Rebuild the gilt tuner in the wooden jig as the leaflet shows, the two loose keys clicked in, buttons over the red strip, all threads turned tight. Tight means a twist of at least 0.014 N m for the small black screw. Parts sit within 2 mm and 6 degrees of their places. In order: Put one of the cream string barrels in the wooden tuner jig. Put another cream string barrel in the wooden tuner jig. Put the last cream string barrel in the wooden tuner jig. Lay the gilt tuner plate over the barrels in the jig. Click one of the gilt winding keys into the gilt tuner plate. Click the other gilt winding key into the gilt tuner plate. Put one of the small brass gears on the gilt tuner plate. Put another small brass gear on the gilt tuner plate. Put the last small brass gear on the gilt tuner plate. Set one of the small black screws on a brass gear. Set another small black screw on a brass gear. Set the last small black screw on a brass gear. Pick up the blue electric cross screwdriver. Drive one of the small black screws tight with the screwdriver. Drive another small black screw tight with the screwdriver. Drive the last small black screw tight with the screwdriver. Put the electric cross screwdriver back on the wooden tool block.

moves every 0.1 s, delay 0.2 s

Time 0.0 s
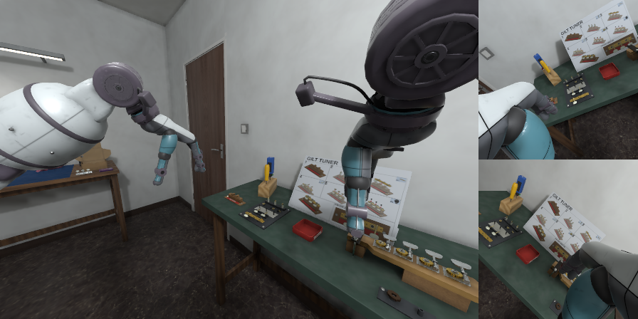C512 R553536315500600500557500582119t521486652i530630654m506630655e630500226 L458533361501600500442500418119t521514652i530370654m506370654e350541312 E535512

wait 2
B501502500
B502504500
B503507499
B503509499
B504512499
B505514499
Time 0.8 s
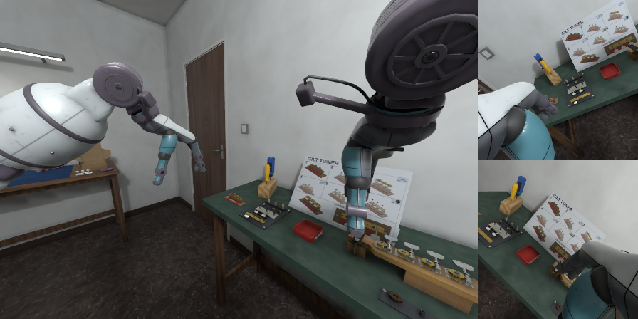C512 R553536315500600500557500582119t521486652i530630654m506630655e630500226 L458533361500600500442500418119t521514652i530370654m506370654e350541312 E535512

B506516499
B507518499
B508520499
B509522498
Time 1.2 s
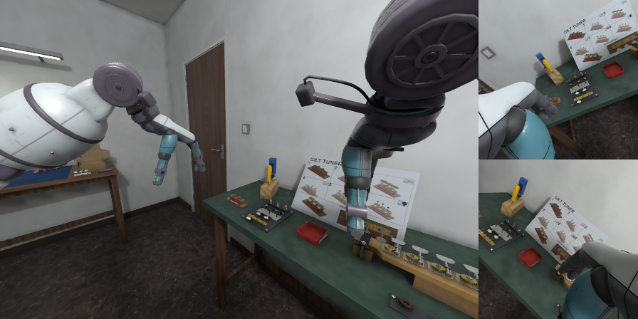C512 R553536315500600500557500582119t521486652i530630654m506630655e629500227 L458533361500600500442500418119t521514652i530370654m506370654e349541313 E535512

B509524498
B510526498
B511528498
B512529498
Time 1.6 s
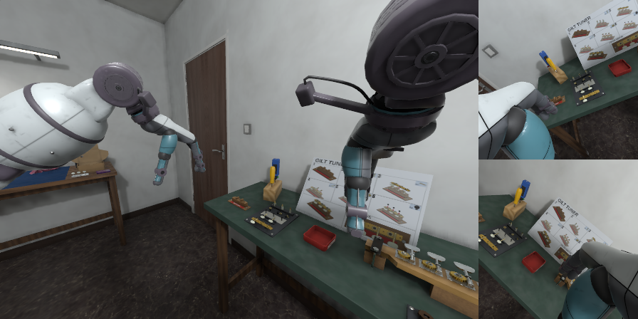C512 R553536315500600500557500582119t521486652i530630654m506630655e629500227 L458533361500600500442500418119t521514652i530370654m506370654e349541314 E535512

B512531498
B512533498
B513534497
B514536497
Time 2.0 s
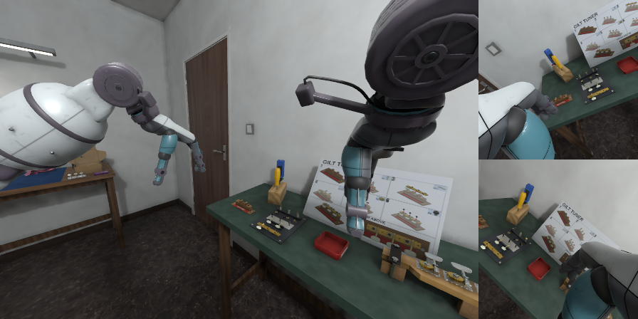C512 R553536315500600500557500582119t521486652i530630654m506630655e630500226 L458533361500600500442500418119t521514652i530370654m506370654e349541312 E535512

B515537497
B515539497
B515539497
B515540497
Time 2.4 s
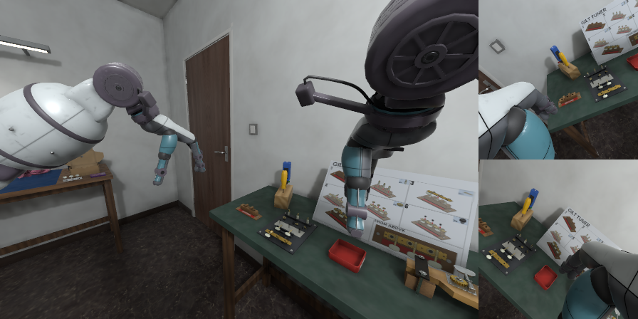C512 R553536315500600500557500582119t521486652i530630654m506630655e630500226 L458533361500600500442500418119t521514652i530370654m506370654e350541312 E535512

B516541497
B517542497
B517543497
B517544497
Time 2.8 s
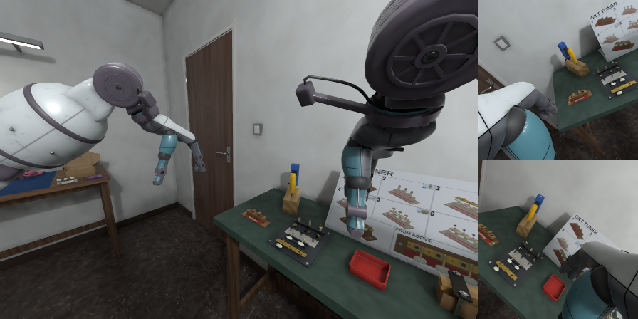C512 R553536315500600500557500582119t521486652i530630654m506630655e629500228 L458533361501600500442500418119t521514652i530370654m506370654e349541315 E535512

B517544497
B517544497
B517544497
B517544497
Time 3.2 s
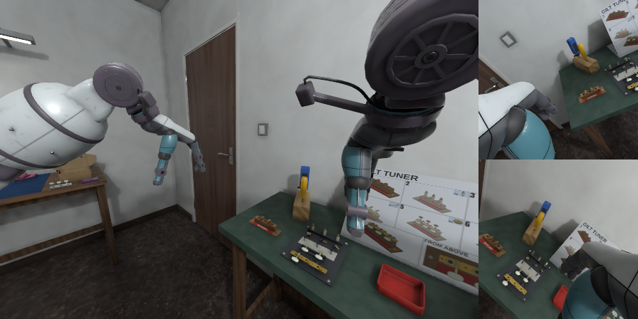C512 R553536315500600500557500582119t521486652i530630654m506630655e629500228 L458533361501600500442500418119t521514652i530370654m506370654e349541314 E535512

B517544497
B517544497
B517544497
B517544497
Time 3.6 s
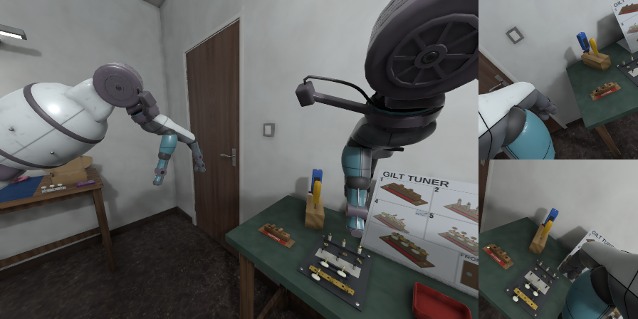C512 R553536315500600500557500582119t521486652i530630654m506630655e630500226 L458533361501600500442500418119t521514652i530370654m506370654e350541312 E535512

B517543497
B517542496
B516541497
B516541497
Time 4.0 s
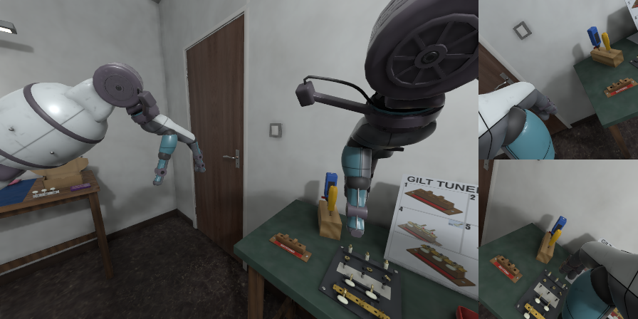C512 R553536315500600500557500582119t521486652i530630654m506630655e629500228 L458533361501600500442500418119t521514652i530370654m506370654e349541314 E535512

B515540497
B515539497
B514537497
B514536498
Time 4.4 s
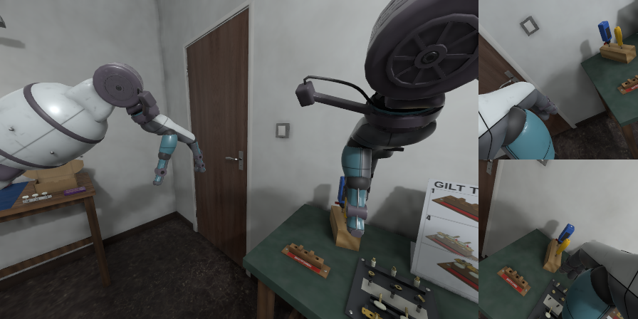C512 R553536315500600500557500582119t521486652i530630654m506630655e629500228 L458533361501600500442500418119t521514652i530370654m506370654e349541314 E535512

B513534497
B513533498
B512531498
B512530498
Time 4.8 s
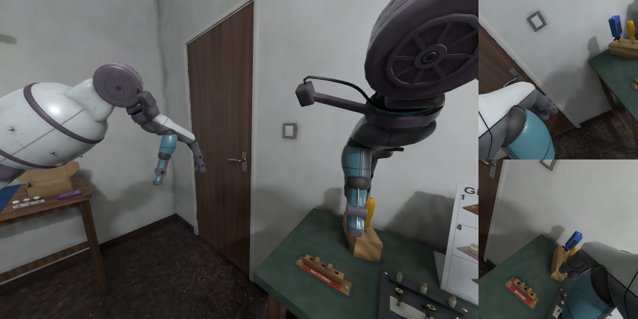C512 R553536315500600500557500582119t521486652i530630654m506630655e630500226 L458533361501600500442500418119t521514652i530370654m506370654e350541312 E535512

B511528498
B510526498
B509524498
B509522498
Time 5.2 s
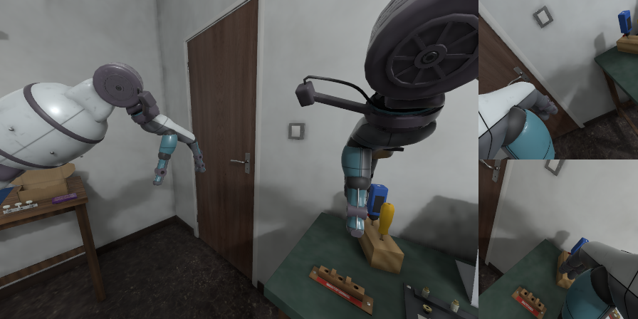C512 R553536315500600500557500582119t521486652i530630654m506630655e630500226 L458533361501600500442500418119t521514652i530370654m506370654e350541312 E535512

B508520498
B507518499
B506516499
B505514499
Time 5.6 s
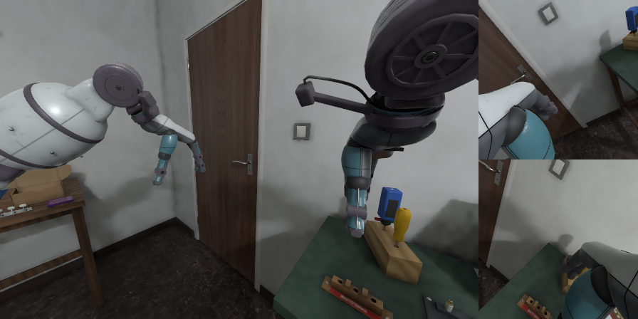C512 R553536315500600500557500582119t521486652i530630654m506630655e629500227 L458533361501600500442500418119t521514652i530370654m506370654e349541313 E535512

B504512499
B504509499
B503507500
B502505500
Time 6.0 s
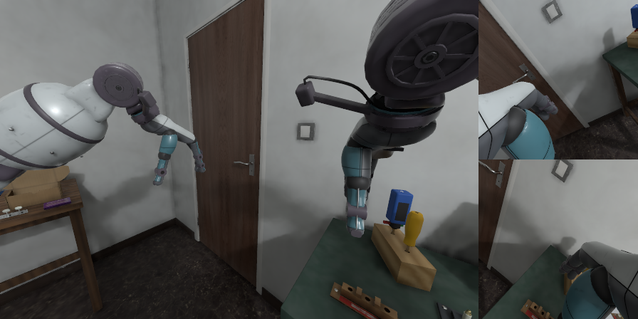C512 R553536315500600500557500582119t521486652i530630654m506630655e630500226 L458533361501600500442500418119t521514652i530370654m506370654e350541313 E535512

hold
hold
hold
hold
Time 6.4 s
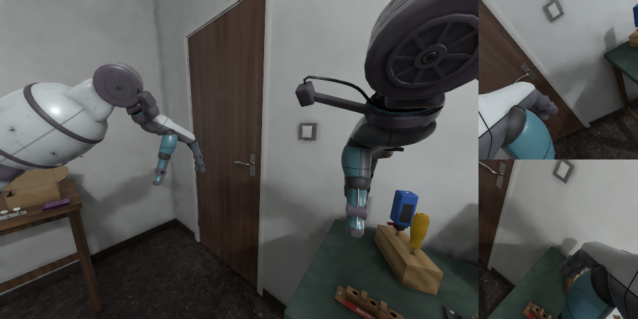C512 R553536315500600500557500582119t521486652i530630654m506630655e630500226 L458533361501600500442500418119t521514652i530370654m506370654e350541312 E535512

hold
hold
hold
hold
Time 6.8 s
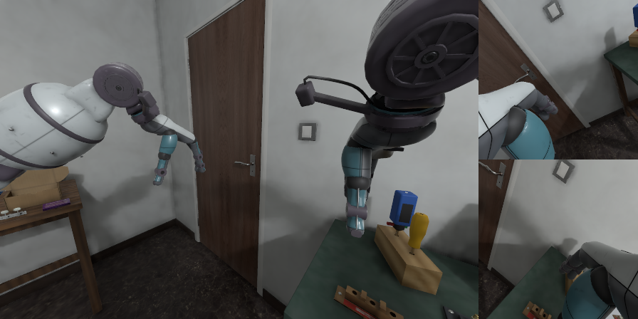C512 R553536315500600500557500582119t521486652i530630654m506630655e630500226 L458533361501600500442500418119t521514652i530370654m506370654e350541312 E535512

hold
E489504
E465512
E431525
E396537
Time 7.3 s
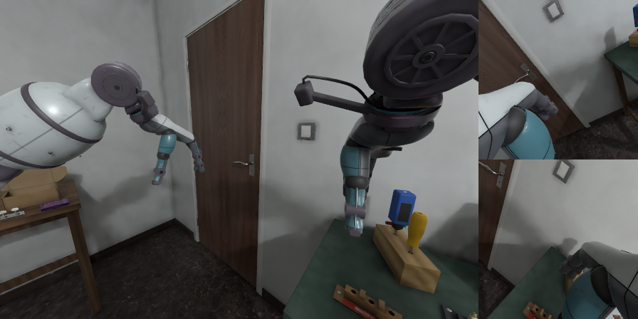C513 R550536317500600500554500584119t521486652i530630654m506630655e630500231 L453533360501600500445500416119t521514652i530370654m506370654e347540307 E533513

E368547
E352553
E351554
E364549
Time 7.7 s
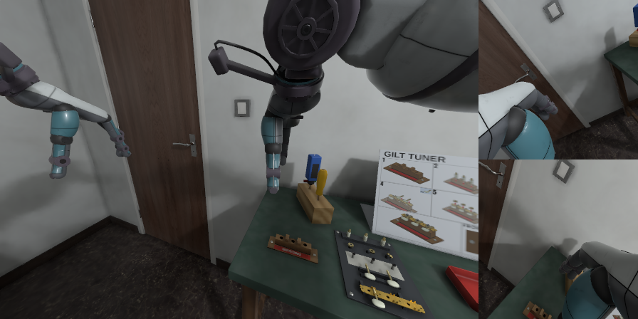C522 R503531331500600500511500599119t521486652i530630654m506630655e613496289 L397529325500600500489500401119t521514652i530370654m506370654e326536230 E506522

E390539
E427526
hold
hold
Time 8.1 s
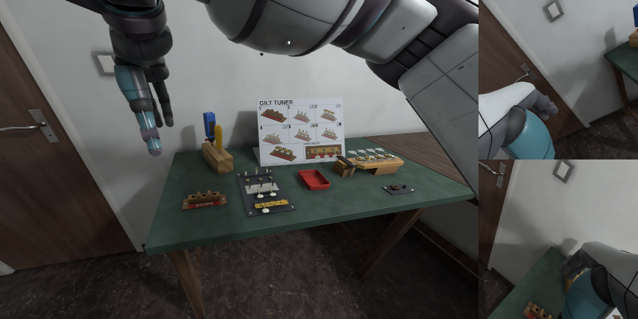C532 R452527321500600500461500592119t521486652i530630654m506630655e568491338 L362524265500600500538500407119t521514652i530370654m506370654e345532148 E477533

hold
hold
hold
hold
hold
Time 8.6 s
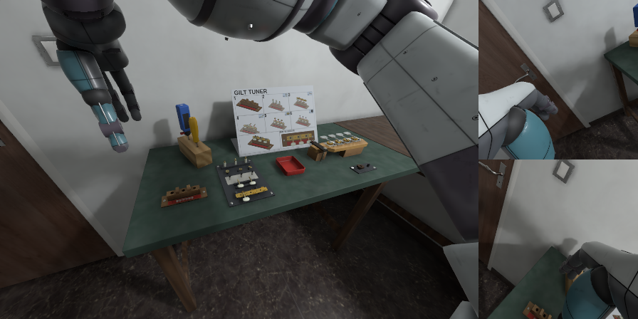C534 R446526318500600500456500590119t521486652i530630654m506630655e561491342 L360524258500600500543500410119t521514652i530370654m506370654e349531139 E474534

Ri499500500m500497500
Ri497500500m500476497
Ri494500500m501442479
Ri493500499m502434450
Rm502456446
Rm502484464
hold
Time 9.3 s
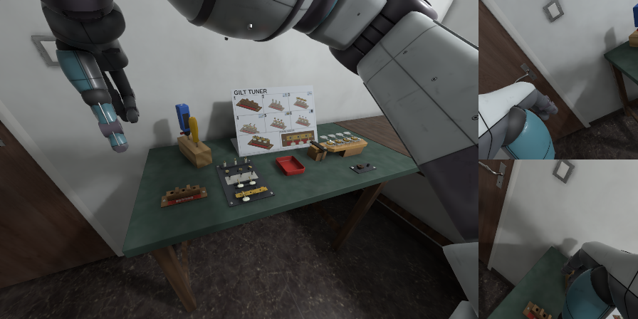C534 R446526318500600500456500590088t521486652i523627654m507561617e561491342 L360524258500600500543500410119t521514652i530370654m506370654e349531139 E474534

Rm500499496
Ri499499500
R502502501t500504501i500495500 L501502503501505500500
R506504503500501500500t500507501i500493500 L504504507501511501500
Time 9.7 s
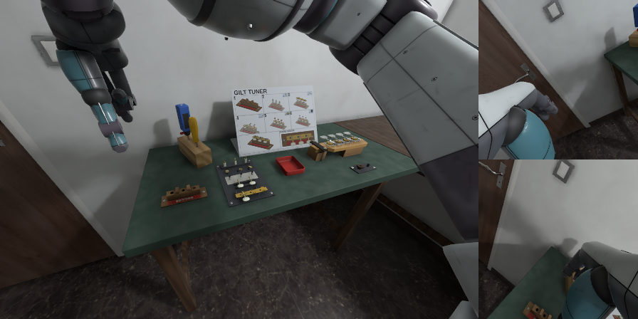C534 R446526318500600500456500590083t521486652i522625654m508554594e561491342 L360524258500600500543500410119t521514652i530370654m506370654e349531139 E474534

R511509506500502500500t500510501i500494499 L507509514501516501500
R517513510501503500500t500510500i500494498 L511512522502517500500
R524518514t500510500i500493499 L515517531503518500500
R530522517500502501500t500510500i500491500 L519521538503518500500
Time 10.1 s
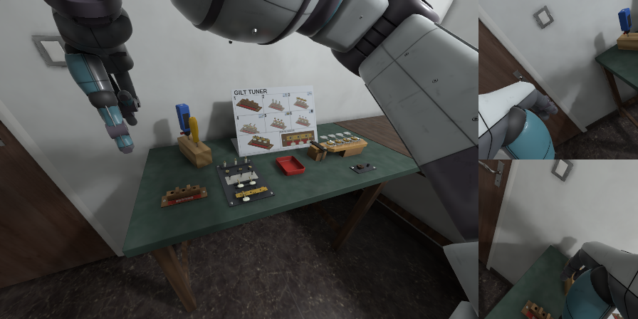C534 R449529320500600500458500591068t522496653i522614655m508554593e566493342 L362526262499600502528502404119t521514652i530370654m506370654e349531140 E474534

R533525518500502501500t500510500i500490496e540520501 L522524542502519500500
R534526519500502500500t500509498i501490490e541519499 L523524544503519500500
R533525518501502500500t501510492i502491485e538519497 L522524544503520499500
R532525518500503500500t502511484i503492485e540520496 L521525544504520499500
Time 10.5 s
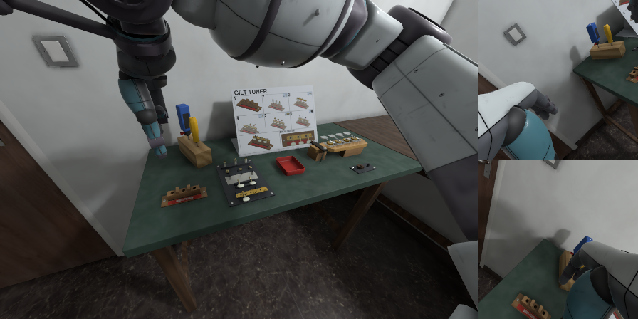C534 R463539327499600501461499592046t522510653i522600650m508554593e580501343 L370536279500600504500504400119t521514652i530370654m506370654e351513142 E474534

R532525519500503500500t502510483i502491491 L520525544504520499500
R533525519500503500500t501508489i501491497 L521525544504520498500
R534526519501502500500t500508495i501490500 L522525544503520498500
R533526518501502500500t500509498i501490500 L522525544503520498500
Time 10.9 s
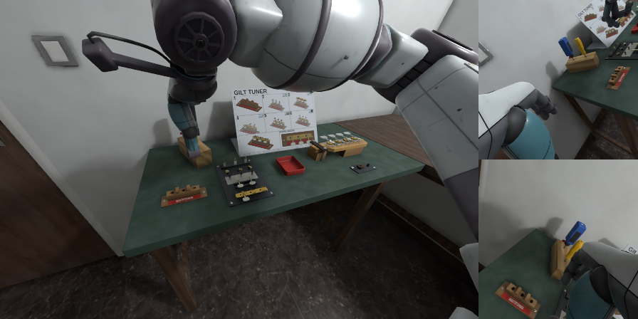C534 R476549334499600501464499593027t524524635i525588635m508554593e596509341 L378546296502600508473508404119t521514652i530370654m506370654e351497155 E474534

R533525518501502500500t500508499i501495500e538519486 L522525544503520498500
R533525518500503500500t500506500i501495500e540518484 L521525544504520498500
R532525519500503500500t500506500i500496500e538518483 L521525544503520498500
R531526521t500503500i500499500 L521525544503520498500
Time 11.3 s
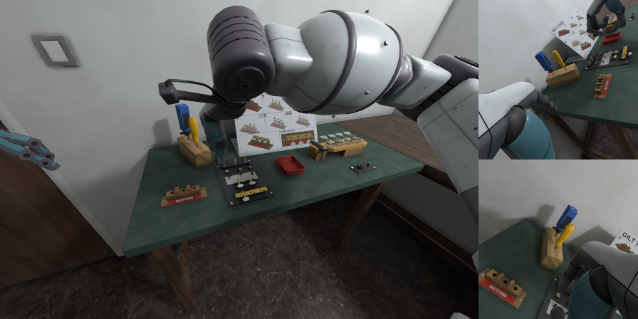C534 R489559342499600502467498594012t524534633i526579635m508554593e612518335 L387555313506599510448511415119t521514652i530370654m506370654e349493177 E474534

R525525526501502501500t501502499i501494498m500500498 L521524544503520497500
R518526531501503501500t500498500i500499500m500501500 L521526543502519497500
R505523535t500501500 L519529541502519497500
R494519538501502500500t500501500i500499500m500500501e493508505 L518534538502519498500
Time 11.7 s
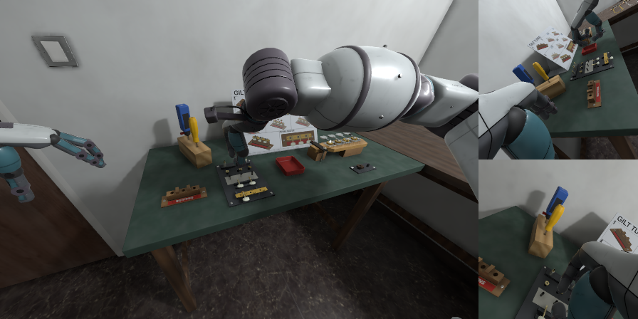C534 R499569351499600503470497595007t524537633i527574635m508554592e623526329 L395565330511599510427515433119t521514652i530370654m506370654e348498201 E474534

R484516539501502500500t500507497i501493497m500500497e484503511 L512537529502518498500e500538546
R479512538501503500500t500502500i500501500m501500500e478502514 L507536518502517497500e498545535
R478510535501503501500t500502501m500500501e476501514 L501528508502517497500e497545524
R480511531 L500523501501517498500e499535520
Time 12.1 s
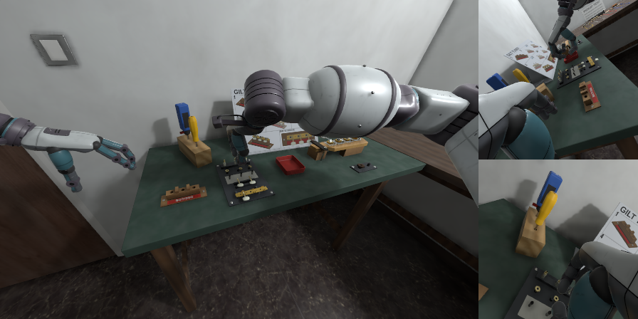C534 R495576367499600503473497596002t524541632i527571634m508554591e618528332 L401579342516598508413518454119t521514652i530370654m506370654e348511221 E474534

R483511527502502501500 L500511500501512499500
R486511523502502501500
R490512516502503501500 L501500500
R492512510
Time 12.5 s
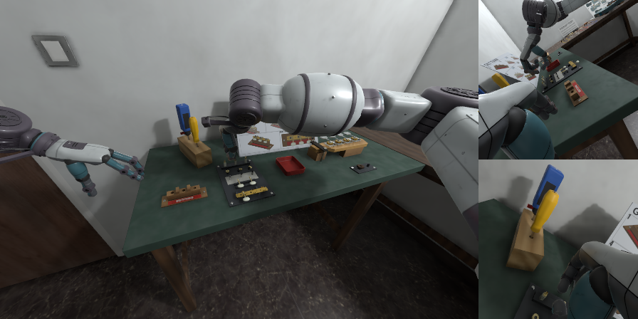C534 R488581378499600504477496597004t524541633i527576635m508554593e611530337 L402585343520598507407521470119t521514652i530370654m506370654e349521226 E474534

R495510505501502500500
R498507503501502500500
R500504501
hold
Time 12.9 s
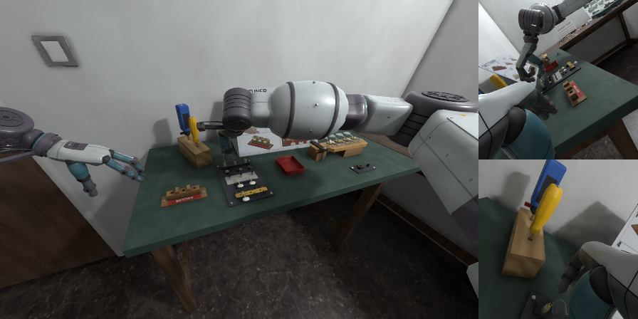C534 R486585381499600505479495598004t524541633i527576635m508554593e608532339 L402585343519598507407520469119t521514652i530370654m506370654e349520227 E474534

hold
hold
R500504499
R500508498
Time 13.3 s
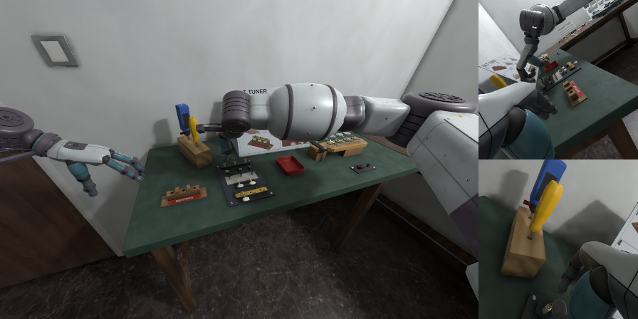C534 R486586381499600506480494598004t524541633i527576635m508554593e608532339 L402585343519598507407520469119t521514652i530370654m506370654e349520227 E474534

R500513498
R500513499
R500512499e500502500
R500510499
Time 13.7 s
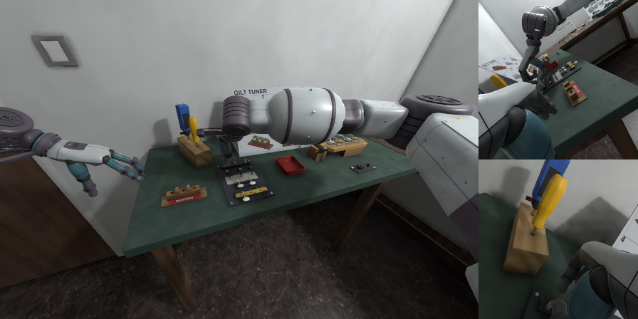C534 R486590381499600506480494598004t524541633i527576635m508554593e608534339 L402585343519598507407520469119t521514652i530370654m506370654e349520227 E474534

R500507500
R500505500
hold
hold
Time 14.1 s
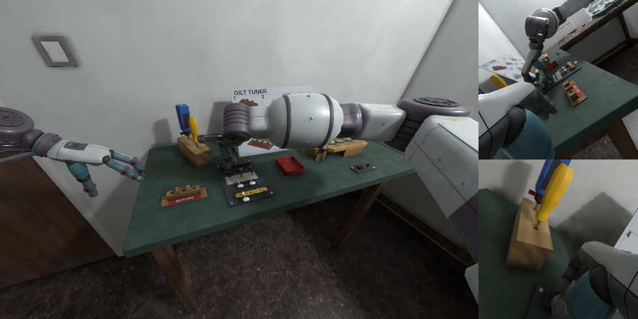C534 R486593381499600506480494598004t524541633i527576635m508554593e608535339 L402585343519598506407520469119t521514652i530370654m506370654e349520227 E474534

hold
Rt500502500i500499500
Rt500505500i501495500
R501500500
Rt499504500i500495500
Rt500503500i500495500
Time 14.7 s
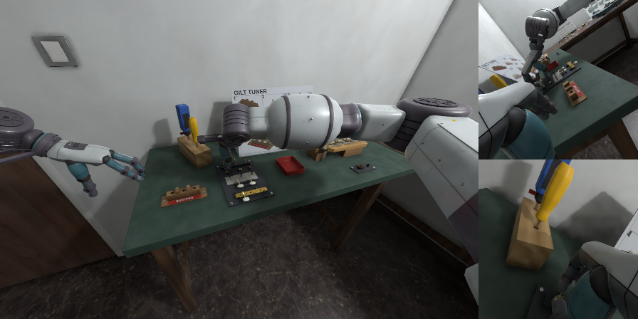C534 R486593381499600506480494598000t525545633i527572635m508554593e608535339 L402585343519598506407520469119t521514652i530370654m506370654e349520227 E474534

Rt500499500i500499500
Rt500501498i500499498m500500498
Rt501503498i501498498m500499496
hold
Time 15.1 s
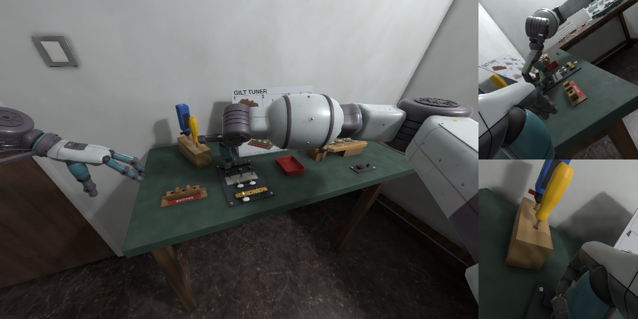C534 R487593381499600506480494598000t524545634i527570636m508554593e608535339 L402585343519598507407520469119t521514652i530370654m506370654e349521227 E474534

Ri501497499m500500496
Rm500500496
Rt500503499m501500496
Rm501500496
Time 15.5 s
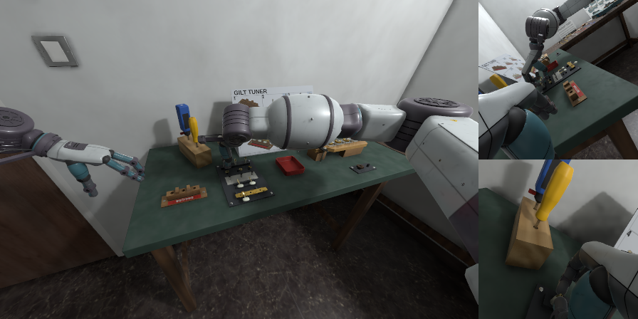C534 R487593381499600506480494598000t524546633i528570635m508554588e608535339 L402585343519598506407520469119t521514652i530370654m506370654e349520227 E474534

Rt500504498m500500496
R500497500m500500496
R500492500
R497484498i500496499m500501497
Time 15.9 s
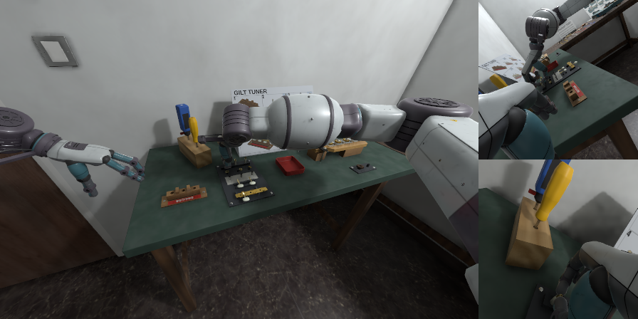C534 R487593381499600506480494598000t524546633i528570635m509554582e608535339 L402585343519598506407520469119t521514652i530370654m506370654e349520227 E474534

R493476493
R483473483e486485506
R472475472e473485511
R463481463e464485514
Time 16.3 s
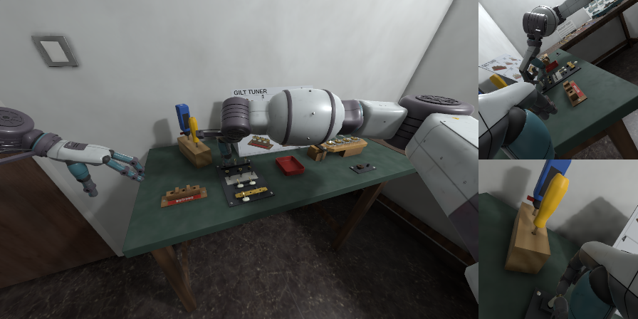C534 R484585378499600506480494598000t524546633i527569635m509555579e606531340 L402585343519598506407520469119t521514652i530370654m506370654e348520227 E474534

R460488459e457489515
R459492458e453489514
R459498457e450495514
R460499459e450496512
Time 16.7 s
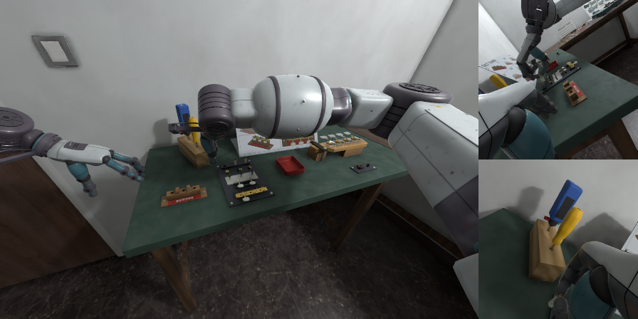C534 R469579362499600506480494598000t524546633i527569635m509555579e590527346 L402585343519598506407520469119t521514652i530370654m506370654e349521227 E474534

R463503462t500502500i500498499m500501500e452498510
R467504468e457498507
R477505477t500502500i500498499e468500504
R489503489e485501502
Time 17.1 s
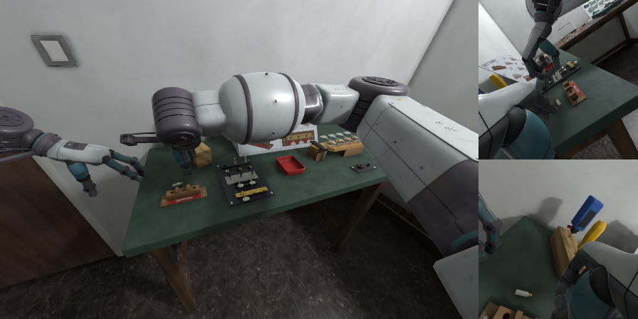C534 R454578347499600506480494598000t524549632i528566634m509556579e571524350 L402584343519598506407520469119t521514652i530370654m506370654e349520226 E474534

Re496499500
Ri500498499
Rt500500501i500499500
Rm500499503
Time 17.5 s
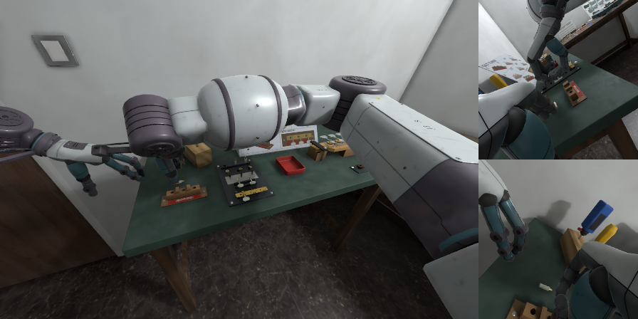C534 R451580344499600506480494598000t524549632i528566634m509556579e567525350 L402585343519598507407520469119t521514652i530370654m506370654e348520227 E474534

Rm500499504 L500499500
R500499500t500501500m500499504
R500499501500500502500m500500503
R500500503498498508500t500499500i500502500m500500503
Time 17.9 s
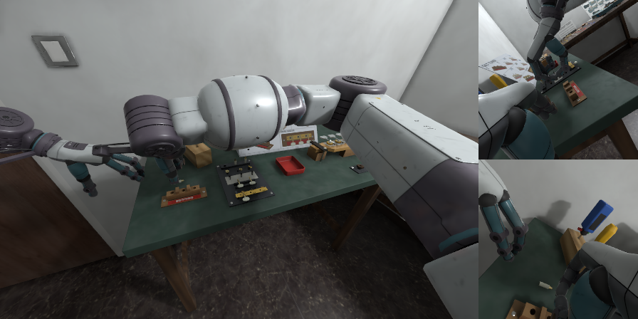C534 R451580344499600505480494598000t524549633i528566635m509555582e567525350 L402585343519598507407520469119t521514652i530370654m506370654e349520227 E474534

R500501507496497514500t500495500i499505500
R500501512495496517500t500494500i499507500m500497506
R499501517495496519500t500495500m500498505e541521493
R496503522495496520500m500499504e542524492
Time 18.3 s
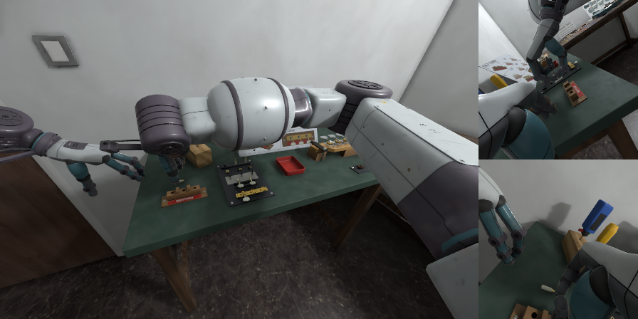C534 R450580347484599501477495597000t524545633i527571635m509553587e576530349 L402585343519598507407520469119t521514652i530370654m506370654e349520227 E474534

R495507525495496520500m500501502e539526490
R495513524494495520500m500501502e538530489
R497518522494495521500e536531487
R500522517493496521500m500501502
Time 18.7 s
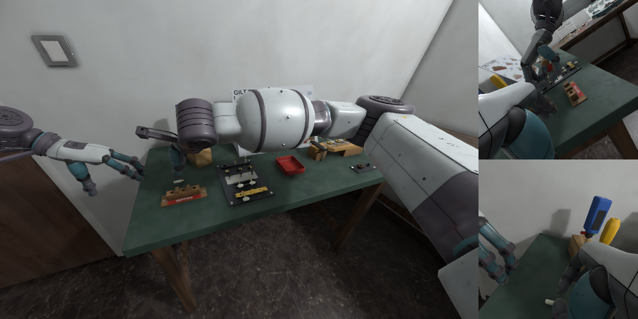C534 R447582354463593494474495596001t524542633i527574635m509553591e591540346 L402585343519598507407520469119t521514652i530370654m506370654e349520227 E474534

R501521512494496520500
R502519507494496520500
R502516504494496518500
R503511503494497516500
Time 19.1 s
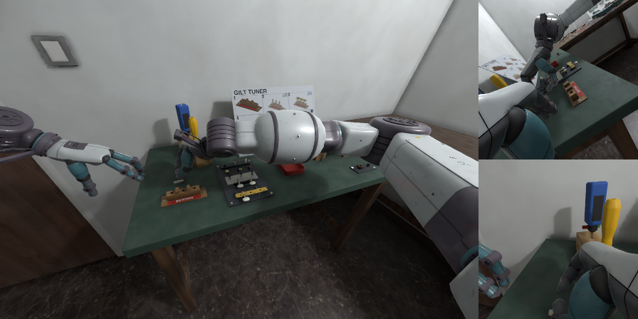C534 R446589360441579484469496595001t524542633i527574635m509554593e603552341 L402585343519598507407520469119t521514652i530370654m506370654e348520227 E474534

R502508502496498512500
R502504502498499507500
hold
hold
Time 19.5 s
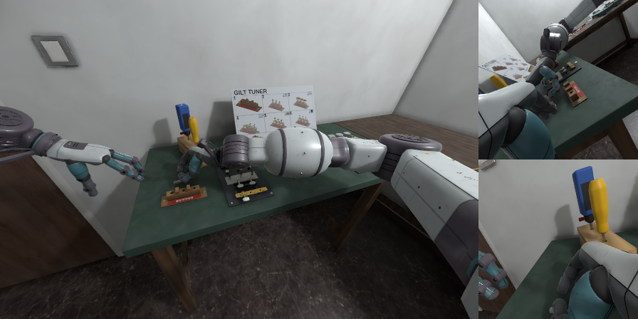C534 R446592360428565477466496594001t524542633i527574635m509554593e609558337 L402585343519598507407520469119t521514652i530370654m506370654e348520227 E474534

hold
hold
R500502500499500500500
R499504500498500499500
R499506499498500499500e497496502
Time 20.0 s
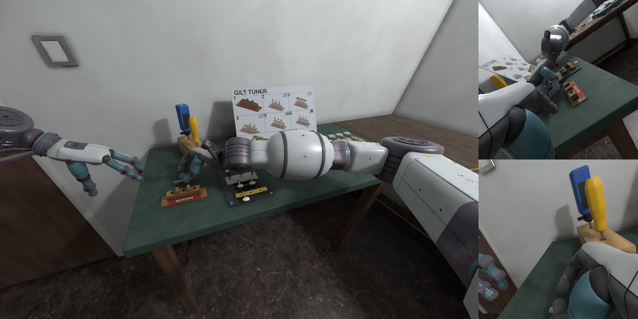C534 R446593361427564476466497594001t524542633i527574635m509554593e609559337 L402585343519598507407520469119t521514652i530370654m506370654e349520227 E474534

R499506499498500499500e499498501
R500506499497500499500e499499501
R500507500e498499501 L500500500
R500506500e500501500
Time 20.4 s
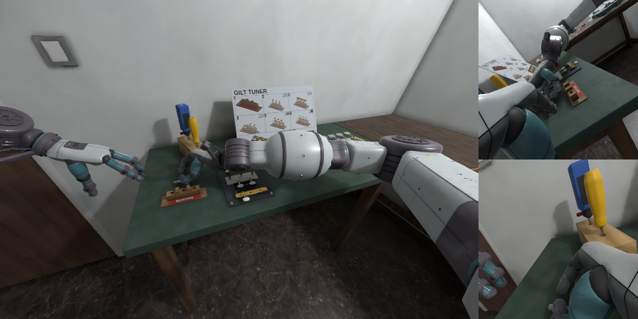C534 R446595360428564474466501594001t524542633i527574635m509554593e608558337 L402585343519598507407520469119t521514652i530370654m506370654e349520227 E474534

R500506500
R500507500
R500507500
R500506500
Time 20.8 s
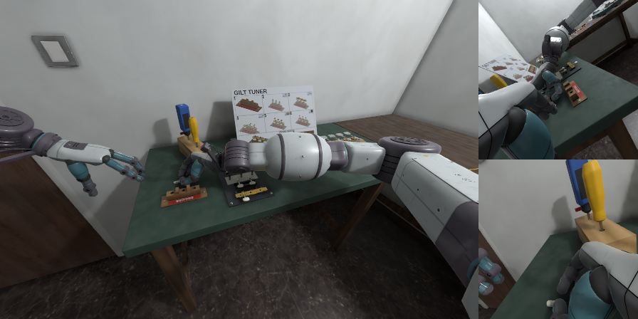C534 R446597360428564473466501594001t524542633i527574635m509554593e608559337 L402585343519598507407520469119t521514652i530370654m506370654e349520227 E474534

R500505500
R500505500
R500505500
R500500500
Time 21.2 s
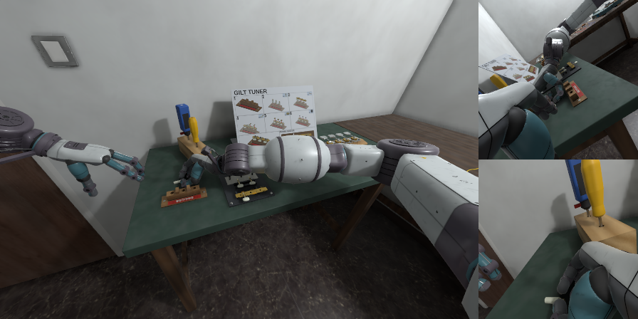C534 R446599360428564474466501594001t524542633i527574635m509554593e608560337 L402585343519598507407520469119t521514652i530370654m506370654e349520227 E474534

hold
Rm500501500
hold
hold
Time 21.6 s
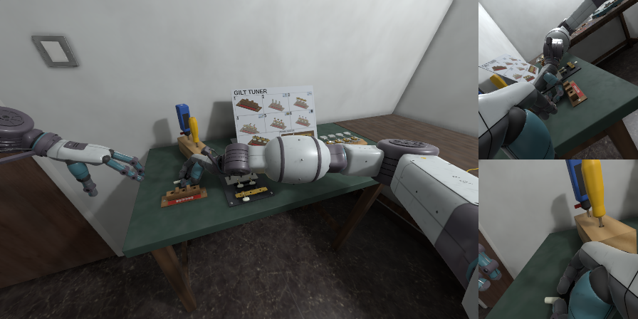C534 R446599360428565474466501594002t524542633i527574635m509555593e608560337 L402585343519598507407520469119t521514652i530370654m506370654e349520227 E474534

Rm499500500
R500500500500500498500
R500500500502500494500
R500500500504500490500
R500500500505500489500m501500500
R500500500504500490500
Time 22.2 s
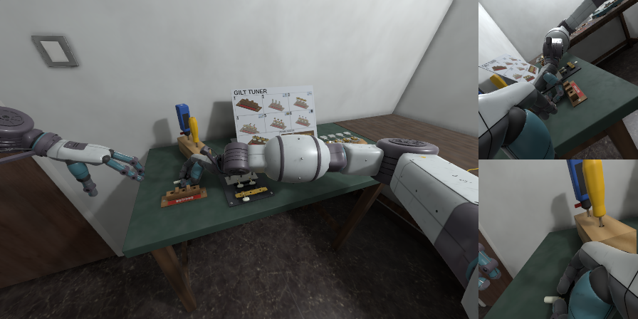C534 R446600360433570475466501594002t524542633i527574635m508555593e606558338 L402585343519598506407520469119t521514652i530370654m506370654e349520227 E474534

R500502500503500494500
R500504499
R500500500500500500500
hold
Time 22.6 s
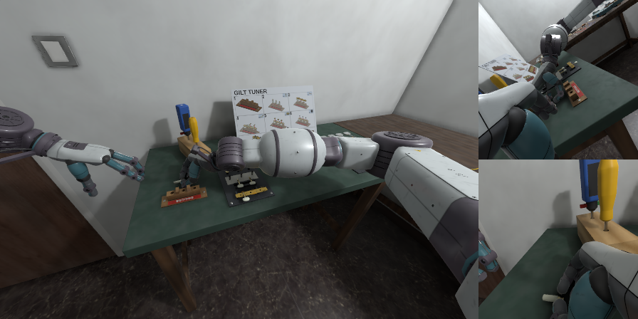C534 R447600360439577478466500594001t525543633i527574635m509555593e604556340 L402585343519598507407520469119t521514652i530370654m506370654e349520227 E474534

R499499501500500500500t499499501
R500500500
hold
hold
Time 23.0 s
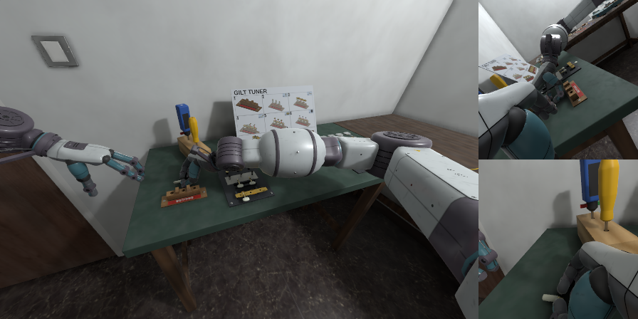C534 R447600360440577478466500594001t524543633i527574635m509555593e604556340 L402585343519598506407520469119t521514652i530370654m506370654e349520227 E474534

hold
Rt500504500i500497500
Rt500505500i501496500
Ri501496500
Rt500504500i501496500
Rt500499500i499500500
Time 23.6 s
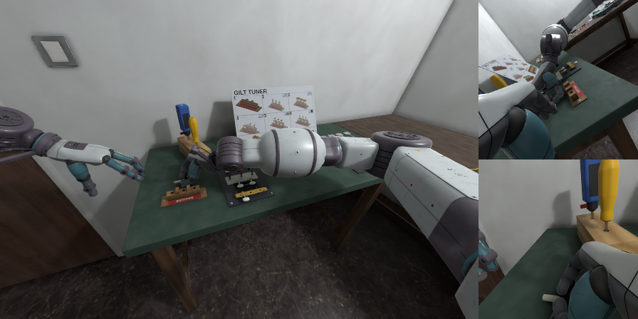C534 R447600360440577478466500594000t524547633i527571635m509555593e604556340 L402585343519598507407520469119t521514652i530370654m506370654e349520227 E474534

Rt500501499i500498499m500500499
Rt500503498i500497498m500499496
Rt500502498
Rt500502499m500500496
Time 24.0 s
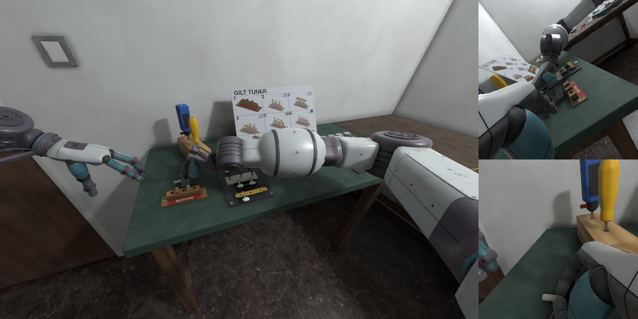C534 R447600360439577478466500594000t524547633i527570635m509554591e604556340 L402585343519598506407520469119t521514652i530370654m506370654e349520227 E474534

Ri500498499m500500496
Rm500500496
Rm500500497
hold
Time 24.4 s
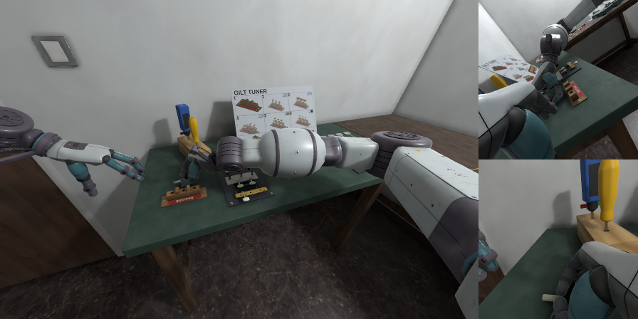C534 R447600360439577478466500594000t524546633i527570635m509554586e604556340 L402585343519598507407520469119t521514652i530370654m506370654e349520227 E474534

hold
R500498500
R500495499
R500491499
R500489500501499498500
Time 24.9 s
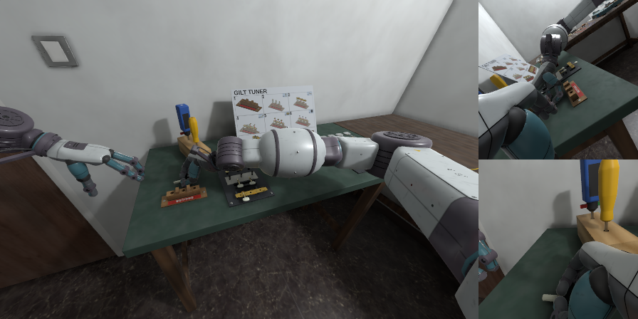C534 R447599360439577478466500594000t524546633i527570635m509554585e604556340 L402585343519598506407520469119t521514652i530370654m506370654e349520227 E474534

R499489500504499493500
R498490498508498487500
R497488496510497484500e479478511
R498485495510497483500t500502499i500498499e477474511
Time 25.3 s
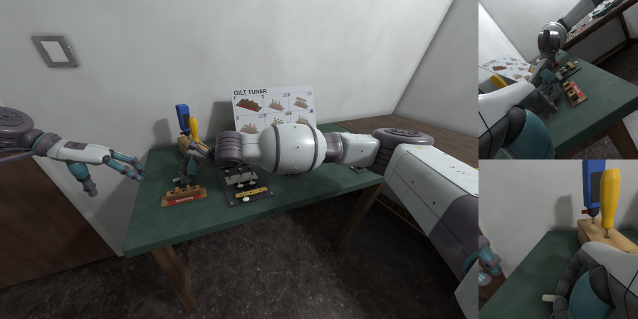C534 R447595360446582482465498594000t524548633i527569635m509554584e601552342 L402585343519598506407520469119t521514652i530370654m506370654e348520227 E474534

R499483494510498484500m500501498e476473510
R500487494508498487500t500501501i500498501m499500508e481478508
R501494497t500499501i500501501
Rt500501500i500499500m500500506
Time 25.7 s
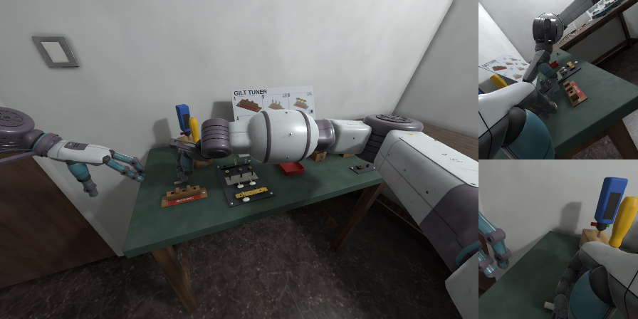C534 R447591359463593491461494592000t524549632i528567634m509555584e592543346 L402585343519598506407520469119t521514652i530370654m506370654e349521227 E474534

R500500501500500499500t501504498i501496498m500500497
R500500500
Rt500503499i500497499m500500496
Rt500501500i500499500m500500496
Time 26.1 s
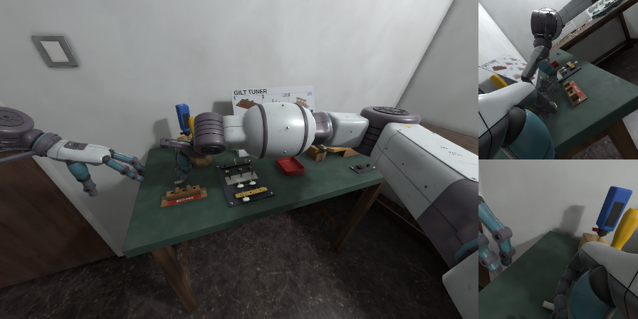C534 R447590358467594492460494591000t525550632i528566635m508554589e591541346 L402585343519598506407520469119t521514652i530370654m506370654e348520227 E474534

R500501500499500501500i499500500
R500502501497500505500t500498500i500502500m500500501
R499504502494500509500t500496500i500505500
R499507503493500511500t500495500i499506500m500500503
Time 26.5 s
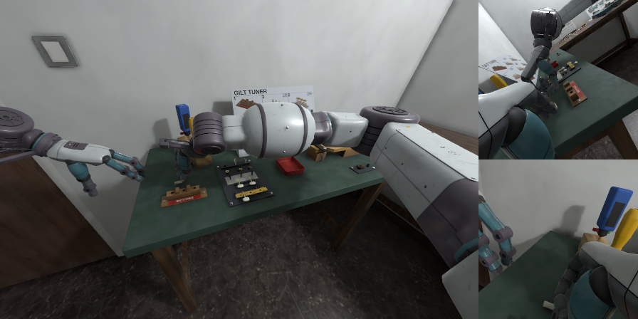C534 R447590358467594491460494592000t524549633i528567635m508554585e593542346 L402585343519598507407520469119t521514652i530370654m506370654e349520227 E474534

R498510503493500511500m500500503
R498512503493500511500m500500503
R498511503493500511500m500500503
R500510502493500511500m500500503e515513493
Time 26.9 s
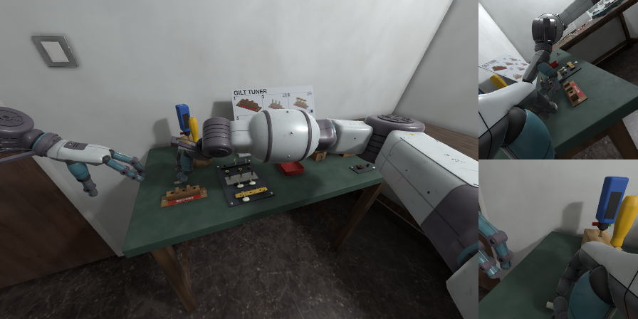C534 R446593359454587483461497592000t524545633i527573635m508554589e598549343 L402585343519598507407520469119t521514652i530370654m506370654e348520227 E474534

R501508502494500510500m500500503
R501506501496500507500
R501503500498500504500
hold
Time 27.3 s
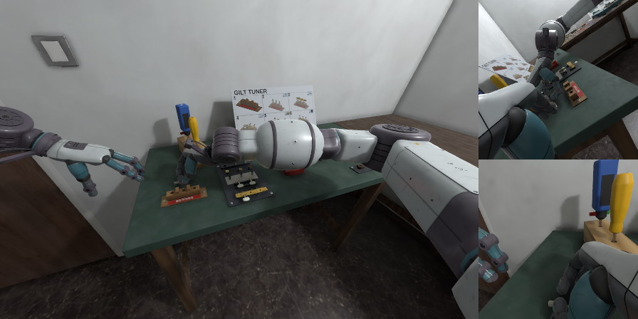C534 R445596359442578476461500592000t524544633i527573635m508554593e602553341 L402585343519598507407520469119t521514652i530370654m506370654e348520227 E474534

R500500500
hold
hold
R500501500
R500503500
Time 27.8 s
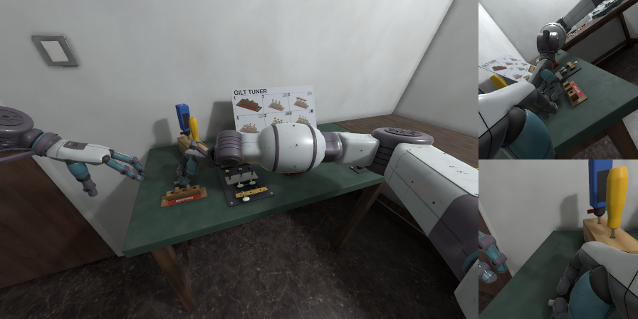C534 R445596359441577475461500592000t524544633i527573635m508554593e603554340 L402585343519598507407520469119t521514652i530370654m506370654e349520227 E474534

R500506499
R500507499
R500507500
R500506501
R500506500
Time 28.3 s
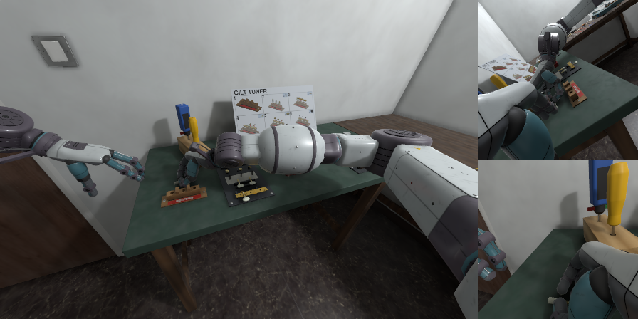C534 R445598359441577475461500592000t524544633i527573635m508554593e603555340 L402585343519598506407520469119t521514652i530370654m506370654e349520227 E474534

R500504500
R500502500
R500500500t499499501
hold
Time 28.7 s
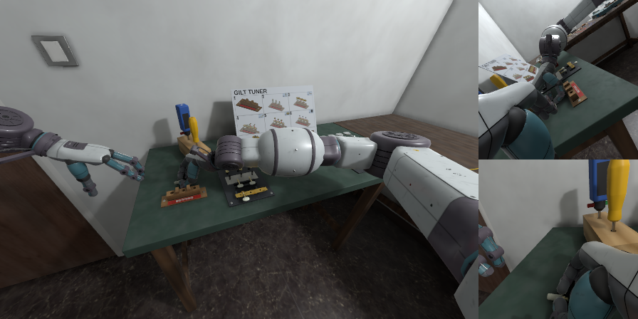C534 R445600359441577475461500592000t525544632i527573635m508554593e603556340 L402585343519598507407520469119t521514652i530370654m506370654e348520227 E474534

hold
Rt499499501
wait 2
Rt500503500i501497500
Rt500504500i501495500
Rt500504500
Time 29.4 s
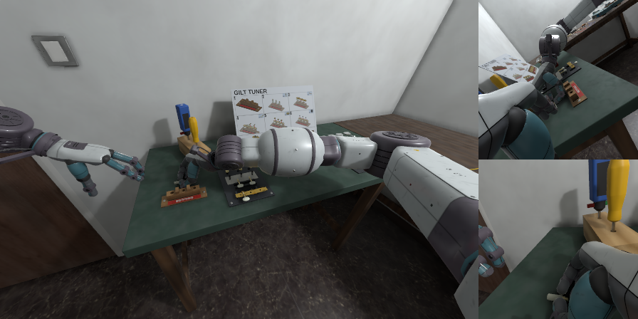C534 R445600359441577475461500592000t524545633i527573635m508554593e603556340 L402585343519598507407520469119t521514652i530370654m506370654e349520227 E474534

Rt500499500i499500500
Rt500501499i500498499m500500499
Rt500503498i501496498m500499496
hold
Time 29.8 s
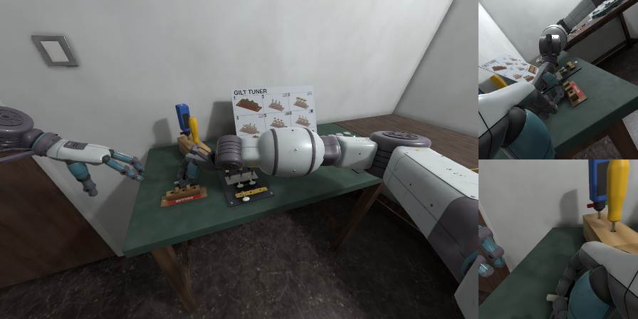C534 R446600359441577475461500592000t525546633i527571636m508554593e603556340 L402585343519598507407520469119t521514652i530370654m506370654e349520227 E474534

Rm500500496
Rt500502499i500498499m500500496
Rm500500496
Rm500501497
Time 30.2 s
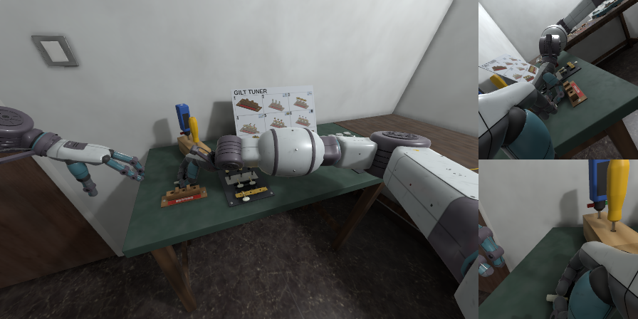C534 R445600359441577475461500592000t525546633i527570636m509553587e603556340 L402585343519598507407520469119t521514652i530370654m506370654e349520227 E474534

hold
R500499500
R500497500
R500494500
R500491500
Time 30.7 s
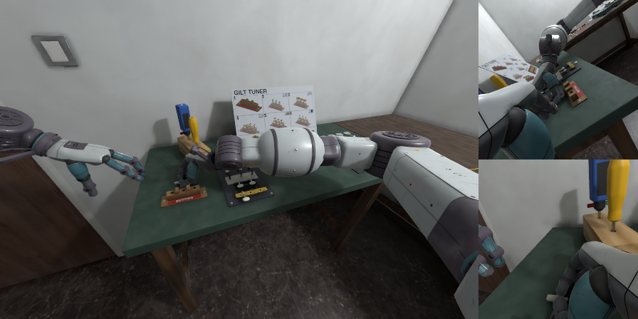C534 R446599359441577475461500592000t525546633i527570635m509554584e603556340 L402585343519598506407520469119t521514652i530370654m506370654e349520227 E474534

R500489500
R500489500
R500493500
R500497500
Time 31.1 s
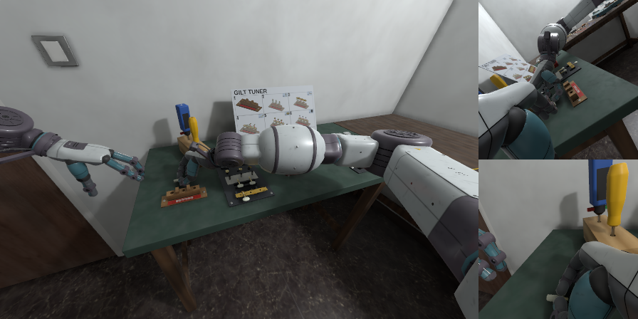C534 R446596359441577475461500592000t525546633i527570635m509554584e603554340 L402585343519598507407520469119t521514652i530370654m506370654e349520227 E474534

hold
hold
R499498499503499495500
R498495499507498489500
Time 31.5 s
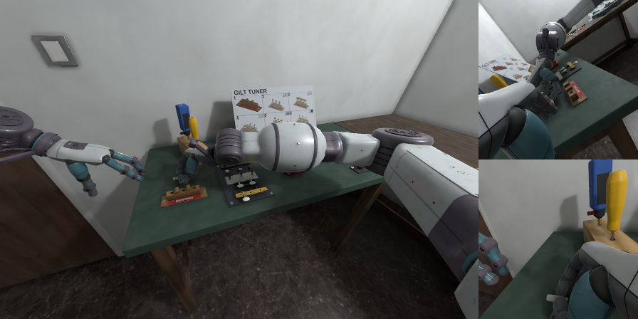C534 R446595359441577475461500592000t525546633i527570635m509554584e603554340 L402585343519598506407520469119t521514652i530370654m506370654e349520227 E474534

R497491498510498486500
R498490496510498485500e480478510
R499489494510498484500i500497498e478475510
R500486493511498484500t500503499m500500499e475473510
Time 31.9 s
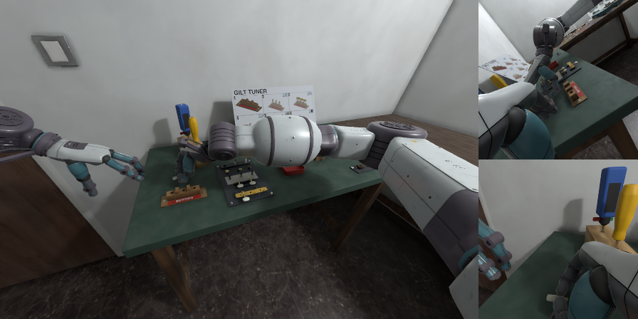C534 R446593359455588483458496591000t524546633i527570635m509554584e597548343 L402585343519598506407520469119t521514652i530370654m506370654e349520227 E474534

R500487491511498483500m500501498
R500488490511498483500t500504499i501496498m500500497
R500488489511498483500m500500497
R500490488511498483500m500501497
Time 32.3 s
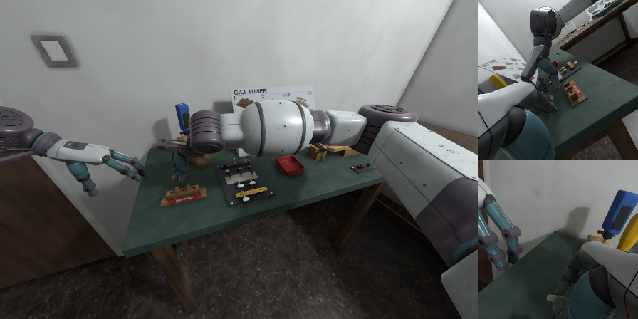C534 R447588356475597496455493589000t524546633i527570635m509555582e588538347 L402584343519598506407520469119t521514652i530370654m506370654e349520227 E474534

R500490487511498483500e468474506
R500492486511498482500e466472505
R500493486511498482500e465473504
R499495485511497482500e461475502
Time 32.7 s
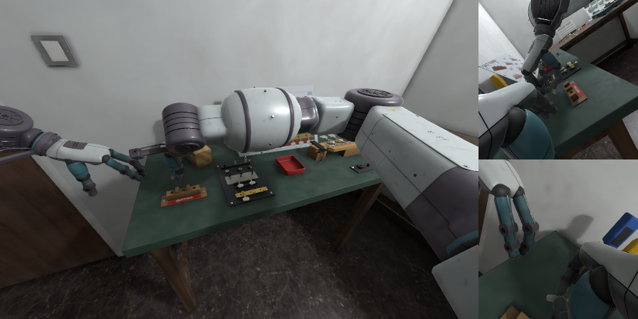C534 R448584351501599512450490586000t524546633i527570635m509556579e576529349 L402585343519598506407520469119t521514652i530370654m506370654e349520227 E474534

R499497484511498483500
R498497484511498483500
R497502483511498483500
R495503485511498483500
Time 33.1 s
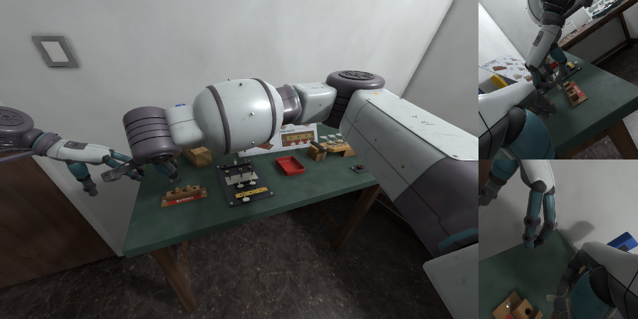C534 R448583347520595525445489583000t524546633i527570635m509556579e561521350 L402585343519598506407520469119t521514652i530370654m506370654e349520227 E474534

R494507486511498483500e453482495 Le499500500
R494508489511498483500e452474491
R495508492511498484500e453468487
R496507495510498485500e457463484
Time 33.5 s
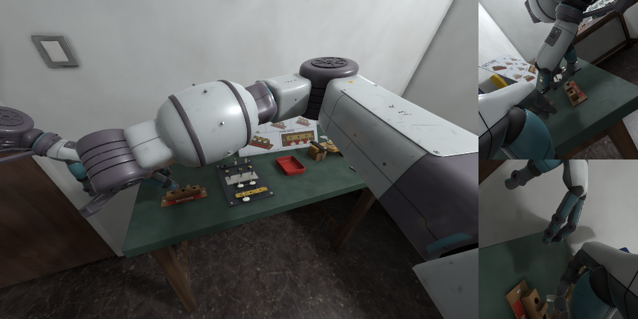C534 R448584342539583540440490579000t524546633i527570635m509556579e543513348 L402585343519598506407520469119t521514652i530370654m506370654e349520227 E474534

R497507497509498485500e458467482
R497504498509498487500e465477485
R498503499506499491500e477490491
hold
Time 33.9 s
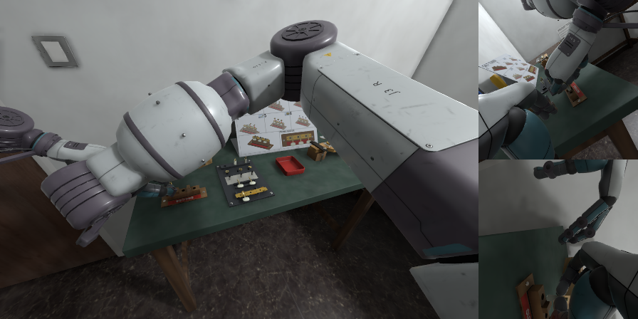C534 R447586341553568551436492576000t524546633i527570635m509556579e527501342 L402585343519598506407520469119t521514652i530370654m506370654e349520227 E474534

Rt500502499i500497499
Ri500498499m500499502
Rm500499504
Rm500499504
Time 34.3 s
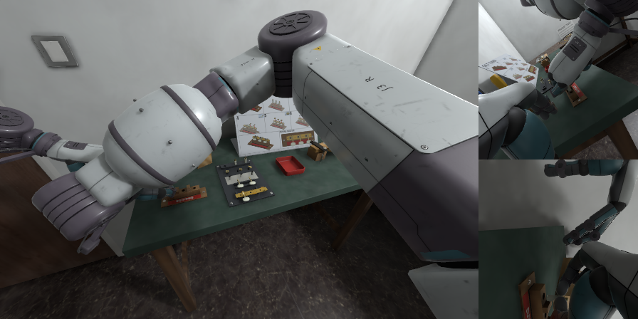C534 R447586341555565553436493576000t524546633i527570636m509556580e524500341 L402585343519598506407520469119t521514652i530370654m506370654e348520227 E474534

R499501500499500501500
hold
R499502500498500501500
R499502500
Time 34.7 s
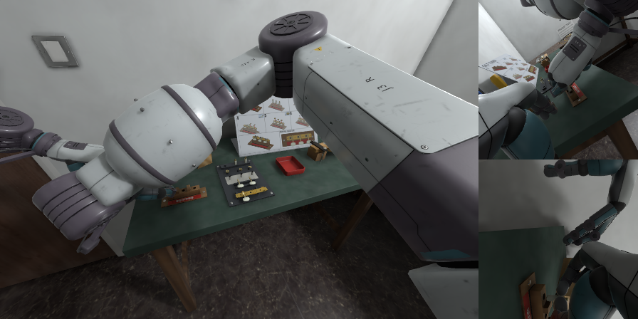C534 R446587341555566552436493576000t524546633i527570636m509555584e525500341 L402585343519598506407520469119t521514652i530370654m506370654e349520227 E474534

R500503500m500500501
R500504500
R500505500
R500505500
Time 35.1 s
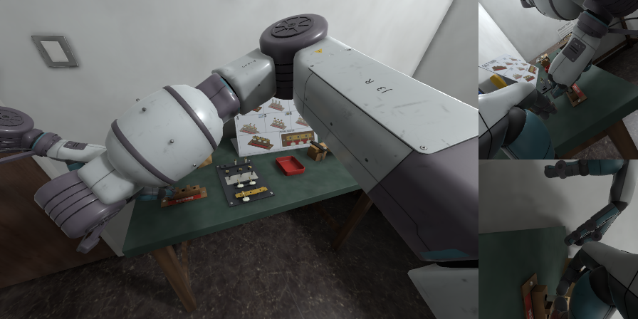C534 R446588341554566551436494576000t524546633i527570636m509555584e525501342 L402585343519598507407520469119t521514652i530370654m506370654e349520227 E474534

R500506500
R500506500
R500506500
R500504500
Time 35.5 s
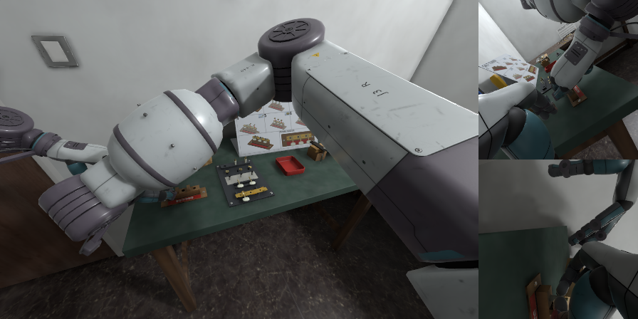C534 R446590341554566551436494576000t524546633i527570636m509555585e524503342 L402585343519598506407520469119t521514652i530370654m506370654e349520227 E474534

hold
hold
hold
Rt500501499i500499499
Rt499500500i500499500
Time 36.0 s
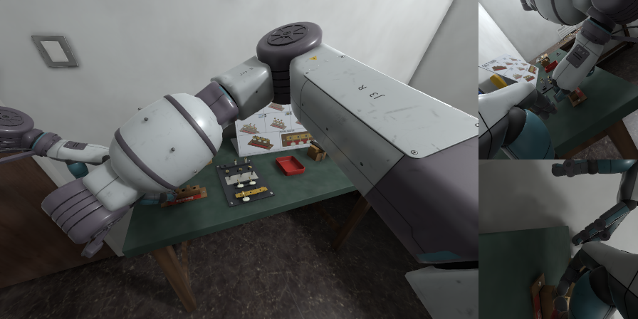C534 R446591341554566551436494576000t524546633i527570636m509555585e524504342 L402585343519598507407520469119t521514652i530370654m506370654e349520227 E474534

Rt500499500i500501500
hold
Rt501498500i500502500
Rt500498500
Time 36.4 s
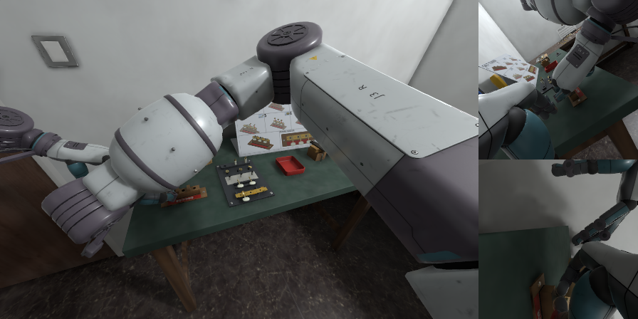C534 R446591341554566551436494576000t524546633i527571636m509555585e524504342 L402585343519598506407520469119t521514652i530370654m506370654e349520227 E474534

Rt500496500i499504500m500500501
Rm500500504
Rm500500506
Rt500499500m500499504
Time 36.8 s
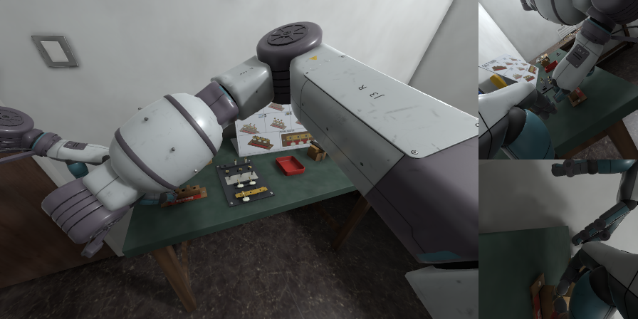C534 R446591341554566551436494576002t524542633i526575636m509554586e524504342 L402585343519598506407520469119t521514652i530370654m506370654e349520227 E474534

R500498500m500500503
R500494500m500500503
R501488501e504491498
R504481503e508486497
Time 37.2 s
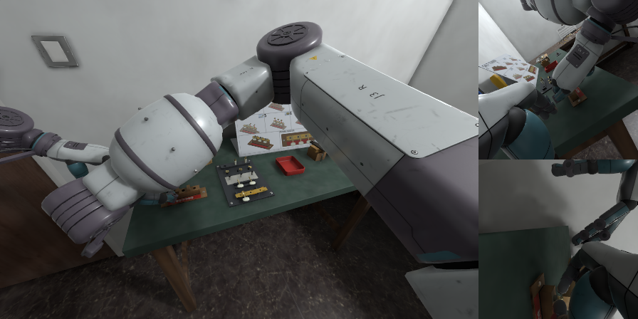C534 R446590341554566552436494576004t524541633i526576636m509554591e524503342 L402585343519598506407520469119t521514652i530370654m506370654e349520227 E474534

R511480509499501502500e522486501
R522482518496504505500e540491506
R531488526493506508500e555500510
R534491531491507511500e564505510
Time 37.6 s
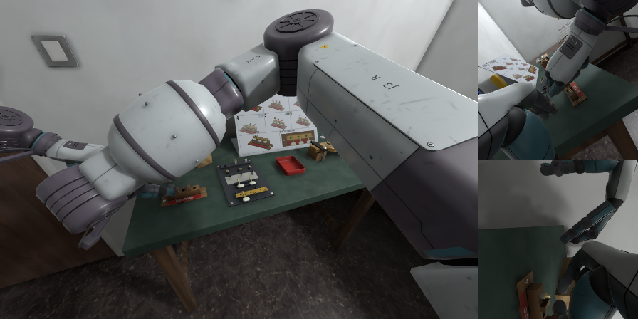C534 R450583344553569549437493577004t524541633i526576636m509554593e533498343 L402585343519598507407521469119t521514652i530370654m506370654e349520227 E474534

R534494531491508513500e567508508
R535495530491509514500e567512505
R535497530491509514500e567515502
R535497531492508514500e565515498
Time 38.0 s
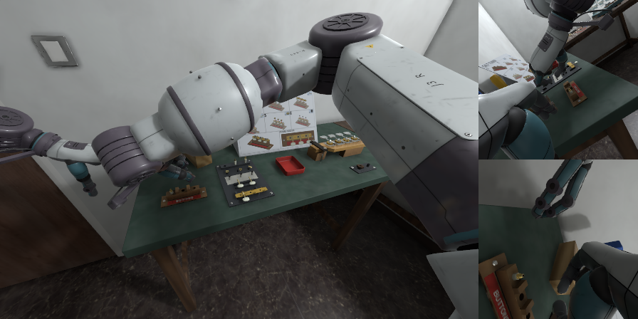C534 R462581354547580537446493584004t524541633i526576636m509554593e558501346 L402585343519598507407520469119t521514652i530370654m506370654e348520227 E474534

R535499531492508514500e563517495
R535500530493509515500e563517492
R535501530493509516500e561520489
R536502529494509516500e559520486
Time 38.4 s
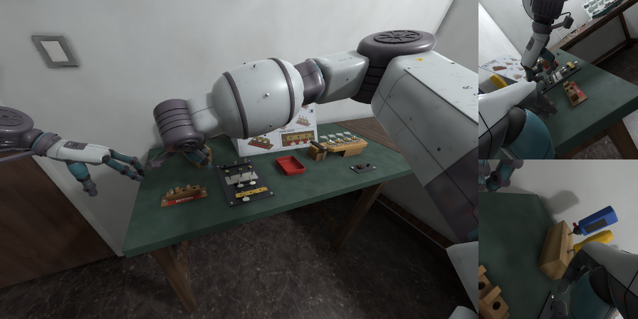C534 R477581367531593520459494591004t524541633i526576636m509554593e584508344 L402585343519598507407520469119t521514652i530370654m506370654e349520227 E474534

R536505529494508515500e554521484
R534507528495508515500e552520482
R530509525496508515500
R525511520497508514500
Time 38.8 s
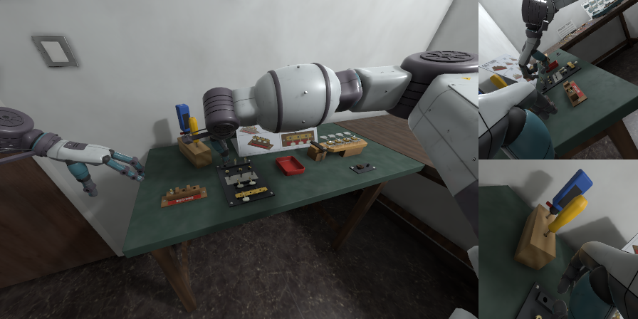C534 R489582377515598510470495595004t524541633i526576636m509554593e606516338 L402585343519598507407520469119t521514652i530370654m506370654e348520227 E474534

R517511513498506510500
R508510507499503505500
R502507503500500502500
hold
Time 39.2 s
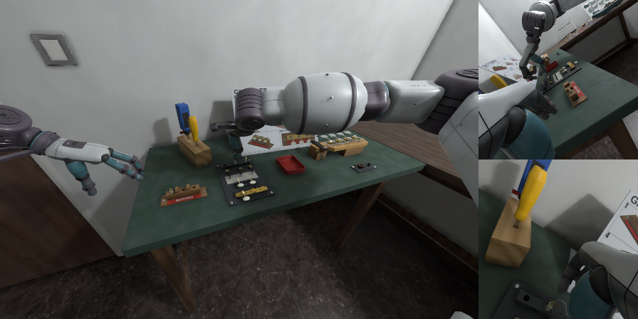C534 R497586383500600506480495598004t524541633i526576636m509554593e616521333 L402584343519598507407520469119t521514652i530370654m506370654e348520226 E474534

hold
R500500499
hold
hold
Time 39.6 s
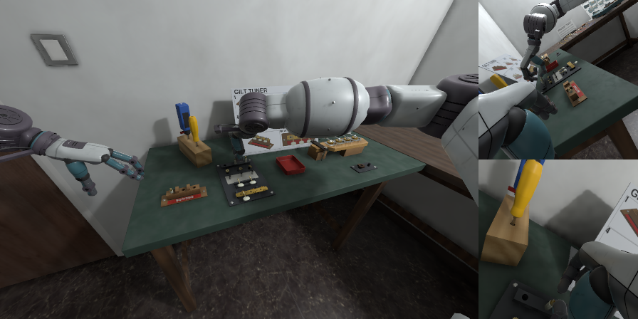C534 R497587384499600506480494598004t524541633i526576636m509554593e617522333 L402584343519598507407520469119t521514652i530370654m506370654e349520226 E474534

hold
R498504500
R498508501
R498511501
R499510501
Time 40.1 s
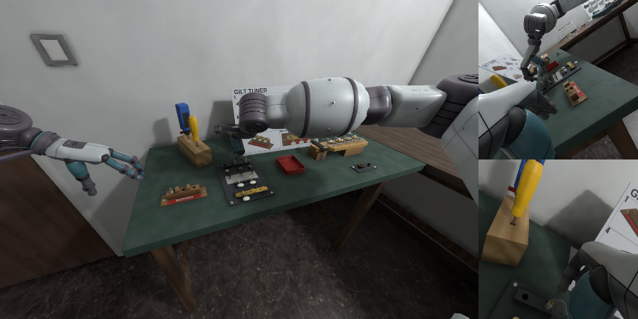C534 R497588384499600506480494598004t524541633i526576636m509554593e617523333 L402584343519598507407520469119t521514652i530370654m506370654e349520227 E474534

R500507500e498500501
R500505500e499498500
hold
hold
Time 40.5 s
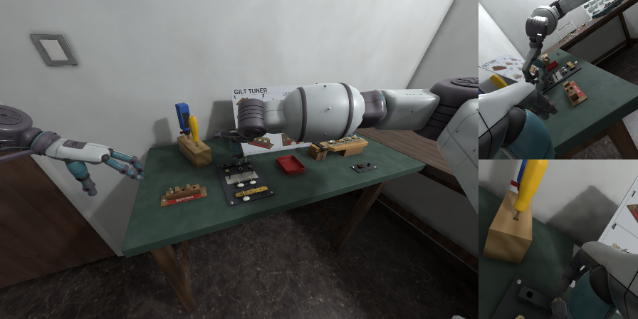C534 R497592384499600506480494598004t524541633i526576636m509554593e616524334 L402584343519598506407520469119t521514652i530370654m506370654e349520227 E474534

hold
hold
hold
R501499499t500504500i500496500
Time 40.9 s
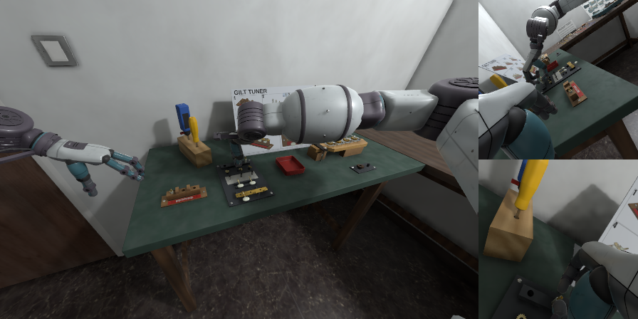C534 R497592384499600506480494598004t524541633i526576636m509554593e616524334 L402585343519598506407520469119t521514652i530370654m506370654e349520227 E474534

Rt500505500i501494500
hold
Rt500504500i501494500
Ri501494500
Rt500499499i500499499
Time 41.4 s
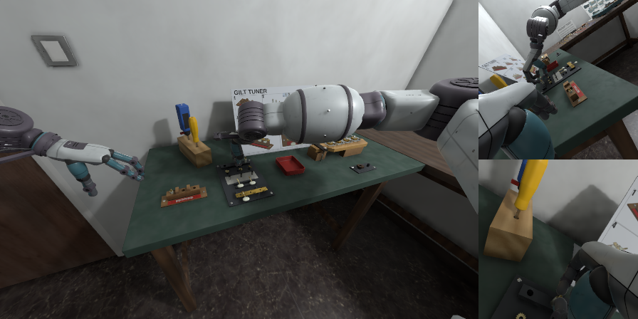C534 R497592384499600506480494598000t524545633i527570636m509554593e616524334 L402585343519598507407520469119t521514652i530370654m506370654e349520227 E474534

Rt501502498i501498497m500500498
R500498500t501504497i500497497m500499496
R500492500i500497498
R498484498i500496498m500500496
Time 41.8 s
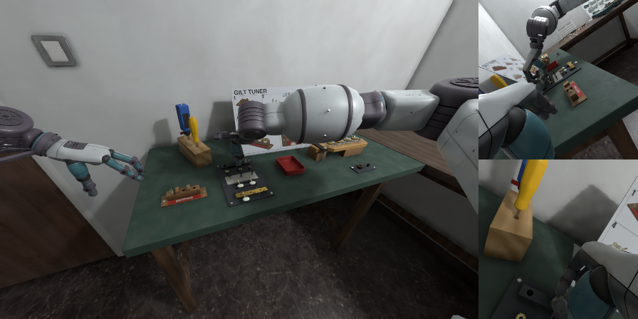C534 R497592384499600506480494598000t524545633i528569635m509554592e616524334 L402585343519598506407520469119t521514652i530370654m506370654e349520227 E474534

R495478495m500500496
R487475487m500500496
R477476477m500500496e480485508
R468482469e471483512
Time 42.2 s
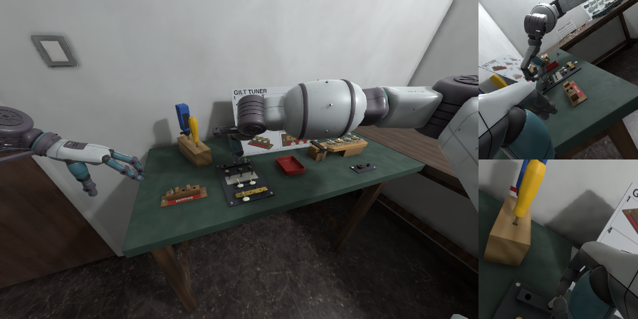C534 R495586383499600506480494598000t524545633i527569635m509554586e615521334 L402585343519598506407520469119t521514652i530370654m506370654e349520227 E474534

R464487465m500500496e465484514
R463492464e463486514
R463495464e462488514
R463498464m500501498e457491514
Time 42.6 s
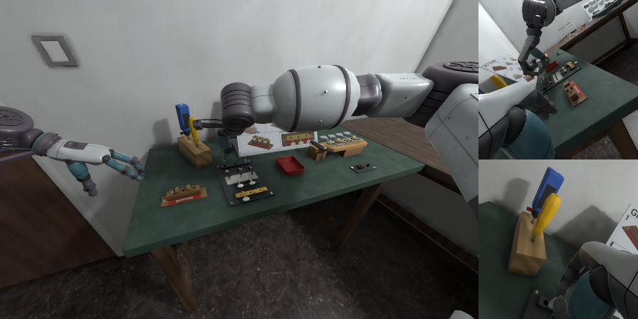C534 R483579371499600506480494598000t524545633i527569635m509554582e603515339 L402585343519598506407520469119t521514652i530370654m506370654e349520227 E474534

R463498464e457490513
R465502465e455490511
R467504468m500501499
R471506472
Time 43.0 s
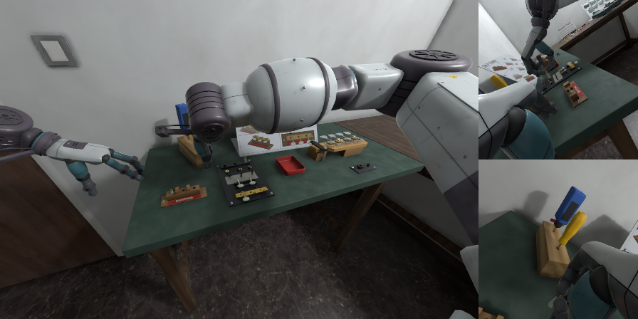C534 R468578356499600506480494598000t524545633i527569635m509555579e586511344 L402585343519598506407520469119t521514652i530370654m506370654e349520227 E474534

R476507477
R482509482
R488512488e481502503
R493512494e489502502
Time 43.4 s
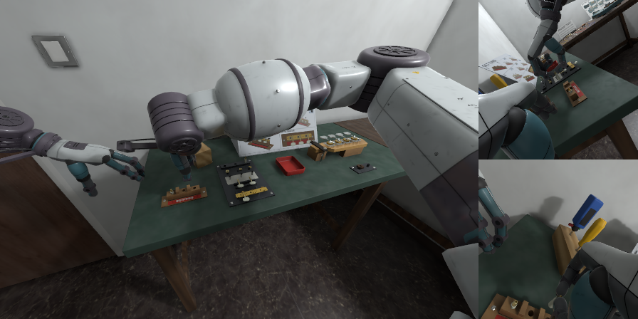C534 R457581345499600506480494598000t524545633i527569635m509555578e573511347 L402585343519598506407520469119t521514652i530370654m506370654e349520227 E474534

R497510498
R500505500
R501503500
hold
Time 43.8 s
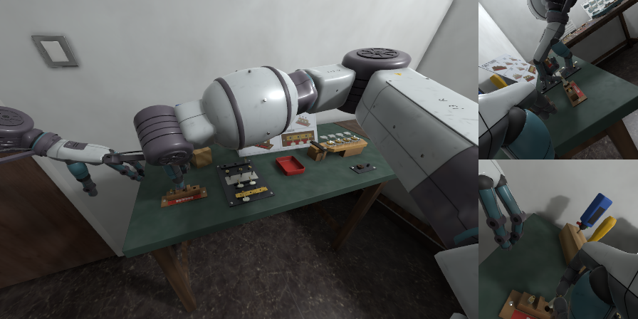C534 R455585343499600506480494598000t524545633i527569635m509555578e570513348 L402585343519598507407520469119t521514652i530370654m506370654e349520227 E474534

hold
R500501500
R500503500
R500505501
R500505501
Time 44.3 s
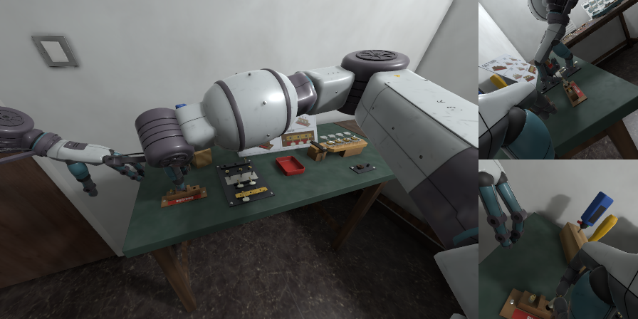C534 R455585343499600506480494598000t524545633i527569635m509555578e570513348 L402585343519598507407520469119t521514652i530370654m506370654e349520227 E474534

R500505501
R500505500
R500506500
R500506500
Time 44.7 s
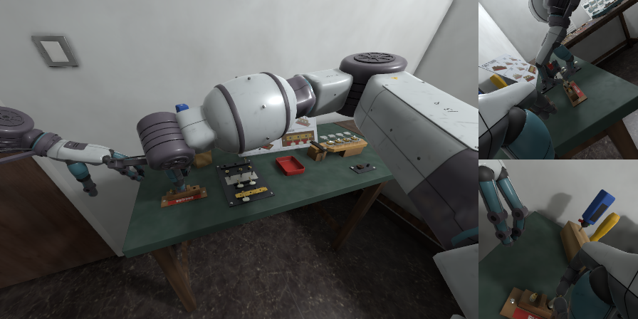C534 R455587344499600506480494598000t524545633i527569635m509555578e570514348 L402585343519598506407520469119t521514652i530370654m506370654e349520227 E474534

R501506500
R500506500
R500507500
R500507500
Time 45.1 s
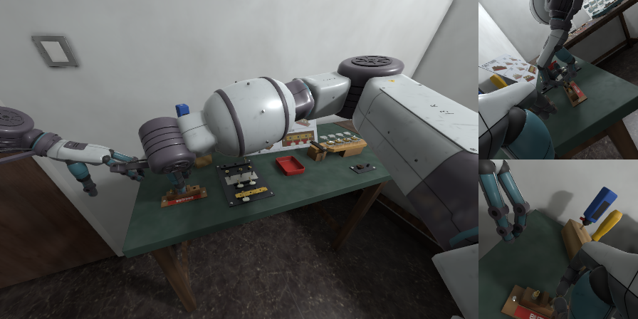C534 R455589344499600506480494598000t524545633i527569635m509555578e570516349 L402585343519598507407520469119t521514652i530370654m506370654e349520227 E474534

R500506500e499500500
R500505500
R500503500
R500502500
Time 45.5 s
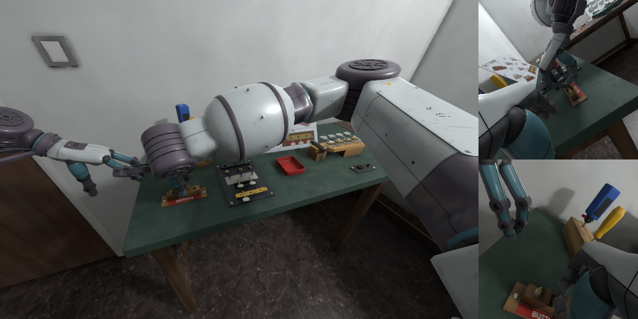C534 R455592343499600506480494598000t524545633i527569635m509555578e569516349 L402585343519598506407520469119t521514652i530370654m506370654e349520227 E474534

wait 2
Rt500503499i500498499
Rt500501500i500499500
Rt500499500i500501500
hold
Rt500498500i500502500
Rt500498500
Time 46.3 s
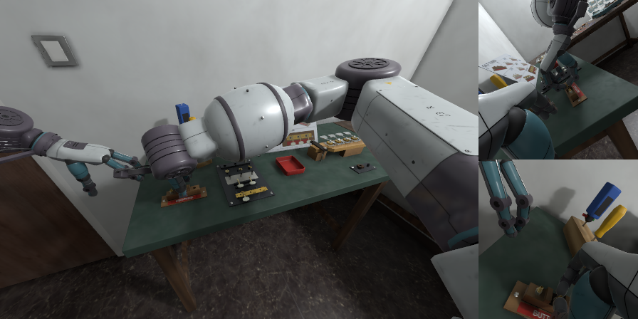C534 R455592343499600506480494598000t524544633i527570635m509555578e569516349 L402585343519598506407520469119t521514652i530370654m506370654e349520227 E474534

Rt500496500i499504500
Rt500497500i499505500m500499506
Rt500499500m500498509
Rm500499510
R500497500m500500507
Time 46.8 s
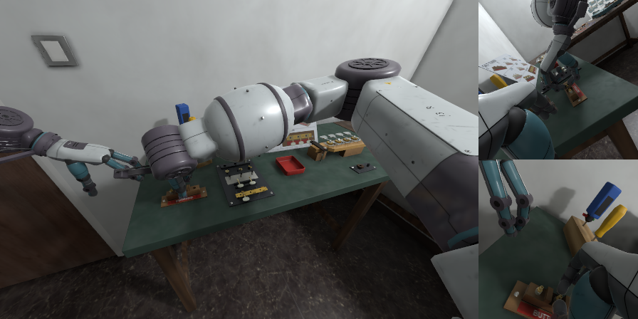C534 R455592343499600506480494598004t524541633i527574635m509554582e569516349 L402585343519598506407520469119t521514652i530370654m506370654e349520227 E474534

R500492500m500501505
R503486503
R510481508
R520480516m500500501e528489493
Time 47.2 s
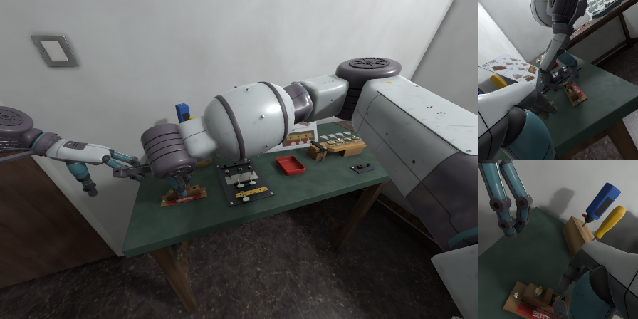C534 R455590343498600506480494598004t524541633i526576636m509554591e570515348 L402585343519598506407520469119t521514652i530370654m506370654e349520227 E474534

R532483526e544494491
R540488534e552500488 Le501500499
R544491538e556505486
R545498537e554508484
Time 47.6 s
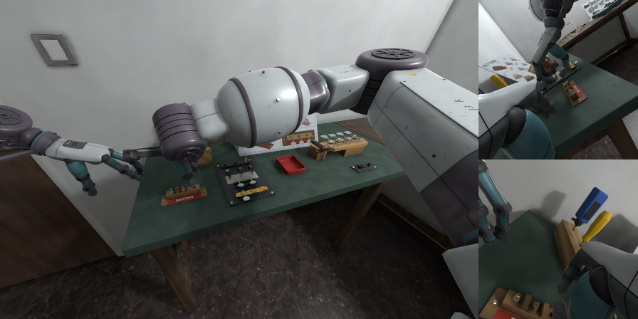C534 R466583353498600506480494598004t524541633i526576636m509554593e585514345 L402585343519598507407521469119t521514652i530370654m506370654e349520227 E474534

R543496538e552507482
R544499537e546511482
R544499537e544511481
R544502537e542510480
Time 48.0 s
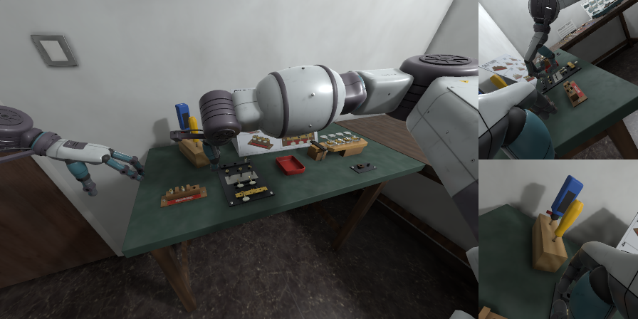C534 R482581366499600505480495598004t524541633i526576636m509554593e606516338 L402584343519598506407520469119t521514652i530370654m506370654e349520226 E474534

R544507536e536514481
R539507534e532512482
R532508527
R523510519
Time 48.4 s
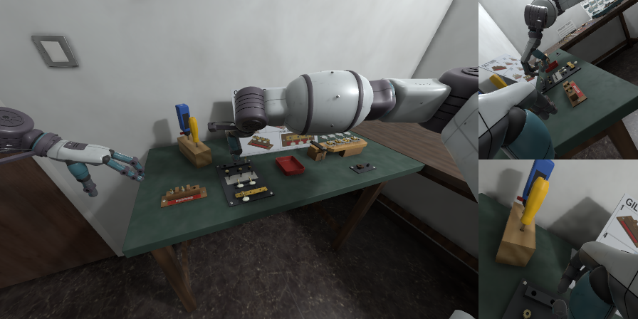C534 R501584382499600505480495598004t524541633i526576636m509554593e621521330 L402585343519598507407520469119t521514652i530370654m506370654e349520227 E474534

R512509511
R505509505
hold
hold
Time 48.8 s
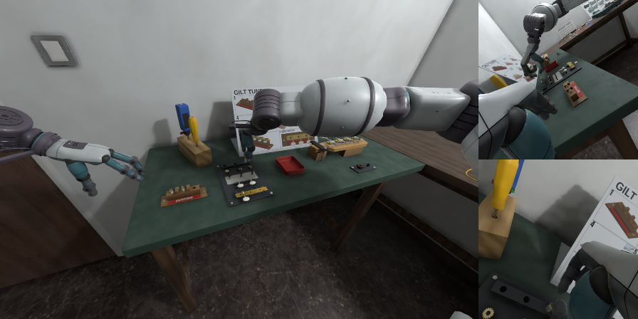C534 R507587387499600505480495598004t524541633i526576636m509554593e625524328 L402584343519598507407520469119t521514652i530370654m506370654e348520227 E474534

hold
R501504499
R501508499
R501511500
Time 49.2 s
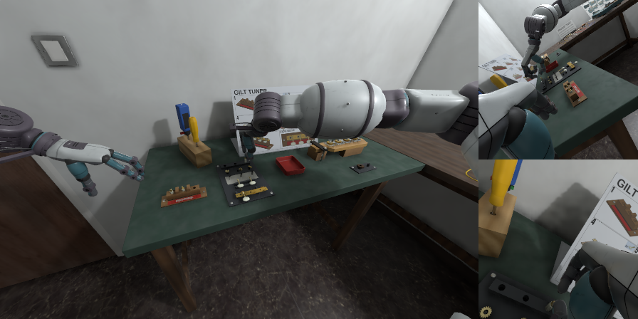C534 R508588388499600506480494598004t524541633i526576636m509554593e625524328 L402584343519598507407520469119t521514652i530370654m506370654e349520227 E474534

R500510501
R500508500
R500504500
R500502500
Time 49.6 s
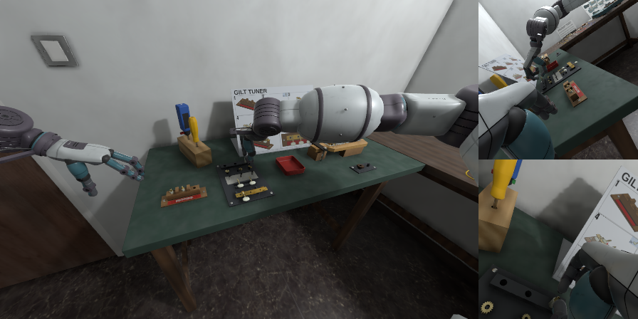C534 R508592387499600506480494598004t524541633i526576636m509554593e625526328 L402584343519598506407520469119t521514652i530370654m506370654e349520227 E474534

hold
hold
hold
Rt500503500i500496500
Rt500505500i501495500
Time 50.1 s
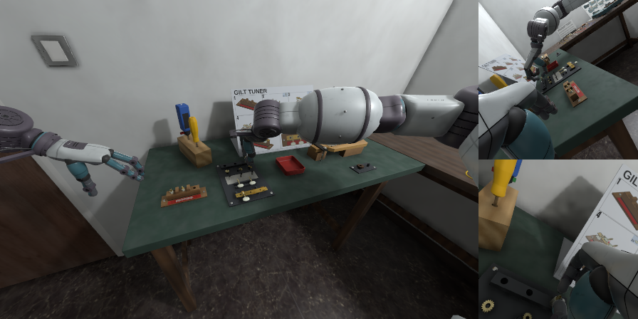C534 R508592388499600506480494598003t524541633i526575636m509554593e625526328 L402584343519598506407520469119t521514652i530370654m506370654e349520227 E474534

Ri501495500
Rt500504500i501495500
Rt500503500i500495500
Rt500499500i500499500
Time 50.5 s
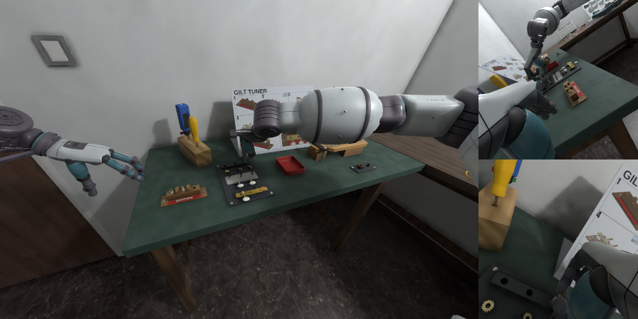C534 R508592388499600506480494598000t524546633i527570636m509554593e625526328 L402584343519598507407520469119t521514652i530370654m506370654e349520227 E474534

Rt500501498i500498498m500500499
Rt501503497i501497497m500499496
hold
Rt501505498i501496498m500500496
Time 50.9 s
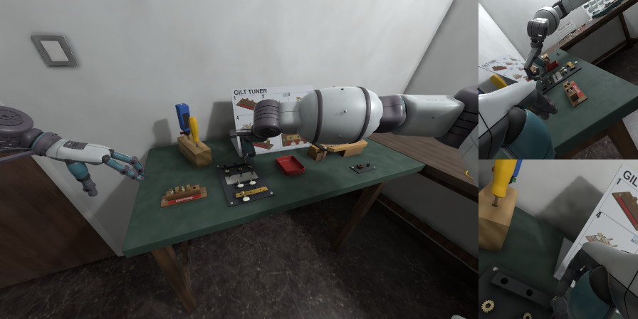C534 R508592388499600506480494598000t524545633i527568635m509554591e625526328 L402584343519598506407520469119t521514652i530370654m506370654e349520227 E474534

Rm500500496
Ri500496499m500500496
Rm500500496
R500499500
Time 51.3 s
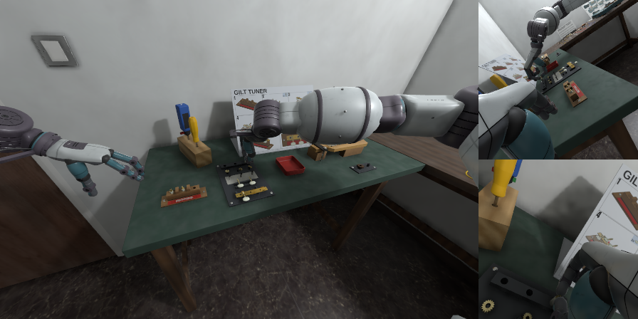C534 R508592388499600506480494598000t524545633i527568635m509554585e625526328 L402584343519598506407520469119t521514652i530370654m506370654e349520227 E474534

R500495500m500500496
R499489499e500493499
R496481496e498490500
R491475491m500501498e495488502
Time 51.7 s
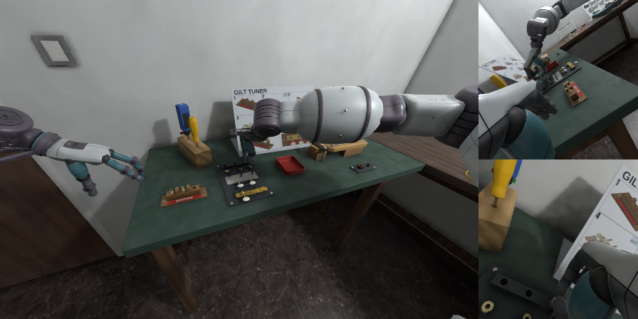C534 R508590387499600506480494598000t524545633i527568636m509554581e625525328 L402585343519598506407520469119t521514652i530370654m506370654e349520227 E474534

R480476481e485489508
R469479472e479485512
R463486465e472487516
R462489464e466486517
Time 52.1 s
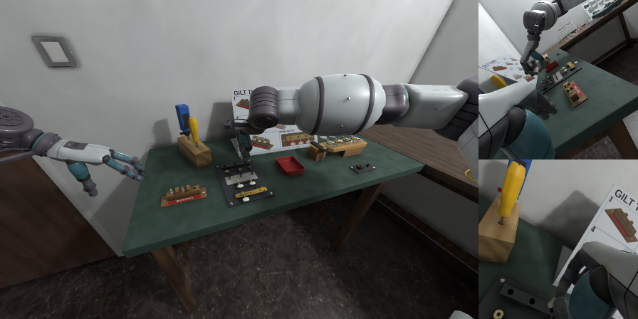C534 R500581381498600506480494598000t524545633i527568636m509555579e621520330 L402584343519598506407520469119t521514652i530370654m506370654e348520227 E474534

R461493464e464487518
R462497463e461486517
R461500464e457487517
R462501464e456489516
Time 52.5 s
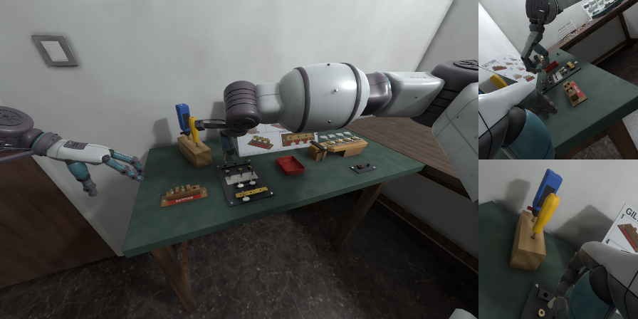C534 R485578367498600506480494598000t524545633i527568636m509555579e607515337 L402584343519598506407520469119t521514652i530370654m506370654e349520227 E474534

R464502466e458493515
R468505469e460496513
R472507474e463495510
R477509478
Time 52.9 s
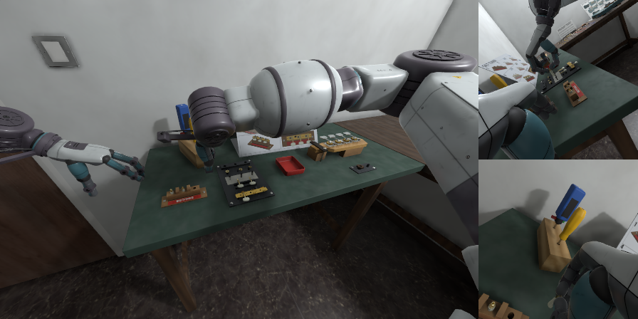C534 R471579353499600506480494598000t524545633i527568636m509555579e590512343 L402585343519598506407520469119t521514652i530370654m506370654e349520227 E474534

R485511485
R491512491
R496511496
R498508499
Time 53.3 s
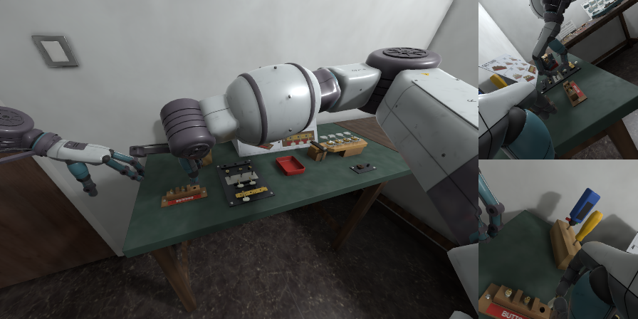C534 R464583346499600506480494598000t524545633i527568636m509555579e581512346 L402585343519598506407520469119t521514652i530370654m506370654e349520227 E474534

hold
R500501500
hold
hold
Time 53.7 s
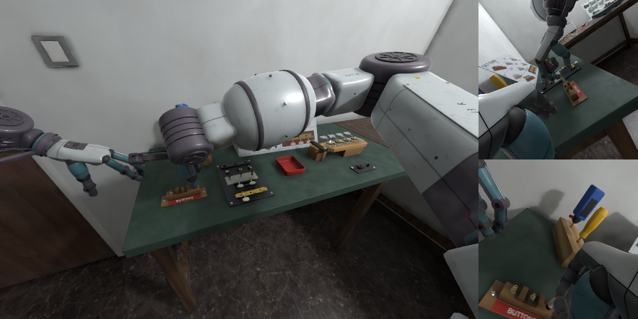C534 R463585346499600506480494598000t524545633i527568636m509555579e580513346 L402585343519598507407520469119t521514652i530370654m506370654e349520227 E474534

hold
R500502500
R501503501
R501505501501500501500
R501505501
R500505500
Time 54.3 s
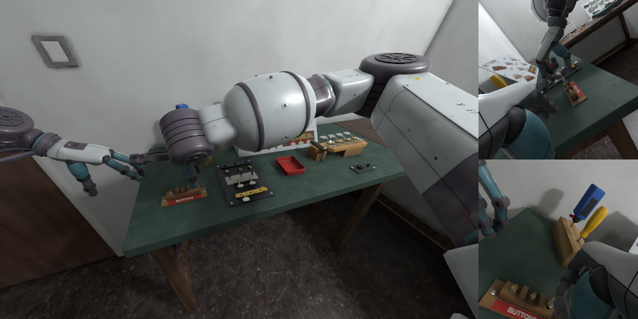C534 R464586346498600506480494598000t524545633i527568636m509555579e580514346 L402585343519598507407520469119t521514652i530370654m506370654e349520227 E474534

R500505500
R500506500
R500506500
R500506500e498499500
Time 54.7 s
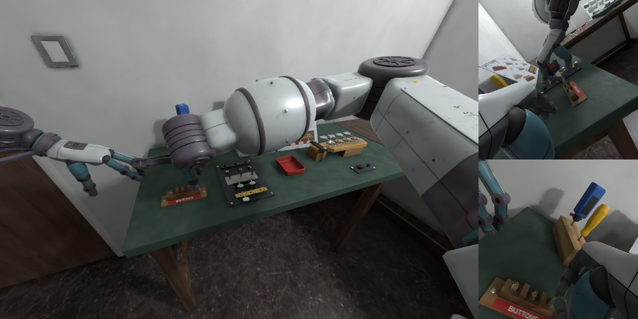C534 R464588346498600507480493598000t524545633i527568636m509555579e580516347 L402585343519598507407520469119t521514652i530370654m506370654e349520227 E474534

R500506500
R500506500
R500506500
R500506500
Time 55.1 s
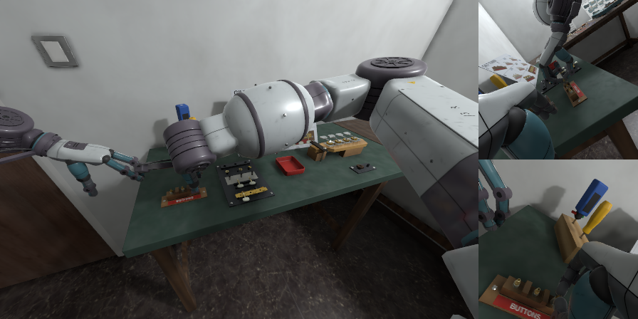C534 R464591346498600507480493598000t524545633i527568636m509555579e580516347 L402585343519598507407520469119t521514652i530370654m506370654e349520227 E474534

R500504500
hold
hold
Rt500503499i501497498m500501500
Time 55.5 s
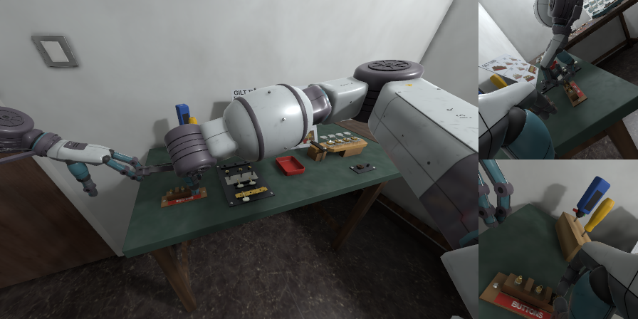C534 R463592346498600507480493598000t524545633i527568636m509555579e580517347 L402585343519598506407520469119t521514652i530370654m506370654e349520227 E474534

Rt500501500i500499500m500501500
Rt500499500i500501500m500499500
Rm500499500
Rt500498500i500501500
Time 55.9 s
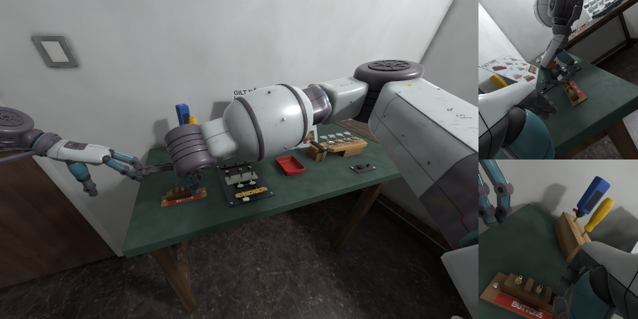C534 R463592346498600507480493598000t524544633i527569636m509555579e580517347 L402585343519598506407520469119t521514652i530370654m506370654e349520227 E474534

Ri500502500
Rt500496500i499504500
Rt500493500i499508500m500500505
Rt500493500i499509500m500500507
Rt500496500m500499509
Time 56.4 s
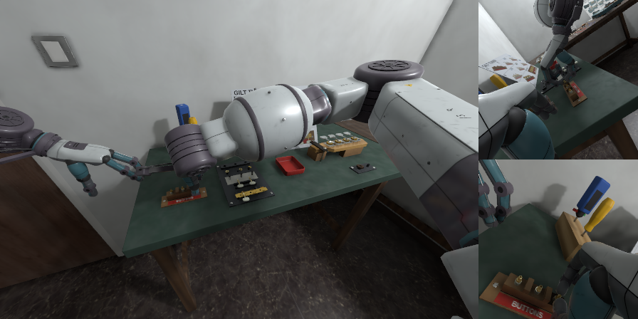C534 R464592346498600507480493598002t524541633i527572636m509555579e580517347 L402585343519598506407520469119t521514652i530370654m506370654e349520227 E474534

Rt500499500m500500507
Rm500500506
R500499500
R500495500
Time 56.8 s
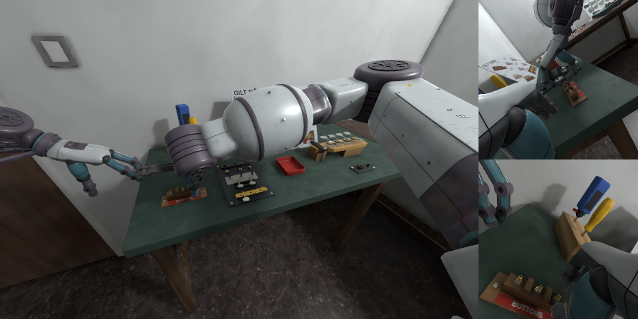C534 R463592346498600507480493598010t524537633i526580636m509554591e580517347 L402585343519598506407520469119t521514652i530370654m506370654e349520227 E474534

R502489500
R507483500
R516481499500499500500m500500501
R530484498500498500500e536494489
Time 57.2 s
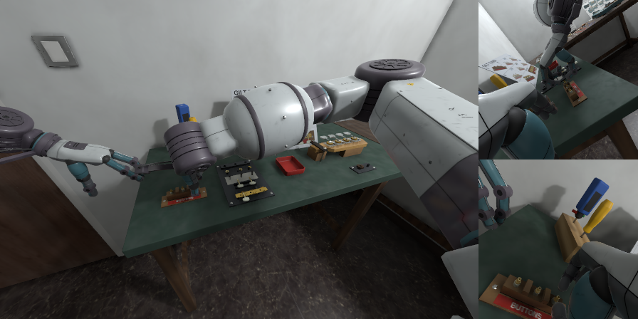C534 R464590346498600507480493598010t524536633i526580636m509554592e581516346 L402585343519598506407520469119t521514652i530370654m506370654e349520227 E474534

R542489497e549497485
R549494496500498499500e553501481
R550497496e556506479
R549502496499498499500e555511476
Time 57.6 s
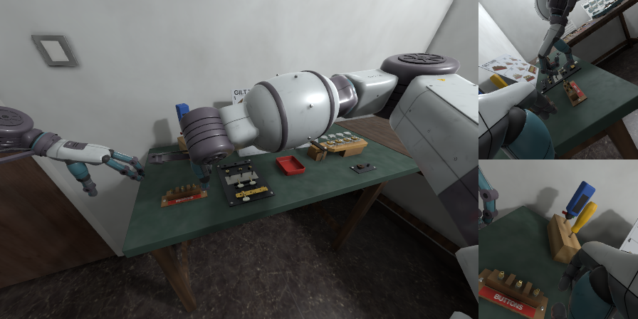C534 R479583345497600507477492597010t524536633i526580636m509554593e598514341 L402584343519598507407521469119t521514652i530370654m506370654e349520227 E474534

R548503498e555514473
R547509497500498499500e555516471
R544513498500498500500e549518469
R532514499
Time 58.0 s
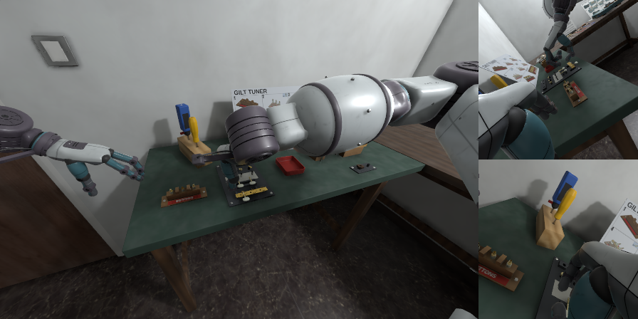C534 R499585344498600507475493597010t524536633i526580636m509554593e621520330 L402585343519598507407521469119t521514652i530370654m506370654e349520227 E474534

R516510501499499499500
hold
hold
hold
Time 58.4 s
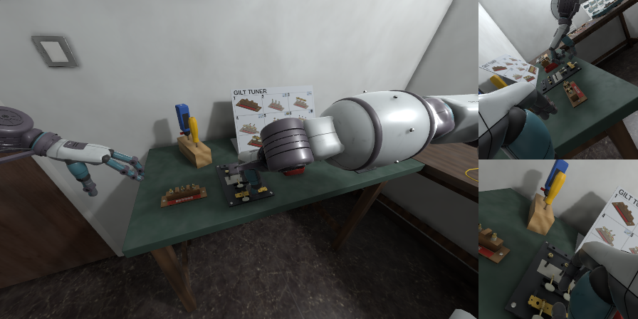C534 R507589343498600506473493596010t524536633i526580636m509554593e630524324 L402585343519598507407520469119t521514652i530370654m506370654e348520227 E474534

hold
hold
hold
R501502499499501500500
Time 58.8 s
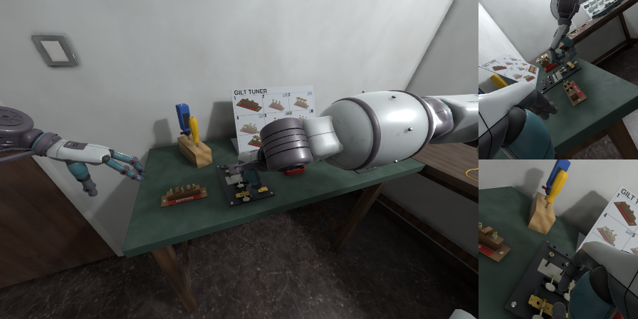C534 R507589343499600506473494596010t524536633i526580636m509554593e630524324 L402585343519598507407520469119t521514652i530370654m506370654e349520227 E474534

R503504499498502500500
R506507499498503500500
R507508499498503500500
R505508499498502500500
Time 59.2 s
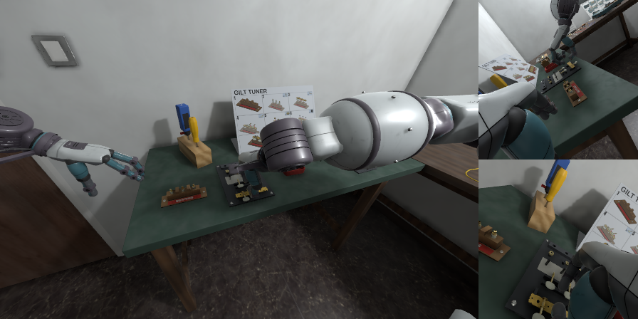C534 R508590343499600505475495597010t524536633i526580636m509554593e631524324 L402585343519598506407520469119t521514652i530370654m506370654e349520227 E474534

R502506499498502499500
R500504500
hold
hold
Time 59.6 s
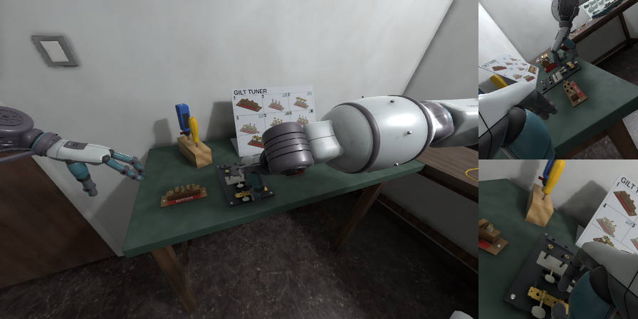C534 R509592343499600502478498598010t524536633i526580636m509554593e631525324 L402585343519598507407520469119t521514652i530370654m506370654e348520227 E474534

hold
R499501500
R498503500
R498505500
R499506500
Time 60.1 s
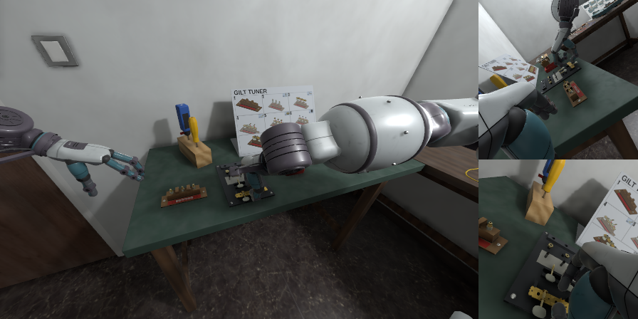C534 R509593343500600502478498598010t524536633i526580636m509554593e630525324 L402585343519598507407520469119t521514652i530370654m506370654e349520227 E474534

R500506500
R501505500
hold
R500501500
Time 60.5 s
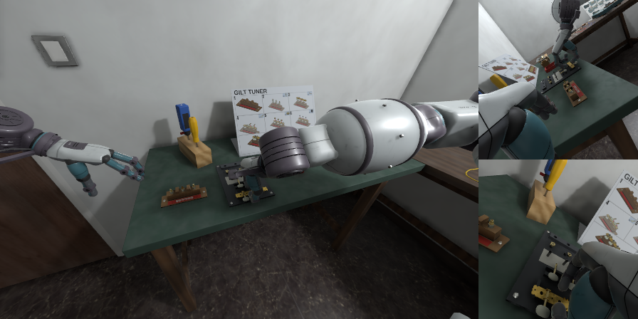C534 R509595343500600502478498598010t524536633i526580636m509554593e630526325 L402585343519598506407520469119t521514652i530370654m506370654e349520227 E474534

hold
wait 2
Rt500503500i500496499
Rt500504500i500494499
Rt500504500i501495500
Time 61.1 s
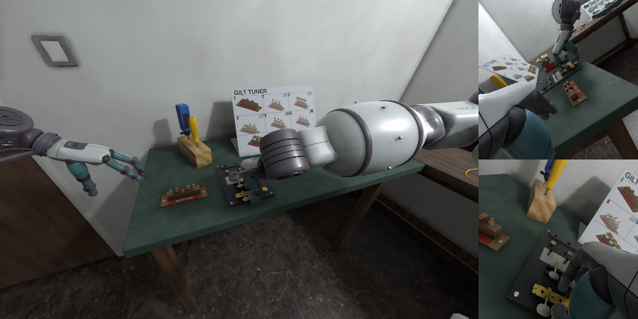C534 R509596343500600502478498598010t524537633i526580636m509554593e630526325 L402585343519598506407520469119t521514652i530370654m506370654e349520227 E474534

Ri500495500
Rt500502500i500495500
Rt500503500i501495500
Rt500499499i500499499
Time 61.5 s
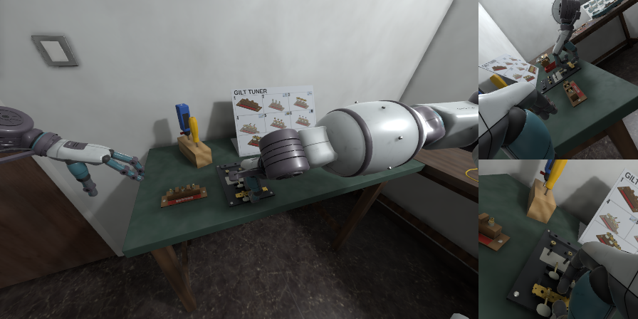C534 R509596343500600502478498598002t524541633i527573636m509554593e630526325 L402585343519598506407520469119t521514652i530370654m506370654e349520227 E474534

Rt501501498i501498498m500500497
Rm500499496
Rt500504499i500497499m500499496
Rm500500496
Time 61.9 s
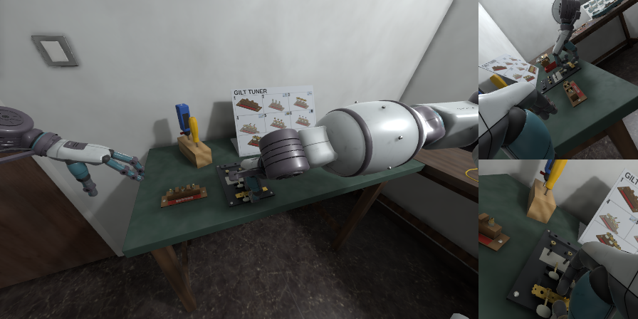C534 R509596343500600502478498598003t524540633i527572635m509554591e630526325 L402585343519598506407520469119t521514652i530370654m506370654e349520227 E474534

Rm500500496
Rm500500497
Rm500501497
R500497500
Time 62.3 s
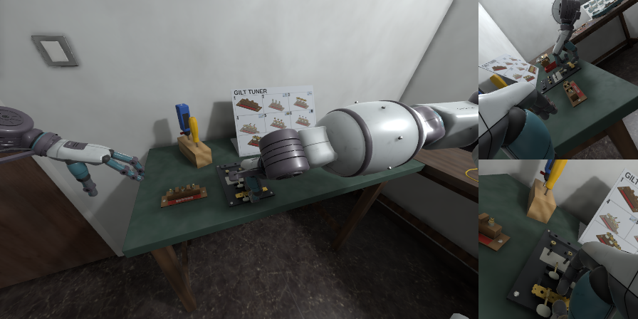C534 R509596343500600502478498598002t524541633i527572636m509553586e630526325 L402585343519598507407520469119t521514652i530370654m506370654e349520227 E474534

R500492500
R498486500
R495481500e495489502
R486478500e487483508
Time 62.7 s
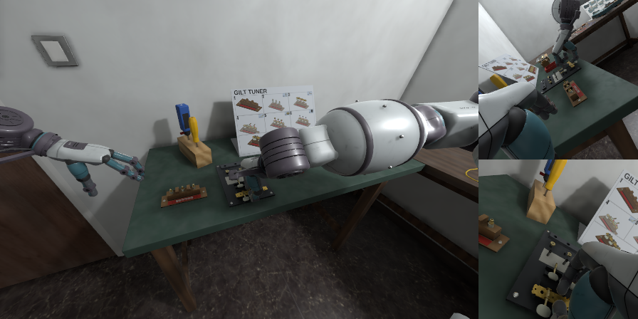C534 R509594343500600502478498598003t524541633i527572636m509555584e630526324 L402585343519598506407520469119t521514652i530370654m506370654e349520227 E474534

R476478500
R464482499
R455484500
R450490500e445483529
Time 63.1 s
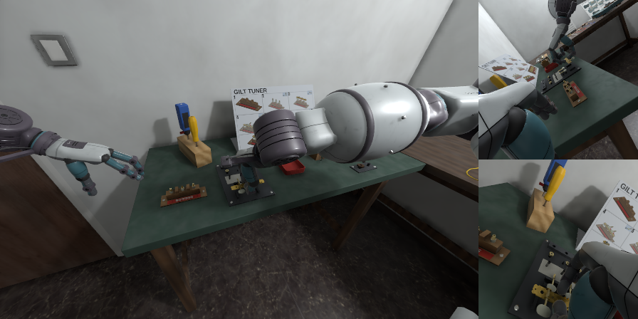C534 R502584342499600502478498598003t524541633i527572636m509555584e621517330 L402583342519598506407520469119t521514652i530370654m506370654e348520226 E474534

R448492501e442483526
R446495500e440484523
R447499499e441491520
R449501500e445493516
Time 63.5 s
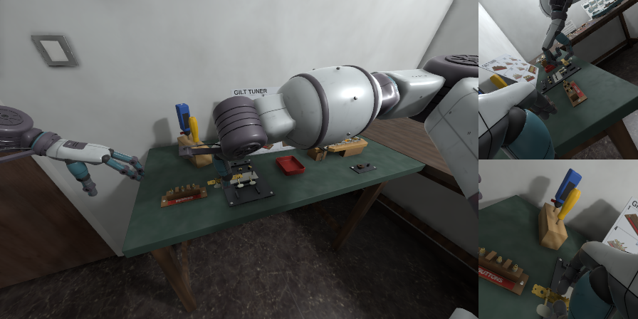C534 R480581343500600502478498598003t524541633i527572636m509555584e598512341 L402585343519598506407520469119t521514652i530370654m506370654e349520227 E474534

R454503500e450495512
R462505500e460498509
R469507500e467503507
R478510501e476506505
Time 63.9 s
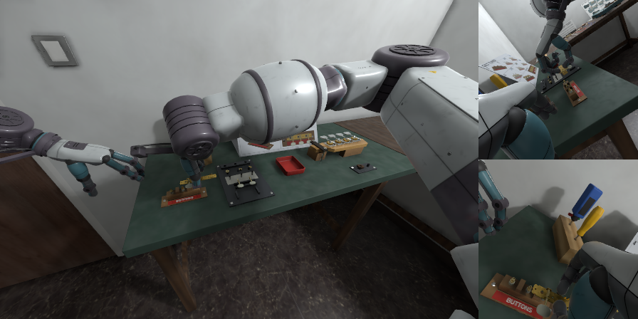C534 R461582343500600502478499598003t524541633i527572636m509555584e577510346 L402585343519598506407520469119t521514652i530370654m506370654e349520227 E474534

R485512501e485506504
R493510500e492504502
R498507500
hold
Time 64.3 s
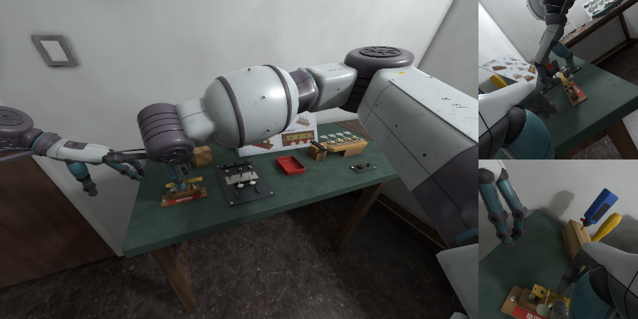C534 R454586343500600502478498598003t524541633i527572636m509555584e570512348 L402585343519598506407520469119t521514652i530370654m506370654e349520227 E474534

R500502500
hold
hold
R500500500
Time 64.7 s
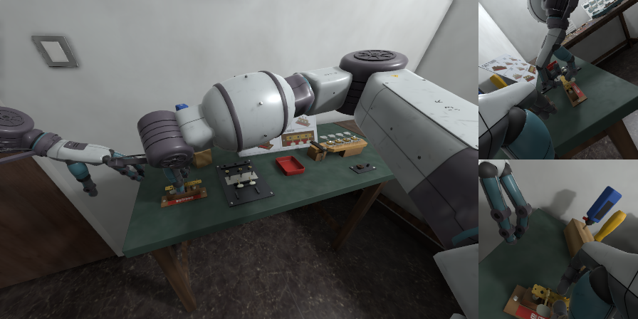C534 R454588343500600502478498598003t524541633i527572636m509555584e569513348 L402585343519598506407520469119t521514652i530370654m506370654e349520227 E474534

R499502500499501500500
R498503501
R498504501
R500504500
R500504500
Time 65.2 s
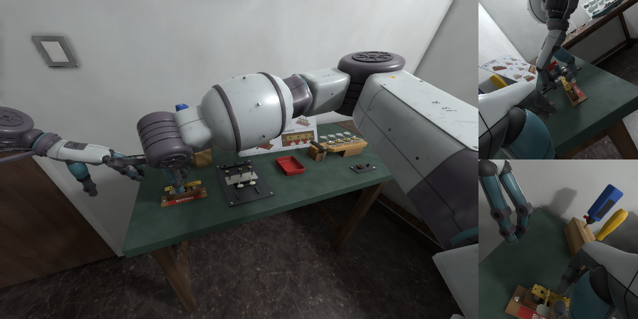C534 R453589343500600501479499598003t524541633i527572636m509555584e569513348 L402585343519598506407520469119t521514652i530370654m506370654e349520227 E474534

R500503500
R500503500
R500503500
R500503500
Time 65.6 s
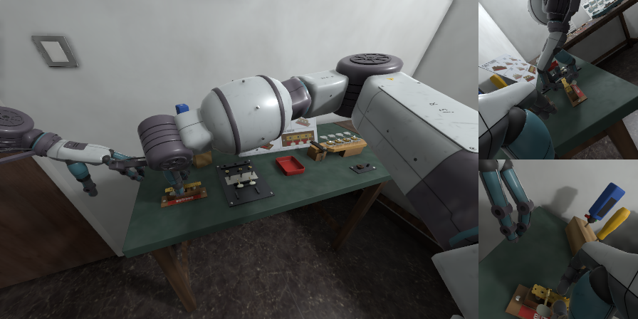C534 R453590343500600501479499598003t524541633i527572636m509555584e568514348 L402585343519598507407520469119t521514652i530370654m506370654e349520227 E474534

R500503500
hold
hold
hold
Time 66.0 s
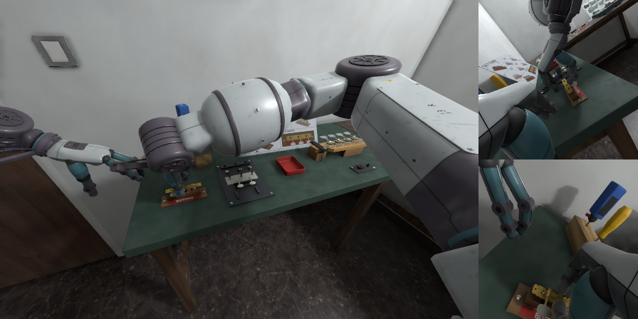C534 R453591343500600501479499598003t524541633i527572636m509555584e568515349 L402585343519598507407520469119t521514652i530370654m506370654e349520227 E474534

hold
hold
hold
hold
R500500500
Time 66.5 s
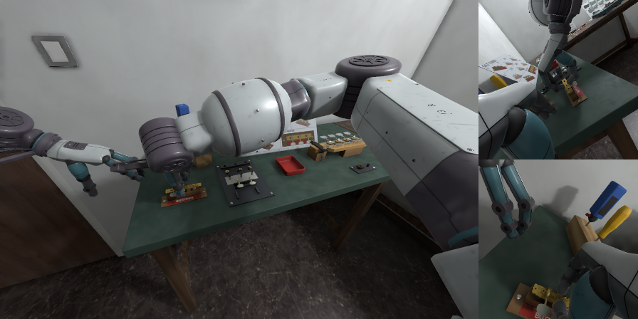C534 R453591343500600501479499598001t524541633i527571635m509555584e568515349 L402585343519598507407520469119t521514652i530370654m506370654e349520227 E474534

Rt500502500
Rt500501500i500499500
Rt500499500i500501500
hold
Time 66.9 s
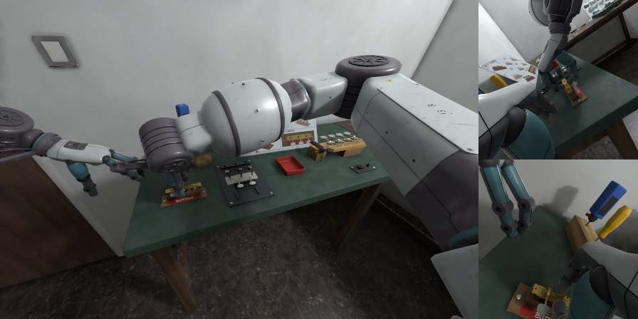C534 R453591343500600501479499598001t524541633i527571635m509555584e568515349 L402585343519598507407520469119t521514652i530370654m506370654e349520227 E474534

Rt500498500i500502500
Rt500498500i500502500
Rt500495500i499505500
Rt500492500i498509500m500500504
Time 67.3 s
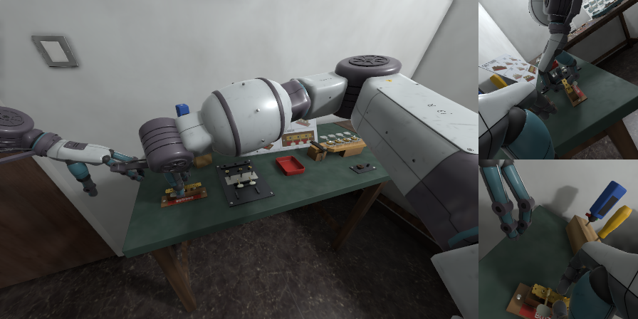C534 R453591343500600501479499598004t524539633i527573635m509555584e568515349 L402585343519598506407520469119t521514652i530370654m506370654e349520227 E474534

Rt500490500i498512500m500500506
Rt501491500i499511500m500500507
Rt500495500
Rt500499500m500500503
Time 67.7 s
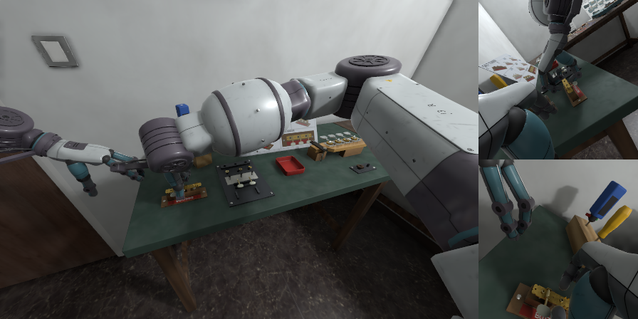C534 R453591343500600501479499598022t524528633i525587635m509554591e568515349 L402585343519598506407520469119t521514652i530370654m506370654e349520227 E474534

R500498500
R500493500
R503487500
R510482502500499500500e515489496
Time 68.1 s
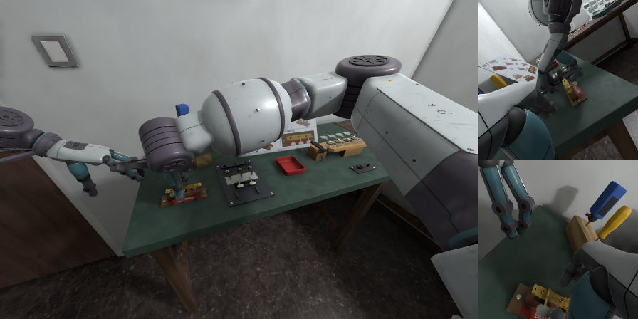C534 R453590343500600501479499598023t524528633i525588635m509554593e569515348 L402585343519598506407520469119t521514652i530370654m506370654e349520227 E474534

R522482505501499500500e528490494
R536485508501499500500e543493491
R546491510501498500500e553500488
R549494512501498501500e559505485
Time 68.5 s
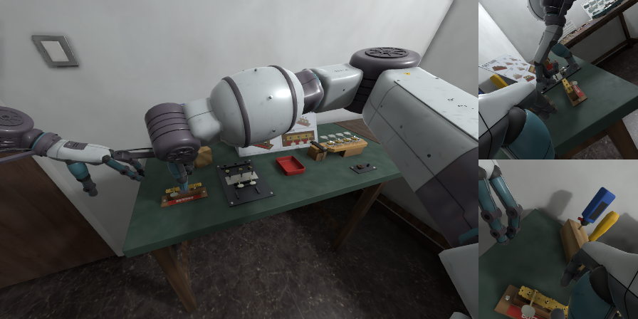C534 R461584345500600502478498597023t524528633i525589635m509554593e579511346 L402585343520598507407521469119t521514652i530370654m506370654e349520227 E474534

R550499512502498501500e561511483
R550503511502498500500e559512480
R549506511501498500500e556514477
R548510511501498500500e554518475
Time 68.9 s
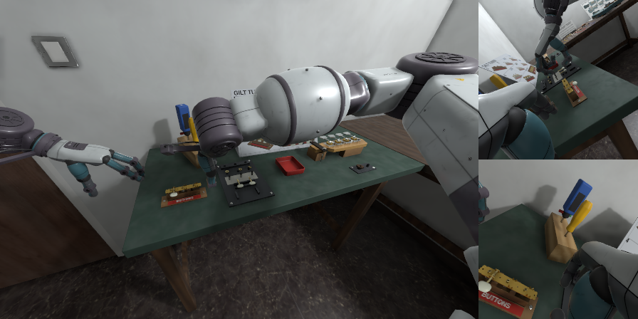C534 R481583350498600505475495597023t524528633i525589635m509554593e602515339 L402585343519598507407521469119t521514652i530370654m506370654e348520227 E474534

R541512510e549516476
R532516507501499500500
R520518505501499500500
R509514503
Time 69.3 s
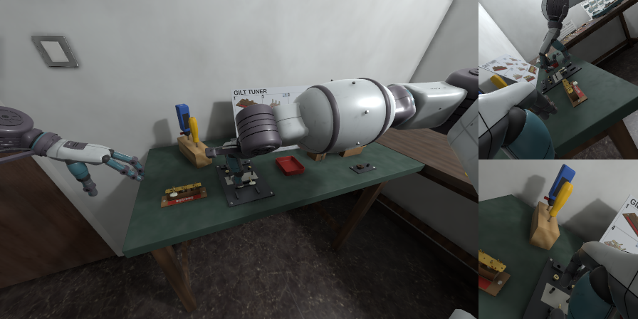C534 R498587353498600506473494596023t524528633i525589635m509554593e621520330 L402584343519598506407520469119t521514652i530370654m506370654e348520227 E474534

R503511501
hold
hold
hold
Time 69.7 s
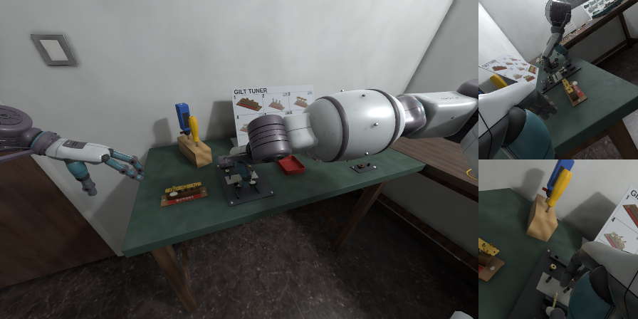C534 R500591354498600507472493596023t524528633i525589635m509554593e624523328 L402584343519598507407520469119t521514652i530370654m506370654e349520226 E474534

R501502499501500500500
R501504499502500501500
R501508499
R500509500
R500508500
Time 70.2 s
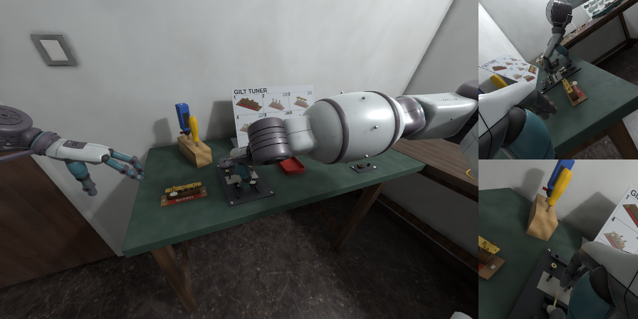C534 R500592353497600508472491596023t524528633i525589635m509554593e625524328 L402584343519598506407520469119t521514652i530370654m506370654e349520227 E474534

R500506500
R500503500
hold
hold
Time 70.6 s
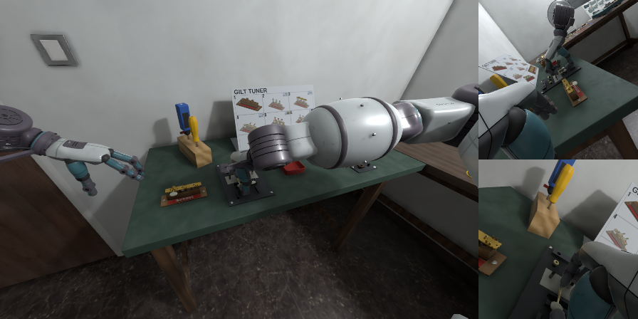C534 R501595353497600508472491596023t524528633i525589635m509554593e625526329 L402584343519598506407520469119t521514652i530370654m506370654e349520226 E474534

Rt500501500i500498500
Rt500505500i500495500
Ri500495500
Ri500495500
Rt500499500i500499499
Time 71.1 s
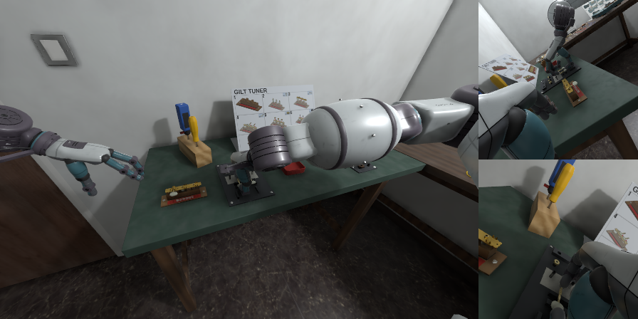C534 R500595354497600508472491596018t524531633i525585636m509554593e625526329 L402584343519598507407520469119t521514652i530370654m506370654e349520227 E474534

Rt501501499i501497498m500500497
Rm500499496
Rt501503499i501496499m500500496
Rt500503499i500496499m500500496
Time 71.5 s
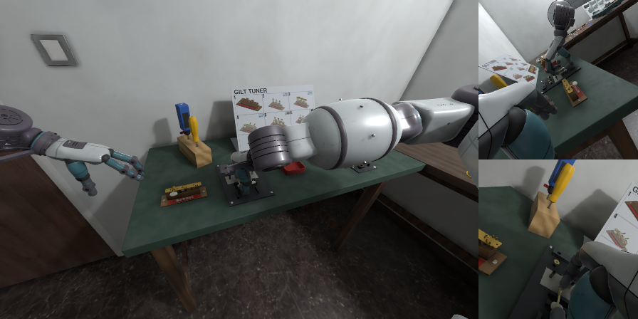C534 R501595353497600508472491596018t524531633i526584635m509554590e625525329 L402584343519598506407520469119t521514652i530370654m506370654e349520226 E474534

Rm500500496
Rm500500496
Rm500500496
R500499500
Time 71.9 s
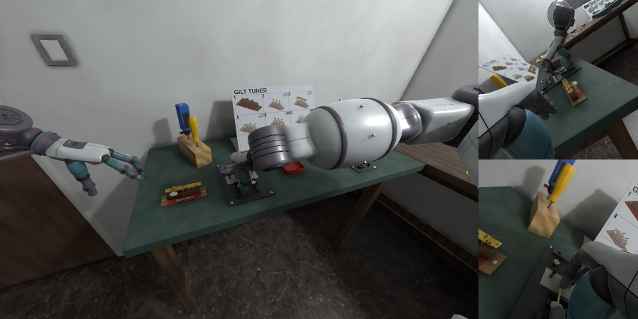C534 R501595353497600508472491596018t524531633i525585635m509554585e625525329 L402584343519598507407520469119t521514652i530370654m506370654e349520227 E474534

R500495500m500501497
R499489500e500492499
R498483499
R492478497
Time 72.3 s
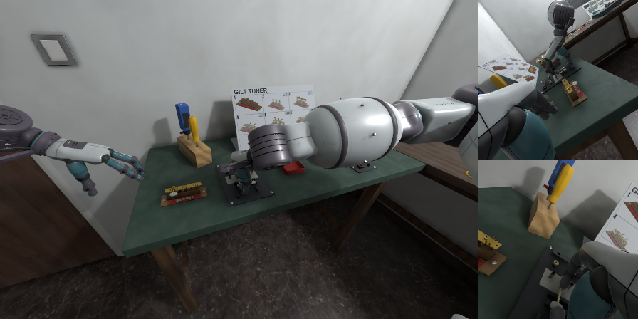C534 R500593353497600508472491596018t524531633i525585635m509555581e625524328 L402584343519598506407520469119t521514652i530370654m506370654e349520226 E474534

R483476495
R472478492
R461481489e457480522
R454485486e447477524
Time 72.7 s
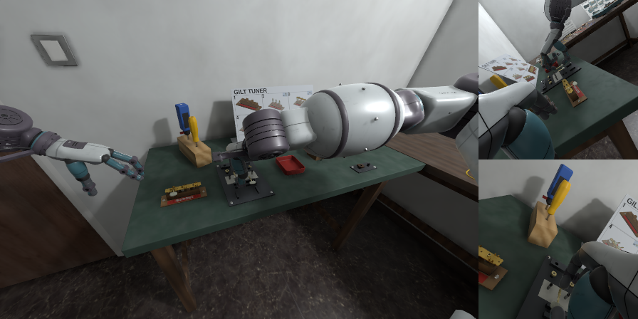C534 R494584352496600508472491596018t524531633i525585635m509555581e618520332 L402584343519598506407520469119t521514652i530370654m506370654e348520227 E474534

R449489484e441481525
R450496484e440486522
R453500486e443489518
R459504488e450494514
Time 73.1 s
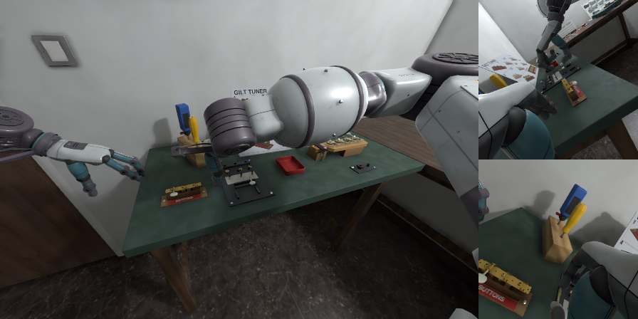C534 R475581346497600508472491596018t524531633i525585635m509555581e596513341 L402585343519598507407520469119t521514652i530370654m506370654e349520227 E474534

R465505490e458499511
R473508492e467502508
R482512494e478505506
R490512497e485505503
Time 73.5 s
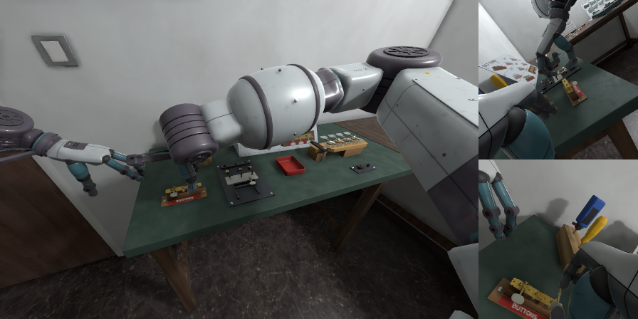C534 R461583342497600508472491596018t524531633i525585635m509555581e579511346 L402585343519598506407520469119t521514652i530370654m506370654e349520227 E474534

R496510499
R499506500
hold
hold
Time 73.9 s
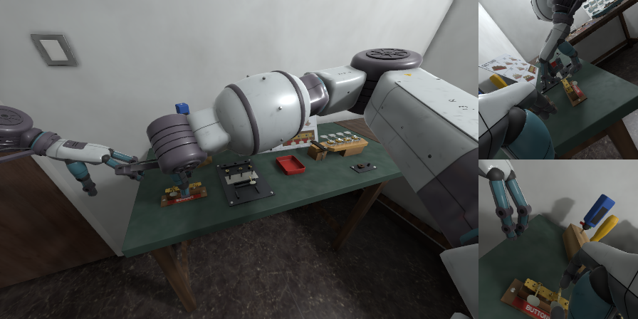C534 R458586341497600508472491596018t524531633i525585635m509555581e575512347 L402584343519598507407520469119t521514652i530370654m506370654e349520226 E474534

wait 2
R500501500499500500500
R500503500498500500500
R499505500497500499500
R499506500497500499500
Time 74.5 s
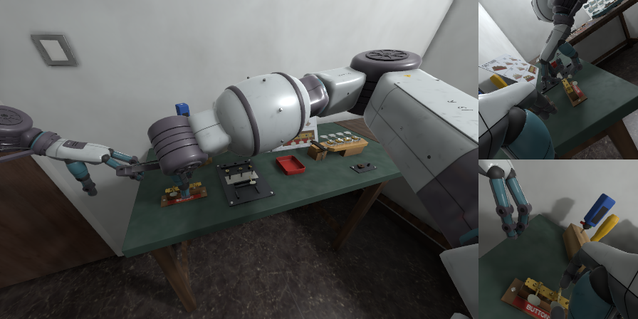C534 R458586341497600508472492596018t524531633i525585635m509555581e575513347 L402584343519598507407520469119t521514652i530370654m506370654e349520227 E474534

R499505501
R500504501499501500500
hold
R500502500500500500500
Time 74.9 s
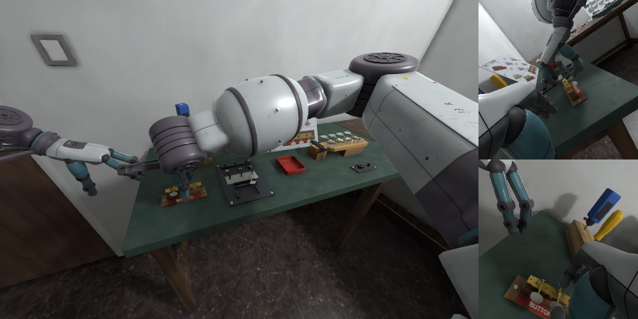C534 R458589341498600504473495596018t524531633i525585635m509555581e575514347 L402584343519598506407520469119t521514652i530370654m506370654e349520226 E474534

R500502500
R500503500
R500502500
hold
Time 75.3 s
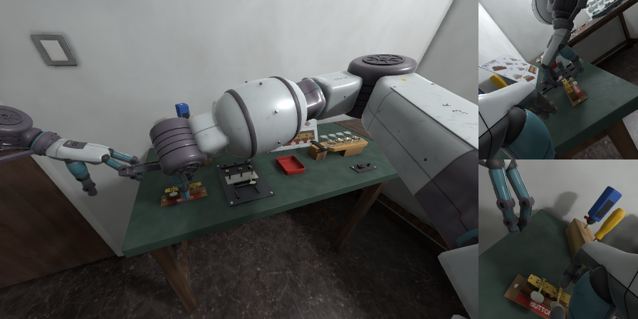C534 R458589341498600504473495596018t524531633i525585635m509555581e575515348 L402584343519598507407520469119t521514652i530370654m506370654e349520227 E474534

R500501500
hold
hold
R500502500499500500500t499504498i501494498
R500503500498500499500t499506498i501492498m500500499
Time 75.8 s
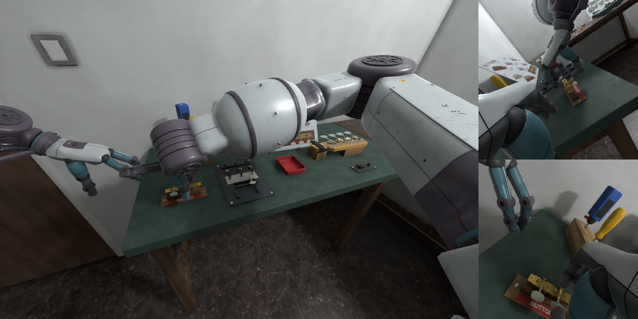C534 R458590341498600504473495596018t524531633i525585635m509555581e575515348 L402584343519598507407520469119t521514652i530370654m506370654e349520227 E474534

R500504500498500499500
R500505500t500506498m500501499
R500507500m500501499
R500508500
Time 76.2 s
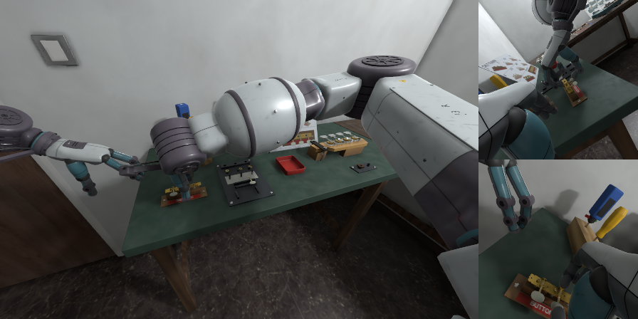C534 R458590341498600503473497596019t524531633i525585635m509555580e575515348 L402584343519598507407520469119t521514652i530370654m506370654e348520227 E474534

R500509500
R500510500e499502501
R500511500e499502501
Re499502501
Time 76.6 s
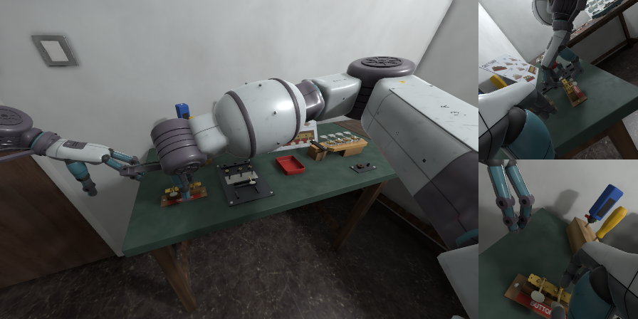C534 R457591341498600503473496596019t524531633i525585634m509556579e575516348 L402585343519598507407520469119t521514652i530370654m506370654e348521227 E474534

hold
hold
hold
R500507500
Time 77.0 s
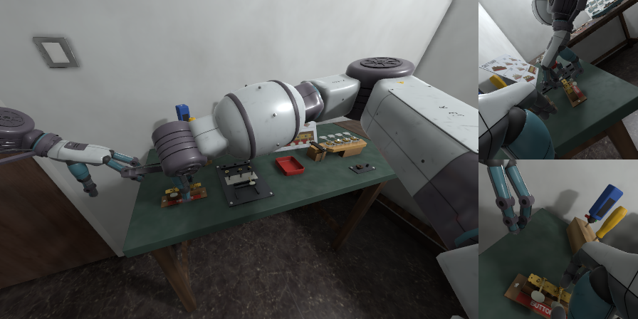C534 R457591342497600503473496596019t524531633i525585634m509556579e574516348 L402585343519598507407520469119t521514652i530370654m506370654e348521227 E474534

R500504500
R500500500
R500498500
R500498500
hold
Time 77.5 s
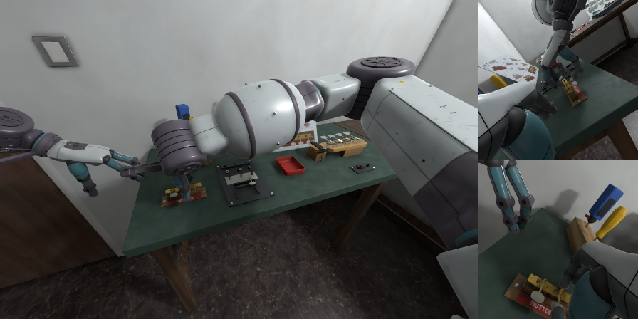C534 R458590341498600502473497596019t524531633i525584636m509556579e575515348 L402585343519598506407520469119t521514652i530370654m506370654e349520227 E474534

hold
hold
hold
Rt501505499i501494498
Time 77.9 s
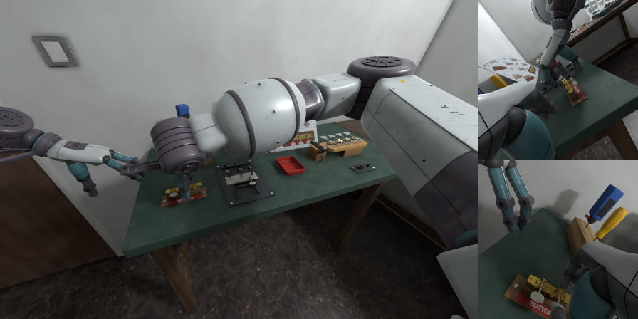C534 R458590341498600502473497596019t524531633i525584636m509556579e575515348 L402585343519598507407520469119t521514652i530370654m506370654e349520227 E474534

Rt500502499i500498499
Rt500499500i500501500
hold
Rt500498500i500501500
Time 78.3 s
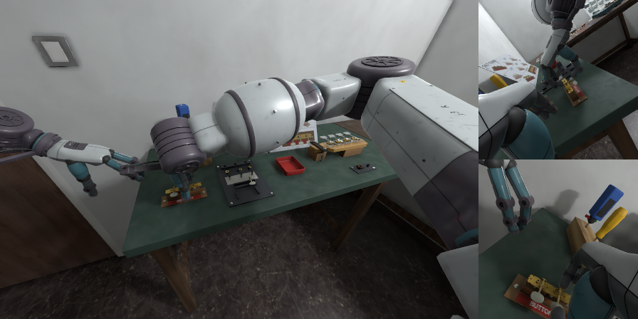C534 R458590341498600502473497596019t524531633i525585636m509556579e575515348 L402585343519598507407520469119t521514652i530370654m506370654e349520227 E474534

Rt500498500i500502500
Rt500497500i500504500
Rt500497500i499505500m500499506
Ri499503499m500498509
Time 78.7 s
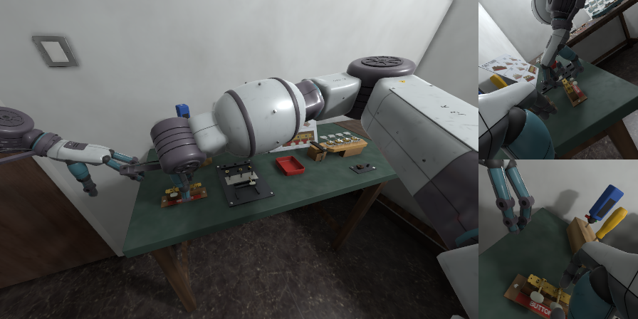C534 R458590341498600502473497596023t524528633i525587636m509556579e575515348 L402585343519598507407520469119t521514652i530370654m506370654e349520227 E474534

Ri500501499m500498509
Rm500500507
R500499500m500500505
R500497500
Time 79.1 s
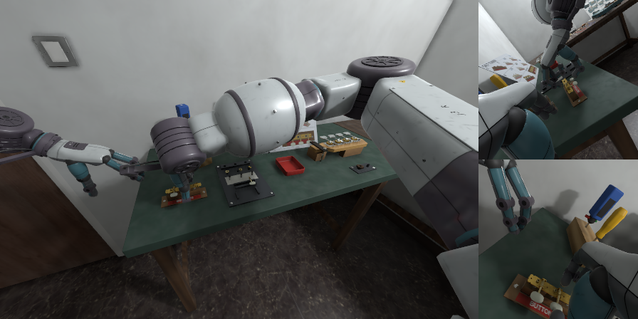C534 R458590341498600502473497596025t524526633i525590635m509554591e575515348 L402585343519598506407520469119t521514652i530370654m506370654e349520227 E474534

R500491500
R500487500
R500489500e500493498
Re501495499
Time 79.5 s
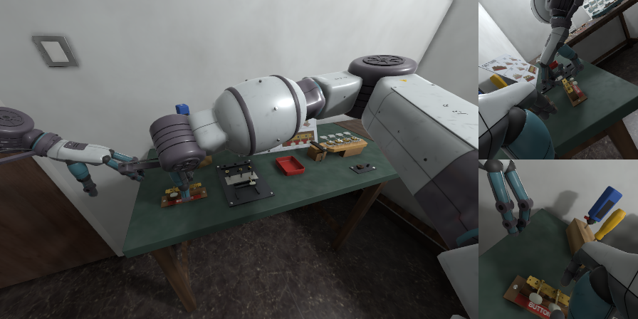C534 R458587341498600502473497596025t524526633i525590635m509554592e575514347 L402585343519598506407520469119t521514652i530370654m506370654e349520227 E474534

hold
R500501500
hold
R500498500t501501500i500499500
R500493500t501504499i500497499m500500498
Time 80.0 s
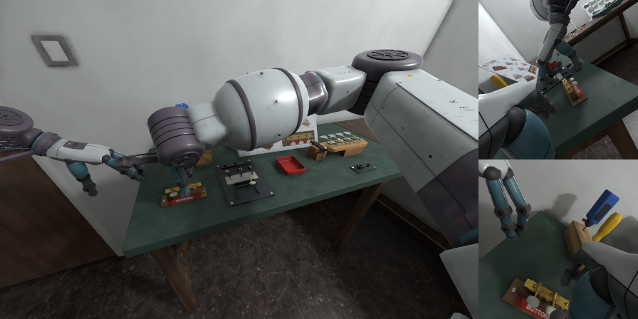C534 R458586341498600502473497596025t524526633i525590635m509554592e575512347 L402584343519598507407520469119t521514652i530370654m506370654e349520227 E474534

R504487501t501501500i500499500m499500500
R511482503
R523482507t500499500e529492492
R536486511e542495488
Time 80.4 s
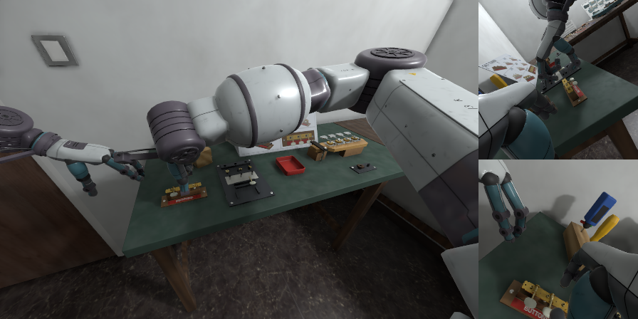C534 R459581342499600502473497596023t525528633i525588635m508554592e578511346 L402585343519598506407521469119t521514652i530370654m506370654e349520227 E474534

R546492514501500500500e553502485
R550496515e559510483
R550501515501500500500e558512480
R549503515501500500500e556515478
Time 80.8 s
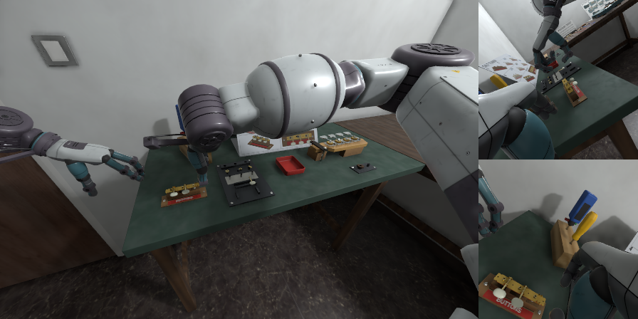C534 R478577347498600504472496596023t525528633i525588635m508554592e597511341 L402585343519598507407521469119t521514652i530370654m506370654e348520227 E474534

R548507515501500500500e554516475
R548509516e553517472
R547515514501500500500e548522472
R543518514e545523472
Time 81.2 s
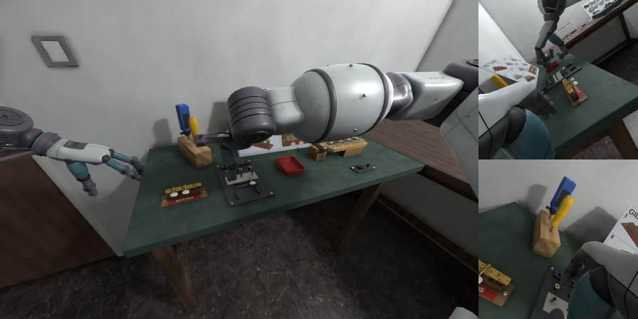C534 R495579353498600505472495596023t524528633i525588635m508554592e620517331 L402584343519598506407520469119t521514652i530370654m506370654e348520227 E474534

R536523511501500500500e536518475
R525527507501500500500
R513521505
R505516502
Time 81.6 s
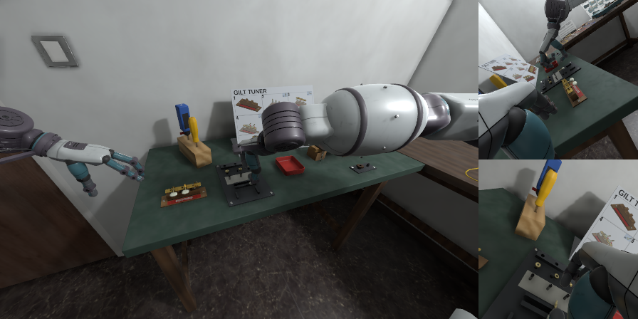C534 R510588357498600507472493596023t524528633i525588635m508554592e634525320 L402584343519598507407520469119t521514652i530370654m506370654e348520226 E474534

R502510501
R500504500
hold
hold
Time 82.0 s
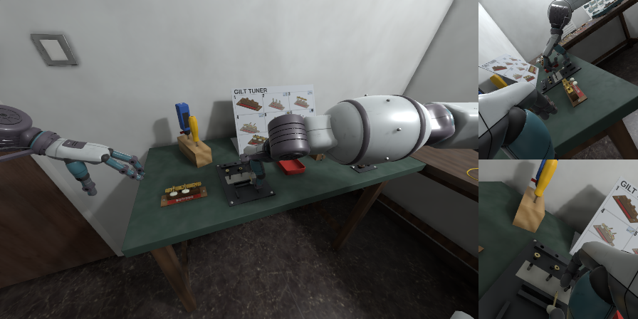C534 R512592357498600507472493596023t524528633i525588635m508554592e636527320 L402584343519598507407520469119t521514652i530370654m506370654e349520226 E474534

R499502499500501500500
R499503499
R499506499
R500506500
R500506500
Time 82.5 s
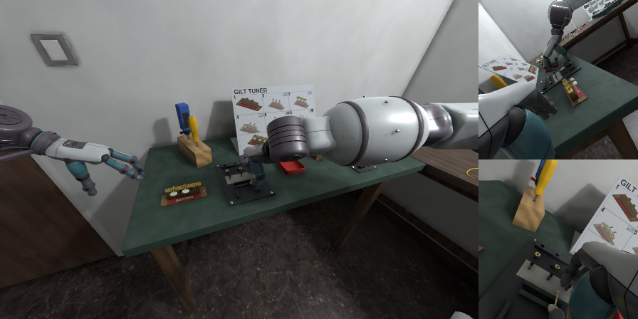C534 R511593357498600507473493596023t524528633i525588635m508554592e635527320 L402584343519598506407520469119t521514652i530370654m506370654e349520226 E474534

R500505500
hold
R500502500
Rt500500501
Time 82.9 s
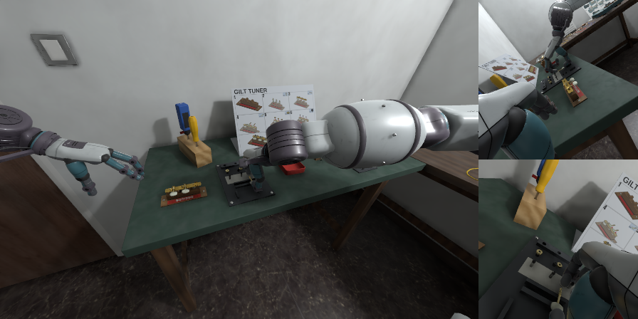C534 R511595357498600507473493596023t524528633i525588635m508554592e635528321 L402584343519598507407520469119t521514652i530370654m506370654e349520226 E474534

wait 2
Rt500503500i500497500
R501503501t500505500i500495500
hold
Ri501495500
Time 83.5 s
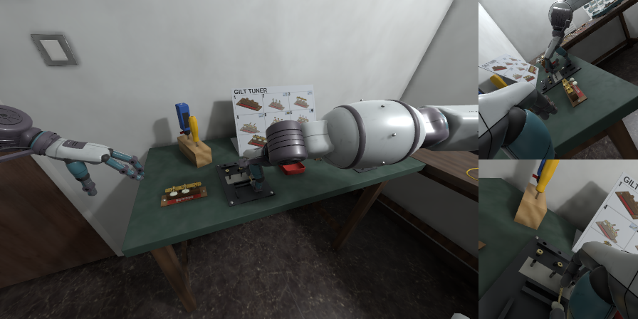C534 R511595357498600507473493596019t524531633i525586635m508554592e635528321 L402584343519598507407520469119t521514652i530370654m506370654e349520227 E474534

Rt500499500i500499499
Rt500501500i501497499m501500497
Rm501500496
R500500500t500503500i501496499m500500496
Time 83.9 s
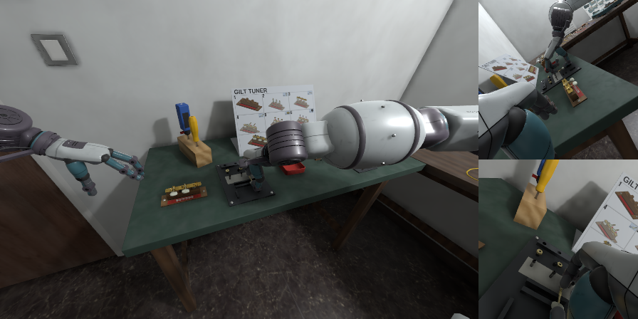C534 R511595357498600507473493596018t524531633i525585635m508554592e635528321 L402584343519598507407520469119t521514652i530370654m506370654e349520227 E474534

R500496500i500496499m500500496
R499490500m500500496
R498482499t500502499i500497499m500500496
R491478497m500501497e493488505
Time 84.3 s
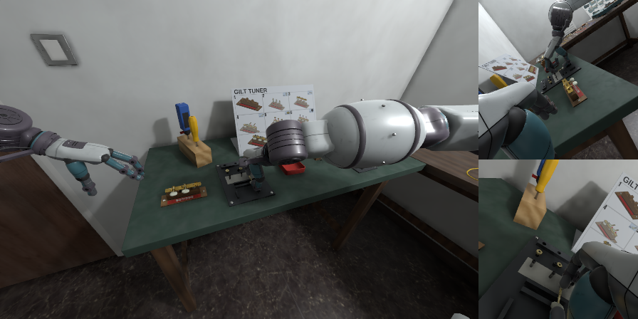C534 R511593357498600507473493596018t525531633i525584635m509554586e635528320 L402584343519598506407520469119t521514652i530370654m506370654e349520226 E474534

R481476494m500501500e482484513
R469478491m500500501e468481522
R458482488e458481529
R451487486e447480532
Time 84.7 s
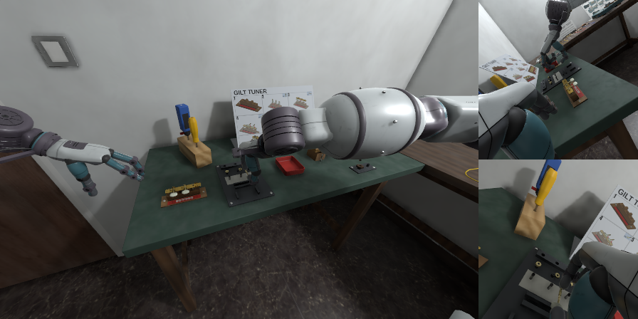C534 R504585355497600507473493596018t525531633i525585635m509555584e628523325 L402585343519598506407520469119t521514652i530370654m506370654e348520227 E474534

R447490484e442481532
R448497483e440485529
R450499485e442485524
R456503487
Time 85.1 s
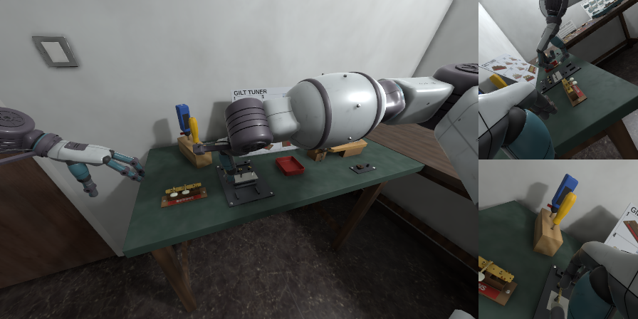C534 R482581349498600507473493596018t525531633i525585635m509554585e607516337 L402585343519598506407520469119t521514652i530370654m506370654e349520227 E474534

R463506489m500500499
R472508491500499501500t500503499m500500498
R481511495i501496499
R489512497
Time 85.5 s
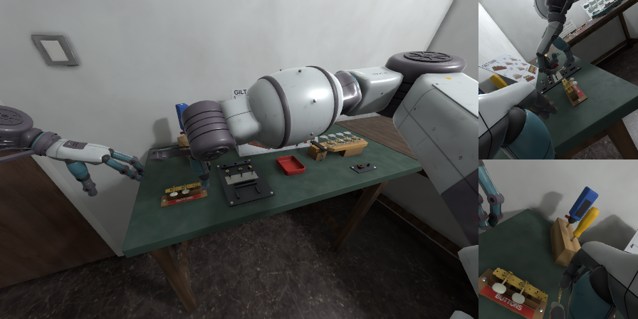C534 R469583345498600507473493596018t525531633i525585635m509554584e589514344 L402584343519598506407520469119t521514652i530370654m506370654e349520227 E474534

R495510499t499502499i500498499e491503502
R499507499m500500501e496500500
Rm500500502
Rt500501499
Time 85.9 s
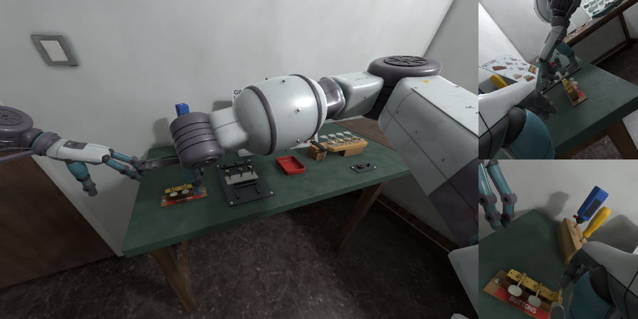C534 R466586344497600507472493596018t524531633i525585635m509554583e585514345 L402584343519598507407520469119t521514652i530370654m506370654e349520226 E474534

hold
hold
R500501501499500500500 L505501499
R500502501499500501500 L511501499500500501500
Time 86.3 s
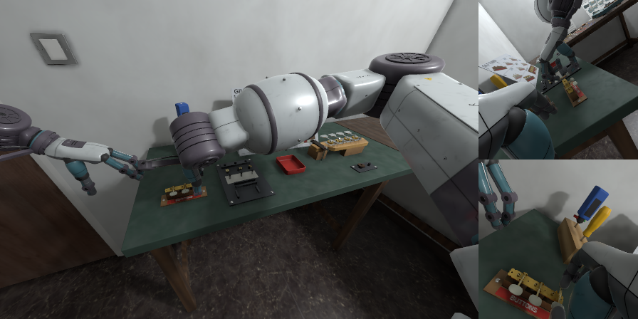C534 R466586344497600507472493596018t524531633i525585635m509554585e585514345 L402583343519598507407520469119t521514652i530370654m506370654e349520226 E474534

R500502500498500502500 L520500498499500502500
L528500497
R501501500498501502500 L537500495499500502500e502498505
R501502500498501502500 L543500495500500502500e501503505
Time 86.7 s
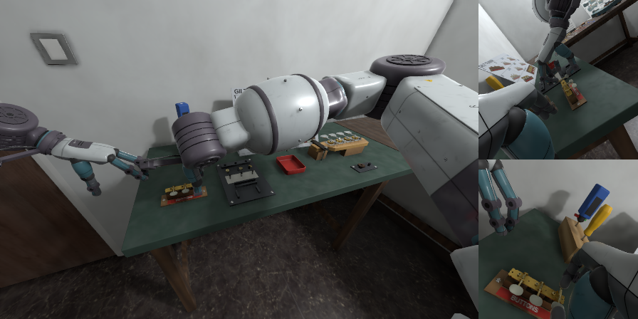C534 R466587344495600505473494596018t524531633i525585635m509554585e586515345 L409584342518598506407519469119t521514652i530370654m506370654e349518227 E474534

R500502500498500502500 L543501495500500502500
R500502500499500502500 L539502496
L530505496500500501500
L522507497500500501500
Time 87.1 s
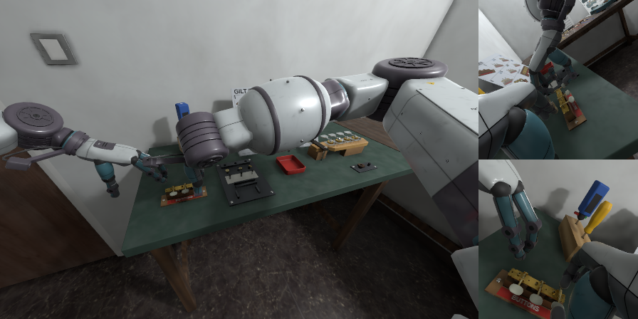C534 R466587343493600502473496596018t524531633i525585635m509554585e588516345 L425584340515599505406516469119t521514652i530370654m506370654e350517230 E474534

L512508498499500501500
L505508500499500501500
L501508500
L500507500
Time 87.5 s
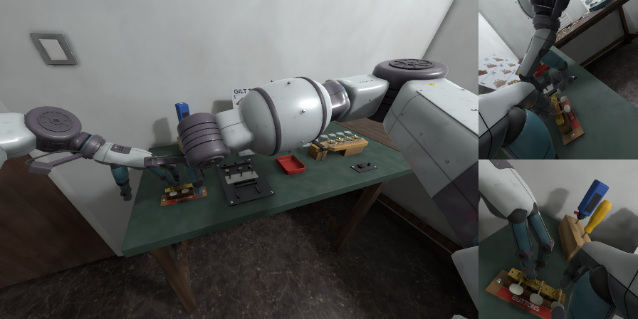C534 R466588343492600502474496596018t524531633i525585635m509554585e588516345 L431587339513599504406514469119t521514652i530370653m506370654e352516233 E474534

L500507500
L500508500
L500509500i500503501
L500510500
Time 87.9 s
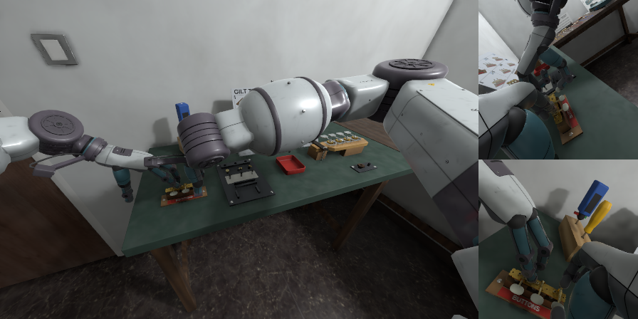C534 R466587344492600503474496596018t524531633i525585635m509554585e588516345 L431588339514599505406515469119t521514652i530368653m506370654e351518233 E474534

Li500505502
hold
Li501507502
hold
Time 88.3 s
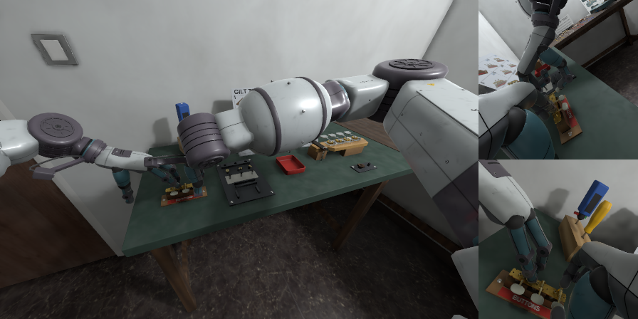C534 R466588344492600503474496596018t524531633i525585635m509554585e588517345 L431589339516599505407517469119t521514652i529367652m506370654e351519232 E474534

Li501507502
L500509501
Li501505502
R499501502
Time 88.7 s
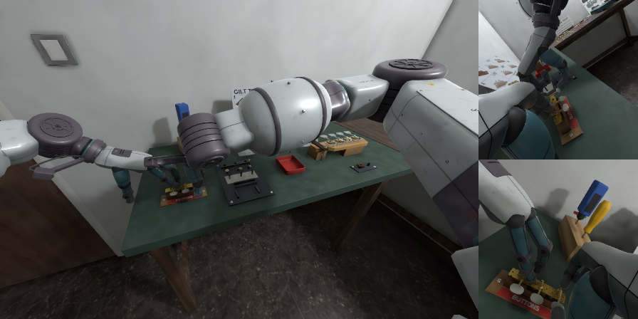C534 R466587344492600503474496596018t524531633i525585635m509554585e588517345 L432588339517598505407517469119t521514652i530371654m506370654e351519232 E474534

hold
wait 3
Li500507502
R500502501499500500500
R500503501
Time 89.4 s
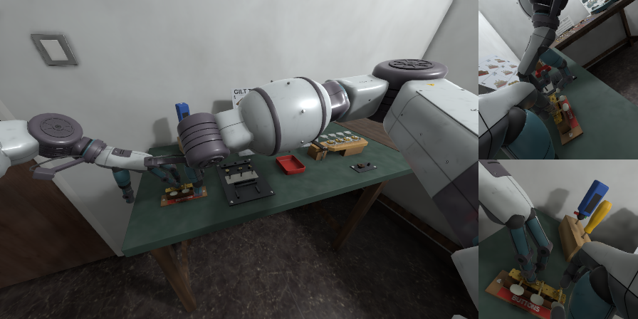C534 R466588344492600503474496596018t524531633i525585635m509554585e588517345 L432589339517598505407517469119t521514652i530369653m506370654e351519232 E474534

R500504501 Li500508503
Li500509503
R499503501
R499503501 Li500509503
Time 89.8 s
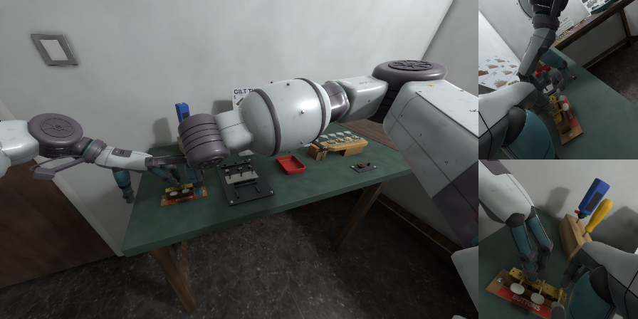C534 R466589344492600502474496596018t524531633i525585635m509554585e588517345 L432589339517598505407517469119t521514652i530368653m506370654e351519232 E474534

R500504501 Li500510503
R500504501
hold
hold
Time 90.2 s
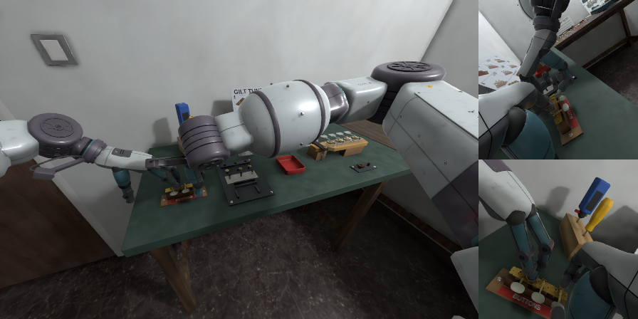C534 R466589344492600502474496596018t524531633i525585635m509554585e588518345 L432588339517598505407517469119t521514652i530369653m506370654e351519233 E474534

Rt501503499i500496499
R499503502498500499500t501504499i501494499m500501497
R499505502497500499500t501505498m500500496 Li501510503
R499506501t501506498i501493498
R499507501t501507498m500501497
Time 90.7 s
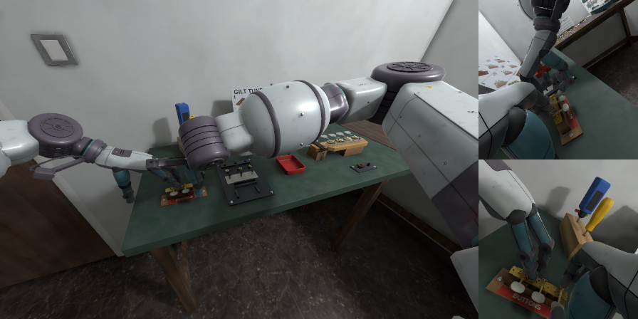C533 R466589344493600500474498596019t524531633i525585635m509555582e588518346 L432589339517598505407517469119t521514652i530370653m506370654e351519233 E474534

R499509501
R499510501i501493499 Li500510503
R499511501
hold
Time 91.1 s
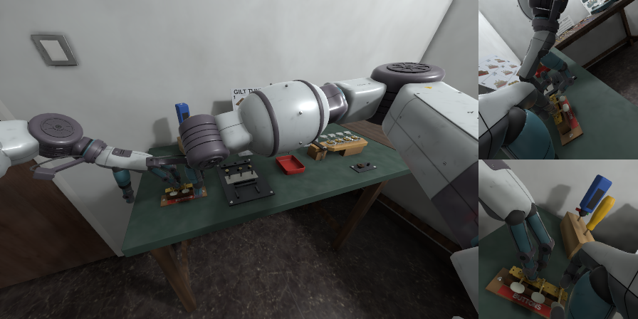C533 R465590344492600500474498596019t524531633i525585634m509556579e588518346 L432588339516598505407517469119t521514652i530370653m506370654e351519233 E474534

R499511501 Li501510503
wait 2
R499508501 L499508501
R499505501 L499507501
R499501501e500497500 L499506501i501510503
R499499501e498493499 L499505501
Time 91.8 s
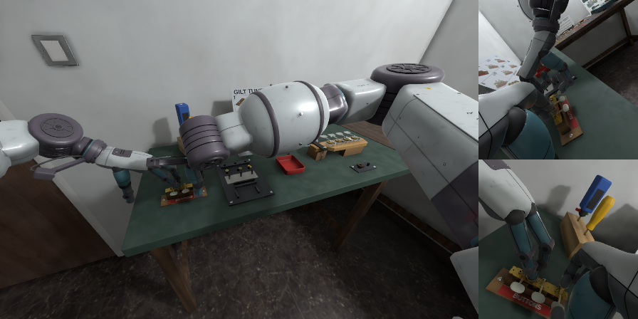C533 R465589344492600500474498596019t524531633i525585634m509556579e588518346 L432588339516599505407517468119t521514652i530370654m506370654e351519233 E474534

R499499500e500496500 L499505500
Rt500505498
Ri501494498
Rt500502499i501497499 L499506500
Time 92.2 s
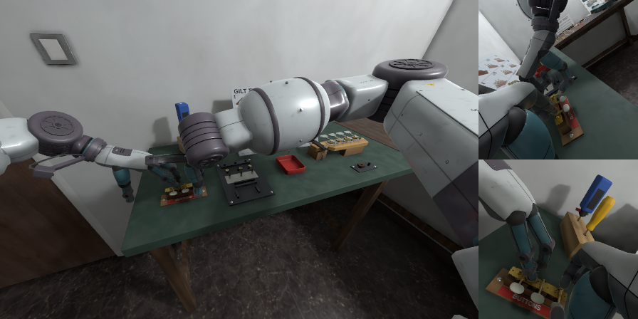C534 R466589344493600499474499596019t525531633i525584636m509556579e588517345 L432588339516599505406516469119t521514652i530371654m506370654e351518233 E474534

R500500501m500499501 Li500508502
Rm500499502
hold
Li500508502
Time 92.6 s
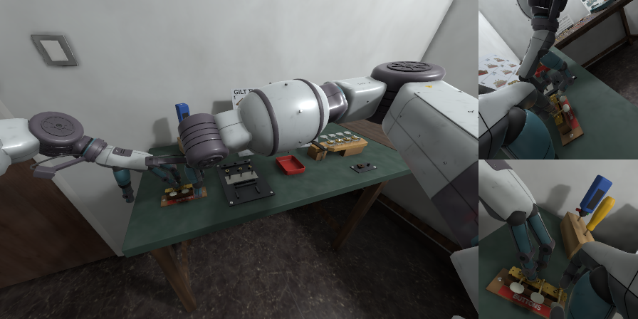C534 R466589344493600499474499596019t525531634i526584636m509555580e588518345 L432588339515599505406516469119t521514652i530371654m506370654e351518233 E474534

R500500501 Li500509502
Li500510502
Li499512503
Li499515504
Rt499503499i500496498 Li499517504
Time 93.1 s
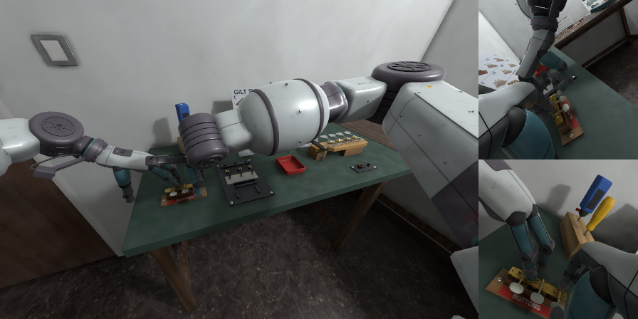C534 R466589344493600499474499596019t525531634i526584636m509555581e588518345 L432588339515599505406516469119t521514652i530371653m506370654e351518233 E474534

Rt499504499i500495498m500500499
Rt500502499i500498499 L498505500
Rt500500499i501500500m500500501 L498502500
Rt500499500i500501500m500500501 L497499500i500515503
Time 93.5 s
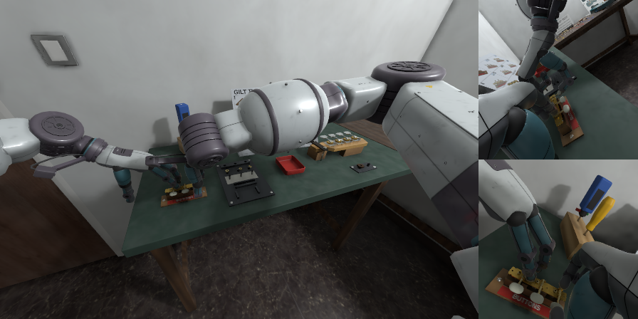C534 R466589344493600499474499596019t525531634i526584635m509555580e588518345 L432588339515599505406516469119t521514652i530374654m506370654e351518233 E474534

R500499500i500501500 L497496500i500513503
R500495500t500498500i500502500 L497494500
R500488500t500497500i500504500m500499504 L498492500
R499487500t499496500i499505500m500499505 L498494500i499511502
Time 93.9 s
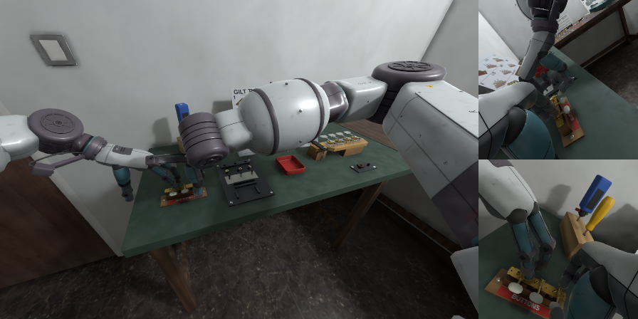C534 R466588344493600499474499596021t525529634i526586635m509555581e588517345 L432586339514599504406514469118t521514652i530380656m506370654e352516233 E474534

Rt499498500i499503500m500500507
R500499500m500500506 Li500491498
Rm500500505 Li500484497
Rm500500503 L500500500i500485497
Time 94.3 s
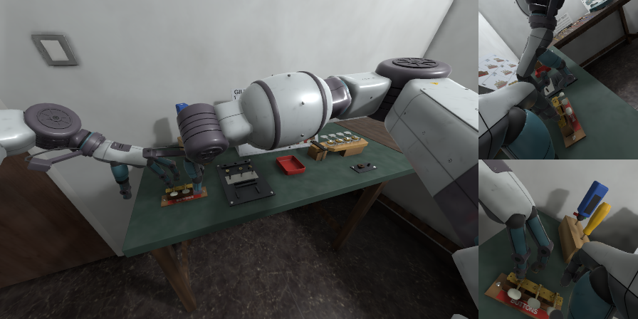C534 R466585344493600499474499596025t524526634i525590635m509554589e589516345 L432585339513599504406514469115t521514652i529386657m506370654e352515233 E474534

Rm500500502 Li500492498
hold
R499500499
hold
hold
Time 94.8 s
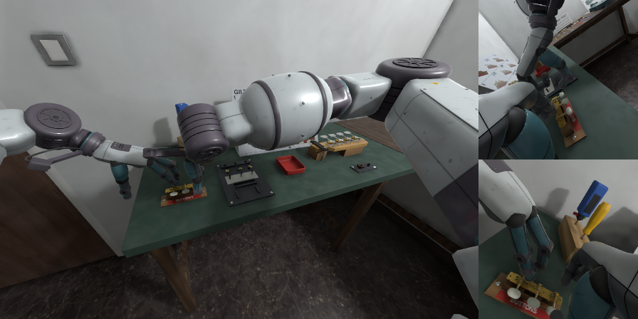C534 R466585344493600499474499596025t524526634i525590635m509554592e589516345 L431585339513599504406514469119t521514652i530371654m506370654e352515233 E474534

hold
R500495500t500504500i500496500m500500501 L496497500
R501490500500501500500t500508500i501493500 L491494501501500499500
R505483505500506499500t500510500i501490500e499486497 L480494502501500498500
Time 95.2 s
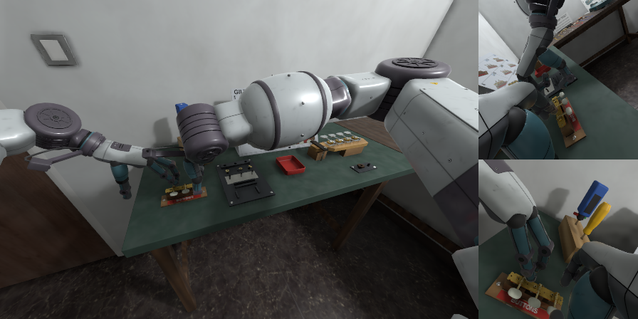C534 R466585344493600499474499596024t524527634i525589635m509554593e588516344 L431584339513599504406514469119t521514652i530371654m506370654e352515232 E474534

R511480511501511499500t500509500i501490500 L470497503501500498500
R520483523501515498500t500506500i500495500 L457499505501500498500
R528490532501517498500t500505500i500496500 L451499506501500498500
R533500539501517498500t500494499i500498499m500500499e517500494 L453501506500500498500
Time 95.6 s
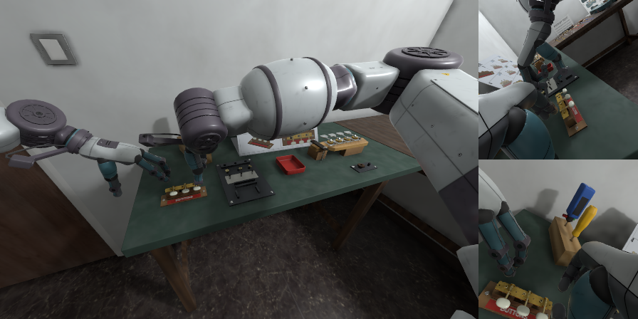C534 R470577348494600501486498599007t524538634i526577636m509554593e590511343 L420582340516599506406517469119t521514652i530371654m506370654e350518229 E474534

R534507539501517498500t500497498i501495498m500500497 L460502505500500498500
R532516537501518497500t500499500i500499500m500501500 L472503504500500498500
R528523531500518497500t500503501m500500501 L483504503
R519527523500516497500t500504501e496511504 L492504501
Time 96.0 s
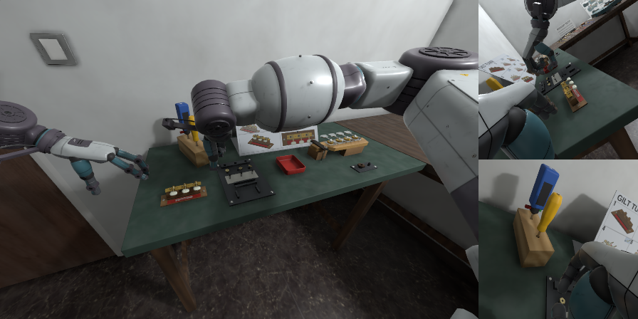C534 R485580365498600503513498599007t524537633i527574635m509554592e597513341 L403582342519598506407520469119t521514652i530371654m506370654e348522226 E474534

R511527514501514498500t500501499i500499499e490507505 L497502501500500500500
R504522506501509498500t501503498i501496498m500500498
R501515502501504499500t500500499i500500501m500501500
R500506500t500502500i500499500m500501500
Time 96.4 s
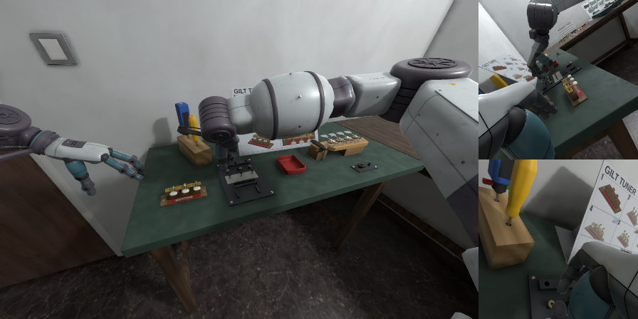C534 R489589370500600503529497596003t524540632i527573634m509554592e595516342 L402583342520598506407521469119t521514652i530371654m506370654e348523226 E474534

R501503499t500501501i500502501m500500501
Ri500502500
hold
hold
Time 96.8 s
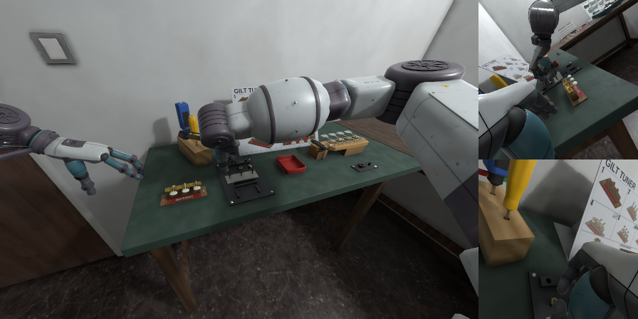C534 R489591369501600503529497596003t524541633i527575635m509554593e594517343 L402583342519598506407520469119t521514652i530371654m506370654e348523226 E474534

R499502501
R498503501
R499505500
R499507500
R500507500
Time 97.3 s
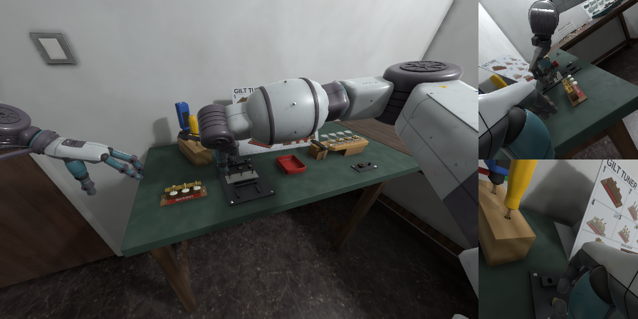C534 R489592370501600503529497596003t524541633i527575635m509554593e594518343 L402583342519598506407520469119t521514652i530371654m506370654e348523226 E474534

R500505500
R500503500
R500501500
hold
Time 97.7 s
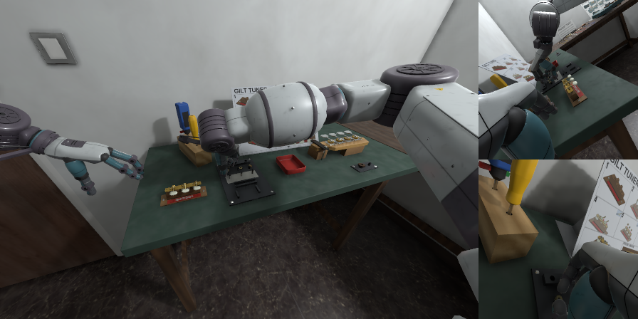C534 R489594370501600503529497596003t524541633i527575635m509554593e594519343 L402583342519598506407520469119t521514652i530371654m506370654e348523226 E474534

hold
Rt500504500i500497500
R501500500t500505500i500495500
hold
Rt500503500i501495500
Rt500500499i500498499
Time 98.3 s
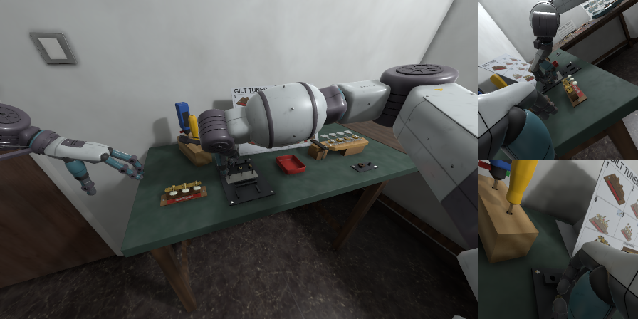C534 R489594370501600503529497596000t524545634i527572636m509554593e594519343 L402583342519598506407520469119t521514652i530371654m506370654e348523226 E474534

Rt500502498i500497498m500500496
hold
Rt501505498i501496498m500500496
Rm500500496
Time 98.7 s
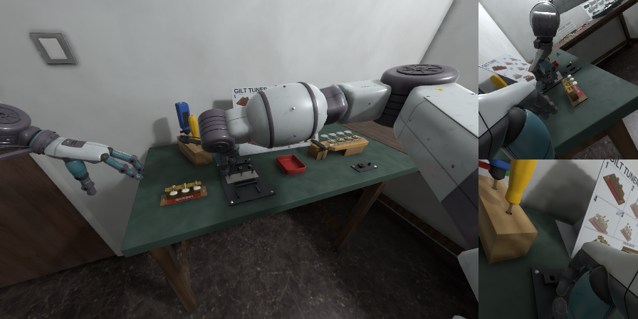C534 R489594370501600503529497596000t524544633i527571636m509554589e594519343 L402583342519598506407520469119t521514652i530371654m506370654e348523226 E474534

Rm500500496
Rt500504498m500500496
R500499500e499495500 Le501495501
R500496500m500500497
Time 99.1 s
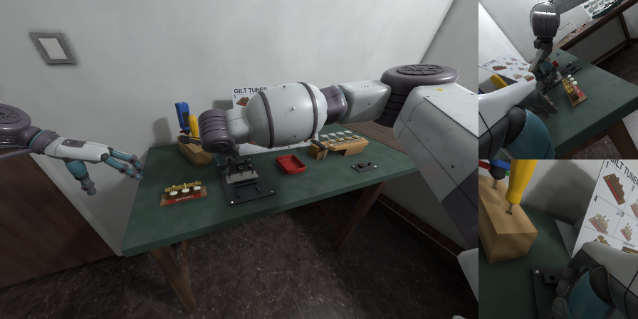C534 R489594370501600503529497596000t524544633i527571636m509555585e594519343 L402583342519598506407520469119t521514652i530371654m506370654e348523226 E474534

R500492499
R499489498
R496482498 L500500500
R489479493500498500500
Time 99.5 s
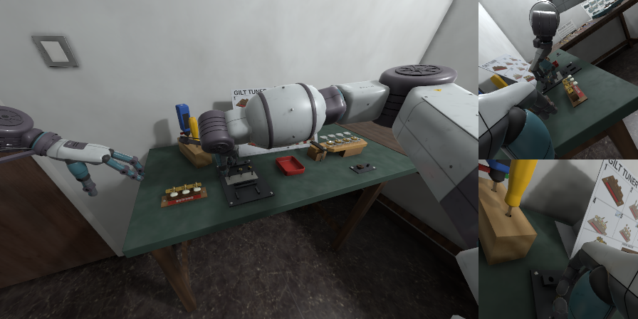C534 R489593370501600503529497596000t524544633i527571636m509555582e594519343 L402585343519598506407520469119t521514652i530371654m506370654e348523227 E474534

R482479487500496500500e487488502
R473482480500492500500e480485503
R466485476500490500500e474485504
R461489473500488500500
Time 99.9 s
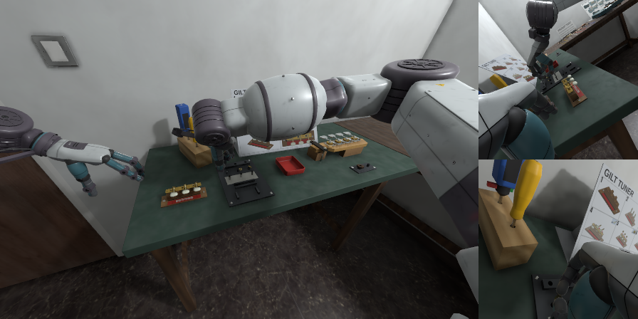C534 R484586367500600503526497597000t524544633i527571636m509554582e589514344 L402585343519598506407520469119t521514652i530371654m506370654e348523227 E474534

R459492471500488500500
R458495471500487500500e465495506
R458499471499487500500e465494505
R461501473499487500500e468496504
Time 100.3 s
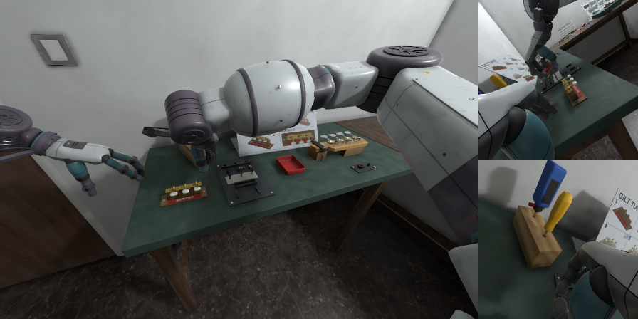C534 R466581354500600504508496600000t524544633i527571636m509554582e576510346 L402584343519598506407520469119t521514652i530371654m506370654e348523226 E474534

R465505475500488500500e472500504
R470506479500488501500e477500502
R475508482500489501500
R483509488499491501500
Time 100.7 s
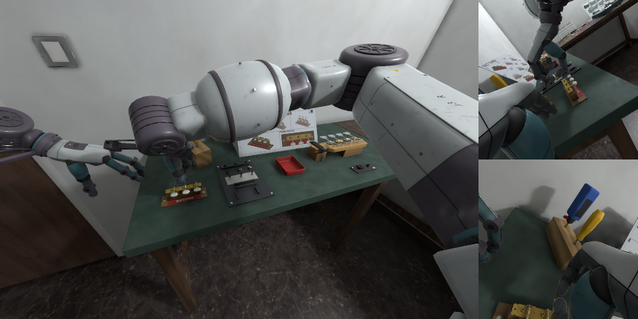C534 R451583344500600503490496599000t524544633i527571636m509554582e563510348 L402585343519598506407520469119t521514652i530371654m506370654e348523227 E474534

R489511492499493501500
R495511497
R498508499
R500504500
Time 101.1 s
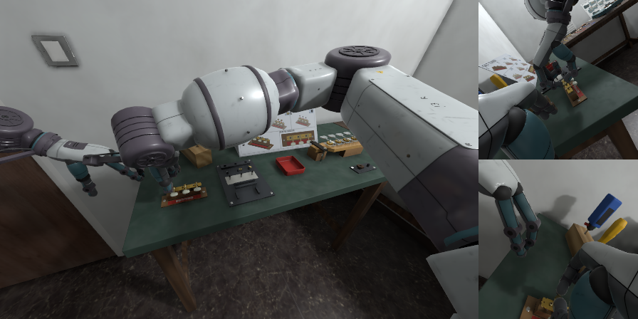C534 R446586340499600503481497598000t524544633i527571636m509554582e560512349 L402585343519598506407520469119t521514652i530371654m506370654e348523226 E474534

hold
hold
hold
hold
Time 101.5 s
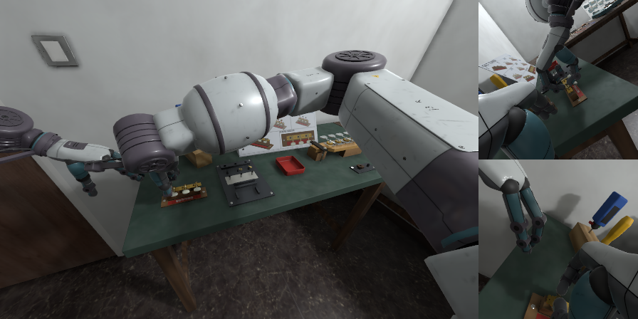C534 R446588340498600503480497598000t524544633i527571636m509554582e560513349 L402585343519598506407520469119t521514652i530371654m506370654e348523226 E474534

R500501501
R500502501
R500503501
Rt501504498m500501499
R500502500
R500502500
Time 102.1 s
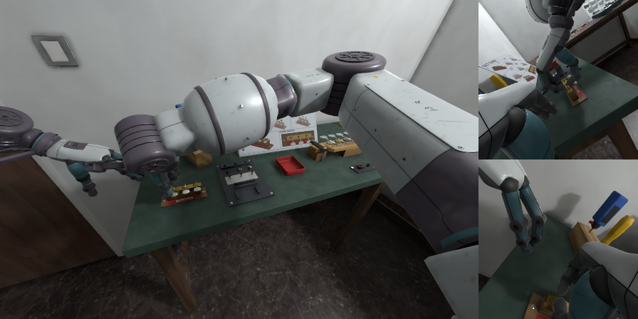C534 R446589341498600502481497598000t524544633i527571636m509555581e560513349 L402585343519598506407520469119t521514652i530371654m506370654e348523226 E474534

R501503500
hold
R500501500
hold
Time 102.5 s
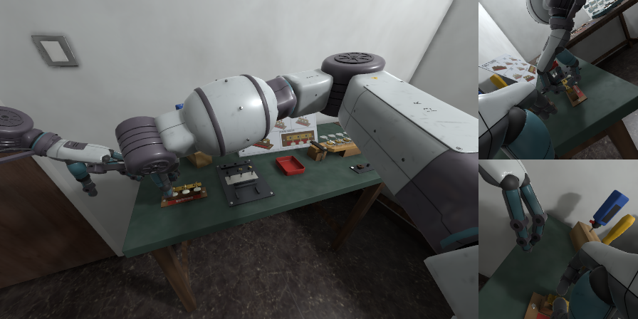C534 R446589341498600503481497598000t524544633i527571636m509555581e560514349 L402585343519598506407520469119t521514652i530371654m506370654e348523226 E474534

hold
hold
hold
Rt501502499i500498499
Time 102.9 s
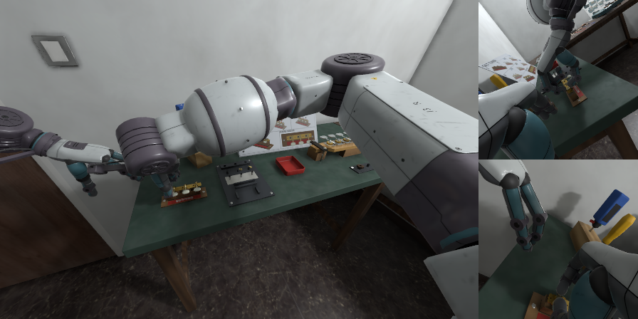C534 R446589341498600503481497598000t524544633i527571636m509555581e560514349 L402585343519598506407520469119t521514652i530371654m506370654e348523226 E474534

Rt499500500i500499500
Rt500499500i500501500
hold
Rt500498500i500502500
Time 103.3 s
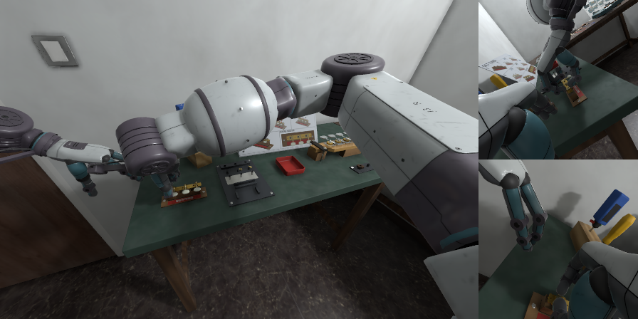C534 R446589341498600503481497598000t524544633i527572636m509555581e560514349 L402585343519598506407520469119t521514652i530371654m506370654e348523226 E474534

Rt500497500i500504500m500499505
Rt500498500m500500507
Ri499502500m500500508
R500497500500499500500m500500507
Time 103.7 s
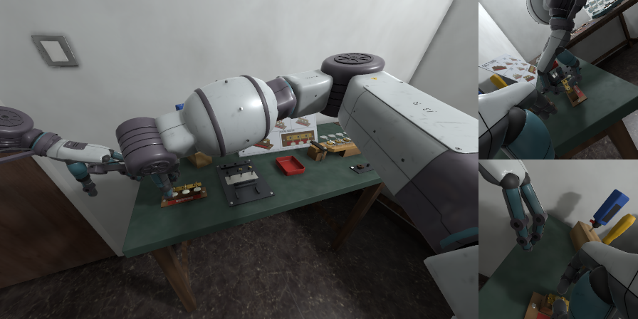C534 R446589341498600503481497598004t524541633i527575636m509555586e560514349 L402585343519598506407520469119t521514652i530371654m506370654e348523226 E474534

R500492500500498500500
R505487502501495500500
R513483507501490500500m500500501e529492496
R524483514501486500500e549493494
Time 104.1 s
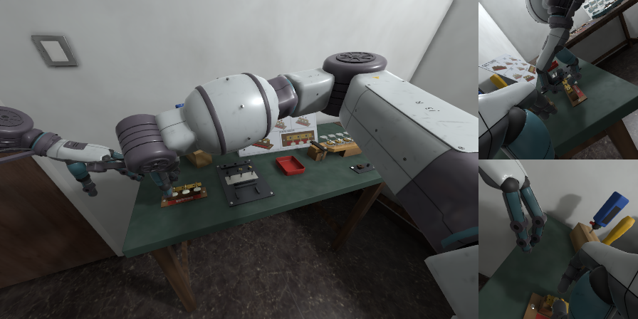C534 R447586341499600503476496597004t524541633i526576636m509555592e562513349 L402585343520598506407521469119t521514652i530371654m506370654e348523226 E474534

R537486523501484501500e565499489
R545491527501484501500e576507486
R549496530501483501500e579513481
R548496530501483501500e575515477
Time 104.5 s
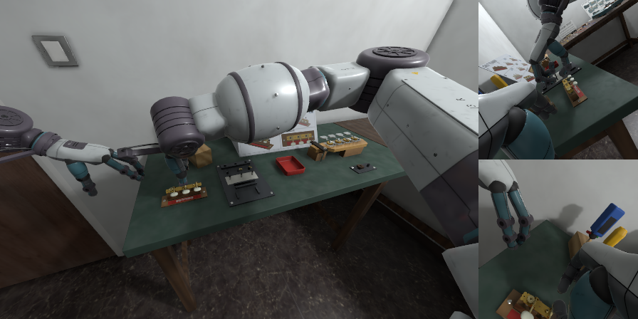C534 R459581348498600504458495591004t524541633i526576636m509555592e585512345 L402585343519598506407520469119t521514652i530371654m506370654e348523226 E474534

R548501530500483501500e573517473
R548501530500483501500e568517470
R548503530501482501500e560519469
R548503530501482502500e556518467
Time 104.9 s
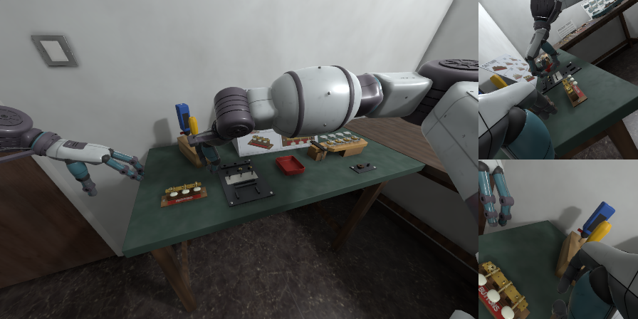C534 R478580360496600505438494578004t524541633i526576636m509555592e613517335 L402584342519598506407520469119t521514652i530371654m506370654e348523226 E474534

R548507529501483502500e549519468
R547511529500483502500e541518470
R544512529500483501500e533515474
R539516525500484501500e524513480
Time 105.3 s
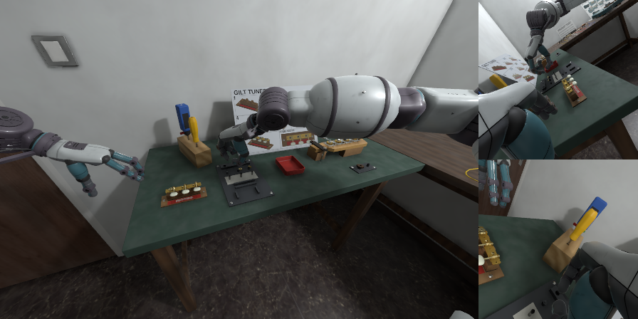C534 R497583372493600505421491560004t524541633i526576636m509555592e632526322 L402585343519598506407520469119t521514652i530371654m506370654e348523226 E474534

R530518519501484501500
R519517513501485501500
R509516506500487501500
R503510502500491501500
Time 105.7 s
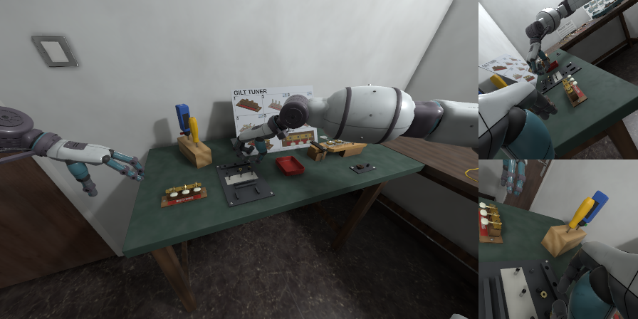C534 R510591380490599504409489539004t524541633i526576636m509555592e640531316 L402585343519598506407520469119t521514652i530371654m506370654e348523227 E474534

hold
hold
R500500500
hold
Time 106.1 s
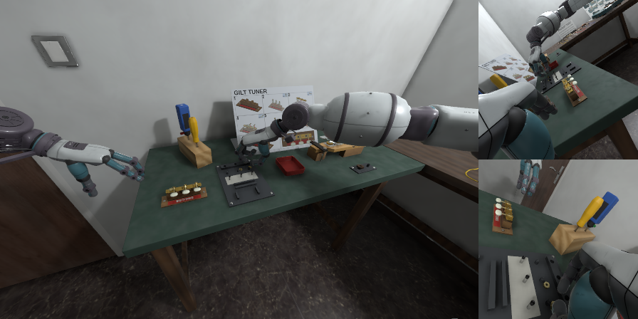C534 R511593380489599503407488534004t524541633i526576636m509555592e640532316 L402585343519598506407520469119t521514652i530371654m506370654e348523226 E474534

hold
hold
R501504500
R502507500
R502509500
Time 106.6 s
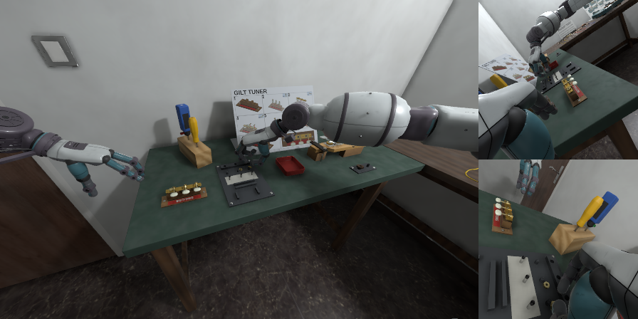C534 R511594380489599503407489534004t524541633i526576636m509555592e640532316 L402585343519598506407520469119t521514652i530371654m506370654e348523227 E474534

R501508500
R500507500
R500506500
hold
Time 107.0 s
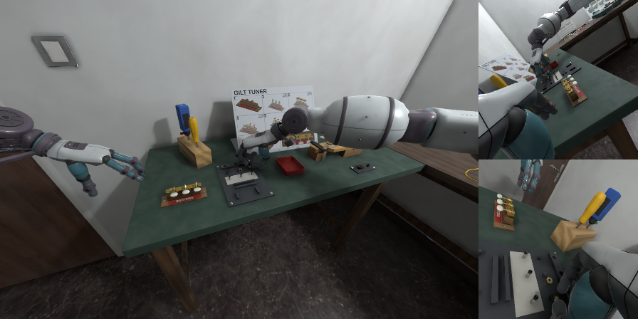C534 R511596380489599503407488534004t524541633i526576636m509555592e640533316 L402585343519598506407520469119t521514652i530371654m506370654e348523227 E474534

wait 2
Rt500502500i500498500
Rt500505500i501495500
Ri501495500
Rt500504500i501495500
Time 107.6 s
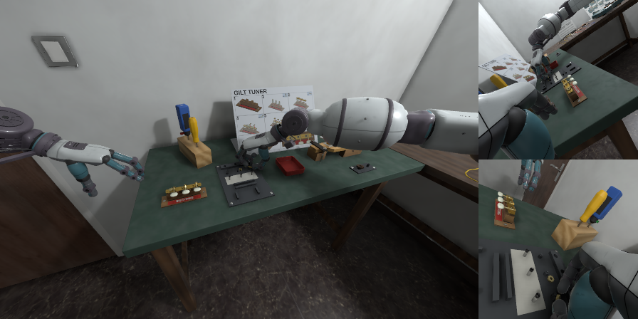C534 R511597380489599503407488534001t524543633i527574636m509555592e640533316 L402585343519598506407520469119t521514652i530371654m506370654e348523227 E474534

Rt500499499i500499499
Rt500501498i500497498m500500498
Rt500502498m500499496
Rt500503499
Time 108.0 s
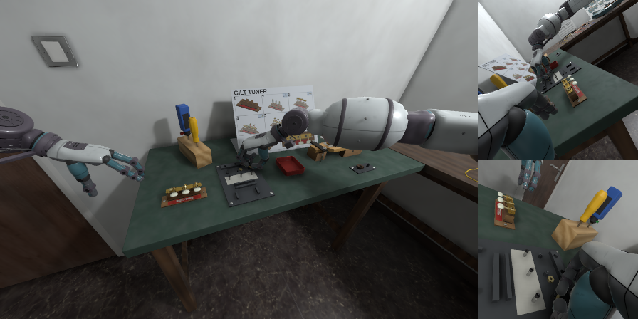C534 R511597380489599503407488534000t524543633i527571635m509555591e640533316 L402585343519598506407520469119t521514652i530371654m506370654e348523227 E474534

Rm500500496
Rm500500496
Rm500500496
Rm500500497
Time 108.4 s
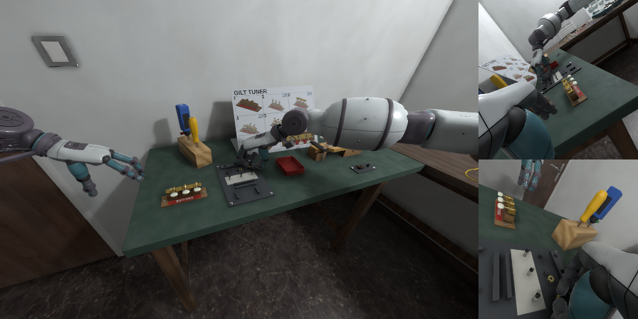C534 R511597380489599503407488534000t524544633i527571635m509554586e640533316 L402585343519598506407520469119t521514652i530371654m506370654e348523227 E474534

R500499500
R500496500500500499500
R500490499
R499485498500500498500
R499487493499500498500
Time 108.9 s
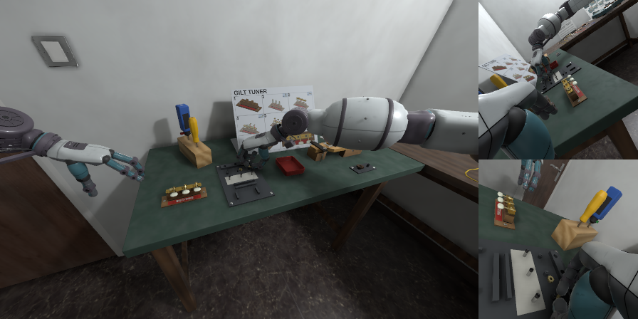C534 R511596380490599503407489534000t524544633i527571635m509554584e640533316 L402585343519598506407520469119t521514652i530371654m506370654e348523226 E474534

R498495486499500498500e500494500
R498504485499500498500
R498509491499500498500
R499511497499500498500
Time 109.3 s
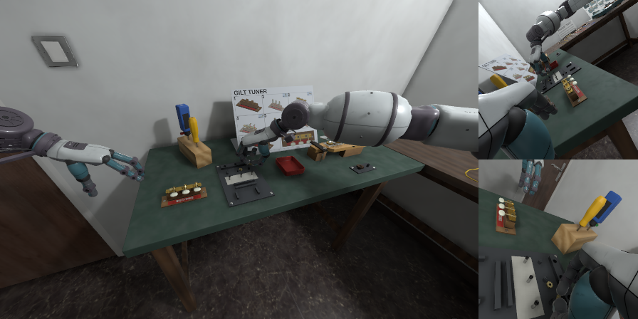C534 R511593376492600502406492534000t524544633i527571636m509554584e640531316 L402585343519598506407520469119t521514652i530371654m506370654e348523227 E474534

R499509500
R500506500
R500504500
R500504500
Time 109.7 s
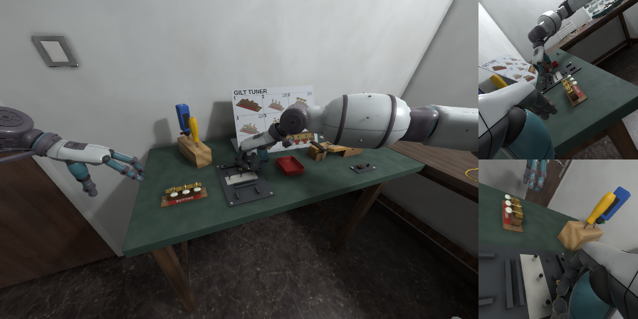C534 R510596375494600502406494534000t524544633i527571636m509554584e639531317 L402585343519598506407520469119t521514652i530371654m506370654e348523226 E474534

R500504500
R500504500
R500504500
R500504500
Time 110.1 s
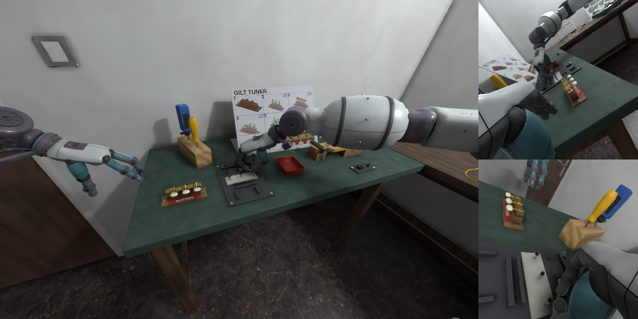C534 R510598375494600502406494534000t524544633i527571635m509554584e639532317 L402585343519598506407520469119t521514652i530371654m506370654e348523227 E474534

hold
hold
R500498500
R500493500
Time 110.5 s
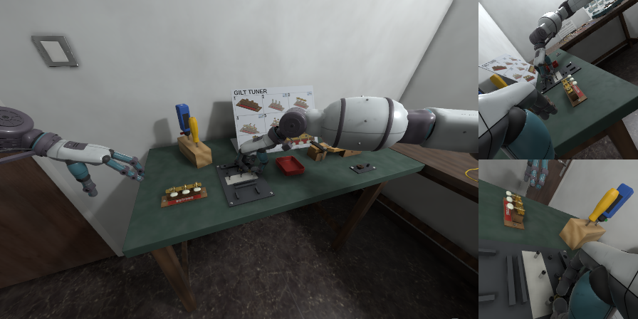C534 R510598375494600502406494534000t524544633i527571635m509554584e639532317 L402585343519598506407520469119t521514652i530371654m506370654e348523227 E474534

R500486500
R498480499500502500500
R492476495500508499500
R483475490500513499500
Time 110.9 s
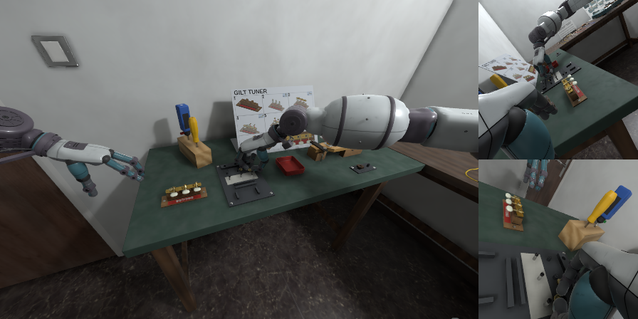C534 R510595375494600502406494534000t524544633i527571635m509554584e639531317 L402585343519598506407520469119t521514652i530371654m506370654e348523226 E474534

R472478484500516500500e487484510
R463482479500517500500
R457487475500518500500
R454490473500519500500
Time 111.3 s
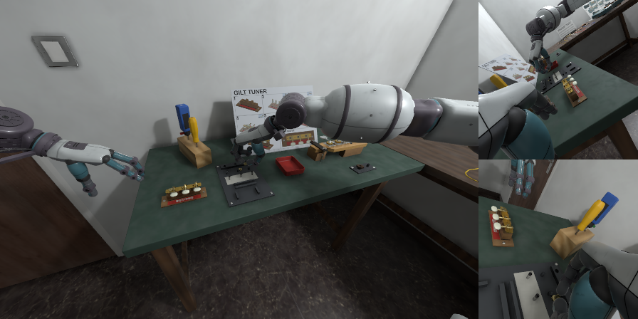C534 R501585369495600502415494553000t524544633i527571635m509554584e635526320 L402585343519598506407520469119t521514652i530371654m506370654e348523227 E474534

R453494473500519500500e455482530
R453496473500519500500e449481531
R452498473500519500500e443481531
R453500473501519500500e437484530
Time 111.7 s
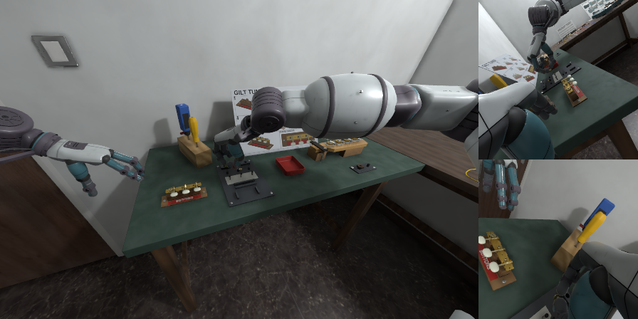C534 R484582360496600503430495571000t524544633i527571635m509554584e618519332 L402585343519598506407520469119t521514652i530371654m506370654e348523227 E474534

R456502474501519500500e433485527
R460504477500518500500e434489523
R466506480500518500500e437490518
R471508484500518500500
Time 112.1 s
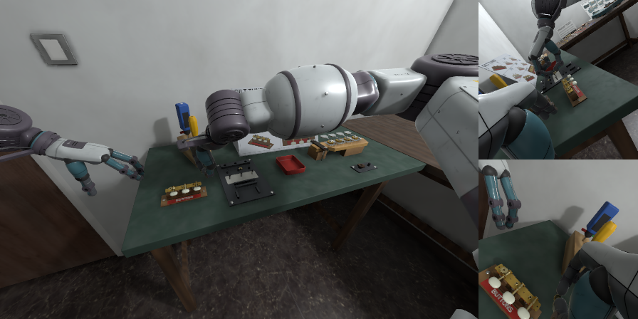C534 R467581350496600505451494587000t524544633i527571635m509554584e593513343 L402584343519598506407520469119t521514652i530371654m506370654e348522226 E474534

R479511488501517499500t501503499m500501499
R486511492500516499500
R494510496500511500500
R498508499500505500500
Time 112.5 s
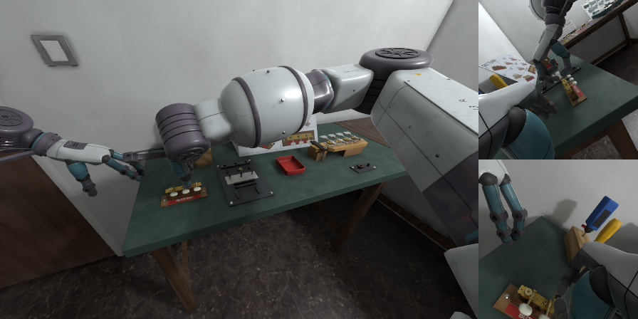C534 R456585344497600506473494596000t524544633i527571635m509555583e573512347 L402584343519598506407520469119t521514652i530371654m506370654e348523226 E474534

hold
R500502500
hold
hold
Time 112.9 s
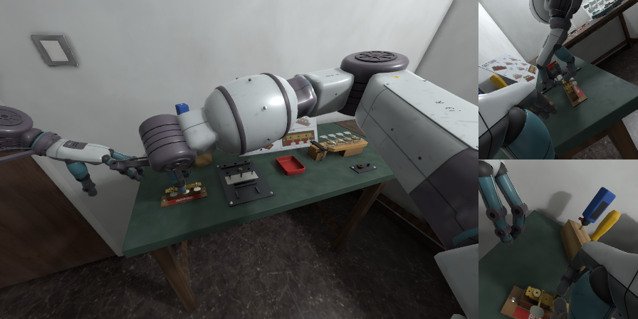C534 R455588344498600505480494598000t524544633i527571635m509555583e570513348 L402584343519598506407520469119t521514652i530371654m506370654e348523226 E474534

R500500499501500498500
R500501499502501496500
R499501499502500496500
R499502499501500497500
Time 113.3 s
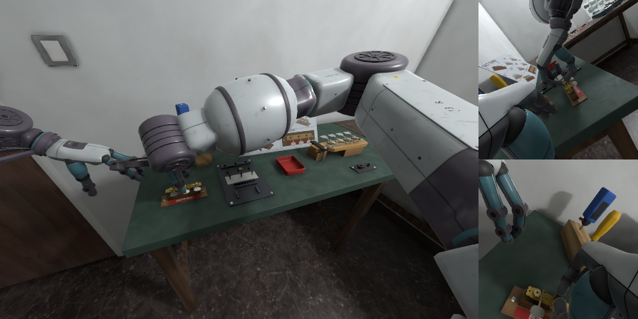C534 R455588343500600507480493598000t524544633i527571636m509555583e568512348 L402584343519598506407520469119t521514652i530371654m506370654e348523226 E474534

R500502500
R500503500
hold
R500502500e501497500
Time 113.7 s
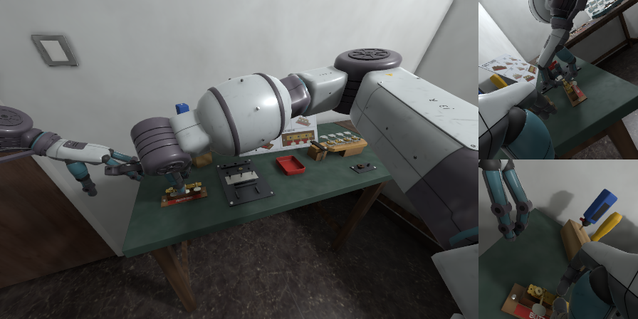C534 R455588343503600508480493598000t524544633i527571636m509555583e566512348 L402584343519598506407520469119t521514652i530371654m506370654e348523226 E474534

R500502500
R500500500
hold
hold
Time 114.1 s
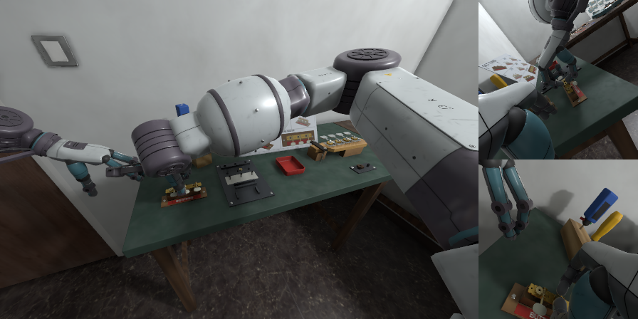C534 R455590343503600508480493598000t524544633i527571636m509555583e566512348 L402585343519598506407520469119t521514652i530371654m506370654e348523227 E474534

hold
hold
hold
hold
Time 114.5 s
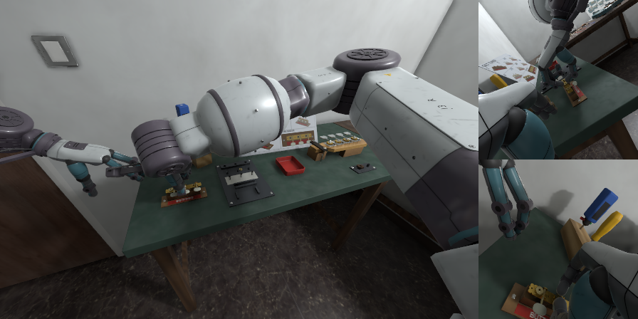C534 R455589343503600508480493598000t524544633i527571636m509555583e566512348 L402585343519598506407520469119t521514652i530371654m506370654e348523226 E474534

Rt500501500i500499500
Rt500499500i500501500
hold
Rt500498500i500501500
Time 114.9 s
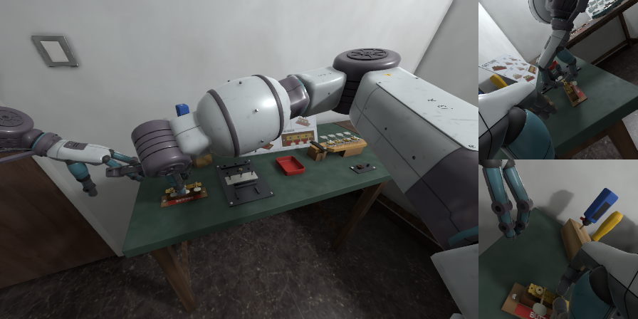C534 R455589343503600508480493598000t524544633i527572636m509555583e566512348 L402585343519598506407520469119t521514652i530371654m506370654e348523226 E474534

Ri500502500
Rt500497500i499503500
Rt500493501i499506500m500500502
Rt500490500i499509500m500499506
Rt500489500i499510500m500500507
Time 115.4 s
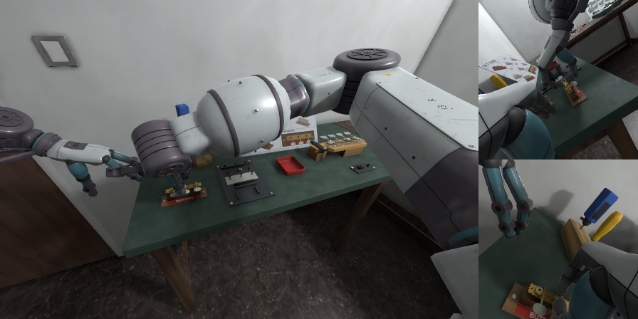C534 R455589343503600508480493598003t524542633i527575636m509555583e566512348 L402585343519598506407520469119t521514652i530371654m506370654e348523226 E474534

Rt500490499i499510499m500500506
Rt500490502i499510500m500500504
Rt499490507i498510505
Rt498489513i497510511
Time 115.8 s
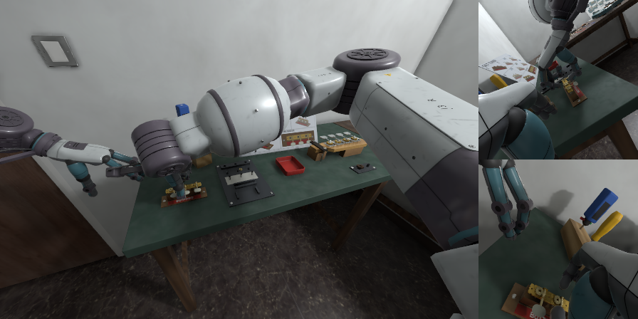C534 R455589343503600508480493598024t524527633i525589635m509554591e566512348 L402585343519598506407520469119t521514652i530371654m506370654e348523226 E474534

Rt497488515i497510515m500500501
Rt498488513i498509512
Rt501491507i500505507
Ri500507503
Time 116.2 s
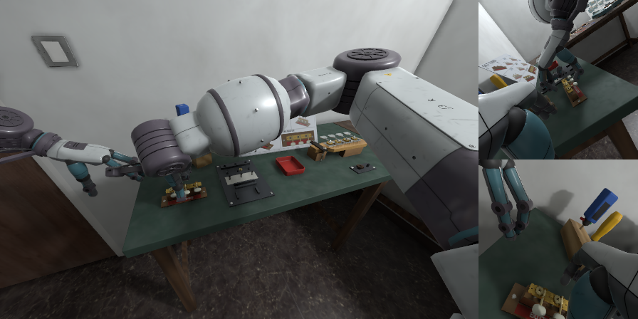C534 R455589343503600508480493598047t521512651i521604652m509554593e566512348 L402585343519598506407520469119t521514652i530371654m506370654e348523226 E474534

Rt502498500
R500498500t501497500
R500495500t498498500
R500491500
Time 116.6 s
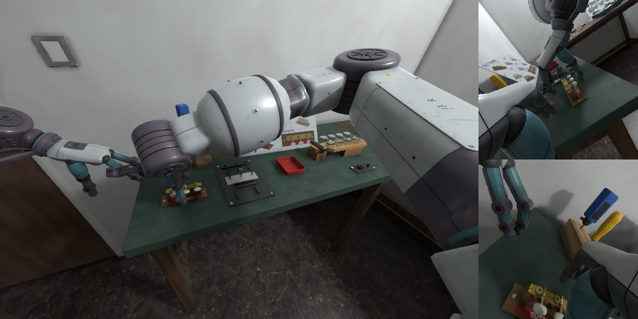C534 R455589343503600508480493598055t523506653i521610655m509554593e566512348 L402585343519598506407520469119t521514652i530371654m506370654e348523227 E474534

R501487500
R505485504499505500500
R511484509498511501500
R516487513497515501500
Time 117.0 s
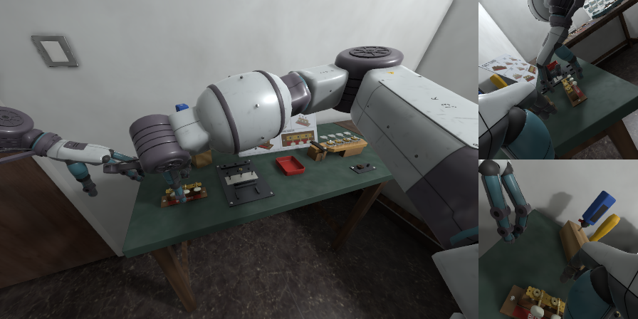C534 R455585343503600508480493598057t521505653i521610655m509554593e567510348 L402585343519598506407520469119t521514652i530371654m506370654e348523226 E474534

R519491515497517500500
R520494515497518500500
R519495515498519500500e504499499
R519497515498519500500e506498499
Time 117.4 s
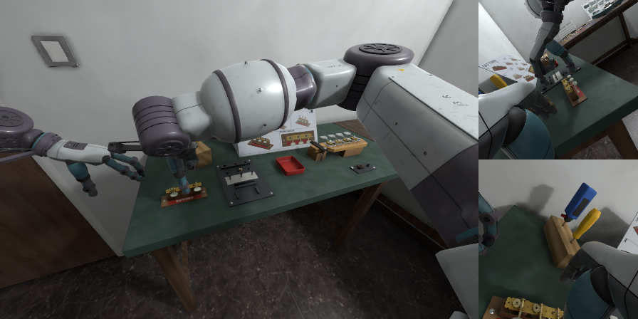C534 R462581348503600503501497600057t521505653i521610655m509554593e571510347 L402585343519598506407520469119t521514652i530371654m506370654e348523226 E474534

R520498516498520501500e505501499
R520499516497520501500e508500499
R521499516497520501500e506489496
R520500516497520501500e505485495
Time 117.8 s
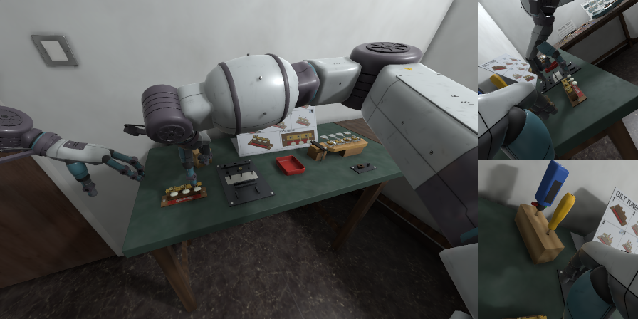C534 R470579354501600499528500596057t521505653i521610655m509554593e574510347 L402584343519598506407520469119t521514652i530371654m506370654e348523226 E474534

R520499516498520501500e508493497
R521501515498520502500e510503499
R521502516498520502500e511503499
R521504516498519502500e509497497
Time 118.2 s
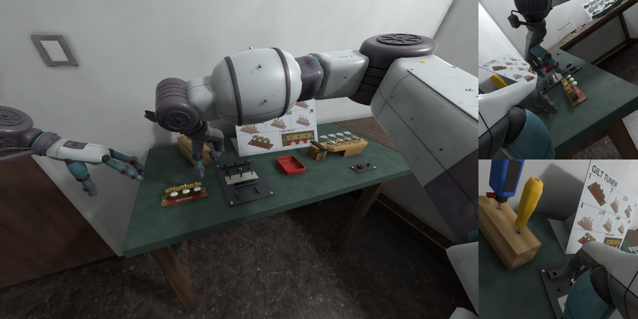C534 R479579361498600495556506582057t521505653i521610655m509554593e578507345 L402584343519598506407521469119t521514652i530371654m506370654e348523226 E474534

R520504515498519501500e508491496
R519504513499518502500e508493496
R517504512499518502500
R515508510499517502500
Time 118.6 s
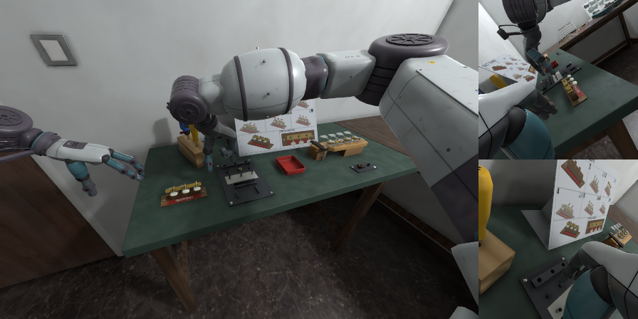C534 R486580366494600493574509567057t521505653i521610655m509554593e581505344 L402584343519598506407520469119t521514652i530371654m506370654e348523226 E474534

R511508509499516502500
R506510505499511501500
R503509502
R500507501
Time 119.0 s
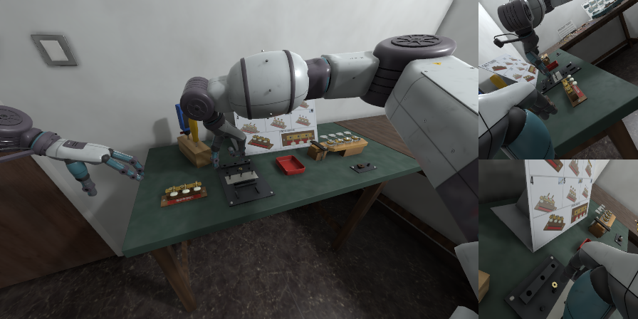C534 R491583370489599494587513548057t521505653i521610655m509554593e583508344 L402584343519598506407520469119t521514652i530371654m506370654e348523226 E474534

R500504500
R500502500
R500501500
hold
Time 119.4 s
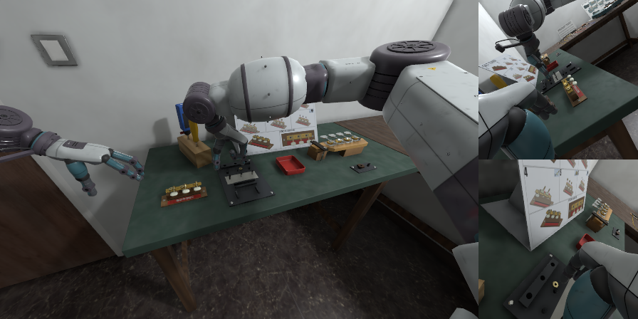C534 R491586370489599494588512546057t521505653i521610655m509554593e583509345 L402584343519598506407520469119t521514652i530371654m506370654e348523226 E474534

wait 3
R498502501
R497504502
R497505503
R498506502
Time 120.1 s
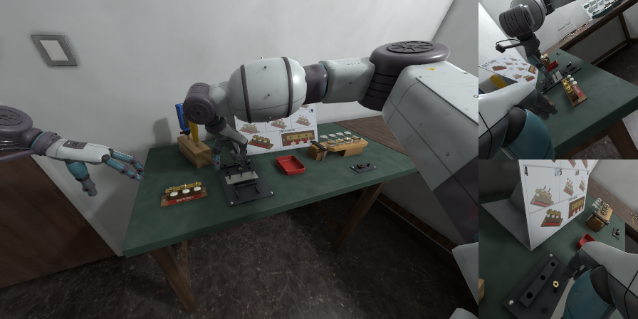C534 R491586371489599494588512546057t521505653i521610655m509554593e582510345 L402584343519598506407520469119t521514652i530371654m506370654e348523226 E474534

R499506500
R500506499
R500505500e500499500
R500504500
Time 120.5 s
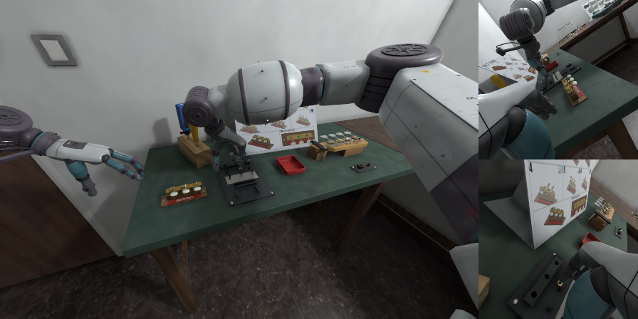C534 R490589371489599494588512546057t521505653i521610655m509554593e582511345 L402584343519598506407520469119t521514652i530371654m506370654e348523226 E474534

R500504500
hold
hold
R500500500
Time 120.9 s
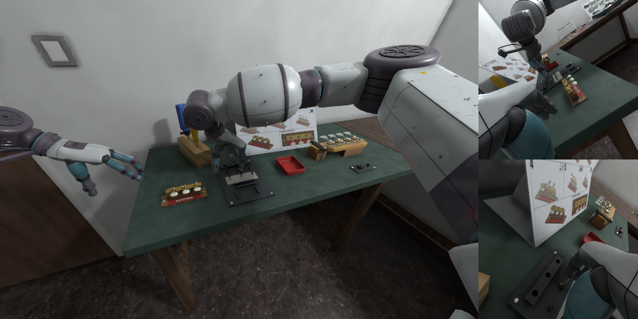C534 R490591371489599494588512546057t521505653i521611655m509554593e581511346 L402585343519598506407520469119t521514652i530371654m506370654e348523227 E474534

hold
hold
hold
hold
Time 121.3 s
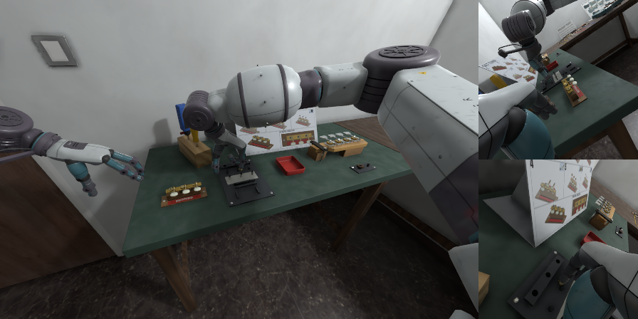C534 R490591371489599494588512546057t521505653i521611655m509554593e581511345 L402585343519598506407520469119t521514652i530371654m506370654e348523226 E474534

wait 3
R500501500
hold
R500501502
R499501504
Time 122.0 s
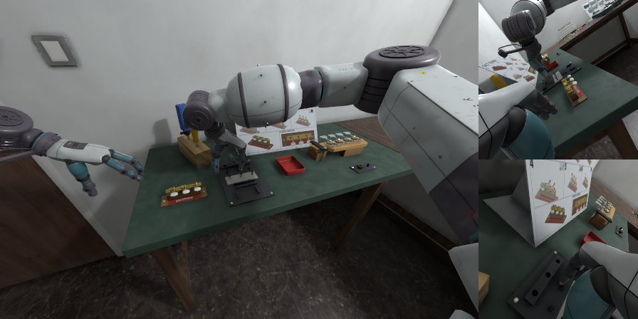C534 R490591371489599494588512546057t521505653i521611655m509554593e582511345 L402585343519598506407520469119t521514652i530371654m506370654e348523226 E474534

R498501506
R498500505
R499499503
R500497501
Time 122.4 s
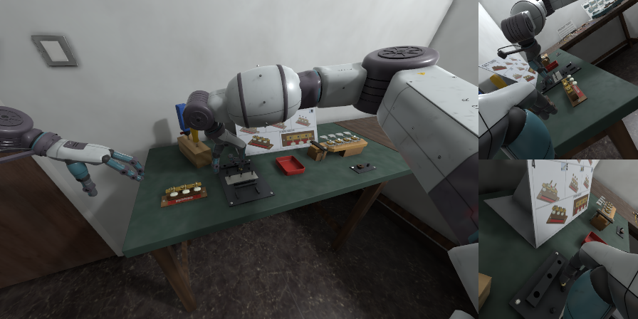C534 R490591373489599494588512546057t521505653i521611655m509554593e581511346 L402585343519598506407520469119t521514652i530371654m506370654e348523226 E474534

R500492500
R500489500
R500491500
hold
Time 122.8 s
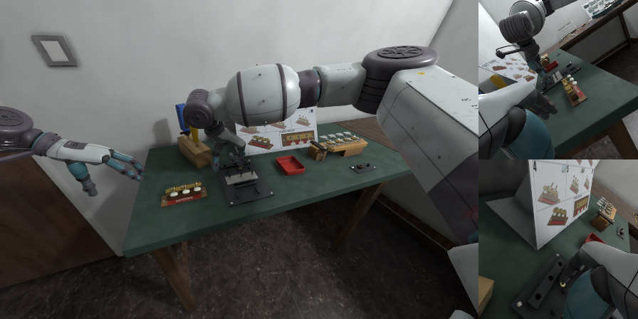C534 R490589373489599494588512546057t521505653i521611655m509554593e581510345 L402585343519598506407520469119t521514652i530371654m506370654e348523226 E474534

hold
hold
R500494500
R500489499
R501491497
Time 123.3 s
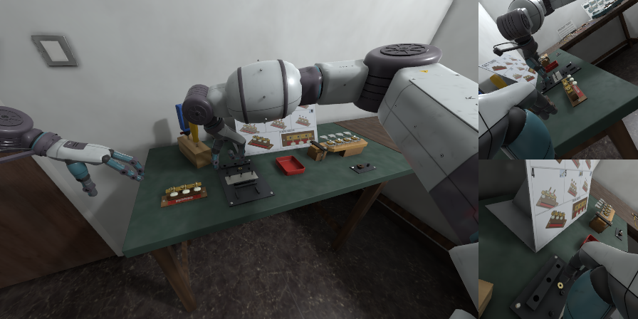C534 R490587373489599494588512546057t521505653i521611655m509554593e581510345 L402585343519598506407520469119t521514652i530371654m506370654e348523226 E474534

R502498495
R501504497
R500506499
R500505500
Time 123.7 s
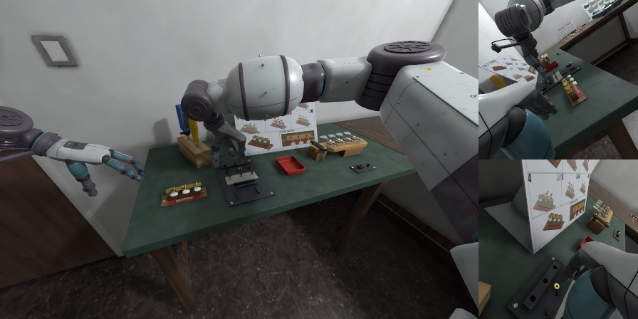C534 R490585372489599494588512546057t521505653i521611655m509554593e582509345 L402585343519598506407520469119t521514652i530371654m506370654e348523226 E474534

R500502500
hold
hold
R500502500
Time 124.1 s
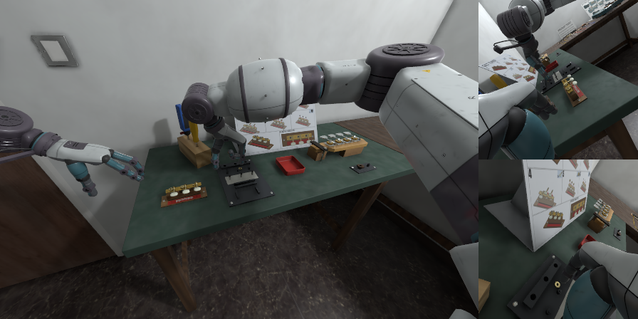C534 R490586372489599494588512546057t521505653i521611655m509554593e582510345 L402585343519598506407520469119t521514652i530371654m506370654e348523226 E474534

R500504500
R500506500e499499500
R500506500
R500506500
R500506500
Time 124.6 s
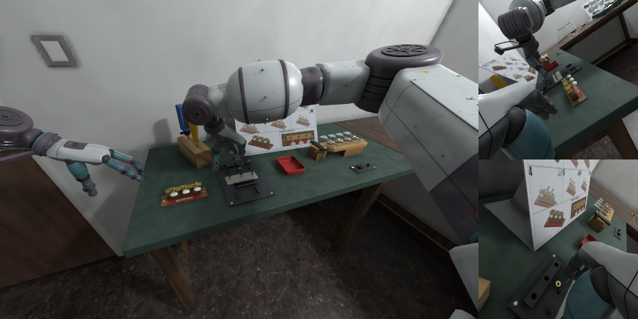C534 R490588372489599494588512546057t521505653i521611655m509554593e582510345 L402585343519598506407520469119t521514652i530371654m506370654e348523226 E474534

R500505500
R500504500
R500504500
R500504500
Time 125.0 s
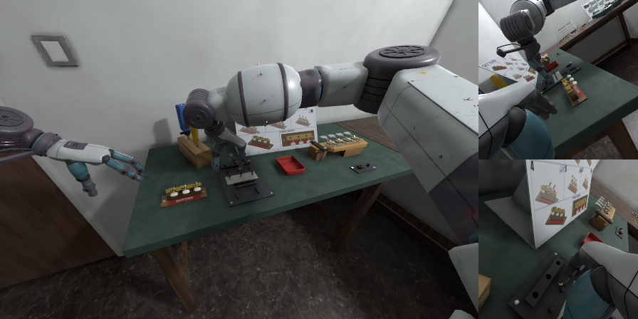C534 R490590372489599494588512546057t521505653i521611655m509554593e581511345 L402585343519598506407520469119t521514652i530371654m506370654e348523226 E474534

hold
hold
R500501500
R499502501
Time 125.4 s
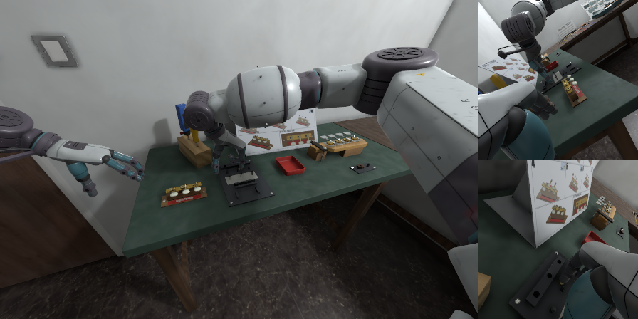C534 R490591372489599494588512546057t521505653i521611655m509554593e581512346 L402585343519598506407520469119t521514652i530371654m506370654e348523226 E474534

R498502503
R497501504
R497500504
R499498502i501500500
R500493501
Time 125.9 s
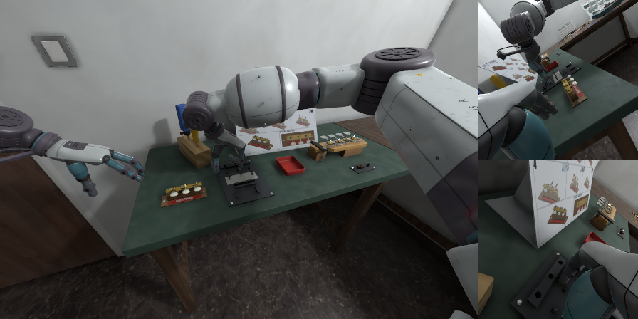C534 R489591373489599494588512546057t521505653i521611655m509554593e580512346 L402585343519598506407520469119t521514652i530371654m506370654e348523227 E474534

R500489500
R500491500
hold
hold
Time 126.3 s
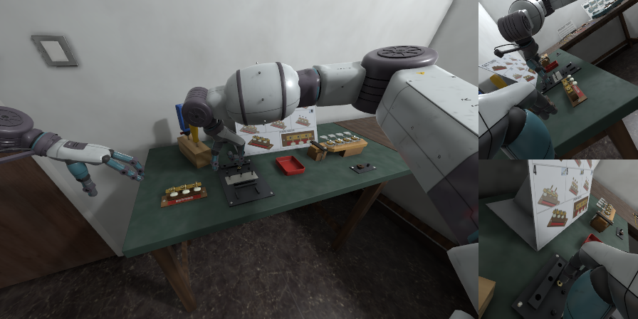C534 R489588373489599494588512546057t521505653i522611655m509554593e581511346 L402585343519598506407520469119t521514652i530371654m506370654e348523227 E474534

hold
R500499500t500502500i499497500
R500496499t500506500i499493500
R500493499t500508498i500491494
R500491500501500500500t501510491i502490488
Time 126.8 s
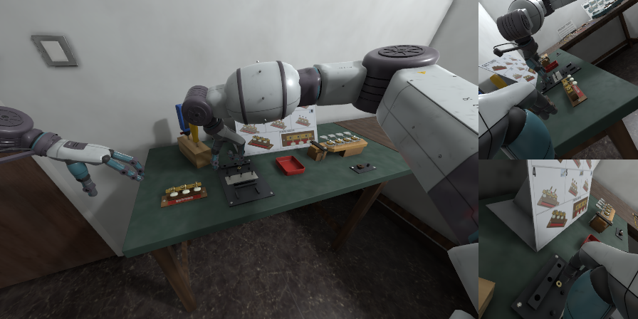C534 R489588373489599494588512546053t521507653i521607655m509554593e581511345 L402585343519598506407520469119t521514652i530371654m506370654e348523226 E474534

R502490501501501499500t502511484i503491484e500492498
R505489502501502498500t503509483i503492487e498491498
R508490504501503497500t502506489i502491493e499488497
R511493505501503497500t500507495i501491497e501487496
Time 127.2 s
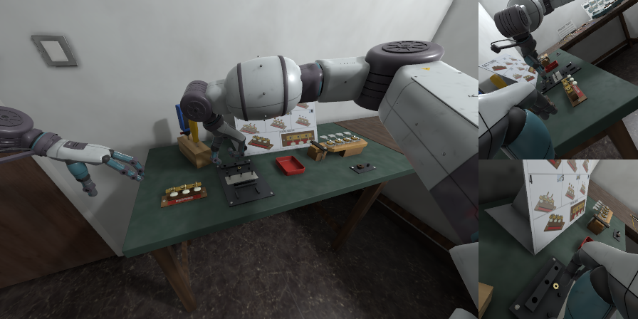C534 R490584374490599495588511545031t524522638i524593638m509554593e581508345 L402585343519598506407520469119t521514652i530371654m506370654e348523226 E474534

R513497505502503497500t499508498i501490499e502488496
R513502505502503497500t500509499i501490500e502492497
R512505505501504497500i500495500e501494498
R511508505501504497500t500506500i500495500
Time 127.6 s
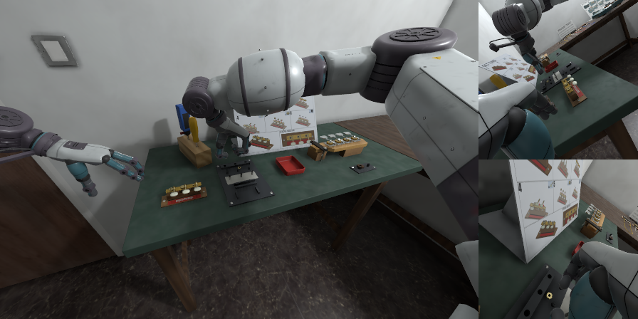C534 R495582376494600498591506542016t524531633i526580635m509554593e582504343 L402585343519598506407520469119t521514652i530371654m506370654e348523226 E474534

R509510504501503497500t500507500i500497500
R507511503501503497500t500497500i500499500
R504511502501503497500t500498499i500497499m500500497
R502511502502503496500t500499500i500499500m499500500
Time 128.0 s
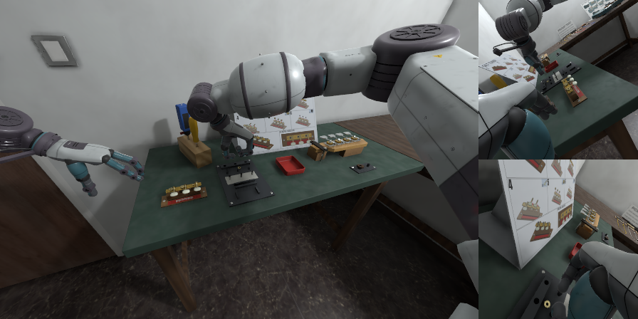C534 R499586377498600499593502538007t524537633i526576635m509554593e582504343 L402585343519598506407520469119t521514652i530371654m506370654e348523226 E474534

R501510501502503496500t500503500m500500501
R501509501501503497500t500504501m500500502
R500507500501503498500t500505500
R500506500501503498500t500502499i500498499m500500499
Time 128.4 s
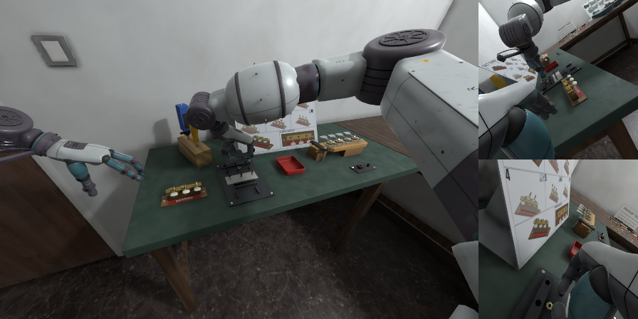C534 R500590378502600501594497534007t524538633i527575635m509554593e579506345 L402585343519598506407520469119t521514652i530371654m506370654e348523226 E474534

R500505500501502498500t500501500i500500501m499500500
R500504500i500499500m499500500
R500503500t500502499i500498499m500500498
Rt500501500i500501500m501500500
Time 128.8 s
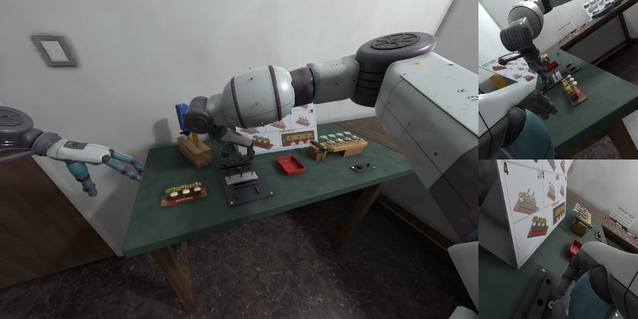C534 R500592378505600502595495531004t524540633i527575636m508554593e577507345 L402585343519598506407520469119t521514652i530371654m506370654e348523226 E474534

R500501500t500501500i500501500
hold
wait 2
R500501500
R500503500
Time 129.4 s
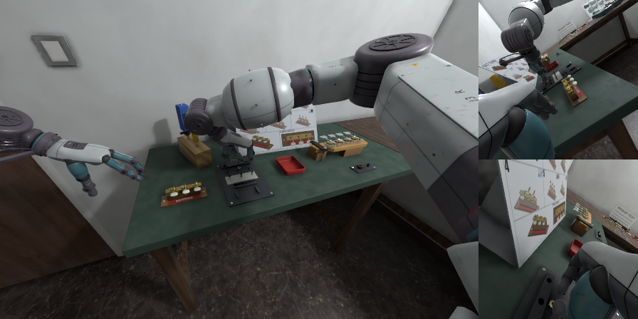C534 R500592378505600502595495531003t524541633i527575635m509554592e576507345 L402585343519598506407520469119t521514652i530371654m506370654e348523226 E474534

R499505500
R499506500
R500507500
R501507500
R501506500e498499500
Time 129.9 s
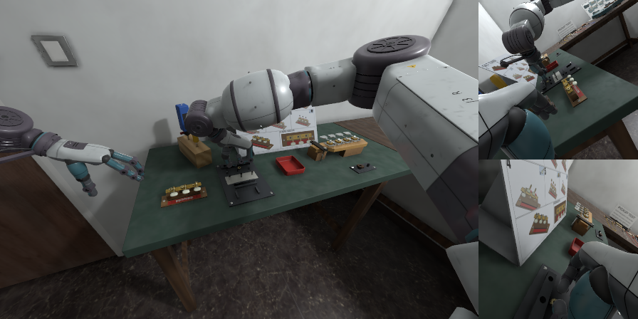C534 R500595378505600502595495531003t524541633i527575635m509554592e576508346 L402585343519598506407520469119t521514652i530371654m506370654e348523226 E474534

R500505500
R499504500
R499504500
R500504500
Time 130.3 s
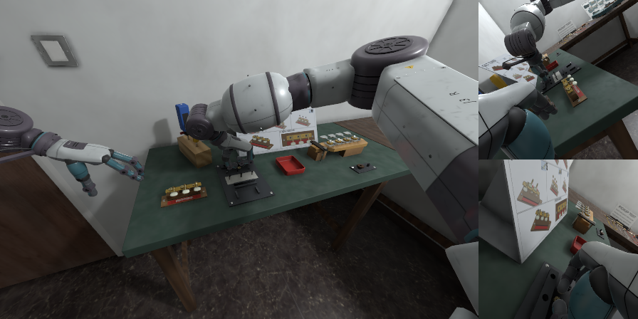C534 R500597378505600502595495531003t524541633i527575635m509554592e575508346 L402584343519598506407520469119t521514652i530371654m506370654e348523226 E474534

hold
hold
hold
Rt500503500i500498500
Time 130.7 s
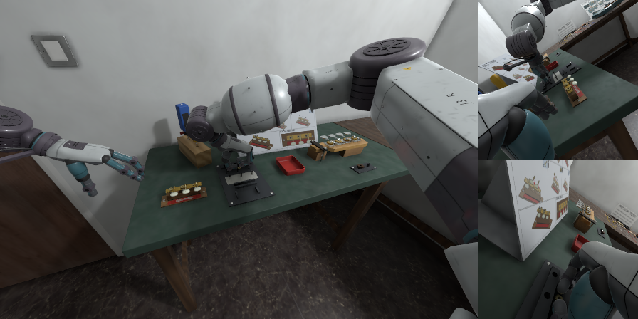C534 R500598378505600502595495531003t524541633i527575635m509554592e575509346 L402584343519598506407520469119t521514652i530371654m506370654e348523226 E474534

Rt500505500i500495500
hold
Rt500504500i501495500
Rt500500499i500499499
R500501500t501502498i501497498m500500497
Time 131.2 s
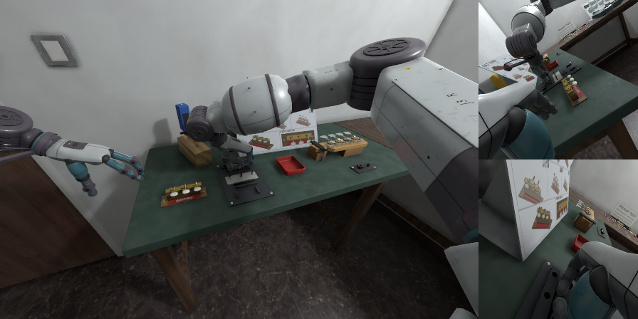C534 R500598378505600502595495531000t524545634i527572636m509554592e575509346 L402584343519598506407520469119t521514652i530371654m506370654e348523226 E474534

Rm500499496
Rt500504498i500496498m500500496
Rt500504499m500500496
R500501500m500500496
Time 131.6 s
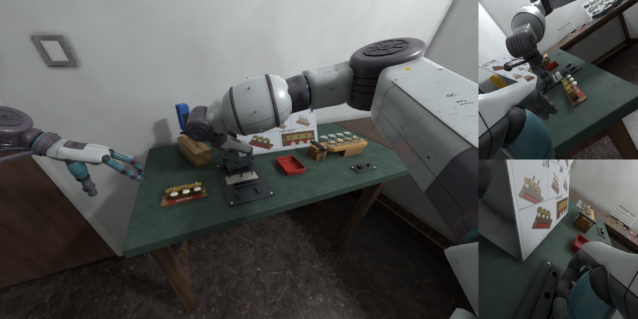C534 R500598378505600502595495531000t524544633i527571635m509554589e575509346 L402584343519598506407520469119t521514652i530371654m506370654e348523226 E474534

Rm500500496
hold
Rm500500497
hold
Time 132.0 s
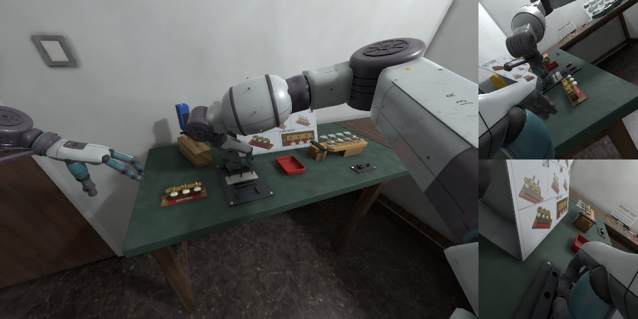C534 R500598378505600502595495531000t524544633i527571635m509554583e575509346 L402584343519598506407520469119t521514652i530371654m506370654e348523226 E474534

Rm500501498
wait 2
R500499500
R500497500
R500493500
R500489500
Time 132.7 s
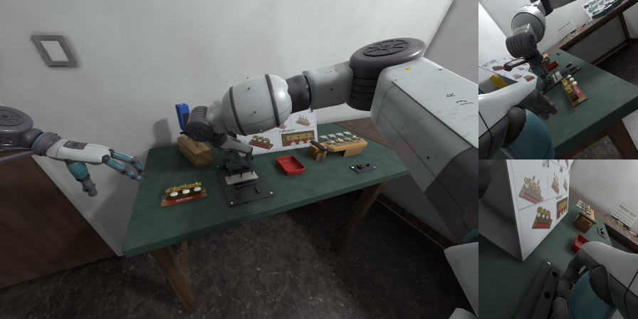C534 R500598378505600502595495531000t524544633i527571635m509555581e575509346 L402584343519598506407520469119t521514652i530371654m506370654e348523226 E474534

R500485500500497500500
R499483499500494500500
R496480496500489499500
R492480492500485499500e503485495
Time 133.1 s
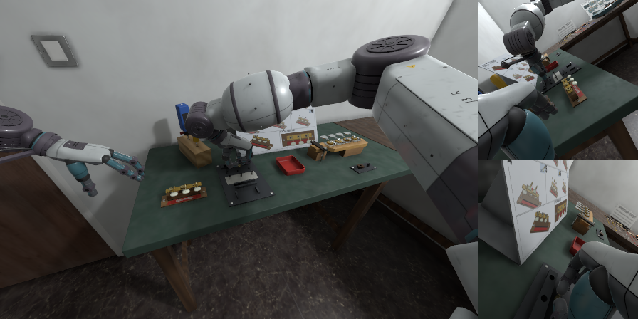C534 R500593378505600502594495533000t524544634i527571635m509555581e577506345 L402584343519598506407520469119t521514652i530371654m506370654e348523226 E474534

R487482488500483500500e501485495
R483485485500482500500e500487496
R481488483500482500500e498490497
R480490483500481500500e498490497
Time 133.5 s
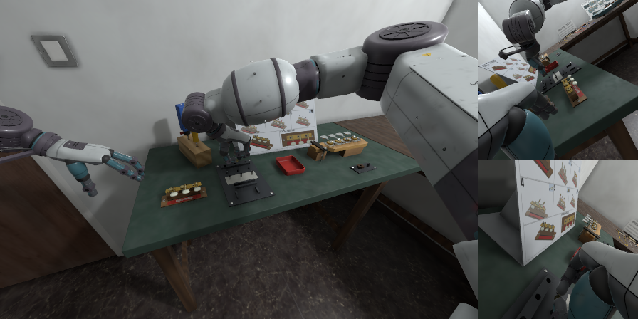C534 R496586374505600503585494552000t524544634i527571635m509555581e578501344 L402584343519598506407520469119t521514652i530371654m506370654e348523226 E474534

R480493482500481501500
R479494481500481501500
R479495481500481500500
R479497482500480500500e497495499
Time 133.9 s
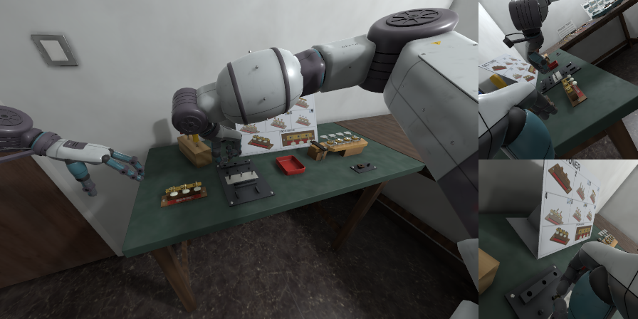C534 R488582367503600504569494572000t524544634i527571635m509555581e577498342 L402584343519598506407520469119t521514652i530371654m506370654e348523226 E474534

R479499482500480500500e498495499
R479499481500480501500e499496499
R479500481499480501500e498497499
R479500482499481501500e498497499
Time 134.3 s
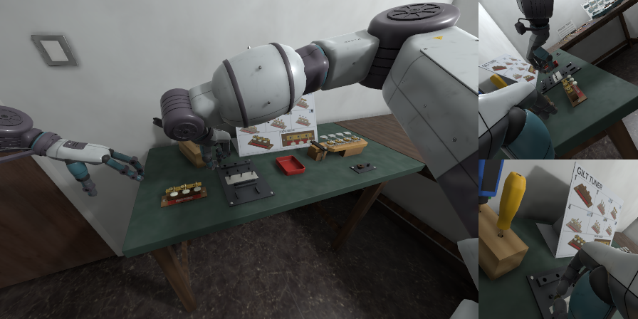C534 R479581360503600505547494588000t524544634i527571635m509555581e574496342 L402584343519598506407520469119t521514652i530371654m506370654e348523226 E474534

R480502482500481501500e497500500
R480504482500481501500e498502501
R481505483500481501500e499502501
R483506485499481500500
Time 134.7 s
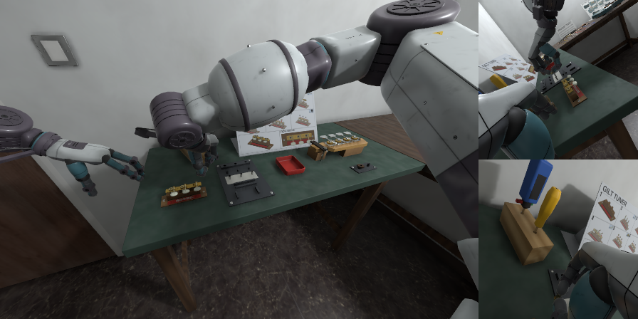C534 R470581352500600506518494598000t524544634i527571635m509555581e573495342 L402584343519598506407520469119t521514652i530371654m506370654e348523226 E474534

R486507488499482500500e506513504
R490509491500483501500e511523506
R494510495500484501500e516525506
R498510498500486501500e516515502
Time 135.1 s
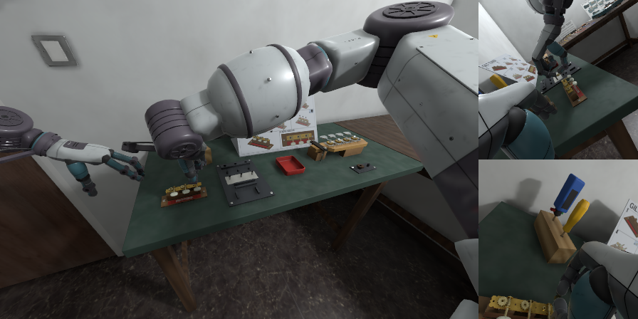C534 R464584346499600505493495600000t524544634i527571635m509555581e574500344 L402584343519598506407520469119t521514652i530371654m506370654e348523226 E474534

R499507500499492501500e511509501
R500505500e505503500
R500502500e501501500
Re501501500
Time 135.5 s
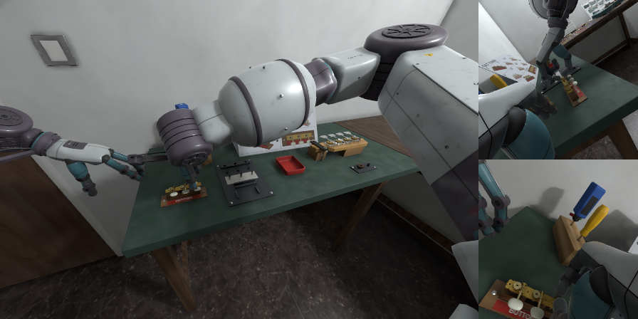C534 R463587346498600505480495598000t524544634i527571635m509555581e578504344 L402585343519598506407520469119t521514652i530371654m506370654e348523226 E474534

hold
hold
hold
R500501500
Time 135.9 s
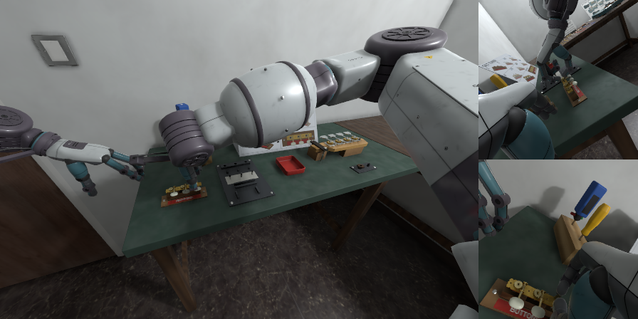C534 R463587346498600504481495598000t524544634i527571635m509555581e578504344 L402584343519598506407520469119t521514652i530371654m506370654e348523226 E474534

R499502501t501504498i501497499
R499503501
R500503501
R500503500
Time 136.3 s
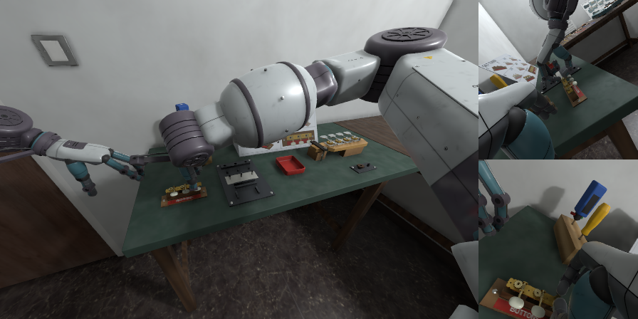C534 R463587346498600504481495598000t524544633i527571636m509555581e578504344 L402584343519598506407520469119t521514652i530371654m506370654e348523226 E474534

R500503500
hold
R500502500
R500502500
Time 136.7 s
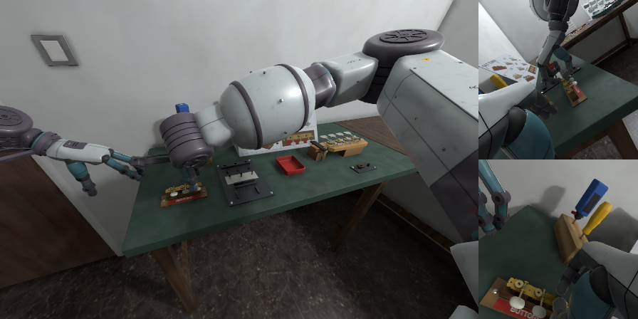C534 R463588346498600504481495598000t524544633i527571636m509555581e578505345 L402584343519598506407520469119t521514652i530371654m506370654e348523226 E474534

hold
R500500500
hold
hold
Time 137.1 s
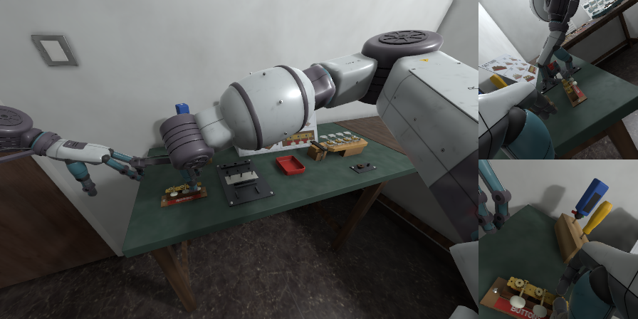C534 R463589346498600504481495598000t524545633i527572636m509555581e578505345 L402584343519598506407520469119t521514652i530371654m506370654e348523226 E474534

hold
hold
hold
hold
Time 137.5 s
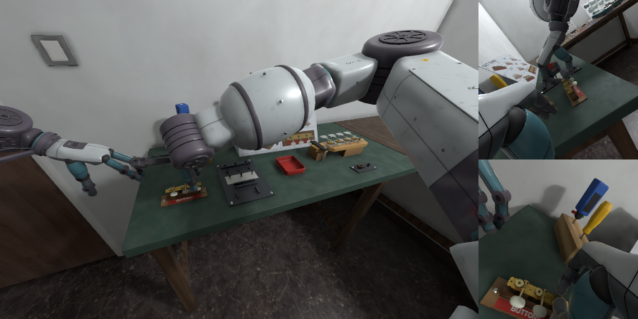C534 R463589346498600504481495598000t524545633i527571636m509555581e578505345 L402584343519598506407520469119t521514652i530371654m506370654e348523226 E474534

R501500500
hold
R500501499
R500502499
R500502500
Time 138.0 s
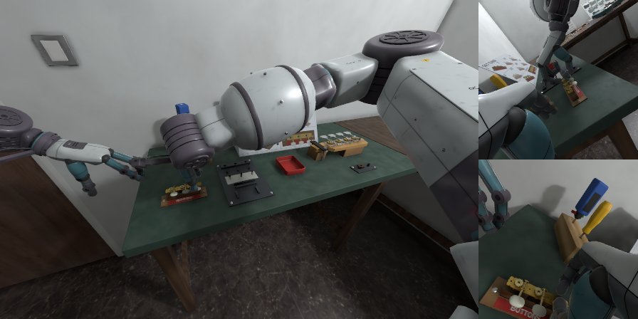C534 R463589346498600504481495598000t524545633i527571636m509555581e578505345 L402584343519598506407520469119t521514652i530371654m506370654e348523226 E474534

hold
hold
hold
hold
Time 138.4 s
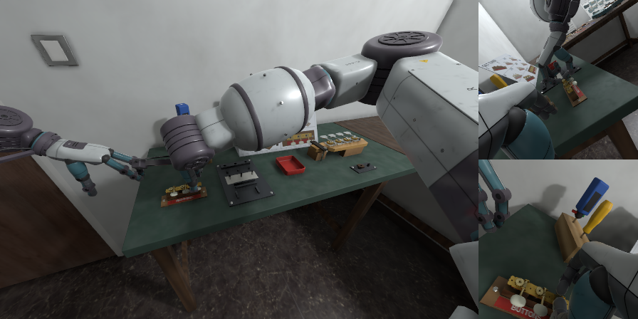C534 R463589346498600504481495598000t525545633i527571636m509555581e578506345 L402584343519598506407520469119t521514652i530371654m506370654e348523226 E474534

Re500500500 Le502491501
Re500500500 Le503485502
Ri500497498 Le504482502
Rt500501499i500499499 L501499503502502500500
Rt500499500i501500500 L502498507504505500500
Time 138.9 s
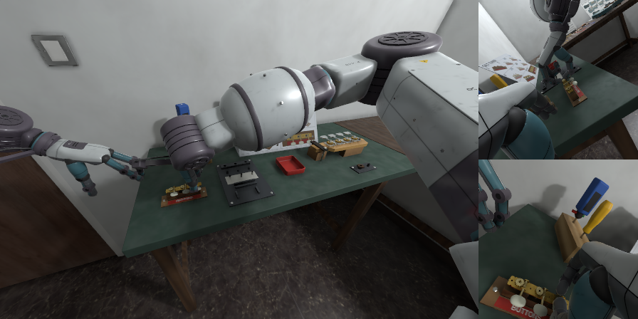C534 R463589346498600504481495598000t525544633i527571636m509555581e578506345 L402584343519598506407520469119t521514652i530371654m506370654e349518227 E474534

R500498500i500501500e500501500 L503495515506507500500e503513513
R500496500t500499500e501497499 L505493522506508500500e506518519
R500492500500502500500t500497500i499504500m500500503 L506491531507508499500e510516529
R501488501500504500500t500498500m500499507 L508489538507508499500e515510535
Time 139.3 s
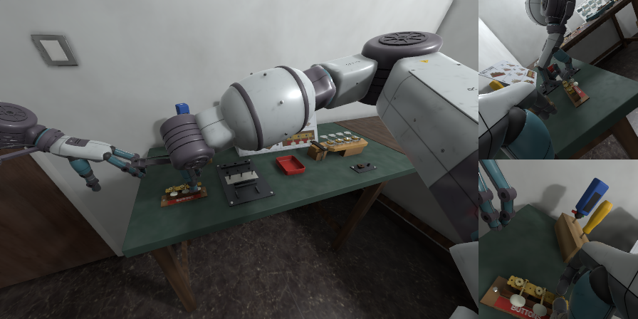C534 R463588346498600504481495598000t524544633i527572636m509555581e578506345 L403582348520597512405522479119t521514652i530371654m506370654e350522232 E474534

R506485503500508500500m500500507 L509488540507508499500
R514486507500513500500m500500507 L509489538507508499500e519508536
R519487511500516500500 L507489532507508499500e517511530
R521492511500518500500m500500503 L505492524507507499500
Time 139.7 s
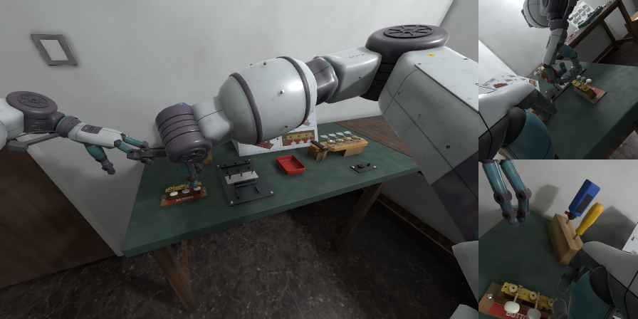C534 R466583347498600505491495599003t524542633i527576636m509555589e578502344 L406577363524595518404525492119t521514652i530371654m506370654e357525246 E474534

R522497511500518499500i500499500 L503496516507507499500e509517516
R522498512500519499500 L501497511506507498500e507526512
R522500513500519499500 L499500505504505499500e503526505
R522501513500520499500m499500501
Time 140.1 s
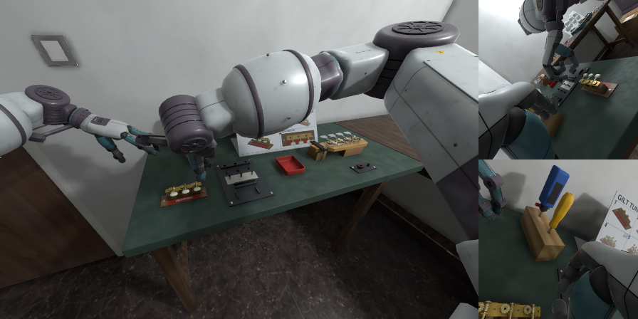C534 R474581352499600505516495599003t524542633i527575636m509554592e580502343 L408575371528593524404528505119t521514652i530371654m506370654e361533254 E474534

R522503512500520499500e501500500 L500500500501500500500
R522503512500519499500
R522506512501519499500
R520509512501519499500
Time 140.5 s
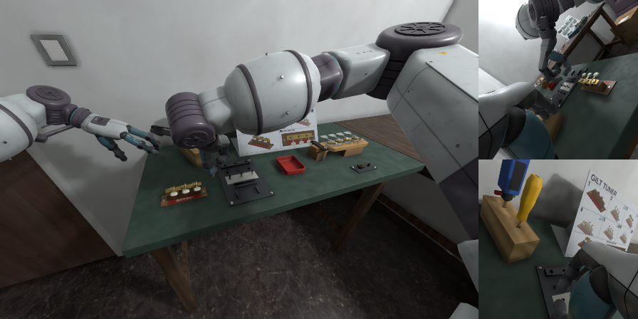C534 R484582357501600505545496589003t524542633i527575636m508554593e582502343 L408575372529592525404528507119t521514652i530371654m506370654e362536255 E474534

R517512511500519499500
R514513508500518499500e494506503
R509513505500517499500e491506504
R505512503500517499500e485499503
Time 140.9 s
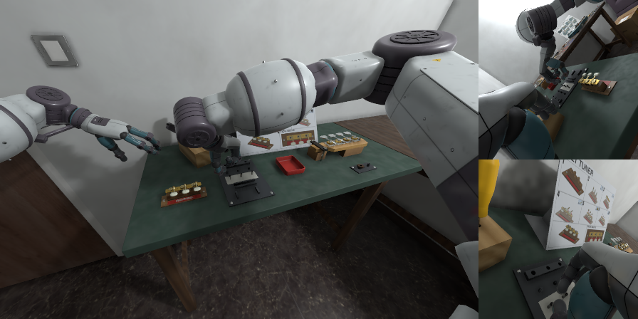C534 R491586361503600504564495577003t524542633i527575636m508554593e582506344 L408575372529592525404528507119t521514652i530371654m506370654e362536254 E474534

R502510501500513499500e484493501
R500506501500507500500e490490499
R500503500e496494499
Re498496499
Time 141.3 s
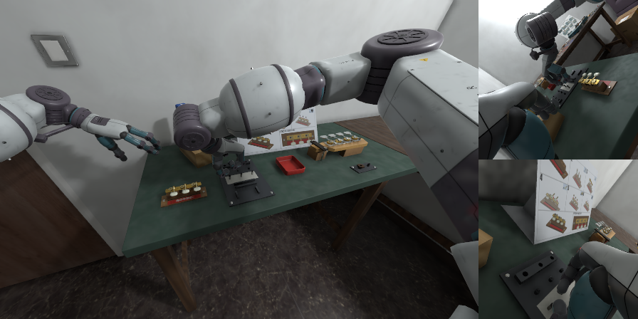C534 R492590361504600504576495564003t524542633i527575636m508554593e577504344 L408575372529592525404528507119t521514652i530371654m506370654e362536254 E474534

hold
hold
hold
hold
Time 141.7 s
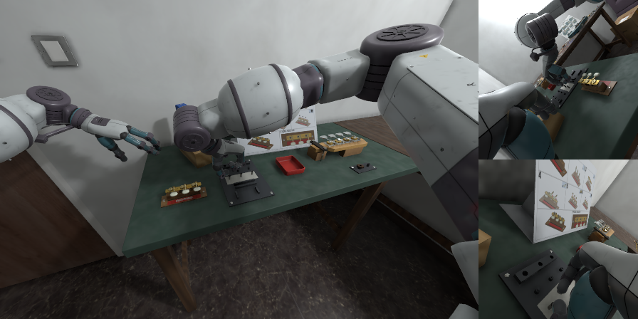C534 R492590361504600504576495564003t524542633i527575636m508554593e577503344 L408575372529592525404528507119t521514652i530371654m506370654e362536254 E474534

R500504499
R500509499
R500510499
R500507500
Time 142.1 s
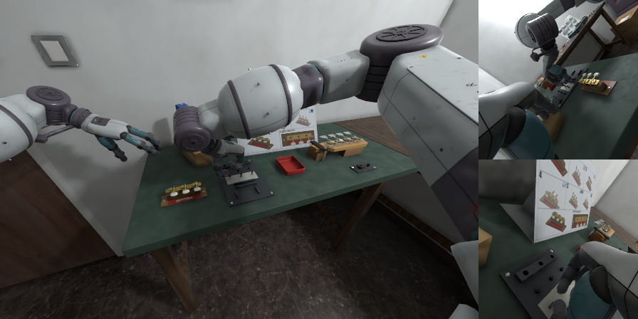C534 R492592361504600504576495564003t524542633i527575636m508554593e576504345 L408575372529592525404528507119t521514652i530371654m506370654e362536255 E474534

R500504500
R500503500
R500502500
hold
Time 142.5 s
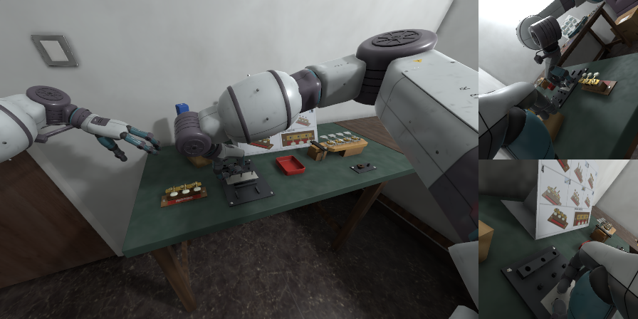C534 R492594361504600504576495564003t524542633i527575636m508554593e576506345 L408575372529592525404528507119t521514652i530371654m506370654e362536254 E474534

hold
hold
Rt500503500i500496500
Rt500505500i501495500
Ri501494500
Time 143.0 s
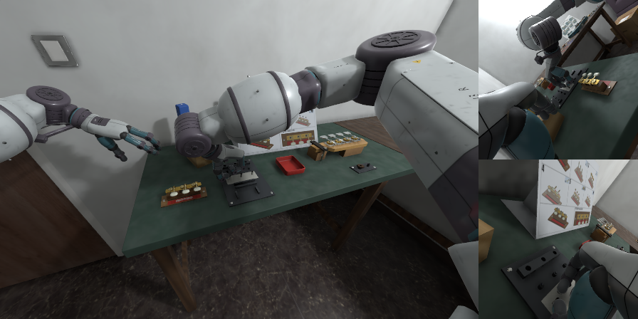C534 R492594361504600504576495564000t524543633i527573636m508554593e576506345 L408575372529592525404528507119t521514652i530371654m506370654e362536254 E474534

Rt500504500i501494500
Rt500503500i500495500
Rt500499500
Rt500501498i500498498m500500499
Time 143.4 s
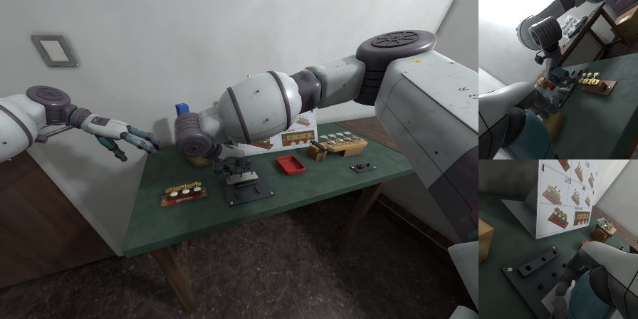C534 R492594361504600504576495564000t524547634i528567636m508554593e576506345 L408575372529592525404528507119t521514652i530371654m506370654e362536254 E474534

Rm501500496
Rt500504499i500498499
Rm500500496
Rm500500496
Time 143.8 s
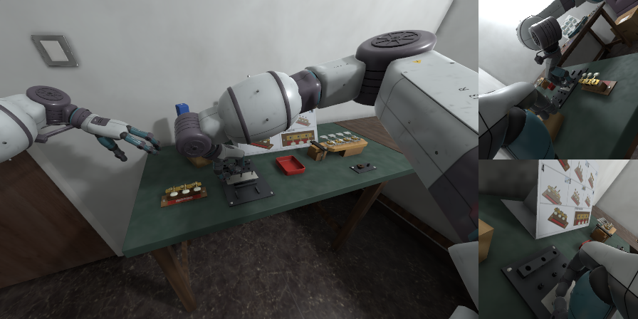C534 R492594361504600504576495564000t524546633i528567636m509555590e576506345 L408575372529592525404528507119t521514652i530371654m506370654e362536254 E474534

Rt501503499
R500499500
R500498500
R500496500
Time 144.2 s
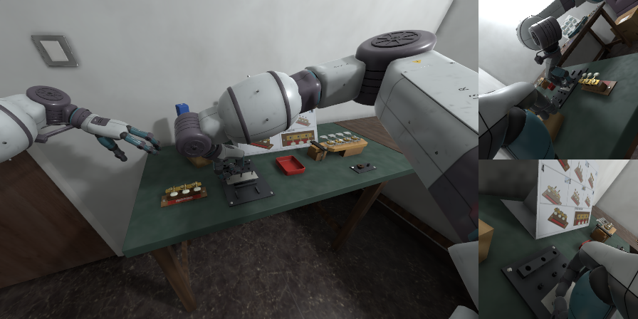C534 R492594361504600504576495564000t524546634i527567636m509555586e576506345 L408575372529592525404528507119t521514652i530371654m506370654e362536254 E474534

R500494500
R500491500
R499488500
R494484497e495488497
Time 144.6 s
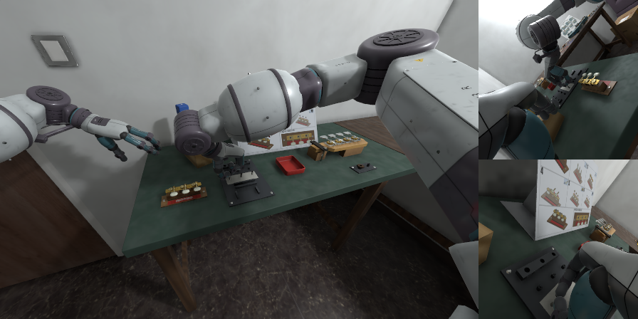C534 R492591361503600504576495564000t524546634i527567636m509555586e577505345 L408575372529592525404528507119t521514652i530371654m506370654e362536254 E474534

R486480493
R474480487
R464483483
R456489479e451481498
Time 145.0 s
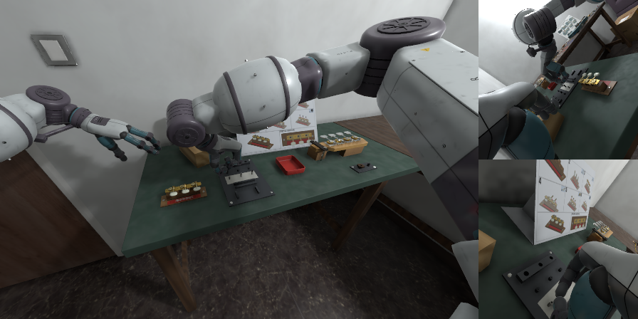C534 R487584359503600504576495564000t524546634i527567636m509555586e572500344 L408575372529592525404528507119t521514652i530371654m506370654e362536254 E474534

R454492478e445474493
R454494477e448480493
R458497478e452493495
R462500481e458499496
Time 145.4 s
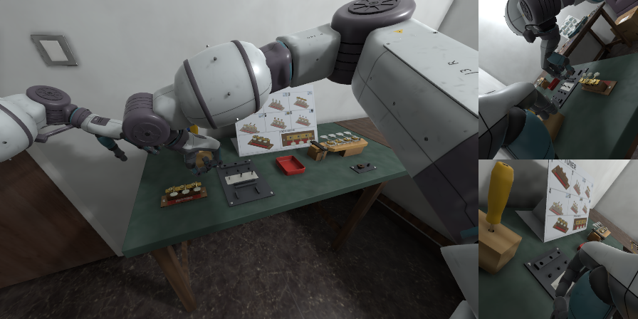C534 R469581350504600504576494564000t524546634i527567636m509555586e552493343 L408575372529592525404528507119t521514652i530371654m506370654e362536255 E474534

R466502484500500500500e460492492
R470503485e463486488
R472502487e468488489
R477505488e474497493
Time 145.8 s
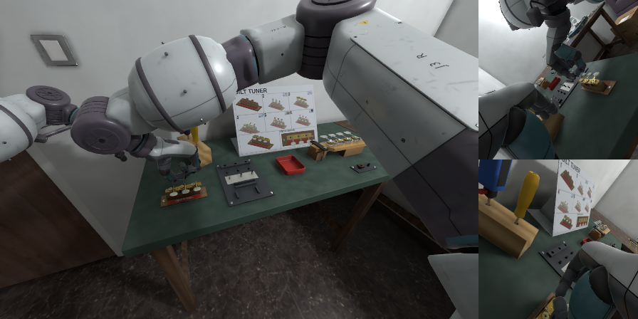C534 R454581342504600504576494564000t524546634i527567636m509555586e536489339 L408575372529592525404528507119t521514652i530371654m506370654e362536254 E474534

R482506491
R489509495
R494510498
R498508499
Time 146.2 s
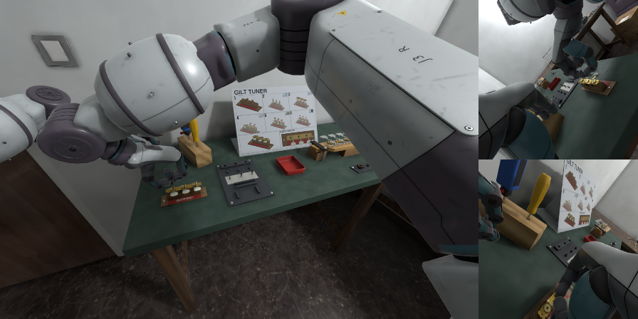C534 R447584339504600504576494564000t524546634i527567636m509555586e527490338 L408575372529592525404528507119t521514652i530371654m506370654e362536254 E474534

R500505500
hold
hold
hold
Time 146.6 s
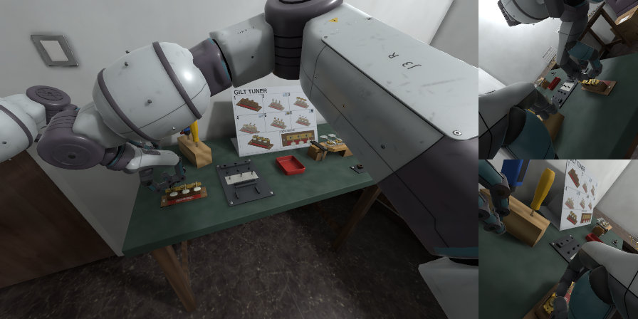C534 R447586339504600504576494564000t524546634i527567636m509555586e526491338 L408575372529592525404528507119t521514652i530371654m506370654e362536254 E474534

R499502500
R499503501
R499503501
R500502501
R500502500
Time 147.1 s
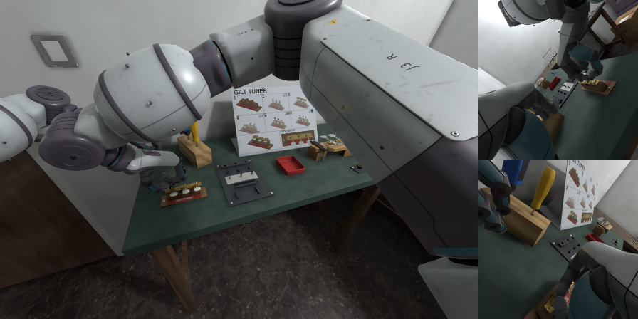C534 R446587339504600504576494564000t524546634i527567636m509555586e526492338 L408575372529592525404528507119t521514652i530371654m506370654e362536254 E474534

R500502500
R500502500
R500502500
hold
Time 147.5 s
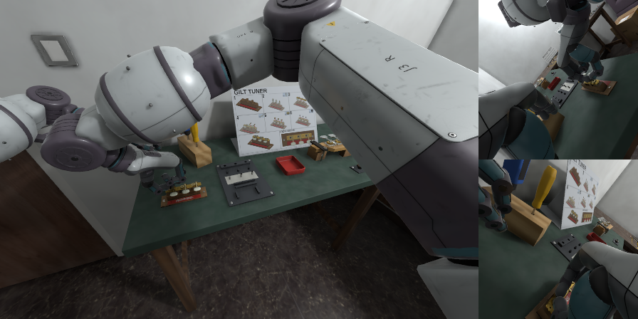C534 R446588340504600504576494564000t524546634i527567636m509555586e525492338 L408575372529592525404528507119t521514652i530371654m506370654e362536254 E474534

hold
Rt500502499
Rt500501500i500499500
Rt500499500i500501500
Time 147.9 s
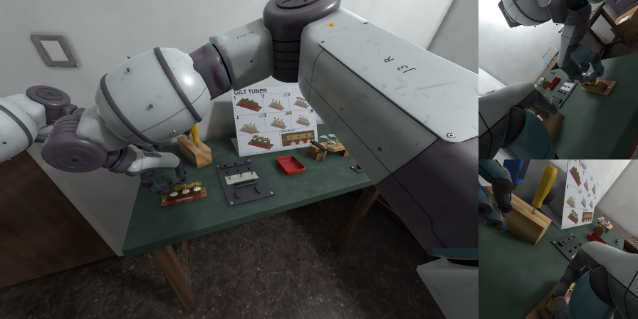C534 R446588339504600504576494564000t524546634i527567636m509555586e525492338 L408575372529592525404528507119t521514652i530371654m506370654e362536254 E474534

hold
Rt500498500i500502500
Rt500497500i499505500m500500502
Rt500494499i499507499m500500504
Rt500496499m500500503
Rt500499500m500500503
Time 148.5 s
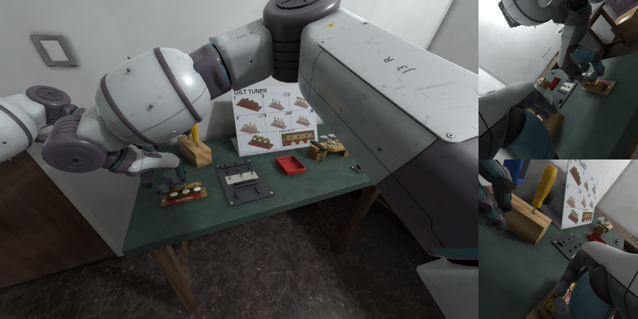C534 R446588339504600504576494564000t524544634i527571636m509554587e525492338 L408575372529592525404528507119t521514652i530371654m506370654e362536254 E474534

Rm500500503
R500499500t500501500
R500495500m500500502
R502489501
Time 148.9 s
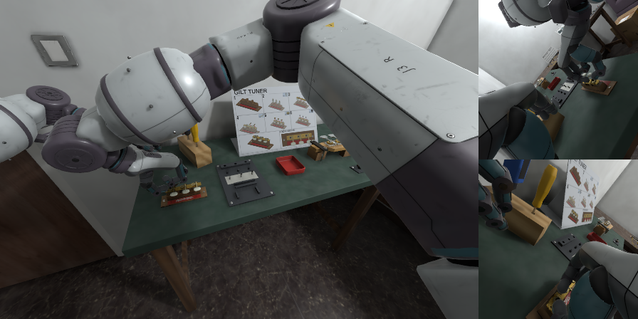C534 R446588339504600504576494564003t524541633i527575635m509554592e525492338 L408575372529592525404528507119t521514652i530371654m506370654e362536254 E474534

R510485504
R521484509
R535486515e538489503
R545490520e548490504
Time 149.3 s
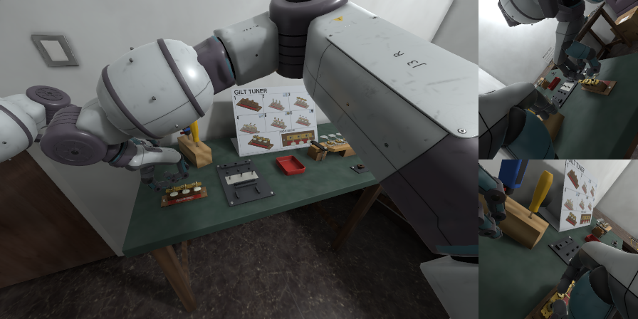C534 R452582342504600504576494564003t524541633i527575635m509554593e531490339 L408575372529592525404528507119t521514652i530371654m506370654e362536254 E474534

R550494523e553494504
R551497524e554499504
R551501523e553501502
R551503523e552502500
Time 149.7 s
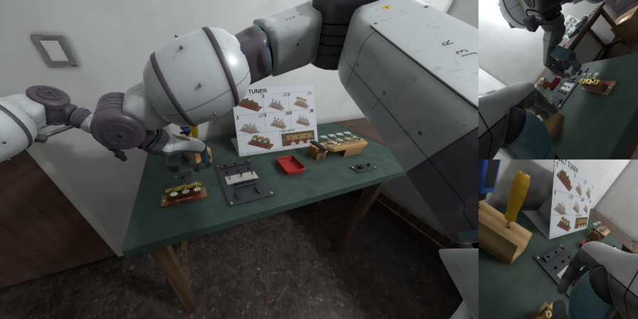C534 R471580351504600504576495564003t524541633i527575635m509554593e551487340 L408575372529592525404528507119t521514652i530371654m506370654e362536254 E474534

R551506523e552505499
R550507523e551508498
R545511521e546509497
R538514517
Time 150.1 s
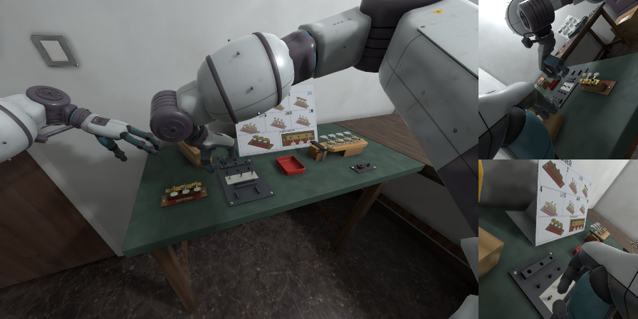C534 R489582359504600504576495564003t524541633i527575635m509554593e572489340 L408575372529592525404528507119t521514652i530371654m506370654e362536254 E474534

R528516513
R519516509e519519503
R510514504e511520505
R504511502e506518505
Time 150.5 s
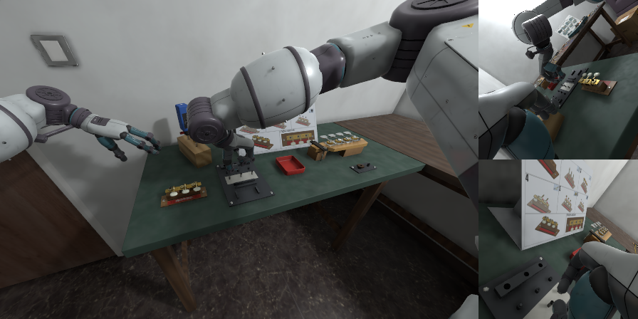C534 R502588364504600504576495564003t524541633i527575635m509554593e585495339 L408575372529592525404528507119t521514652i530371654m506370654e362536254 E474534

R500506501
R500503500
hold
hold
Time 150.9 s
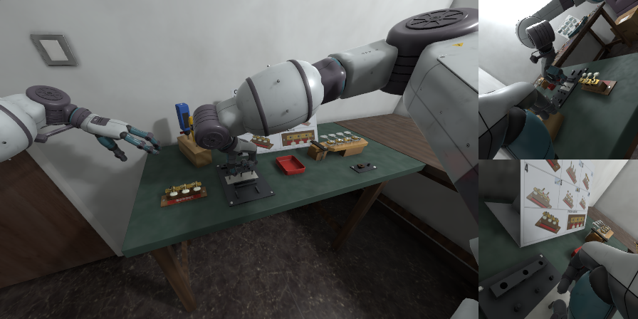C534 R503591365504600504576494564003t524541633i527575635m509554593e586499341 L408575372529592525404528507119t521514652i530371654m506370654e362536254 E474534

hold
R499503500
R499506500
R499508500
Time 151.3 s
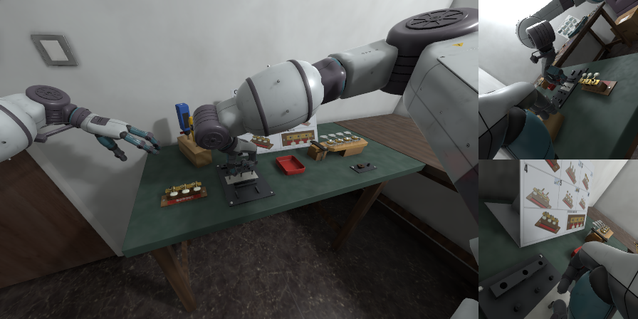C534 R503591365504600504576494564003t524541633i527575635m509554593e586499341 L408575372529592525404528507119t521514652i530371654m506370654e362536254 E474534

R500507500
R500505500
R500503500
hold
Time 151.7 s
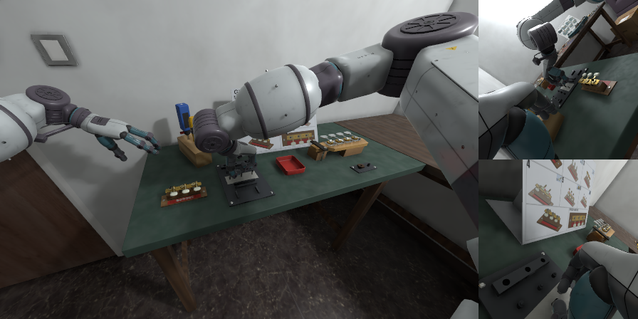C534 R503594364504600504576494564003t524541633i527575635m509554593e585501341 L408575372529592525404528507119t521514652i530371654m506370654e362536254 E474534

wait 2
Rt500503500i500497500
R501500500t500505500i501495500
Ri501495500
Rt500504500i501495500
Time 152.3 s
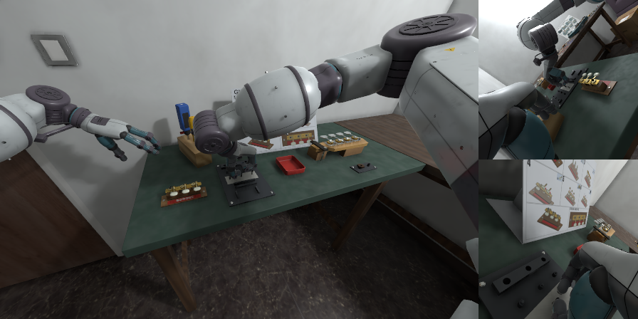C534 R503594365504600504576494564000t524544633i527572635m509554593e585501341 L408575372529592525404528507119t521514652i530371654m506370654e362536254 E474534

Rt500503500i500495500
Rt500503500i500496500
Rt500500499i500499499m500500499
Rm500500497
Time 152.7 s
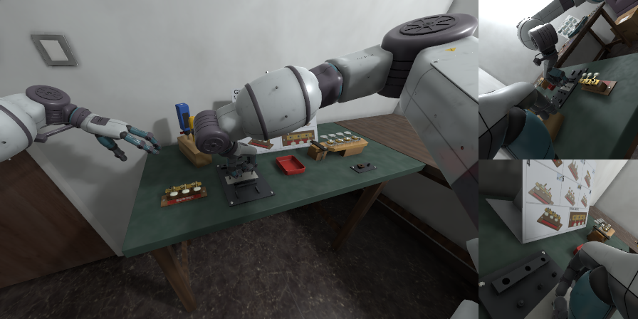C534 R503594365504600504576494564000t524547634i527567636m509554593e586501341 L408575372529592525404528507119t521514652i530371654m506370654e362536254 E474534

Rt501503498i501497498m500499496
Rm500500496
Rm500500497
Rt500503499m500501497
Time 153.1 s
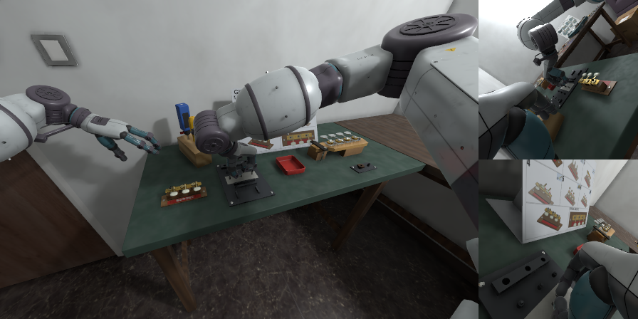C534 R503594365504600504576494564000t524546633i528567635m509554589e585501341 L408575372529592525404528507119t521514652i530371654m506370654e362536254 E474534

R500499499
R500498499
R500496500
R500494500
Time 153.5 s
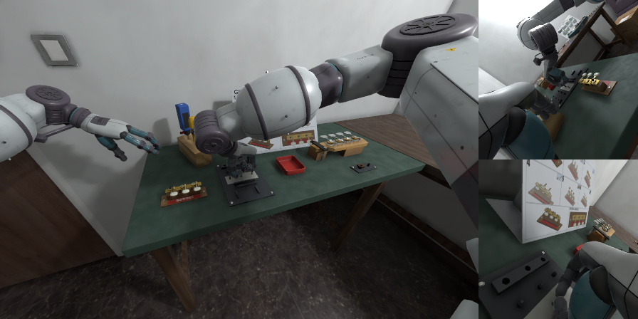C534 R503593364504600504576494564000t524547633i528567635m509555586e586501341 L408575372529592525404528507119t521514652i530371654m506370654e362536254 E474534

R500491500
R499488499
R493484496
R485480493e487487499
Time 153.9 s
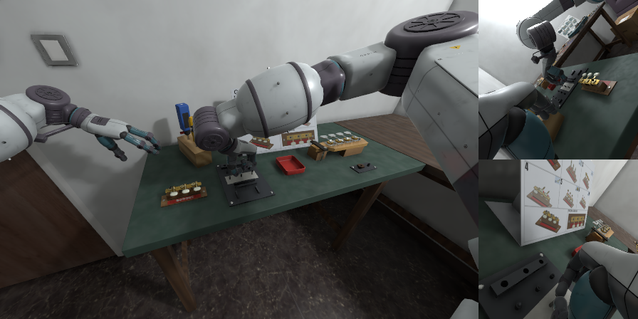C534 R502589364504600504576494564000t524547633i528567635m509555586e586500341 L408575372529592525404528507119t521514652i530371654m506370654e362536254 E474534

R472481487e473484501
R461484482e461485503
R454490478e453491505
R452493478e450493504
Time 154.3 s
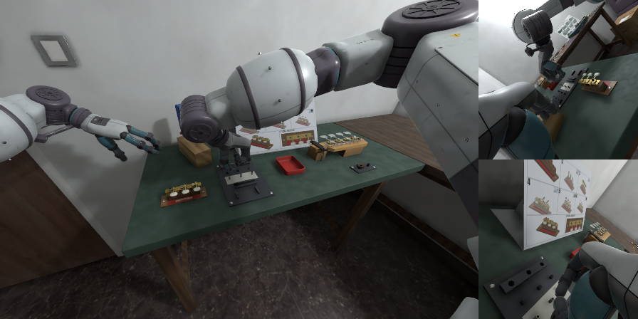C534 R490583359504600504576494564000t524547633i528567635m509555586e577495341 L408575372529592525404528507119t521514652i530371654m506370654e362536255 E474534

R453496478e450496503
R456498479e452497501
R460499481e457499500
R464501483e461500499
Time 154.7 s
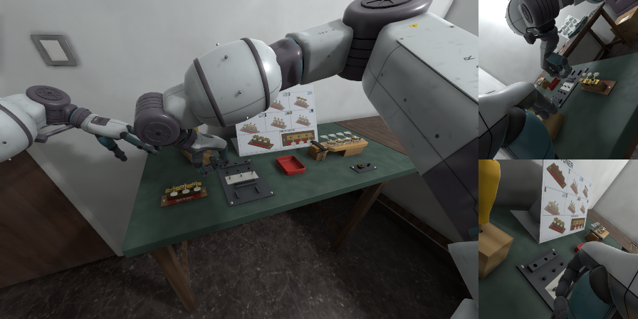C534 R474581351504600504576494564000t524547633i528567635m509555586e557492342 L408575372529592525404528507119t521514652i530371654m506370654e362536254 E474534

R468503484e466500498
R472504487
R477505489
R481506492
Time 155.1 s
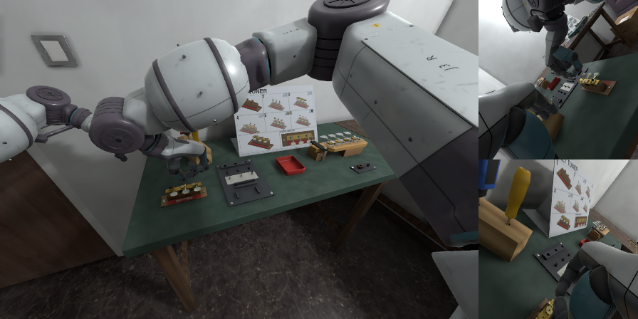C534 R460582344504600504576494564000t524547633i528567635m509555586e542492342 L408575372529592525404528507119t521514652i530371654m506370654e362536254 E474534

R488509494
R493510497
R498508499
R500505500
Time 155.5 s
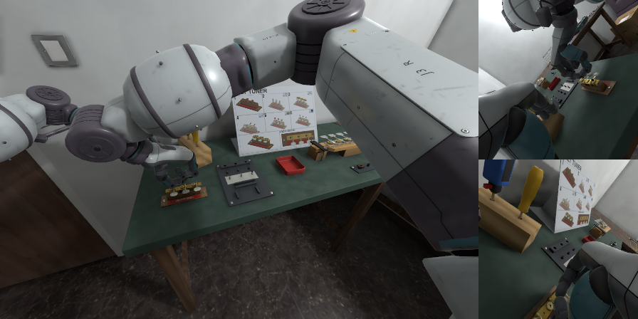C534 R455586342504600504576494564000t524547633i528567635m509555586e536495342 L408575372529592525404528507119t521514652i530371654m506370654e362536254 E474534

hold
R500501500
hold
hold
R499501500
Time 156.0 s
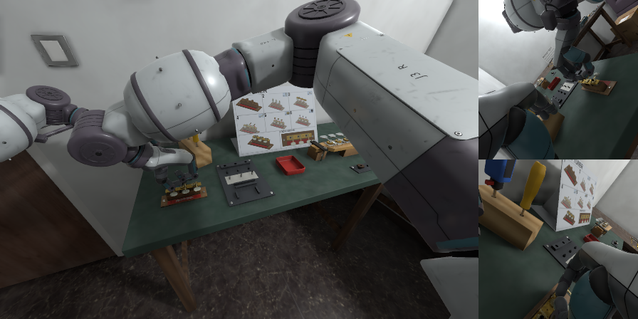C534 R455587342504600504576494564000t524547633i528567635m509555586e536496342 L408575372529592525404528507119t521514652i530371654m506370654e362536254 E474534

R499502500
R499503500
hold
R500502500
hold
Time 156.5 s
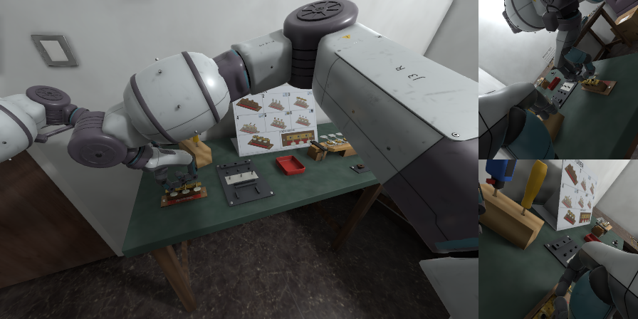C534 R455588342504600504576494564000t524547633i528567635m509555586e535496342 L408575372529592525404528507119t521514652i530371654m506370654e362536254 E474534

R500502500
R500502500
hold
hold
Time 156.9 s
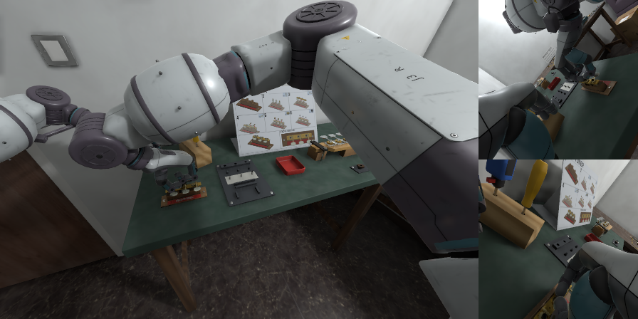C534 R455588342504600504576494564000t524547633i528567635m509555586e535497342 L408575372529592525404528507119t521514652i530371654m506370654e362536254 E474534

Rt501502500i500499500
Rt500501500i500499500
Rt500499500i500501500
hold
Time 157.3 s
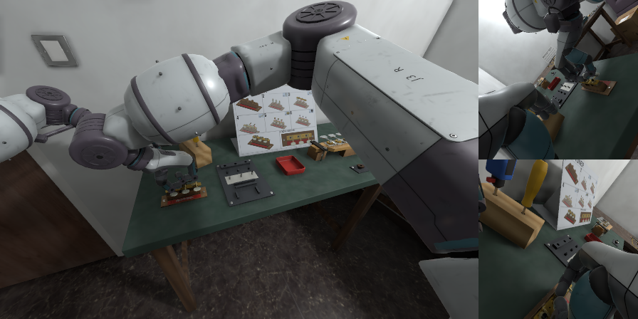C534 R455588342504600504576494564000t524547634i528567636m509555586e535497342 L408575372529592525404528507119t521514652i530371654m506370654e362536254 E474534

Rt500498500i500502500
Rt500498500i500502500
Rt500495500i499505500
Ri499506500m500500504
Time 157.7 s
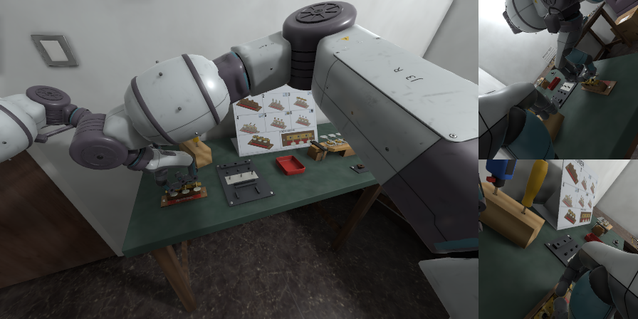C534 R455588342504600504576494564000t524545634i528569635m509555586e535497342 L408575372529592525404528507119t521514652i530371654m506370654e362536254 E474534

Rt500498500m500499505
Rm500500505
Rm500500503
hold
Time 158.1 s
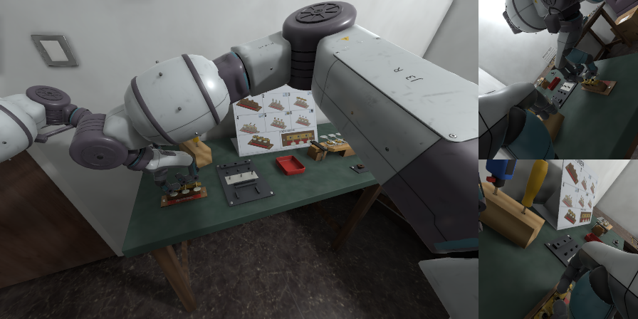C534 R455588342504600504576494564003t524541634i527575635m509554591e535497342 L408575372529592525404528507119t521514652i530371654m506370654e362536254 E474534

R500497500m500500501e499493497
R500492500e498486494
R505486502e504476491
R515483507e516477493
R529484513e532483497
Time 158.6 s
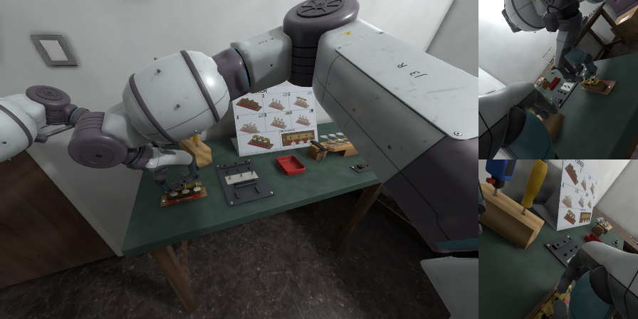C534 R455586342504600504576494564003t524541634i527575635m509554592e535492340 L408575372529592525404528507119t521514652i530371654m506370654e362536254 E474534

R543489519e546491501
R551493523e555495502
R553496524e559506504
R553499524
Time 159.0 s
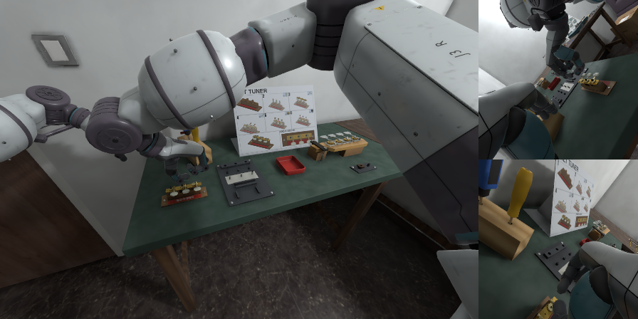C534 R468581348504600504576494564003t524541634i527575635m509554592e552487340 L408575372529592525404528507119t521514652i530371654m506370654e362536254 E474534

R552502523
R552503524
R552506523e554509494
R550509522e549509492
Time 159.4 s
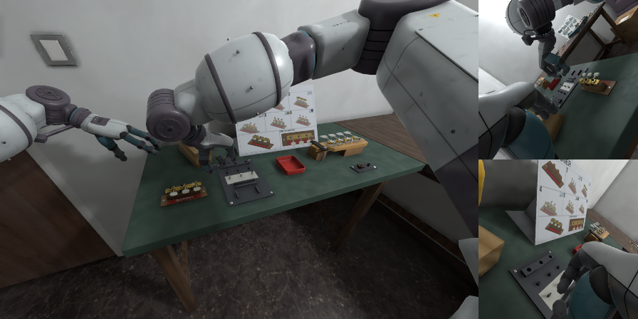C534 R489580357504600504576495564003t524541634i527575635m509554592e575491340 L408575372529592525404528507119t521514652i530371654m506370654e362536254 E474534

R544512519e544514493
R535515516e536522497
R525517512e524520499
R515516507e513513500
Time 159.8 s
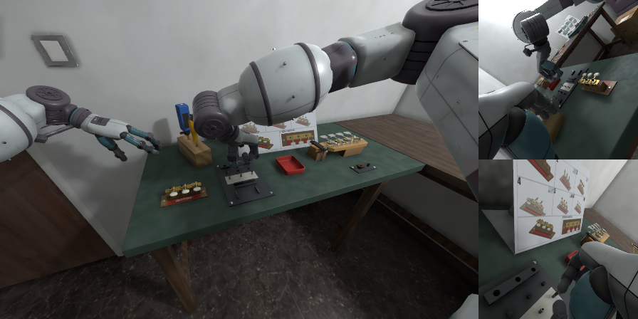C534 R509585366504600504576495564003t524541634i527575635m509554592e594497338 L408575372529592525404528507119t521514652i530371654m506370654e362536254 E474534

R507513503e503507501
R502508501e499503501
hold
hold
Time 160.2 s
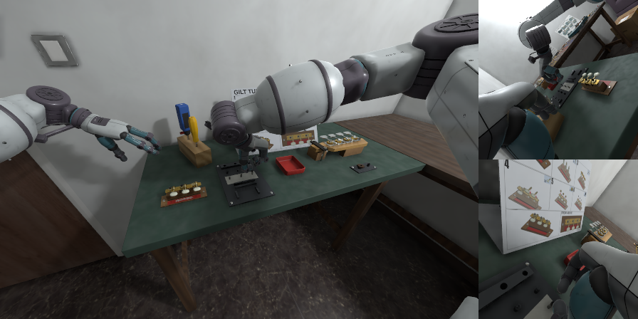C534 R513591368504600504576494564003t524541634i527575635m509554592e597501338 L408575372529592525404528507119t521514652i530371654m506370654e362536254 E474534

hold
hold
R500503500
R499506500
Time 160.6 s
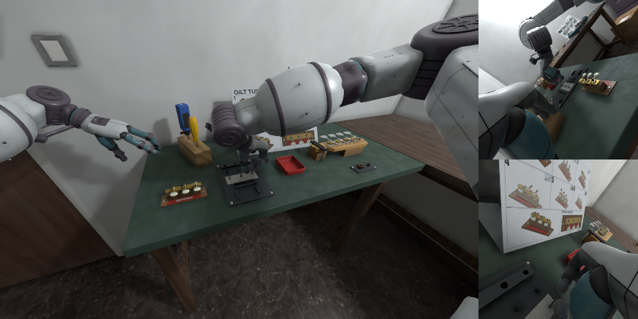C534 R513591368504600504576494564003t524541634i527575635m509554592e597501338 L408575372529592525404528507119t521514652i530371654m506370654e362536254 E474534

R500508500
R500507500
R500505500
R500503500
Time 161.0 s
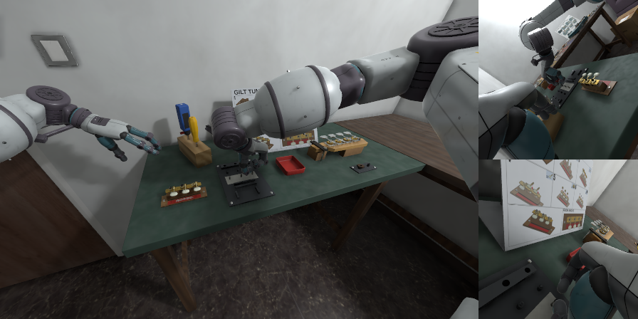C534 R513594368504600504576494564003t524541634i527575635m509554592e597502338 L408575372529592525404528507119t521514652i530371654m506370654e362536254 E474534

hold
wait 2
Rt500504500i500496500
Rt500505500i500495500
Rt500505500i500495500
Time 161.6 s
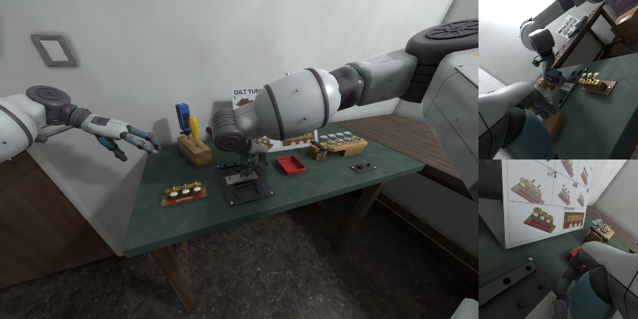C534 R513594368504600504576494564002t524542634i527574635m509554592e596503338 L408575372529592525404528507119t521514652i530371654m506370654e362536254 E474534

Rt501504500i501495500
Rt501504500i501495500
Rt500500499
Rt500501498i500499498m500500499
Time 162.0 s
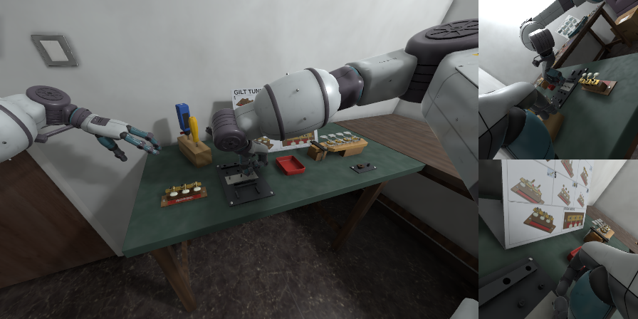C534 R513594368504600504576494564000t524547634i528568636m509554592e596503338 L408575372529592525404528507119t521514652i530371654m506370654e362536254 E474534

Ri500499498m500500497
Rt500504499i500498499m500499496
Rm500500496
Rt501503499m500500497
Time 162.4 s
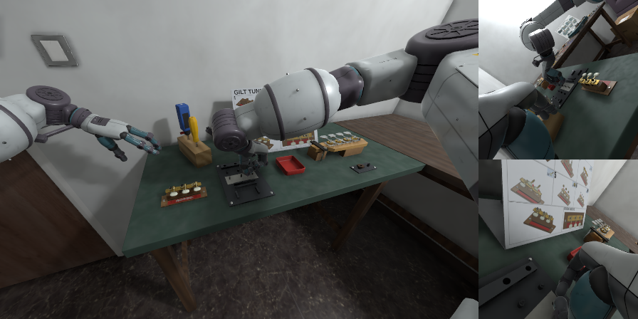C534 R513594368504600504576494564000t524547633i527568635m509554590e596503338 L408575372529592525404528507119t521514652i530371654m506370654e362536254 E474534

hold
R500499500
R500498500
R500495500
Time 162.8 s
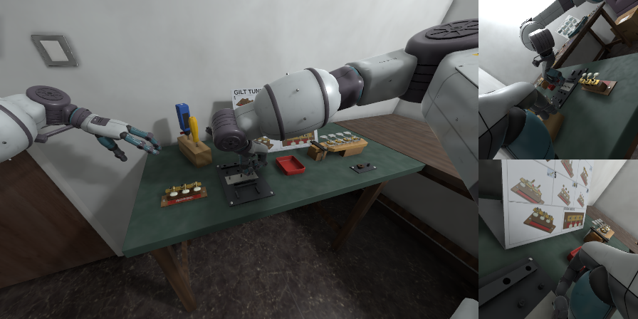C534 R513594368504600504576494564000t524547634i527568636m509554587e596503338 L408575372529592525404528507119t521514652i530371654m506370654e362536254 E474534

R500493499
R500491499
R499488499
R492484497e495488498
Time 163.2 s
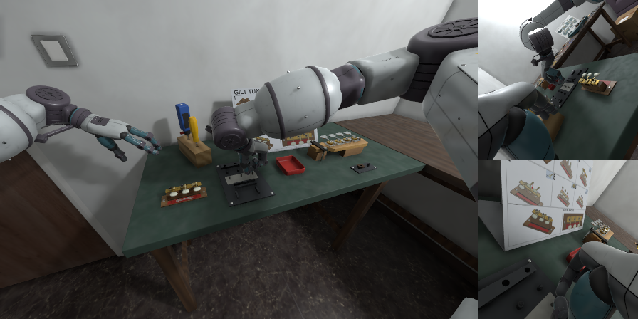C534 R513592368504600504576494564000t524547634i527568636m509554587e597502338 L408575372529592525404528507119t521514652i530371654m506370654e362536254 E474534

R483480492
R470481486
R459485481e460487508
R452490478e451487509
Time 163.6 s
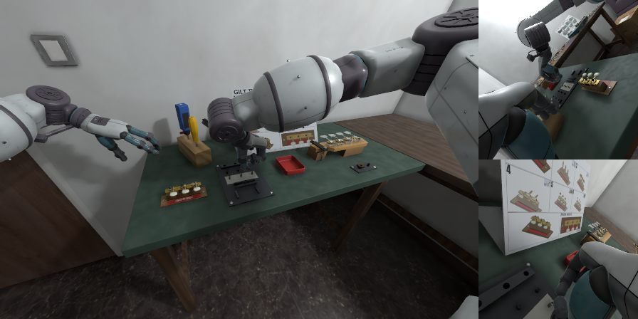C534 R509585366504600504576494564000t524547634i527568636m509554587e592497338 L408575372529592525404528507119t521514652i530371654m506370654e362536254 E474534

R450493476e447489508
R451496477e447491506
R453498478
R457500480
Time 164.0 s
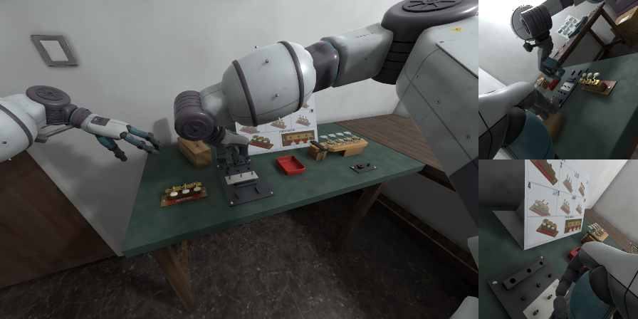C534 R488581356504600505576494564000t524547634i527568636m509554587e571493341 L408575372529592525404528507119t521514652i530371654m506370654e362536254 E474534

R462502482
R467503485e464499500
R471504486
R476504488
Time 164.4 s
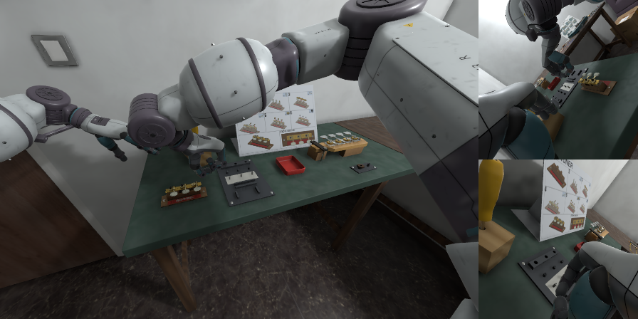C534 R474581350504600504576494564000t524547634i527568636m509554587e554492342 L408575372529592525404528507119t521514652i530371654m506370654e362536254 E474534

R480506491
R487508494
R493510497
R498509499
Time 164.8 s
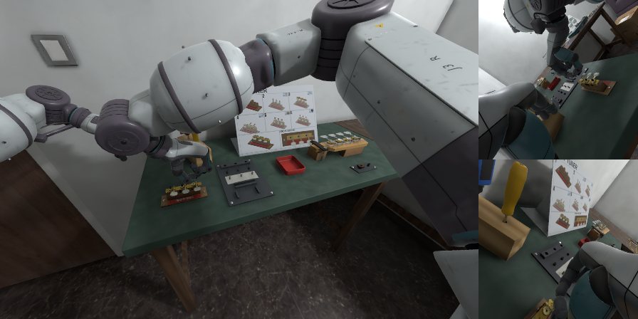C534 R464583345504600504576494564000t524547634i527568636m509554587e545493342 L408575372529592525404528507119t521514652i530371654m506370654e362536254 E474534

R500506500
R500503500
Rt500502499i501497498m500500499
hold
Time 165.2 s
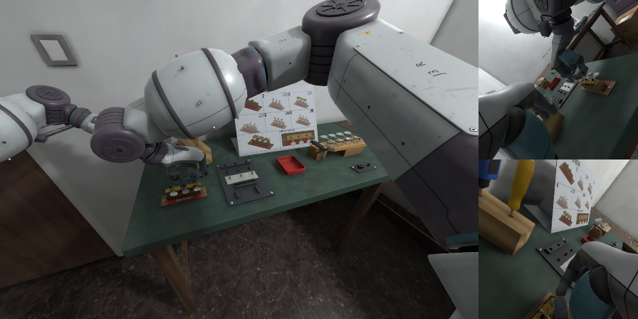C534 R463586344504600504576494564000t524547634i527568636m509554587e544495343 L408575372529592525404528507119t521514652i530371654m506370654e362536254 E474534

hold
R500500501
hold
R499501501
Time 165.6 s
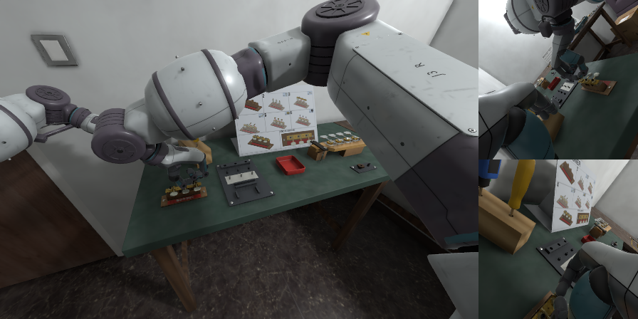C534 R463587345504600504576494564000t524547634i528568636m509554586e544495343 L408575372529592525404528507119t521514652i530371654m506370654e362536254 E474534

hold
R500502500
R500502500
R500503500
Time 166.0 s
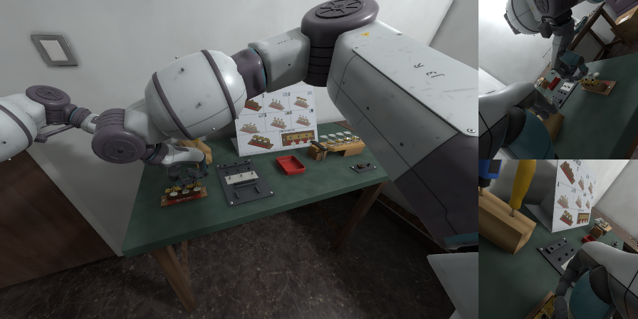C534 R463587345504600504576494564000t524547634i528568636m509554586e543495343 L408575372529592525404528507119t521514652i530371654m506370654e362536254 E474534

R500502500
hold
hold
R500500500
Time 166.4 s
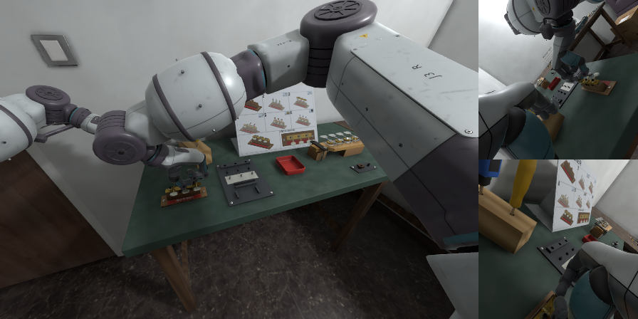C534 R463588345504600504576494564000t524547634i528568636m509554586e543496343 L408575372529592525404528507119t521514652i530371654m506370654e362536254 E474534

Rt500501500i500499500
Rt500499500i500501500
hold
Rt500498500i500502500
Rt500496500i499505500m500500503
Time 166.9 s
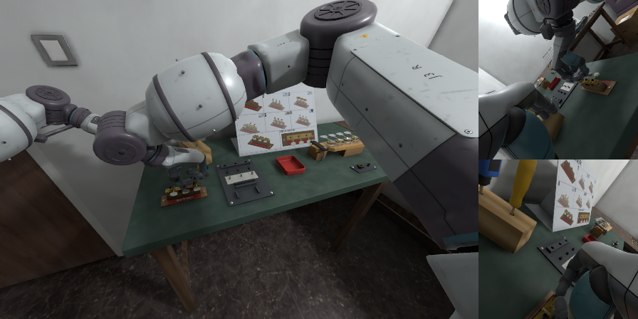C534 R463588345504600504576494564000t524546634i528568636m509554586e543496343 L408575372529592525404528507119t521514652i530371654m506370654e362536254 E474534

Rt500495500i499506500m500500505
Rm500500505
Rm499500504
hold
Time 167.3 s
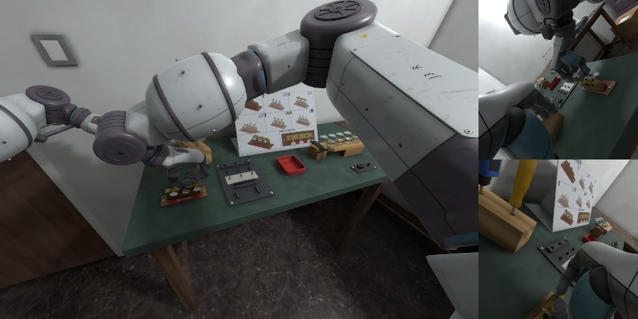C534 R463588345504600504576494564002t524542634i527574636m509554590e543496343 L408575372529592525404528507119t521514652i530371654m506370654e362536254 E474534

hold
R500499500
R500495500
R500480500e504486495
R500467500e506481493
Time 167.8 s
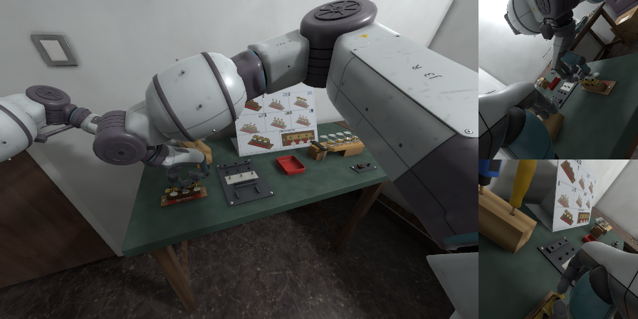C534 R463587345504600504576494564003t524541634i527575636m508554592e543495343 L408575372529592525404528507119t521514652i530371654m506370654e362536254 E474534

R500471499e505484494
R501488499
hold
hold
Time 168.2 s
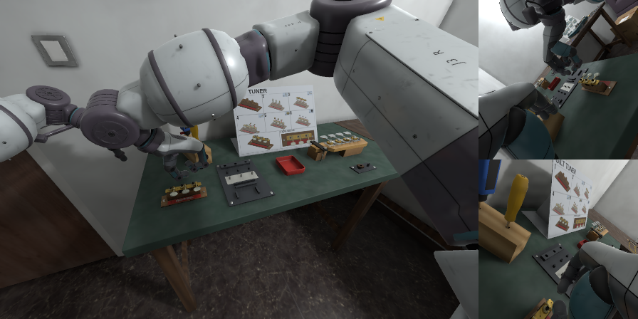C534 R463578345504600504576494564003t524541634i527575636m508554592e545490341 L408575372529592525404528507119t521514652i530371654m506370654e362536255 E474534

hold
hold
Ri500501500
Rt501496505i499506507m500501505
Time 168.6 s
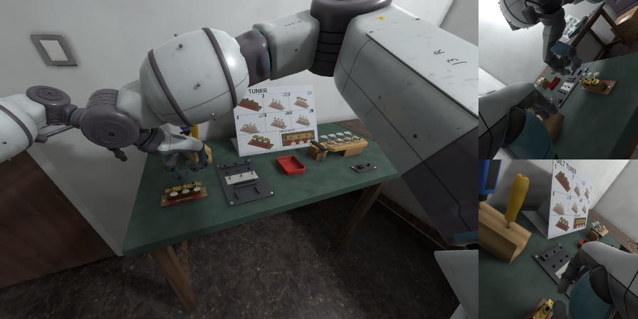C534 R463578345504600504576494564003t524541634i527575636m508554592e545490341 L408575372529592525404528507119t521514652i530371654m506370654e362536254 E474534

Rt500482515i497522517m499505524
Rt502462519i498540517m498530550
Rt499458513i501543508m498558552
Rt498469503i502528500m499567532
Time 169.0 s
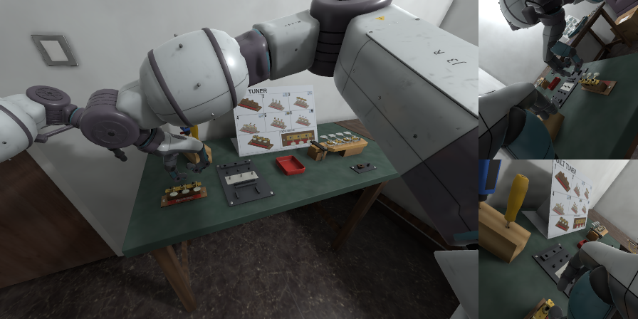C534 R463578345504600504576494564039t525521650i524600653m507561622e545490341 L408575372529592525404528507119t521514652i530371654m506370654e362536254 E474534

Rt497483498i505512499
Rt498491497i504504499m500521500
Rt499495499i503502500
Rm500503500
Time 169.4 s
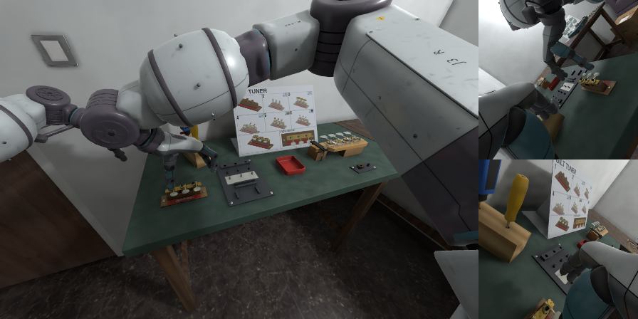C534 R463578345504600504576494564119t522487652i529629654m506629654e545490341 L408575372529592525404528507119t521514652i530371654m506370654e362536254 E474534

hold
hold
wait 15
R499495502t500509502i500494501m500497500
R498488503t500512501i500491501m500493500
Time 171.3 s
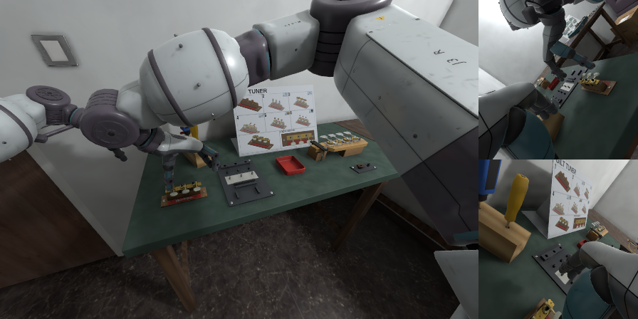C534 R463578345504600504576494564119t522486652i530630653m506631654e545490341 L408575372529592525404528507119t521514652i530371654m506370654e362536254 E474534

R496479505500501501500t500514501i500490500m500490500
R495471507t499511500i500491500m500489500
R494460511499500501500t499510500i500490500m500490500e504483492
R493452513t500511500i500490500m500490500e503478489
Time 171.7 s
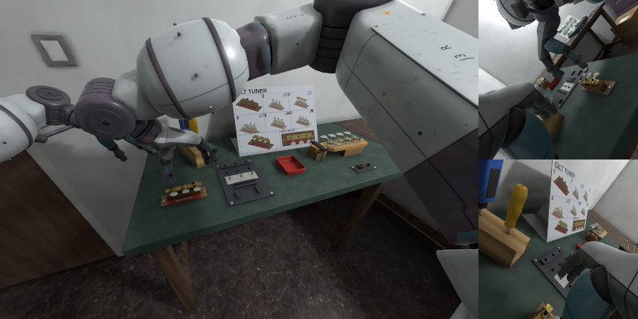C534 R461571347503600504577495564096t522502653i530617654m506620654e546488340 L408575372529592525404528507119t521514652i530371654m506370654e362536254 E474534

R491449515t500506500i500489500m500490500e501478489
R489450517500501500500t500505500i500495500m500489500e497482490
R486453523500501501500t500504500i500495500m500495500e493485491
R483458527i500496500m500495500e489488492
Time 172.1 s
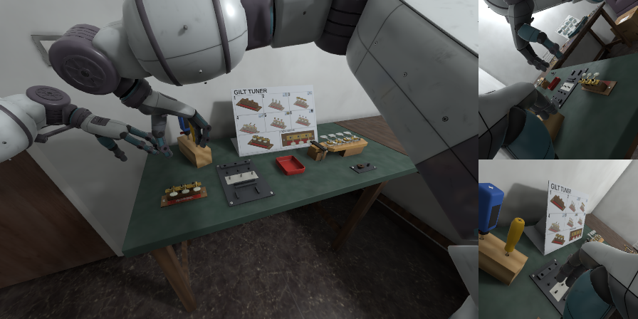C534 R458551353503600503577496564074t521511653i530605655m506607654e547480336 L408575372529592525404528507119t521514652i530371654m506370654e362536255 E474534

R480463533t500501500i500497500m500499500e483491493
R477470537500500500500t500502500i500498500m500498500e478495494
R475479542500500501500t500499500i501500500m499500500e473501496
R474487545t500503500i500498500m500498500e470506498
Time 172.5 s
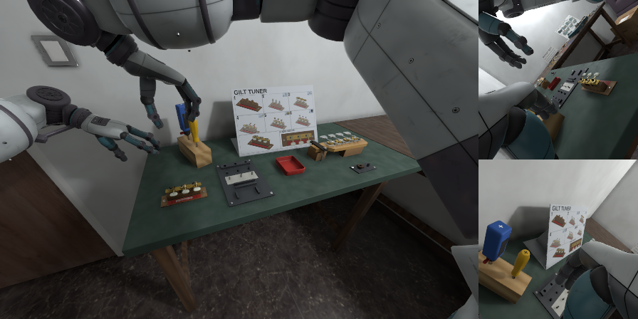C534 R450536366502600502577497563068t521514653i530601655m506603654e540476333 L408575372529592525404528507119t521514652i530371654m506370654e362536255 E474534

R476494548501500501500t500501500i500501500e469509499
R479497550501500501500i500501500e469511499
R485500552t500499500i500501500e472513500
R491503553501500501500e476515501
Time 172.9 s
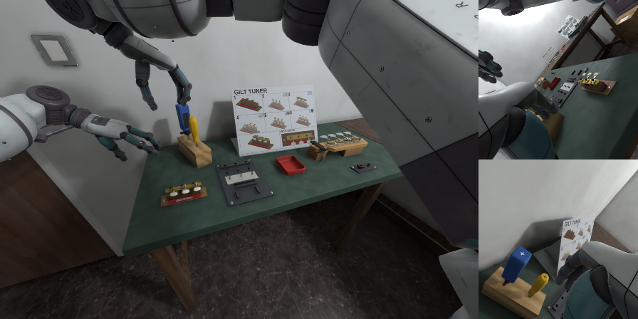C534 R440532387502600500578499563065t521516653i530601655m506601654e528479332 L408575372529592525404528507119t521514652i530371654m506370654e362536254 E474534

R498505550e482514502
R504508544501501501500
R507507535
R507507527
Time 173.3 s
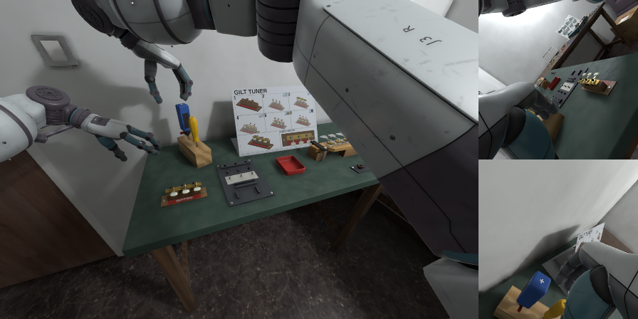C534 R439533403501600499578500562066t521515653i530601655m506601654e519485333 L408575372529592525404528507119t521514652i530371654m506370654e362536254 E474534

R505505518502500501500
R503504512501500501500
hold
R500501502
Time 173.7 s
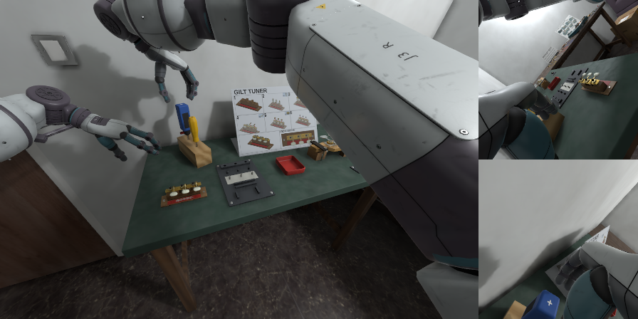C534 R442535412500600500578500562066t521515653i530601655m506601654e518488334 L408575372529592525404528507119t521514652i530371654m506370654e362536254 E474534

hold
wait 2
R500505502t500504500i500496500m500497500
R499511503t500505500i500495500m500495500
R499522504t500505500i500495500m500495500
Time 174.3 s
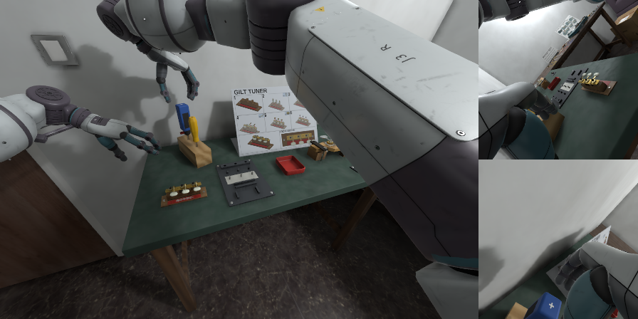C534 R442536412500600500578500562066t521515653i530601655m506601654e517489334 L408575372529592525404528507119t521514652i530371654m506370654e362536254 E474534

R499530503t500501500i500499500m500499500e503511506
R500532502500501500500t500503500i500498500m500499500e503510505
R500527500t500502500m500499500
R500519500t500502500i500498500
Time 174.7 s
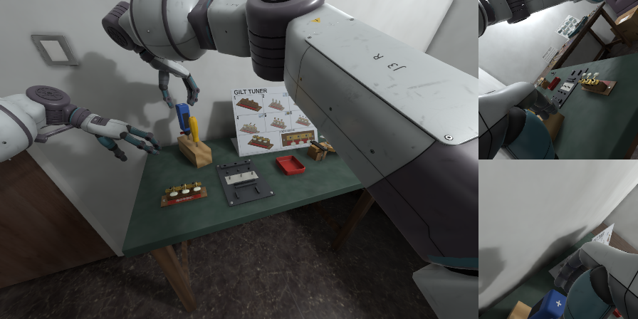C534 R441545413500600500578500562057t522519653i530596655m506597654e518493336 L408575372529592525404528507119t521514652i530371654m506370654e362536254 E474534

R500513500m500499500
R500506500
R500502500
hold
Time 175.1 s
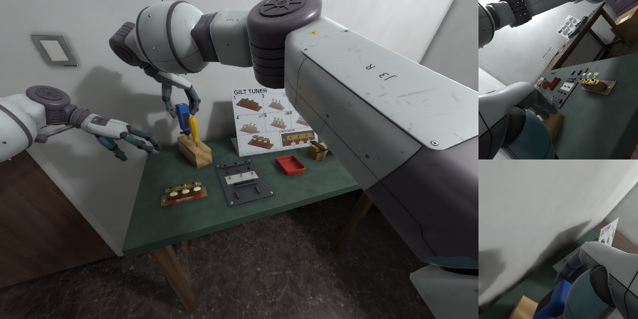C534 R441552414500600500579500561053t522521653i530595655m506595654e519495338 L408575372529592525404528507119t521514652i530371654m506370654e362536254 E474534

hold
Rt500503500i500497500m500497500
Rt500505500i500495500m500495500
Ri500495500m500495500
Rt500504500i500495500m500495500
Rt500504500i500495500m500495500
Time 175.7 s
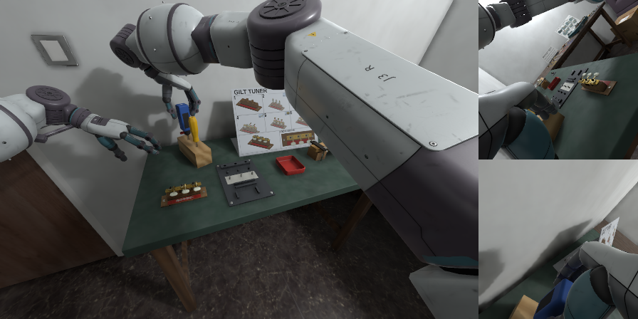C534 R441552413500600500579500561046t522525653i530591655m506591654e519495338 L408575372529592525404528507119t521514652i530371654m506370654e362536254 E474534

Rt500504500i500495500m500495500
Rt499500500i500499500m499500500
Rt500511498i500494499m500498499
Rt501522495i500487497m500494498
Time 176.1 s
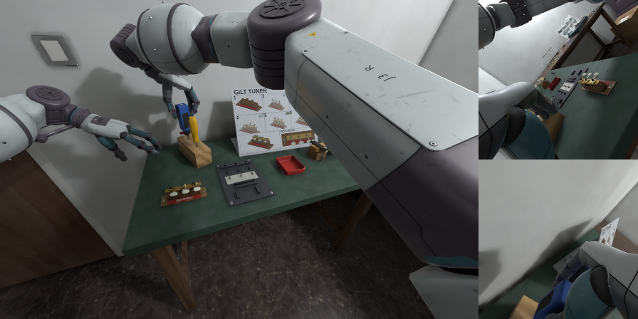C534 R441552414500600500579500561036t522530653i530586655m506587654e519495338 L408575372529592525404528507119t521514652i530371654m506370654e362536254 E474534

Rt503529492i500482495m501491497
hold
Rt503529492i499480495m500488497
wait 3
R500496500
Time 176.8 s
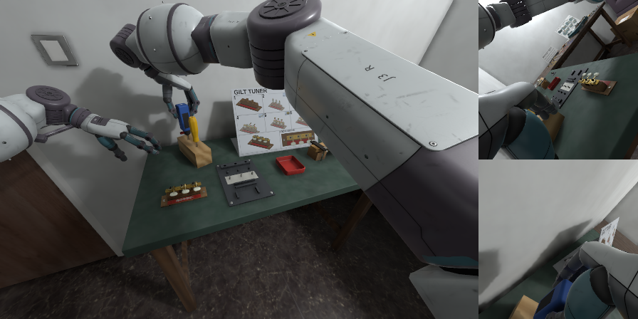C534 R441552414500600500579500561036t522529653i529585655m505586655e519495338 L408575372529592525404528507119t521514652i530371654m506370654e362536254 E474534

R500491500
R500482500
R500474499
R500466499
R500463499e494484490
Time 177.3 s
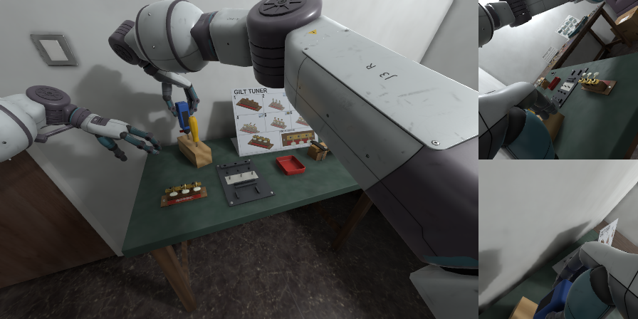C534 R441547413500600500579500561036t522529653i529585655m505586655e518493336 L408575372529592525404528507119t521514652i530371654m506370654e362536254 E474534

R500467499
R500473498
R498474492
R496470486
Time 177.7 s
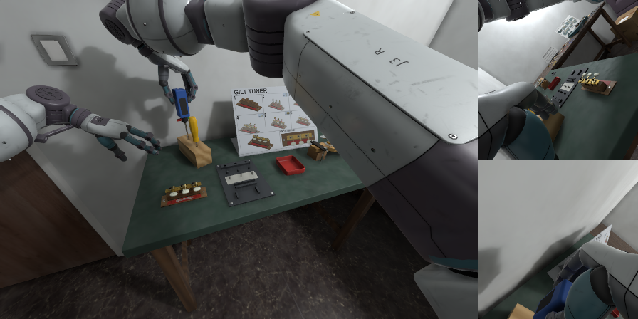C534 R441535414500600500579500561036t522529653i529585655m505586655e516489333 L408575372529592525404528507119t521514652i530371654m506370654e362536254 E474534

R493475475500499500500
R491485467500496500500e510482494
R491494462500491500500
R493498461500486500500
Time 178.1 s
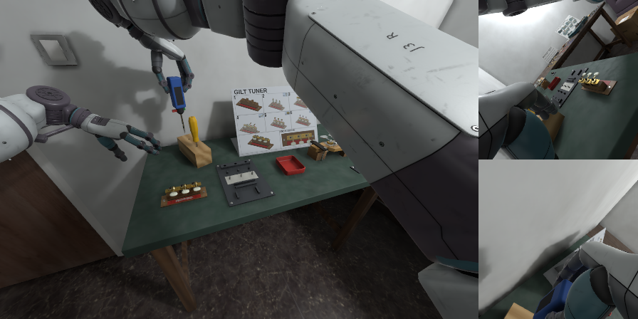C534 R439526407500600500578500562036t522529653i529585655m505586655e517483331 L408575372529592525404528507119t521514652i530371654m506370654e362536254 E474534

R497500461499483500500
R500501461499481500500e534487502
R503501461499480500500e535487501
R505501460499480500500e535489501
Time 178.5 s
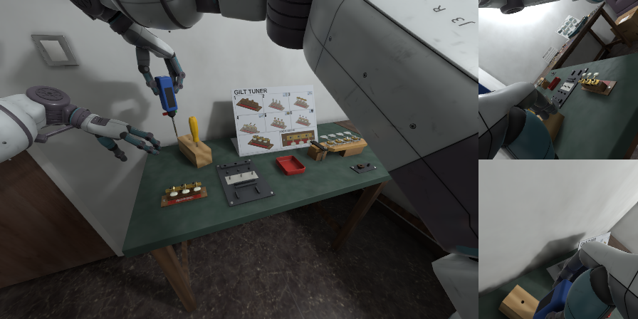C534 R437525391500600501565500576036t522529653i529585655m505586655e529477331 L408575372529592525404528507119t521514652i530371654m506370654e362536254 E474534

R507501460499480500500e535493502
R507501461499480500500t501529491i500480494m501490496e534495502
R507501461499479500500e532497502
R507501461499479500500
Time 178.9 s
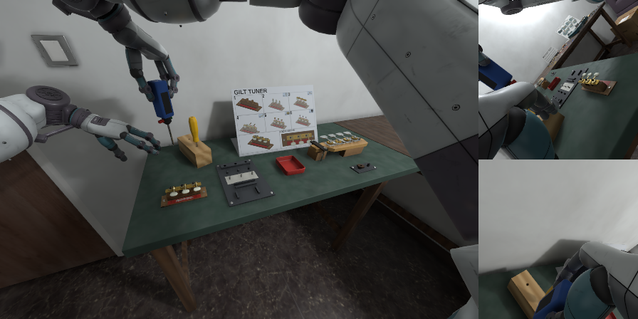C534 R438526375500600501541499591036t522529653i529585655m505586655e543473332 L408575372529592525404528507119t521514652i530371654m506370654e362536254 E474534

R507502461499479500500e528512509
R507502461499480500500e525515510
R507502462498480499500e523518511
R506502462498480499500e519520511
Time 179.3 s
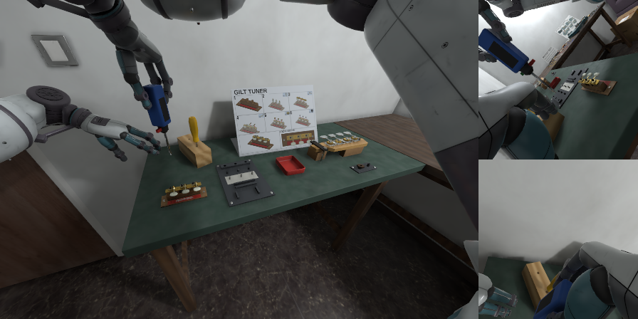C534 R441527358499600501510499599036t521529653i530585655m506586655e554476334 L408575372529592525404528507119t521514652i530371654m506370654e362536254 E474534

R506506465499481500500e518521511
R505511470499481500500e518516508
R504515479499482500500e517515507
R503517487499484500500e513523510
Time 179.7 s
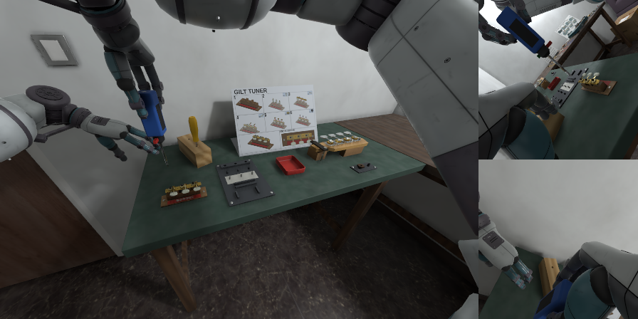C534 R444529344500600501484499599036t521529653i530585655m506586655e562483338 L408575372529592525404528507119t521514652i530371654m506370654e362536254 E474534

R501518494499490500500e506527512
R500515498e500523510
R499510500e499511505
R500506499
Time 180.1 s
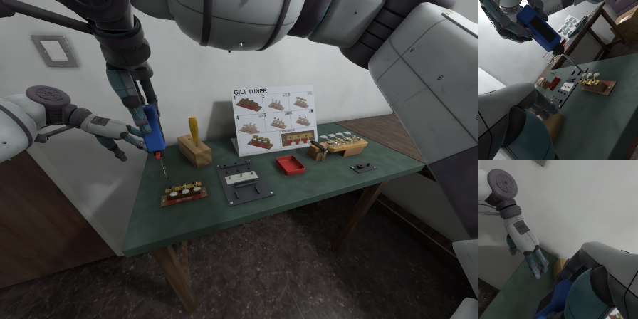C534 R444535340500600500469500595036t521529653i530585655m506586655e565491341 L408575372529592525404528507119t521514652i530371654m506370654e362536254 E474534

Rt503529492
hold
hold
hold
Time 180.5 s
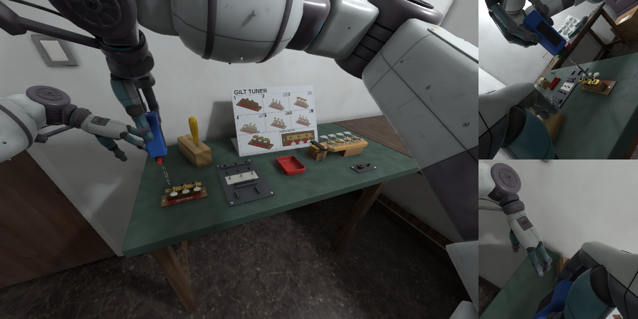C534 R444537340499600500469500595036t521529653i530585655m506586655e565493342 L408575372529592525404528507119t521514652i530371654m506370654e362536254 E474534

hold
R499501501
R499503501499500499500
R498505501
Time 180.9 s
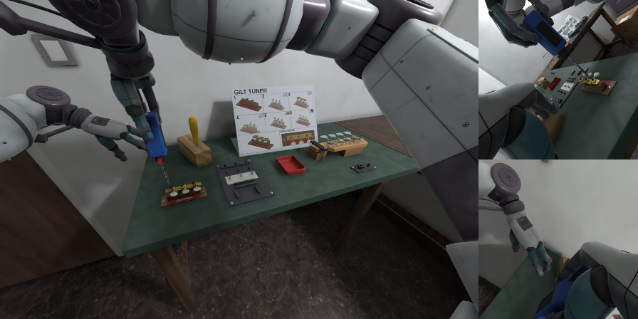C534 R444537340500600500469500595036t521529653i530585655m506586654e565493342 L408575372529592525404528507119t521514652i530371654m506370654e362536254 E474534

R498505501
R499504501
R500503500
R501503500
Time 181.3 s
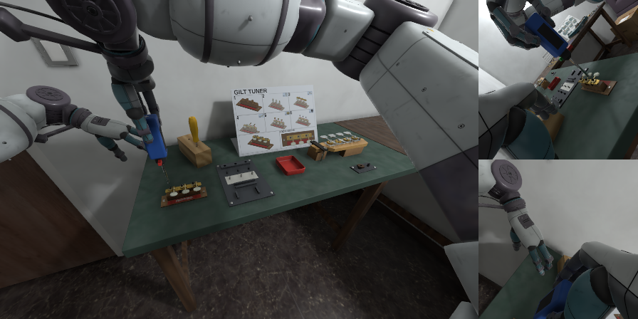C534 R444540341500600499469501595036t521529653i530585655m506586654e564494343 L408575372529592525404528507119t521514652i530371654m506370654e362536254 E474534

R500503500
R500503500
R500503499
hold
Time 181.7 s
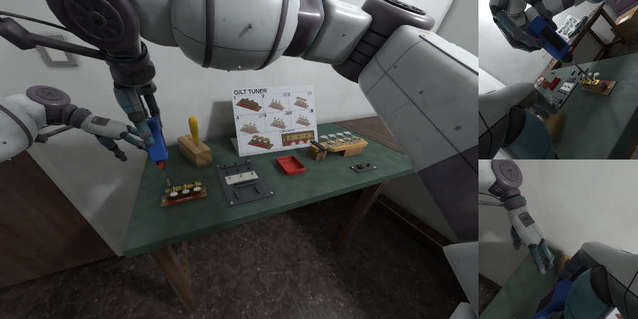C534 R444541341500600499469501595036t521529653i530585655m506586654e564495343 L408575372529592525404528507119t521514652i530371654m506370654e362536254 E474534

R500502500
hold
hold
hold
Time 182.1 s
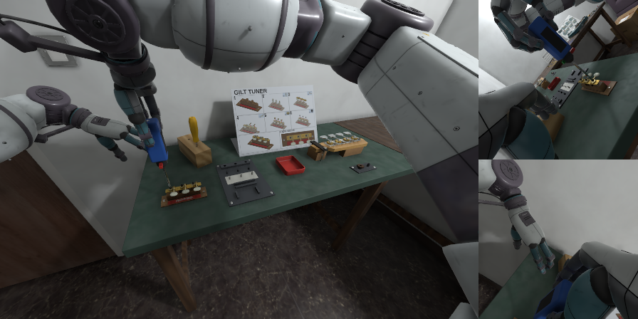C534 R444542341500600499469501595036t521529653i530585655m506586654e564495343 L408575372529592525404528507119t521514652i530371654m506370654e362536255 E474534

hold
hold
hold
hold
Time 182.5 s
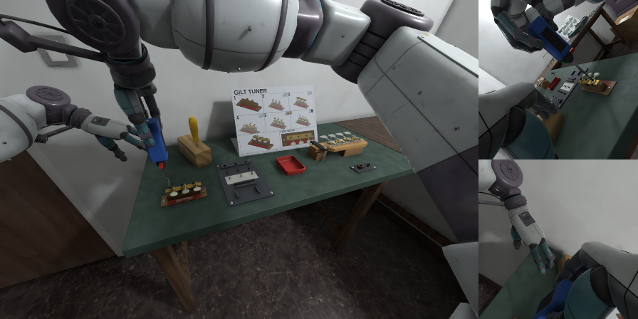C534 R444542341500600499469501595036t521529653i530585655m506586654e564495343 L408575372529592525404528507119t521514652i530371654m506370654e362536255 E474534

R500503500
R500505500
R500506500
R500507500t504529492
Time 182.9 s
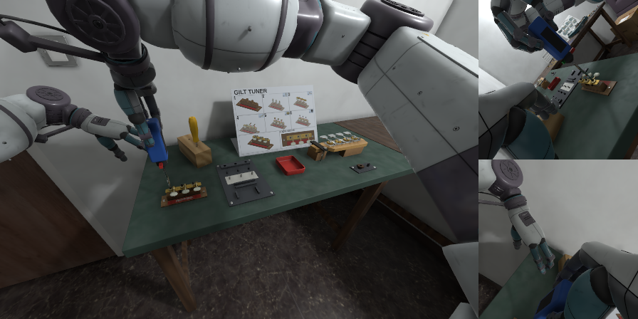C534 R444542341500600499469501595036t521529653i530585655m506586654e564495343 L408575372529592525404528507119t521514652i530371654m506370654e362536255 E474534

R500509501
R500510501
R501511501
R500513501
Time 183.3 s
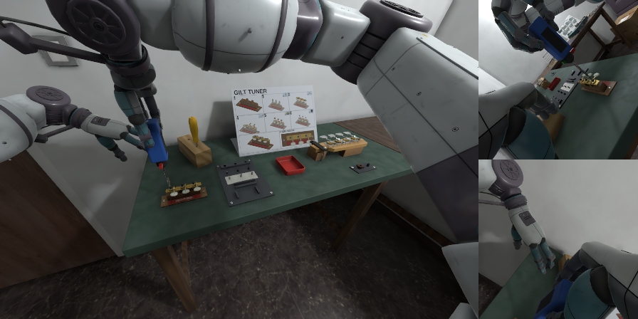C534 R443542341500600499469501595036t522529653i530585655m506586654e564496344 L408575372529592525404528507119t521514652i530371654m506370654e362536255 E474534

hold
hold
hold
hold
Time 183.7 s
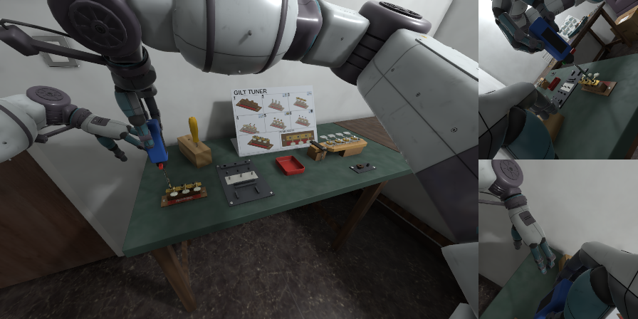C533 R443542341500600499469501595036t522529653i530585655m506586654e564496344 L408575372529592526404528507119t521514652i530371654m506370654e361536255 E474534

hold
hold
hold
hold
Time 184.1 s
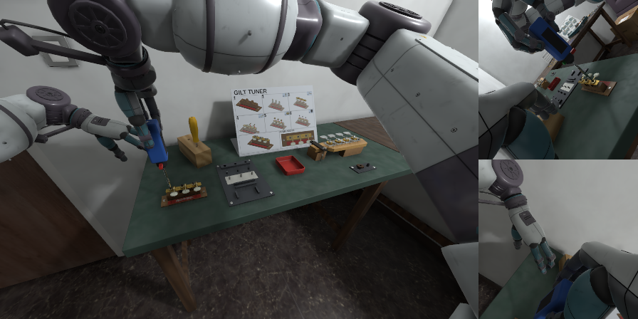C534 R443543341500600499469501595036t522529653i530585655m506586654e564496344 L408575372529592525404528507119t521514652i530371654m506370654e361536255 E474534

hold
hold
hold
hold
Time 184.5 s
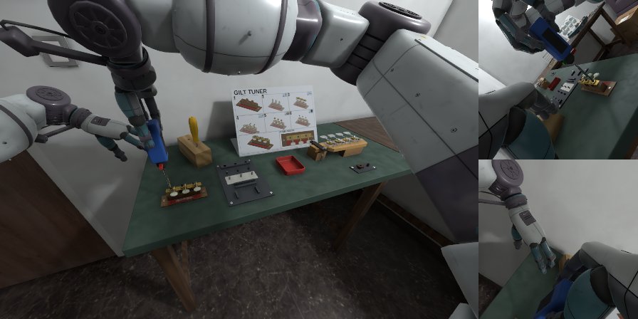C534 R443543341500600499469501595036t522529653i530585655m506586654e564496344 L408575372529592525404528507119t521514652i530371654m506370654e362536255 E474534

hold
hold
hold
hold
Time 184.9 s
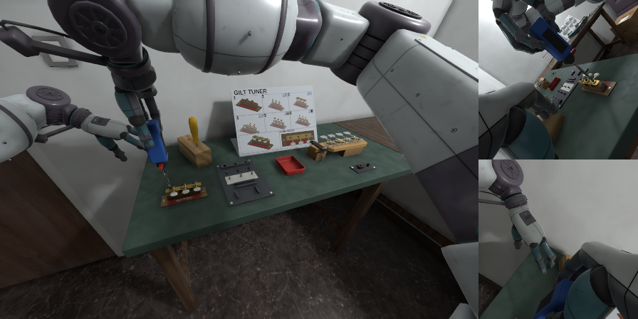C534 R443543341500600499469501595036t522529653i530585655m506586654e564496344 L408575372529592525404528507119t521514652i530371654m506370654e362536255 E474534

hold
hold
hold
hold
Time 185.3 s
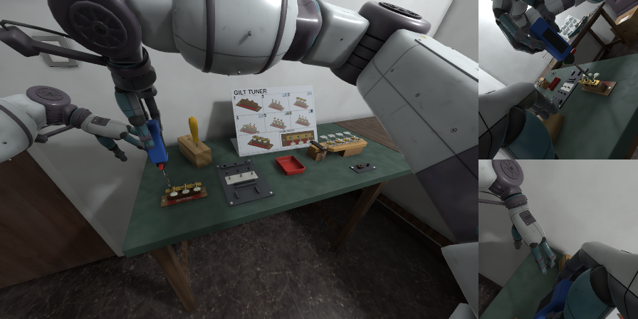C534 R443543341500600499469501595036t522529653i530585655m506586654e564496344 L408575372529592525404528507119t521514652i530371654m506370654e362536255 E474534

hold
hold
hold
R501506501
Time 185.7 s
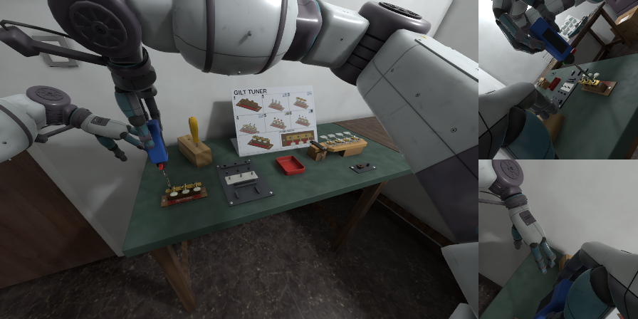C534 R443543341500600499469501595036t522529653i530585655m506586654e564496344 L408575372529592525404528507119t521514652i530371654m506370654e362536255 E474534

R501502501
R500498501
R500494501
R500492500t502530491e500495498
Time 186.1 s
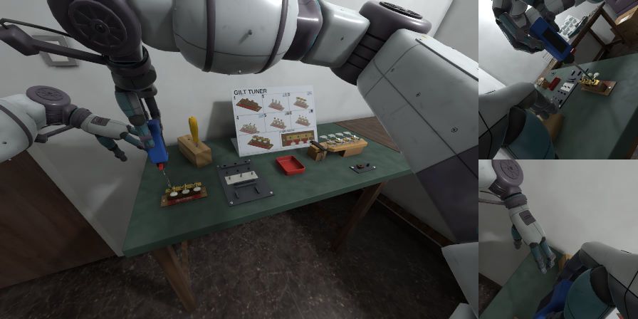C534 R444542340500600499469501595036t522529653i530585655m506586654e564496344 L408575372529592525404528507119t521514652i530371654m506370654e362536254 E474534

R500490500e502492497
R502490500500501500500
R506489502
R514492505500501500500
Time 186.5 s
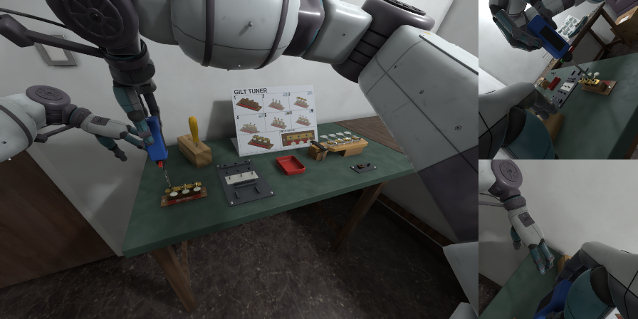C534 R444539341500600499469501595036t522529653i530585655m506586654e564493343 L408575372529592525404528507119t521514652i530371654m506370654e362536254 E474534

R522496507500502500500
R521500507
R513503504
R505503502
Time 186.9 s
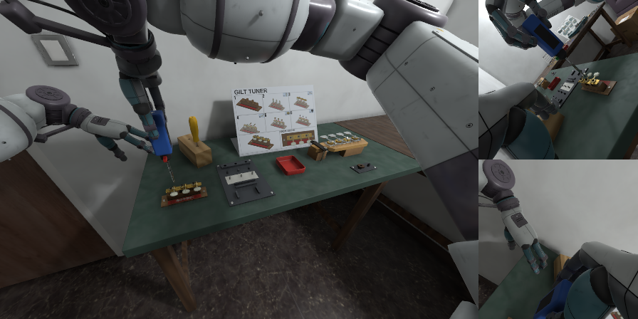C534 R450537343500600499471501596036t522529653i530585655m506586654e571494342 L408575372529592525404528507119t521514652i530371654m506370654e362536254 E474534

hold
hold
hold
hold
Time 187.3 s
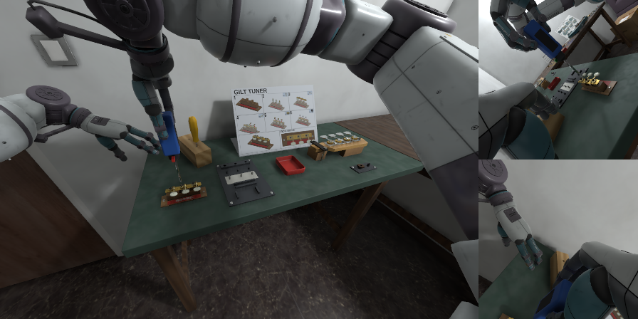C534 R452538343500600499471501596036t522529653i530585655m506586654e572495342 L408575372529592525404528507119t521514652i530371654m506370654e362536254 E474534

hold
R500502499
R500504499499500501500
R501505499
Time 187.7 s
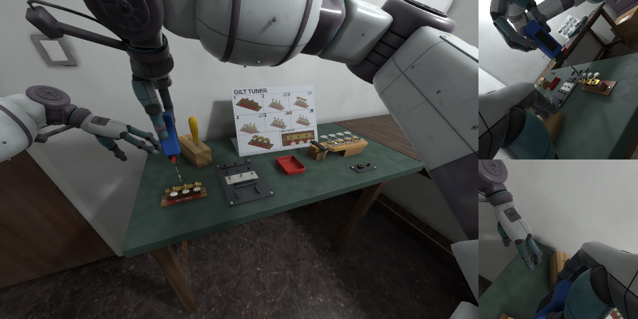C534 R452538343500600499472501596036t522529653i530585655m506586654e572495342 L408575372529592525404528507119t521514652i530371654m506370654e362536254 E474534

R501504500
R501503500
R500503499
R500503499e500498499
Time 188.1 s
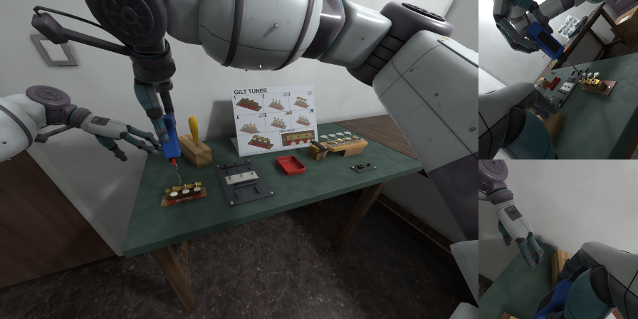C534 R452540343499600498472502596036t522529653i530585655m506586654e573497343 L408575372529592525404528507119t521514652i530371654m506370654e362536254 E474534

R500503500
R500503500
hold
hold
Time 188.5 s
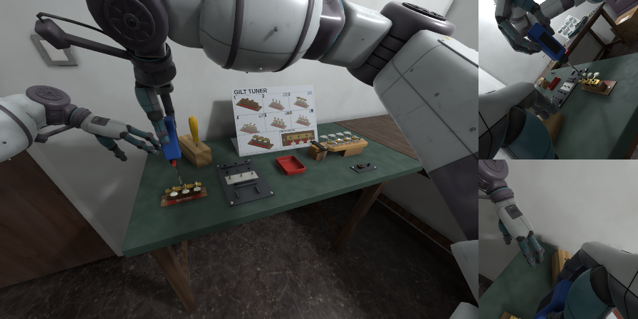C534 R452541343499600498471502596036t522529653i530585655m506586654e573496343 L408575372529592525404528507119t521514652i530371654m506370654e362536255 E474534

hold
hold
R500502500
hold
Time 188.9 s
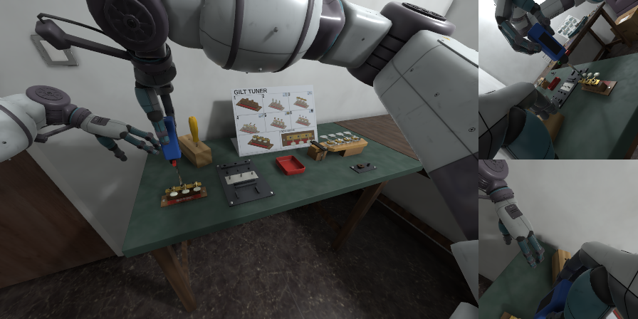C534 R452541343499600498471502596036t522529653i530585655m506586654e573496343 L408575372529592525404528507119t521514652i530371654m506370654e362536254 E474534

R500503500
R500504500
R500506500
R500507500
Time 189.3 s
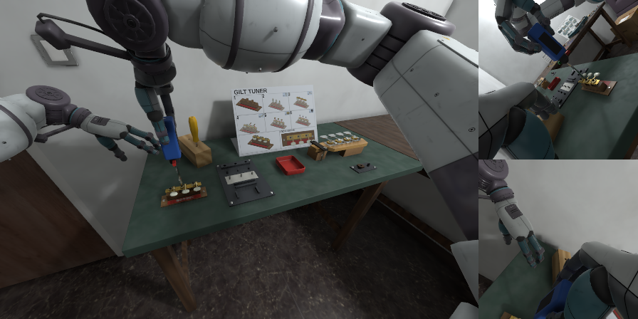C534 R452541343499600498471502596036t522529653i530585655m506586654e573496343 L408575372529592525404528507119t521514652i530371654m506370654e362536254 E474534

R500508501
R500510501
R500511501t504530491
R501512500t502530491
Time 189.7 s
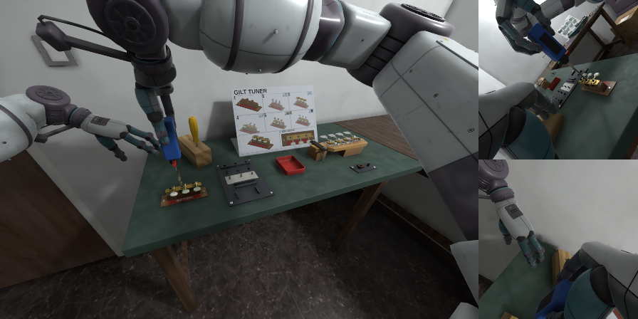C534 R452542343499600498471501596036t522529653i530585655m506586654e573497343 L408575372529592525404528507119t521514652i530371654m506370654e362536255 E474534

R501513501
hold
hold
hold
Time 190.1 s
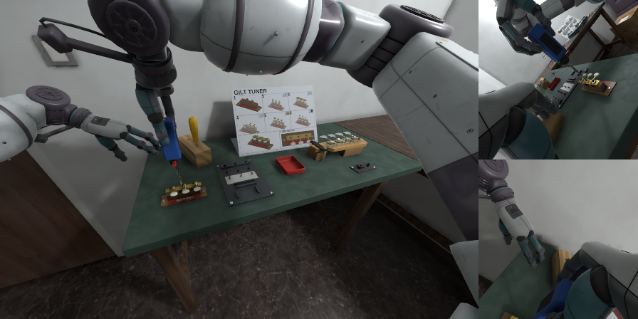C533 R452542343499600499471501596036t521529653i530585654m506585654e573497343 L408575372529592526404528507119t521514652i530371654m506370654e361536255 E474534

R500512501
hold
hold
hold
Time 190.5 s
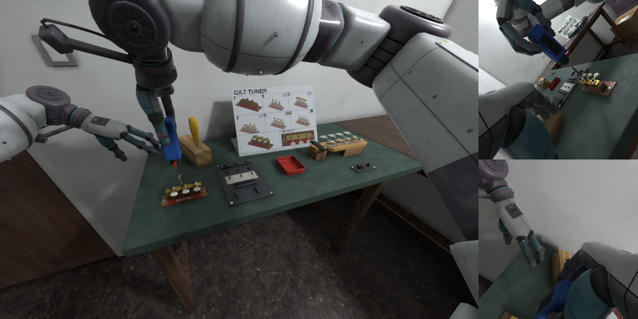C534 R452542343499600498471501596036t521529653i530585654m506586654e573497343 L408575372529592525404528507119t521514652i530371654m506370654e362536255 E474534

hold
hold
hold
R500511501
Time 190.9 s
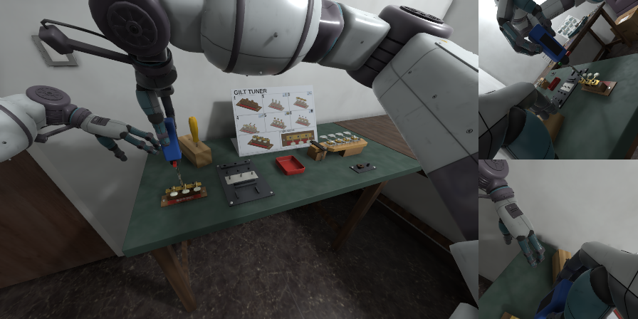C534 R452542343499600498471501596036t521529653i530585654m506586654e573497343 L408575372529592525404528507119t521514652i530371654m506370654e362536255 E474534

hold
hold
hold
hold
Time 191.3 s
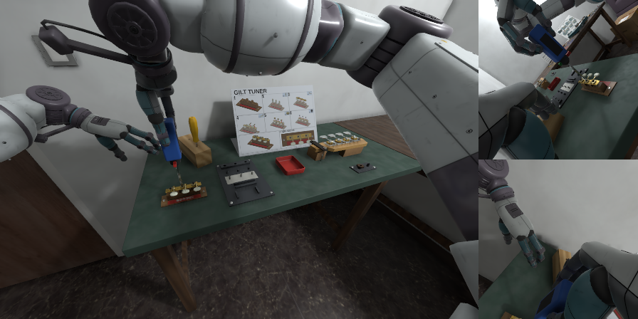C534 R452543343499600498471501596036t521529653i530584654m506586654e573497343 L408575372529592525404528507119t521514652i530371654m506370654e362536255 E474534

hold
hold
hold
hold
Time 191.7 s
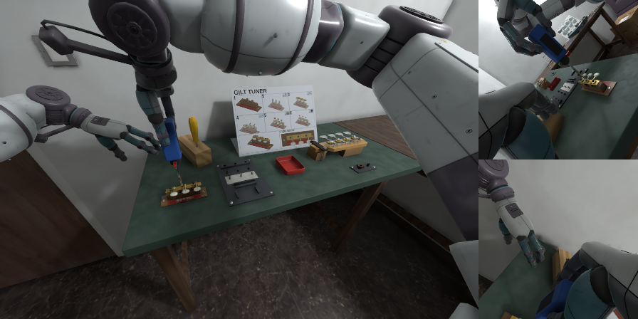C534 R452543343499600498471501596036t521529653i530584654m506586654e573497343 L408575372529592525404528507119t521514652i530371654m506370654e362536255 E474534

hold
hold
hold
hold
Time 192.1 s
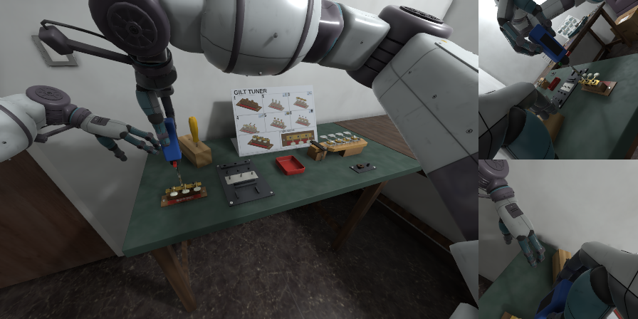C534 R452543343499600498471501596036t521529653i530584654m506586654e573497343 L408575372529592525404528507119t521514652i530371654m506370654e362536255 E474534

hold
R500506501
R500502501
R500498501
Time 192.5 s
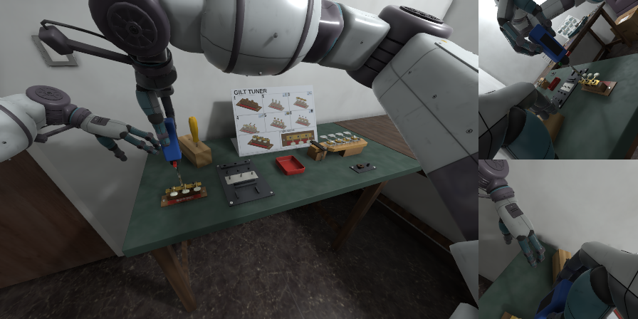C534 R452542343499600498471501596036t521529653i530584654m506586654e573497343 L408575372529592525404528507119t521514652i530371654m506370654e362536255 E474534

R500494500
R500491499
R501489499
R503490500e502493497
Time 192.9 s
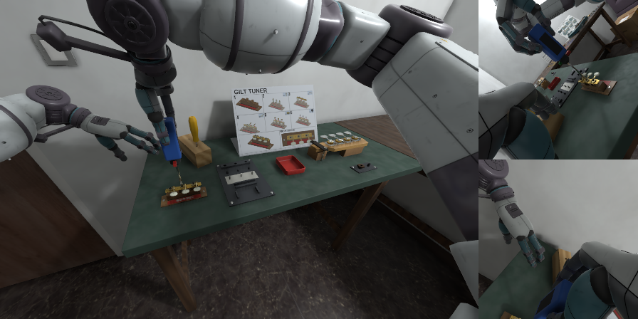C534 R452541343499600498471502596036t521529653i530585655m506586654e573497343 L408575372529592525404528507119t521514652i530371654m506370654e362536254 E474534

R506490502e505495497
R514493505e515499497
R521497508500499500500e523504497
R520500507e521504497
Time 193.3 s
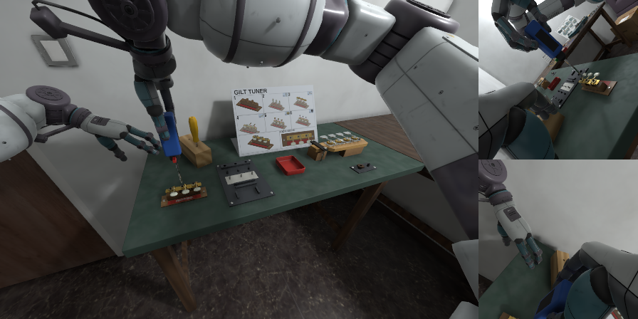C534 R455537344499600498471502596036t521529653i530585654m506586654e576495342 L408575372529592525404528507119t521514652i530371654m506370654e362536254 E474534

R514502504e514503498
R505502501
hold
R499500500500500499500
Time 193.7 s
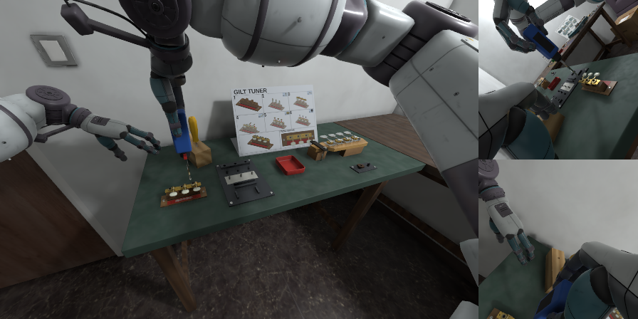C534 R460538346499600498471502596036t521529653i530585655m506586654e582497341 L408575372529592525404528507119t521514652i530371654m506370654e361536254 E474534

R500500500
hold
hold
R500502499
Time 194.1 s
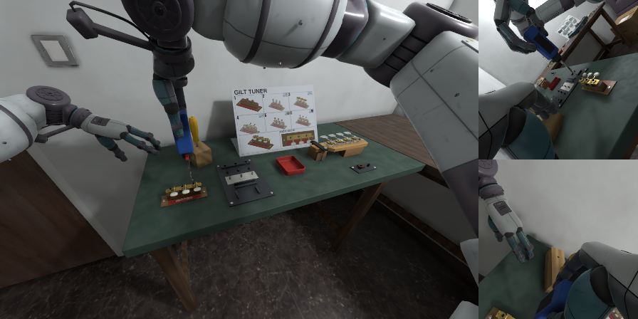C534 R460538346500600498471502596036t521529653i530585655m506586654e582497341 L408575372529592525404528507119t521514652i530371654m506370654e362536254 E474534

R500504499
R500505499
R500504500
R500504500
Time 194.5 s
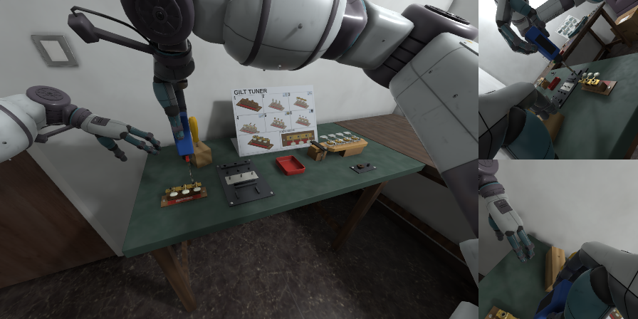C534 R461540345500600498471502596036t521529653i530585655m506586654e582498341 L408575372529592525404528507119t521514652i530371654m506370654e362536254 E474534

R500503500
R500503500
R500503500
hold
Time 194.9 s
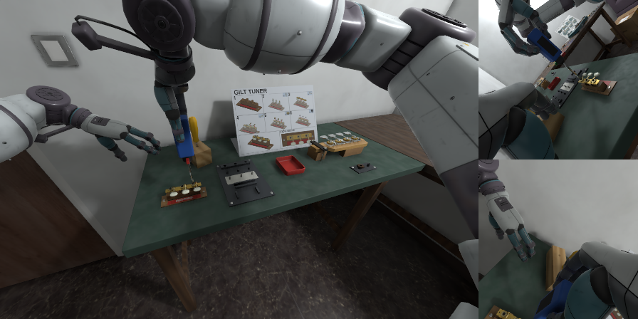C534 R460542346500600498471502596036t521529653i530585654m506586654e582499342 L408575372529592525404528507119t521514652i530371654m506370654e362536254 E474534

R501502500500500500500
hold
hold
hold
hold
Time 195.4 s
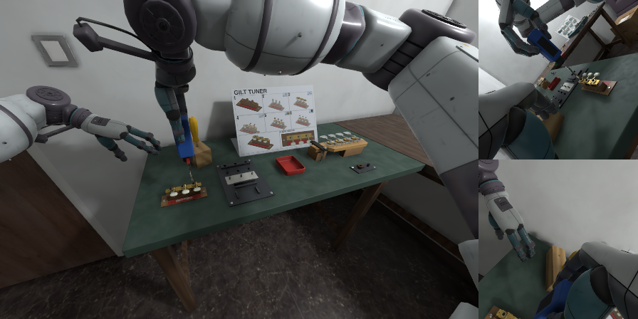C534 R461542346500600499471501596036t521529653i530585654m506586654e582499342 L408575372529592525404528507119t521514652i530371654m506370654e362536254 E474534

hold
hold
hold
R500504500
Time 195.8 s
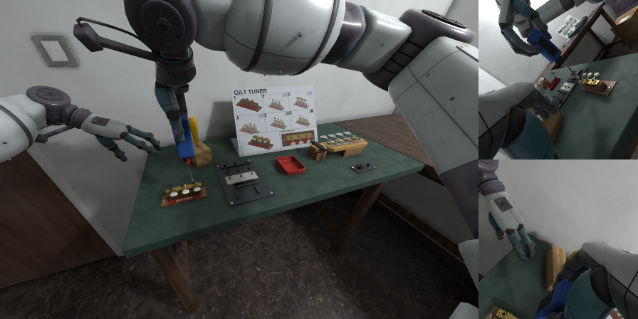C534 R461542346500600499471501596036t521529653i530585654m506586654e582499342 L408575372529592525404528507119t521514652i530371654m506370654e362536255 E474534

R500506500
R500507500
R500508500
R500510501
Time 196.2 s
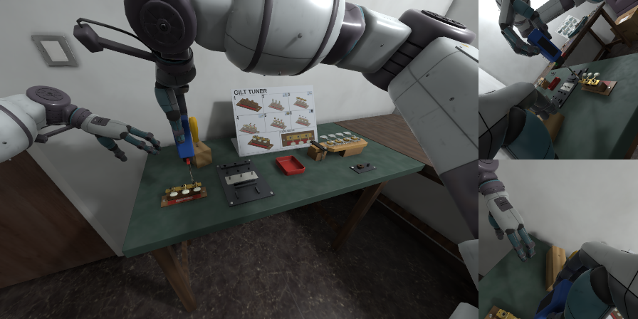C534 R461542346499600499471501596036t521529653i530585654m506586654e582499342 L408575372529592525404528507119t521514652i530371654m506370654e362536255 E474534

R500511501
R500513501
R500514501
hold
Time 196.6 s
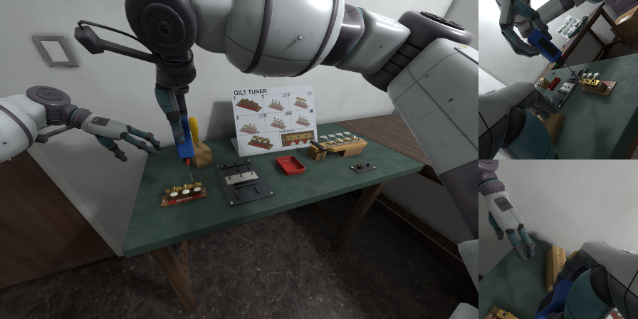C534 R460542346499600499471501596036t521529653i530584654m506586654e582500342 L408575372529592525404528507119t521514652i530371654m506370654e362536255 E474534

hold
hold
hold
hold
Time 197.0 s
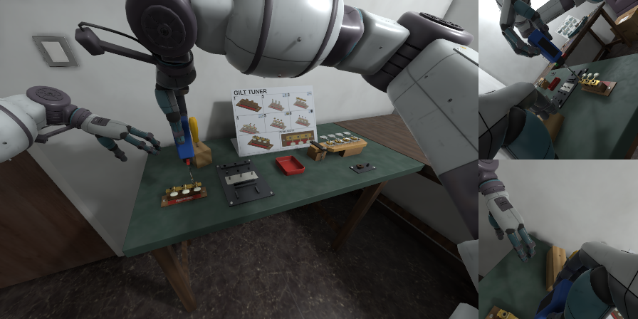C533 R460543346499600499471501596036t521529653i530584654m506586654e582500342 L408575372529592525404528507119t521514652i530371654m506370654e362536255 E474534

hold
hold
hold
hold
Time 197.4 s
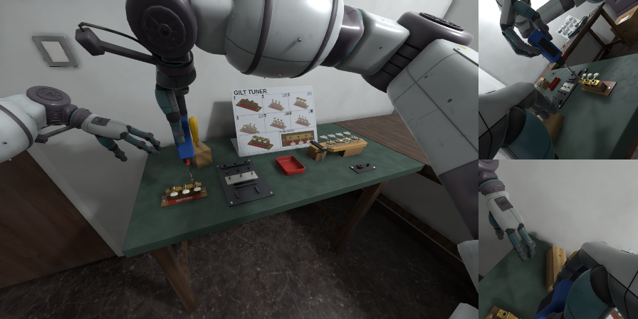C533 R460543346499600499471501596036t521529653i530584654m506586654e582500343 L408575372529592525404528507119t521514652i530371654m506370654e362536255 E474534

hold
hold
hold
hold
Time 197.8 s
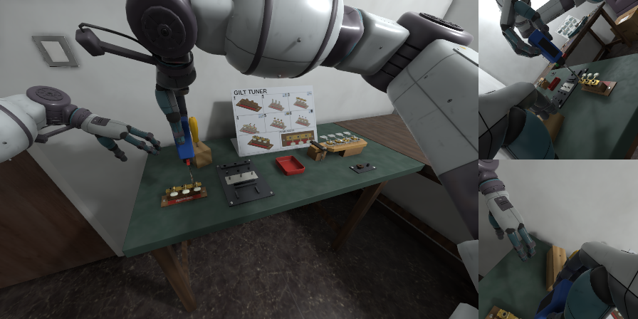C534 R460543346499600499471501596036t521529653i530584654m506586654e582500342 L408575372529592525404528507119t521514652i530371654m506370654e362536255 E474534

hold
hold
hold
hold
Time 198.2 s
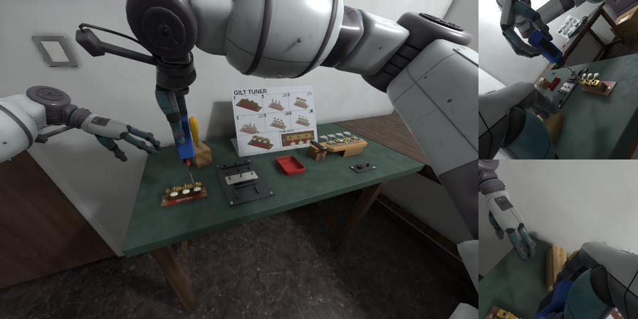C534 R460543346499600499471501596036t521529653i530584654m506586654e582500342 L408575372529592525404528507119t521514652i530371654m506370654e362536255 E474534

hold
hold
hold
hold
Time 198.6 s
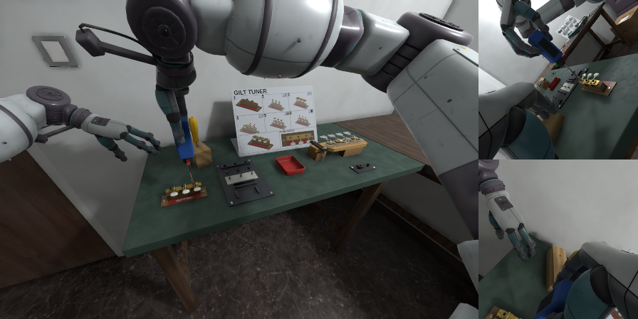C534 R460543346499600499471501596036t521529653i530584654m506586654e582500342 L408575372529592525404528507119t521514652i530371654m506370654e362536255 E474534

hold
hold
hold
R500507501
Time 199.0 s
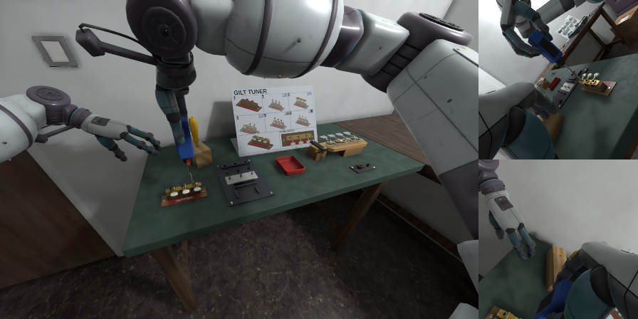C534 R460543346499600499471501596036t521529653i530584654m506586654e582500342 L408575372529592525404528507119t521514652i530371654m506370654e362536255 E474534

R500502501
R500498501
R500494500
R500492499e501494498
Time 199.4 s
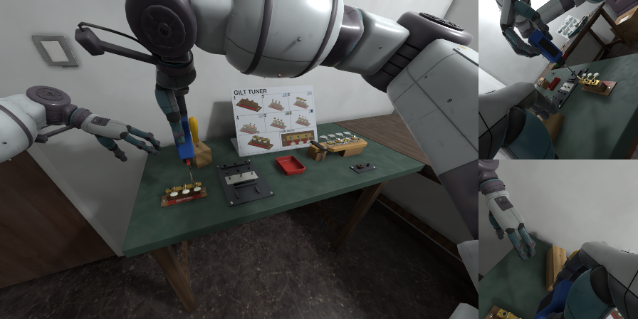C534 R461542346500600498471501596036t521529653i530584654m506586654e582500342 L408575372529592525404528507119t521514652i530371654m506370654e362536254 E474534

R500489499500501500500e501491497
R500485500500506500500
R499479503500512500500
R492474515500516500500
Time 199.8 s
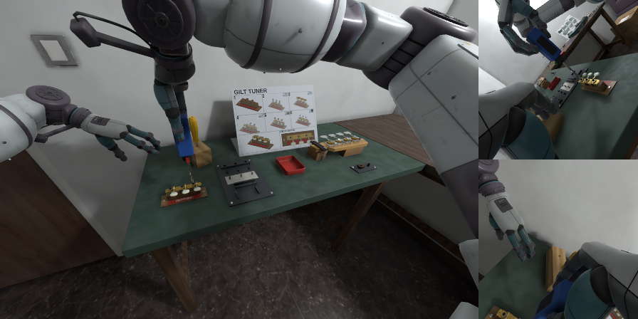C534 R461538346500600498473502596036t521529653i530584654m506586654e581496341 L408575372529592525404528507119t521514652i530371654m506370654e362536254 E474534

R485473528500517500500
R479480540500517500500e467487500
R477490546501517500500e465489500
R476495548501518500500e462493501
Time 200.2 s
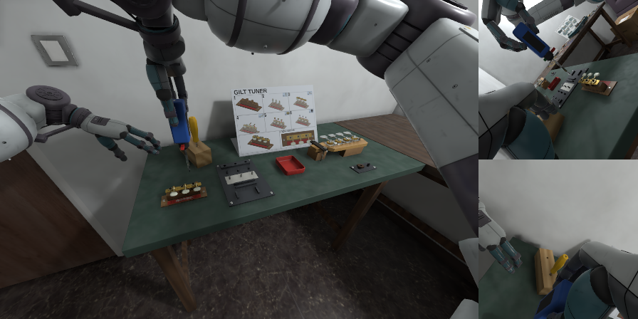C534 R456529355499600498496502600036t521529653i530584654m506586654e571491341 L408575372529592525404528507119t521514652i530371654m506370654e362536255 E474534

R476496548501518500500e460496501
R476496548501519500500e457498500
R476497548502519500500e455497498
R477496549502519500500e453499497
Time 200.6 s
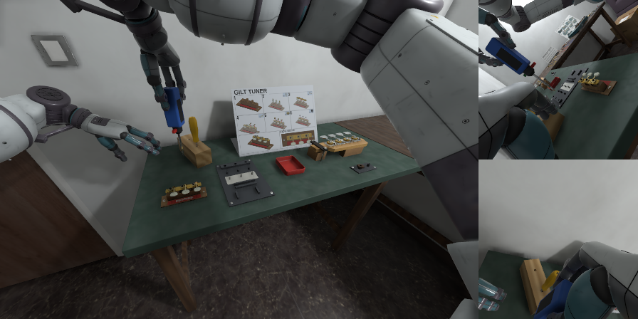C534 R447528374499600497521503598036t521529653i530584654m506586654e555489341 L408575372529592525404528507119t521514652i530371654m506370654e362536254 E474534

R479496549501518500500e453501496
R486498551501518500500e455505496
R493500551502518500500e460505495
R502502548502518500500e467508496
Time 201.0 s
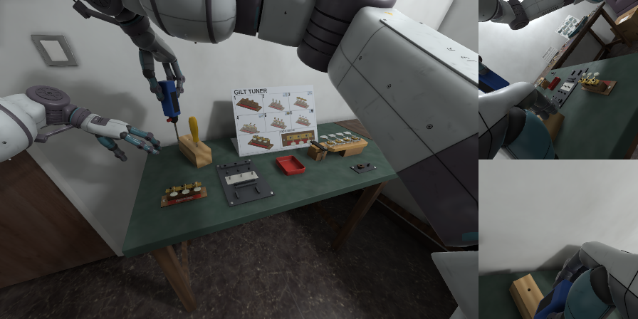C534 R439527391499600497542503591036t521529653i530584654m506586654e537490340 L408575372529592525404528507119t521514652i530371654m506370654e362536254 E474534

R507504541502518500500e472508496
R509508532502518500500e475509497
R507510523502517500500e478507496
R504510513501516500500
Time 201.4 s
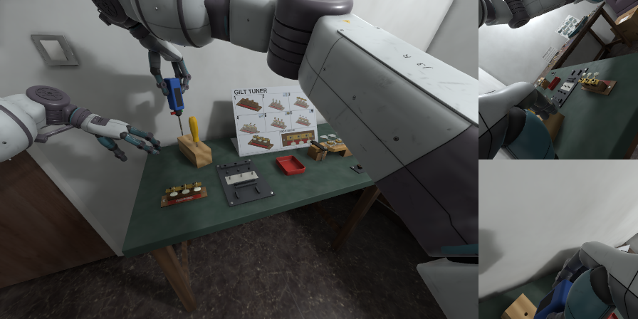C534 R440529409499600498563502577036t521529653i530584654m506586654e524493338 L408575372529592525404528507119t521514652i530371654m506370654e362536254 E474534

R502508505501515500500
R500504501501510500500
R500501499
hold
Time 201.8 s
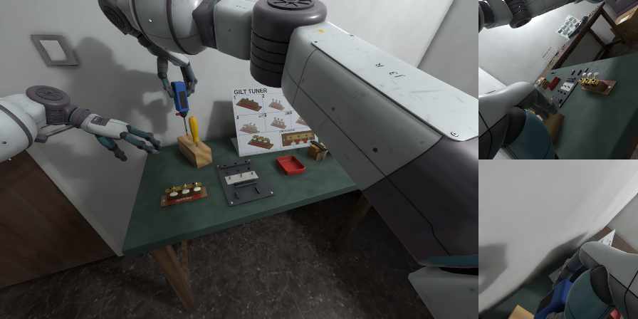C534 R441533414498600500579502561036t521529653i530584654m506586654e517496337 L408575372529592525404528507119t521514652i530371654m506370654e362536254 E474534

hold
hold
R500503501500500499500
R500506501499500499500
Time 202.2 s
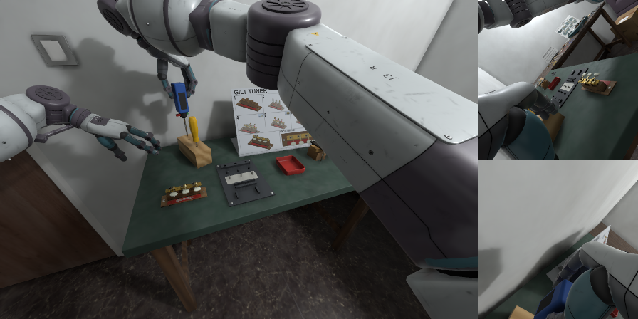C534 R441533414498600500579501561036t521529653i530584654m506586654e517496337 L408575372529592525404528507119t521514652i530371654m506370654e362536254 E474534

R500508501
R500506500
R501506500
R501506500
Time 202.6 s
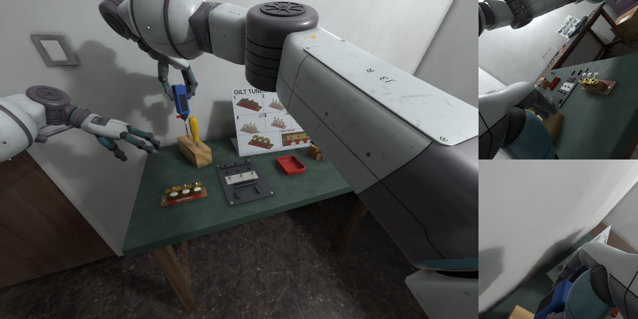C534 R442536414499600499579501561036t521529653i530584654m506586654e516497337 L408575372529592525404528507119t521514652i530371654m506370654e362536254 E474534

R500504500
hold
R500499499
hold
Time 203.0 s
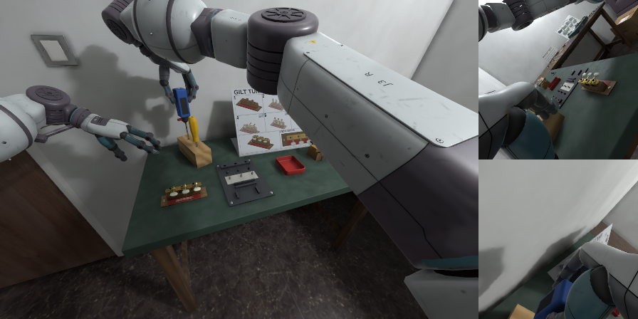C534 R442538415499600499579501561036t521529653i530584654m506586654e517498338 L408575372529592525404528507119t521514652i530371654m506370654e362536254 E474534

hold
R500504500
R500511500
R500518500
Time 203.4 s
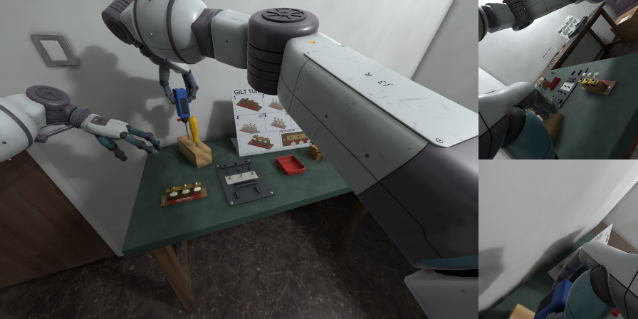C534 R442538414499600499579501561036t521529653i530584654m506586654e517499338 L408575372529592525404528507119t521514652i530371654m506370654e362536254 E474534

R500522500
R499522500e503509504
R500520500e501507504
R500514500e503505502
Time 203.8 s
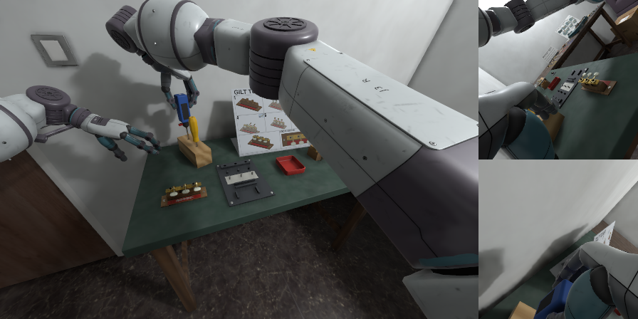C534 R442546414499600499579501561036t521529653i530584654m506586654e519503340 L408575372529592525404528507119t521514652i530371654m506370654e362536254 E474534

R501511499e502505503
R500505500e502503501
R500503500e501501500
R500500500
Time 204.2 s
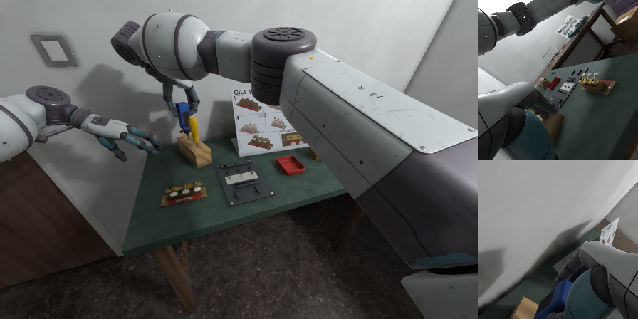C534 R442552414499600499579501561036t521529653i530584654m506586654e520505341 L408575372529592525404528507119t521514652i530371654m506370654e362536254 E474534

hold
hold
R500500500t502515497i500491498m500495499 L502497499
Rt501500500i500499500m500499500 L504494499e500490500
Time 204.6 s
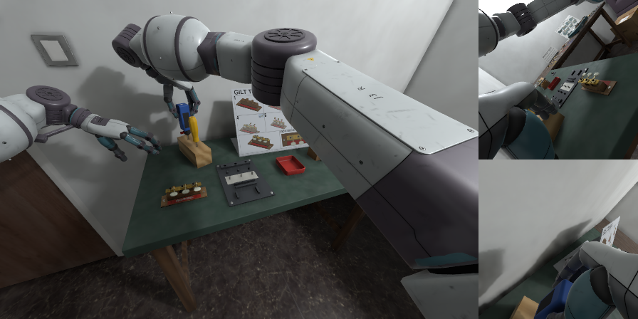C534 R442552415499600499579501561036t521529653i530584654m506586654e520505341 L408575372529592525404528507119t521514652i530371654m506370654e362536254 E474534

Rt500499500i500501500m500501500 L507489497
L509485496
Rt500501500i500501500m500501500 L512480493
R500499500t500500499i500501500m500501500 L513476492
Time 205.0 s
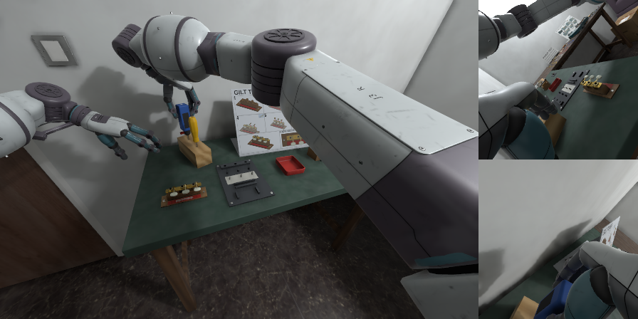C534 R441553415499600499579501561040t521526653i530586655m506587654e520505341 L411571371529592525404528507119t521514652i530371654m506370654e361532254 E474534

R500496500t500496500i500505500m500505500 L513477492
R500493500t500492500i500510500m500509500 L511480494
R500487500t500490501i500511500m500511500 L508486496
R500482500t500490500i500511500m500511500 L505491497
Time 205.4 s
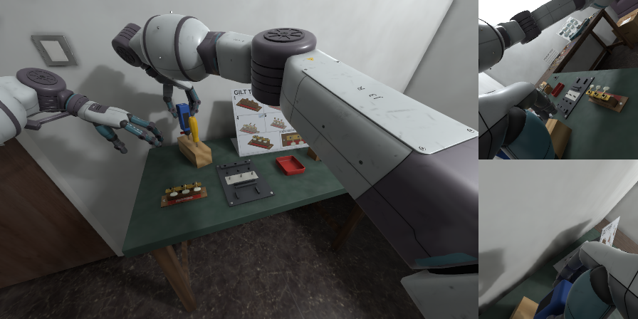C534 R441551415499600499579501561049t521522653i530592655m506593654e519504341 L415563368529592526404528507119t521514652i530371654m506370654e360528251 E474534

R500474500 L503496498
R500469499 L501498499
R501461497t501499500
R502459493e495478491
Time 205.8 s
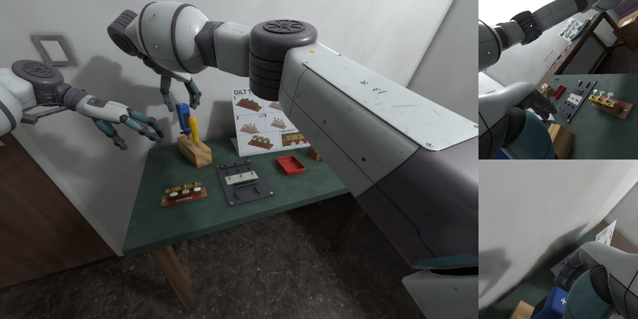C534 R442542415499600499579501561069t521513653i530603655m506603654e518500339 L417560367529592525404528507119t521514652i530371654m506370654e360527251 E474534

R507468479e513478496
R512480465e530474499
R516492455e539473500
R518497453e538470496
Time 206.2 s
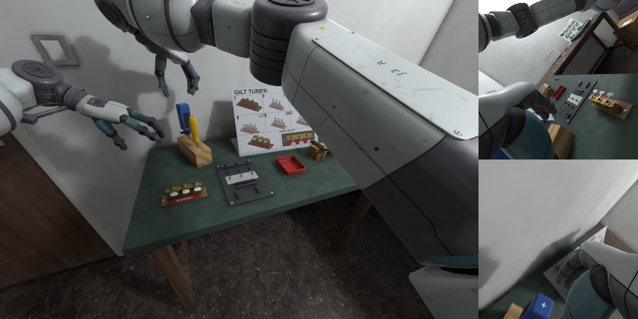C534 R444529407499600500579501561070t522513653i530603655m506603654e523492337 L417560367529592525404528507119t521514652i530371654m506370654e360527251 E474534

R516501454e532476496
R514501458e527479495
R510502468e518486496
R507501479e511491497
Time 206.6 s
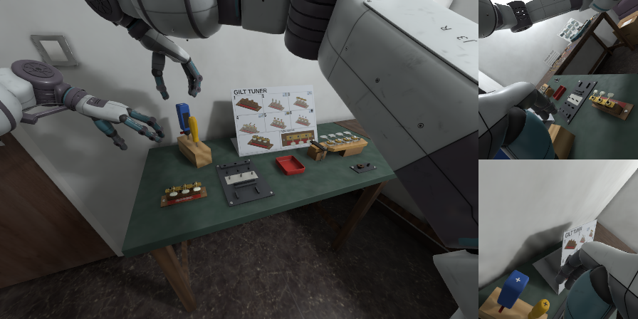C534 R450528388499600501579501561070t522513653i530603655m506603654e537481336 L417560367529592525404528507119t521514652i530371654m506370654e360527251 E474534

R504501491
hold
R500501500
hold
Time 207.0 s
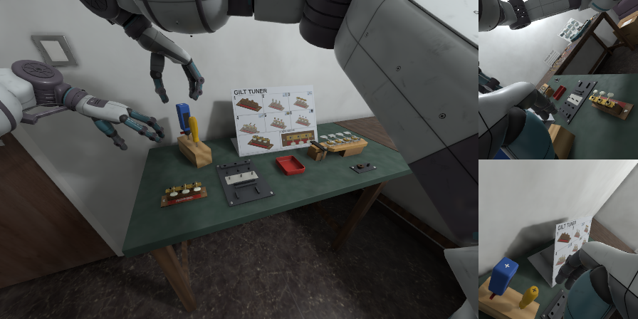C534 R452528384499600500579501561070t522513653i530603655m506603654e540479335 L417560367529592525404528507119t521514652i530371654m506370654e360527251 E474534

hold
hold
hold
hold
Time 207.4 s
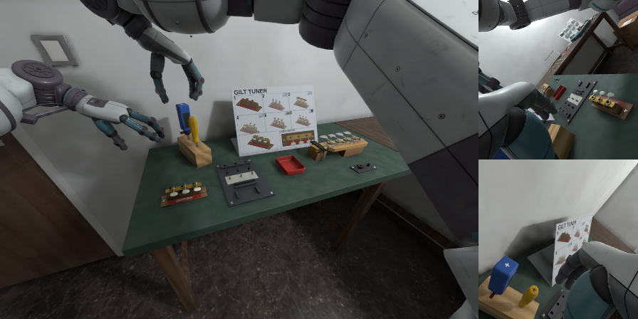C534 R452528384499600499579501561070t522513653i530603655m506603654e540479335 L417560367529592525404528507119t521514652i530371654m506370654e360527251 E474534

hold
hold
hold
hold
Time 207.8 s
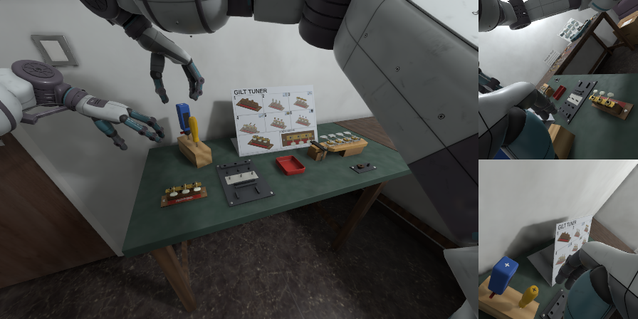C534 R452528384499600499579501561070t522513653i530603655m506603654e540479335 L417560367529592525404528507119t521514652i530371654m506370654e360527251 E474534

hold
hold
hold
hold
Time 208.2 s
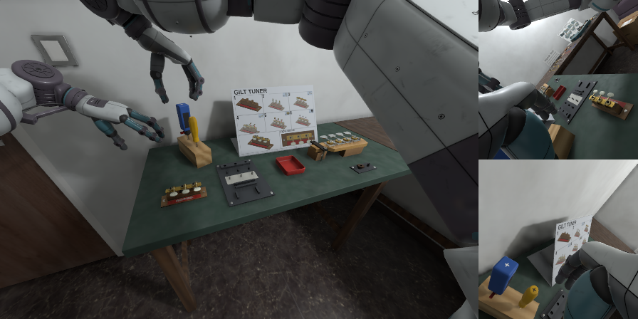C534 R452528384499600499579501561070t522513653i530603655m506603654e540479335 L417560367529592525404528507119t521514652i530371654m506370654e360527251 E474534

done
